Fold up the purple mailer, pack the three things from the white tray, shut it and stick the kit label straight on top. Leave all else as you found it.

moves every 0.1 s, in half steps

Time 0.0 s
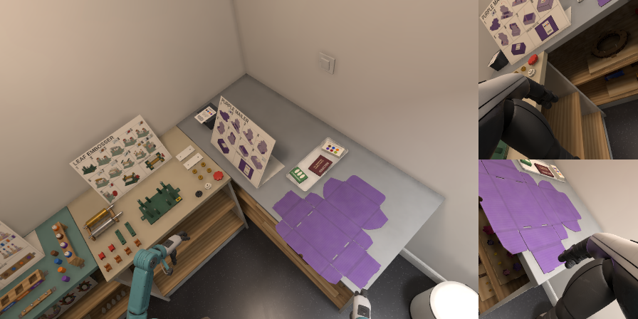C555 R551792281500600500539500592096t515488623i521606624m504606625e552790204 L384802345500600500461500408096t515512623i521394624m504394625e354786263

hold
Lm500502500
Li498500500m500519499
Li496500500m500544485
Li495500500m501555462
Lm502542456
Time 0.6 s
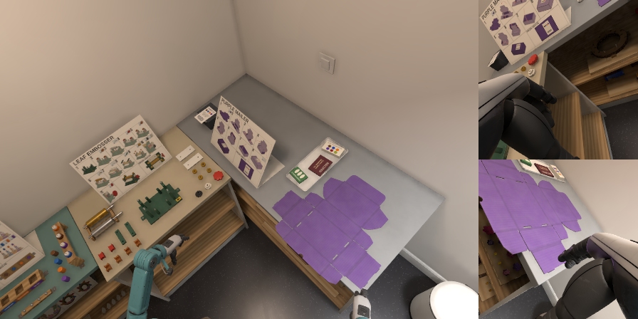C555 R551792281500600500539500592096t515488623i521606624m504606625e552790204 L384802345500600500461500408076t515512623i517395624m505446600e354786263

Li498500500m502519468
Lm501505486
Lm500502493
Lm500500495
Rm500498500
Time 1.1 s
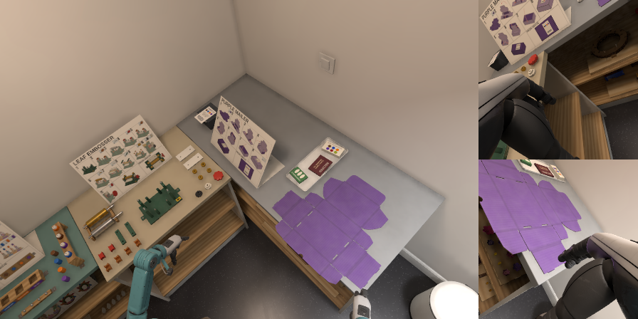C555 R551792281500600500539500592096t515488623i521606624m504606625e552790204 L384802345500600500461500408071t515512623i516395624m506457575e354786263

Ri498500500m500481499
Ri496500500m500456485
Ri495500500m501444462
Rm502458456
Ri498500500m502481468
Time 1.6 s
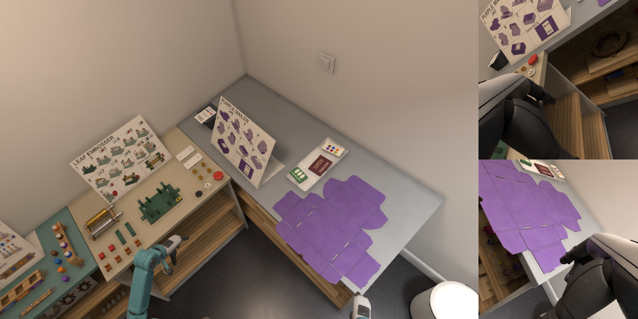C555 R551792281500600500539500592072t515488623i516604624m505545586e552790204 L384802345500600500461500408072t515512623i516395624m506456574e354786263

hold
Rm501499493
Ri499499500m500500495
R499498514501486502500t500506501i499494501 L525496503500512500500t500494501i499506501
R498496538504464502500t500511501i500489501 L563490505502528499500t500489501i499511501
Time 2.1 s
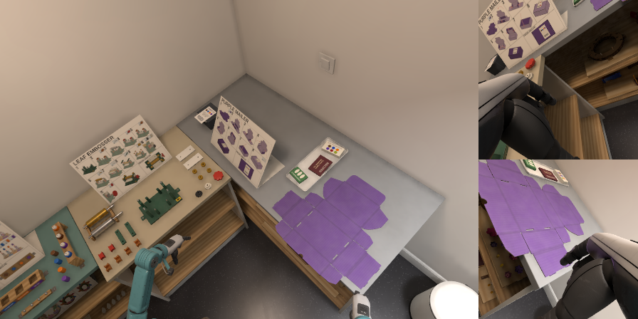C555 R551792284499600501532500595066t515491624i515601625m506544574e552789204 L387801346500600500455500411066t515509624i515398625m506456574e354786264

R496496555504450502500t500512501i500486498 L589484508504540499500t500488501i500511501
R496496558504446502500t500511499i500487493 L594482508504544499500t500489499i500512495
R496494558505446503500t500511494i500487486 L593484507503544497500t500489494i500513488
R496492558505446503500t500513486i501488485 L593484507503544497500t500487486i501514483
R494494556505446503500t500511484i500496492 L594484508505544496500t500489484i501509487e527496565
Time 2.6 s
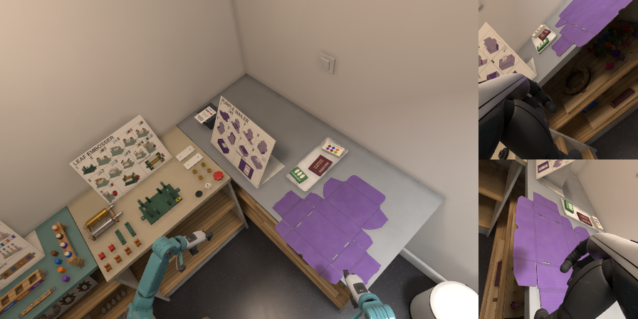C555 R550790299496600503483496598034t516512616i516578610m506544574e559784215 L413797348501600503424503436034t516488616i516421611m506456574e356783279

R496494558505446503500t500505490i501497495 L596484510503544495500t500495490i501503493e537498568
R496494558505446503500t500504494 L594482508502544496500t500496494i500501499e546496569
R496494558505446503500t500505500i501495499m500500499 L594482508503544497500t500495498i500504499m500500499
R493494558505446503500t500502498i500499500m500500501 L594484508505544496500t500498498i500501500m500500501
R496496558504446502500t500504499i500495499m500500499 L594484508505544496500t500497499i500504499m500500499
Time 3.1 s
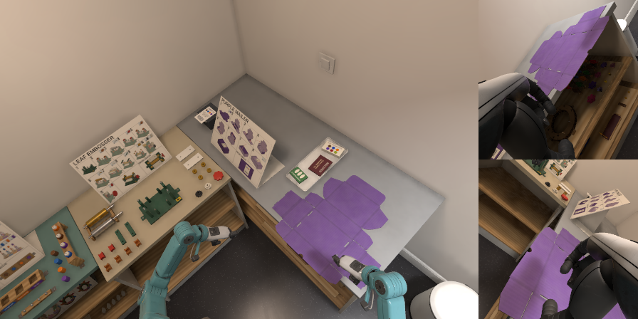C555 R548789315491600504437492577026t516518608i517575608m506543574e563777232 L438792350505600505404507472026t516482607i516425607m506456574e368782298

R497496544504460502500t500499499i499501500m500500501 L594482508503544497500t501501499i500498500m500500501
R498498520503482500500t500499499 L593482509503544497500
L593482507505544496500t500501500
L593484507505542496500
Ri500501500 L569488506503532497500
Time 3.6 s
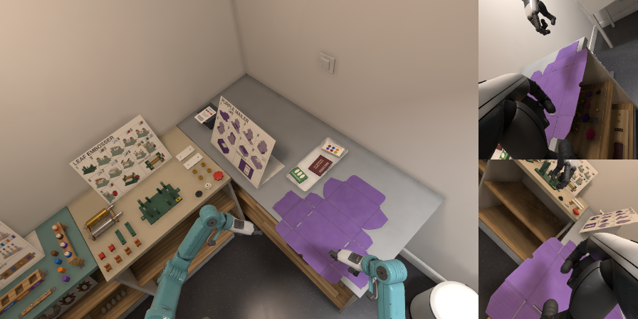C555 R547789319491599504428490568027t516518606i516576608m506544575e562774240 L463788352509599505401508512027t516482606i516424607m506456575e388776313

L531494503
L506498501
hold
hold
B503502496
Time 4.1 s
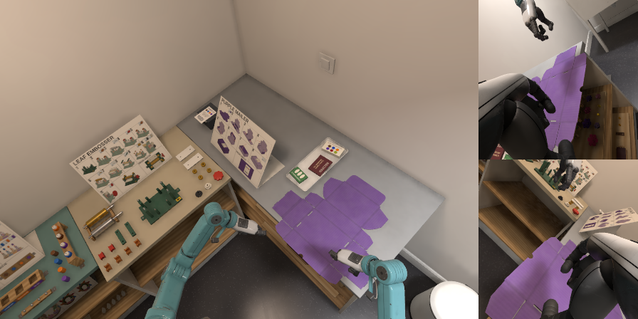C555 R547789319491599504428490569027t516518606i516576608m506544575e562774240 L465787353510599505402509515027t516482606i516423607m506456575e392775315

B510509486
B520518473
B530525460
B537531450
B543535442
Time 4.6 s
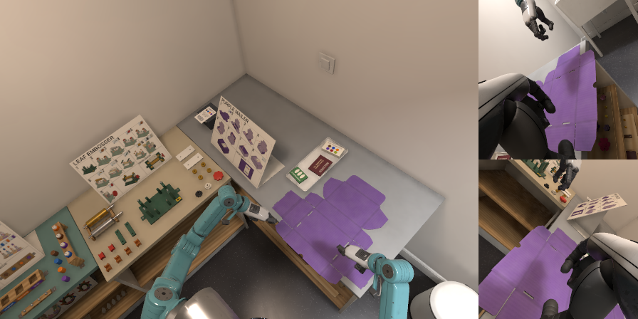C555 R556789323491599506438490578027t516518606i516576608m506544575e559774242 L479787368510599504405509529027t516482606i516423607m506456575e399775337

B546538438
B547538437
B546537439
B542534443
R501500498 B535529451
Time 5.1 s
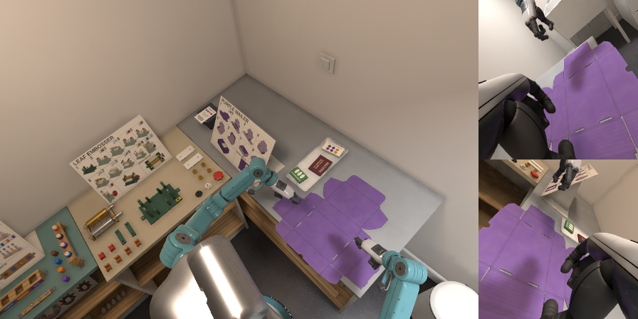C555 R570789327493599507458490590027t516518606i516576608m506544575e555774248 L506788389511599501414509550027t516482606i516423607m506456575e422775378

B527523462
B518516475
B508507488
hold
hold
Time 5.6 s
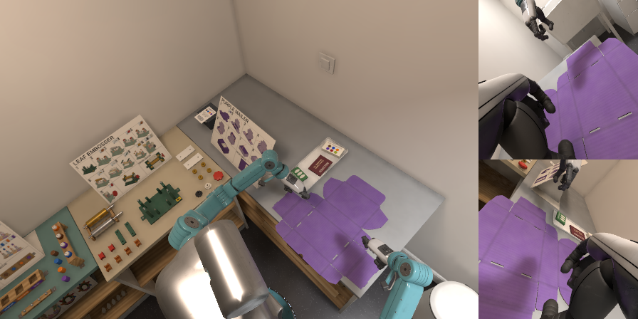C555 R574789327493599508464490593027t516518606i516576608m506544575e554774249 L514787393511599501417509556027t516482606i516423607m506456575e432775391

hold
hold
hold
hold
R511530528501496498500 L526526482504510500500t500504503i499496503
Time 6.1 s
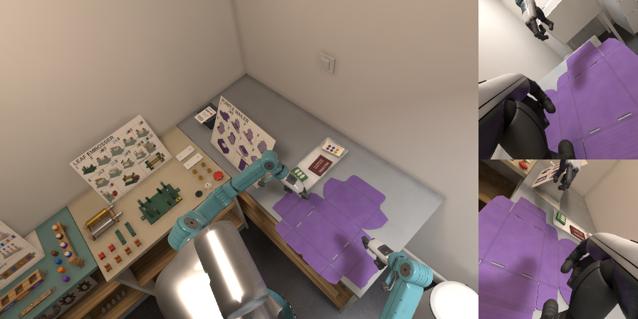C555 R574789327494599508464490593027t516518606i516576608m506544575e554774249 L515788392511599501418509556027t516482607i516423607m506456575e432775390

R523560555504494495500 L553554463510522502500t500509511i499491512
R528572567504492495500 L566566454512526503500t499512514i499490514
R529570565505492494500 L564562453511524501500t499509511
R525570563505492494500 L556562456509522500500i500497504
R525566560505494494500 L550566460509518500500t499501502
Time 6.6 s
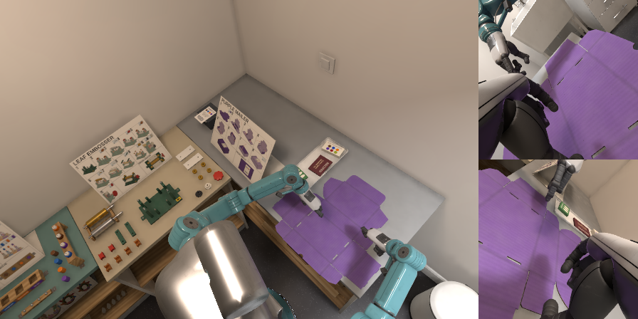C555 R581808345496599511457488589027t516518606i516576608m506544575e552772264 L531805381510599508432501573046t515495621i515412622m506456575e445776384

R515542538503496495500 L542570462
R505514513 L532570466t501500500
L518560475t500500499
R500500500 L511548485
L504538495t499500500
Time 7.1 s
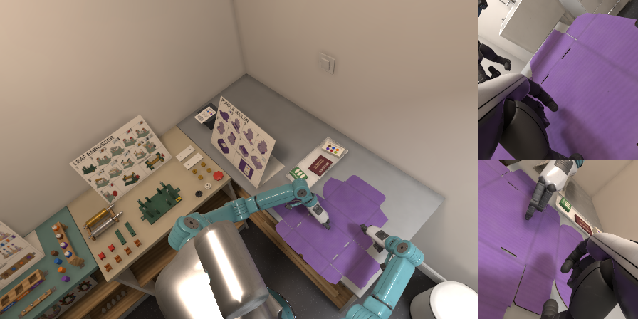C555 R583812348498599512456489589027t516518606i516576608m506544575e551770269 L537821374510599509434500575045t515494621i515411622m506456575e450779377

L501530498
L500518500
L497520501t500500501
Lt499500500
hold
hold
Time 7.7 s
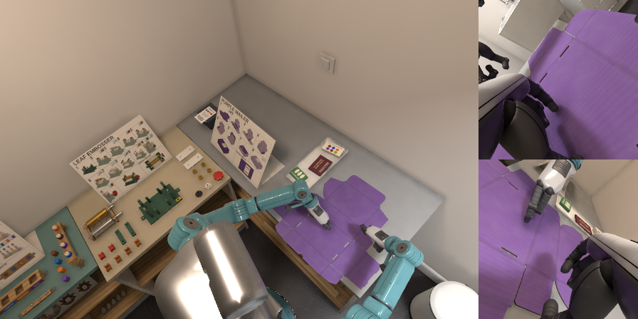C555 R583812348498599512456489589027t516518606i516576608m506544575e551770269 L538822374511599510434500575046t514495621i515412622m506456575e450779376

Lt498499500i501499501
R503500504
R505502504 L497520501499502502500
hold
R504502502 Lt497498499
L497520501t497497499
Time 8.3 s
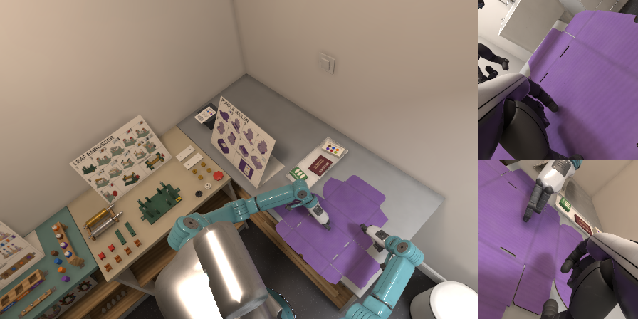C555 R583812348498599512456489589027t516518606i516576608m506544575e552769270 L538822374511599509434500575046t515495621i515412622m506456575e450779376

Lt496496499
R502514501 L497520501i501499501
R502536501 L497524501501500503500t498496499
R501552503 L497526501t499496499
R501558503
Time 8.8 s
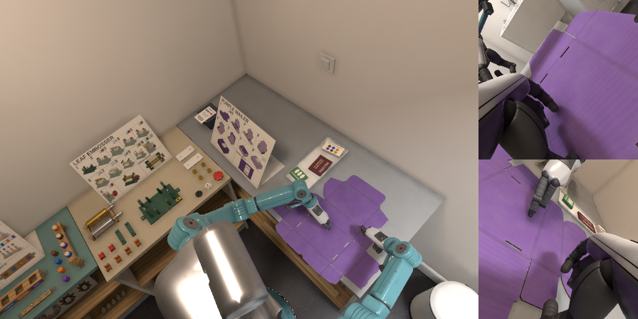C555 R583818348498599512455489589027t516518606i516576608m506544575e550770271 L538822374513599508434502575041t511491620i515412622m506456575e450779376

R501550503
R501538503 Lt500497500i501498501
R498522508 Lt500498500
R491510514 Lt500498500
R490502515 Lt500499500
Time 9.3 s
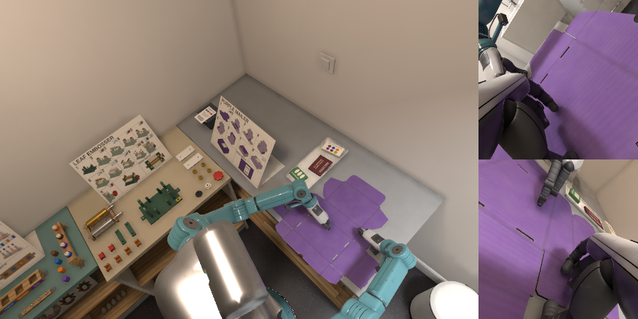C555 R582826350499599512455489589027t516518606i516576608m506544575e549771274 L538822374513599508434502575040t511489620i515412622m506456575e450779376

R493496510
R497490507502500501500t501500500
R497484507t501501500 Lt500500499
R496476509 Lt500501500i501497501
R492468512t502502499
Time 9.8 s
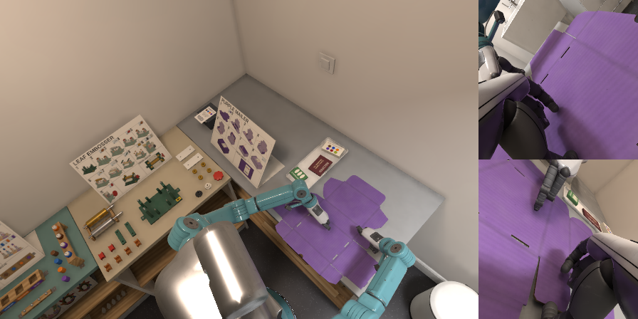C555 R581822350499599512456488589029t515516608i516576608m506544575e549771273 L538822374513599508434503575039t511489619i515413622m506456575e450780376

R487460518 Lt500502501
R481458526t502503498 Lt501503501
R481468526 Lt501504501i501495500
R488486516t502504499 Lt502504500
R494502508t501503499
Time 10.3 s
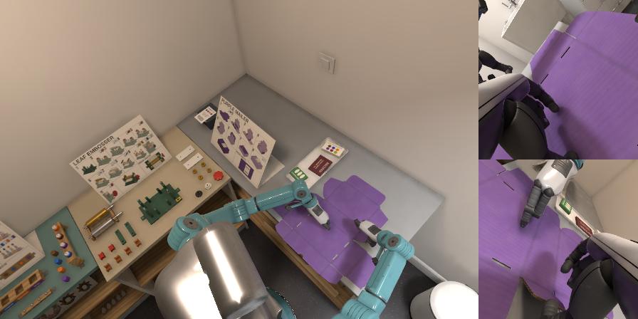C555 R578813354499599512455489589027t516518606i516576608m506544575e549770273 L538822374513599508434502575039t511489620i515413622m506456575e450779376

hold
Lt501502501i501494501
hold
Rt501500500 Lt500501500
Lt500502500
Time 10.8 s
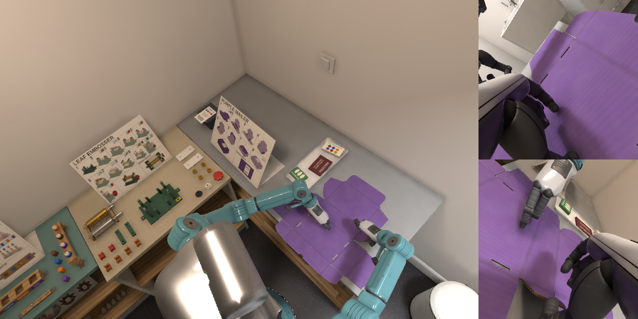C555 R578813354499599512456488589026t517519606i516576608m506544575e549770273 L538822374513599508434502575040t511490620i515413622m506456575e450779376

R503508499t500499500 Li501494501
R518512482 Lt499502500
R531518468t500499500 Li501493500
R532528466 Lt499501500
R519542478
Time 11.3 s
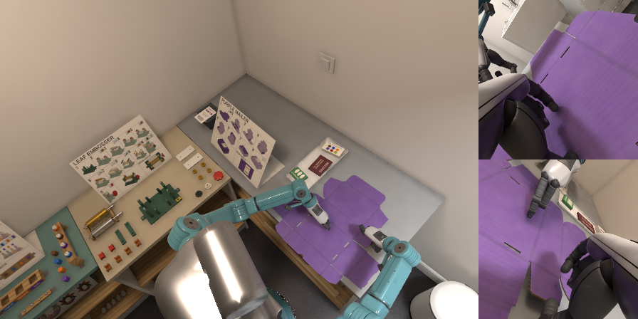C555 R583817348498599513456488589027t517518606i516576608m506544575e550770271 L538822374513599508434503575040t511490619i515412622m506456575e450780376

R510548494 Lt499500500
R498542510
R484522525
R472498535 Lt499500500
R472474540
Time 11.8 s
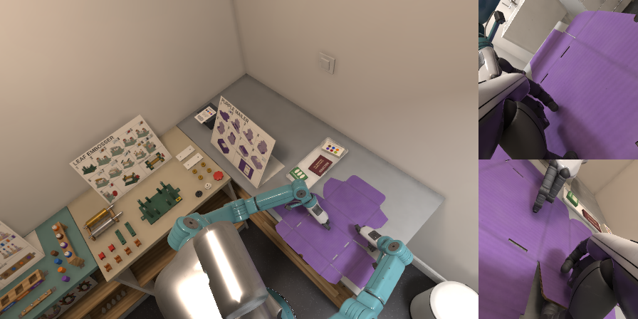C555 R579822353498599512456488589027t517518606i516576608m506544575e548771274 L538822375513599508434503575040t511489619i515411622m506456575e450780376

R474460541
R471458542
R465466545t499499501 L498524499t499499500
R461482550
R458502551
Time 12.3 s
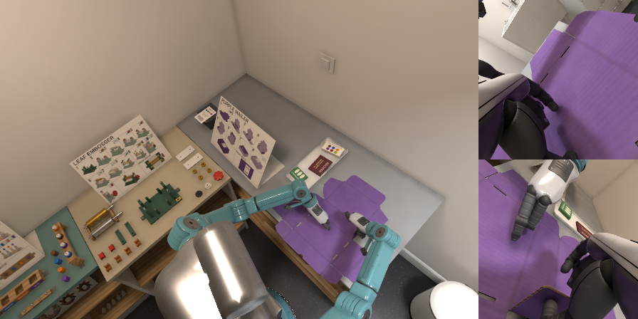C555 R569814365499599512456488589028t516517607i516576608m506544575e546770279 L538822375513599508434503575040t511489619i515411622m506456575e450780376

R459522549 Li501495501
R467536542t500501499
R476542531
R490532515
R506498496
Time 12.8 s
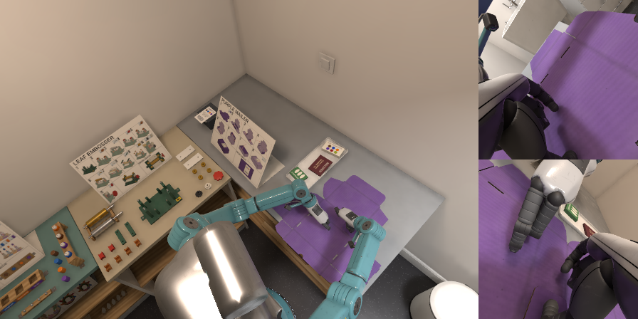C555 R562821373498599512456488589027t516518606i516576608m506544575e540769287 L538822375513599508434503575039t510489619i515412622m506456575e450780376

R521468479 Lt500501500
R533464467
R539474459
R540486457499502502500
R535486459497508505500
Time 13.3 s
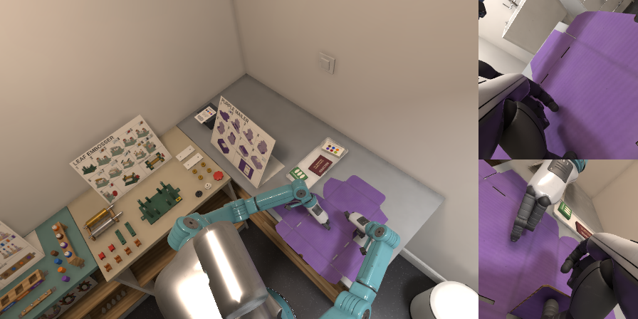C555 R571813363498599512457488589027t516518606i516576608m506544575e545771280 L538822375513599507434503575040t510489619i515412622m506456575e450780376

R523458466493520510500 Lt500499500
R509440476490528513500
R503460488
R504490497496506503500
hold
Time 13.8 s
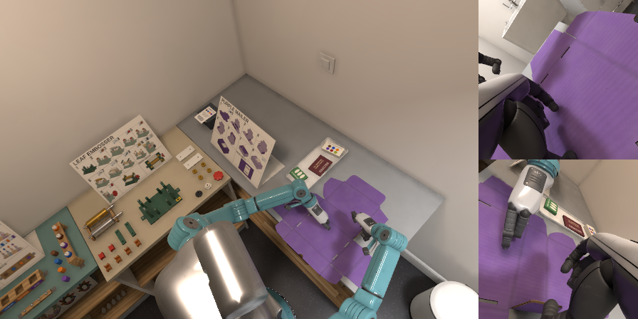C555 R573804358494600508471491595027t516518606i516576608m506544575e548771274 L538822375513599507434503575039t510488619i515412622m506456575e450780376

hold
hold
Lt500501500i500494501
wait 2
R468506483497516501500 Lt504504501
R434510462496534500500 Lt505504502
R418510448496542500500 Lt502505502i500494500
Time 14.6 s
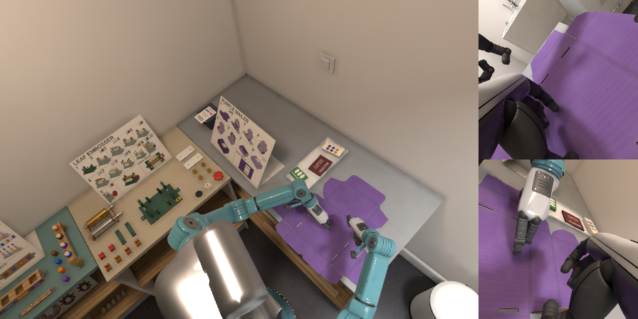C555 R564805353495600507487493599027t516518606i516576608m506544575e545779267 L538822374513599508435503576041t511490620i515413623m506456575e450780376

R415508446496544500500 Lt502505502
R411510449495544502500 Lt503506502
R412510452495544502500 Lt503506501i500492499
R413514459498542499500 Lt503507501
R409518468503542495500 Lt504507500
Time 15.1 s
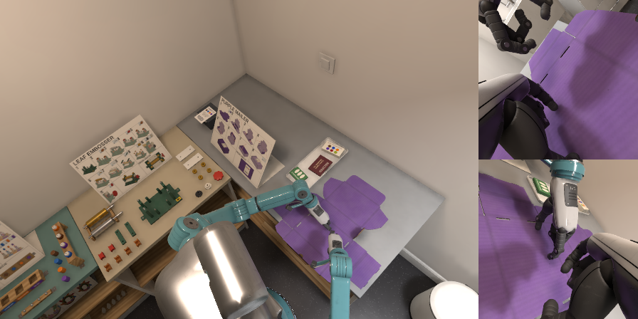C555 R540808339499600506527495596027t516518606i516576608m506544575e529793251 L538822374512599509434501575044t511492621i515409622m506456575e450779376

R406520475508542493500
R407524480509540491500e409530468 Lt504506500i500497500
R422530487509534491500e435518469 Li501498500
R439538493508526493500e457510473 Lt505505500i501499501
R464550501504514497500e475504477
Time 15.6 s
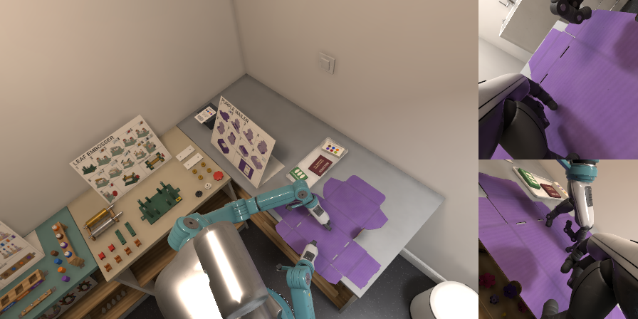C555 R519816335508599513554485583027t516518606i516576608m506544575e509800242 L538822374512599509434501575045t512492620i515409622m506456575e450779376

R486562507501506498500e489500481 Lt505504500i501500501
R499556506e496500485 Lt504502500
R503540504 Lt503501500i500501501
R510520507 Lt503500500i501502501
R518506513 Lt502499500
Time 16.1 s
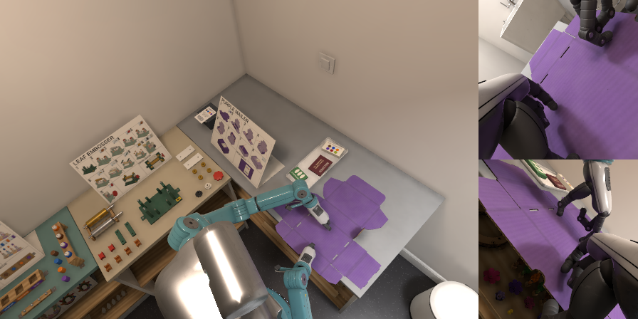C555 R519826337509599513555484582027t516518606i516576608m506544575e507800239 L538822374513599509434502575045t512493620i515408622m506456575e450779376

R515496514 Lt502498500i501503501
R507490508 Lt501498499i501504500
R505484503 Lt500497499i501505500
R505482503t500501500 Lt499497499i501506500
R499490497 Lt501497500i501507501
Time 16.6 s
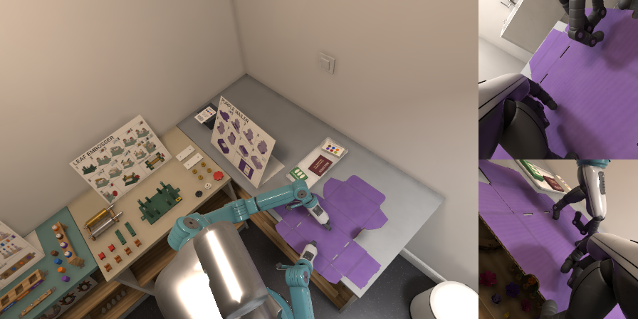C555 R521823338509599513555484582028t517517607i516576608m506544575e509800241 L538822374513599508434502575044t511491619i514408622m506456575e450779376

R492498494 Lt500498500i501508501
R492512494 Li502509501
R497522496
R505518503 Li502510501
R513506510 Lt498498500
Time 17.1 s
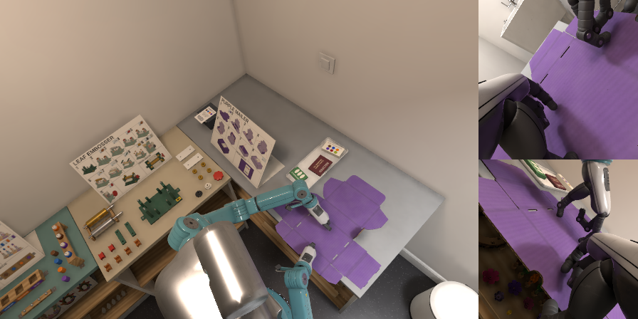C555 R520826337509599513555484582027t516518607i516576608m506544575e507801240 L538822374513599508434502575043t511490619i515409622m506456575e450779376

R512490512 Li502511502
R506480505 Lt499498500
R508468506e522496515 Li502511502
R511460510e530494521 Lt504503501i502511501
R517458515t499501499 Lt504504502
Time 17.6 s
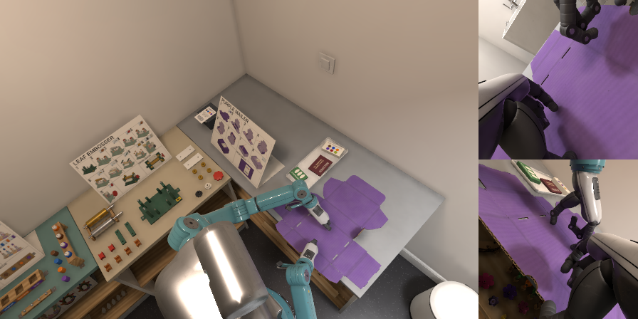C555 R522819339509599513555484582029t517516608i516576608m506544575e511800243 L539822374514599507434503575040t510489619i515411623m506456575e450780376

R520460518t499502498 Lt505505501
R516472517 Lt505505501
R509486509t498503497 Lt506505501
Li502509500
R505498504t498503498 Lt506504501
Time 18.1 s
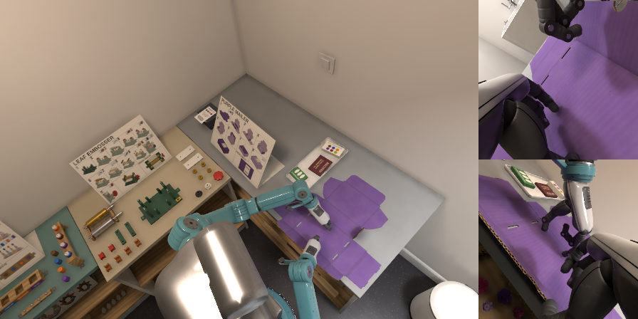C555 R524815340509599513555484582028t517517607i516576608m506544575e513799247 L539822374513599508434502575042t512491620i515412623m506456575e450779376

Rt498502498 Lt506503500
Rt498502498 Li502509500
hold
Lt504501500i503509500
Lt503500500
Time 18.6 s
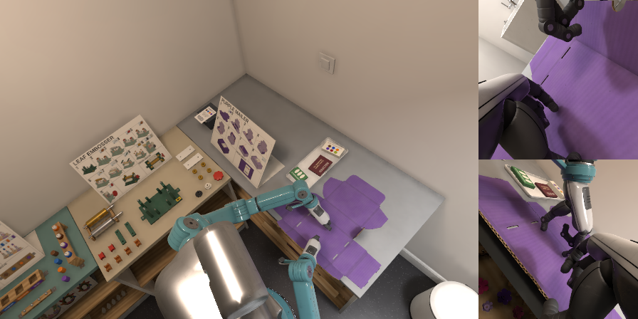C555 R524814340509599513555484582027t516518606i516576608m506544575e513799247 L539822374513599508434502575043t514492620i515412622m506456575e450779376

R498500490 Lt502499500
R489500468500498500500 Lt501499500i502509500
R487510452 Lt501498500
R497528450t500498501 Lt500498500
R506542465t501497501 Lt499497499
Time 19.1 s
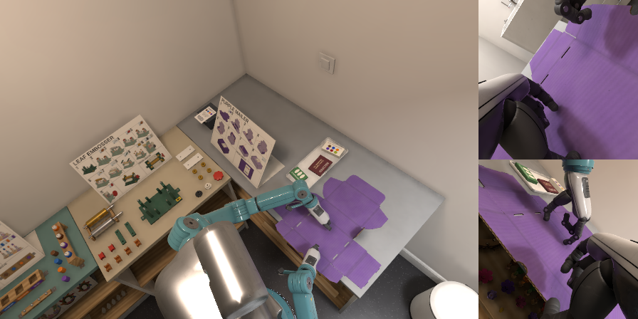C555 R522818331509599513554484582026t515519606i516576608m506544575e512799237 L539822374513599509434502575042t513491619i515411622m506456575e450779376

R511548485
R520538505
R529516523 Lt498498500
R532492531 Lt498498500i503510501
R529470532
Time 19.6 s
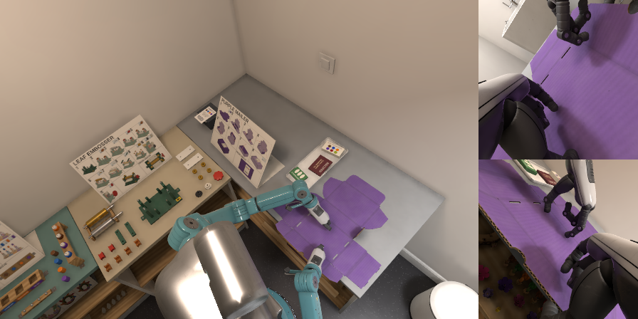C555 R528822334509599513555484582028t516517607i516576608m506544575e515799236 L539822374513599508434503575039t512488619i515411622m506456575e450780376

R531458532e530494543 Lt498499500
R535456534t500501500 Lt502503501
R542464538 Lt502505502
R546474542 Lt503506502
R550490544t499502499 Lt503507502
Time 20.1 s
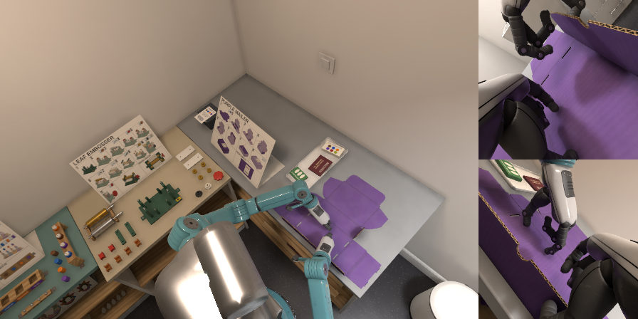C555 R538814343509599513555484582029t517516607i516576608m506544575e522797248 L539822374513599508434503575038t511488620i515413622m506456575e450779376

R550506544 Li502509501
R546516539t499503499 Lt503506501
R537522533t498503499 Li502506501
R525520523t498503499 Lt504505500i502505501
R515512511
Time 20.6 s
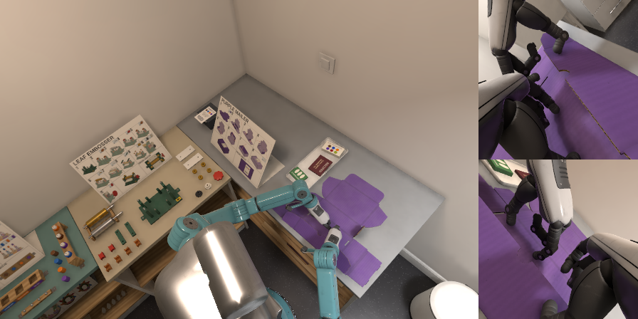C555 R546816351508599513555485582028t516517607i516576608m506544575e526794255 L539822374513599509434502575041t513492620i515416623m506456575e450779376

Rt499503499 Lt502503500i502503501
Lt501501500i502502501
Lt500500499
R499502497t498503499 Lt499499499i503501500
R484488483 Lt498499499i503500500
R469482472 Lt497497499
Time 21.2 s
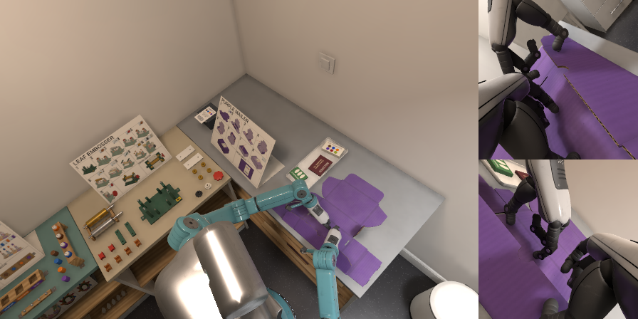C555 R545815349509599513555484582026t516519606i516576608m506544575e525795254 L538822374513599508434503575041t513492619i515414622m506456575e450779376

R459486465 Lt497496500i503500501
R461498461 Lt498496500
R466510460497498501500e491506458 Lt502502502i503500501
R487520452494490504500t500499500 Lt504505502i503499501
R522528444488480507500t501498501 Lt505507502
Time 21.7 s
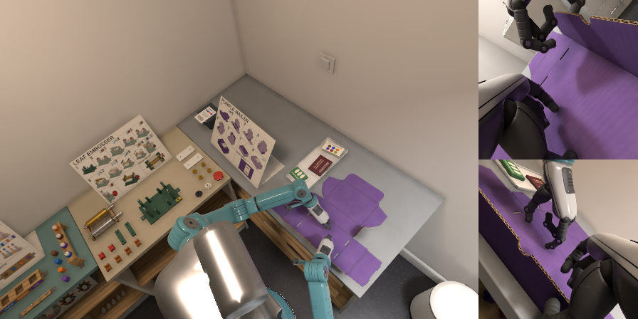C555 R536815338508599512552486584025t515520606i516576608m506544575e523796243 L539822375513599508434503575038t511488620i515414622m506456575e450779376

R545530437485472508500 Lt505508502
R552528436485470508500 Lt505508501i502498501
R551524453486470507500 Lt506508501i502497501
R551514486490472506500 Li502496501
R541502517493466506500 Lt505506500i501495501
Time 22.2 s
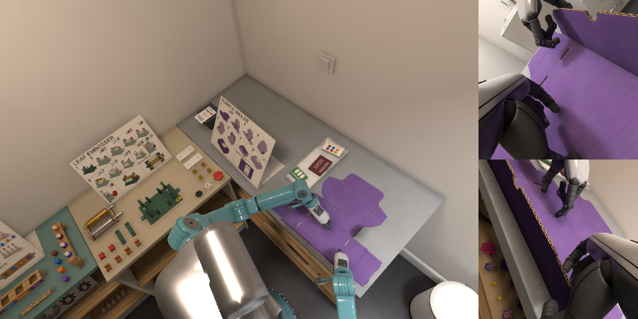C555 R549821325500600500528499596027t516518607i516576608m506544575e537787231 L539822374513599509434502575041t513491621i516415622m506456575e450779376

R529492536496454505500 Lt505505499
R513488546497446505500 Li501494501
R503488555498446508500 Lt503502499
R489488557498446508500 Lt501499500
R477490553499444506500 Lt499498500
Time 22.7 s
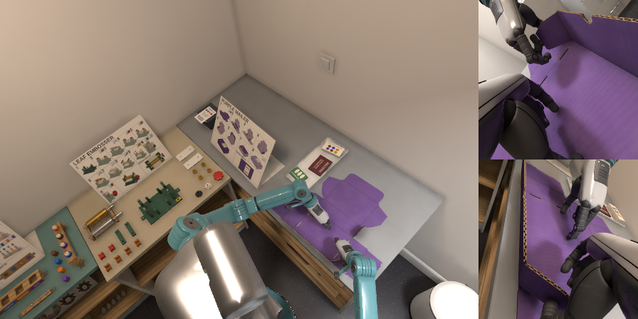C555 R551819337496600496482503598028t516517607i516576608m506544575e548780246 L538822375513599508434502575045t516495619i515413623m506456575e450779376

R463496549499446506500 Lt498496500i502495501
R450500545498452508500 Lt496495499i502495500
R439504535498456510500t500500499 Lt496495499
R431510518498456510500 Lt496496499
R437512503499464506500
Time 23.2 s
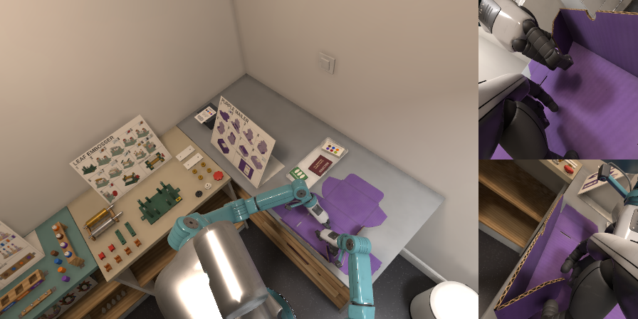C555 R536819346491599492440501580027t516518606i516576608m506544575e547777263 L538822375513599508434503575040t512489619i515412622m506456575e450779376

R450512494500476504500 Lt498498500i502495501
R482508496 Lt502503502
R523498502503502499500 Lt504505503
R552490503505506494500 Lt505507503
R559490493506504492500 Lt505508502
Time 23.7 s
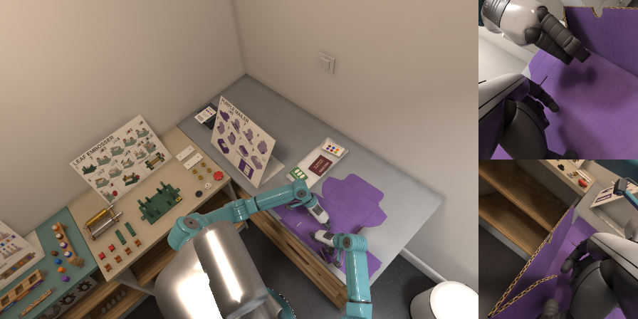C555 R535819346492599493433500574027t516518606i516576608m506544575e547777264 L538822375513599508434502575038t511488620i515413623m506456575e450779376

R553494481507502490500 Lt505509501i502493500
R548496469509502491500 Lt506510501
R538492463506500492500 Lt506511501
R524482458505500494500 Lt506510500
R513480468
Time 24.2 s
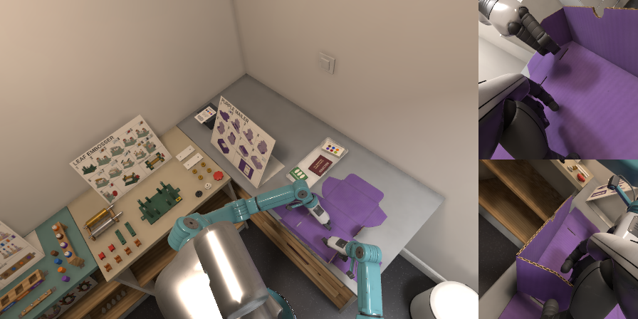C555 R547816338500600500434500575027t516518606i516576608m506544575e551776253 L539822374512599509434501575043t512492621i516411623m506456575e450779376

R505492485
Lt505504499i501496500
R502502501 Lt505503499
Lt504501499
R517486497500498500500 Lt503498500i501497501
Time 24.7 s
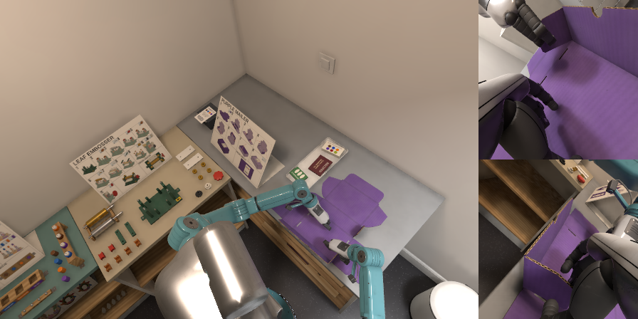C555 R547814336500600500434500575027t516518606i516576608m506544575e552776251 L538822375513599509434502575048t515496620i516409622m506456575e450779376

R543464489500496500500 Lt502497500i500498501
R562458476501496503500 Lt501495500
R574472464506496507500 Lt501495499i501500500
R582494453511498510500 Lt500494499i501501500
R587512442514500513500 Lt499495499i501502500
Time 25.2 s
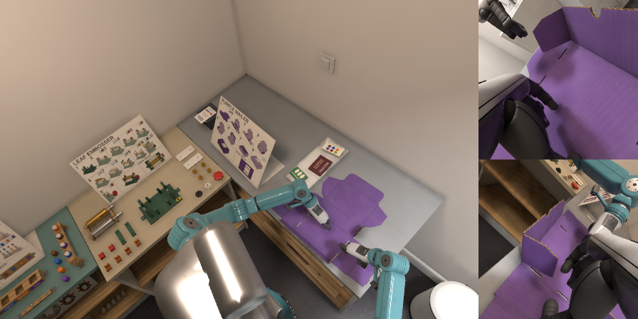C555 R563807328496600504432494573027t516518606i516576608m506544575e556770247 L538822375512599509434502575045t514492619i515408622m506456575e450779376

R582532444514500513500 Lt498496499i501503501
R570550460509500509500 Lt497498500
R549564481 Lt497498500i502503502
R528568498 Li502503502
R511562505
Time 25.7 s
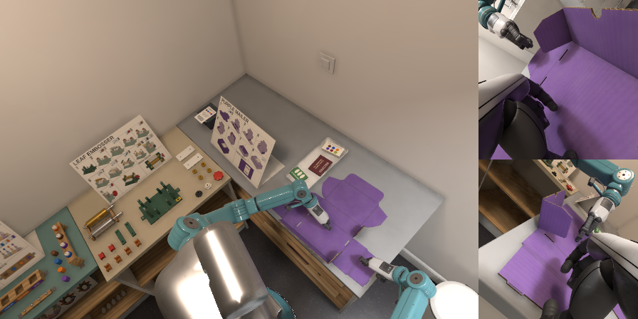C555 R578820320489599512433484572027t516518606i516576608m506544575e556771247 L538822374513599508434503575040t511488619i514410622m506456575e450780376

R504544506 Lt502502501i502503501
R497526507 Lt504505502i502503501
R489510515 Lt504506502
R486504516 Lt505507502i502503501
R491498509t500499501 Lt505508502
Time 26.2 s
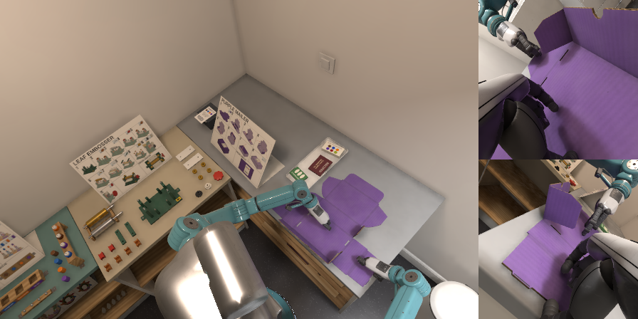C555 R577825322490599511433485572027t516518606i516576608m506544575e555772250 L539822374513599508434503575040t511489620i515412623m506456575e450779376

R496490505 Lt506508502
R497484505 Lt506509501
R502486501 Lt506509501
R507496494t501501499 Lt506509500i501500500
R511508492
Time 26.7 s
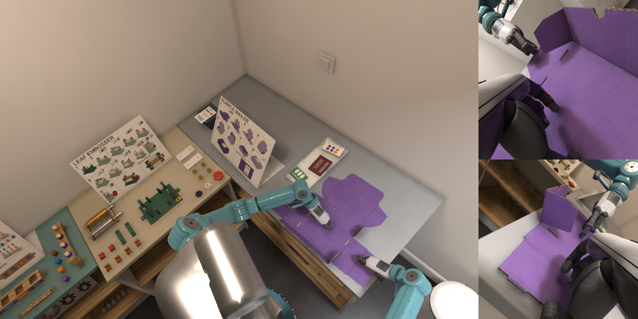C555 R577823321490599511433485572028t516517607i516576608m506544575e555772249 L539822374513599509434501575042t513491621i516413623m506456575e451779376

R507520494t500501499
R498520504 Lt505506499
R490510511 Lt505505499i501500501
R490498513
R494488508 Lt503501500i501501501
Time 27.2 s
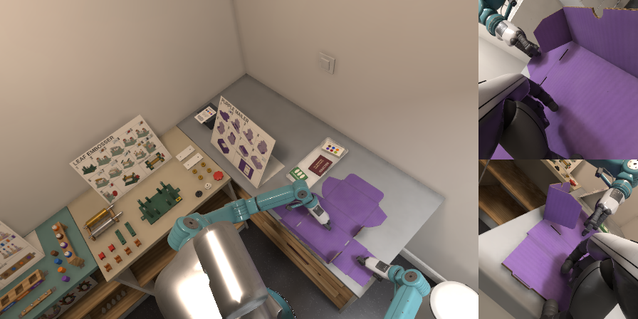C555 R577825322490599511433485572028t516517606i516576608m506544575e554772250 L539822374513599509434502575046t515495620i515411622m506456575e450779376

R494472508 Lt502499500
R490460511 Lt500498500
R484456519 Lt498496500
R478456527 Lt499495499
R469460536 Lt498495499
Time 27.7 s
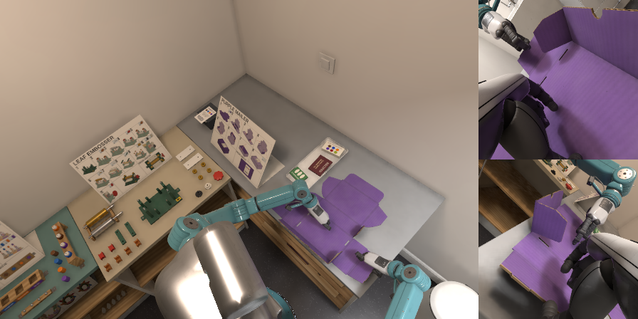C555 R574815325490599511433485573029t516516607i516576608m506544575e556771249 L538822374512599509434502575045t515494620i515410622m506456575e450779376

R462468542 Lt498496499i502503501
R465480545506500507500t500502500 Lt497498500
R473494547515500516500 Li502503501
R480506546521500521500t499502500
R486512544523500522500
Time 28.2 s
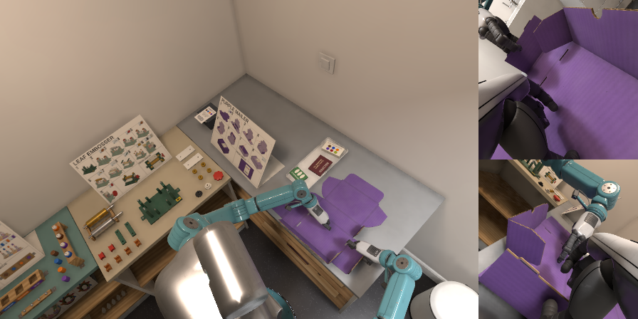C555 R567810336481596520435473571028t517517607i516576608m506544575e554772254 L538822374513599508434503575041t513490619i515411622m506456575e450780376

R497510521515500514500 Lt497499500i502504501
R519500483500500500500
R533502454488500488500m500500499e519484465
R535518441484500483500 Li503504501
R534522437483500485500t500501499
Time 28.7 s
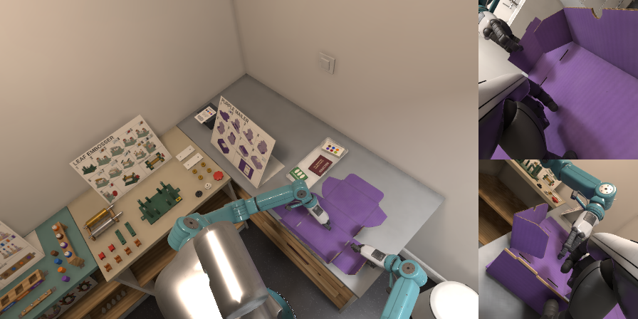C555 R571812330483597519434474571027t516518607i516576608m506544574e555771251 L538822374513599508434503575040t510489619i515411622m506456575e450780376

R536510438485502489500 Li503504501
R528486445490516498500t500499500
R509460453495536506500 Li502505501
R495444460498550513500
R489440462501554516500
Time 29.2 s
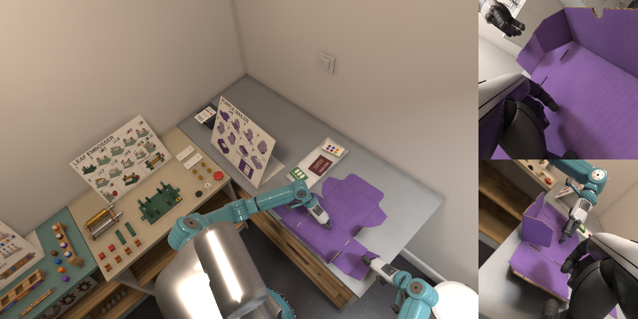C555 R576806315487598514453481586027t516518606i516576608m506544574e555770233 L538822374513599508434503575040t510489619i515411622m506456575e450780376

R491454472500542513500
R496478489500520509500
R500496500 Lt500501500
Li502505501
hold
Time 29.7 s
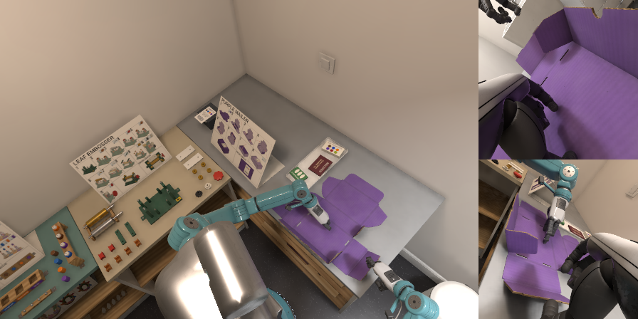C555 R574800312483597518471478593027t516518606i516576608m506544574e554769224 L538822374514599508434503575040t510489619i515411622m506456575e450780376

Rt501499501i500502501m500500501 Lt501500500
Rt502490509i499514505m499504513 Li502505501
Rt502474514i501534506m498525534
Rt500460507i503544500m498565538 Li502506501
Rt497457492i506538494m499579521
Rm500559502
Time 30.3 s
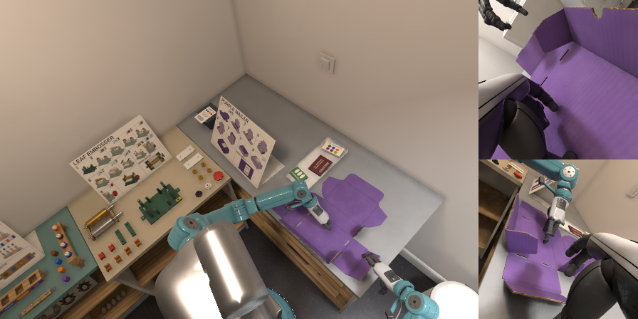C555 R574800312483597518471478593096t517479617i518621611m504599617e554769224 L538822374514599508434503575040t510489619i515411622m506456575e450780376

Rt499485490m500528493 Lt501500500
Rt501493494i501502498m500511494 Lt502500500
Rt501498497i500501499m500506497
R503504499498508504500t500507506i500494505m500495505 Lt502500500
R504510495496522509500t500512510i500488510m500489510
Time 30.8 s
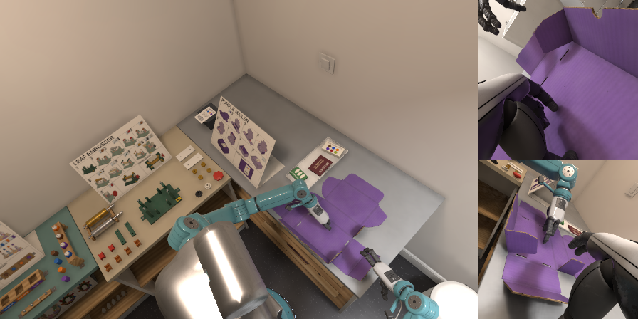C555 R574800312483597518473478594096t515465608i521629608m504629610e553769223 L538822374514599507434503575040t511489619i515411622m506456575e450780376

R505514494493534514500t500511509m500488510
R506516492492536516500t500509506i500488509m500488509
R506516492491536518500i500488508m500487508 Lt502500500i502506502
R505514494491536518500t500504502i500487507m500487506 Lt501500500
R505514494490536515500t500503502i500492504m500493503
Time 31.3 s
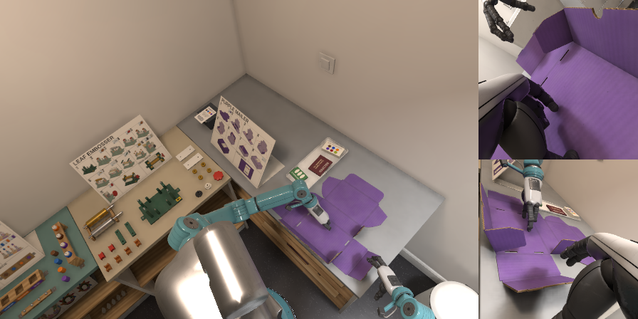C555 R575803310474595518508484598096t515479618i521610623m504608624e551769217 L539822374514599507434504575040t512489619i515412623m506456575e450780376

R506516492492536516500t500505502i500495502m500496501 Lt502504502
R506516492492536516500t500508504i500498501 Lt503505503
R506516492492536516500t500506503 Lt501505503
R503514493492536516500t500504502 Lt500505502i502505500
R503514493492536516500t500503501i500499500m500499500 Lt500506502
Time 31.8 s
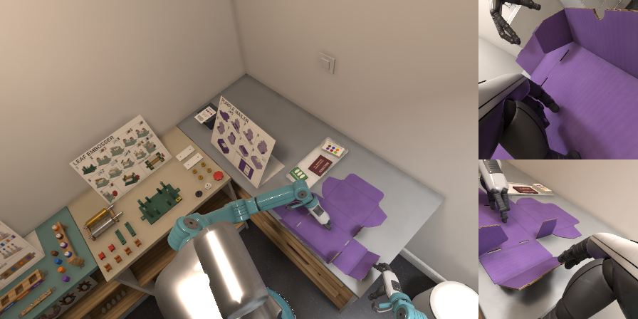C555 R576807307466592521542495591096t515487623i521605625m504605625e548769212 L539822374513599509434502575040t513490621i515413623m506456575e450779376

R503532499493528514500t500510503i500494502m500496500 Lt500507501
R501560507499514511500t500502501i500499501m500499500 Lt500508501i502503500
R486566524i500501500m500501500 Lt500509500
R465548545501500503500t500497499i500503499 Li502502500
R462518548
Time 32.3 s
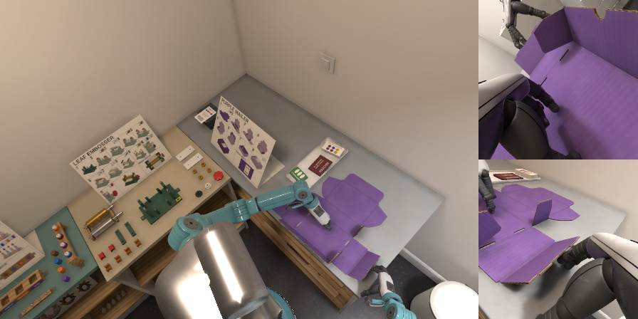C555 R572819311461589524553501585096t515490624i521603625m504604625e545775216 L539822374512599509434501575041t513491621i516414623m506456575e451779376

R474490532 Lt500508499i502501500
R483472521
R483462521 Lt500507499
R476460528 Lt500504499i502501500
R470460535i502501500 Lt499502499i501501501
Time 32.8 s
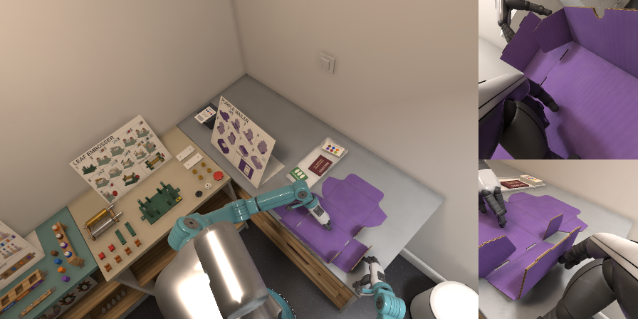C555 R566812318462589524554500584096t515490623i519603625m504604625e546776219 L539822374512599509434502575044t512494620i516413622m506456575e450779376

R465464541501496498500 Lt499500499
R462468544498492495500i503501500 Lt499499499
R461478546494488493500i503502500 Lt499498499
R462488546493486492500 Lt499497499
R481496526494488495500 Lt499497499
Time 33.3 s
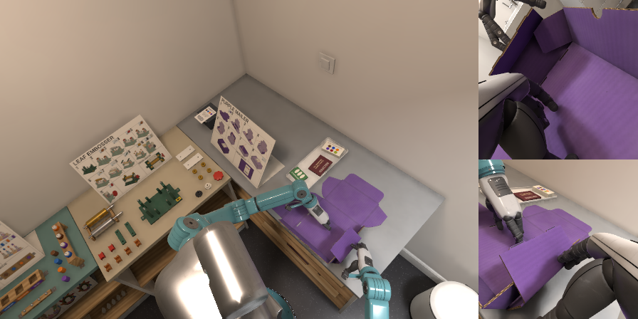C555 R557803329466592520548499588096t515490624i522604625m504603625e548777229 L538822374513599508434503575043t511492618i515411622m506456575e450780376

R512502488 Lt503500502
R539504459496492498500t500505501i500496501m499496500 Lt504502503i502503502
R551506449494488493500t500511502i499495501m500496500 Lt503503503
R550496460495482487500t500521503i499490502m500493500
R541480479501474485500t501532501i499484502m500490500 Lt503505502
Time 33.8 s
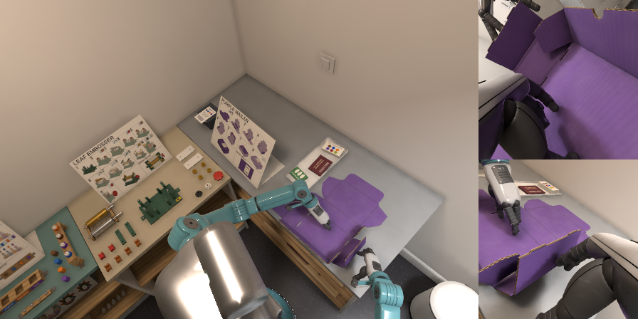C555 R565803320470594514539499592082t515500626i521594627m504600625e551772224 L539822374513599508434502575041t512491620i515412623m506456575e450779376

R527464499506466483500t502537497i499480501m500487500 Lt503506501
R518452513509462480500t502529495i500484499m500489500 Lt503507501
R512444521510460478500t499486499i501509497 Lt503507501i501501500
R510442525513458477500t498473501i501516497m500501500 Lt504507500
R508456520510466483500i501514497m500502500 Li501500500
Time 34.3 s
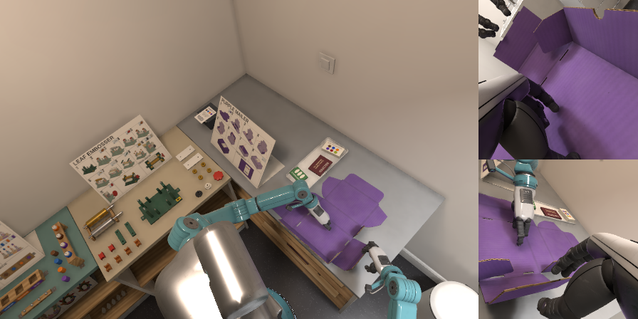C555 R571790323484598514504486599053t516517625i521584627m504586625e557767228 L539822374512599509434501575041t512491621i516413623m506456575e450779376

R504478511
Rt500496499
Lt504504499i501500500
hold
R494502513498488495500 L490504506500498504500t504503499
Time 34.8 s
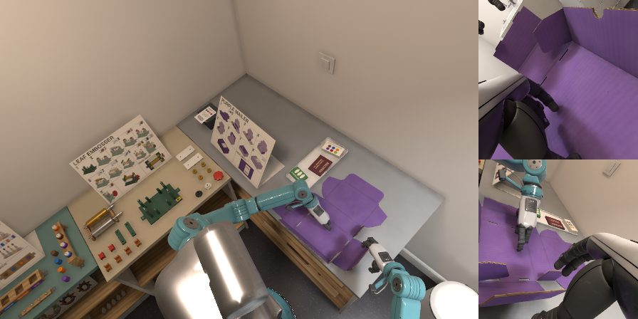C555 R571787324486598515496484599068t515506624i521588625m504588625e558766230 L539822374513599509434502575044t513493620i515412622m506456575e450779376

R483502532498468486500 L492462507500496504500t502502500
R474500545497454479500 L490426513498488504500t500496497i500507492
R469498547496450476500 L478418518496478505500t500488488i500511485e481486531
R467498546496448476500 L462436524492466507500t500487494i499508498m500500499
R469498547498448477500 L450448531489454508500t500483495i501513500m500500497
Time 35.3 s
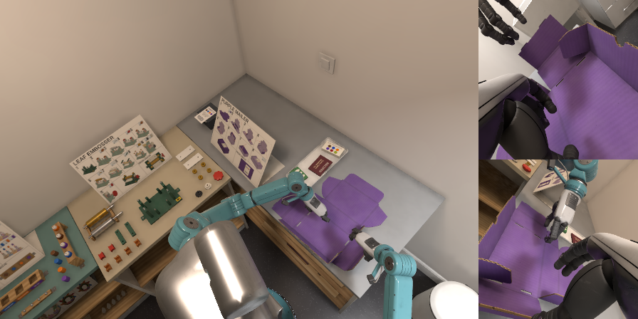C555 R565787335499600509456491589068t515505624i521588625m504588625e560764246 L533807378507599507423501564030t516484612i516422612m506456575e446778382

R467502551499454479500 L438460528487448509500t500501496i500501495m500500499
R461506559498464481500 L432472517488448507500t500504495i500497493m500500501
R456510570499478488500 L428484499491446505500t500506496i499494494
R452516581500490496500 L422498478496446503500t500502501i500497500m500500501
R455528581 L417506465499446502500t500492499i501509496m500500498
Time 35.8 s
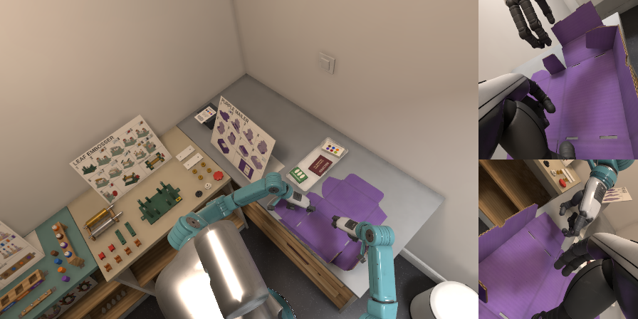C555 R554789352510599509432500573068t515505624i521588625m504588625e558762266 L514800380501600501402501519030t516484608i516422609m506456574e427784382

R462542566 L414508462499444502500t500499499i500501499m500501500
R477562544 L423516466497450501500t500496498i501505498m500500499e427534452
R491580524 L438532473500460500500t500503499i499497501m500500501
R498592510 L458554480499474502500
R499594506 L480576491499488502500
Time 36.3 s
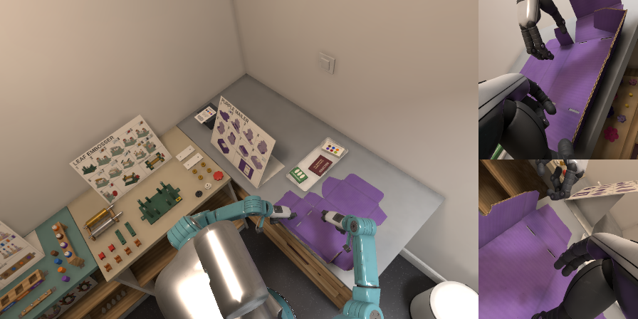C555 R549807363510599509432500573068t515505624i521588625m504588625e551768274 L496807371501600500402500479026t516482607i516425607m506457574e408792370

R499584506 L496568498i500499500
R500566504 L500536500
R499550502
R502538501
R502532496
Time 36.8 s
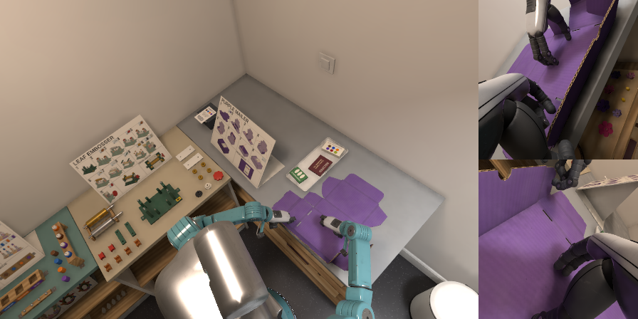C555 R548821364509599511432498573068t515505624i522587625m504588625e546772275 L495816371500600500403500477027t516482607i516424608m506457574e404793367

R502532496
hold
R504532495i499503501
Rt501502501
Ri499504501
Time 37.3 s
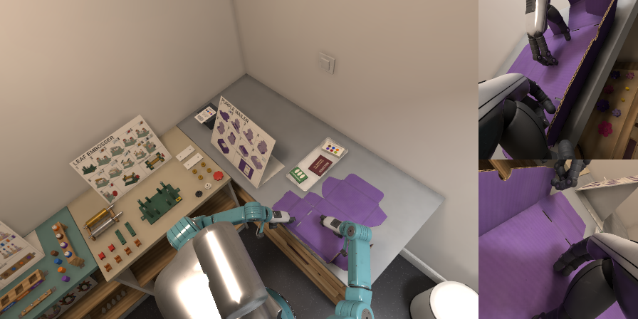C555 R548821364509599511432498573068t515504624i521586626m504588625e546772275 L495816371500600500403500477027t516482607i516424608m506457574e404793367

hold
Rt501502501i499505500 L505502504
L506502505
Rt501502500i499506499
Rt501502500 L504502502
Rt501503500i500501500m500499500
Rt501509500i500496500m500497500 L505506504
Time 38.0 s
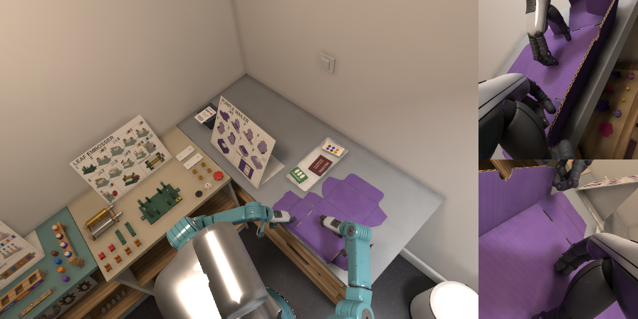C555 R548821364510599511431499573067t515505624i521587625m504588625e546772275 L495816371500600500403500477027t516483607i516424608m506457574e404793367

Rt501507500m500498500 L523526517
Rt500506500i500498500 L540542532500504500500
Rt500505501i500499501m500501500 L547526536499516502500
Rt500504501 L544500532496530503500
Ri499500501 L545486521496542503500
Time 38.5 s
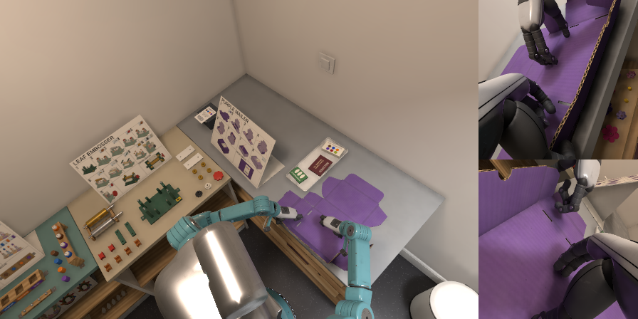C555 R548821364510599511432499573067t515505625i522586625m504587625e546772275 L504821377499600499401499489027t516483607i516424608m506457574e412792372

Rt500503500m500501500 L546482511495550502500
L550482497495552502500
L551484486495552502500
Ri500501500 L548488474492552503500t500499499
L546492464492550503500
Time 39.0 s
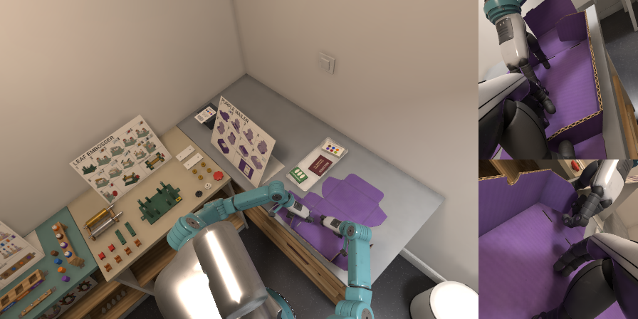C555 R548821364509599511432498573068t515504624i521586625m504587625e546772275 L516817375495600496407497536028t516483607i516424608m506457574e428784382

Rt501503500 L540500453492548503500
L532506442492544503500
Rt500502500i500501500 L517512435492542503500
L504516436493540501500
L495518449493528501500
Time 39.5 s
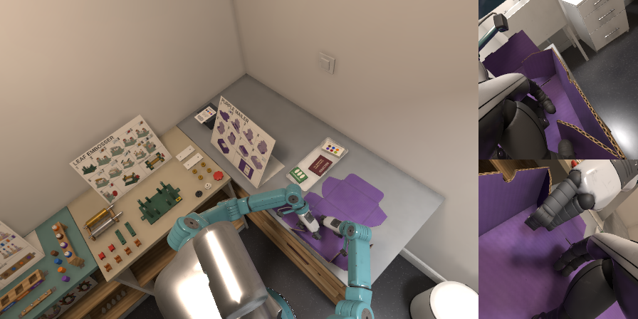C555 R548821364509599511432498573068t515504624i522586625m504587625e546772275 L522818359491599492430500571027t516482606i516424608m506457574e442782379

L492516470496514500500
L501502507501502498500
L509488542504494497500t501500500
L504484557507494494500
L492486558508496493500t501501500
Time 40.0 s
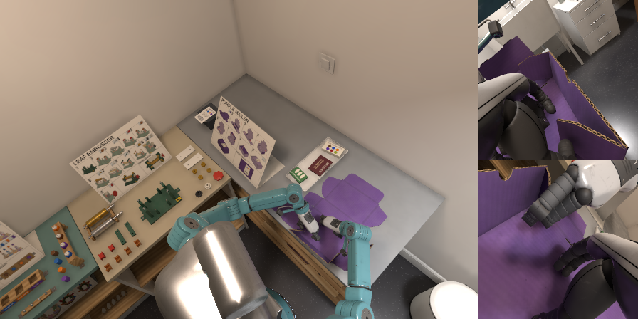C555 R548821364509599511432499573068t515504624i522586625m504587625e546772275 L522817362493600494432500573026t516482606i516424608m506457574e442781380

Ri499501501 L479494554509498491500t500501500
L468498549509500491500
L462488537505500494500
L462472533504500497500
L473460547
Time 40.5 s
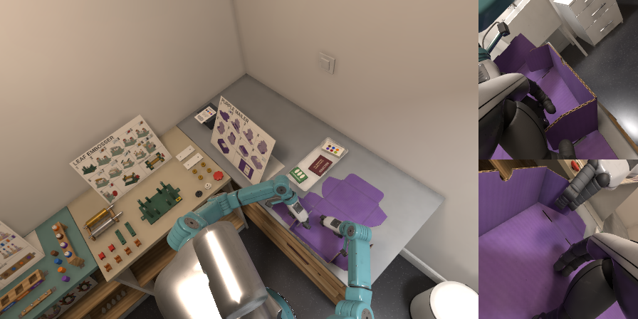C555 R548821364509599511432498573068t515504624i521586625m504587625e546772275 L513813373500600500432500573027t517483606i516424608m506457574e431780386

L483458565498498499500
L476474579495488491500
L461496588492476483500
L446512594491468478500
L444518591491466478500e412514489
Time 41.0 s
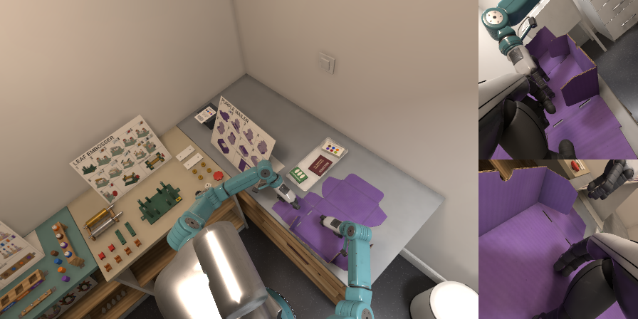C555 R548821364509599511432498573068t515504624i521586625m504587625e546772275 L504807394512599497422511561027t516483606i516424608m506457574e416777390

L465514559495478487500
L490508522
hold
L504502502500500500500
hold
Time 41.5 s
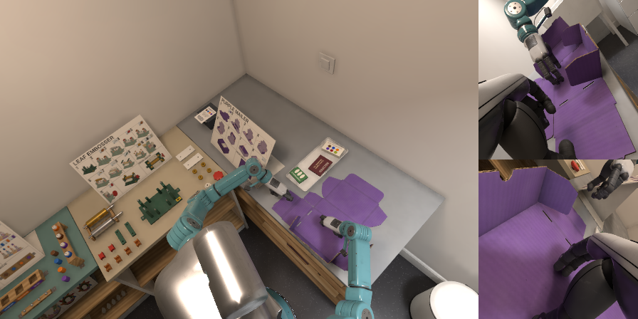C555 R548821364509599511432498573068t514504624i521586625m504587625e546772275 L499809401519598496417518553027t516483606i516424608m506457574e410779389

L503508504
L497534516
L493560528
L497568525
L505564513
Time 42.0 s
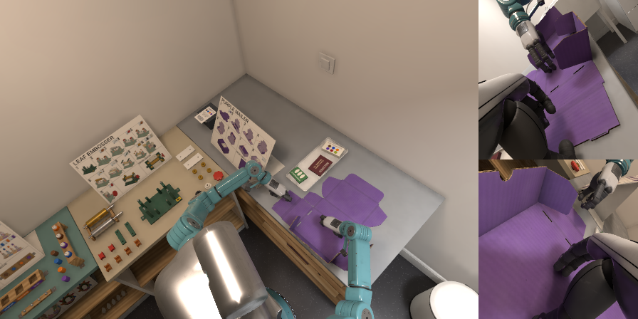C555 R548821364509599511432498573068t514504624i521586625m504587625e546772275 L498820405519598496417518553027t516483606i516424608m506457574e410780387

L507550503
L506534501
L510516494
L515506487
L514500489
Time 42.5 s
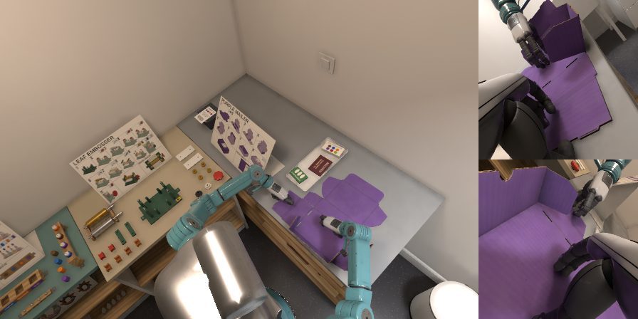C555 R548821364509599511432498573068t514504624i521586625m504587625e546772275 L500825404518598496417517553027t516483606i516424608m506457574e412782386

L509494495
L505486498
L504484500t500499500
L500492504
L495504511t501498500
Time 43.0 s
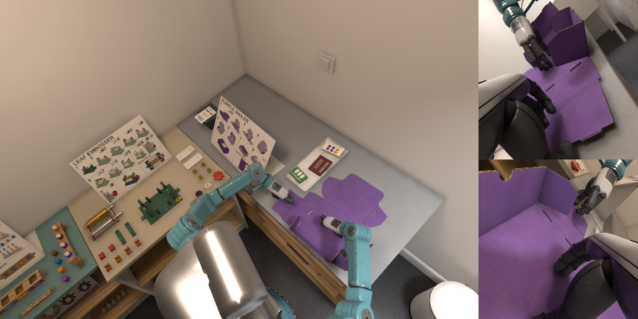C555 R548821364509599511432498573068t514504624i521586625m504587625e546772275 L500822404519598496417518553027t516483607i516424608m506457574e412782386

L495516511
L500522504
L508516497t500500499
L512504493t500501500
L511492492t500501500
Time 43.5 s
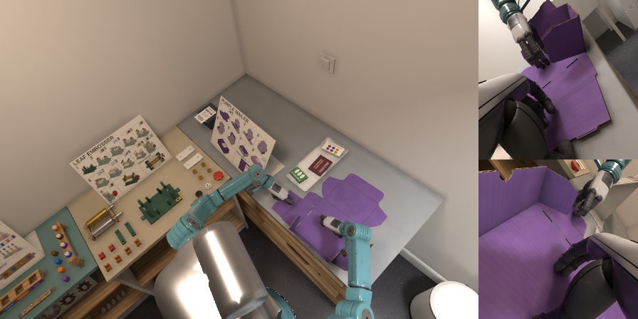C555 R548821364509599511432498573068t514504624i521586625m504587625e546772275 L500825403518598496417518553027t516483607i516424608m506457574e413782386

L508480497
L509466495
L514458489
L522456482t500499500
L528458473t500498499
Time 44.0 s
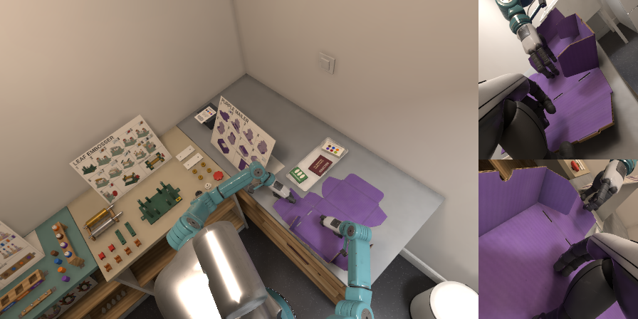C555 R548821364509599511432498573068t514504624i521586625m504587625e546772275 L502815401518598496417517553029t516484607i516424608m506457574e413781387

L537466464
L540476462496500498500t500497499
L544488468488502492500
L547498476479504483500
L544506481477504478500
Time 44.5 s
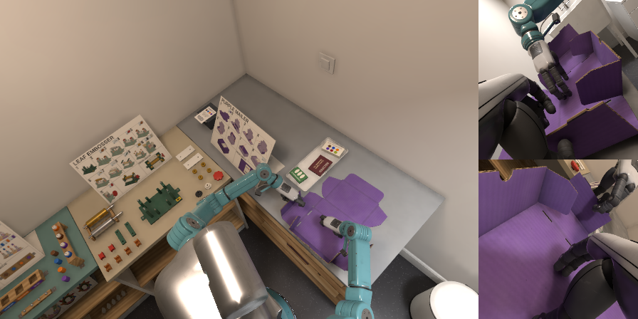C555 R548821364509599511432498573068t514504624i521586625m504587625e546772275 L513810392526596486420529553026t516482606i516424608m506457574e419782386

L535512488480502482500t501499500
L503508508494500495500
L470500530506498505500
L450512540515498514500
L443526541518498518500t500500499
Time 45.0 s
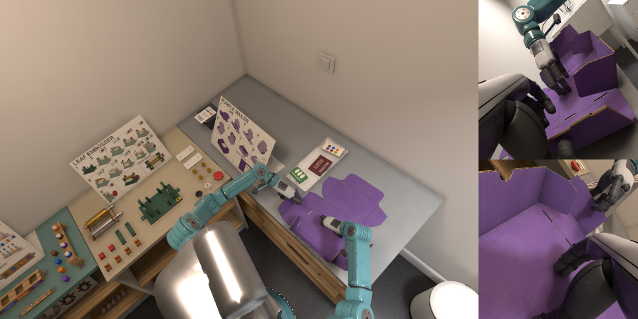C555 R548821364509599511432498573068t514504624i521586625m504587625e546772275 L507812397525596488420527553026t516481606i516424608m506456574e417782386

L446518543515498516500
L453500542510498511500t500501500
L480470537506498507500
L512448530
L543458522501500503500
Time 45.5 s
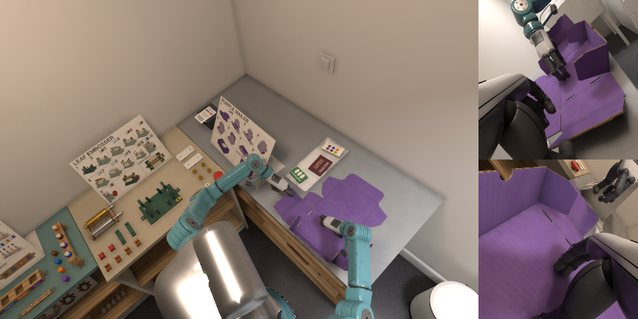C555 R548821364509599511432498573068t514504624i521586625m504587625e546772275 L502806406518598496417518553027t517482606i516424608m506456574e413777391

L564484515500500504500
L581510507502500505500
L591528503502500505500
L596536503502500505500
L591534503502498505500
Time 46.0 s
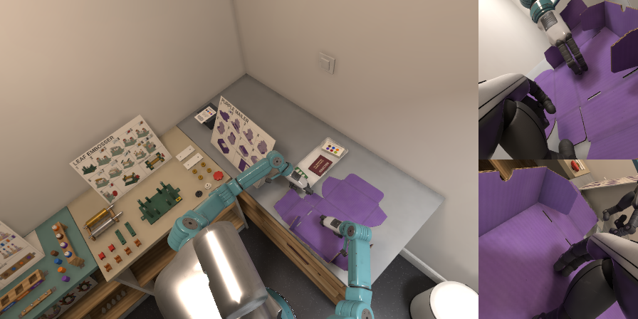C555 R548821364509599511432498573068t514504624i521586625m504587625e546772275 L523810408513599496417513553027t517482606i516424608m506456574e435773391

L557522501
L521510501502500501500
hold
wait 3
L503504504
L503506504
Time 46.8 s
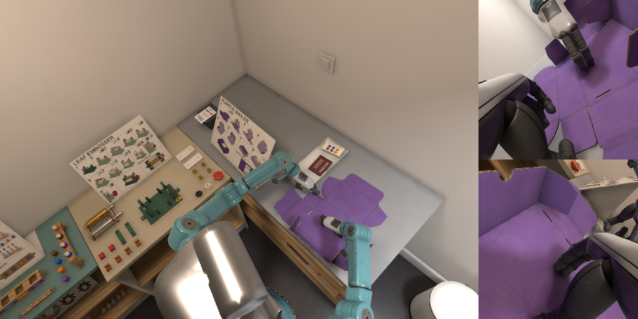C555 R548821364509599511432498573068t514504624i521586625m504587625e546772275 L528812408512599497416512553027t517482606i516424608m506456574e443770390

hold
hold
hold
L504526502
L504550500
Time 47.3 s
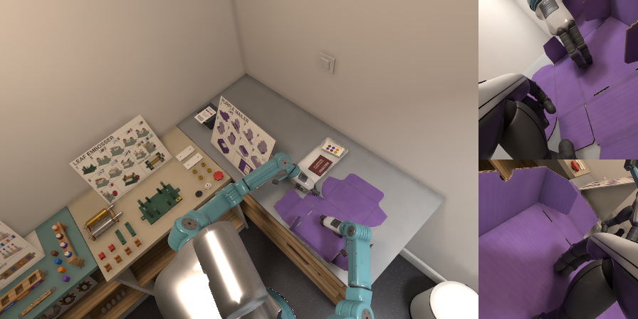C555 R548821364509599511432498573068t514504624i521586625m504587625e546772275 L528815408512599497416512553027t517482606i516424608m506456574e443771389

L506560501
L506554501
L504544500
L504532500
L512518494
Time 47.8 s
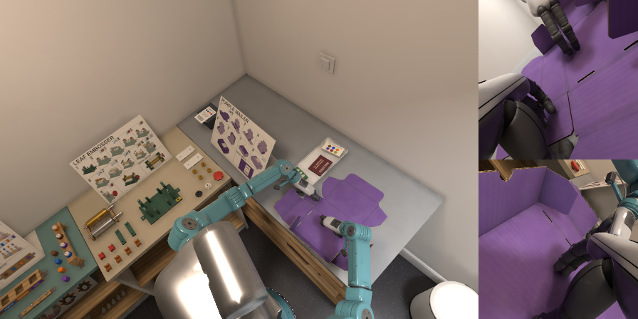C555 R548821364509599511432498573068t514504624i521586625m504587625e546772275 L529826407513599497416512553027t517482606i516424608m506456574e446772386

L517508488
L514502489
L507496494
L506490496
L507482499
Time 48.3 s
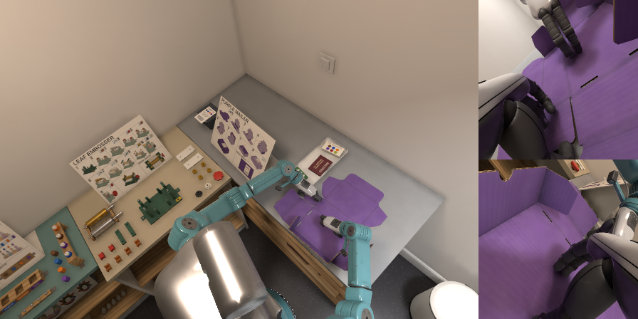C555 R548821364509599511432498573068t514504624i521586625m504587625e546772275 L530824405512599497416512553028t516484607i516424608m506456574e447772386

L515472501
L525464499
L529458490
L529460481t499498499
L521476483t499497499
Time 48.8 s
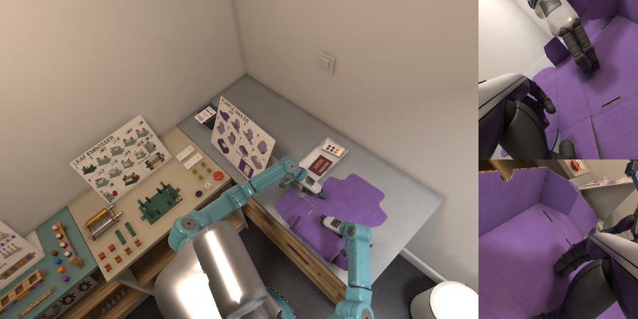C555 R548821364509599511432498573068t514504624i521586625m504587625e546772275 L536814403513599497416512553027t516482606i516424608m506456574e449770387

Lt500499500
hold
Lt500501500
L498504504
L481516517
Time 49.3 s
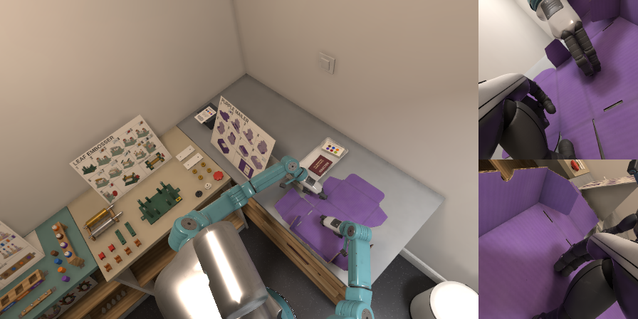C555 R548821364509599511432498573068t514504624i521586625m504587625e546772275 L535814403513599497416512553027t516482606i516424608m506456574e449770387

L463530531
L469546527
L487554514
L498548504
L504534502
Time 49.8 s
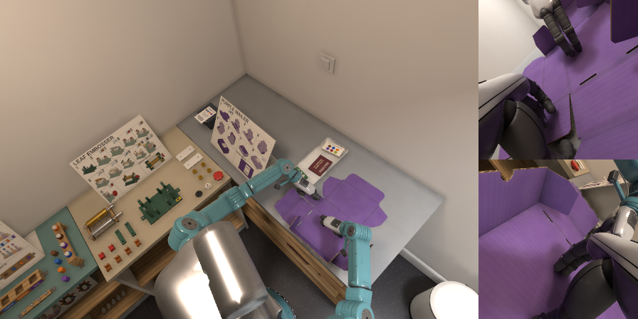C555 R548821365509599511432498573068t514504624i521586625m504587625e546772275 L529825407513599497416512553027t516482606i516424608m506456574e447772387

L512518494
L517504488
L511494490
L507482494
L510470494
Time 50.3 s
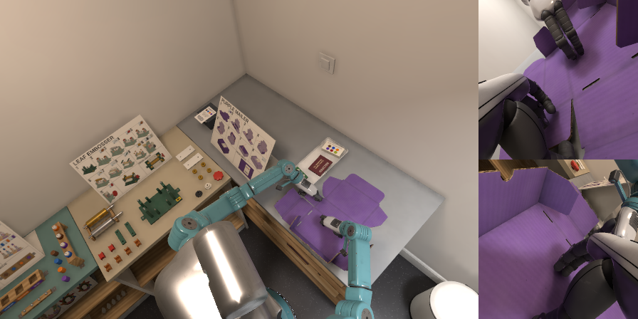C555 R548821365509599511432498573068t514504624i521586625m504587625e546772275 L531823405512599497416512553028t516483607i516424607m506456574e447772386

L513462491
L518460484t501499500
L521462479
L516478485
L509494495
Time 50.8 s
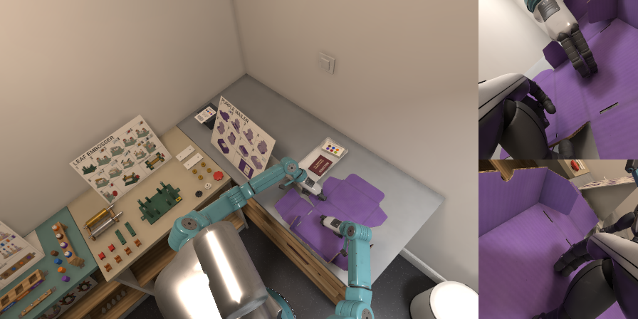C555 R548821365509599511432498573068t514504624i521586625m504587625e546772275 L535814401512599497416512553027t516482607i516424607m506456574e448771386

hold
hold
L485504522
L469510538
L469526538
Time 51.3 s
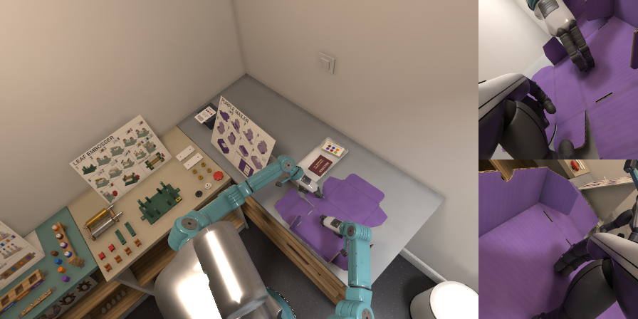C555 R548821365509599511432498573068t514504624i521586625m504587625e546772275 L531815406513599497416512553027t516482607i516424607m506456574e446771388

L479540525
L492548512
L507548499
L526530488
L540506481
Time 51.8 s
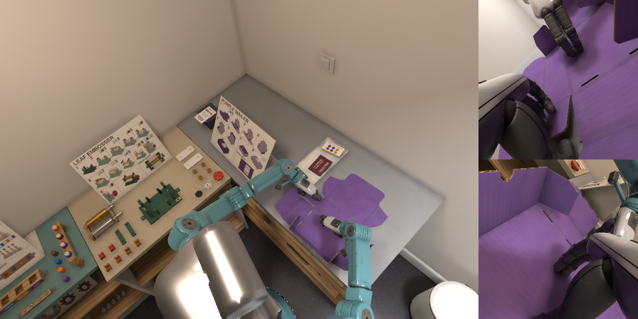C555 R548821365509599511432498573068t514504624i521586625m504587625e546772275 L532824406513599497416512553027t517482607i516424607m506456574e448772386

L544480477
L540462472
L540456468
L541464460
L546480455t499500500
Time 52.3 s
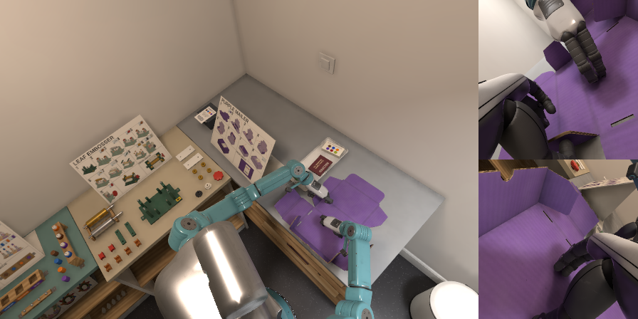C555 R548821365509599511432498573068t514504624i521586625m504587625e546772275 L542815397512599497416512553027t517482607i516424607m506456574e454769384

L546498453
L546518455
L541534460
L532542471t500500499
L519538483
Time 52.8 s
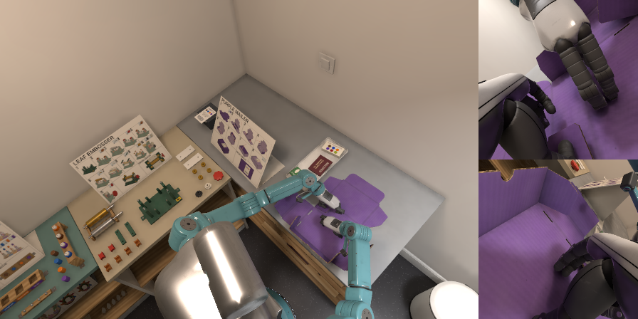C555 R548821365509599511432498573068t514504624i521586625m504587625e546772275 L552821386512599497416512553027t516482606i516424607m506456574e463768377

L501506503
L486472520t500497500i500503500
L475464535t501493500i500505500
L470474541500502500500t501495500
L473488538504510502500i501505500
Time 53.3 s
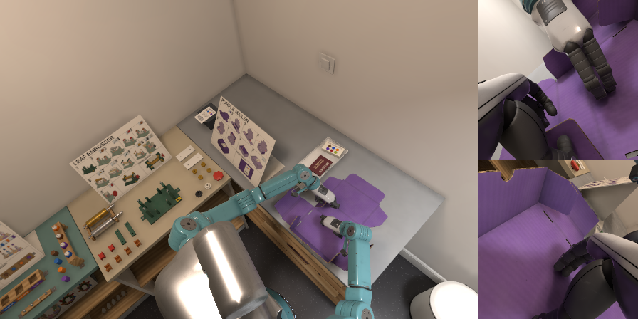C555 R548821365509599511432498573068t514504624i521586625m504587625e546772275 L546815392513599498417512555019t517477606i517429608m506456574e458769380

L480498533509518504500i500505500
L485504531511522505500
L485506531512522503500t500497500i500502500
L486504529514522504500i500501500
L486504529512522503500t500499500i500502500
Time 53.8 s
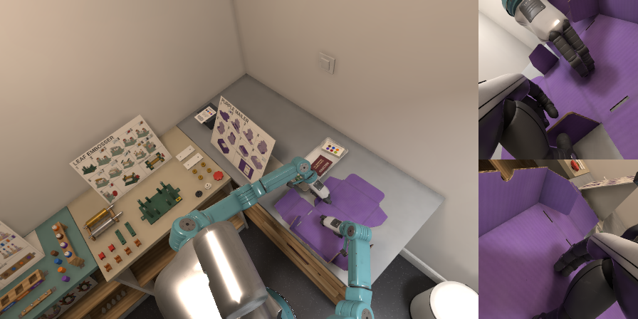C555 R548821365509599511432498573068t514504624i521586625m504587625e546772275 L542815400510599507429502571015t517474606i517433608m506457574e460763384

L493504519507514503500t500496499i501507498m500500498
Lt501500500i500501500m500500501
Lt501495499i501504499m500500499
Lt500500501i499497501m500500501
Lt500499501i500502501
Lt500497501i500504501
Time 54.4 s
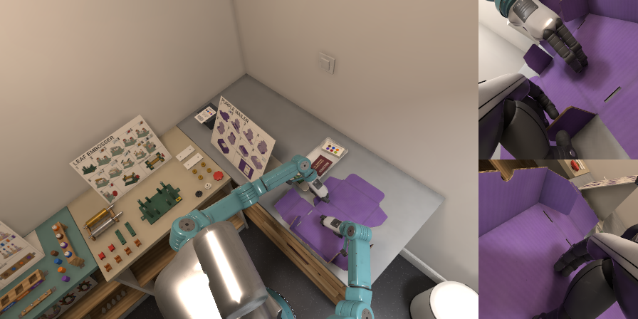C555 R548821365509599511432498573068t514504624i521586625m504587625e546772275 L541815402509599508432500574010t517472606i518436608m506457574e462760384

Lt500496500
Lt501495500i501505500
Lt500496500i501505500
Li501505500
Lt500498500i500505500
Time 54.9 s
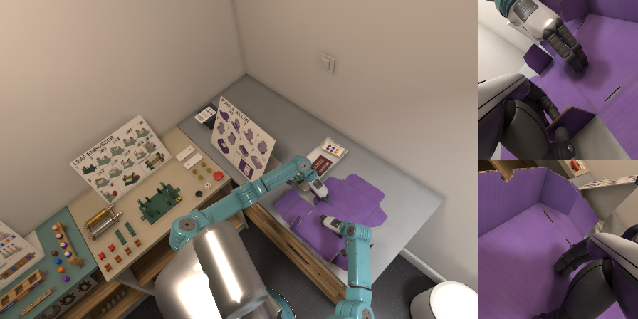C555 R548821365509599511432498573068t514504624i521586625m504587625e546772275 L541815402509599508432500574001t518466607i519443608m506457574e462760384

Lt500497499i500505499
Li500504499
Lt500500499i500502499
L502500501t501494496i501506496m500500498
L494492493501500498500t502486491i503512491m500500497
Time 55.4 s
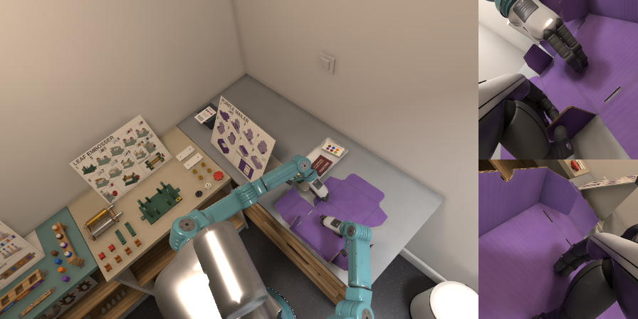C555 R548821365509599511432498573068t514504624i521586625m504587625e546772275 L541815402509599508432500574000t518464606i519448607m506457574e462760384

L486486482504500495500t503482488i504516488m500500497e454536518
L478484476504500495500m500500497
L475488473503500495500t502480488i504517488m500500497
L473494469502500496500m500500497
L471502468502500496500t503479486m500500497
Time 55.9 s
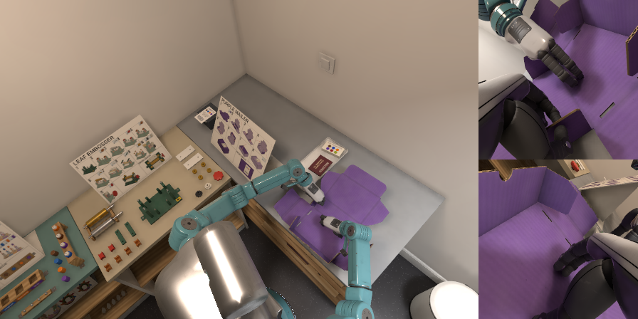C555 R548821365509599511431498573068t514504624i521586625m504587625e546772275 L536811395514598513432500574000t517464607i519450607m506455569e449770387

L472510471502500496500i504516487m500500497
L473516474504500497500
L474522475503500499500i504517486m500500497
L476528475503500499500
L481532480501500498500
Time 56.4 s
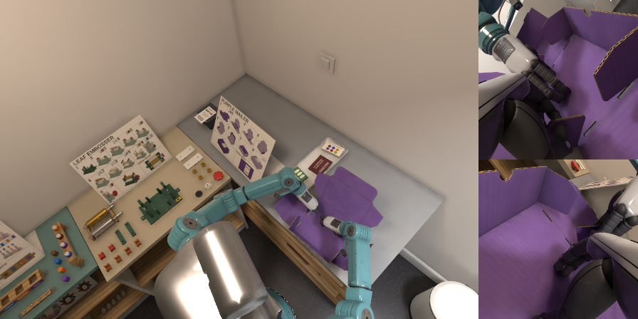C555 R548821364509599511432498573068t514504624i521586625m504587625e546772275 L529813388518597517432500574000t517463607i519450608m506455565e439777386

L484532483501500498500m500500498
L487532490
L492528494502500501500
L497518501
L502510505499500502500
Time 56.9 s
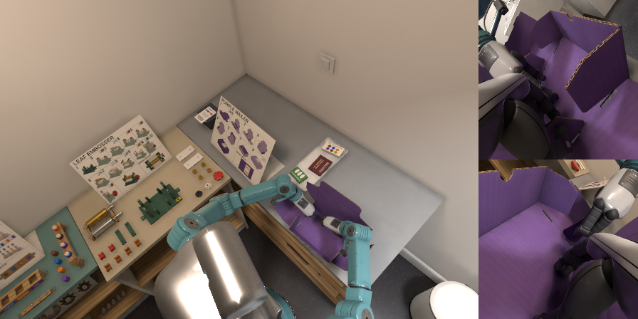C555 R548821364509599511432498573068t514504624i521586625m504587625e546772275 L526817385520596519432500574000t518463606i519450608m506455563e434780385

hold
hold
L503510504
hold
R504526495
R502492492
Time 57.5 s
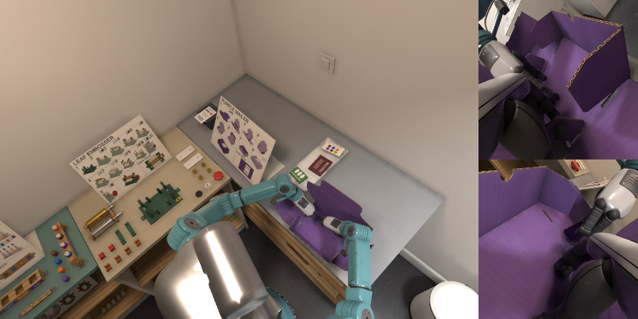C555 R548821364509599511432498573067t514505624i520587625m504587625e546772275 L526817385520596518432500574000t518463606i519450608m506455563e434780385

R500450491i500502500m500501500
R497410492t501492500i501509498m500509499
R496398485t500477496i501523494m500520496e534466485 L499508502499500502500
R503402470500506500500t502468490i500530490m500530491
R509408453499514502500i500524490m500524492
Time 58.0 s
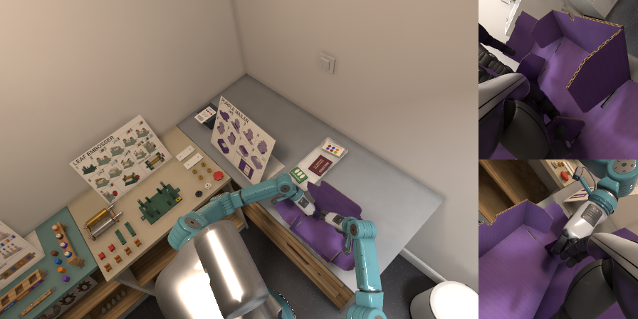C555 R548798359511599510434499575096t516480619i521613619m504612620e553767270 L527817385520596518432501574000t518463606i519450608m506455563e434780385

R518422438502522505500t499486492m500516493
R529440430504530511500t499495496i500505497
R540468420505544518500m500503499
R551488411508558521500
R555498407509562524500
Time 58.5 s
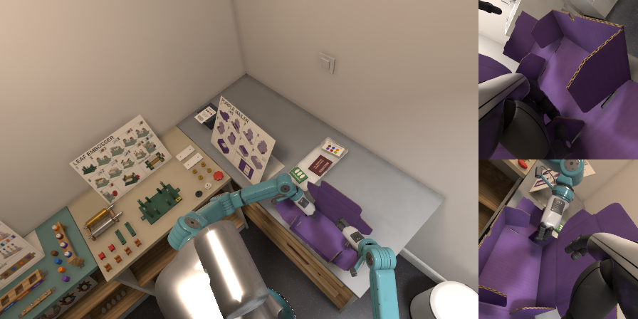C555 R558786337502599513470488595096t514472614i521622614m504622615e559767247 L527817385520596518432501574000t518463606i519450608m506455563e434780385

R554502409509562524500
R545514419507562523500
R535528430506564520500
R526544446504564520500
R519556456503564521500
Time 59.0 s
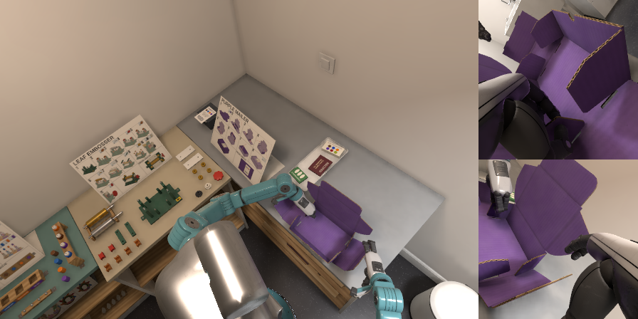C555 R568793319492597521530482594096t514472614i521622614m504622615e552768219 L527817385520596518432501574000t518463606i519450608m506455563e434780385

R514562460503564521500
R510564465502560519500e448538471
R497562488504540511500
R483554512504520502500
R469528532504510495500
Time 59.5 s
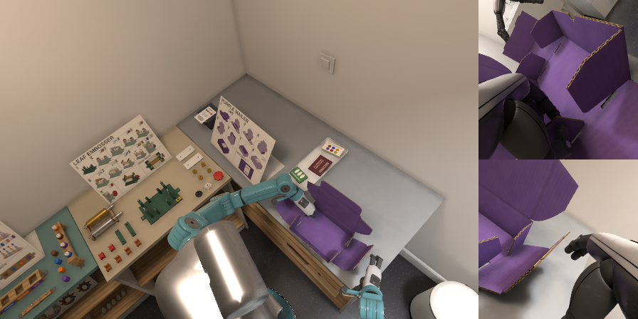C555 R567808315491595529564484575096t514472614i521622614m504622615e540778213 L527817385520596518432501574000t518463606i519450608m506455563e434780385

R460502543506506492500
R457488548507504490500
R457486548507504490500
R457486548506506492500
R459486545506504492500
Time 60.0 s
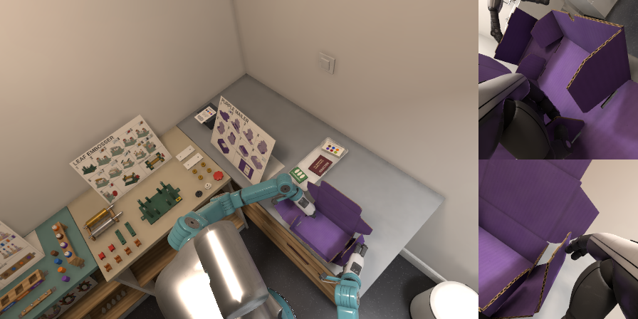C555 R556805328500594535567474570096t514472614i521622614m504622615e532789224 L527817385520596518432500574000t518463606i519450608m506455563e434780385

R476492528
R491498509501500498500
Ri501500501
hold
hold
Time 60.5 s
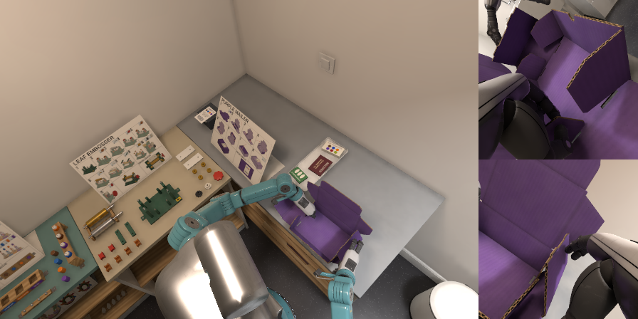C555 R554804330502593536566472569096t514472614i521622614m504622615e529791227 L527817385520596518432500574000t518463606i519450608m506455563e434780385

hold
Ri501499500
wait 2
R488506512497506496500
R477510525496510494500
R472510531496510494500
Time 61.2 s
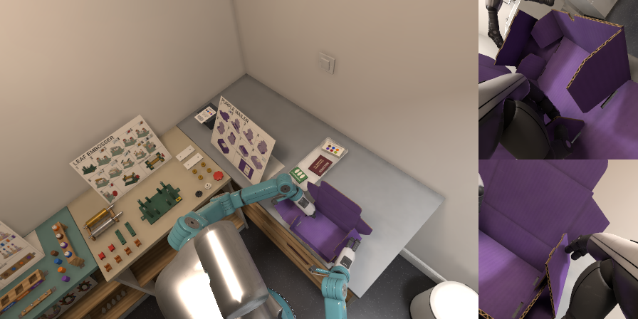C555 R551805333506594534569471566096t514472614i521622614m504622615e526794231 L527817385520596518432500574000t518463606i519450608m506455563e434780385

R475512530496508494500
R476516526495506497500
R480516524495502502500t501502502i500497502m500497502
R490510515t501503502m500498501
R501502507t501510505i500493503m500495501
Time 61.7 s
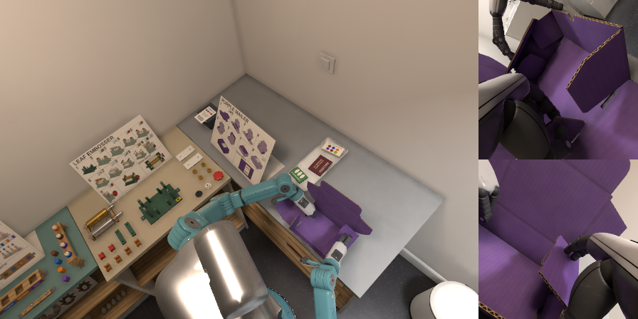C555 R546808339508595531571472565096t515474615i521620615m504621616e521797240 L527817385520596518432500574000t518463606i519450608m506455563e434780385

R505498503500498500500t501520508i499486506m500492502
R507498503t501514505i500491504m500495501
R505500503501498498500t500505502i500496502m500499501
R505500503t500501500i500498501m500500501
R505500503501500498500t500502501i500497502m500499502
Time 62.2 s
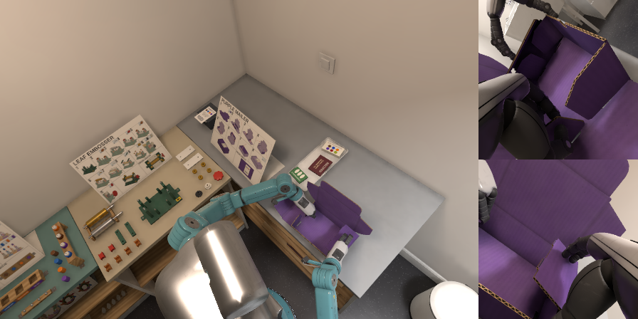C555 R548807339509594532570471565096t516487621i521612619m504615618e522797240 L527817385520596518432500574000t518463606i519450608m506455563e434780385

R506498505501500498500t500504501i500495502m500497501
R506498505503498499500t500506502i500494503m500496502
R506500505504498497500t500509502i500492503m500494502
R505500503t500510502i500493503
R505502503501500498500t500510502i500492503m500495502
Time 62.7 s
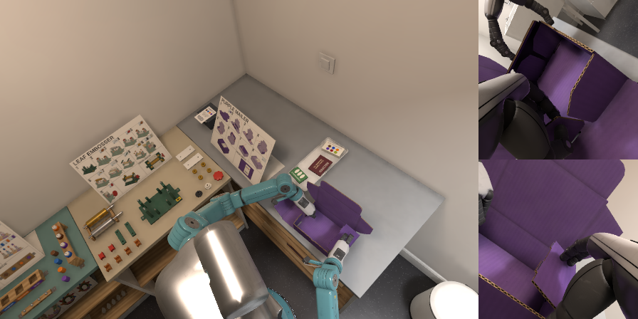C555 R549806340511593535569468565096t515495623i520606622m504609621e522796239 L527817385520596518432500574000t518463606i519450608m506455563e434780385

R506506501497498501500t500509502i500492503m500496502
R505512498494498504500t500508502i500492503
R506516496493498506500t500512503i500488505m500493504
R506518496493498506500t500513503m500493503
R506518496493496506500
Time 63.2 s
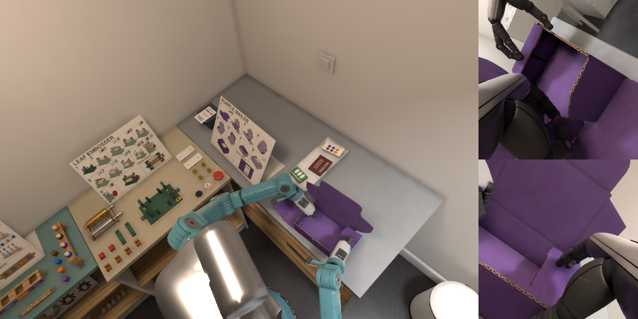C555 R550808340508595531568472568084t516502626i520595627m504606624e524796239 L527817385520596518432500574000t518463606i519450608m506455563e434780385

R506520496493496506500t500516501i500491501m500485501 L501508503
R505522498493498506500t499517500i500488500
Rt498514500i500490500m500486501
Rt498508501i500496500m500488502
Rt498504500i500499500m500490501
Rt498501500i500501500m499491502
Rt498499500i500503500m499492502
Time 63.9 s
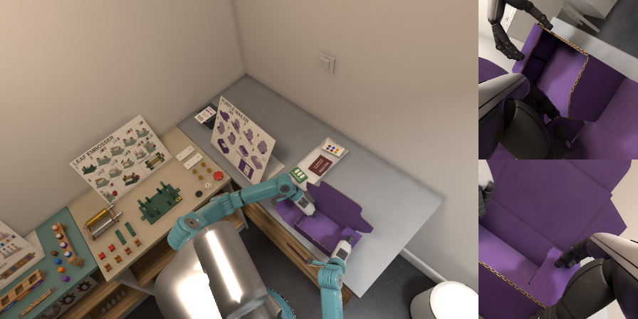C555 R550808339508595531567472569085t517500626i521595627m505605624e525795239 L526817385520596518432500574000t518463606i519450608m506455563e434780385

Rt498497500i500504500m499493502 Lt502484491i503514490
Ri500503499 L501506503t501494497i501505497
Rt499496499i500503499m499497501 Lt500501500i500499500
Rt499492498i500507498m499498501 Lt500502500
Ri500507499m499498502 L502504501500500500500t500503500i500498500
Rm498497503 L504502502t500503500i500497501
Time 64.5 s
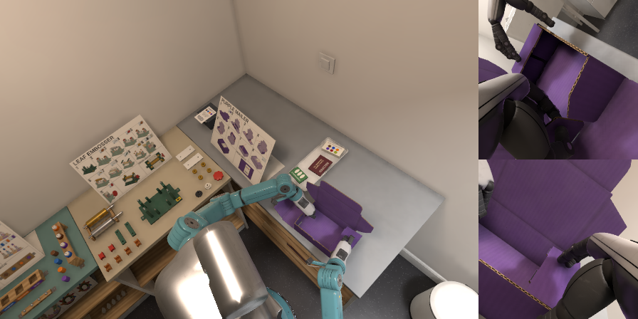C555 R550808339508595531567472569096t515492624i521604625m505606623e525795239 L526817385520596518433500574000t518466606i520448608m506455562e434780385

L501496503t500505500i499493500m500500502
Ri500499500m498496503 L496472500t499509501i498487500m500503505
Rm498495503 L491446496t499509500i498485500m500502508
L486432496i498489500m500501507
Rm498495503 L484430497t500501500m500499506
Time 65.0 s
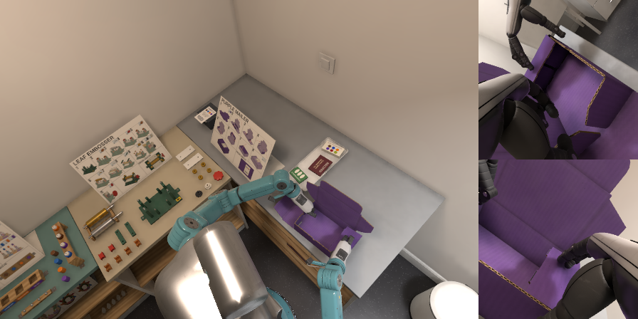C555 R550808339508595532567471569096t515491624i521603625m505605625e525795239 L524805384520596518432500574016t517476606i517432608m506457571e433778387

L475434501m500499504
Rm497495502 L469444505t500499500
Rm497494502 L479468508
L494490504m500500501
L504500502
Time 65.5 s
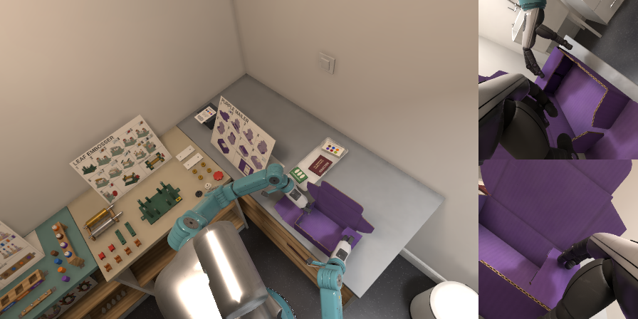C555 R550808339509594532567471569096t515491624i521603625m504605625e525795239 L518795385520596518432500574016t517475607i517431608m506457574e430775391

hold
Rm499493502
hold
hold
L503500499
hold
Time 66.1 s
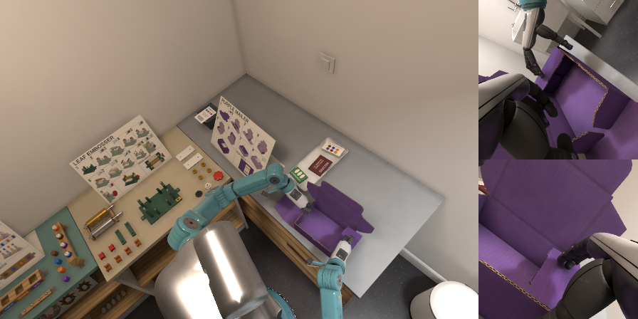C555 R551808339509594532567471569096t515491624i521603625m504605625e525795239 L519795384520596518432500574016t517475607i517431608m506457574e430775391

Rm499492501
hold
hold
Rm499492502 Lt500501501i500498501m500500501
Lt500511510i499484506m499495512
Lt500531515i500462507m498475533
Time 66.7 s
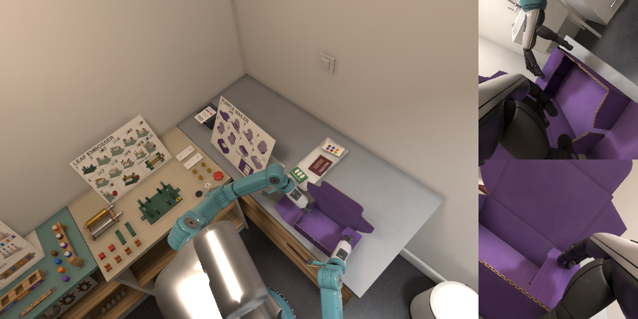C555 R551808339508595532567471569096t515491624i521603625m504604625e525795239 L519795384520596518432500574021t517477609i517427610m506456577e430775391

Lt499549506i502451501m497435538
Rm499491503 Lt498549491i505457493m499422521
Lt497532486i505475491m500441502
R501522498 Lt499515489m501472494
Lm500488495
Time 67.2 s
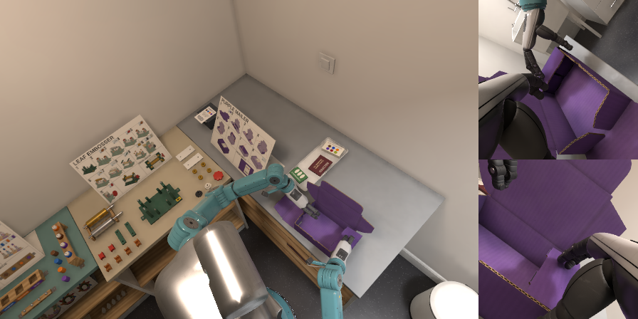C555 R551808339509594532567471569096t515491624i521603625m504604625e525795239 L519795384520596518432500574096t514534609i521371608m504376611e430775391

Rm499490502 Lt501502497m500494497
L496500505496492500500t500493506i500505505m500504504
L486500511487478498500t500488510i500511510m500512510
L479498517481470498500t500489509i500512510m500512510
L477498516479468499500t500491506i500514510m500512509
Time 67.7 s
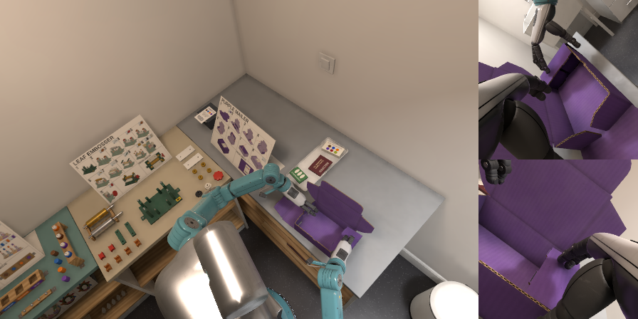C555 R551808339509594532567471569096t515491624i521603625m504604625e525795239 L516795386519597513423507564096t515526615i521379615m504380617e425776391

L477498516479468499500i500515509m500513508
L475498515481468498500t500496502i500515507m500513506
L475498515481466498500t500497502i500516505m500514503
Rm498490502 L477498516480466500500t500495503i500512502m500513501
L476500517480468500500t500492504i500509500m500512500e467514485
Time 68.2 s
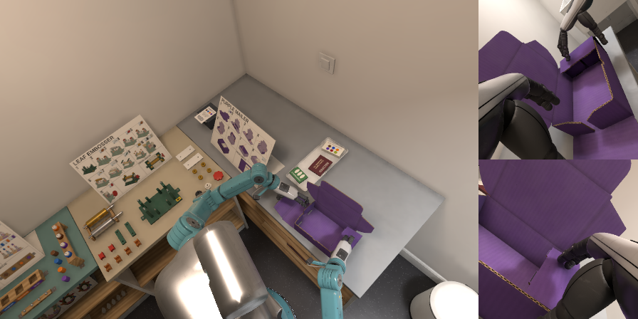C555 R551808339508594532567471569096t515491624i521603625m504604625e525795239 L509794389519598500408518535096t515519620i521402626m504400625e415780388

L478504518480470500500t500491504i500510500m500512500
L479512521482470500500t500488503i500512500m500512500
Rm499489502 L482516525484470501500t500489502i500513500m500512500
L482518525483470503500t500491501i500511500m500511500
L482518525483470503500t500490500i500505500m500505500
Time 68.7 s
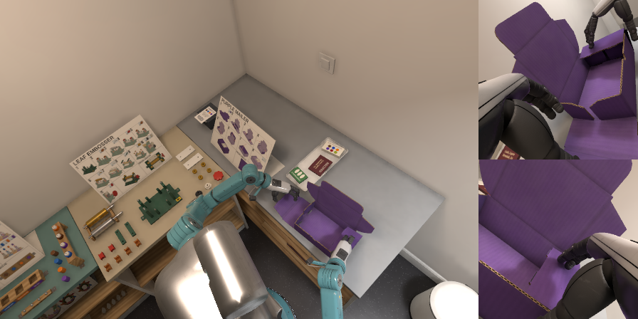C555 R551808339508594532567471569096t515491624i521603625m504604625e525795239 L503796394520597489402521504069t515503624i521419625m504418625e407783384

L484518525484472501500t500488500i500503500m500504500
L484518525484472501500t500489500
L484518525485472504500t500488500
L484518524485472504500t500497500i500503500m500502500
L484518524484470501500t501486499i500511499m500505499
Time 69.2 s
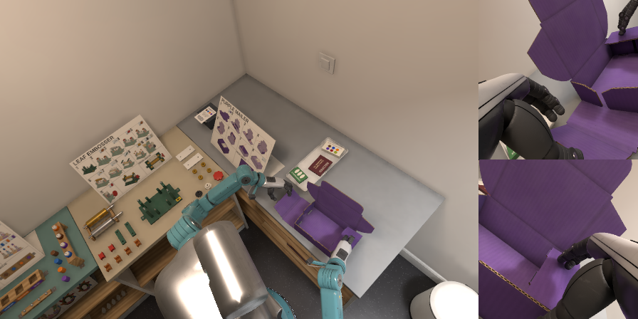C555 R551808339509594532567471569096t515491624i521603625m504604625e525795239 L498801400523595480405517475050t515488625i521423625m504422625e402785380

L484518525484470501500t500497500i500499500m499500500
L485518526483472503500t500490499i500503499m500502499
L486516524483472503500t499502500i500494500m500497500
L488524521486474502500
Rm499489502 L493538514487478500500
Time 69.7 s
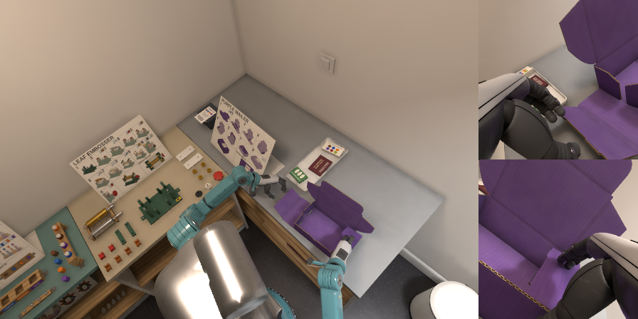C555 R551808339509594532567471569096t515491624i521603625m504604625e525795239 L493805406528592472415510449043t515482624i521424625m504423625e399787376

L498554508489484499500t500502500
L504568502490490498500
L518566484493496497500
Rm499488502 L539546459495498496500e525526461
L545516453e529524467
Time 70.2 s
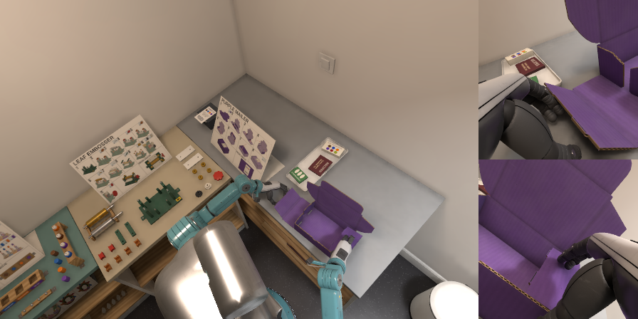C555 R551808340509595532567471569096t515491624i521603625m504604625e525795239 L497820403533588467420508441046t515484624i521423625m504422625e401793368

L532486466
L518468480503506499500
L516458481504512495500
L519456478508520493500
L523458475512528493500
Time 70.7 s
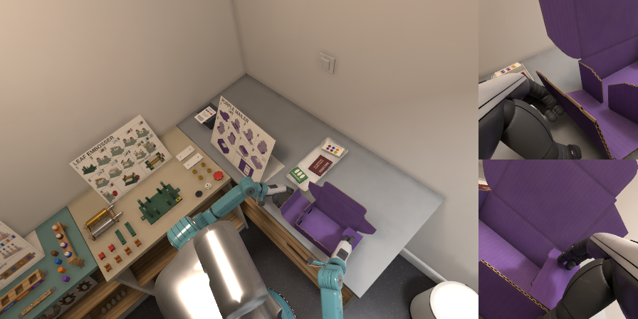C555 R551808339509595531567471568096t515491624i521603625m503604625e525795239 L503812396533589468416513448046t515484624i520423625m504422625e405793369

L525464474516536494500i502499501
L526472477519542493500i502498501
Rm500488502 L525478481520546492500
Rm500488502 L524480483521548492500
L525482485521550492500
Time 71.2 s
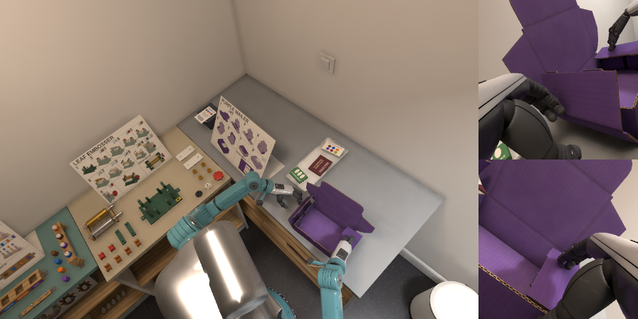C555 R551808339509595532567471568096t515491624i521603625m504604625e525795239 L509804390528592472404525486046t515484624i521422626m504422625e409788378

L525484490519550489500
L523486493517550488500
L523488493516550490500
L523490493515548487500
L522494495514544480500
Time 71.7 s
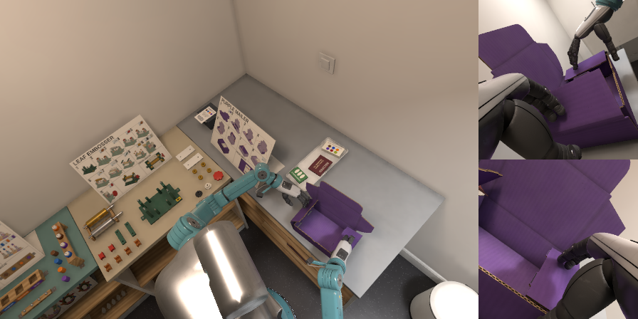C555 R551808339509594532567471568096t515491624i521603625m505604625e525795239 L515800388525594475412533535046t515484624i522423626m504422625e420783385

L517498497509530480500
L510502498505514489500
Li499499500
hold
Li499498500
hold
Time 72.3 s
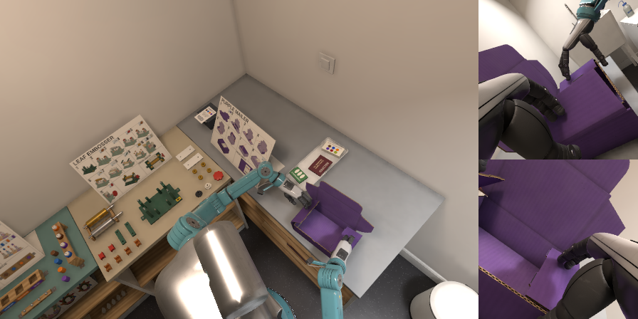C555 R551808339509594532567471569096t515491624i521603625m505604625e525795239 L517800387531592476421539548046t515484624i521422626m504422625e423782385

L502504501499500497500
L506510501500506480500
L508518502504514460500
Rm498488502 L510524502504516449500
L512526499505516452500
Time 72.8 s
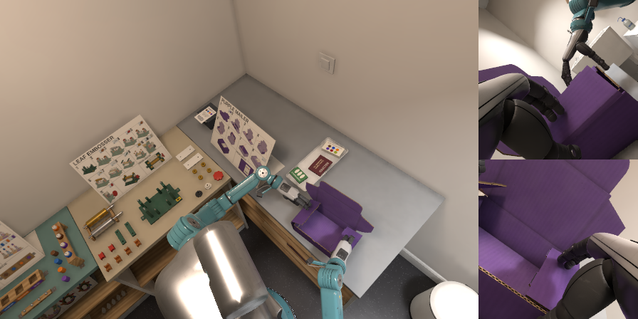C555 R551808340509594532567471569096t515491624i521603625m504604625e525795239 L519803387554580474441558556047t515484624i521421626m504422625e422786381

L519524487509514467500
L526522473516512485500i501501499
L528518469521508501500
L524516474524502509500
L518514482528496516500i501502500
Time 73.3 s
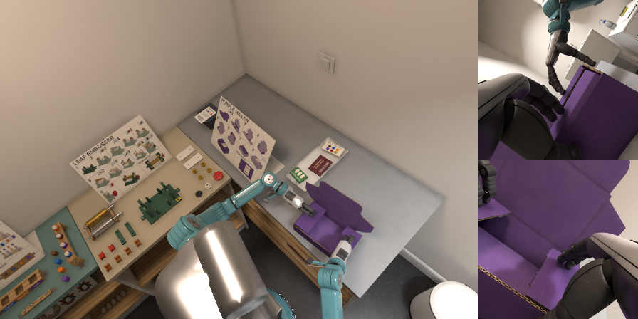C555 R551808340509594532567471569096t515491624i521603625m504604625e525795239 L525807381557580483449551569047t515484624i521421625m504422625e426788377

L512514488533492520500
L511512492534492521500i500502501
L510512494533492520500
Rm499487502 L506510496520494514500
hold
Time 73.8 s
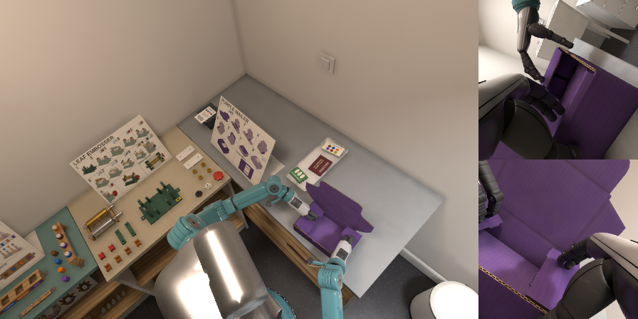C555 R551808340509594532567471569096t515491624i521603625m504604625e525795239 L526810380544589507438524575047t515484624i522423626m504422625e426787379

hold
L505512504513496495500m500501500e493510486
L506522505526492492500t501493499i499505499m500502500
L506522505529490490500
L504518506528490489500
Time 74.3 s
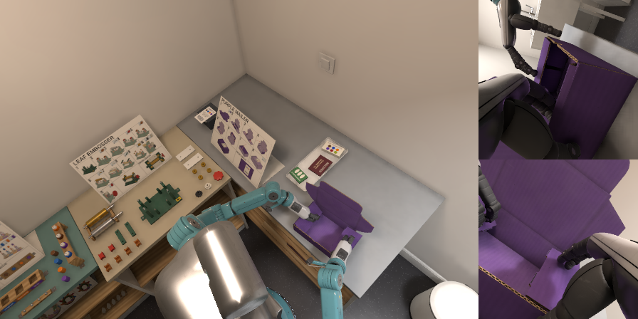C555 R551808340509594532567471569096t515491624i521603625m504604625e525795239 L527813382548584525435515575041t515481624i521425625m504424625e423789376

L501516507525492490500t500494500i500505500m500502500
L499514506522494491500t500494500i500505500
L497512507520494492500t500494500i500505500m500503500
Rm498487502 L497510507516494494500t500493499i500506499m500503500
L499508506511496496500t500492499i500507499m500504500
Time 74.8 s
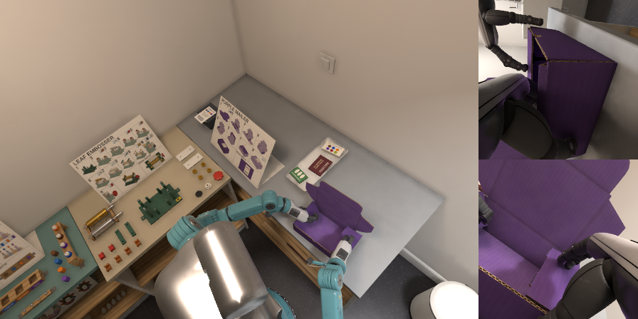C555 R551808340508594532567471569096t515491624i521603625m504604625e525795239 L526815384552574542432507573030t515473623i521429625m504428625e418792372

L499506506505498498500t501492499i500508499m500504500
L499506506504498500500t501492498i500508498m500504499
L499504506t501492498i500509498m500505499
L500504504503498499500t500492498i500509498m500505499
L498504504504498497500t500492498i500509498
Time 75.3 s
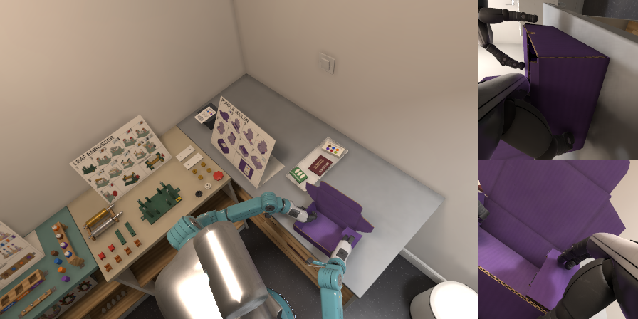C555 R551808340508594532567471569096t515491624i521603625m504604625e525795239 L526816385553572546431505572017t515466622i521435624m504435624e417792371

L498504504t501492498i500509498m500503500
L499504506504500500500t501491498i499511498m500503500
Rm499487502 Lt502490497i499513497m500503499
Lt502489497i499514496m500504499
Lt502488496i499516495m500505498
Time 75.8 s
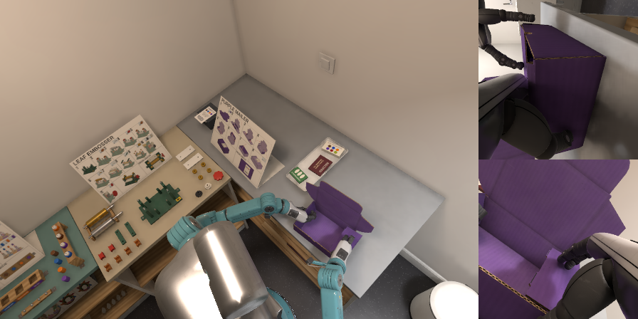C555 R551808340508594532567471569096t515491624i521603625m504604625e525795239 L525816385553570547431504572012t515464622i521436625m504437624e416793371

Lt502487496m500505499
Lt502485495i499517495m500505499
Lt503484494m500505498
Lt503483494i500518494m500506498
Lt503481493i500519493m500507497
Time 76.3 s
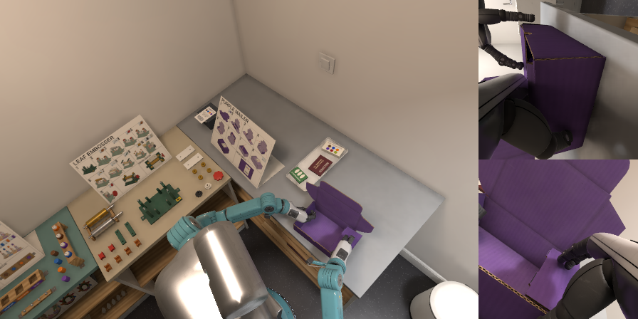C555 R551808340508594532567471569096t515491624i521603625m504604625e525795239 L525816385553570547431504572010t515463622i521437625m504439624e416793371

hold
Lt504479491i498520492m501507497
hold
Lt504478491i498521492m500508497
R508518493490488506500t500496499i500504499m498492502 L501502503
R517510488489474504500t500499500i500501500m498488502 Lt505477490i500522491m500509497
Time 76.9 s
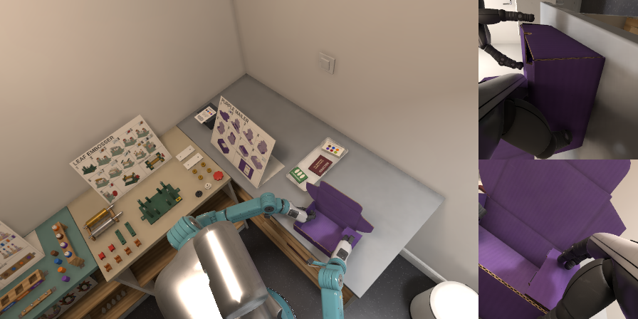C555 R551808339508595531564471571096t515490624i521604625m504603625e527794238 L525816385553570547431504572009t514463622i519438625m504439624e416793371

R517502484491474500500t500496499i500504499m498494502 Lt505476489m501509496
R513496482495478497500t500498499i500501499 Lt505475488i501523490
R510496485499472497500m500498500 Lt506474488m501509496
R515498487502462496500t500501500m501500500 Lt505475489i499522491
R521502488503458493500i500502499m501502500 Lt504475488i495521490
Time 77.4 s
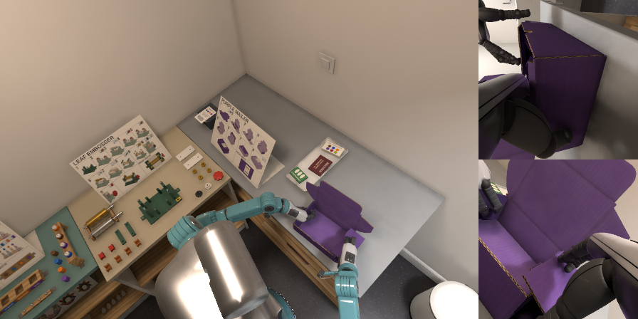C555 R555807335504595531541471586096t515486622i521603625m502599627e538786229 L525816386553570548431504572006t516462622i524441625m505441624e416793371

R522502491504458491500t500502501i500502499m502503500 Lt504473487i496521490m500508496
R521502492506458492500i500503499m502504500
R521504492505460494500t500504501i500499500m501500499
R521502497506462492500t500507502m500501499 Lt504477490i498518492m500507497
R522500506509462491500t500515503i500492502m500497499 Lt504474487i496520490m500508496
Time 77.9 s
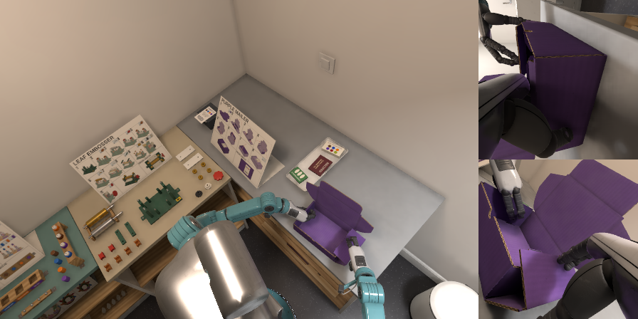C555 R561807334499593536503464593094t515491624i521600626m504601626e551772223 L525816386553570548430504572005t517462622i523442624m505441623e416793371

R519502511511462492500t501527504i500485503m500492500
R519502511511464492500t501531502i500483502m500489500 Lt504472487i498523490m500510496
R514502513513464491500t501528499i500484501m500490500
R511502514517464492500t501519497i500489499m500493500
R510502516519466493500t501516496i500492498m500495500
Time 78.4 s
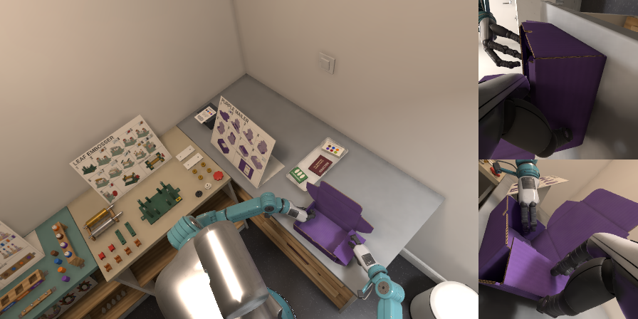C555 R565807337493589546470454584041t516527626i520577629m504590626e554771229 L525816386553570548431504572004t516461622i523443625m504442624e416793371

R510502516520468494500t500507498i500498498m500498500
R506502516520474496500t500498500i500501499m500499500
R499502517519480498500t499494500i500498499m500490500
R495502515519482498500t499485500i501502498
R495502515520484500500t499492500i501497498m500486500
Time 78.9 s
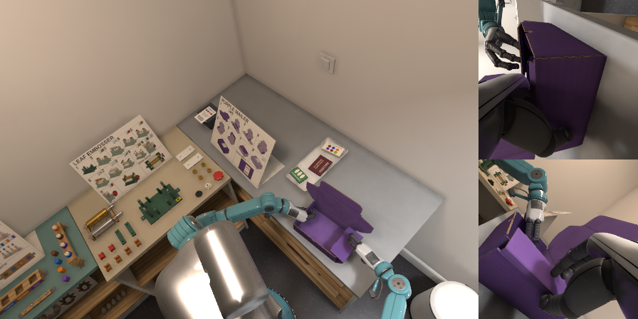C555 R565807341483579559451441565036t516526625i520573627m504580626e551776240 L525816386553570548431504572003t516461622i523443625m504442624e416793371

R495504515521486503500t499491499i501503498m500496499
R495504515522488506500t500497500i501501499m500498500
R490504515514492504500t500497500i500503500m500502500
R488502516503498499500i500501500m500501500
R486500515498502495500
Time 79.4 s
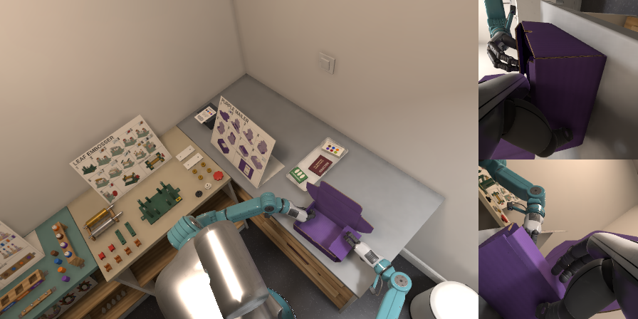C555 R563807346476570568448432551044t515517625i521576625m504576626e548779247 L525816386553570548431504572003t516461622i523443625m504442624e416793371

R484500515494502493500i500501500m500501500
R484504515481500480500t501500499
R486508515465500461500t501499499i500502500m500502500
R486510515460502454500e540454495
R484510515465504457500t500499500
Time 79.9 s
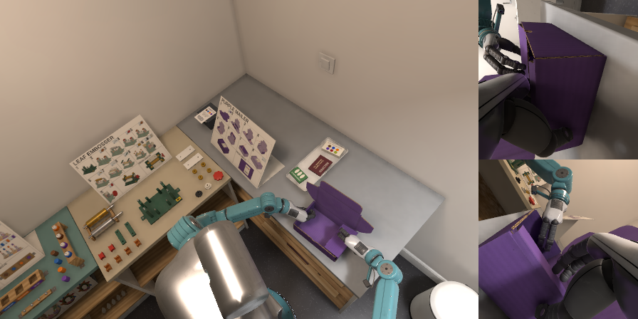C555 R560809349496586551434459564047t515516624i521579625m504578625e554774246 L525816386553570548430504572003t516461622i523443625m504442624e416793371

R489508508478502472500
hold
Lt505472486i497522489m500510495
Ri500499501
Rt500502501i500501501m500498500
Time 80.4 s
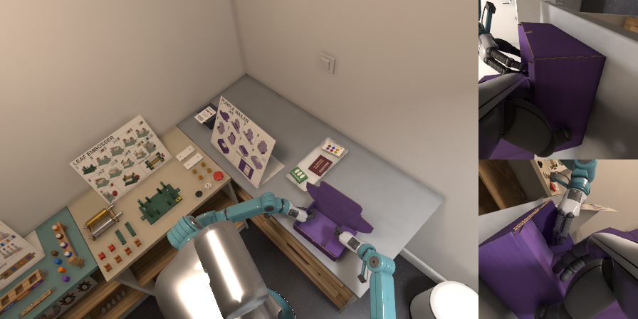C555 R559810350507590542431474567048t515515624i521579625m504578625e556770247 L525816386553570548431504572003t515461622i519443625m504442624e416793371

R499510502503498488500t500507500i500496500 Li500521490
R499518502508496475500m500498499
R499522502511496468500t500507499i500494499m500497499
R501520503511496468500i500495499 Li497522489
R503516499509500471500t500505499i500495499m500497500
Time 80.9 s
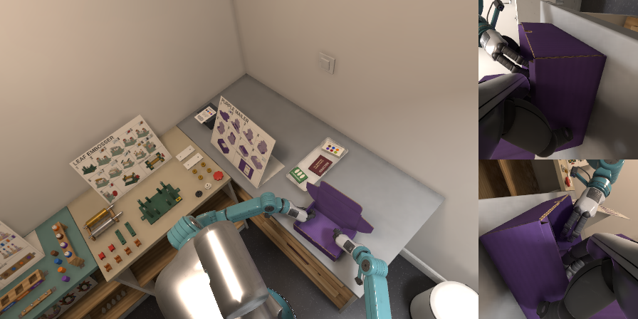C555 R559813350524584549425485564039t515521624i521575625m504574625e555772244 L525816386553570548431504572003t516461622i523444625m504443623e416793371

R506512496509504476500t501506499i500496500
R504512495509506480500t501507499i500495500m500497500
R504510495509506482500t501507499i500495500m500497500
R506508496505506485500t500507499i500493499m500496500
R508506497502504490500t500507499i500493499m500496500
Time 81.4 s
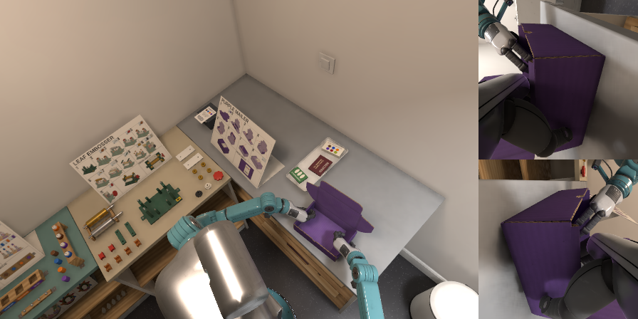C555 R561815349542574553426494567028t516528623i521571625m504570625e553774239 L525816386553570547431504572003t516461622i522443625m504443623e416793371

R506506496503502495500t500507499i499492499m500496500
R507504494502502496500t501507498i499491498m500496499
R507504494502502496500t501508498i499490498m500496499
R506504496500502496500t501508498i500489497m500496499
Rt501508498i500488497m500496499
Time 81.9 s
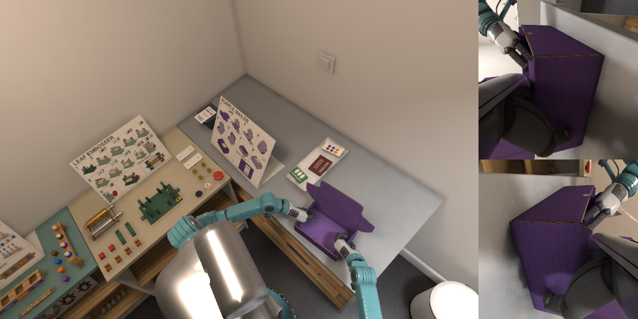C555 R562816349546571554427496568018t515534622i521568625m504565624e552775237 L526816386553570547431504572003t516461622i522443625m504442624e416793371

R505502498t502509498i500487497m500495499 Lt505473487m501511494
Rt502510498i499486497
Rt502511497i499485496m500494498
Rt502513496i499484495m501493498
R504502497t503514496i500483495m501492498 L496504503
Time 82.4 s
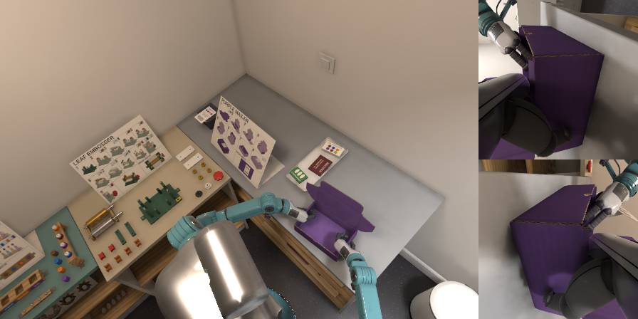C555 R563816349546571554427496568015t514535622i521566625m504564624e552775238 L526816385553570547431504572003t516460622i522443625m504442624e416793371

R507502494t503515495 L495504506
R508502493t503516494i499483494m500492497 L491504509
R509504491i498482494m500491496 L490504511
R511504492t504515494i498481493 L490508511t505476488i498524488
R510508494i499480493m500489495 L492512512
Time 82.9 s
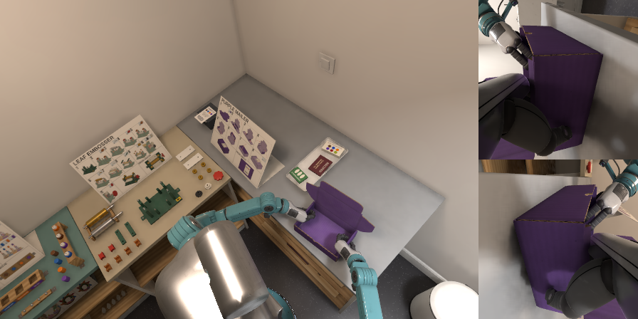C555 R563817348545571554426496568011t514539621i521565625m504564625e552775237 L525816386554570547431504572003t516459622i521441625m504441624e415792371

R510512494t505514495 L493516510
R509514495t505514495i500480493 L493518510
R509514495498502499500t505515494i499480492m501489495 L493520510
Rt505515494m501489495
R506512496t506515493i499481492m501489495 L494520513500498504500
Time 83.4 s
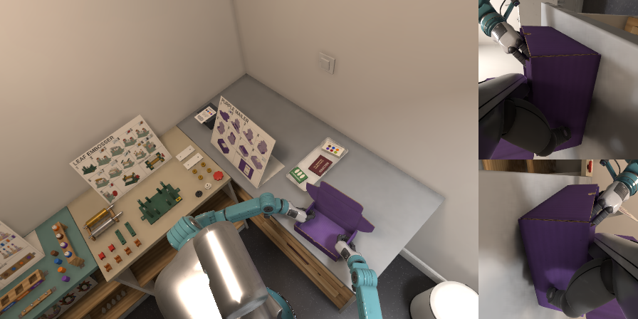C555 R563818348546570554427496568006t513541621i520562624m504562624e552775237 L525817386554570547431505572002t515459622i520441625m504441624e415792371

Rt506516493i500481492m500488495 Lt504473486i500522489m500510496
Rt506517493i500480492
hold
Rt507518492 L497516512
Rt507519491i500480491m501488494
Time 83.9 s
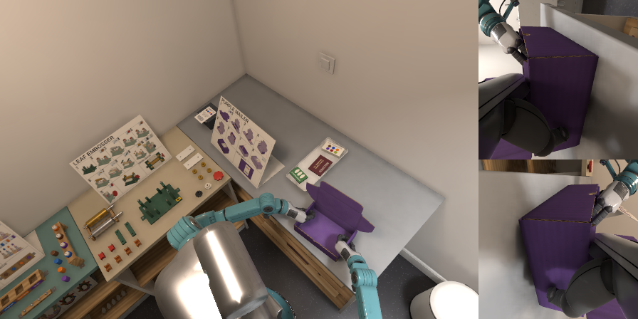C555 R563818347546570554427496568005t513541621i520561624m503561624e552775237 L524817386554570547431505572002t512458621i516440625m503440624e414793371

hold
hold
hold
hold
hold
R506518496t507515494i501483494m501490496 L497522512t507478489i504522491
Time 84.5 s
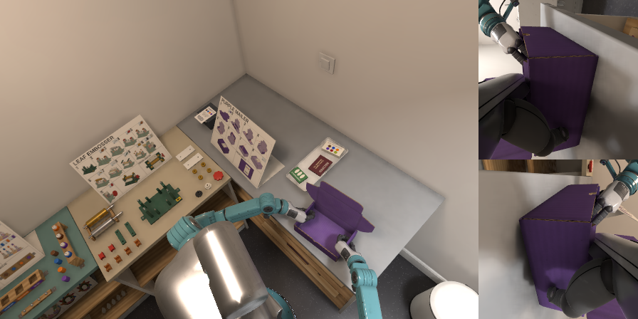C555 R564818347546570554427496568005t513542621i520561624m504561623e552775237 L524817386554570547431505572002t512458621i516440625m503440624e414793371

R506524496t507508498i501488496m501492497 L497530512t506484493i504517494m502508497
R506532496t506503499i500491497m500494497 L497536512t505488496i504514496m501506498
R505536498t505500500i499495498 L497542512t505492497i503512496m501505498
R506540496t501504498i500497499m500499500 L497544512t504494498i501511496m500505498
R507542494t500503499i500498500m501500501 L497546512t504495499i501509497m501504499
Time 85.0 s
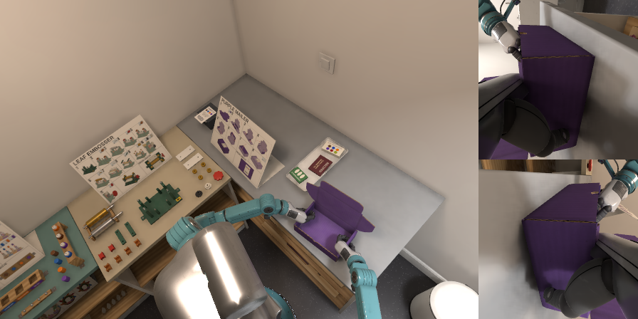C555 R563819348546571554427495569006t516539622i521559623m504560623e551775238 L525819386554570547430506571004t512460622i520441625m504440624e415793371

R507544494t500504499m501499501 L494548513t504495499i501508497
R507544494t501503500 L494548513t504496499i500507498m500503499
R507544494t501503500
Rm500498500 L494546513t503496499i499506498
R509540495
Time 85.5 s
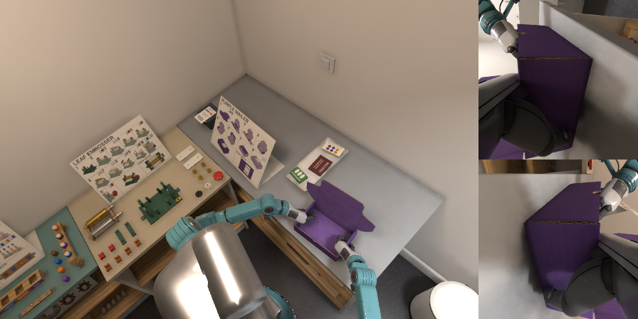C555 R563820348545573552428495569006t515539622i520560624m505560624e551776238 L525820385552572546430506571005t513461623i521441625m504440625e415793370

Lt502497499m501502499
hold
Rt501502500i500498500 L496542514t502497499i500504499
R508534497t500501500i500499500m500499500 L496536514t501499500i500501500m500501500
R507526499503494493500t500499500i500501500m500501500 L498528513t500501500i500499500m499500500
R509520500t500499500i500501500m500502500 L499522511i500499500m499499500
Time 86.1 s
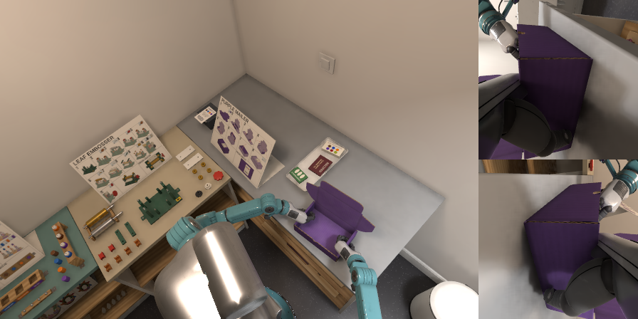C555 R563820348545573552427496568008t515538623i520560624m504561625e552776238 L525820385551573545430505571008t514462623i520439625m504439625e416793371

R508514502t500498500i500502500m500502500 L500516509t500502500i500498500m499498500
R507508503505496494500t500497500i500503500m500503500 L504510506t500503500i500498500m500497500
R505502503t500492500i500507500m500506500 L505504504t500507501i500495500m500494500
R505496504t500485501i500513501m500512501 L505498503t501514501i500489500m500489500
R501488503503496499500t500483501i500514501m500513501 L501488498504500497500t501518501i500486500m500486500e497504492
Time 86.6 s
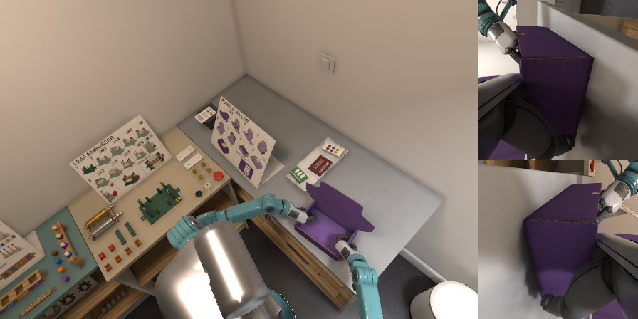C555 R564819348546572553426497568029t515527623i521571625m504571625e552775238 L525819385551572547430504571026t514472624i520431626m503430625e416793371

R486464487498496504500t500487501 L485464484497500501500e492502494
R473440469494496508500t500492501 L469440472490500506500t501509500m501495500e488496503
R474432461490496517500 L463428476481502511500i501498500e494486522
R486434465485494526500 L466430488473506516500e506478538
R504438473480492537500 L471436506463506518500t500506500i500494500m500495500e516472545
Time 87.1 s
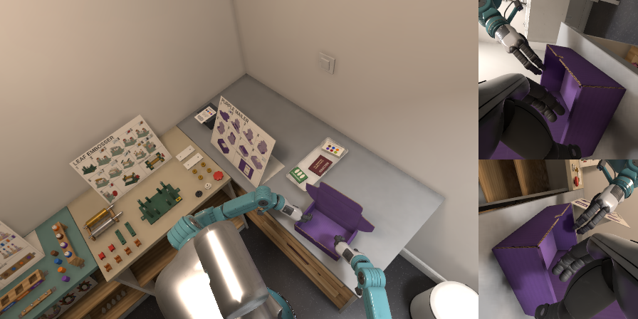C555 R559804340532582548424492565047t515516625i521578625m504577626e557768233 L517803380545583533431509572046t515484624i521423626m504422625e415791374

R513442477479494543500i501500500 L472442518457500521500t500511500i500489500m500489500
R517458484484514548500 L468462525461478526500
R516478490487536547500 L467486528470458530500
R513492491488546545500 L466498530474446532500
R512496493488548543500 L467502533475444535500
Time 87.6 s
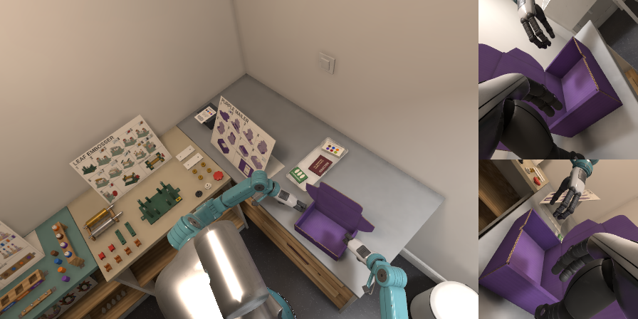C555 R562796336503595532450474582047t515516625i521577625m504577626e560763233 L507797386516598513410509543067t515494624i521412626m504412625e418786381

R512496493487548542500e503490484 L469502538475444535500
R512494493487550542500 L472504544476444531500
R512494494487550542500 L481504559484440519500
R512494494488548543500 L489504574492436507500
R511492496488548543500 L495504586497432501500
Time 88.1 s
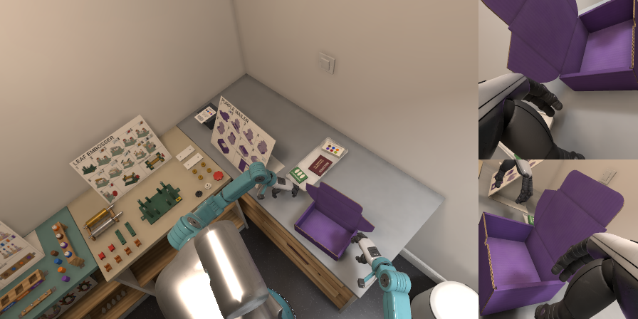C555 R564794334478594525503475597047t515516625i521577625m504577626e560761229 L501798402495600499401495488067t515494624i521412626m504412625e420784383

R511490496487550542500 L504504590500434500500e517500497
R510490498487550542500 L523504591503444499500
R509490500487546541500 L544504585503456499500
R504496500492528525500 L562504580504468497500
R503498499 L575504575506476496500
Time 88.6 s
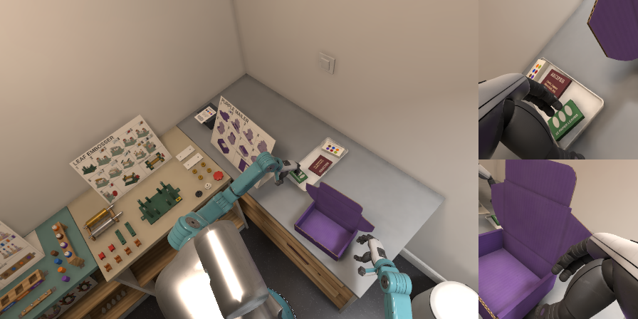C555 R565792333459587527542492590047t515516625i521577625m504577626e561760228 L511799425497600497415496447067t515494624i521412626m504412625e431781385

L583504573507478494500
L585502573505480494500
L583502573505480494500
L578502568507482494500
L549500541506490496500
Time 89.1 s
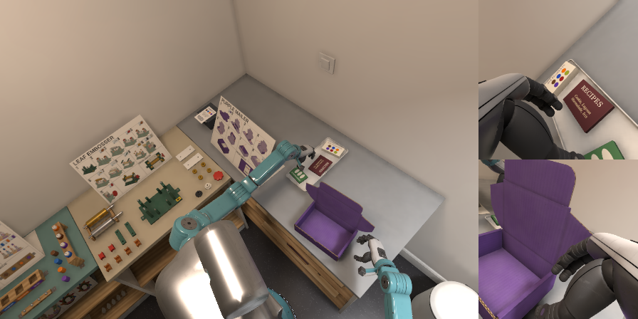C555 R566792333459587527542492590047t515516625i521577625m504577626e561760228 L531800443501600500426500433067t515494624i521412626m504412625e452766388

L520498514
L504500502
hold
hold
L500502500500500500500
L498500499
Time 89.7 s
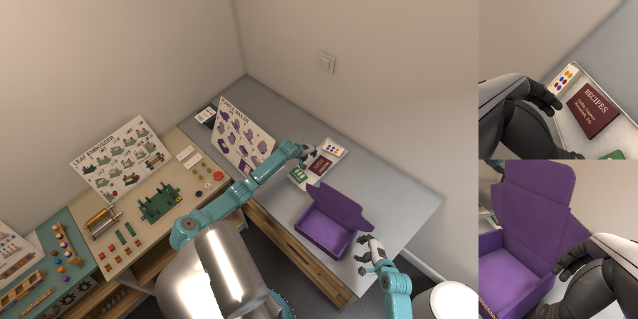C555 R566792333459587527542491590047t515516625i521577625m504577626e561760228 L532800444501600501426502432067t515494624i521412626m504412625e454764388

L496500500 B501499499
L489500499 B503499498
L486502498500498500500 B504499497
L482500500 B506499497
L477500498 B507499496
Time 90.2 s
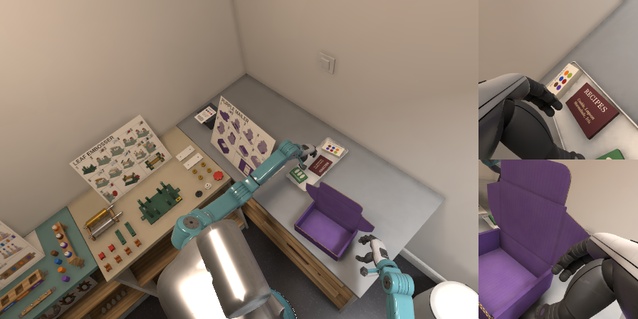C555 R568792333459587528542491590047t515516625i521577625m504577626e562760228 L532800444501600501427502432067t515494624i521412626m504412625e454767389

L472500498500498500500 B508498495
L466502498 B510498494
L464500497500498500500 B511498493
L461502498499496502500 B512498492
L458502497499496502500 B513498491
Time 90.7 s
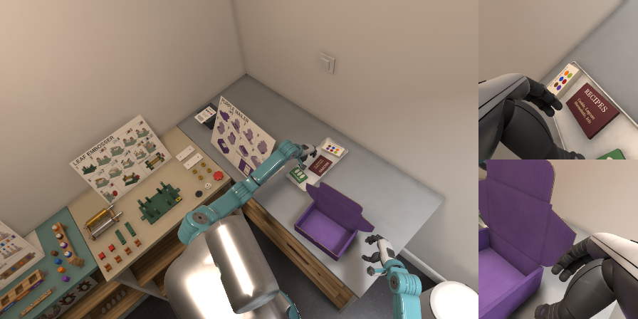C555 R574792333460587529545491589047t515516625i521577625m504577626e565760227 L532800444501600501426502432067t515494624i521412626m504412625e454772391

L453500497500496500500 B514497491
L453500497500496500500 B514497491
L451500497500496500500 B515497491
L448500494497496501500 B515497490
L448502496497496501500 B515497490
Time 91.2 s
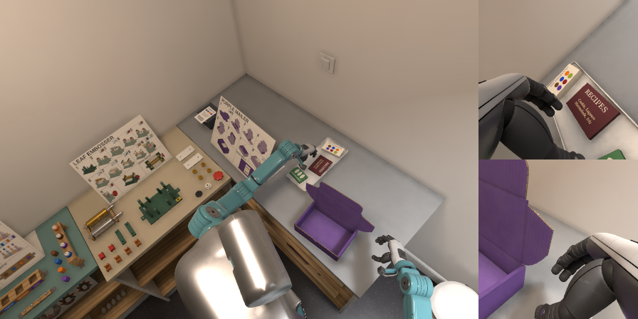C555 R583792332461587530548491587047t515516625i521577625m504577626e571760227 L532800444502600501426502432067t515494624i521412626m504412625e454778395

L448500495500496500500 B516497490
L448500495500496500500 B516497490
L448502496499496502500 B516497490
L450500497499496502500 B515497490
L450500497500496500500 B515497490
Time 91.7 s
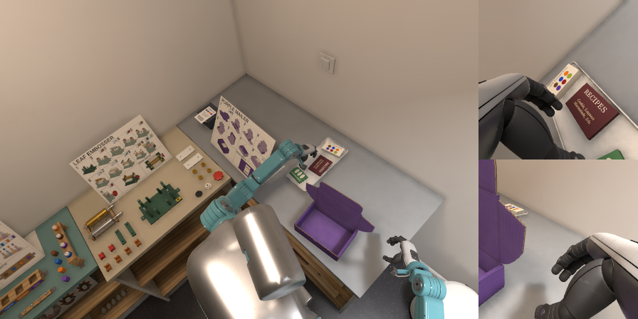C555 R593792331462587532551491585047t515516625i521577625m504577626e576760227 L532800444501600501426502432067t515494624i521412626m504412625e455782399

L453500496500496500500 B514497491
L454500497 B514497491
L457500496500498500500 B513498492
L459500497500496500500 B512498492
L463500497 B511498493
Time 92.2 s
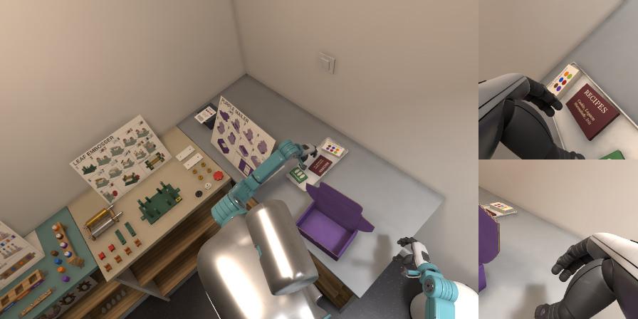C555 R601792330463587533554491584047t515516625i521577625m504577626e581760226 L532800444502600502426502433067t515494624i521412626m504412625e455785401

R500500500 L468500496499498502500 B510498494
L471500500499498502500 B509498495
L475500499500498500500 B507498495
L480500498500498500500 B506499496
L484500497 B505499497
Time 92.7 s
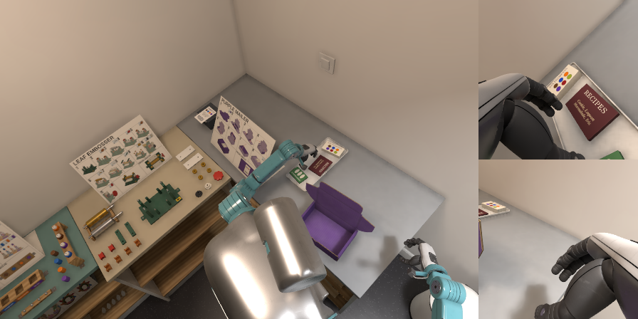C555 R606792329464587534556491583047t515516625i521577625m504577626e584760225 L533800444501600502426502433067t515494624i521412626m504412625e455786402

L489500501 B503499498
L494500500
hold
hold
hold
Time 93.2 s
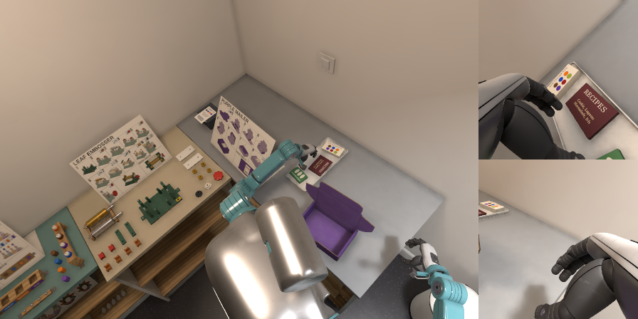C555 R607792329464587534556491582047t515516625i521577625m504577626e585760225 L532800444501600501426502433067t515494624i521412626m504412625e455786402

hold
hold
L534504526500496500500
L570510553500492500500
L586512562500490500500
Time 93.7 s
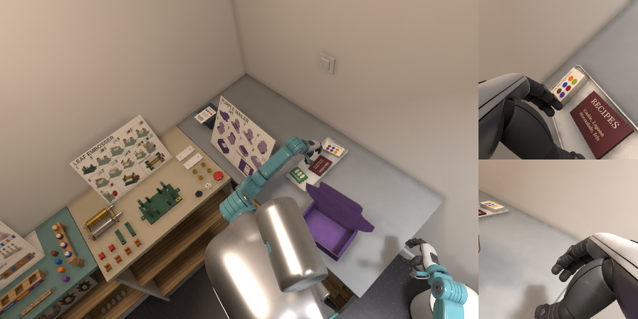C555 R607792329464587534556492582047t515516625i521577625m504577626e585760225 L542801451501600501428501430067t515494624i521412626m504412625e462784404

L586510562500490500500
L584508561501490498500
L584510563502490499500
L586512564502488499500
L581510558502490499500
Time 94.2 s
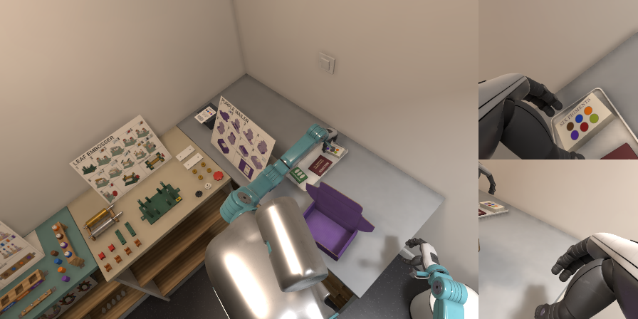C555 R607792329464587534556492582047t515516625i521577625m504577626e585760225 L564804468500600500436500423067t515494624i521412626m504412625e487772408

L550504535502494499500
L520500512
hold
hold
hold
hold
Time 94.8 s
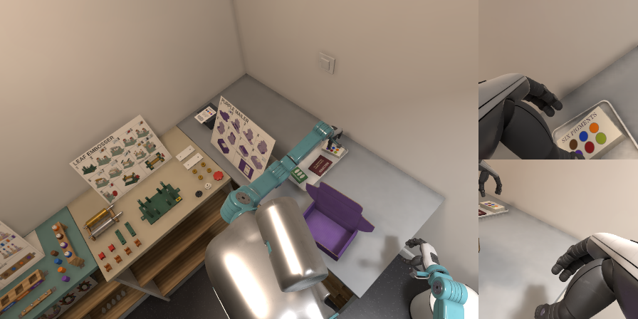C555 R607792329464587534556491582047t515516625i521577625m504577626e585760225 L568805471501600501437501422067t515494624i521412626m504412625e495767409

L498500499
L498498499
hold
hold
hold
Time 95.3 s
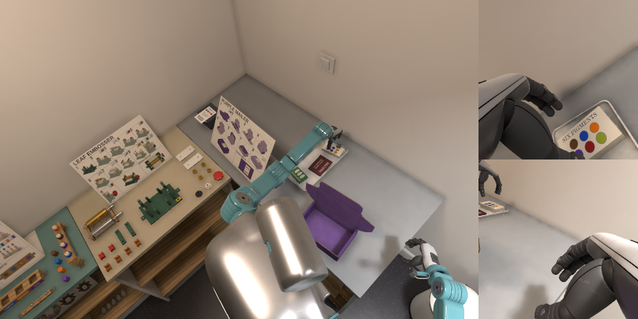C555 R607792329464587534556491582047t515516625i521577625m504577626e585760225 L568804471501600501437502422067t515494624i521412626m504412625e494767409

L502538499
L505572497
L503572497
L500546500
L500522500
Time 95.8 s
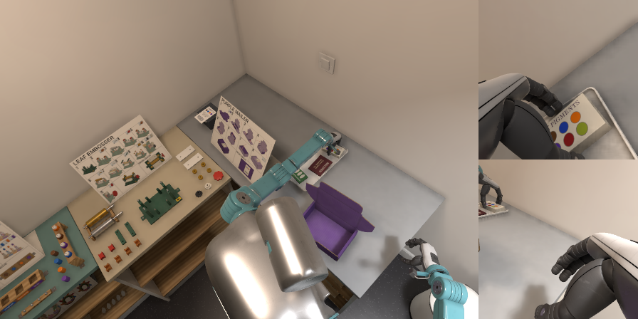C555 R607792329464587534556491582047t515516625i521577625m504577626e585760225 L569818470501600501437501422067t515494624i521412626m504412625e495769407

L500508500
hold
hold
Lt500495501i500502500m500503501
Lt500493501i500504500m500505501
Lt500493500i500504500m500505500
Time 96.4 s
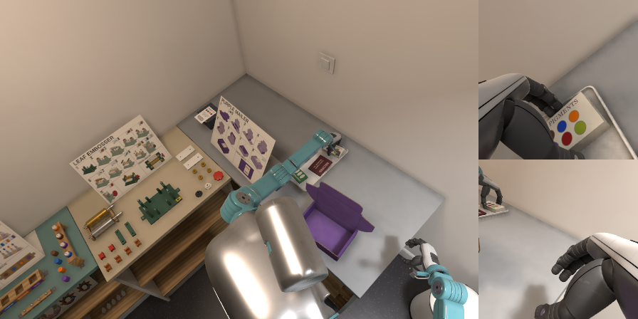C555 R607792329464587534556491582047t515516625i521577625m504577626e585760225 L569818470501600501437502422062t515491625i521414626m504414626e495769407

Li500504500m500505500
Lt500497500i500505500m500505500
Lt500497500i500505500m500505500
Lt500501500i500505500m500500499
Lt500497500i500502500m500501500
Lt500488499i500506499m500504499
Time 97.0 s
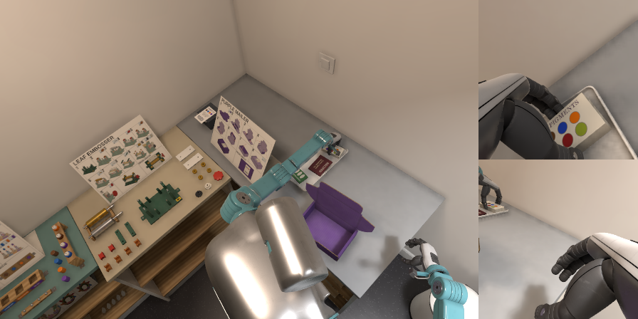C555 R607792329464587534556491582047t515516625i521577625m504577626e585760225 L569818470501600501437502422052t515487625i521420626m504419625e495769407

Lt501480497i500510499m500507499
Lt501479497i500511499
Lt501479496i499513498m500509498
Li499514498
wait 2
L500492500
L500482500
L495460496
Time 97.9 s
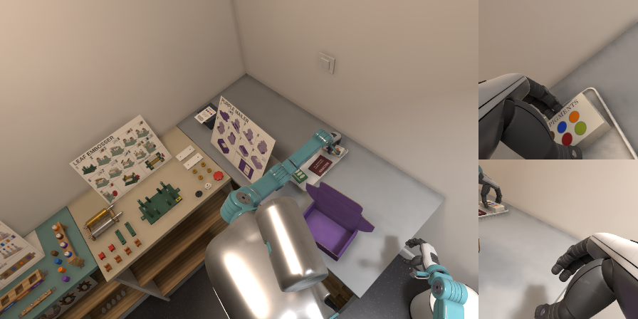C555 R607792329464587534556491582047t515516625i521577625m504577626e585760225 L569817470501600502437502422050t515485624i521420625m504420625e495769407

L490438493
L478426483
L471428477
L480454484
hold
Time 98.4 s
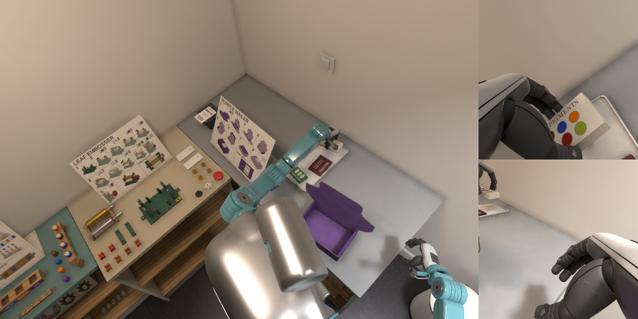C555 R607792329464587534556491582047t515516625i521577625m504577626e585760225 L564800467501600502437502422050t515485624i521420625m504420625e489771408

hold
L500500500
B499500500
B491501500
B476503500
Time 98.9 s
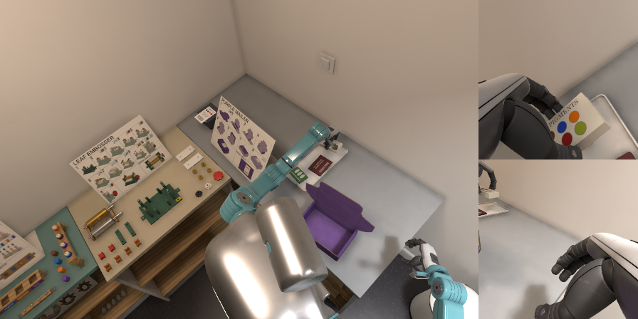C555 R607792328463587534556492582047t515516625i521577625m504577626e583760225 L563801466501600501437501422050t515485624i521420625m504420625e488771408

B461504500
B453505500
B452506500
B458505500
B470503500
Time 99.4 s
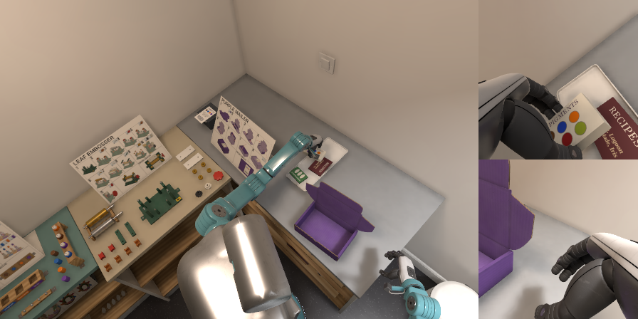C555 R584792318464587534556491582047t515516625i521577625m504577626e562760214 L540800456501600501437502422050t515485624i521420625m504420625e466771398

B486501500
hold
hold
hold
hold
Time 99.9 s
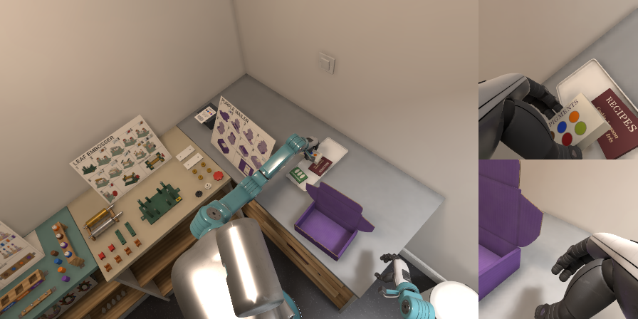C555 R581792316464587534556492582047t515516625i521577625m504577626e559760213 L538800454501600501437502422050t515485624i521420625m504420625e463771396

hold
hold
hold
hold
L466498465499510502500
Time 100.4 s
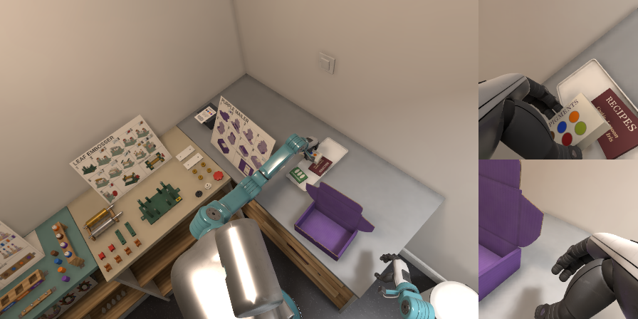C555 R581792316464587534556491582047t515516625i521577625m504577626e559760213 L538800454501600501437502422050t515485624i521420625m504420625e463771396

L434496431497522503500
L418496416497526503500
L420496415497526503500
L420498415495528505500
L420496415495528505500
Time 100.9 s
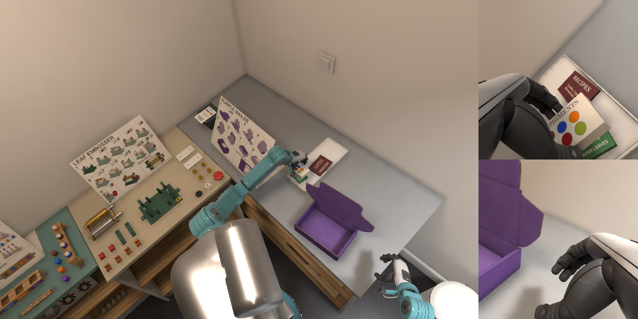C555 R581792316464587534556491582047t515516625i521577625m504577626e559760213 L518799433499600500421499438050t515485624i521420625m504420625e441783392

L420496415495526505500
L426496415496528505500
L444496411497540503500
L466496407497554503500
L484498402497562503500
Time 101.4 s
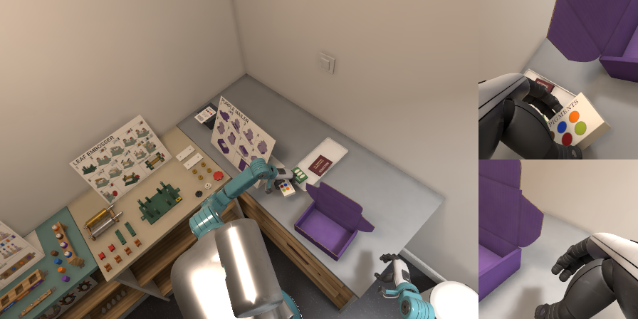C555 R581792316464587534556491582047t515516625i521577625m504577626e559760213 L502798410496600499405496468050t515485624i521420625m504420625e422786388

L499498402498568501500
L518498405498566499500
L540498411498560499500e544502506
L565500419496554499500e574506502
L584502424497548497500e592506499
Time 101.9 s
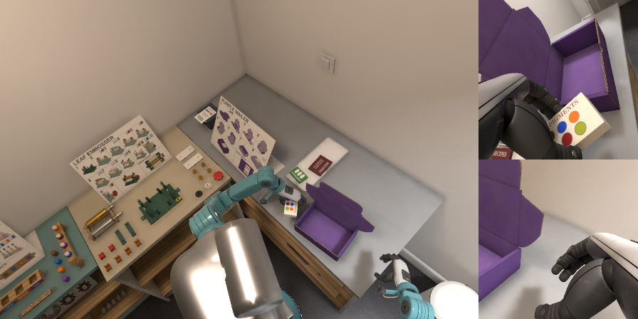C555 R581792316464587534556491582047t515516625i521577625m504577626e559759213 L509798385496600501403496524050t515485624i521420625m504420625e429786389

L592502426497544495500e597504494
L593502427495544495500e599498487
L593502429495544495500e599492482
L587508435498542493500e591488480
L570528451499532496500e563496476
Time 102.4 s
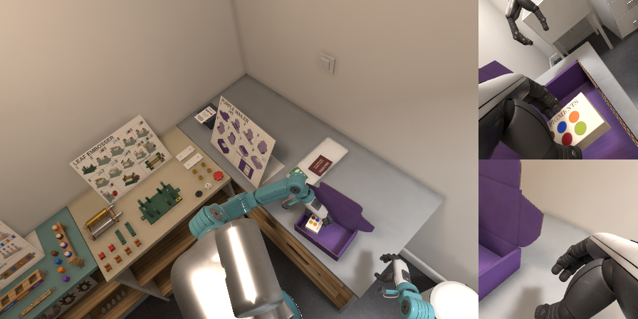C555 R581792316464587534556492582047t515516625i521577625m504577626e559760213 L534799367500600499421500561050t515485624i521420625m504420625e455785386

L548550470499520496500
L527570487
L511582499499502498500
L503568503
L499544502t501485498i500510499m500506499
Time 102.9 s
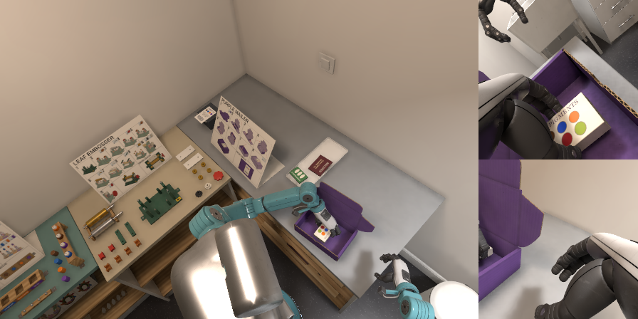C555 R581792316464587534556491582047t515516625i521577625m504577626e559760213 L541816363501600499427502568050t515485624i521420625m504420625e457787380

L500520500t500495500i500503500m500502500
Lt500501500i500499500m500499500
L500500500t500501500i500499500m500499500
Lt500501500i500498500m500498500
Lt500502500i500498500m500498500
Lt500506500i500494500m500494500
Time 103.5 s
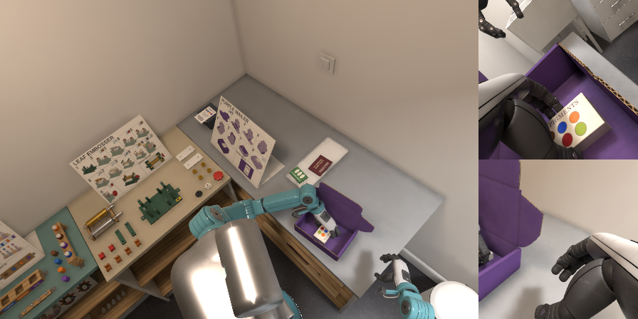C555 R581792316464587534556491582047t515516625i521577625m504577626e559760213 L541818363502600499427502568055t515488624i521418626m504417625e456788380

Lt500508500i500492500m500493500
Li500494500
hold
hold
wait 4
L500494500
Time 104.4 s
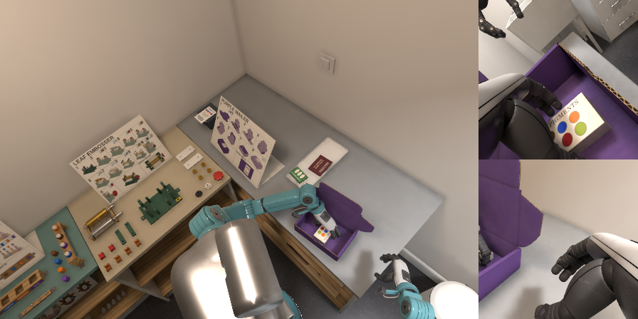C555 R581792316464587534556491582047t515516625i521577625m504577626e559760213 L541818363502600499427502568070t515496624i521411626m504411625e456788380

L499458498
L496420499t500503500i500497500m500497500
L489408503t500505500i500495500m500495500
L478420510499494502500
L456448531501480504500
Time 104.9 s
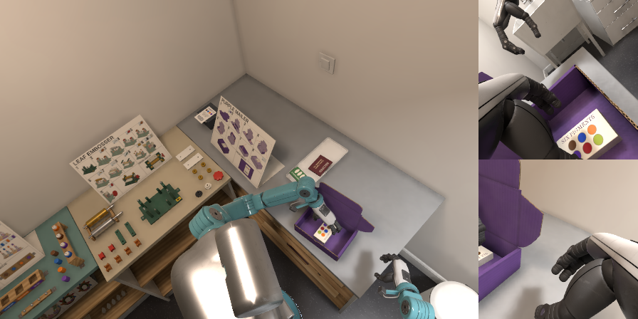C555 R581792316464587534556491582047t515516625i521577625m504577626e559760213 L539801364502600499426502567079t515500624i521406626m504407625e459784384

L434474550501468504500e441508519
L419492560501462504500
L414498563503460505500
L413500565503458505500
L415500565501460504500
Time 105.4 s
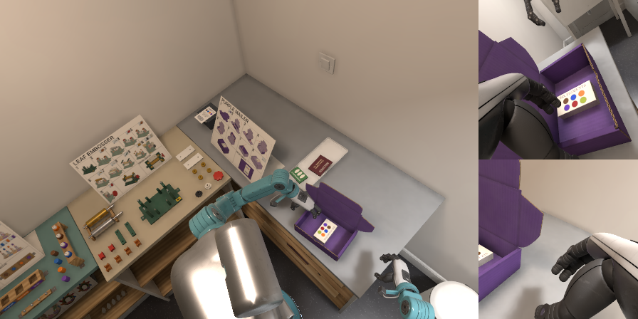C555 R581792316464587534556491582047t515516625i521577625m504577626e559760213 L518797379498600500407498537080t515501624i521406626m504406625e437786389

L421500567501460504500e418496502
L432500572502458507500e432496497
L451502578503450505500
L472502584501440502500
L489504590499434502500
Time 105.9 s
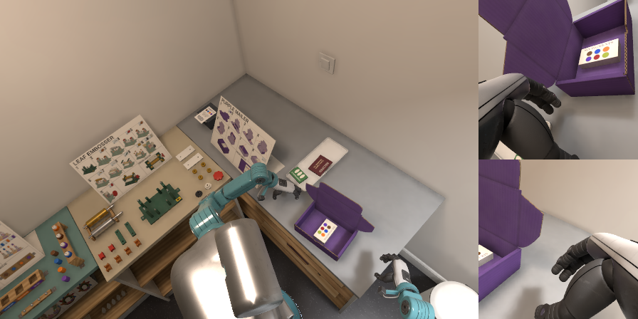C555 R581792316464587534556491582047t515516625i521577625m504577626e559760213 L502797399495600499400495493080t515501624i521406626m504406625e420785388

L501504592500436500500t500503500i500497500m500496500
L521504589502446499500t500508499i500494500m500491500
L539502584502460499500t500513497i500487497m500486498
L559502577502472499500t501514495i500485495m500485496
L572500575503482497500
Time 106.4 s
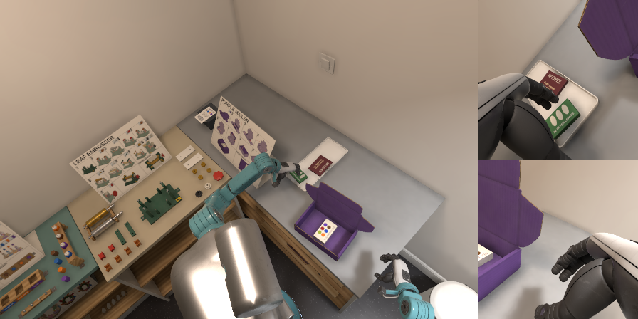C555 R581792316464587534556491582047t515516625i521577625m504577626e559760213 L508798422496600497413496450096t515513622i521393623m504392624e429784392

L579500572505486495500
L580500570505486495500
L580500570504486495500
L582502569504488495500
L584514557505486495500
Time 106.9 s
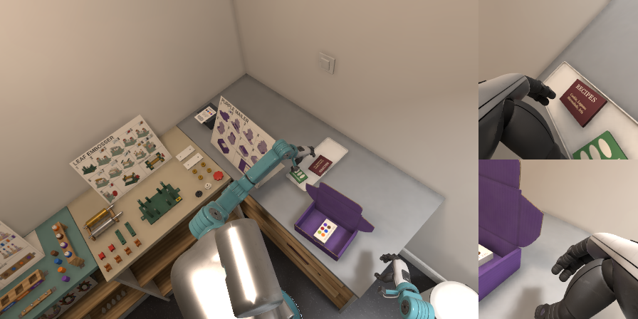C555 R581792316464587534556491582047t515516625i521577625m504577626e559760213 L529798442500600499421499439096t516518619i521387621m504387622e450777396

L586528543505484497500
L588542527502484499500
L585548516502484499500
L555534505
hold
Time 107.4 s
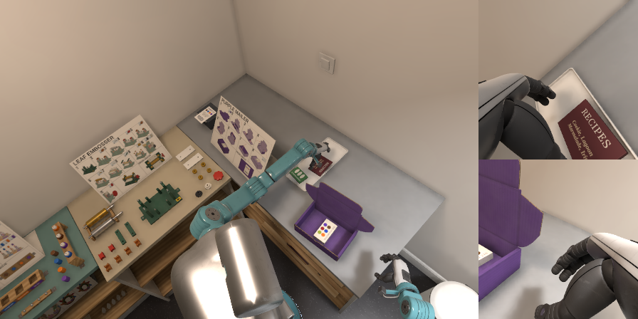C555 R581792316464587534556492582047t515516625i521577625m504577626e559760213 L548808449501600500430501429096t516518619i521387621m504387622e470769394

L505500497502500499500
hold
hold
hold
hold
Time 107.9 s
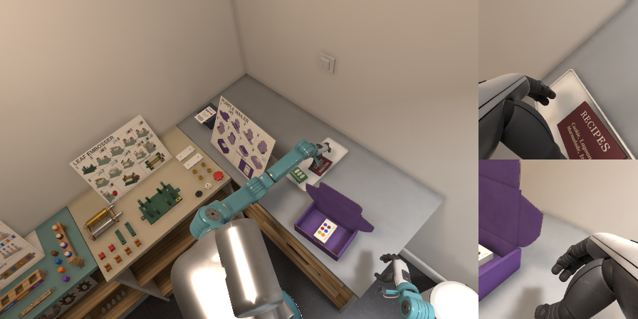C555 R581792316464587534556491582047t515516625i521577625m504577626e559760213 L549808449501600501430502429096t516518619i521387621m504387622e470769393

L505538497
L507572496500502500500
L505570497
L502544501
L500522500
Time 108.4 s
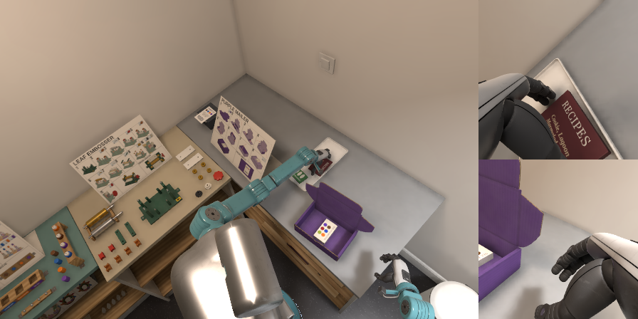C555 R581792316464587534556491582047t515516625i521577625m504577626e559760213 L550822449501600501429501429096t516518619i521387621m504387622e472770391

hold
hold
Lt500499501i500504502m500502501
Lt500496503i500506504m500505503
hold
Lt500495503i500506503m500505503
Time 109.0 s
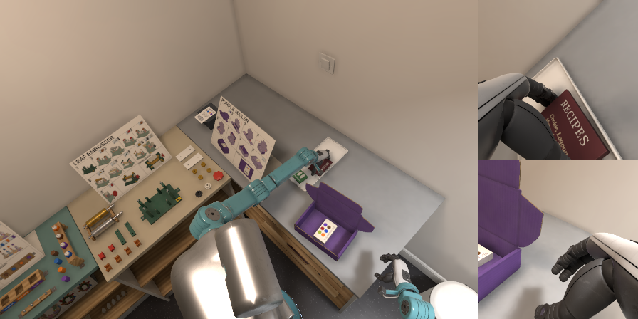C555 R581792316464587534556491582047t515516625i521577625m504577626e559760213 L550822449501600501429502429096t515516621i521392623m504390624e472770391

Lt500493502i500507502m500506501
Lt500493502m500506501
Lt500499501i500498500m500506501
Lt500501500m500503501
Li500497499m500503501
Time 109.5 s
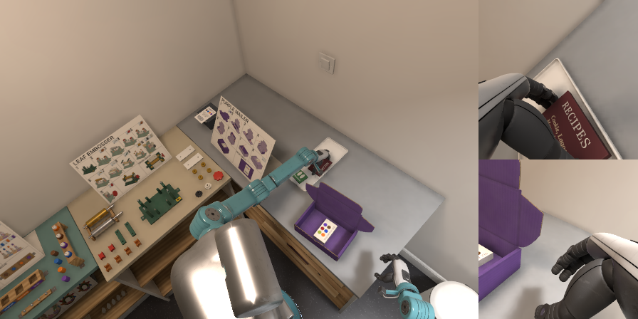C555 R581792316464587534556491582047t515516625i521577625m504577626e559760213 L550821449502600501429502429096t515514622i521394624m504394625e472770391

Lm500506500
Lt500499500
Lm500501501
Lt500493502i500502501m500501501
Lt500489503i500505501m500502501
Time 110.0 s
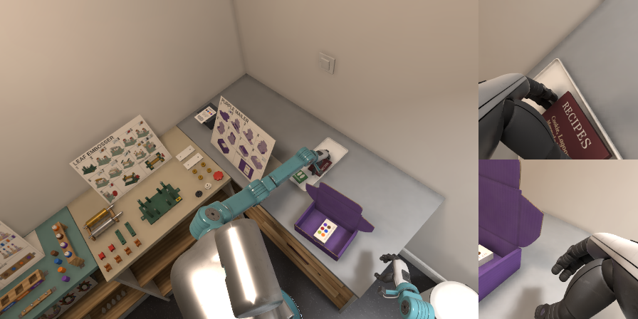C555 R581792316464587534556491582047t515516625i521577625m504577626e559760213 L550821449502600502429502429096t515513622i521393624m504396625e471770391

Lt500487504i500507502m500504501
Lm500505501
Lt500486504i500507503m500509501
hold
hold
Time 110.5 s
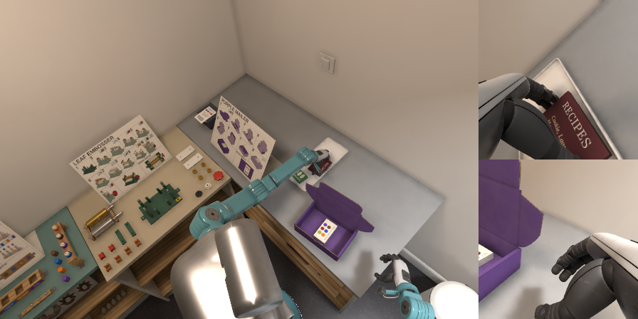C555 R581792316464587534556491582047t515516625i521577625m504577626e559760213 L550821449501600501429502429096t515512623i521396625m504396625e472770391

L500496500
L498482499
L490458499500502500500
L476438497500506500500
L450428494500510500500
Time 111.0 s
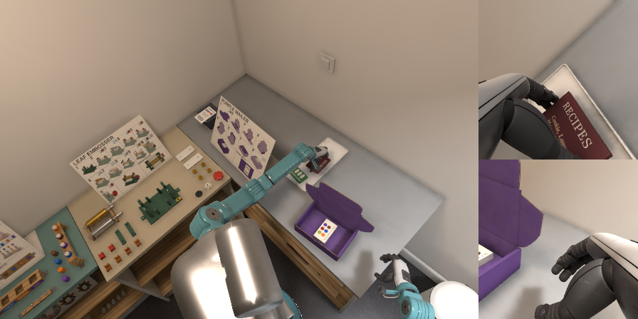C555 R581792316464587534556491582047t515516625i521577625m504577626e559760213 L546811448501600501427502431096t516512623i521396625m504396625e468772393

L426430489500514500500
L414446474499516502500
L413466455497518503500
L414484436495516505500
L415494424496516505500
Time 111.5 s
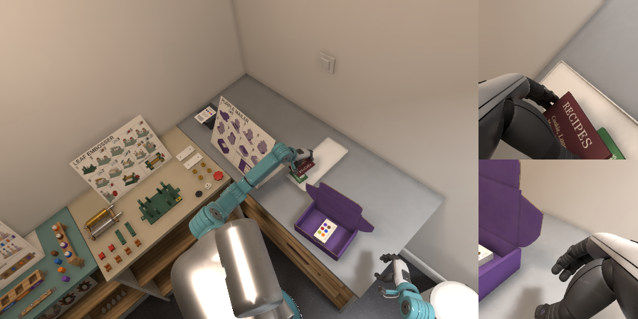C555 R581792316464587534556491582047t515516625i521577625m504577626e559760213 L523801437500600500418500442096t515512623i521396625m504396625e446780395

L415500418496516505500
L415500418495516505500
L420500417495516505500
L430500416496520505500
L453500410496540505500e447506481
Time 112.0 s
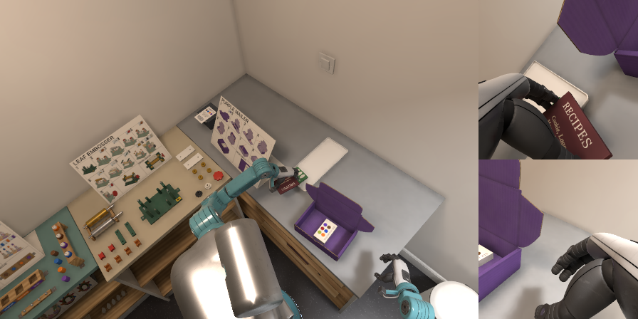C555 R581792316464587534556491582047t515516625i521577625m504577626e559760213 L503801414496600499409496458096t515512623i521396625m504396625e423785389

L477498404497560503500
L497496401498570501500
L511496403498570499500
L534498408498564499500
L557500414497556497500t499487503i499506502m501508500
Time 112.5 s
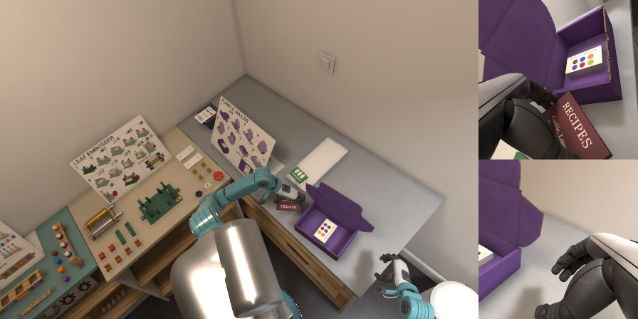C555 R581792316464587534556491582047t515516625i521577625m504577626e559760213 L506800389496600501402495517096t515512623i521396625m504396625e421785389

L579502420497550497500e587512500
L592502424497546495500e604510492
L598502426495546495500e608504487
L597502428495546495500
L592508432497544495500
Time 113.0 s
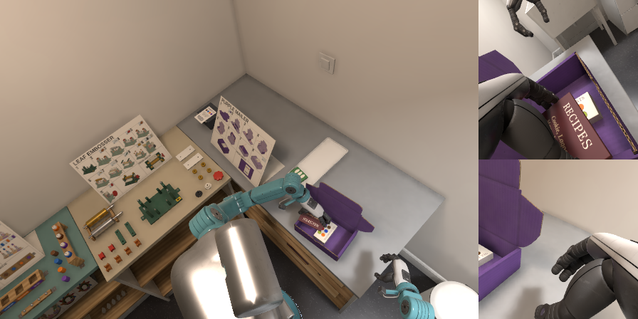C555 R581792316464587534556492582047t515516625i521577625m504577626e559760213 L531801369499600500418500557096t515512623i521397625m504397625e448786387

L581520442497538495500
L555546466499524496500
L529566487
L511562499
L501544502t500490503i500504501m500505501
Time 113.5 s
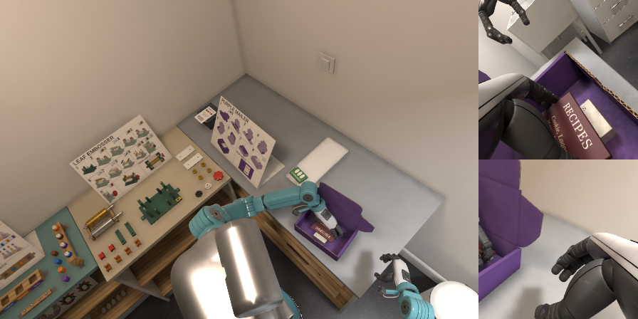C555 R581792316464587534556491582047t515516625i521577625m504577626e559760213 L541814363501600499427501568096t515512623i521397625m504397625e458786382

L500522500t500497501i500501500m500502500
Lt500501500i500499500m500499500
Li500498500m500498500
Lt500502499i500497499m500497500
Lt500502499i500497499m500497500
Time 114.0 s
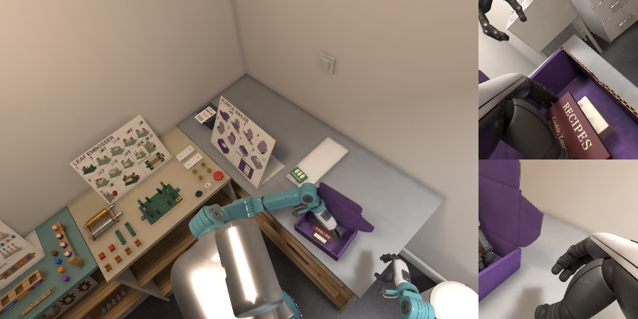C555 R581792316464587534556491582047t515516625i521577625m504577626e559760213 L541816363501600499427501568096t515516622i521395624m504395625e457787382

Lt500505496i500493496m500493497
Lt500505497i500492496m500492496
Lt500503498i500493496
Li500493496
Li500493496
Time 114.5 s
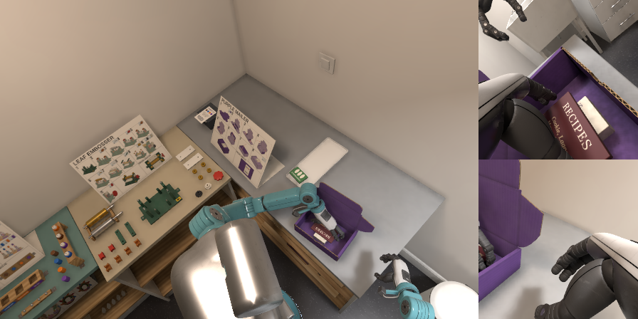C555 R581792316464587534556491582047t515516625i521577625m504577626e559760213 L541816363501600499427501568096t515520620i521389622m504386621e457787382

hold
Lt500500499
hold
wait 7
L500494500
L498458499
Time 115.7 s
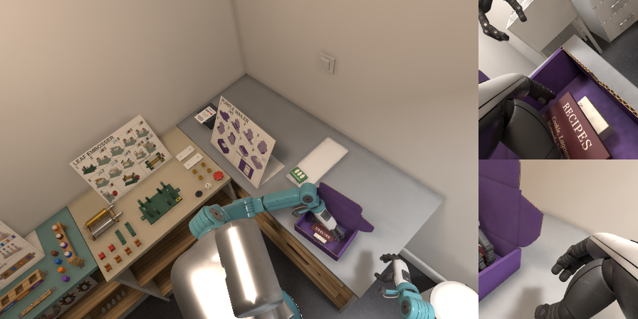C555 R581792316464587534556491582047t515516625i521577625m504577626e559760213 L541815363501600499427501568096t515520619i521388621m504386621e457786382

L494422498t500497502i500506503m500503502
L483416508500494500500t500492504i500514504m500508504
L467432520499486502500t500488505i500516503m500512504
L445460539499476502500t500489504i501512501m500512502e457504519
L427486554501466504500t500492502i501507499m500511501e427512517
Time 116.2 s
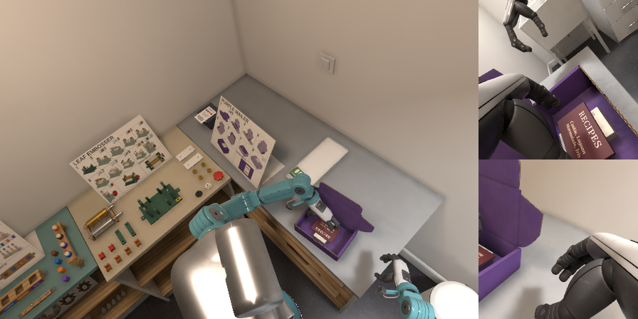C555 R581792316464587534556491582047t515516625i521577625m504577626e559760213 L534798367501600499420501560093t515510623i521406626m504397625e454784387

L416498561503460505500t500495501i500508499m500512500e410510518
L413498565503460505500t500496500i500503499m500512500e406504517
L413500565501460504500t500493500i500504500m500510500e405498513
L417500566501460504500t500489500i500502500m500505500e409494507
L427500569503458505500t500497500i500504500m500501500e420490502
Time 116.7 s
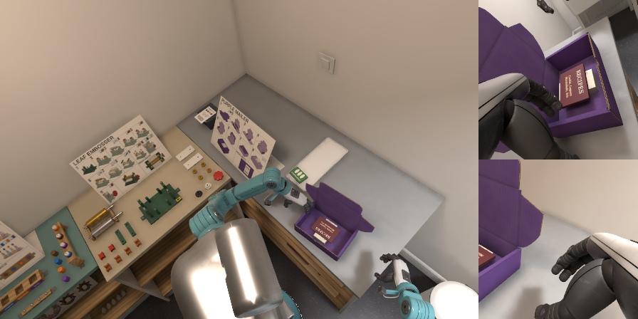C555 R581792316464587534556491582047t515516625i521577625m504577626e559760213 L511797384498600500404498527071t515499624i521413625m504413625e429785390

L439502574502456507500t500494501i500506500m500502500e435490500
L461502580501448504500t500497500i500501500m500501500e459494497
L480502586499438502500t500497500i500501500e481502495
L495504590500434500500t500494500i500502500m500502500e503504497
L505508591502436501500t500498500i500498500m500501500e519506499
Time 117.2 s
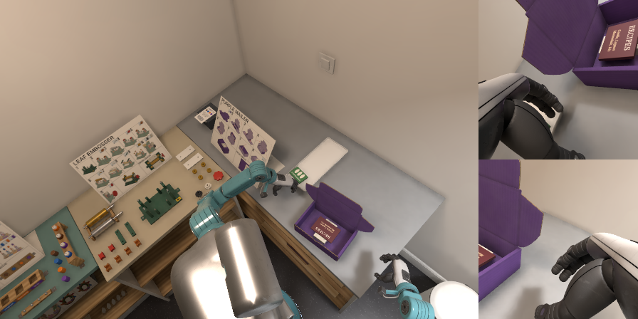C555 R581792316464587534556491582047t515516625i521577625m504577626e559760213 L501798406495600498403495476062t515493625i521417625m504414625e419784390

L523514588502452499500m500499500
L541520582503468497500m500499500
L554526580504480495500
L564530576505486495500
L568532575505488495500
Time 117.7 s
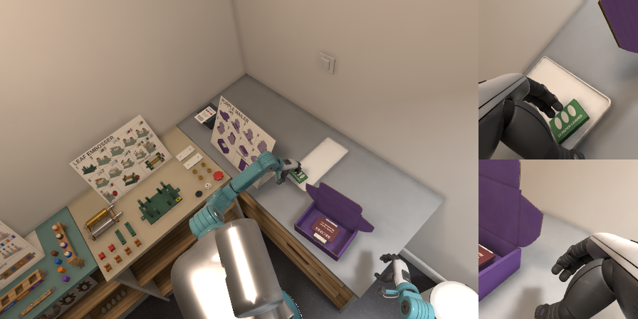C555 R581792316464587534556491582047t515516625i521577625m504577626e559760213 L512803428499600498415498448062t515492625i521415625m504414625e431784392

L564530568506490493500
L542518541
L517506513
hold
hold
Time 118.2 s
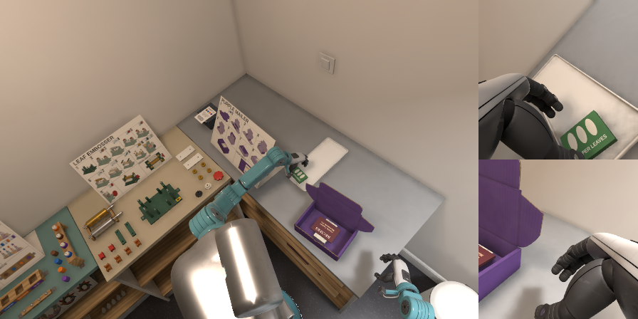C555 R581792316464587534556491582047t515516625i521577625m504577626e559760213 L520807438501600501417501444062t515492625i521415625m504414625e439782393

hold
L502500501
L502516499500498500500
L505546497500494500500
L505562497500494500500
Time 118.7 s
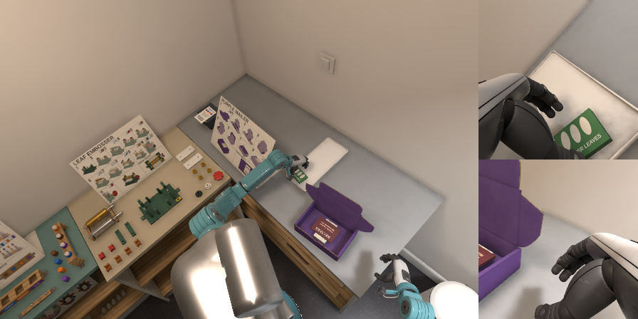C555 R581792316464587534556491582047t515516625i521577625m504577626e559760213 L521814438501600501419502442062t515492625i521415625m504414625e439784392

L502554499500496500500
L502536501
L501518502
L503508503
L503506503
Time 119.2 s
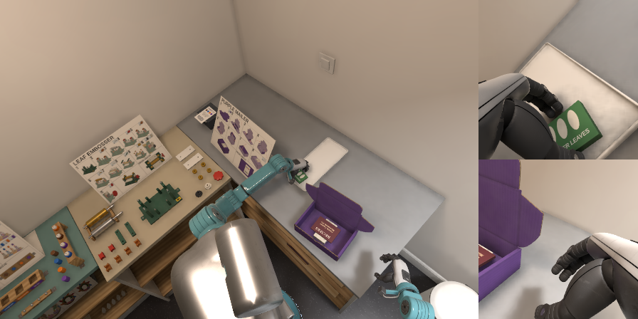C555 R581792316464587534556491582047t515516625i521577625m504577626e559760213 L522820438501600501419502441062t515492625i521415625m504414625e440786389

L504506501
L502504501
L500504500
hold
Lt500498500i500503500m500503500
Lt500496500i500505500m500505500
Li500505500m500505500
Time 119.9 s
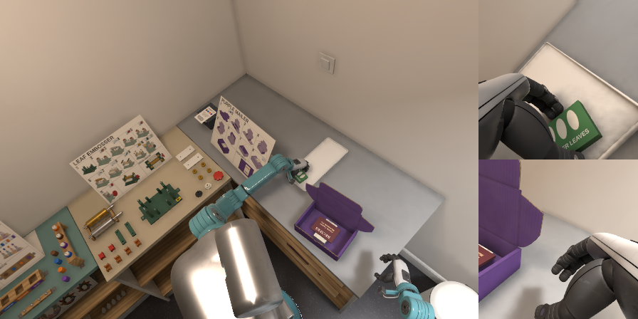C555 R581792316464587534556491582047t515516625i521577625m504577626e559760213 L522821438501600501419501441059t515492625i521418625m504418625e440786389

Lt500496500i500505500m500505500
Lt500495500i500505500m500505500
Li500505500m500505500
Li500505500m500505500
Lt501500500i500505500m500501500
Lt500496500i500501500
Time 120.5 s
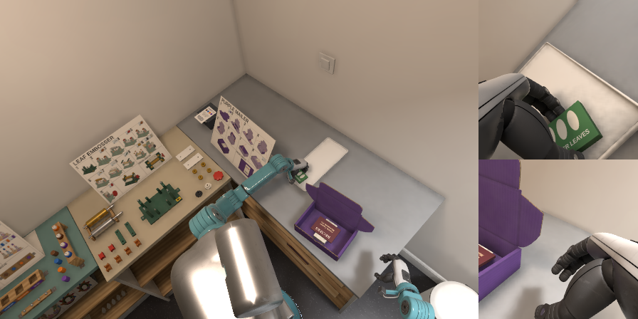C555 R581792316464587534556491582047t515516625i521577625m504577626e559760213 L522821438501600501419501441053t515492624i521425625m504423626e440786389

Lt500491499i500503499m500502499
Lt501485499i500506499m500504499
Lt501485499i500507499
Lt501485499i500509499m500506499
Lt501485499
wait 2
L500494500
L500482500
L497456497
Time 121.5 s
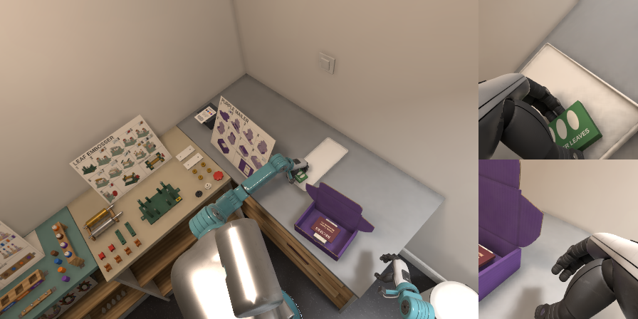C555 R581792316464587534556492582047t515516625i521577625m504577626e559760213 L522819438501600501419502441050t515490624i521426625m504424625e440785390

L493436490
L482426474500502500500
L468430460499504502500
L448452442496510505500
L431476428496516507500
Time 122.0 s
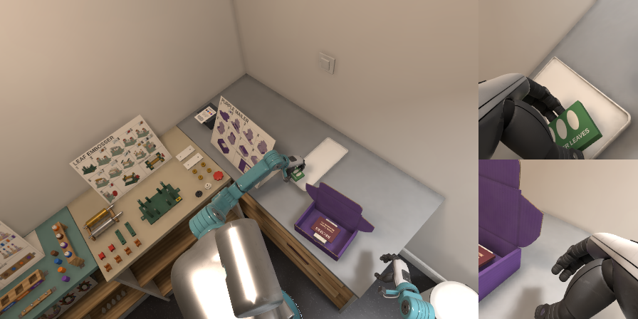C555 R581792316464587534556491582047t515516625i521577625m504577626e559760213 L515802430500600501417501444050t515490624i521426625m504424625e434784392

L429490420493520509500
L437494416493526509500
L457496411496544505500e452502486
L477496404497560503500
L496498403499568502500
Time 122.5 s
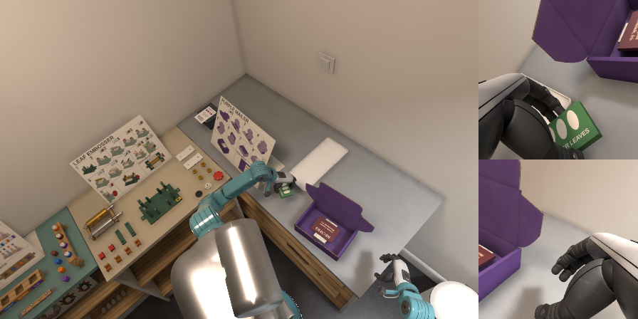C555 R581792316464587534556491582047t515516625i521577625m504577626e559760213 L502800406496600499403495475050t515490624i522426625m504424625e419785388

L510498405499568502500
L529500411498562499500
L551500417497556497500
L574502421495550496500e584510499
L590502426495546496500e600510491
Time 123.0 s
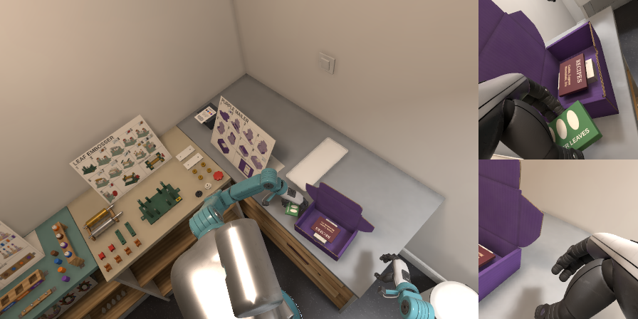C555 R581792316464587534556491582047t515516625i521577625m504577626e559760213 L512800383497600501404496529050t515490624i522426625m504424625e429785390

L595502427497544495500e605504488
L595504429497544495500e602498483
L592508432497544495500e600494478
L584514439498540493500
L561536461499526496500
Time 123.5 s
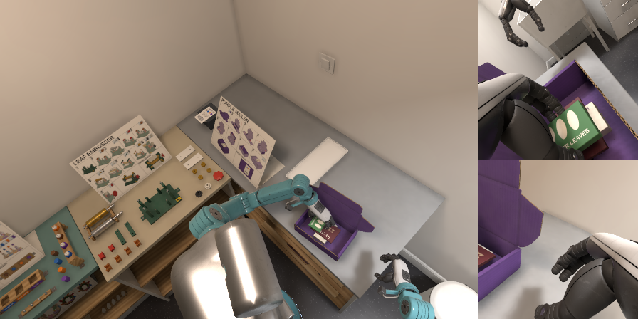C555 R581792316464587534556492582047t515516625i521577625m504577626e559760213 L537802365500600499423501564050t515490624i522426625m504424625e456784386

L533556485499512498500
L513554497
L502540501t500488499i499506499m500504499
L500520500t500496500i500502500m500501500
Lt500501500i500499500m500499500
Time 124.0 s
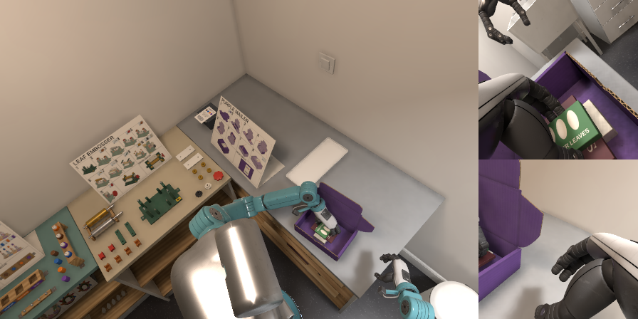C555 R581792316464587534556491582047t515516625i521577625m504577626e559760213 L541813363501600499427502568050t515490624i521425625m504424625e458786382

Lt500501500i500499500m500499500
Lt500502500i500498500m500498500
Lt500502500i500498500m500498500
Lt500505500i500493500m500493500
Lt500507500i500488500m500489500
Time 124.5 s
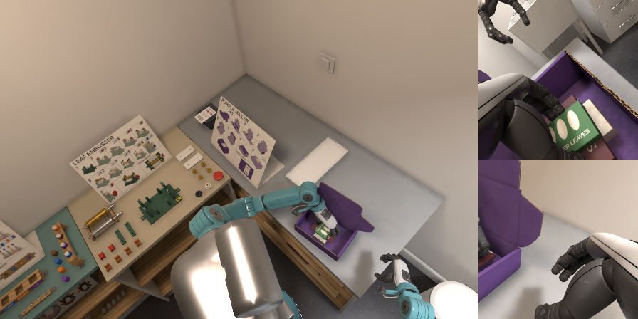C555 R581792316464587534556491582047t515516625i521577625m504577626e559760213 L541813363501600499427502568061t515495624i521419626m504419626e458786382

Lt500504500i500490500
Lt500499500
hold
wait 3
R501500504 L500498500
R500504529 L500482500
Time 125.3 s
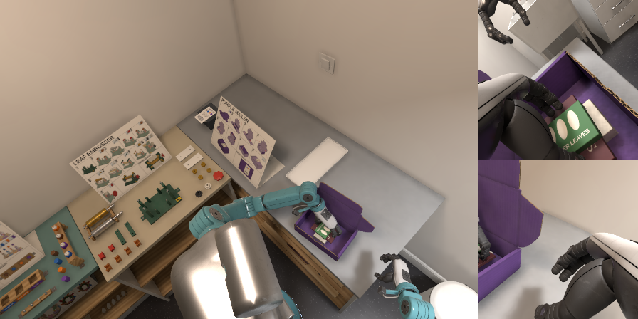C555 R581792316464587534556491582047t515516625i521577625m504577626e559760213 L541813363501600499427502568069t515495624i521412626m504411625e458786382

R501510556 L500466500t500497500i500502500m500503500
R501512571 L498474501505500497500t500491500i500508500m500508500
R500510566 L496490499508500492500t500488500i500511500m500512500
R499504541502500501500 L497498497511500491500t500488500i500511500m500512500
L496500499511500491500t500490500i500512500m500512500
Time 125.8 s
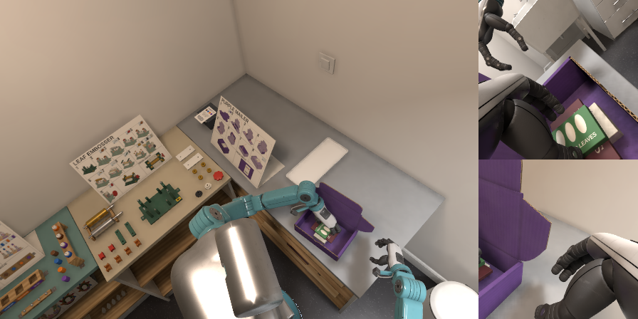C555 R581794331463587534556492582047t515516625i521577625m504577626e561764227 L541808363506600504427501568047t515485624i521422626m504422626e457785384

L496500499511500491500t500491500i500513500m500513500
L496500499511500491500t500491500i500508500m500506500
L496500499510500493500t500491500i500506500m500506500
L496500499510500493500t500498499i500504499m500502499
L496500499511500491500t500499500i500502500m500503500
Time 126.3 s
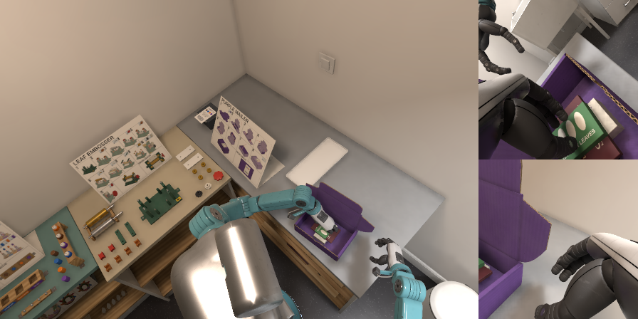C555 R581794331463586534556491582047t515516625i521577625m504577626e561764227 L540808363514598514427500568023t515472624i521435626m504434626e453787384

L496502499509500490500t500499500i500502500
L496512499505500495500t500493499i500504499m500502499
L498520499t499500500i500501500m500501500
L500526500t500499500i500499500m500499500
L500526500m500499501
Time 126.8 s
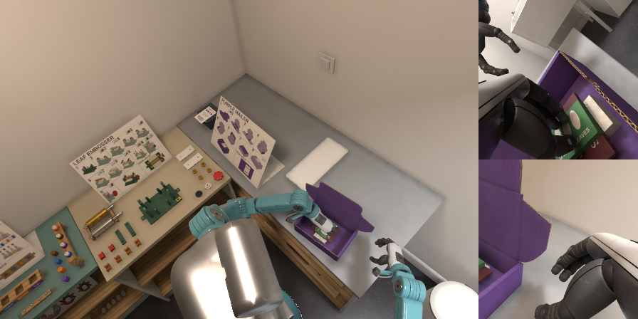C555 R581794331463586534556491582047t515516625i521577625m504577626e561764227 L540810363518597518427501568018t515471624i521440624m504436625e450788383

L498526501i500495501
Li500494502
Li501493502
Li501493502
Li501492503
Li501491503
R505500504 Lt502500501i501490503
Li501489503
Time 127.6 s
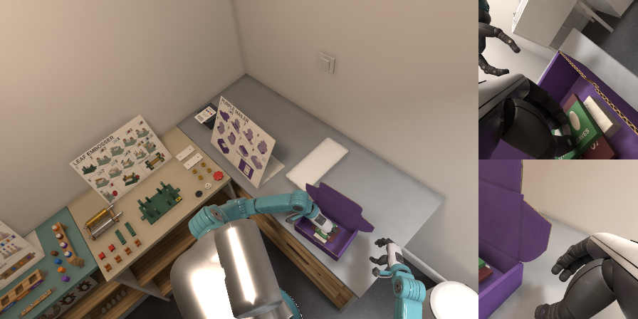C555 R581794331463586534556491582047t515516625i521577625m504577626e561764227 L540810363519596518427502568018t514470624i521440624m504435626e450788383

Li502488503
R504500501 Li502488503
Lt502501500i502487503
Lt502502500
R516502517 Li501486503
R537502544 Li501485503
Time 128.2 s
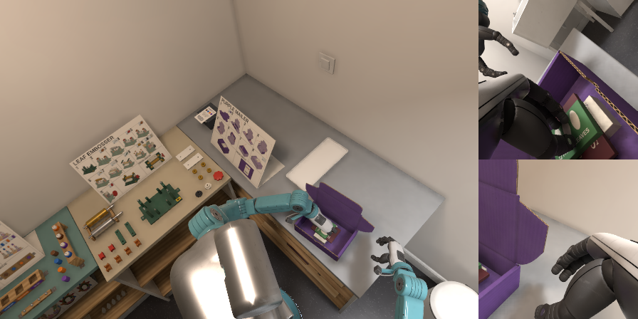C555 R584794334463586534556491582047t515516625i521577625m504577626e561764229 L540810363519596518427502568018t515470624i521439624m504435626e450788383

R534502562 Li501484503
R508502560
R479502546 Lt502502501i502483504
R459502526 Lt502503501i502482504
R449502502
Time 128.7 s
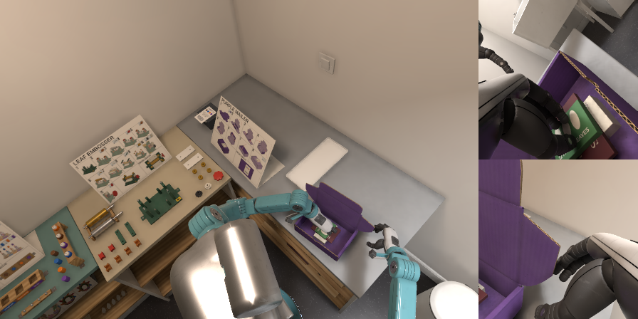C555 R580794345463586534556491582047t515516625i521577625m504577626e562764241 L540810363519596518427502568018t516471625i521439625m504435626e450788383

R448502479 L499526502i502481503
R446502470500500500500
R440502477 Lt500502500i502481502
R437502495i500498500e494508484 Li502480502
R437502516i500497500
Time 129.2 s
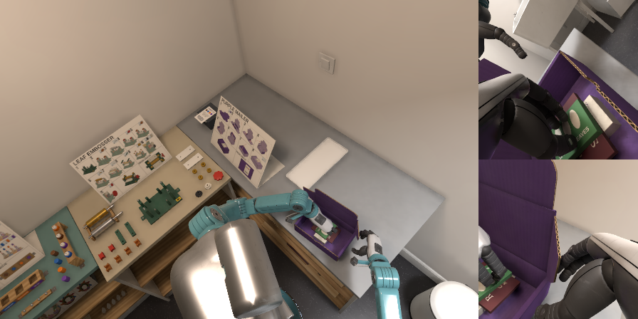C555 R565794340464587534557491582048t515516625i520580625m504577626e560767232 L540810363519596518427502568021t516471624i521435625m504435626e450788383

R446502537i500496500 Li502482503
R458502554
R474504561i501497500
R493508560 Lt499499500i502486502
R509508555
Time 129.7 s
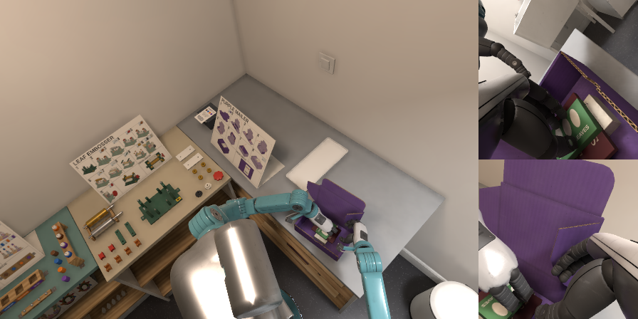C555 R557795353463587534556491582045t515516625i521576625m504576625e558770244 L540810363520596518427503568024t516472625i521430627m504435626e450788383

R519506545i501501500m500502500 Li502491502
R523506536i500502500m500503500 Li502493502
R525504530m500504500 Li501494501
R510500509
R483492472m500507501 Li502495501
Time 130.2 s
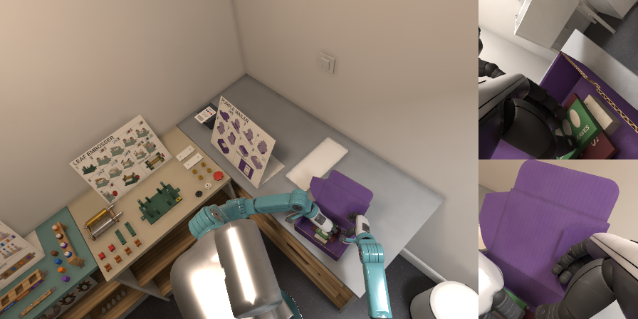C555 R560795359463586534556491582045t515516625i521577625m504575625e558769251 L540810363520596517427503568023t515471625i521430627m504435626e449788383

R471492442m500507501 L491508502503498505500i502497501
R477496427m500506501 L482472499503496505500i502498501
R491498423 L471444498497486503500t500505500i501495499m500495500
R506498419m500499500e504484418 L462438504490472499500t500511500i499494498m500489500e480504496
R507500440500488492500t500506500i500494500m500493500 L451458511480458496500t500512500m500488500
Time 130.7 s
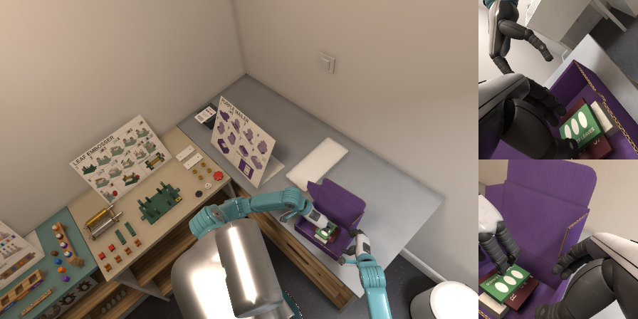C555 R557794339464587534555490583048t515516625i521577625m504581626e558770233 L533800363518597515418506556037t515478625i522423626m504428626e447789384

R494502477503468476500t500512500i500489500m500488500 L444478515473446494500i499497499
R480502505504454464500t500512500i500488500m500487500 L439488524467440493500
R476502512503450459500t500503499i500498499m500498499 L441490531464438494500
R474500511505450460500t501514496i500490498m500494498 L448490544464440496500i500501500e433520456
R474502511505450460500t500502500i500498500m500496500 L456492558461442497500
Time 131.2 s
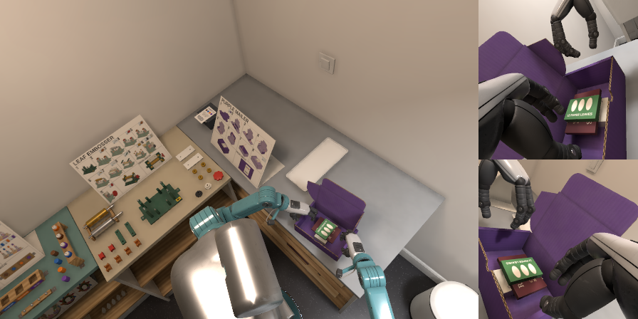C555 R552794340483595527511475596020t515531623i521564624m504568625e561765232 L518796371521598493402521500046t515484625i521422626m504423626e427794375

R474504520503450461500t501512497i500492498m500494499 L461494570459442499500
R472508532498448462500t502520492i499487495m500492497 L462496575458442501500
R474512540495446465500t500498501i500501501m500499500 L466496578461446499500
R474514547493446467500t500502500i500498500m500498500 L472496584465454498500
R473514551491446466500t499486505i501508503m500503502 L484498587470462498500e510500501
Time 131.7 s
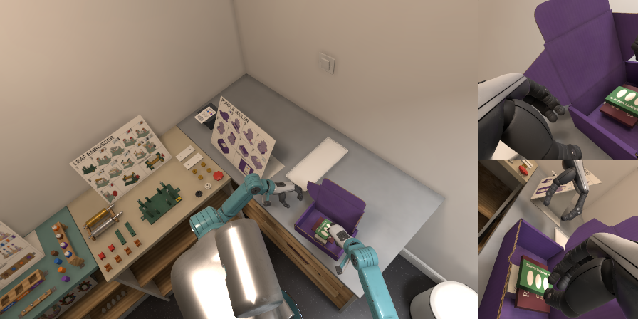C555 R546797349504598521456483588007t516538622i521558624m504562624e564761246 L510794391531590470415512448046t515484625i521423626m504423626e420796369

R473514553491446464500 L499500591476472495500e523498515
R478524550492452469500 L522502585487482496500e535492531
R486540544494464477500 L547506576494492498500e549488541
R493550533497478487500i500501500 L547506553e545488533
R498550522499488496500 L525504524
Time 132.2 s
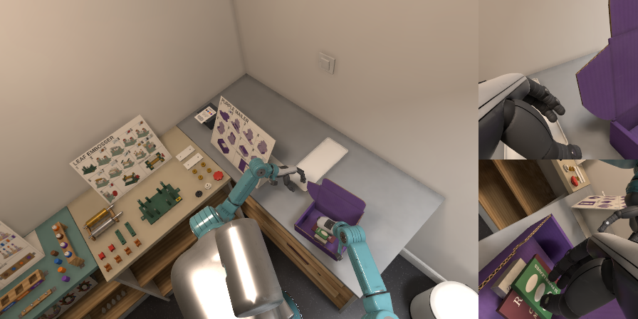C555 R542807361517597519427500569019t515530625i521564625m504564625e561758265 L517795410537586465422508438046t515484625i521423626m504423626e430794376

R501544511
R501536504
R500526500
R502526499i500502501 L502502501
Ri500503502
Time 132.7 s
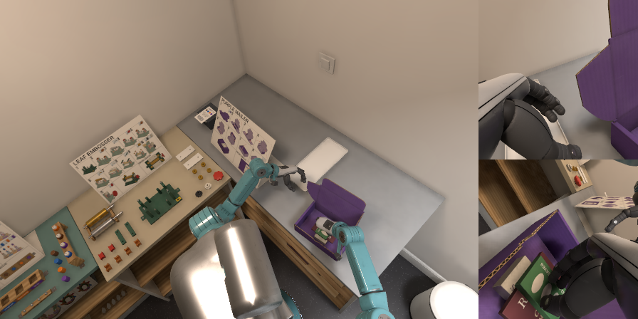C555 R542810362517596520427499568019t514529625i521562624m504564625e558761268 L517795410537586466422509438046t515484625i521423626m504423626e430794376

Ri500504502
hold
Ri501506502
Rt501502499
Rt502502499i501507502 L505502505
Ri501508502
hold
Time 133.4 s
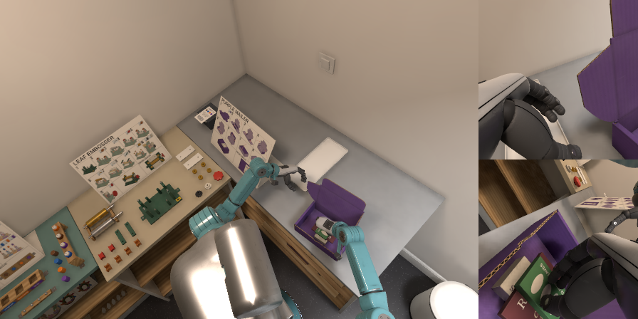C555 R541810362516596521426498568018t515529624i521561624m504564625e558761268 L518795410537586466422509438046t515484625i521423626m504423626e431794377

Rt501501500i501510502
Ri501510503
Ri501511503 L504502499
L522502481
Ri501512503 L536502462
Rt501500501 L526500451
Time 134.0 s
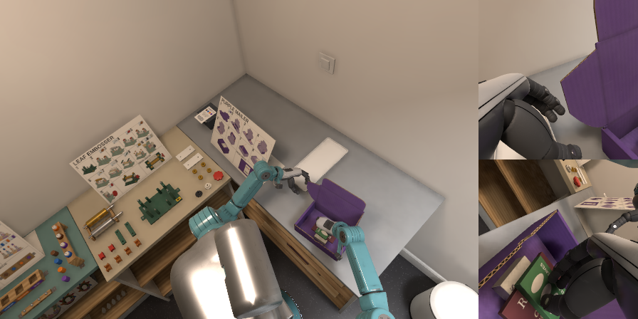C555 R542810362516597521426498568018t515530624i521562624m504564625e558761267 L522795404537586466422509438046t515484625i521423626m504423626e433795375

Ri500513503 L504496449
L484496448
Ri501514503 L473494447
Rt501498500i501514503 L481494443
Ri501514503 L495496438
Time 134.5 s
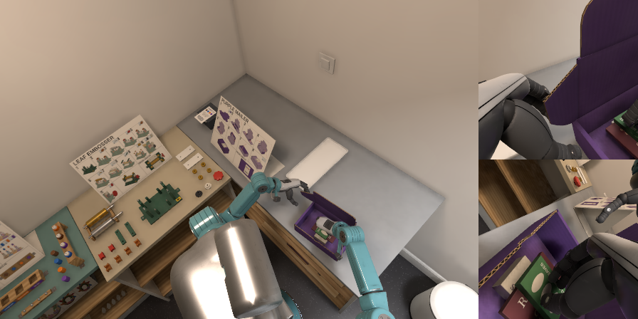C555 R542810362516597521426498568017t515531624i521563625m504564625e559761267 L518793390538586467423509437048t515484625i521419626m504423626e429798368

Rt501497500 L517498440i500503499
Rt501497501i501515503 L536500446i500505499
L552504455i501506499
L565510462i503508500e537498508
R501526496497500497500i502515503 L564516479i504510500e534494520
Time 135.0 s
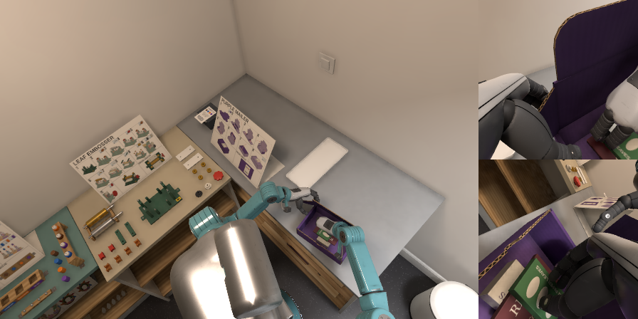C555 R542810362517596521426498568022t515528625i521565626m504564625e559761267 L529793379538586467423510437048t515484625i520420625m504421626e436799364

L554518501m501501499
Rt501500500 L543514516i502506500
Ri502511502 L535512522i501504500
Ri502510501 L528510525
L519508520i499497500
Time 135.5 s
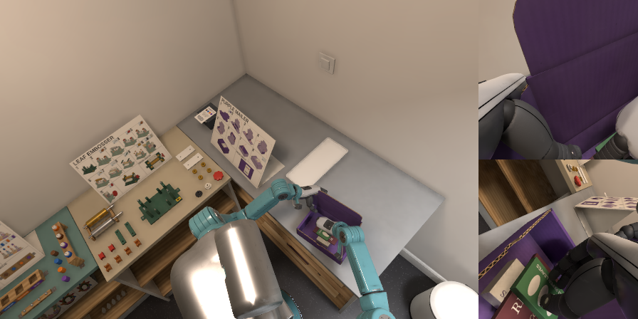C555 R542810362517596521426499568021t515530624i521567626m504564625e559760267 L538796383537586466422509438044t515484625i522427625m505422625e443797368

Ri502509501 L488498492i499495501
Ri502508501 L454490464
R501528496t500499500 L430492460
R501522496i501507501 L423496472
R499490487496504499500 L415502491i499504499
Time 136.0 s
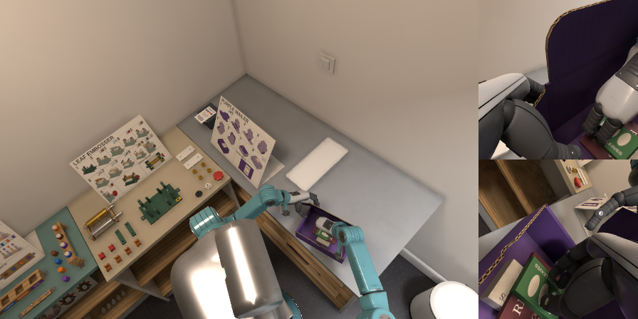C555 R541810362516597520426499567023t515529624i522571626m504564625e559761267 L524794377538586466422510438052t515484625i522416626m505418626e432799364

R505456476498510499500t500495500i500508501m500504500 L422498505501504504500t500497500i499498499m499501500
R507438469502520507500t500490500i499507499m500509500 L462474504515510515500t500495500i500495499
R510446459504532516500t500488500m500513500 L504450495529518523500i500494500m500497500
R517468449504546524500i499502499e517500426 L526440491534522528500t500496500
R520484443504556530500e510510413 L528438489535524531500t500496500e615444593
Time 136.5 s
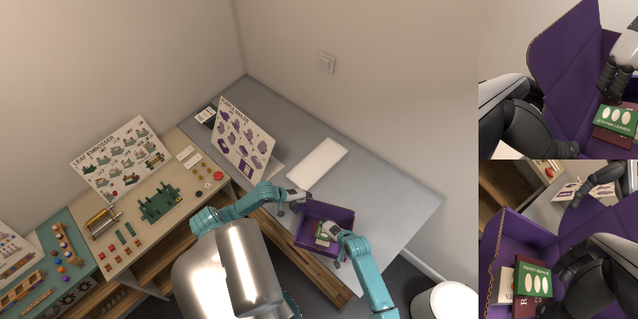C555 R544798351510598518450489586046t515517624i521579626m504577625e564758255 L519784376518596481413507450048t515479625i521413625m504418625e436794376

R522490444505560533500 L528434489536524529500t500501500i500501500e612422596
R523494448505560533500 L530432490535518524500t500496499i500504500m500503500e602402595
R525498461501562532500 L534426491527494508500t500499500i500502500m500502500e580386591
R526502474498562530500 L538422490520472487500t500498500i500506500m500507500e562364588
R524502480496560528500 L540424492515464477500i500511500m500511500e551348577
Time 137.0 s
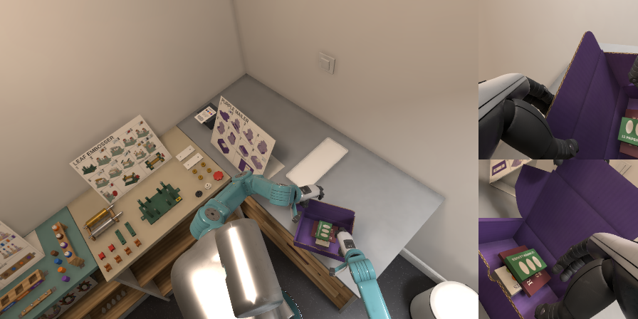C555 R550797340491598519509481598047t515516624i521578626m504578625e562764236 L527765374510599508415513449041t515476624i521418625m504422625e461766401

R524504482497556526500 L543428495513464477500i500512500e549340555
R525506484497556526500 L548438505515470477500i500511500m500505500e542362528
R525508486494560527500 L555448520517476478500i500505500m500502500e533400509
R523514498492562529500 L565462535516484480500t500497500i500501500m500501500e518428503
R520522510490562528500 L570476547516490482500t500493498i500503499m500503499e505454504
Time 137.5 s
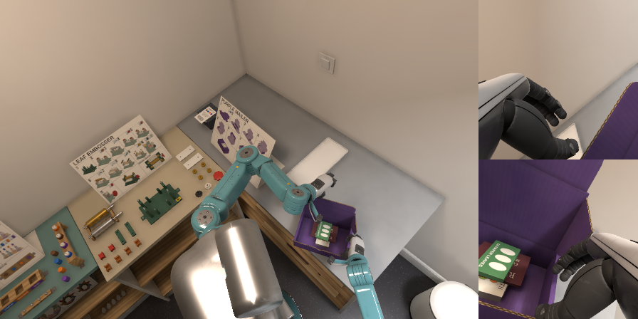C555 R556799337478595523562496578047t515516624i521578626m504578625e558770235 L542751380525593526434537434030t515475624i521430625m504431625e471734408

R515530513492546521500 L572484556516494482500t500499500i500501500m500501500e502480501
R508534508495524509500 L571488558518494480500t500502500e505496497
R503532503497508503500 L551490539513496485500m500499501
R500532500 L523496515506500493500
R496530499
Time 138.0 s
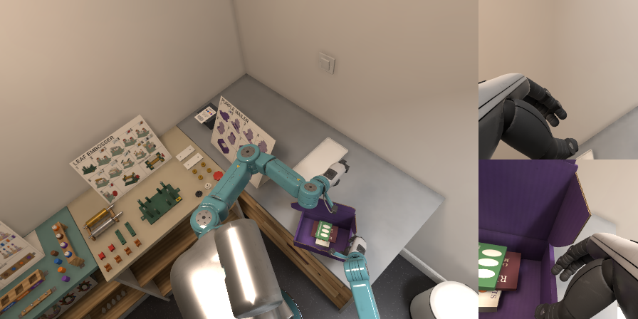C555 R558805339476594525574501567046t515516624i522576625m504578625e555774239 L555748390534587537441550437030t515475624i521431625m504431626e472731408

R497528497
R497528497495500503500
hold
R495526496i499504501
Ri498504501 Lt500499500i500501500m500502500
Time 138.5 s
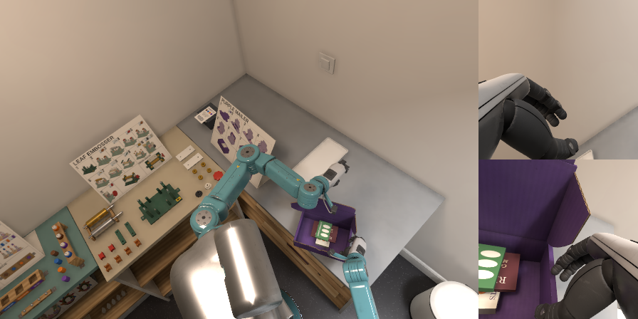C555 R558805340477594527575499566046t515516624i522576625m504578625e554775238 L555748390534586537441550437030t515476624i521431625m504431626e472732408

R495522496i498504501 L487496480494512507500t500495500i500505500m500506500
R495518496i498505501 L467490449490526514500i500505500
R497516497 L453486431486536519500t500496500i500506500m500506499
L450488426486540521500t500496500i500505500m500504499e482482512
Ri499504501 L451496424486540521500
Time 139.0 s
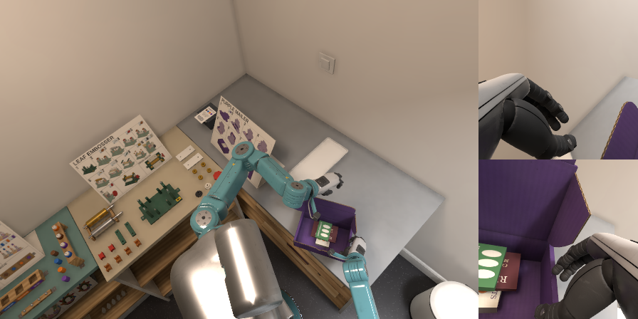C555 R558805339476594526575500567046t515516624i521577625m504578625e555775238 L544746374529594519420535452016t515470624i521438626m504439625e468729410

L452508426488540521500t500496500
L456524427492544523500t500498499i500503499m500501500
L459540430494548521500t500501500i500501500m500500501
L461550431494548521500t500499500i500502500m499500500
Ri499505500 L461554431496548520500t500494499i500504499m500501499
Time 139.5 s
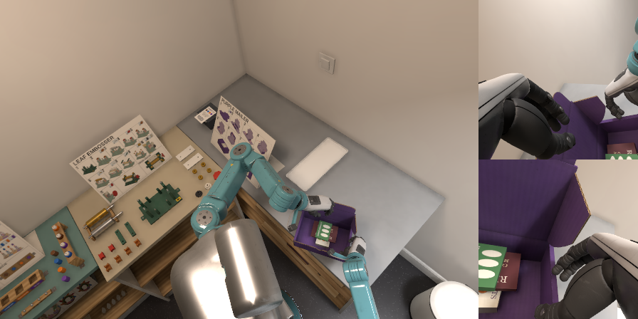C555 R558804339476594526575500567046t515516624i521577625m504578625e555775238 L532755354515599504402516488012t515467624i521441625m504439625e466732411

L463558433497546518500t500501500i500499500m500501500e496522499
L464564442497544518500t500500501
Ri500505501 L469572456498534514500t500502501m500500501
L473582470500518508500
L475588478503510505500
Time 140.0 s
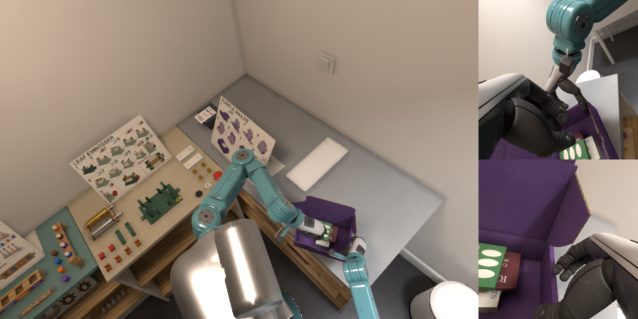C555 R558805339476594526575501566047t515516624i521578625m504578625e555775238 L523774341504600501402504518012t515467625i521440625m504440626e465741410

L477590485503508503500
L478592490504508501500
L478592490504506501500
L479586492503506503500e479540494
L482574497503506503500
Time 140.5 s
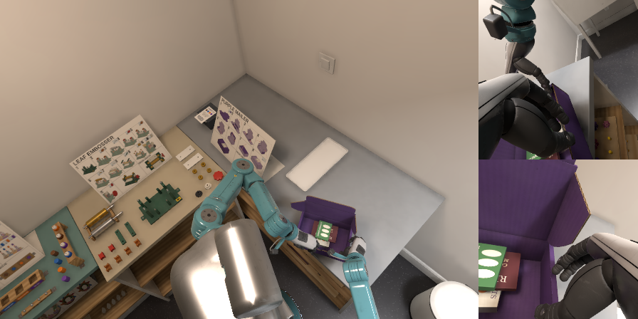C555 R558805339476594526575501566047t515516624i521578625m504578625e555775238 L517797338502600504403501524012t515467624i521440625m504440626e459755408

L484564504
L483558508
L487552511
L488546511
L496532515
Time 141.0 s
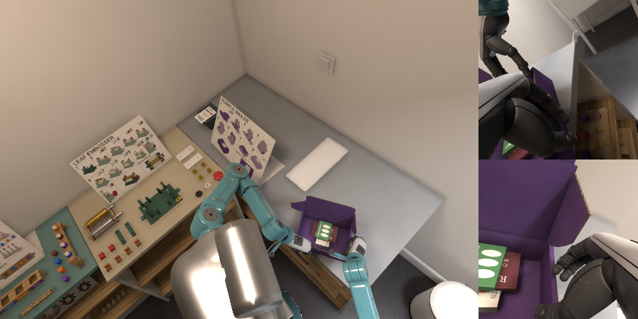C555 R558805339476594526575501566047t515516624i521578625m504578625e555775238 L512811340502600505403501525012t515467624i521440625m504440626e451761408

L504516522
L507506519
hold
Lm500499500
hold
Ri500502500
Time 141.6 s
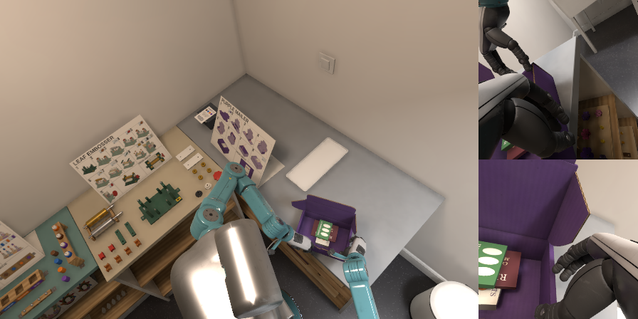C555 R558805339476594526575501566048t515516624i521580626m504578625e555775238 L513813343502600505403501525011t515467624i521440625m505441625e449761409

R496516499495502503500 L502502509500502500500m499498500
R494516500495508503500i500501500 L501502519500506500500
R493516502495514503500 L503500528500508500500m499497500
R493514502495518503500i499499501 L505500535500510500500
R491514502495520503500 L504500537500512500500
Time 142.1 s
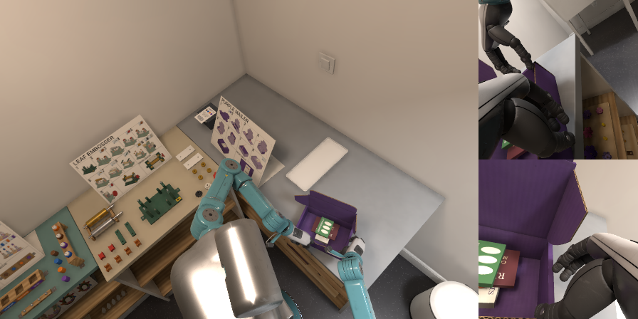C555 R557805340479594528582501557048t516517624i522581626m504578625e553777240 L513813349503600505405501532012t515467624i521440625m504440625e445757411

R491514502495520503500t499499500i498498500 L504500537500512500500m500498501
R491514502495520503500i498497500 L506500537499512502500e483464516
R491512504495520503500 L508500538499512502500
R493512504495518503500i499497500 L509500536500512500500
R495508505498516501500t498498500 L508500529498510499500t500501500i500499500m500498501
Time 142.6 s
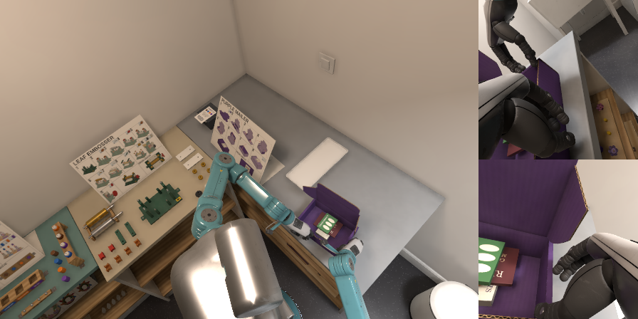C555 R556806341483594531591503540046t517517624i520578626m504578625e550780245 L515813358503600505410501543012t515467624i521440625m504439625e440749415

R493506502498510499500t498498500 L502486523496502499500t500507500i500493500m500492500
R496506499498504499500i501498500 L492468514494492498500t500512500i500488500m500485500
R496506499t497497500 L492448521490482497500t500516500i500484500m500480499
L498436537485472496500m500481499
Rt496497500i501498499 L502442552481462495500
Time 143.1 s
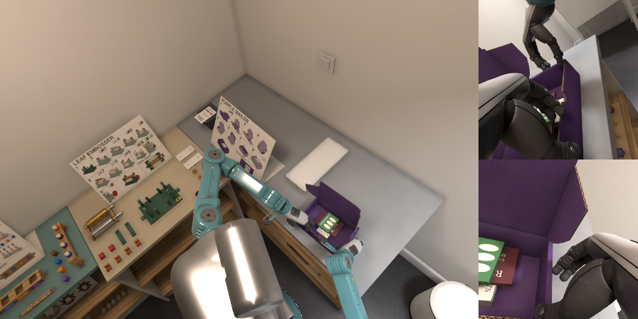C555 R556806341485594531593503536047t517516624i520578626m504578625e549781247 L514801365506600496404507528047t515482625i521423625m504417625e431743417

L499456556477456493500m500501500
Rt496498500 L496472559475450493500m500506501
L493486562473444492500m500507501
Rt496499500 L491494562473442492500
L489496561473442492500
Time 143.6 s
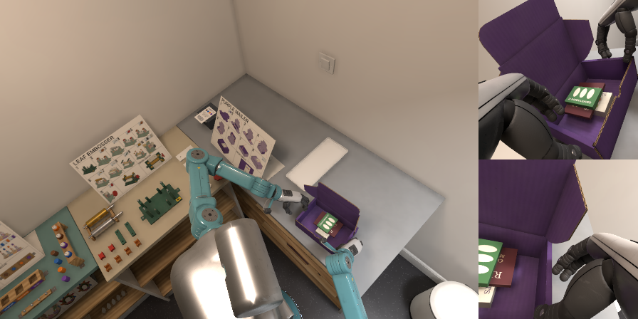C555 R555806341485594531593503537047t516515624i521577625m504578625e548781247 L513795381520596478404514477047t515484624i521422625m504422626e415738415

L488496565473444492500
Rt496499500 L486498571473448494500
Ri501499501 L485500577473458494500
L481504582475468493500
Rt496500500i500500501 L484504562485480494500
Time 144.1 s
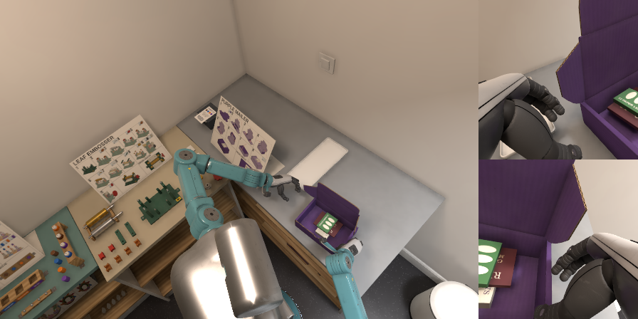C555 R555806341485594531593503536047t515515624i522577626m504578625e548781247 L509795400536587467421509439047t515484624i521422625m504422626e404733412

L492502527494492498500
Rt496500500
L502500501500500500500
Ri500500499
R498504499
R497486497
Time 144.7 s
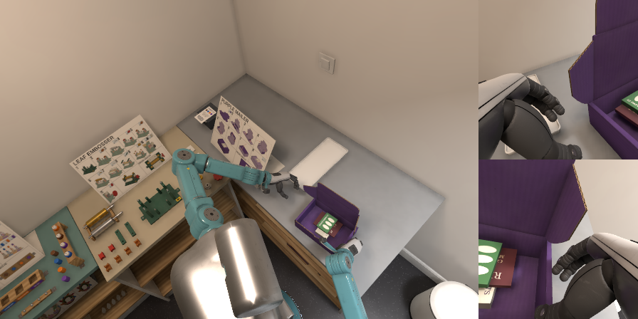C555 R555806341485594531593503537047t515516625i521578625m504578625e548781247 L508795402537587466422509438047t515484624i521422625m504422626e403732412

R493458496t496499499i500501500m500501500
R486446504501492490500t498492499i501508500m500507500
R483456516500486477500t502491500i500509500m500509500e516482523
R477474529500480463500t503493500e511484528
R473486538499476452500t503497500i500504500
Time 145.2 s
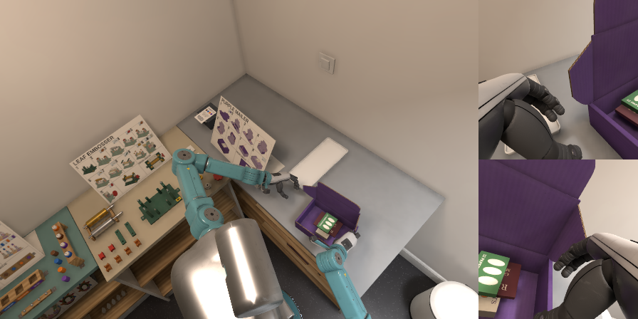C555 R552796345501595530587484547064t514507624i521586625m504586625e551778251 L509795402537587466422509438047t515484624i521422625m504422626e403733412

R468492541500472448500t502499500 L509500511
R466496540501472446500 L521500527500502500500
R471502544504476449500 L531498538
R478508550508482457500e490500528 L534498541500502500500
R484514556516490465500i500499500e483506531 L534498541500502500500
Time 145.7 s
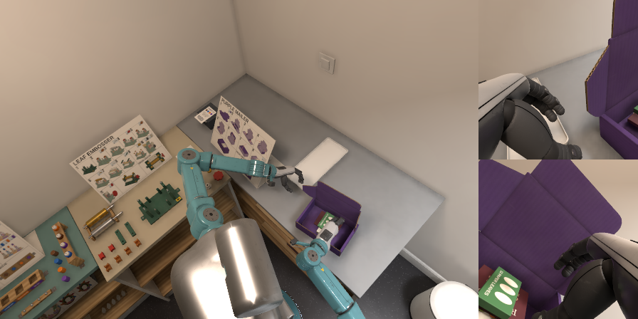C555 R545795358536585537560448561066t515507624i521587625m504587625e549777260 L515794410536587465421509439047t515484624i521422625m504422626e408735413

R491518560523498471500e474512532 L532500540500504500500
R499522556523500477500 L521500527
R505522547517498484500 L509500511
R511524534511498491500
R518524526
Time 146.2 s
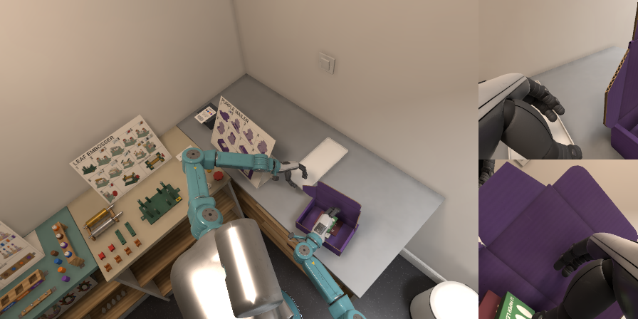C555 R547801371549572550550430552065t515507624i521587625m504587625e543780267 L519794414536587465420509440047t515484624i521422625m504422626e412736415

R516526517
R512530510
R507524506
L499500502
Rt500494500i500501500
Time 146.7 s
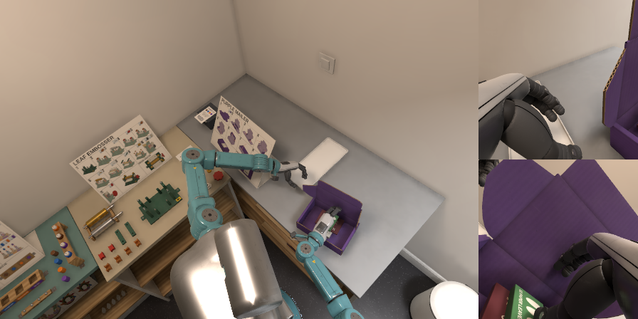C555 R549805373548572550550430551059t515513624i521586625m504587625e542780268 L519794414536587465420509440047t515484624i521422625m504422626e412736415

Rt500492500
Ri500499500m500499500
R506508502498498501500t500487500i500503500m500502500 L507502490500496500500
R507508504498494501500t500485500 L515502475500490500500e512502503
R509510507498492501500t500484500m500503500 L519500468500488500500
R509512507495492503500t501484499i500504500 L522498467500486500500
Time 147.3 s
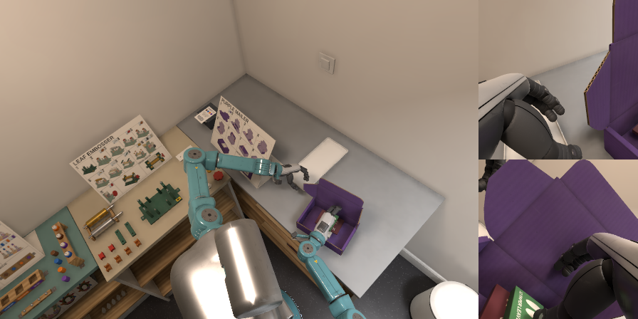C555 R549804374546573551549431554062t515510624i521587625m504588625e543779268 L521794410538587467424509436047t515484624i521422625m504422626e414737415

R508514508495492503500t501484499 L515500477500490500500
R508514508497492503500t501484499i500504500 L507502491
R509516507498494501500t501484499i500504500m500501501e511492499 L496502484
Rt501484499 L487500465
R506518502 L478500454
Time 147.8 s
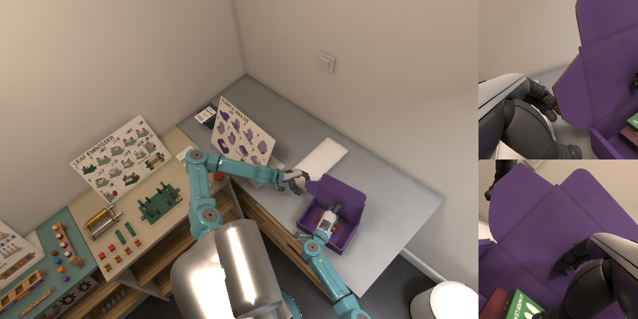C555 R549804375541575552547434559067t514506625i521588626m504589626e546777268 L522794403539587469427509432047t515484624i521422625m504422626e415739415

Ri501504500 L472500451
Rt502484498 L479502448
L494502446i500502500
Ri501505500 L503502461i500504500
Rt502483497 L503502482
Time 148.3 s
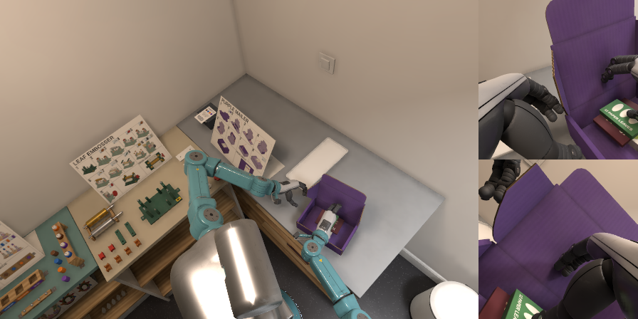C555 R549804375541575552547434559067t515506625i521588626m504588626e546777267 L518794390540587469427509432048t515484624i521420625m504422626e414740415

Rm500502499 Li501504500
Ri501506499 Li501504500
hold
Rm500499500 Li501501500
Rt502485497 L503496505
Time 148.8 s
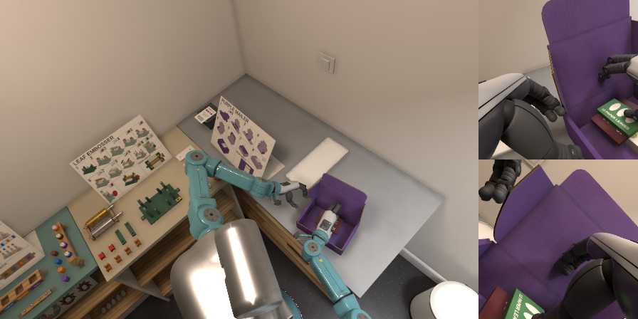C555 R550804375541575552547434559069t515505624i521589625m504589625e546777268 L518794390539587469427509432046t515484624i521424625m504422626e414741415

Rt502486497 L506486510i501499500
Rt502487497i500505499 L516486502
Rt502488498 L535494481i501498500
Rt503490499 L551504467i501497500
Rt503490499i499500500 L561510469i500495500
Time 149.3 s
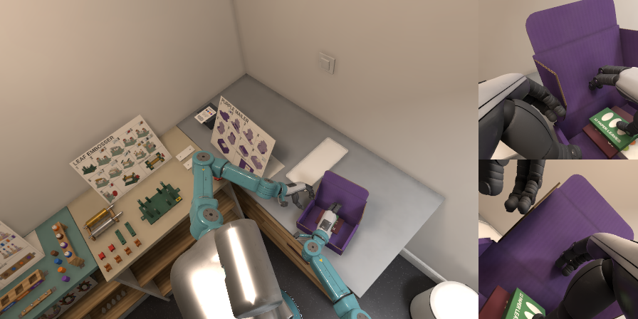C555 R550804375541575552547434559071t515505622i522593625m504589625e546777268 L525792386539587469427509432045t515484624i522425625m504422626e420744415

Rt503489499i499499501 L561514482i500495500e566528500
Ri499498501 L558516500
Rt502488499i500498501 L550514514i500496500
Ri500497500 L538512521i500499500
Rt502487498 L530510527i500501500
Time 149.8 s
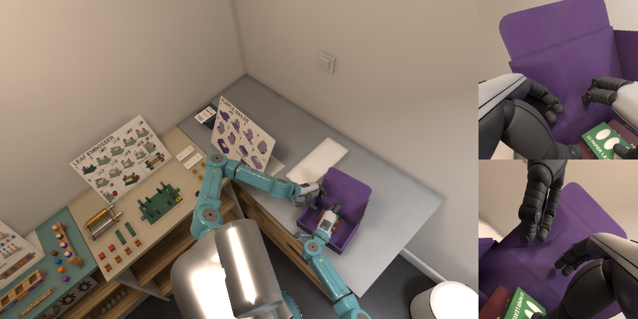C555 R550804375541575552546434559069t517505622i521590625m504589625e546777268 L538795387539587469427509432046t515484624i521420625m504425625e433749415

Rt501486498 L525510528m500497500
Rt500487498 L506504508
Rt499487499 L472494473m499494501
L444490455
Rt498488499 L427494458m499495501
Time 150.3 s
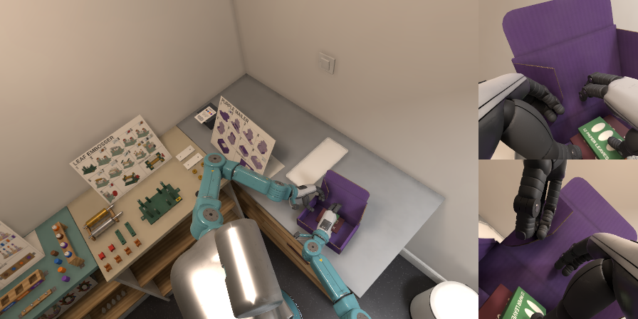C555 R550804375541575552547434559069t517504621i521589625m504589625e546777268 L532794383540587469427509432048t515484624i521422625m504421626e431749415

L420498475m500497500e437476503
Rt498488499 L416500495m500501500
Rt498488499 L432502504m501503499
Rt497488499 L466502503
hold
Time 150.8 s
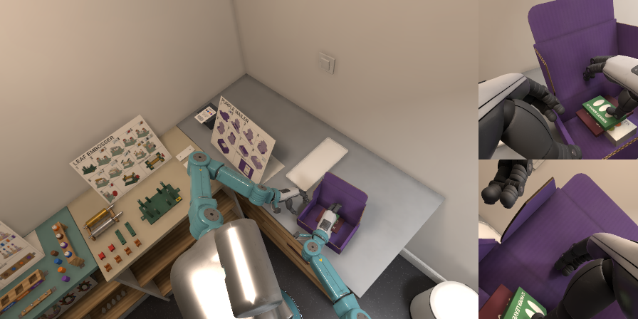C555 R550804375541575552547434559069t516505621i521589625m504589625e546777268 L517794382540586469427509432047t515484624i521422625m504422625e416743415

hold
hold
Rt497488498
hold
Rt496488499
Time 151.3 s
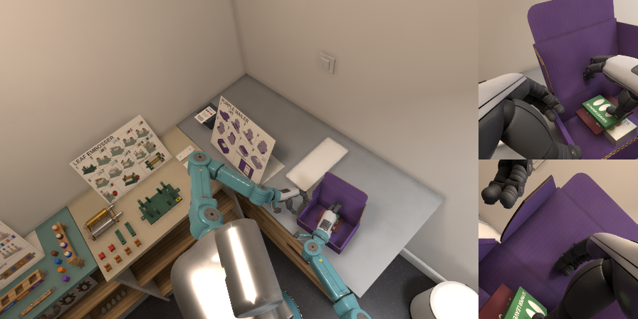C555 R550804375541575552547434559069t516505621i521589625m504589625e546777268 L517794382539587469427509432047t515484624i521422625m504422625e416743415

Rt496487499
hold
Rt497488499
hold
hold
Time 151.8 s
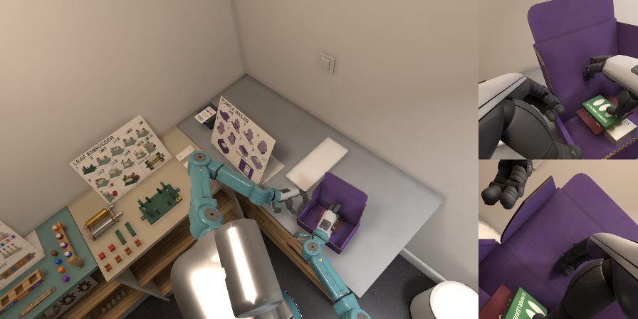C555 R550804375541575552547434558069t516505621i521589625m504589625e546777268 L517794382539587469427509432047t515484624i521422625m504422625e416743415

hold
hold
hold
hold
Rt496488498
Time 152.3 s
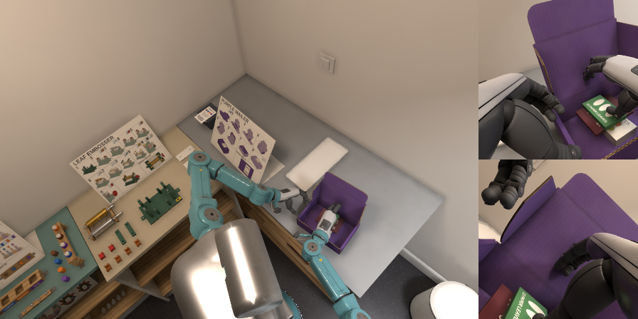C555 R550804375541575552547434558069t515505621i521589625m504589625e546777268 L517794382539587469427509432047t515484624i521422625m504422625e416743415

hold
hold
Rt497487499
hold
Rt497487499
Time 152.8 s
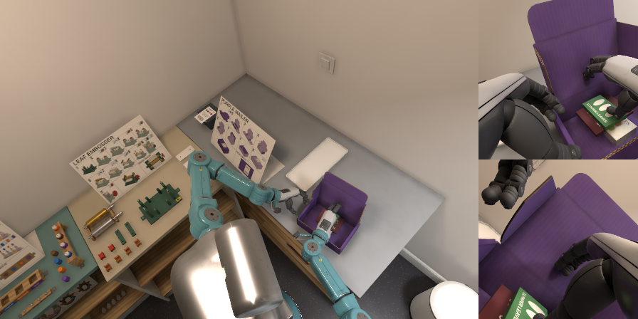C555 R550804376541575552547434558069t515505621i521589625m504589625e546777268 L517794382539587469427509432047t515484624i521422625m504422625e416743415

hold
hold
hold
hold
hold
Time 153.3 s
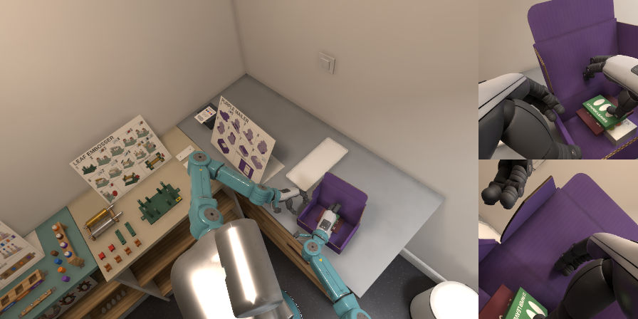C555 R550804376541575552547434558069t515505621i521589625m504589625e546777268 L517794382539587469427509432047t515484624i521422625m504422625e416743415

hold
hold
hold
Rt498487499
hold
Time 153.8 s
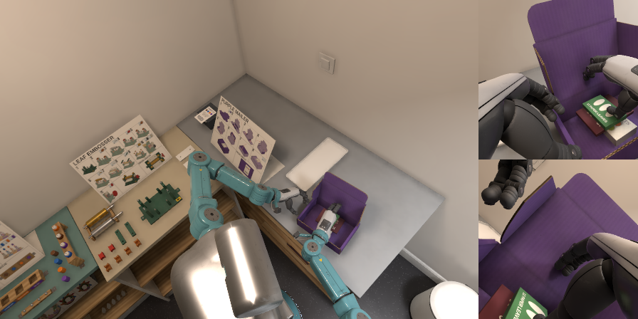C555 R550804375541575552547434558069t515505621i521589625m504589625e546777268 L517794382539587469427509432047t515484624i521422625m504422625e416743415

hold
hold
hold
hold
hold
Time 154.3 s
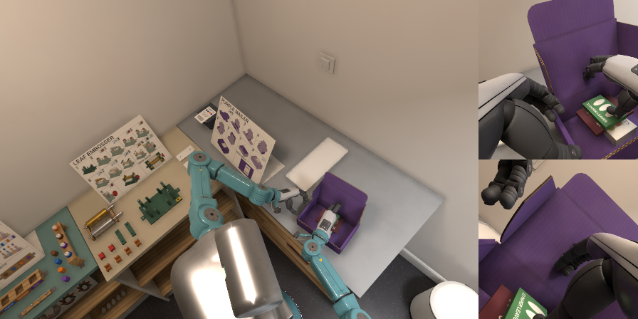C555 R550804375541575552547434558069t515505621i521589625m504589625e546777268 L517794382539587469427509432047t515484624i521422625m504422625e416743415

hold
hold
hold
Rt499488498
hold
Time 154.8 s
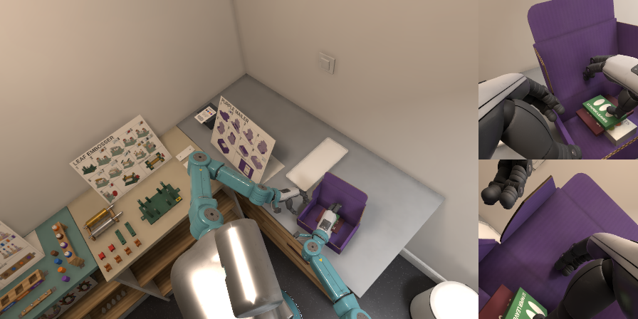C555 R550804375541575552547434559069t515505621i521589625m504589625e546777268 L517794382539587469427509432047t515484624i521422625m504422625e416743415

hold
Rt498487499
Rt498486499
hold
hold
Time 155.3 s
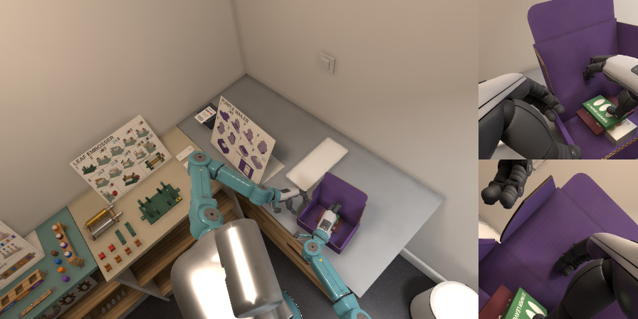C555 R550804375541575552547434558069t515504621i521589625m504589625e546777268 L517794382539587469427509432047t515484624i521422625m504422625e416743415

hold
hold
Rt499487499
hold
hold
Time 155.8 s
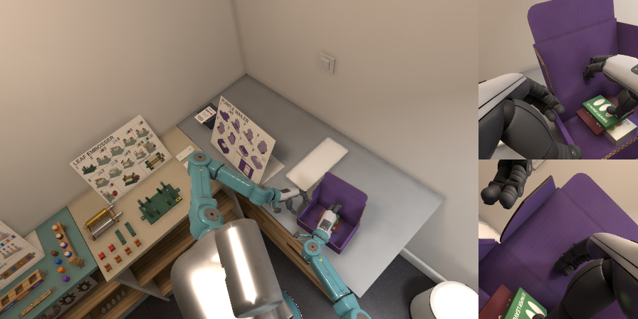C555 R550804375541575552547434558069t515504621i521589625m504589625e546777268 L517794382539587469427509432047t515484624i521422625m504422625e416743415

hold
hold
hold
hold
hold
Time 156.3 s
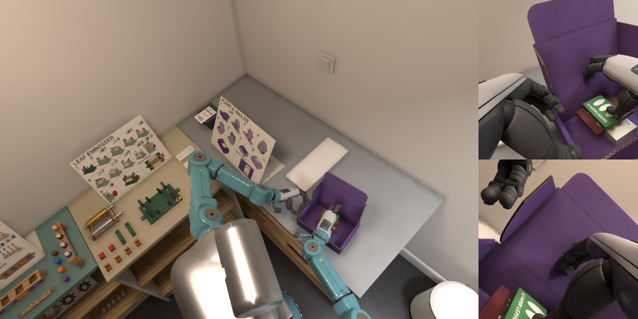C555 R550804375541575552547434559069t516504621i521589625m504589625e546777268 L517794382539587469427509432047t515484624i521422625m504422625e416743415

hold
Rt499487498
hold
hold
hold
Rt499486499
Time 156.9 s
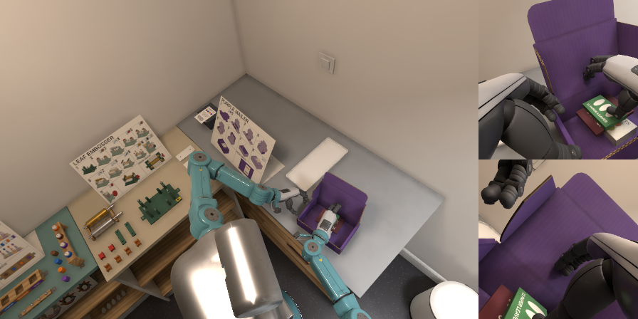C555 R550804375541575552547434558069t516504621i521589625m504589625e546777268 L517794382539587469427509432047t515484624i521422625m504422625e416743415

hold
hold
hold
R491496487t499481499i500497500m500497500
R484478475498500501500t499481501i500491500m500492500
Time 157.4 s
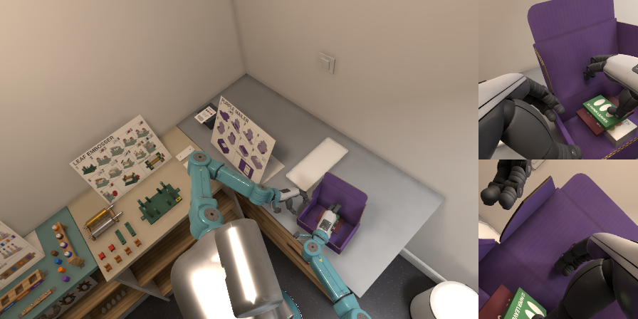C555 R549803375541575552547434559072t516501622i521588625m504588625e546777267 L517794382539587469427509432047t515484624i521422625m504422625e416743415

R486466463495498509500t499489502i500489500m500490500
R492466454491496518500t500500501i500495500m500495500 L501500498502504501500t500497500i500503500m500502500
R502468442485494531500t500510502i500496500m500496500e542470454 L507500491516522501500t500492500i500508500m500508500
R511474432480492542500t500509501e551458444 L513500483532542499500t500488500i500511500m500511500
R518478428479490546500t500511500e552452434 L517500478538552498500t500489500i500511500m500511500
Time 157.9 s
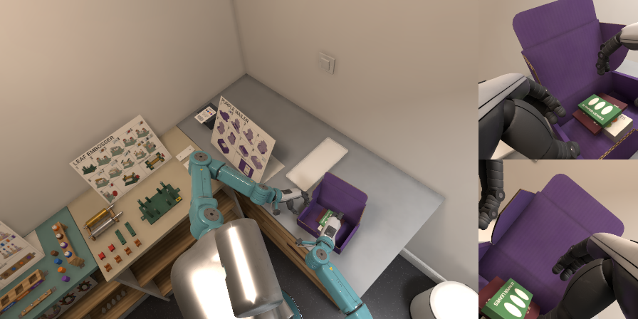C555 R547796361521587544557452567067t515496625i521578625m504579625e555771256 L518794380535590474417516446034t515478625i521429625m504429625e417743415

R526482429481488545500t500511500e546450426 L517502478540554499500t500492498i499505499m500502499
R540488430488484542500t500511500e540450410 L517502478540554499500t499500500i500501500m500501500
R555496430497480539500t500512500e531448399 L517502478540554499500t500498499i500501500m500501500
R564500435502478538500t500503500i500498500m500498500 L527504479539554503500t501486496i500510498m500506499
R565500446502480536500t501513499i500490499m500495499 L537508479536554506500t500500501i500500501m500501500
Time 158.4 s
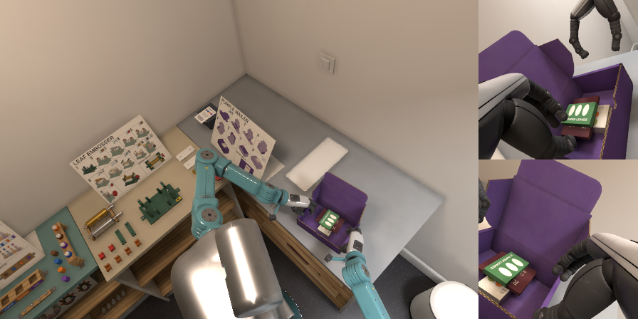C555 R557794342481591536557480580051t515512625i521577625m504578625e565758233 L523795375526596493403526501018t515468623i521436625m504435625e425742416

R564496479503488528500t500503500i500501500m500501500 L547512480535554510500t500496500i500502500m500501500
R562494509499496516500t500509499i500498500m500499500 L552514484535556510500t501488496i499508497m500505499
R558496531497500512500t500499500i500506500m500503500 L554514484534556512500t500504501i500499500m500500501
R550496535497500510500t500499500m500501500 L554518484534554512500e598464490
R531496523498500506500 L551530488527544508500e588476483
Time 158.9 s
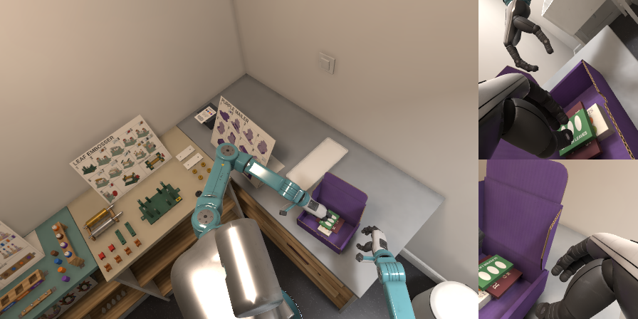C555 R572793344464587534555490583044t515517624i521576625m504577625e568750235 L536799371518598513416508554013t515466623i521438624m504437625e449736416

L547544497519532505500
L533550501510518503500
L520548504504508501500
R500502500 L510542503
L503532503
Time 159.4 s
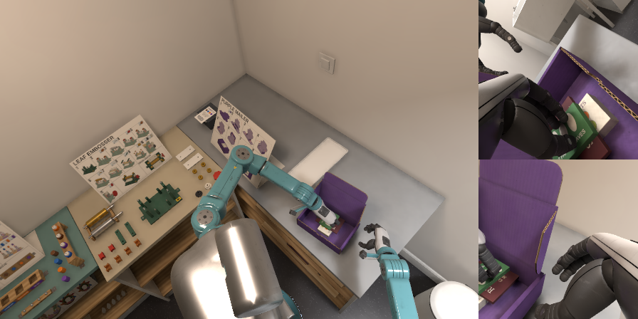C555 R574792345463587534555491583046t515516624i521578625m504577625e568750236 L545810371518596519426501568019t515471625i521438624m504436625e461738412

L497526503
Li500496502
hold
Lt501499500i501495502
R498500506 L495526505i501494502
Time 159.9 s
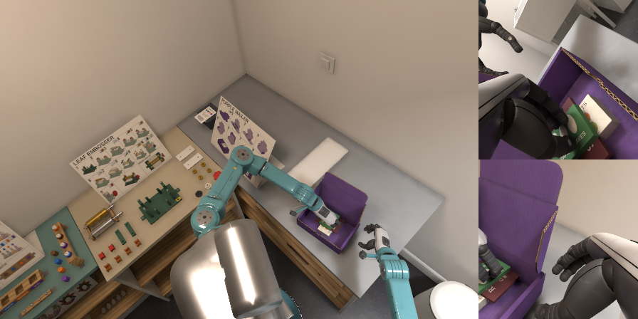C555 R573792345463587534555491583046t515516624i521578625m504577625e568750236 L545810371519596519426501568019t514472624i520440624m504436625e461738412

R482500520 Li501493502
R465498536 Lt502499500i501492502
R458500544 Li501491503
R460502545e499504541 Lt502499500i501490503
R465508548 Lt502499500i502490503
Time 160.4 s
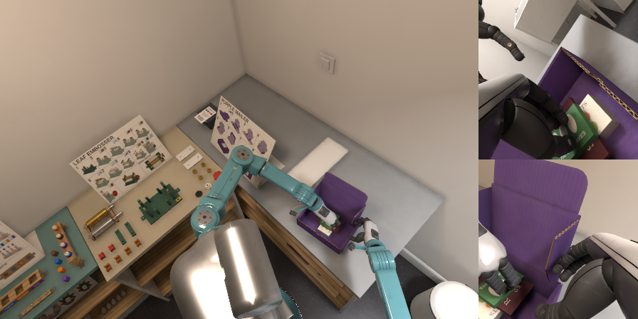C555 R565792353463587534555491583046t515516624i521578625m504577625e568752244 L545810371519596519426502568019t514471624i521439625m504436625e461738412

R477512554 Li502489503
R492516552 Li502489503
R507514548i501501501 Lt502499500i502489502
R518512540m500502501 Li502488502
R520508533 Li501488502
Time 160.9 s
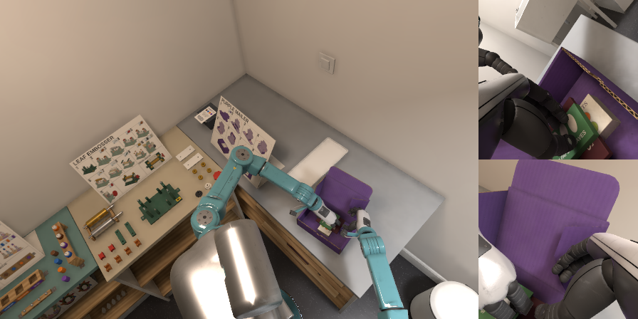C555 R563795365463587534555491583046t515516624i521578626m504576625e566753256 L545810371520596519426502568019t515470624i521437625m504436625e461739412

R521508527m500503501
R517506519m500505501 Li501489502
R493498488m500507501
R470490452m501508501 Lt501501500
R466492428m501507501e515498425
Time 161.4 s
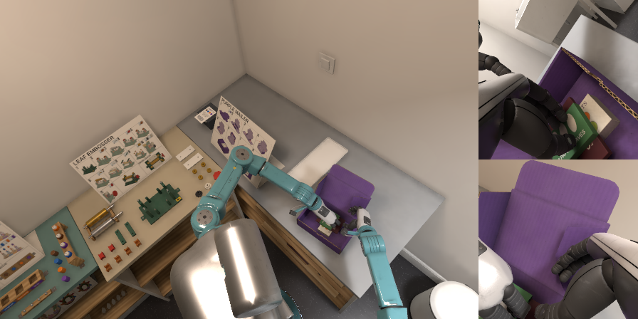C555 R562795364464587534555490583047t515516624i521578626m504578625e566754254 L545810371520596518426502568019t515469624i521435625m504436625e461739412

R479496419 L493522502i502490503
R499500416m500502500 L484490499501496504500i502491503
R514494423496500499500t500503500i500496499m499498499 L472458496499492504500t501506501i502488502m500496500
R508460457483502487500t500505500i500494499m499490499 L465438498494482498500t499510500i501488499m500491500
R493422494470502473500m500488500 L453444503487470496500t499513500i499494498m500487500
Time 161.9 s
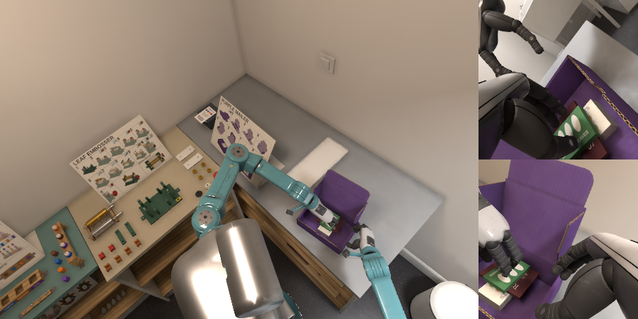C555 R562791345467589531556492583044t515518624i521575625m504579625e569750238 L540803370518597518422503562032t516475625i523422627m504432625e455736415

R486406519465504463500t500504500i500496500m500495500 L444466513476456495500i498499498
R487406525465506461500t500504500i500496500m500496500e512410591 L441484517469444493500i499503499
R486406534483512464500m500498500e502420582 L443490517469440493500
R484406541503516466500t500507498i499496499m500495499e493440569 L447492518469438493500i500501500
R484414549514518465500t500501500i500499500m500499500e487454567 L459498522470438496500
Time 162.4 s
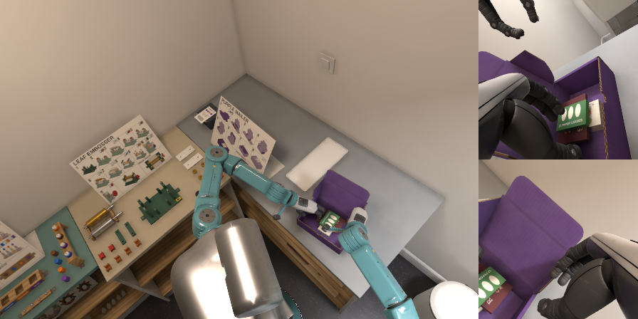C555 R559766352501599515561488579030t515524624i521569625m504570625e570731257 L525797374519598501403519515047t515484624i521422625m504422625e433741417

R488422557518518466500t500507498i500496499m500497499e483460568 L472502525469438500500
R502438565518514472500t501514496i500491498m500495498 L478504527470436502500
R520452570516508480500t500498501i500501501m500501500 L480504526470436502500
R535470576515502483500 L482506526470438502500e488506497
R544482581515500483500 L487510525470438504500e501506498
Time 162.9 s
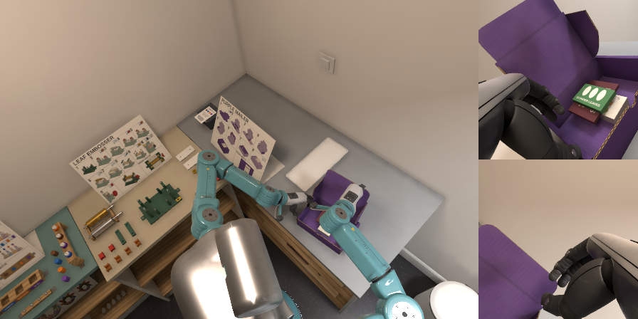C555 R563750371525593528563462568024t516528624i521567625m504568625e565724273 L519797380523596486412514454047t515484624i521422625m504422625e425744416

R547490582515500485500 L498518522471438506500e519516497
R545492577515500485500i500501500 L509526519473442509500e535524495
R530494548511498491500 L511530512481460507500
L507532506493480504500
L502532501
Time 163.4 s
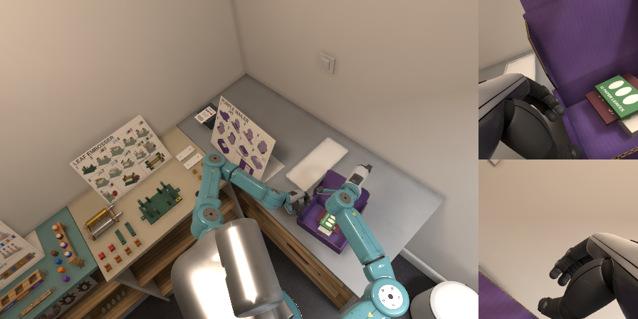C555 R571748386534587536558450564030t515525625i521569625m504569625e560725282 L520804384525594477439497421047t515484624i521422625m504422625e431749415

R500502500 L500530500
L498530499
hold
L499530498i499499500
Lt499498501
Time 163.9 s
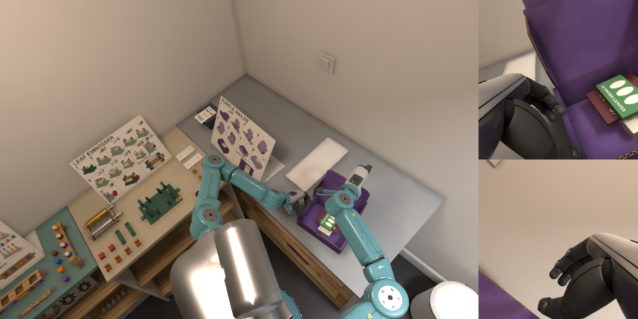C555 R571748386534586537558450564030t515524625i521569625m504569625e560725282 L520805385526594477439497421048t516485624i522423625m504422625e430750415

R502506501
R495530495502500499500 Lt498498501
R491556489505500495500
R491564489508500492500 Li499499501
R492556492508500492500e503536488
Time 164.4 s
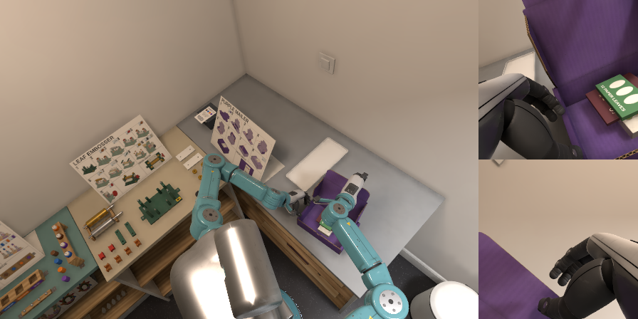C555 R569758384537583541556444562030t515524625i521569625m504569625e561732279 L520804385526594476439497421048t516485625i521423625m504422625e430750415

R495534496505500495500
R500514500
Lt498497500i499498500
R503502503t500504500i500497500m500498500
Rt500506500i500495500m500496500
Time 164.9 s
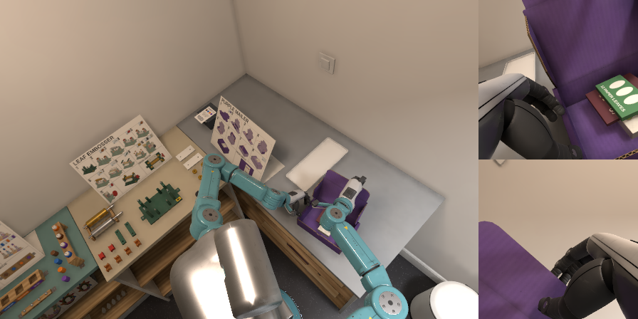C555 R568761383539582542555443561027t515526625i521568626m504569625e562735278 L520804384526594476439497421047t516485624i521423625m504422625e430750415

Ri500495500m500496500 Li499498500
Rt500505500i500494500m500496500
Rt500504500i500494500m500496500 Lt497497501
Rt500505500i500494500m500496500 Li500498501
Rt500505500i500494500m500496500 Lt497497500
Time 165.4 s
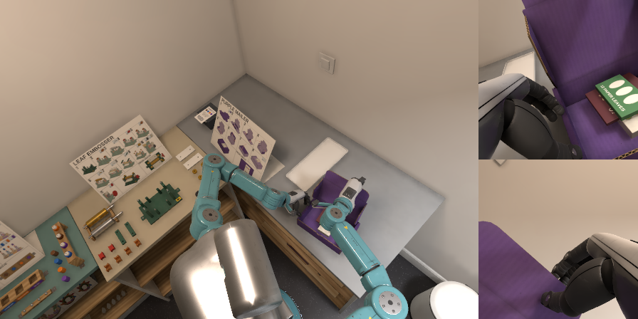C555 R568761383539582542555443561012t515533625i521559626m504562625e562735278 L520804384526594476439497421047t516484625i520422626m504422625e430750415

Rt500505500i500494500m500496501
Rt500500499i500499499m500496500
Rt500500499m500495500 L501532498501500502500
Rm500494500
Rm500495500
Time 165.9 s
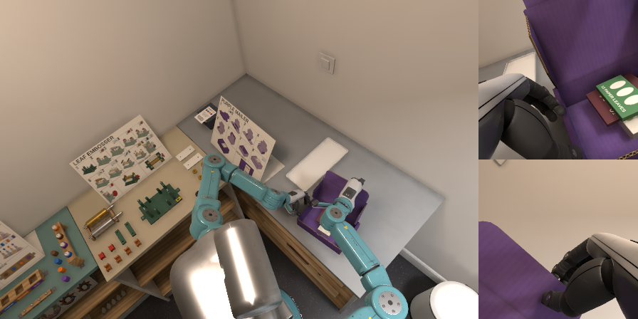C555 R568761383539582542555443561008t515533624i521558625m504555626e562735278 L520804385527593476440497420048t516485625i521423626m504422625e430750415

Rm500494500 Li501497500
Rt501513496i499493497m500496497
Rt503526490i499484494m500493495 Lt496496500
Rt504536482i499479490m501490493
Rt504533483
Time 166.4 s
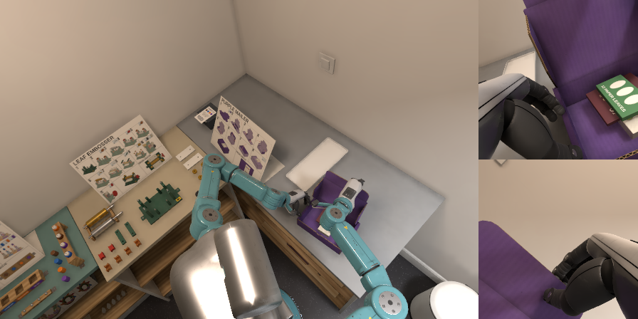C555 R568761383538582542555443561000t515538623i519554623m504553625e562735278 L520804385526593476440497420048t516485625i521423625m504422625e430750415

Rm501488494 Lt496496500
Rt505531484
Ri503482491 Lt496495499
hold
R504500499503500497500 Lt495495499i500497500
R490502483516500486500
R476508468529502473500
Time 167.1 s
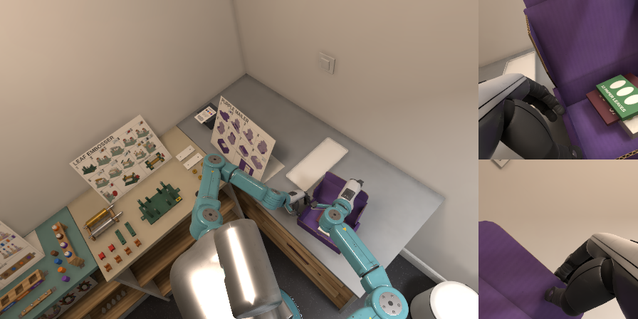C555 R567761382541579546553439559000t514539623i518554623m504553625e562737277 L520805384527593476440497420048t516485624i521422625m504422625e430750415

R471522463536502467500e503554474 Lt495494500
R473536463539502465500e496562478 Li501497501
R478552469539500465500t505529486i502480491m501488493e485570485
R484566477537500465500t504526487i502479490m501486492e477574493 Li501498501
R491576487536500467500t504523488i501478489m502484490e467574505 Lt495495500
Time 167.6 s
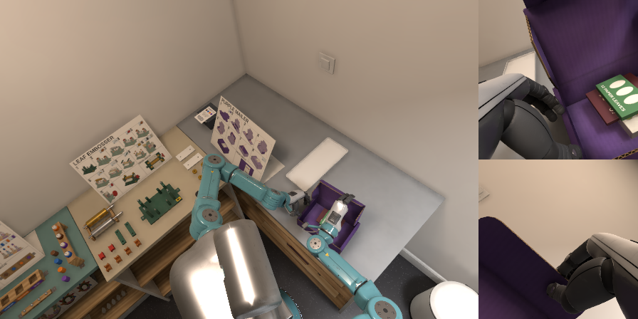C555 R559766373561542567528409531000t515545621i519556624m502556626e560752272 L520804384527593476440497420047t516484624i521421625m504422625e430750415

R498574493531500471500t502516492i501482492m502487493e461566512
R497540495511500491500t501507497i499495498m503495498e483528501
R494502492486500513500t499503499i497503501m502502501 L501530498
R492476492472500525500t499503498i495504501m502503501 Lt494495500
R496464493466502532500t499502498i498504500m500503500
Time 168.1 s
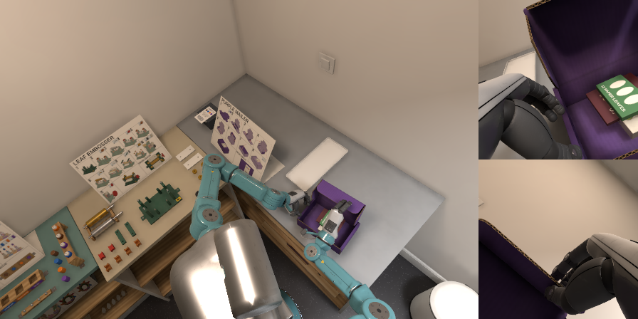C555 R557771371563537569525407528001t515541622i520557625m502558626e559757271 L520804384526593476440497420047t516484624i521422625m504422625e430750415

R497454495461502537500t500500499i499503500m500502500e527444493 Lt494495500
R500446500458500540500t500494500i499506500m500506499e527428501 Li501498501
R509442511455498541500t500485502i500512501m501512499e520422510
R521446522455500541500t500480503i501517501m501515499e509424519
R529454531458500540500t500478503i502519501m501517500e501426527
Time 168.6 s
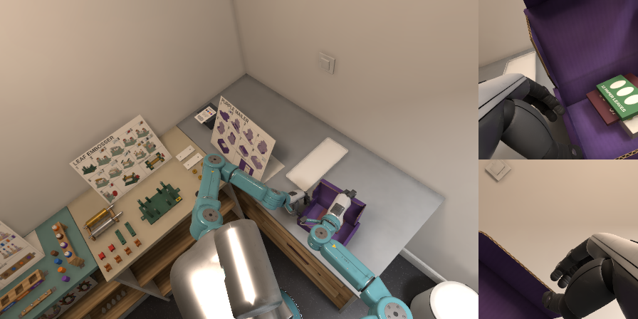C555 R558758371542579545553438558025t515530623i519570625m503569625e564739273 L520804384526593476440497420047t516484625i521422626m504422625e430750415

R533462536460500539500t500481501i502515500m501514500
R538476542463500535500i501508500
R541490545468500531500i501502500
R539510544471500527500t500497500 Lt494495499
R537522539477500523500e466478547 Li500498500
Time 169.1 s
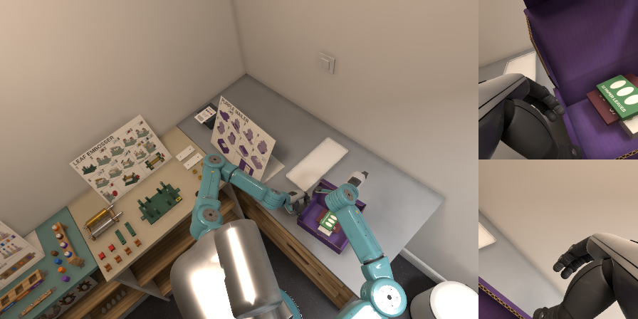C555 R566753380515598516566478572058t515511624i521584626m504583625e558726285 L520804384526593476440497420047t516484625i521422626m504422625e430750415

R525520524488500513500e480484528
hold
Lt494495499i501498500
hold
Lt494495499
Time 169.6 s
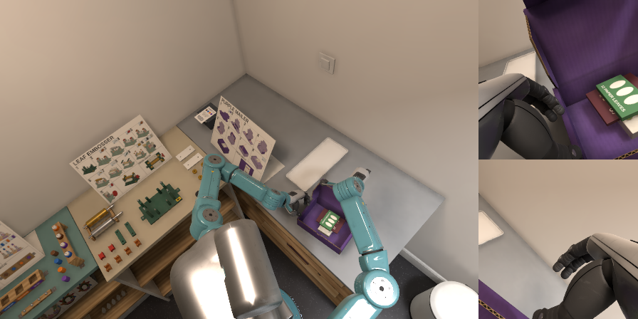C555 R568755383509599511567486573059t515510624i521583626m504583625e556724288 L520804384526593476440497420047t515484624i521422625m504422625e430750415

hold
R503506503
R505506504
Lt493495500
R503504503
hold
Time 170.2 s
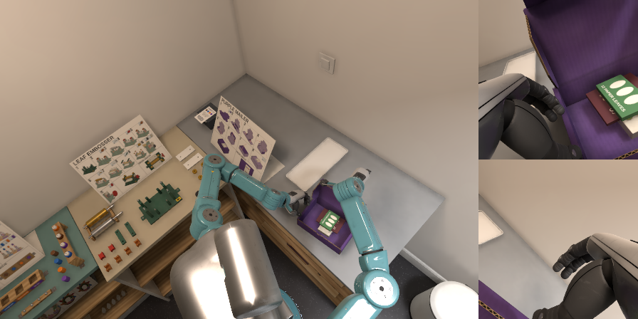C555 R568756383509599511567486573058t515510624i521583626m504583625e556724288 L520804384526593476440497420047t515484624i521422625m504422625e430750415

hold
R501518502497500503500e499496502
R497532497495500505500e502494499
R483532481495500503500e513498483
R467522462 Li501499501
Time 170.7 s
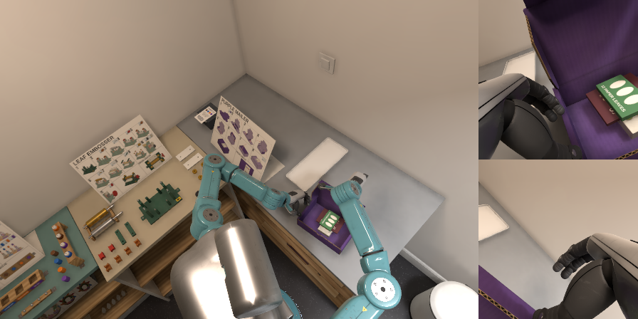C555 R565761380508599508567489574058t515511624i521583626m504583625e557724287 L520804384526593476440496420047t515484624i521422625m504422625e430750415

R461522454
R461528456
R463536461
R465542461
R467544464
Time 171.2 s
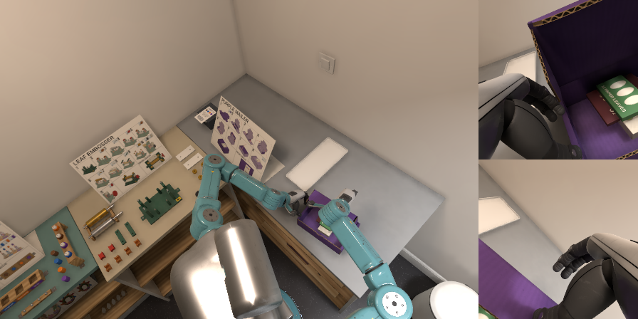C555 R554769368508599509567488573058t515511624i521583626m504583625e562728278 L520804384527593476440497420047t515484625i521422626m504422625e430750415

R470548467 Lt493494499
R477556473
R481562478
R487566486t499499501 Li501499500
R492568492
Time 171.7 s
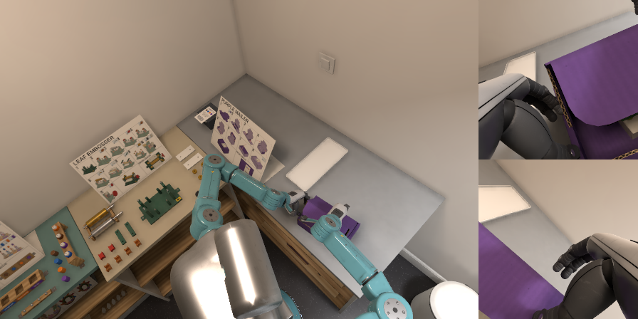C555 R548783361507599508567489574061t515508625i521583626m504583625e564737274 L520804384527593477440497420046t514483624i522422626m504422625e430750415

R499572498 Lt495496500
R503568503 Lt495497500
R507546504t501506500
Rt501508500 Lt495498500
Rt501510500 Lt496498500i499500500
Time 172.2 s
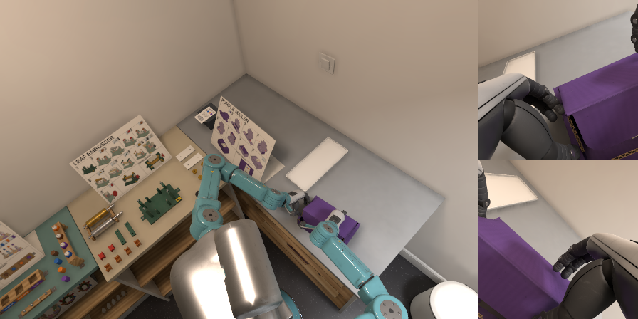C555 R547794360507599508567490574064t515504625i521583626m504583625e563744273 L520804384526593476440497420046t514483624i522421625m504422625e430750415

Rt501511500
Rt501511499 Lt496499500
Rt501511499 Li500501500
Rt501510499 Lt497499500
Rt501509500 Lt497500500
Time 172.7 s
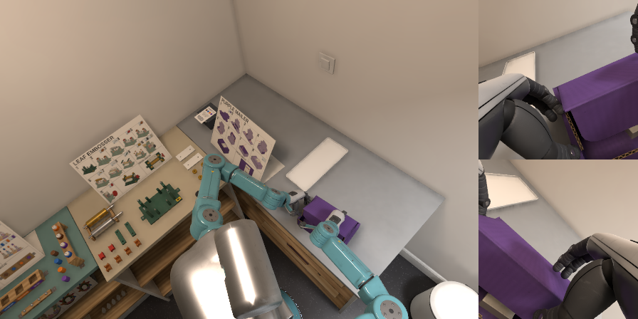C555 R547794360507599508567490574058t515510624i521583626m504583625e563744273 L520804384526593476439497420046t514483624i521422625m504422625e430750415

hold
Lt498500500
R503512503505500495500
R497524497510500493500
R494526492508500492500t500506500 Lt498500501
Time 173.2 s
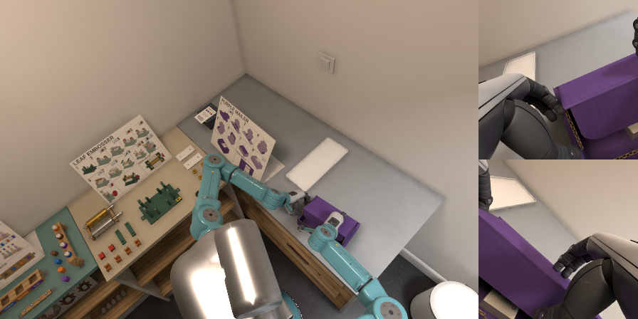C555 R547796359511599512566484573057t515512624i521584626m504585625e563746272 L520805385526593476439497420046t514484624i521422625m504422625e430750415

R494524492506500493500
R496524493504500495500t500505500 Li499500501
R494526492503500497500i500497499m500497500 Lt499500501
R496524493500500500500t500504500m500496500 Lt499501501
R497522495497500503500m500494500
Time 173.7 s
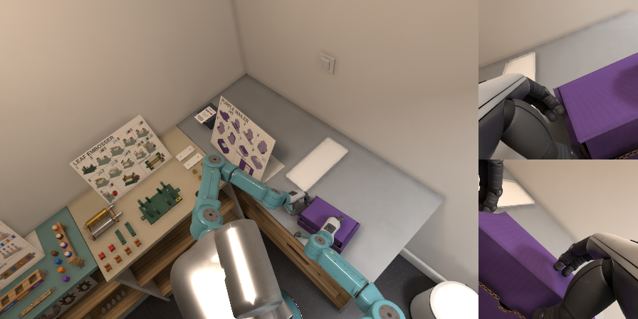C555 R544801357515598516565478572060t515511624i521585625m504588625e562751270 L520804385526593476439497421046t514484625i521423626m504422625e430750415

R494516492492500508500i500496500e499496502 Lt499501500
R487512486485500515500m500492500
R484510483483500516500t500504500m500492500 Lt500501500i499499500
R485512481483500516500t500498500i500501501
R487518486486500513500t500496500m501496500
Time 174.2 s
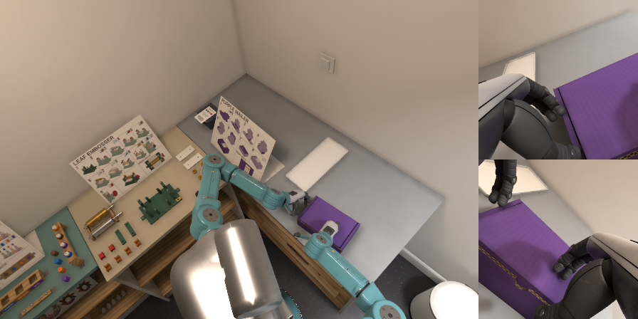C555 R540803352504600504567494574052t515514624i521582625m504581625e562750270 L520804385527593476439497421046t514484624i521423626m504422625e430750415

R491522489489500509500t500495500i500502500 Li499498500
R495518495492500506500
Rm500500499 Lt501501500
Rm499500500 Li499498500
Ri500499500m500501500
R502508501t500502500i500497500m500498500 L499528496t501499501i500501500m500502500
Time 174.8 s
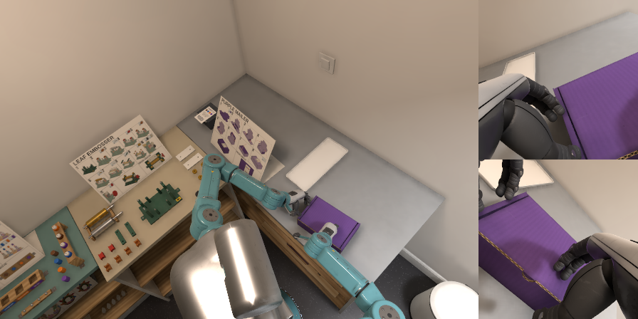C555 R539805351501600501567499574057t515510624i521585625m504580625e562751270 L520805385527593476439497421047t515484624i521422625m504422625e430750415

R504482499t500508500i500492500m500493500 L499504498t501494501i500504500m500505500
R509450498t500512500i500487500m500489500 L498472499t500491500i500505500m500505500
R522438496502488499500t500512500i500488500m500496500e520456481 L497446510507498498500t500495500m500505500
R533450485502474499500t500504500i500496500m500496500 L490438522514496494500t500495500i500505500m500505500
R548470476500462500500t500503500i500496501m500498501 L477462543534490491500i500505500m500505500
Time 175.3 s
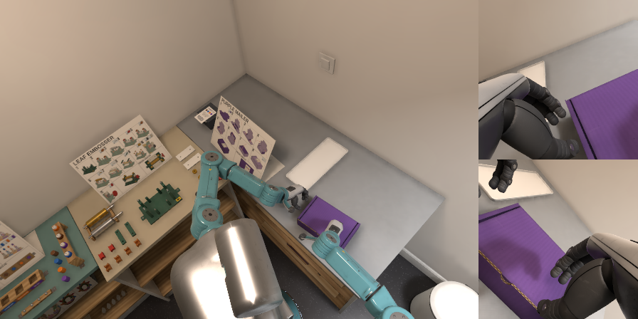C555 R544794348501600501557498582035t515522625i521572625m504572625e566743265 L518794389529595485441505419032t515476625i521429625m504429625e429746416

R562486472498452501500t500504499i500497500m500498500 L467488564555484489500t500497499i500502499m500502499
R567492467498448501500t500500499i500499500 L457502571568480488500t501482495i500511497m500506498e485516496
R570492466500448500500t500505499i500495499m500497499 L451502569570480487500t499500500i500501500m500501500e485520494
R570494466500448500500t501515497i500489498m500494499 L438498564564480487500t500503501e471516492
R570492466500446500500t500498500i500499500m500501500 L425496558555482489500e457506492
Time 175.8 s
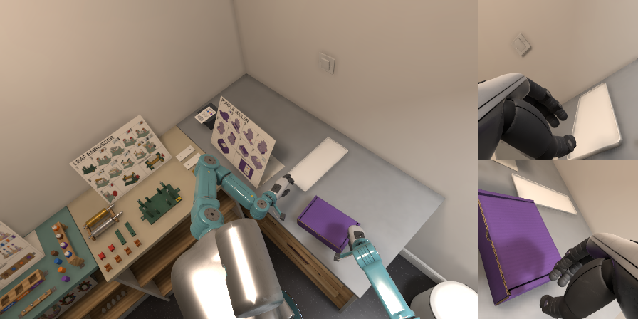C555 R562791340500600500513500599018t516532623i521563624m504566624e572736246 L505793409536582543459556428024t515472624i521433625m504433625e423749414

R568490465500446500500t500496501i500504501m500502501 L412492548548486491500t500504501
R568492467500446500500 L403490541544486492500m500499500
R569492468498446499500 L400488538541486493500
R566494467498448501500 L400488538540488492500
R541496478499464502500 L397486541526492495500
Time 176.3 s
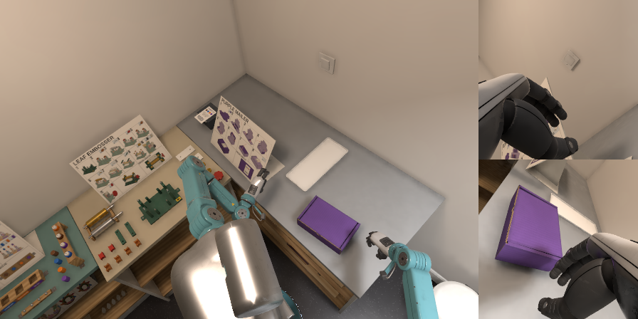C555 R580789331500600500466500594030t515525624i521569626m504570626e572736241 L479788420535557574471582451028t515475625i521432625m504432625e407745411

R515498492500484500500 L395482547513496499500
L392478552
L391478556
L394480559
L396480558e454418458
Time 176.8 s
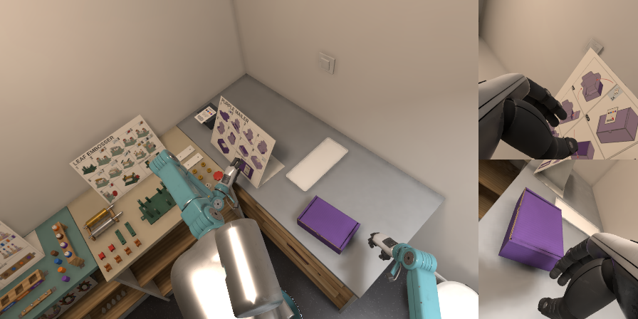C555 R581789330500600500463500593030t515525624i521569626m504570626e572736242 L450783435535555576471584453028t515475625i521432625m504432625e389721404

L397480556
R500502500 L399480557
L399480557
L401480555
L421482544
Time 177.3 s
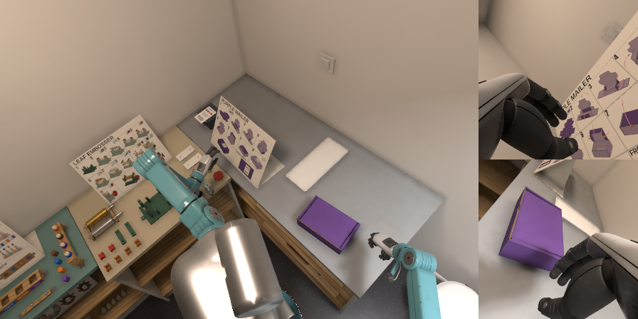C555 R581789330500600500463500593030t515525624i521569626m504570626e572736242 L423777450535555576471584453028t515475625i521432625m504431625e383704395

L446490528
L463492521
L467492520e489498487
L467492522e461508460
L468492518e437522434
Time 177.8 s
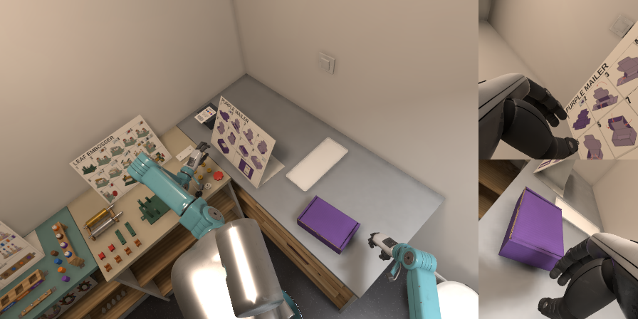C555 R581789330500600500463500593030t515525624i521569626m504570626e572736242 L413775456534555576471584453028t515475625i521432625m504431625e379703390

L479496509e452522449
L491500502
L500502500
hold
hold
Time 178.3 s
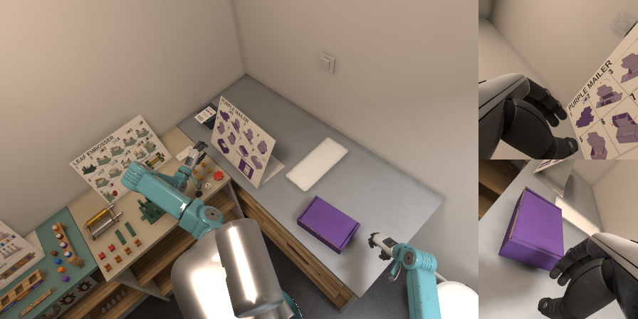C555 R581789330500600500463500593030t515525624i521569626m504570626e572736242 L411774456534555576471584453028t515475625i521432625m504431625e373705383

hold
R498498499 L500500500
R496496499 L498500499
hold
hold
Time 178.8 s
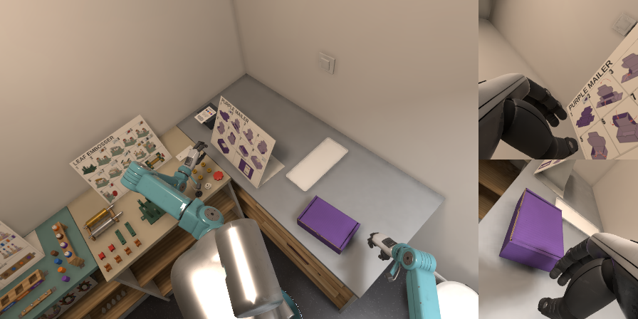C555 R581788330500600500463500593030t515525624i521569626m504570626e572736241 L410774456534555576471584453028t515475625i521432625m504431625e373705383

R500500500
hold
L501500498
B502505504
B506515512
B511527522
B515538530
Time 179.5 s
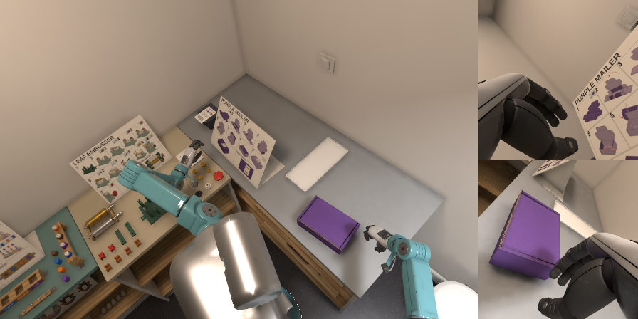C555 R578788341500600500460500591030t515525624i521569626m504570626e572736252 L403774461531554578473584452028t515475625i521432625m504431625e368705387

B518547537
B520553542
B521556545
B521557546
B520554544
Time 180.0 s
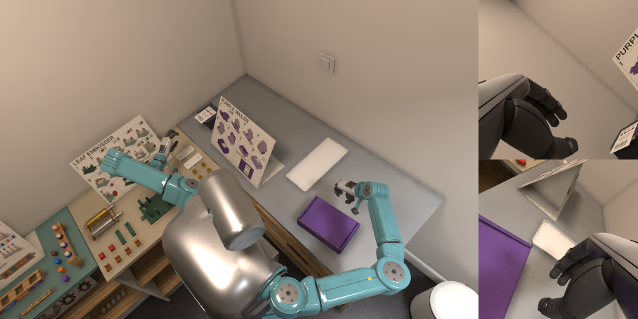C555 R559789392500600500445500584030t515525624i521569626m504570626e568736303 L367775482518555582481584448028t515475625i521432625m504431625e345705403

B518549539
B516541533
B512531526
B508520517
B503508507
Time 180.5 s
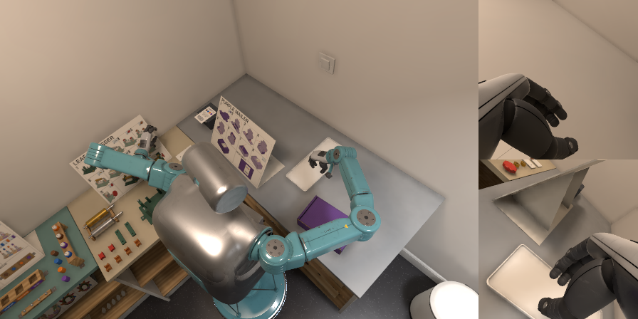C555 R540788426500600499436501577030t515525624i521569626m504570626e560736339 L339775493509555583488583446028t515475625i521432625m504431625e327705411

L502496497
hold
hold
hold
hold
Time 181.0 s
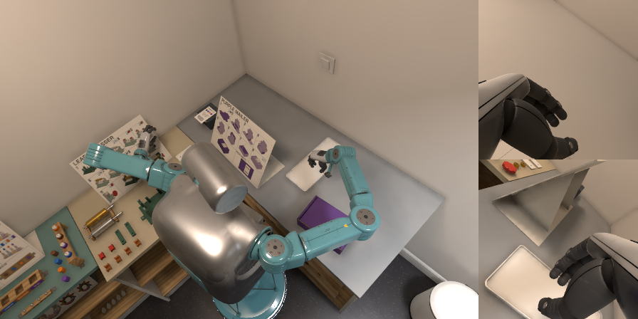C555 R540788426500600500436500577030t515525624i521569626m504570626e560736339 L339774492508555583488584446028t515475625i521432625m504431625e327705411

hold
L532510531497506508500
L563520564492512516500
L578524577489514519500
L579522575489516519500
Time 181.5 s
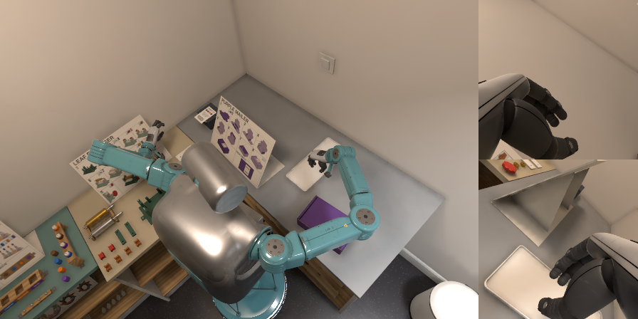C555 R540789426500600500436500577030t515525624i521569626m504570626e560736339 L350778503509559580476579444028t515475625i521432625m504431625e328708418

L578522574489516519500
L577524576489514519500
L578524577491514520500
L573520571492514519500
L546512543495510511500
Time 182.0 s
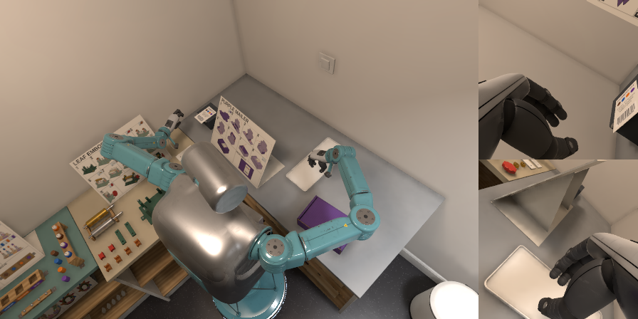C555 R540788426500600500436500577030t515525624i521569626m504570626e560736339 L371785523508568573455568442028t515475625i521432625m504431625e332716431

hold
hold
hold
hold
hold
L508530506506494485500
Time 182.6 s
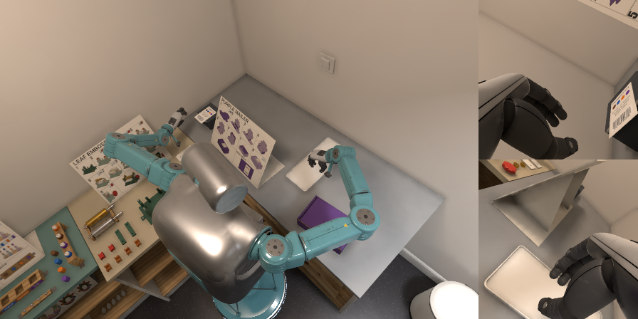C555 R540788426500600500436500577030t515525624i521569626m504570626e560736339 L373785525508569572453567442028t515475625i521432625m504431625e333717432

L516558508512490467500
L521572512517490461500
L520566509516492462500
L513540502511494476500
L504514501
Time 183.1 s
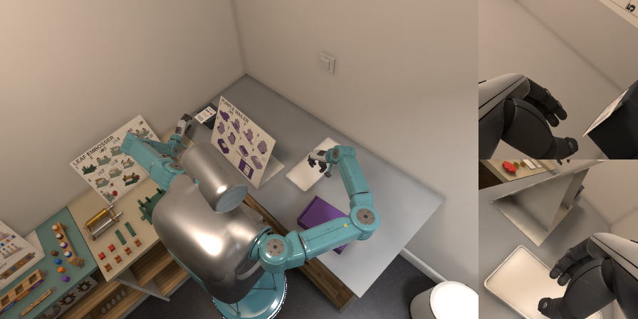C555 R540789426500600500436500577030t515525624i521569626m504570626e560736339 L378799527521555581479583449028t515475625i521432625m504431625e342734444

hold
L500500500
L502502501
L514514512
L529526522
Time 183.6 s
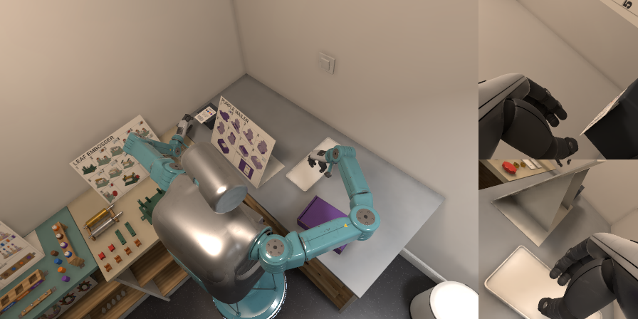C555 R540788426500600500436500577030t515525624i521569626m504570626e560736339 L379801529521554581480584449028t515475625i521432625m504431625e343735445

L534528528
L533520527
L531510526
L528504523t500496500i500502500m500503500
L517498514t500494500i500504500m500505500
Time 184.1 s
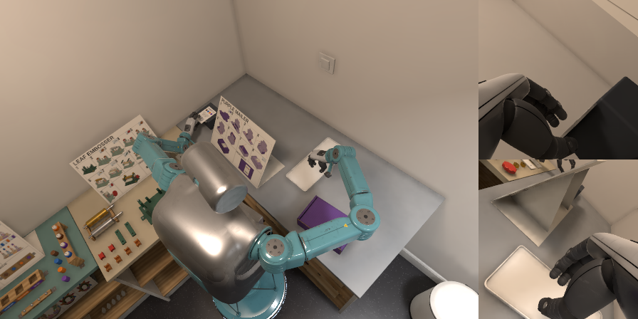C555 R540788426500600500436500577030t515525624i521569626m504570626e560736339 L388805536521554581480584449025t515473625i521433625m504433625e350742449

L507492504t500494500
L500490500t500495500i500504500m500505500
L500492500t500495500i500504500m500505500
L500492500t500495500i500504500m500505500
L500492500t500495500i500504500m500505500
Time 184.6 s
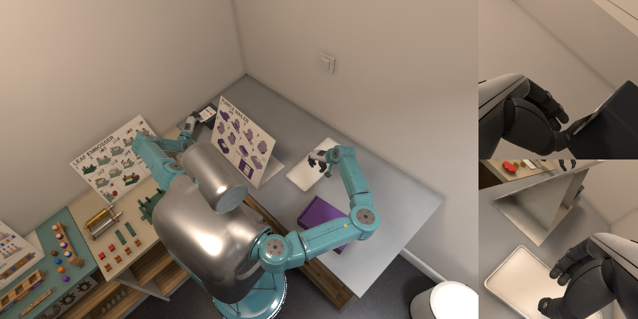C555 R540788426500600500436500577030t515525624i521569626m504570626e560736339 L388803536521554581480584449010t515465625i521439625m504441625e349741449

Lt500495500i500504500m500505500
Lt500495500i500504500m500505500
Lt500494500i500504500m500505500
L500496500i500505500m500503500
L502482501502500497500t500499499i500505500m500500499
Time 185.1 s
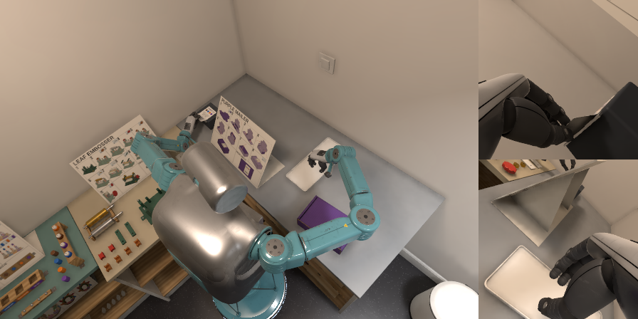C555 R540788426500600500436500577030t515525624i521569626m504570626e560736339 L388802536521554581480584449000t515460626i521445625m504445626e349740449

L502466504503500495500i500505500
L502454501504500493500t500494498i500501499m500503499
L498448499506500492500t501488496i499504497m500506498
L494442494510500490500t501482494i499507496m500507498
L491438492510500490500i499510496
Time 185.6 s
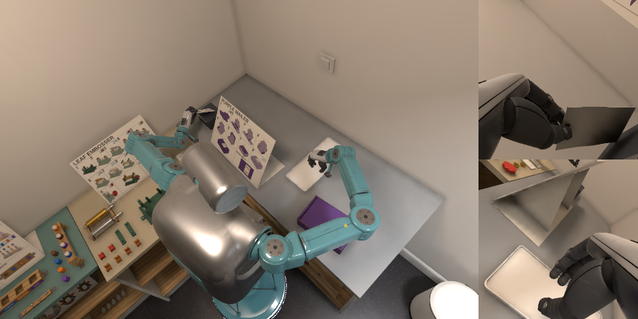C555 R540788426500600500436500577030t515525624i521569626m504570626e560736339 L388788536524547585486588455000t515457624i521446625m504447625e345735446

L479444478506502492500
L464454464m500506497
L450460449
L443464442499500502500e460448449
L439464440e462448443
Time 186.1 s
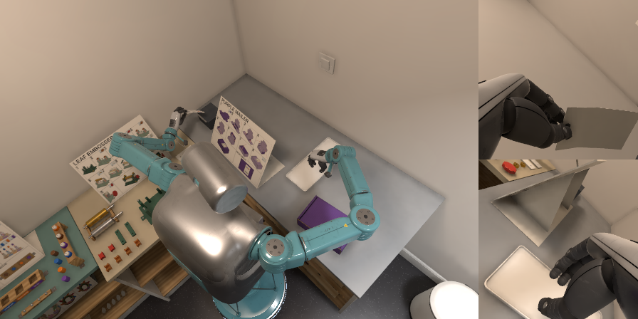C555 R540789426500600500436500577030t515525624i521569626m504570626e560736339 L376776524526546585488589455000t515457624i521447625m504447625e335723436

L443468442499500502500e468454444
L464480464e484468467
Le495488489
hold
hold
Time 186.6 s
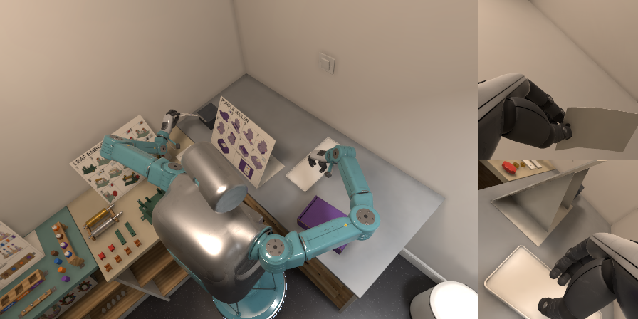C555 R540788426500600500436500577030t515525624i521569626m504570626e560736339 L370772517525547585487588455000t515457624i521447625m504447625e331716429

B500499500
B498495501
L500500500 B495488502
B491480504
B487471506
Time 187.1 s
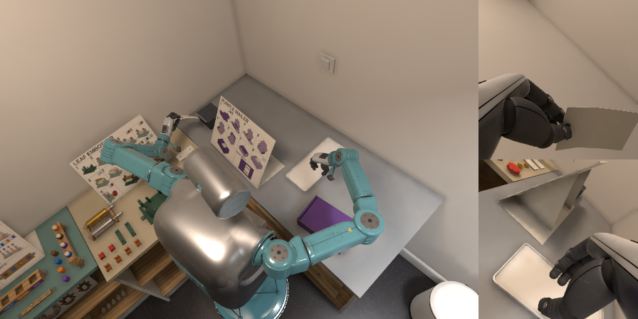C555 R543788421500600499435501576030t515525624i521569626m504570626e562736335 L371773511525547585488588455000t515457624i521447625m504447625e333716423

B484463507
B482457508
Lt500486495m501507497 B479452509
B477447510
B476443511
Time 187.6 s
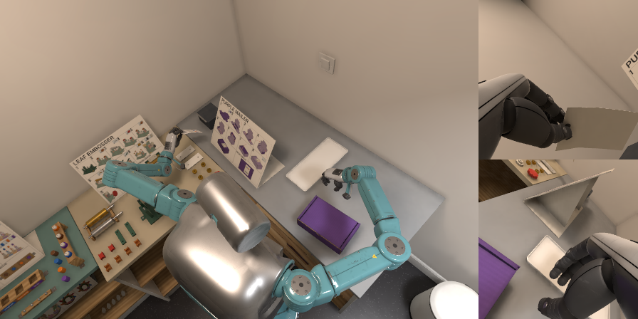C555 R553788399500600500432500574030t515525624i521569626m504570626e575736315 L379773482522547586489588454000t515457624i521447625m504448625e343716396

B475440512
L503500500499500502500 B474439512
L500500500 B474439512
B475440512
B476442511
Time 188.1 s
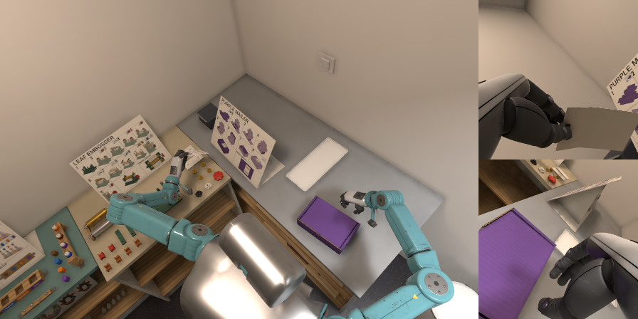C555 R568788371500600500429500570030t515525624i521569626m504570626e593736289 L389772447517547586491588454000t515457625i521447625m504448625e358716359

B477445511
B478449510
B480455509
B483461507
B486468506
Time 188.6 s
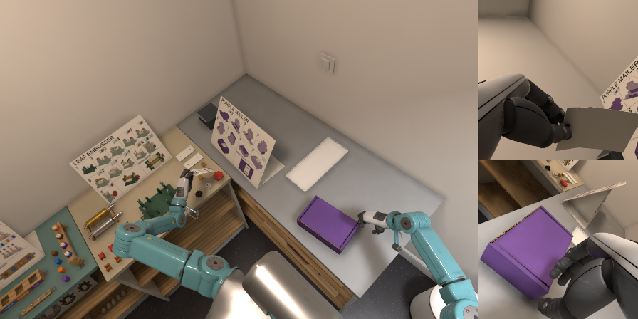C555 R580788351500600500427500568030t515525624i521569626m504570626e609736268 L399772420514547587492588453000t515457625i521447625m504448625e371716330

B490475505
B493483504
B496492502
Lm500507496
hold
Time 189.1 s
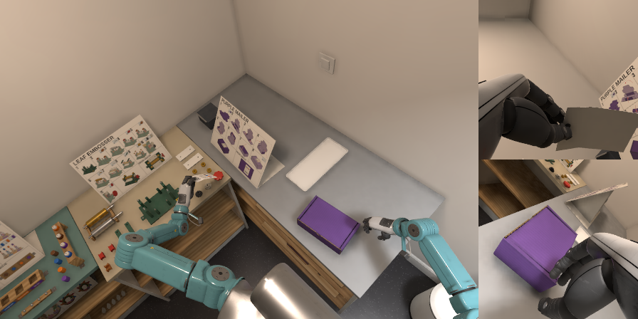C555 R582788347500600500426500567030t515525624i521569626m504570626e613736263 L401773414513547587493588453000t515458625i521447625m504448625e375716321

hold
hold
hold
hold
L507500498
L547502486507502504500
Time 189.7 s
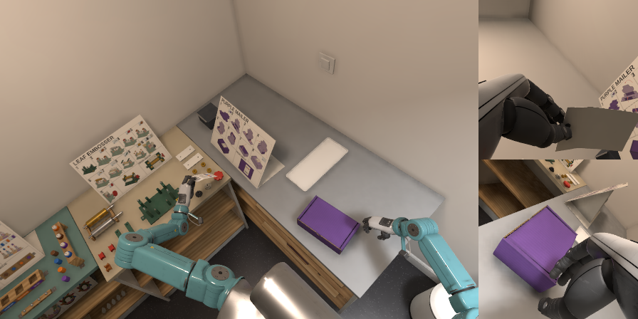C555 R582788347500600500426500567030t515525624i521569626m504570626e613736263 L401773414514547587493588453000t515458625i521447625m503448625e375716321

L593504474513502509500
L614508468515502511500
L617508468516504509500
L614508468516504509500
L613506467515504511500
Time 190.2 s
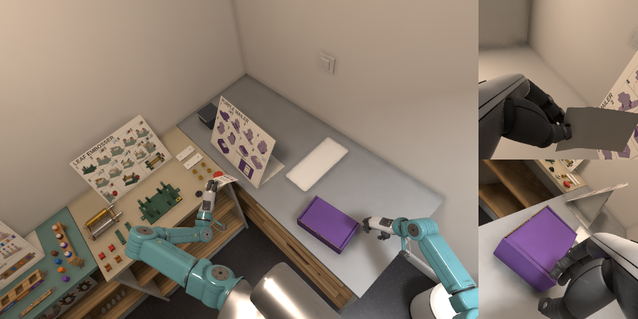C555 R582788347500600500426500567030t515525624i521569626m504570626e613736263 L430774406512536592484593466000t515458625i521447625m503448625e379725331

L613506467515504511500
L610508467516504509500
L610508467516504509500
L610508464515504511500t499486495m501507496
L610510461513504509500e566562549
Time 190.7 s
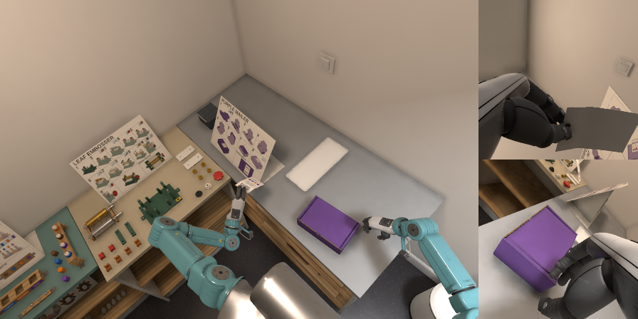C555 R582788347500600500426500567030t515525624i521569626m504570626e613736263 L460775397512524596475595480000t515458625i521447625m503448625e391741344

L608510460510502507500e576562547
L608508460e580562539
L610508459501502501500
L609510456e583576510
L608512454e580586491
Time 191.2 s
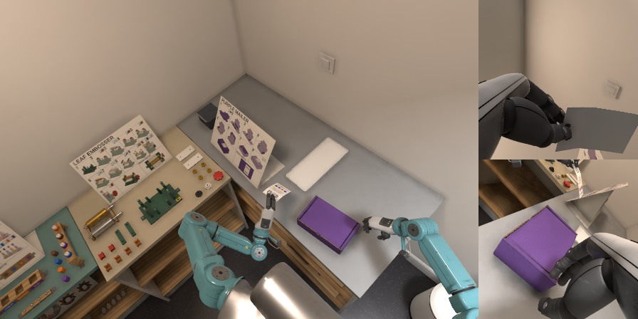C555 R582788347500600500426500567030t515525624i521569626m504570626e613736263 L489777386513520597471595485000t515458625i521447625m503448625e412760353

L606512453e581586479
L606510450e585580471
L603512450e590570468
L602512452
L605510452
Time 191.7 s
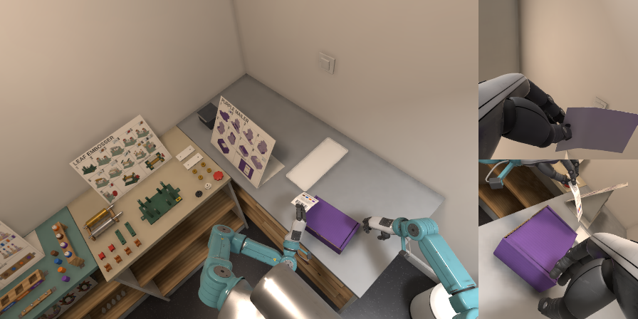C555 R582788347500600500426500567030t515525624i521569626m504570626e613736263 L518781373512520597472595484000t515458625i521447625m503448625e436780346

L605510452e598544453
L602512452
L594516455
L568524467
L537530482m501508495
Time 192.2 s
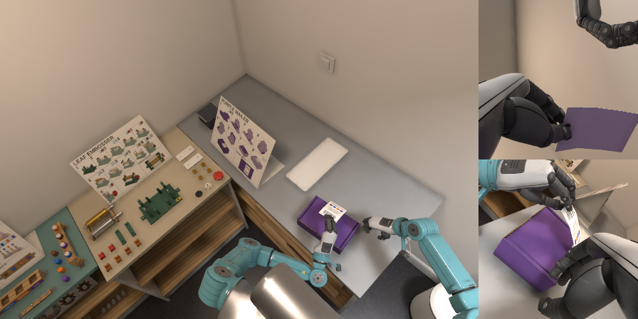C555 R582788347500600500426500567030t515525624i521569626m504570626e613736263 L543785362512519597472595485000t515458625i521447625m503448625e460788334

L514522494
hold
hold
hold
hold
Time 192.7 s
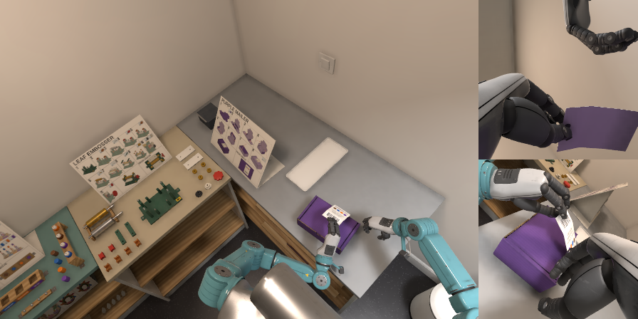C555 R582788347500600500426500567030t515525624i521569626m504570626e613736263 L545788361513520597471595485000t515458625i521447625m503449624e462788332

hold
L499500501t498488496i500508497m501504499
Lt498490496i500506497m501502499
hold
Lm501502499
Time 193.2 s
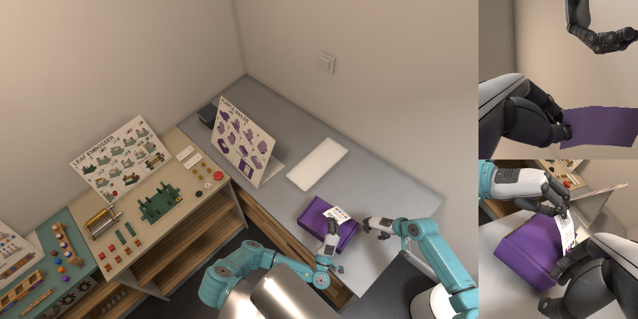C555 R582788347500600500426500567030t515525624i521569626m504570626e613736263 L544788361513520597471595485000t515458625i521447624m504450623e462788333

Li499506498
L500502500500498500500
L500504500501494499500
L500506497503492500500
L501508496503490500500
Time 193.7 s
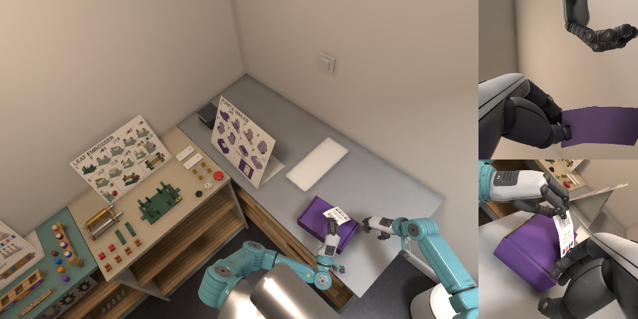C555 R582788347500600500426500567030t515525624i521569626m504570626e613736263 L544788361509519598472595484000t515458625i521447625m504449624e463789331

L501508496504490498500
L500508497504490498500
L500508497503488500500
L501508499503488500500e516506474
L501508499503490500500e511508472
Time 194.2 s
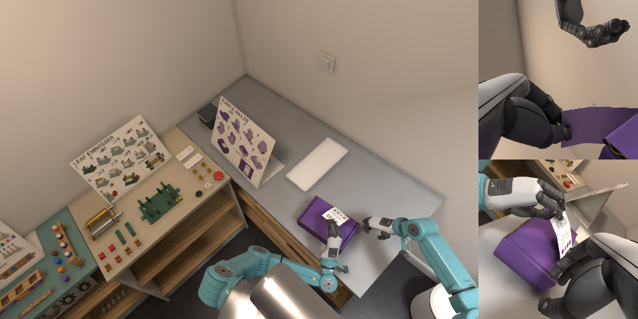C555 R582788347500600500426500567030t515525624i521569626m504570626e613736263 L544790361499515599475596485000t515458625i521447625m504449624e468790326

hold
hold
hold
L501500499500494500500
L503500497500488500500e520502478
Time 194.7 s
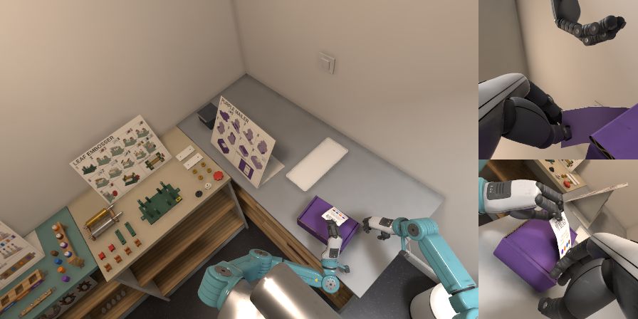C555 R582788347500600500426500567030t515525624i521569626m504570626e613736263 L544791360496515599475596485000t514458625i521447625m504449624e470790324

L503500497500484500500
R497500503 L501502496500486500500
R480504517 L498506496500492500500e515496495
R461508532 L497510497
R451510540 L494516495495500503500
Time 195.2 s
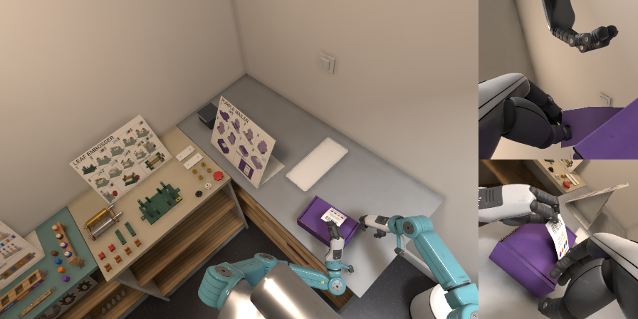C555 R578789350500600500426500567030t515525624i521569626m504570626e611736267 L544792359486515598477596483000t514458625i521447625m504449624e474790320

R450510538 L491522489489500509500
R450510538 L491526489482500514500
R451510540 L491526492478500515500e481514485
R451510540 L494526495475498516500e480516477
R454508537 L496522496474498514500
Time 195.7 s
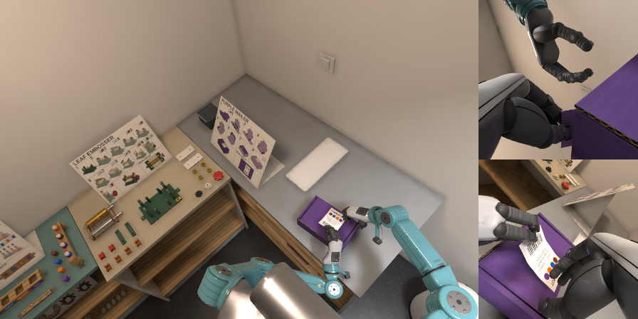C555 R565792361500600499426500567030t515525624i521569626m504570626e603738278 L541799357483529594466588467000t514458625i521447625m504449624e470793316

R472504523 L500514497482500508500
L500504500
R500500500501502501500 L500500500499500501500
Lt500490497
hold
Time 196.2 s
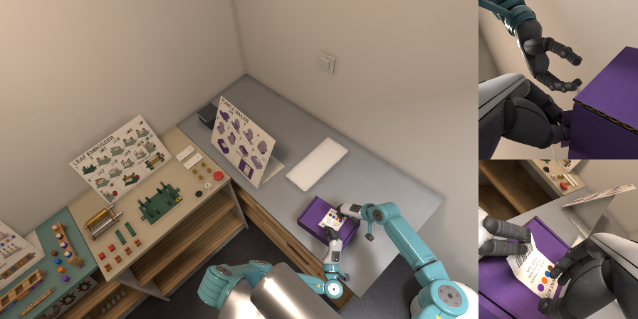C555 R561793363500600500426500568030t515525624i521569626m504570626e600739281 L541801357482536592463584460000t515458625i521447625m504449624e469794315

R496504504
R474524523
R453542538e453516541
R452548535
R470542524501500499500 Lt500492497i500504498m500502499
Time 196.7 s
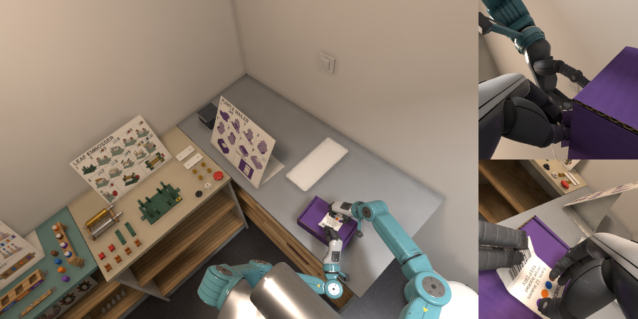C555 R553800370499600499426500568030t515525624i521569626m504570626e592742287 L541801357482536592463584460000t515458625i521447625m504449624e469794315

R488538511 Lt500497499i500501499m500501499
R496534502 Lt500501500i500499500m500499500
R500522500 Lt500501500i500499500m500498500
Lt499502500i500498500m500497500
L500498500t499502499i500497500m500497500
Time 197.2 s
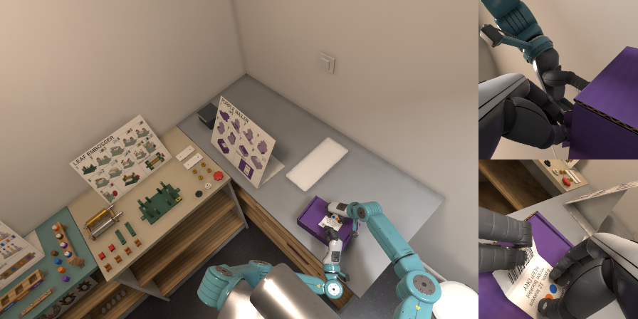C555 R551804371500600501426499568030t515524624i521568625m504569625e589745289 L541801357482536592463584460000t516460625i521446625m504447624e469794316

Lt499507500i500494501m500494501
Ri500503500 Lt499510499i500492501m500492501
Rt499501500m499501500 Lt499510499i500494501m500493501
hold
Ri500503501 Lt498504499m500498501
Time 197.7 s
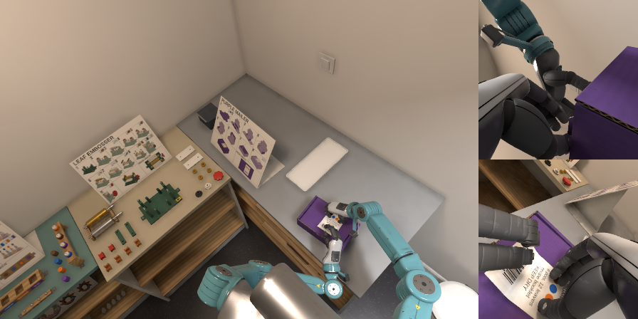C555 R551804371500600500426500568030t515524624i521568625m504569625e589745289 L541801357482536592463584460019t516472624i521438626m504438625e469794316

Rt499501501m500501501 Lt498501499
Rt500503500i500501500m501500500
Rt500507499i500497500m501498500 L501498496t497499500
Rt500509498i500495499 L498496482t497498500
Rt500508499i500496500 L494494465t497497500e500502492
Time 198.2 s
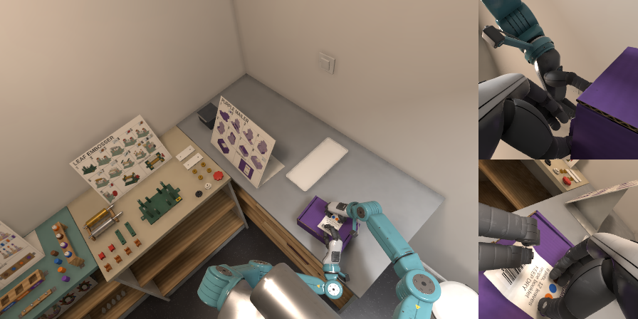C555 R551804371500600500426500568025t516526624i521567625m505567625e589744289 L541801356482536592463584460020t516473624i521438626m504437626e469794315

Rt500504499 L492490455t497496500e501502493
Rt498500501i500502501m499502501 L488482462t497500500i500496500m500496500e497502497
Rt498498501 L474464493t501507500i500491500m500491500e473508500
Rt498497501i500503501m500502501 L459444522t501514500i500486500m500486500e452514500
Rm500502501 L448430540t502517500i500483500m500483500e445510513
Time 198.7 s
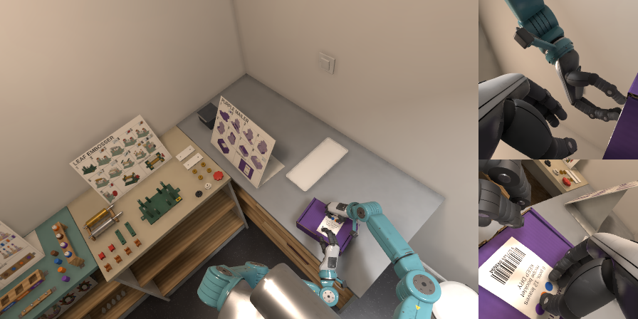C555 R551804371500600501426499568021t517530624i521565625m504566624e589745289 L535792350482536591463584460032t514477624i521429626m504429626e463796314

R503514497 L446428548t501500500i500501500m500501500
R503488497t498496501 L445444558t501500500i500500499m500500499
R500462494 L446464567t500503500i500497500m500497500
R480462480t499496500i500503500m500502500 L446472570t500512500i500487500m500487500
R467488462e526484483 L444474568t500517500i500483500m500483500e445482547
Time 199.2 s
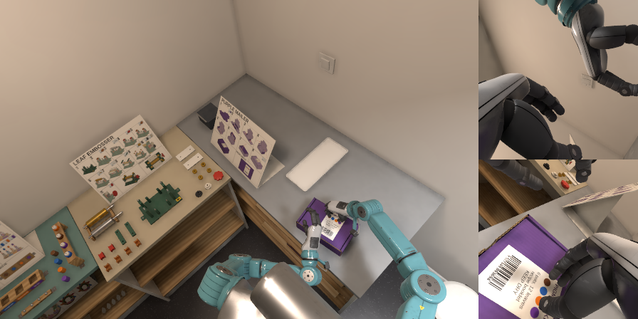C555 R550799369500600500426500568027t515526624i521568626m504568625e592742288 L520779366482536591463583460052t515486624i521419626m504419626e448795324

R474516469t500498500m500501500e516498488 L446474570t500518500i500483500m500482500e443478546
R491530489e501510496 L447474571t500518499i500483499m500482499e444476541
R499536499 L446474570t500515499i500487499m500486500e444472536
R500532500 L448476564i500492499e447472533
R500520500 L468486539e467482519
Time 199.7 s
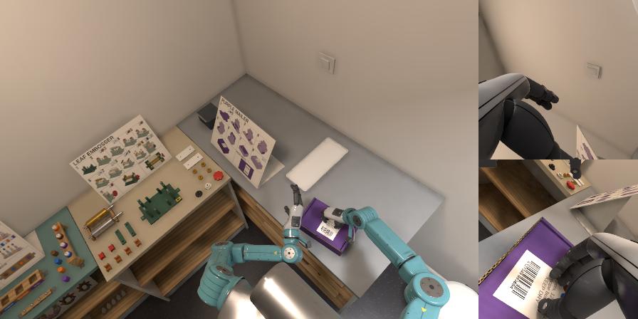C555 R546804366500600501427499568031t515523624i521569625m504569625e593743286 L505772384482536592463584460096t515510623i521395625m504395626e433788335

R501514499t500501500 Lt500502500e490494505
R501488499 L502502504
R497462495 L501502501
R479460479
R465488461
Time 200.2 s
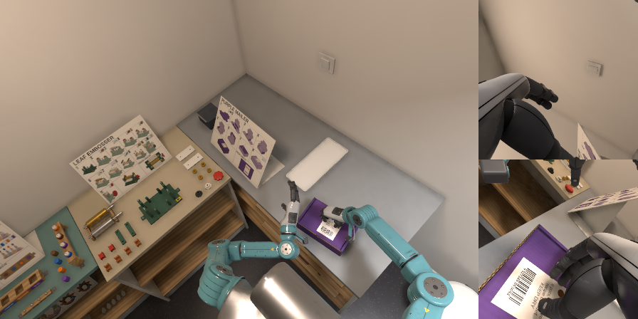C555 R545799364500600500426500568030t515524624i521569625m504569625e595740285 L504771386482536592463584460096t515512623i521394624m504394626e431787336

R474516469
R491530489
R499536499
R499532501
R500520500
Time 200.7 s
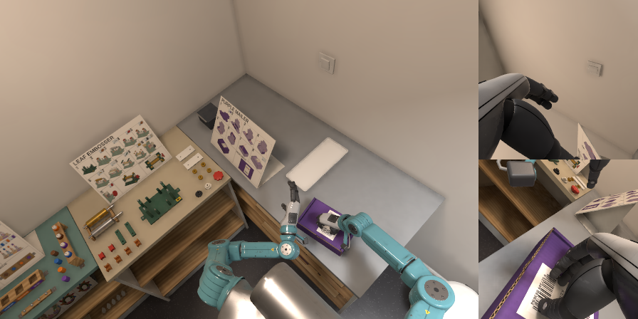C555 R541805360500600500426500568031t515524624i521569625m504569625e595743284 L504771386482536592463584460096t515512623i521394624m504394626e431787336

R501510499
R501478499e507480501
R504442493t500497500i500503500m500504500e517460496
R518428473500504500500t500491500i500509500m500509500
R534442447500510500500t500486500i500514500m500514500
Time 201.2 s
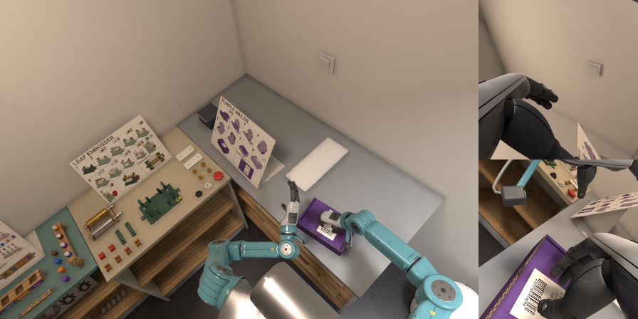C555 R543795357500600500427500568037t515521624i521573625m504573625e599737282 L504771386482536592463584460096t515512623i521394624m504394626e431787336

R543454437500512500500t500483500i500517500m500517500
R545456435499512501500t500482500i500517500m500517500
R545454435499512501500t500481500i500518500m500518500
R545454435500510500500t500482499i500517499m500518500e542466433
R545456435499510499500
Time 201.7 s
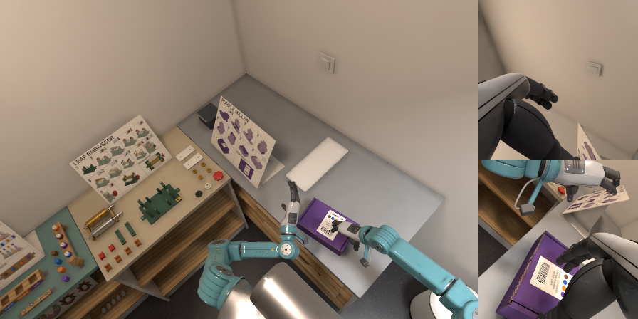C555 R555783340500600501435499576092t515494624i521601626m504600626e613728264 L504771386482536592463584460096t515512623i521394624m504394626e431787336

R541458440497510500500
R523474462499506501500
R509492487
hold
hold
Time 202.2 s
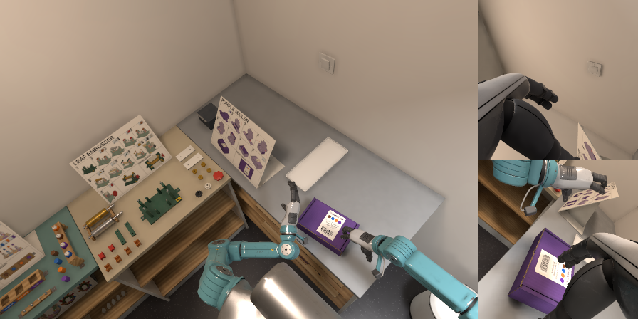C555 R560777332500600500439499579096t515488623i521604625m504606625e618725254 L504771386482536592463584460096t515512623i521394624m504394626e431788336

hold
hold
R500500500
hold
hold
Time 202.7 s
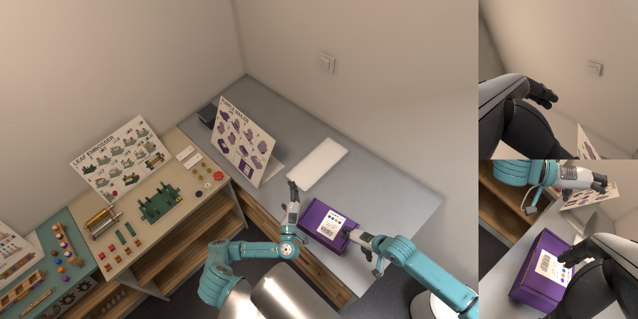C555 R560777332500600500439500579096t515488623i521604625m504606625e618725255 L504771386482536592463584460096t515512623i521394624m504394626e431788336

hold
hold
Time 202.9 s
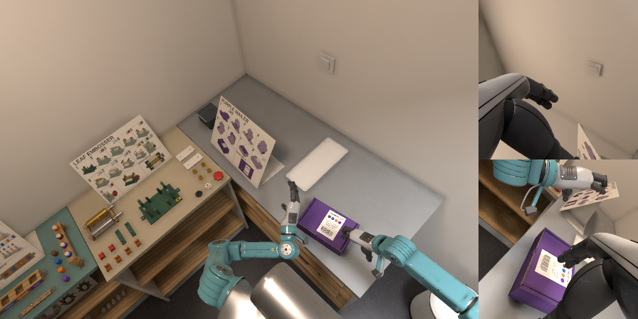C555 R560777332500600500439500579096t515488623i521604625m504606625e618725255 L504771386482536592463584460096t515512623i521394624m504394626e431788336

hold
hold
hold
hold
hold
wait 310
done
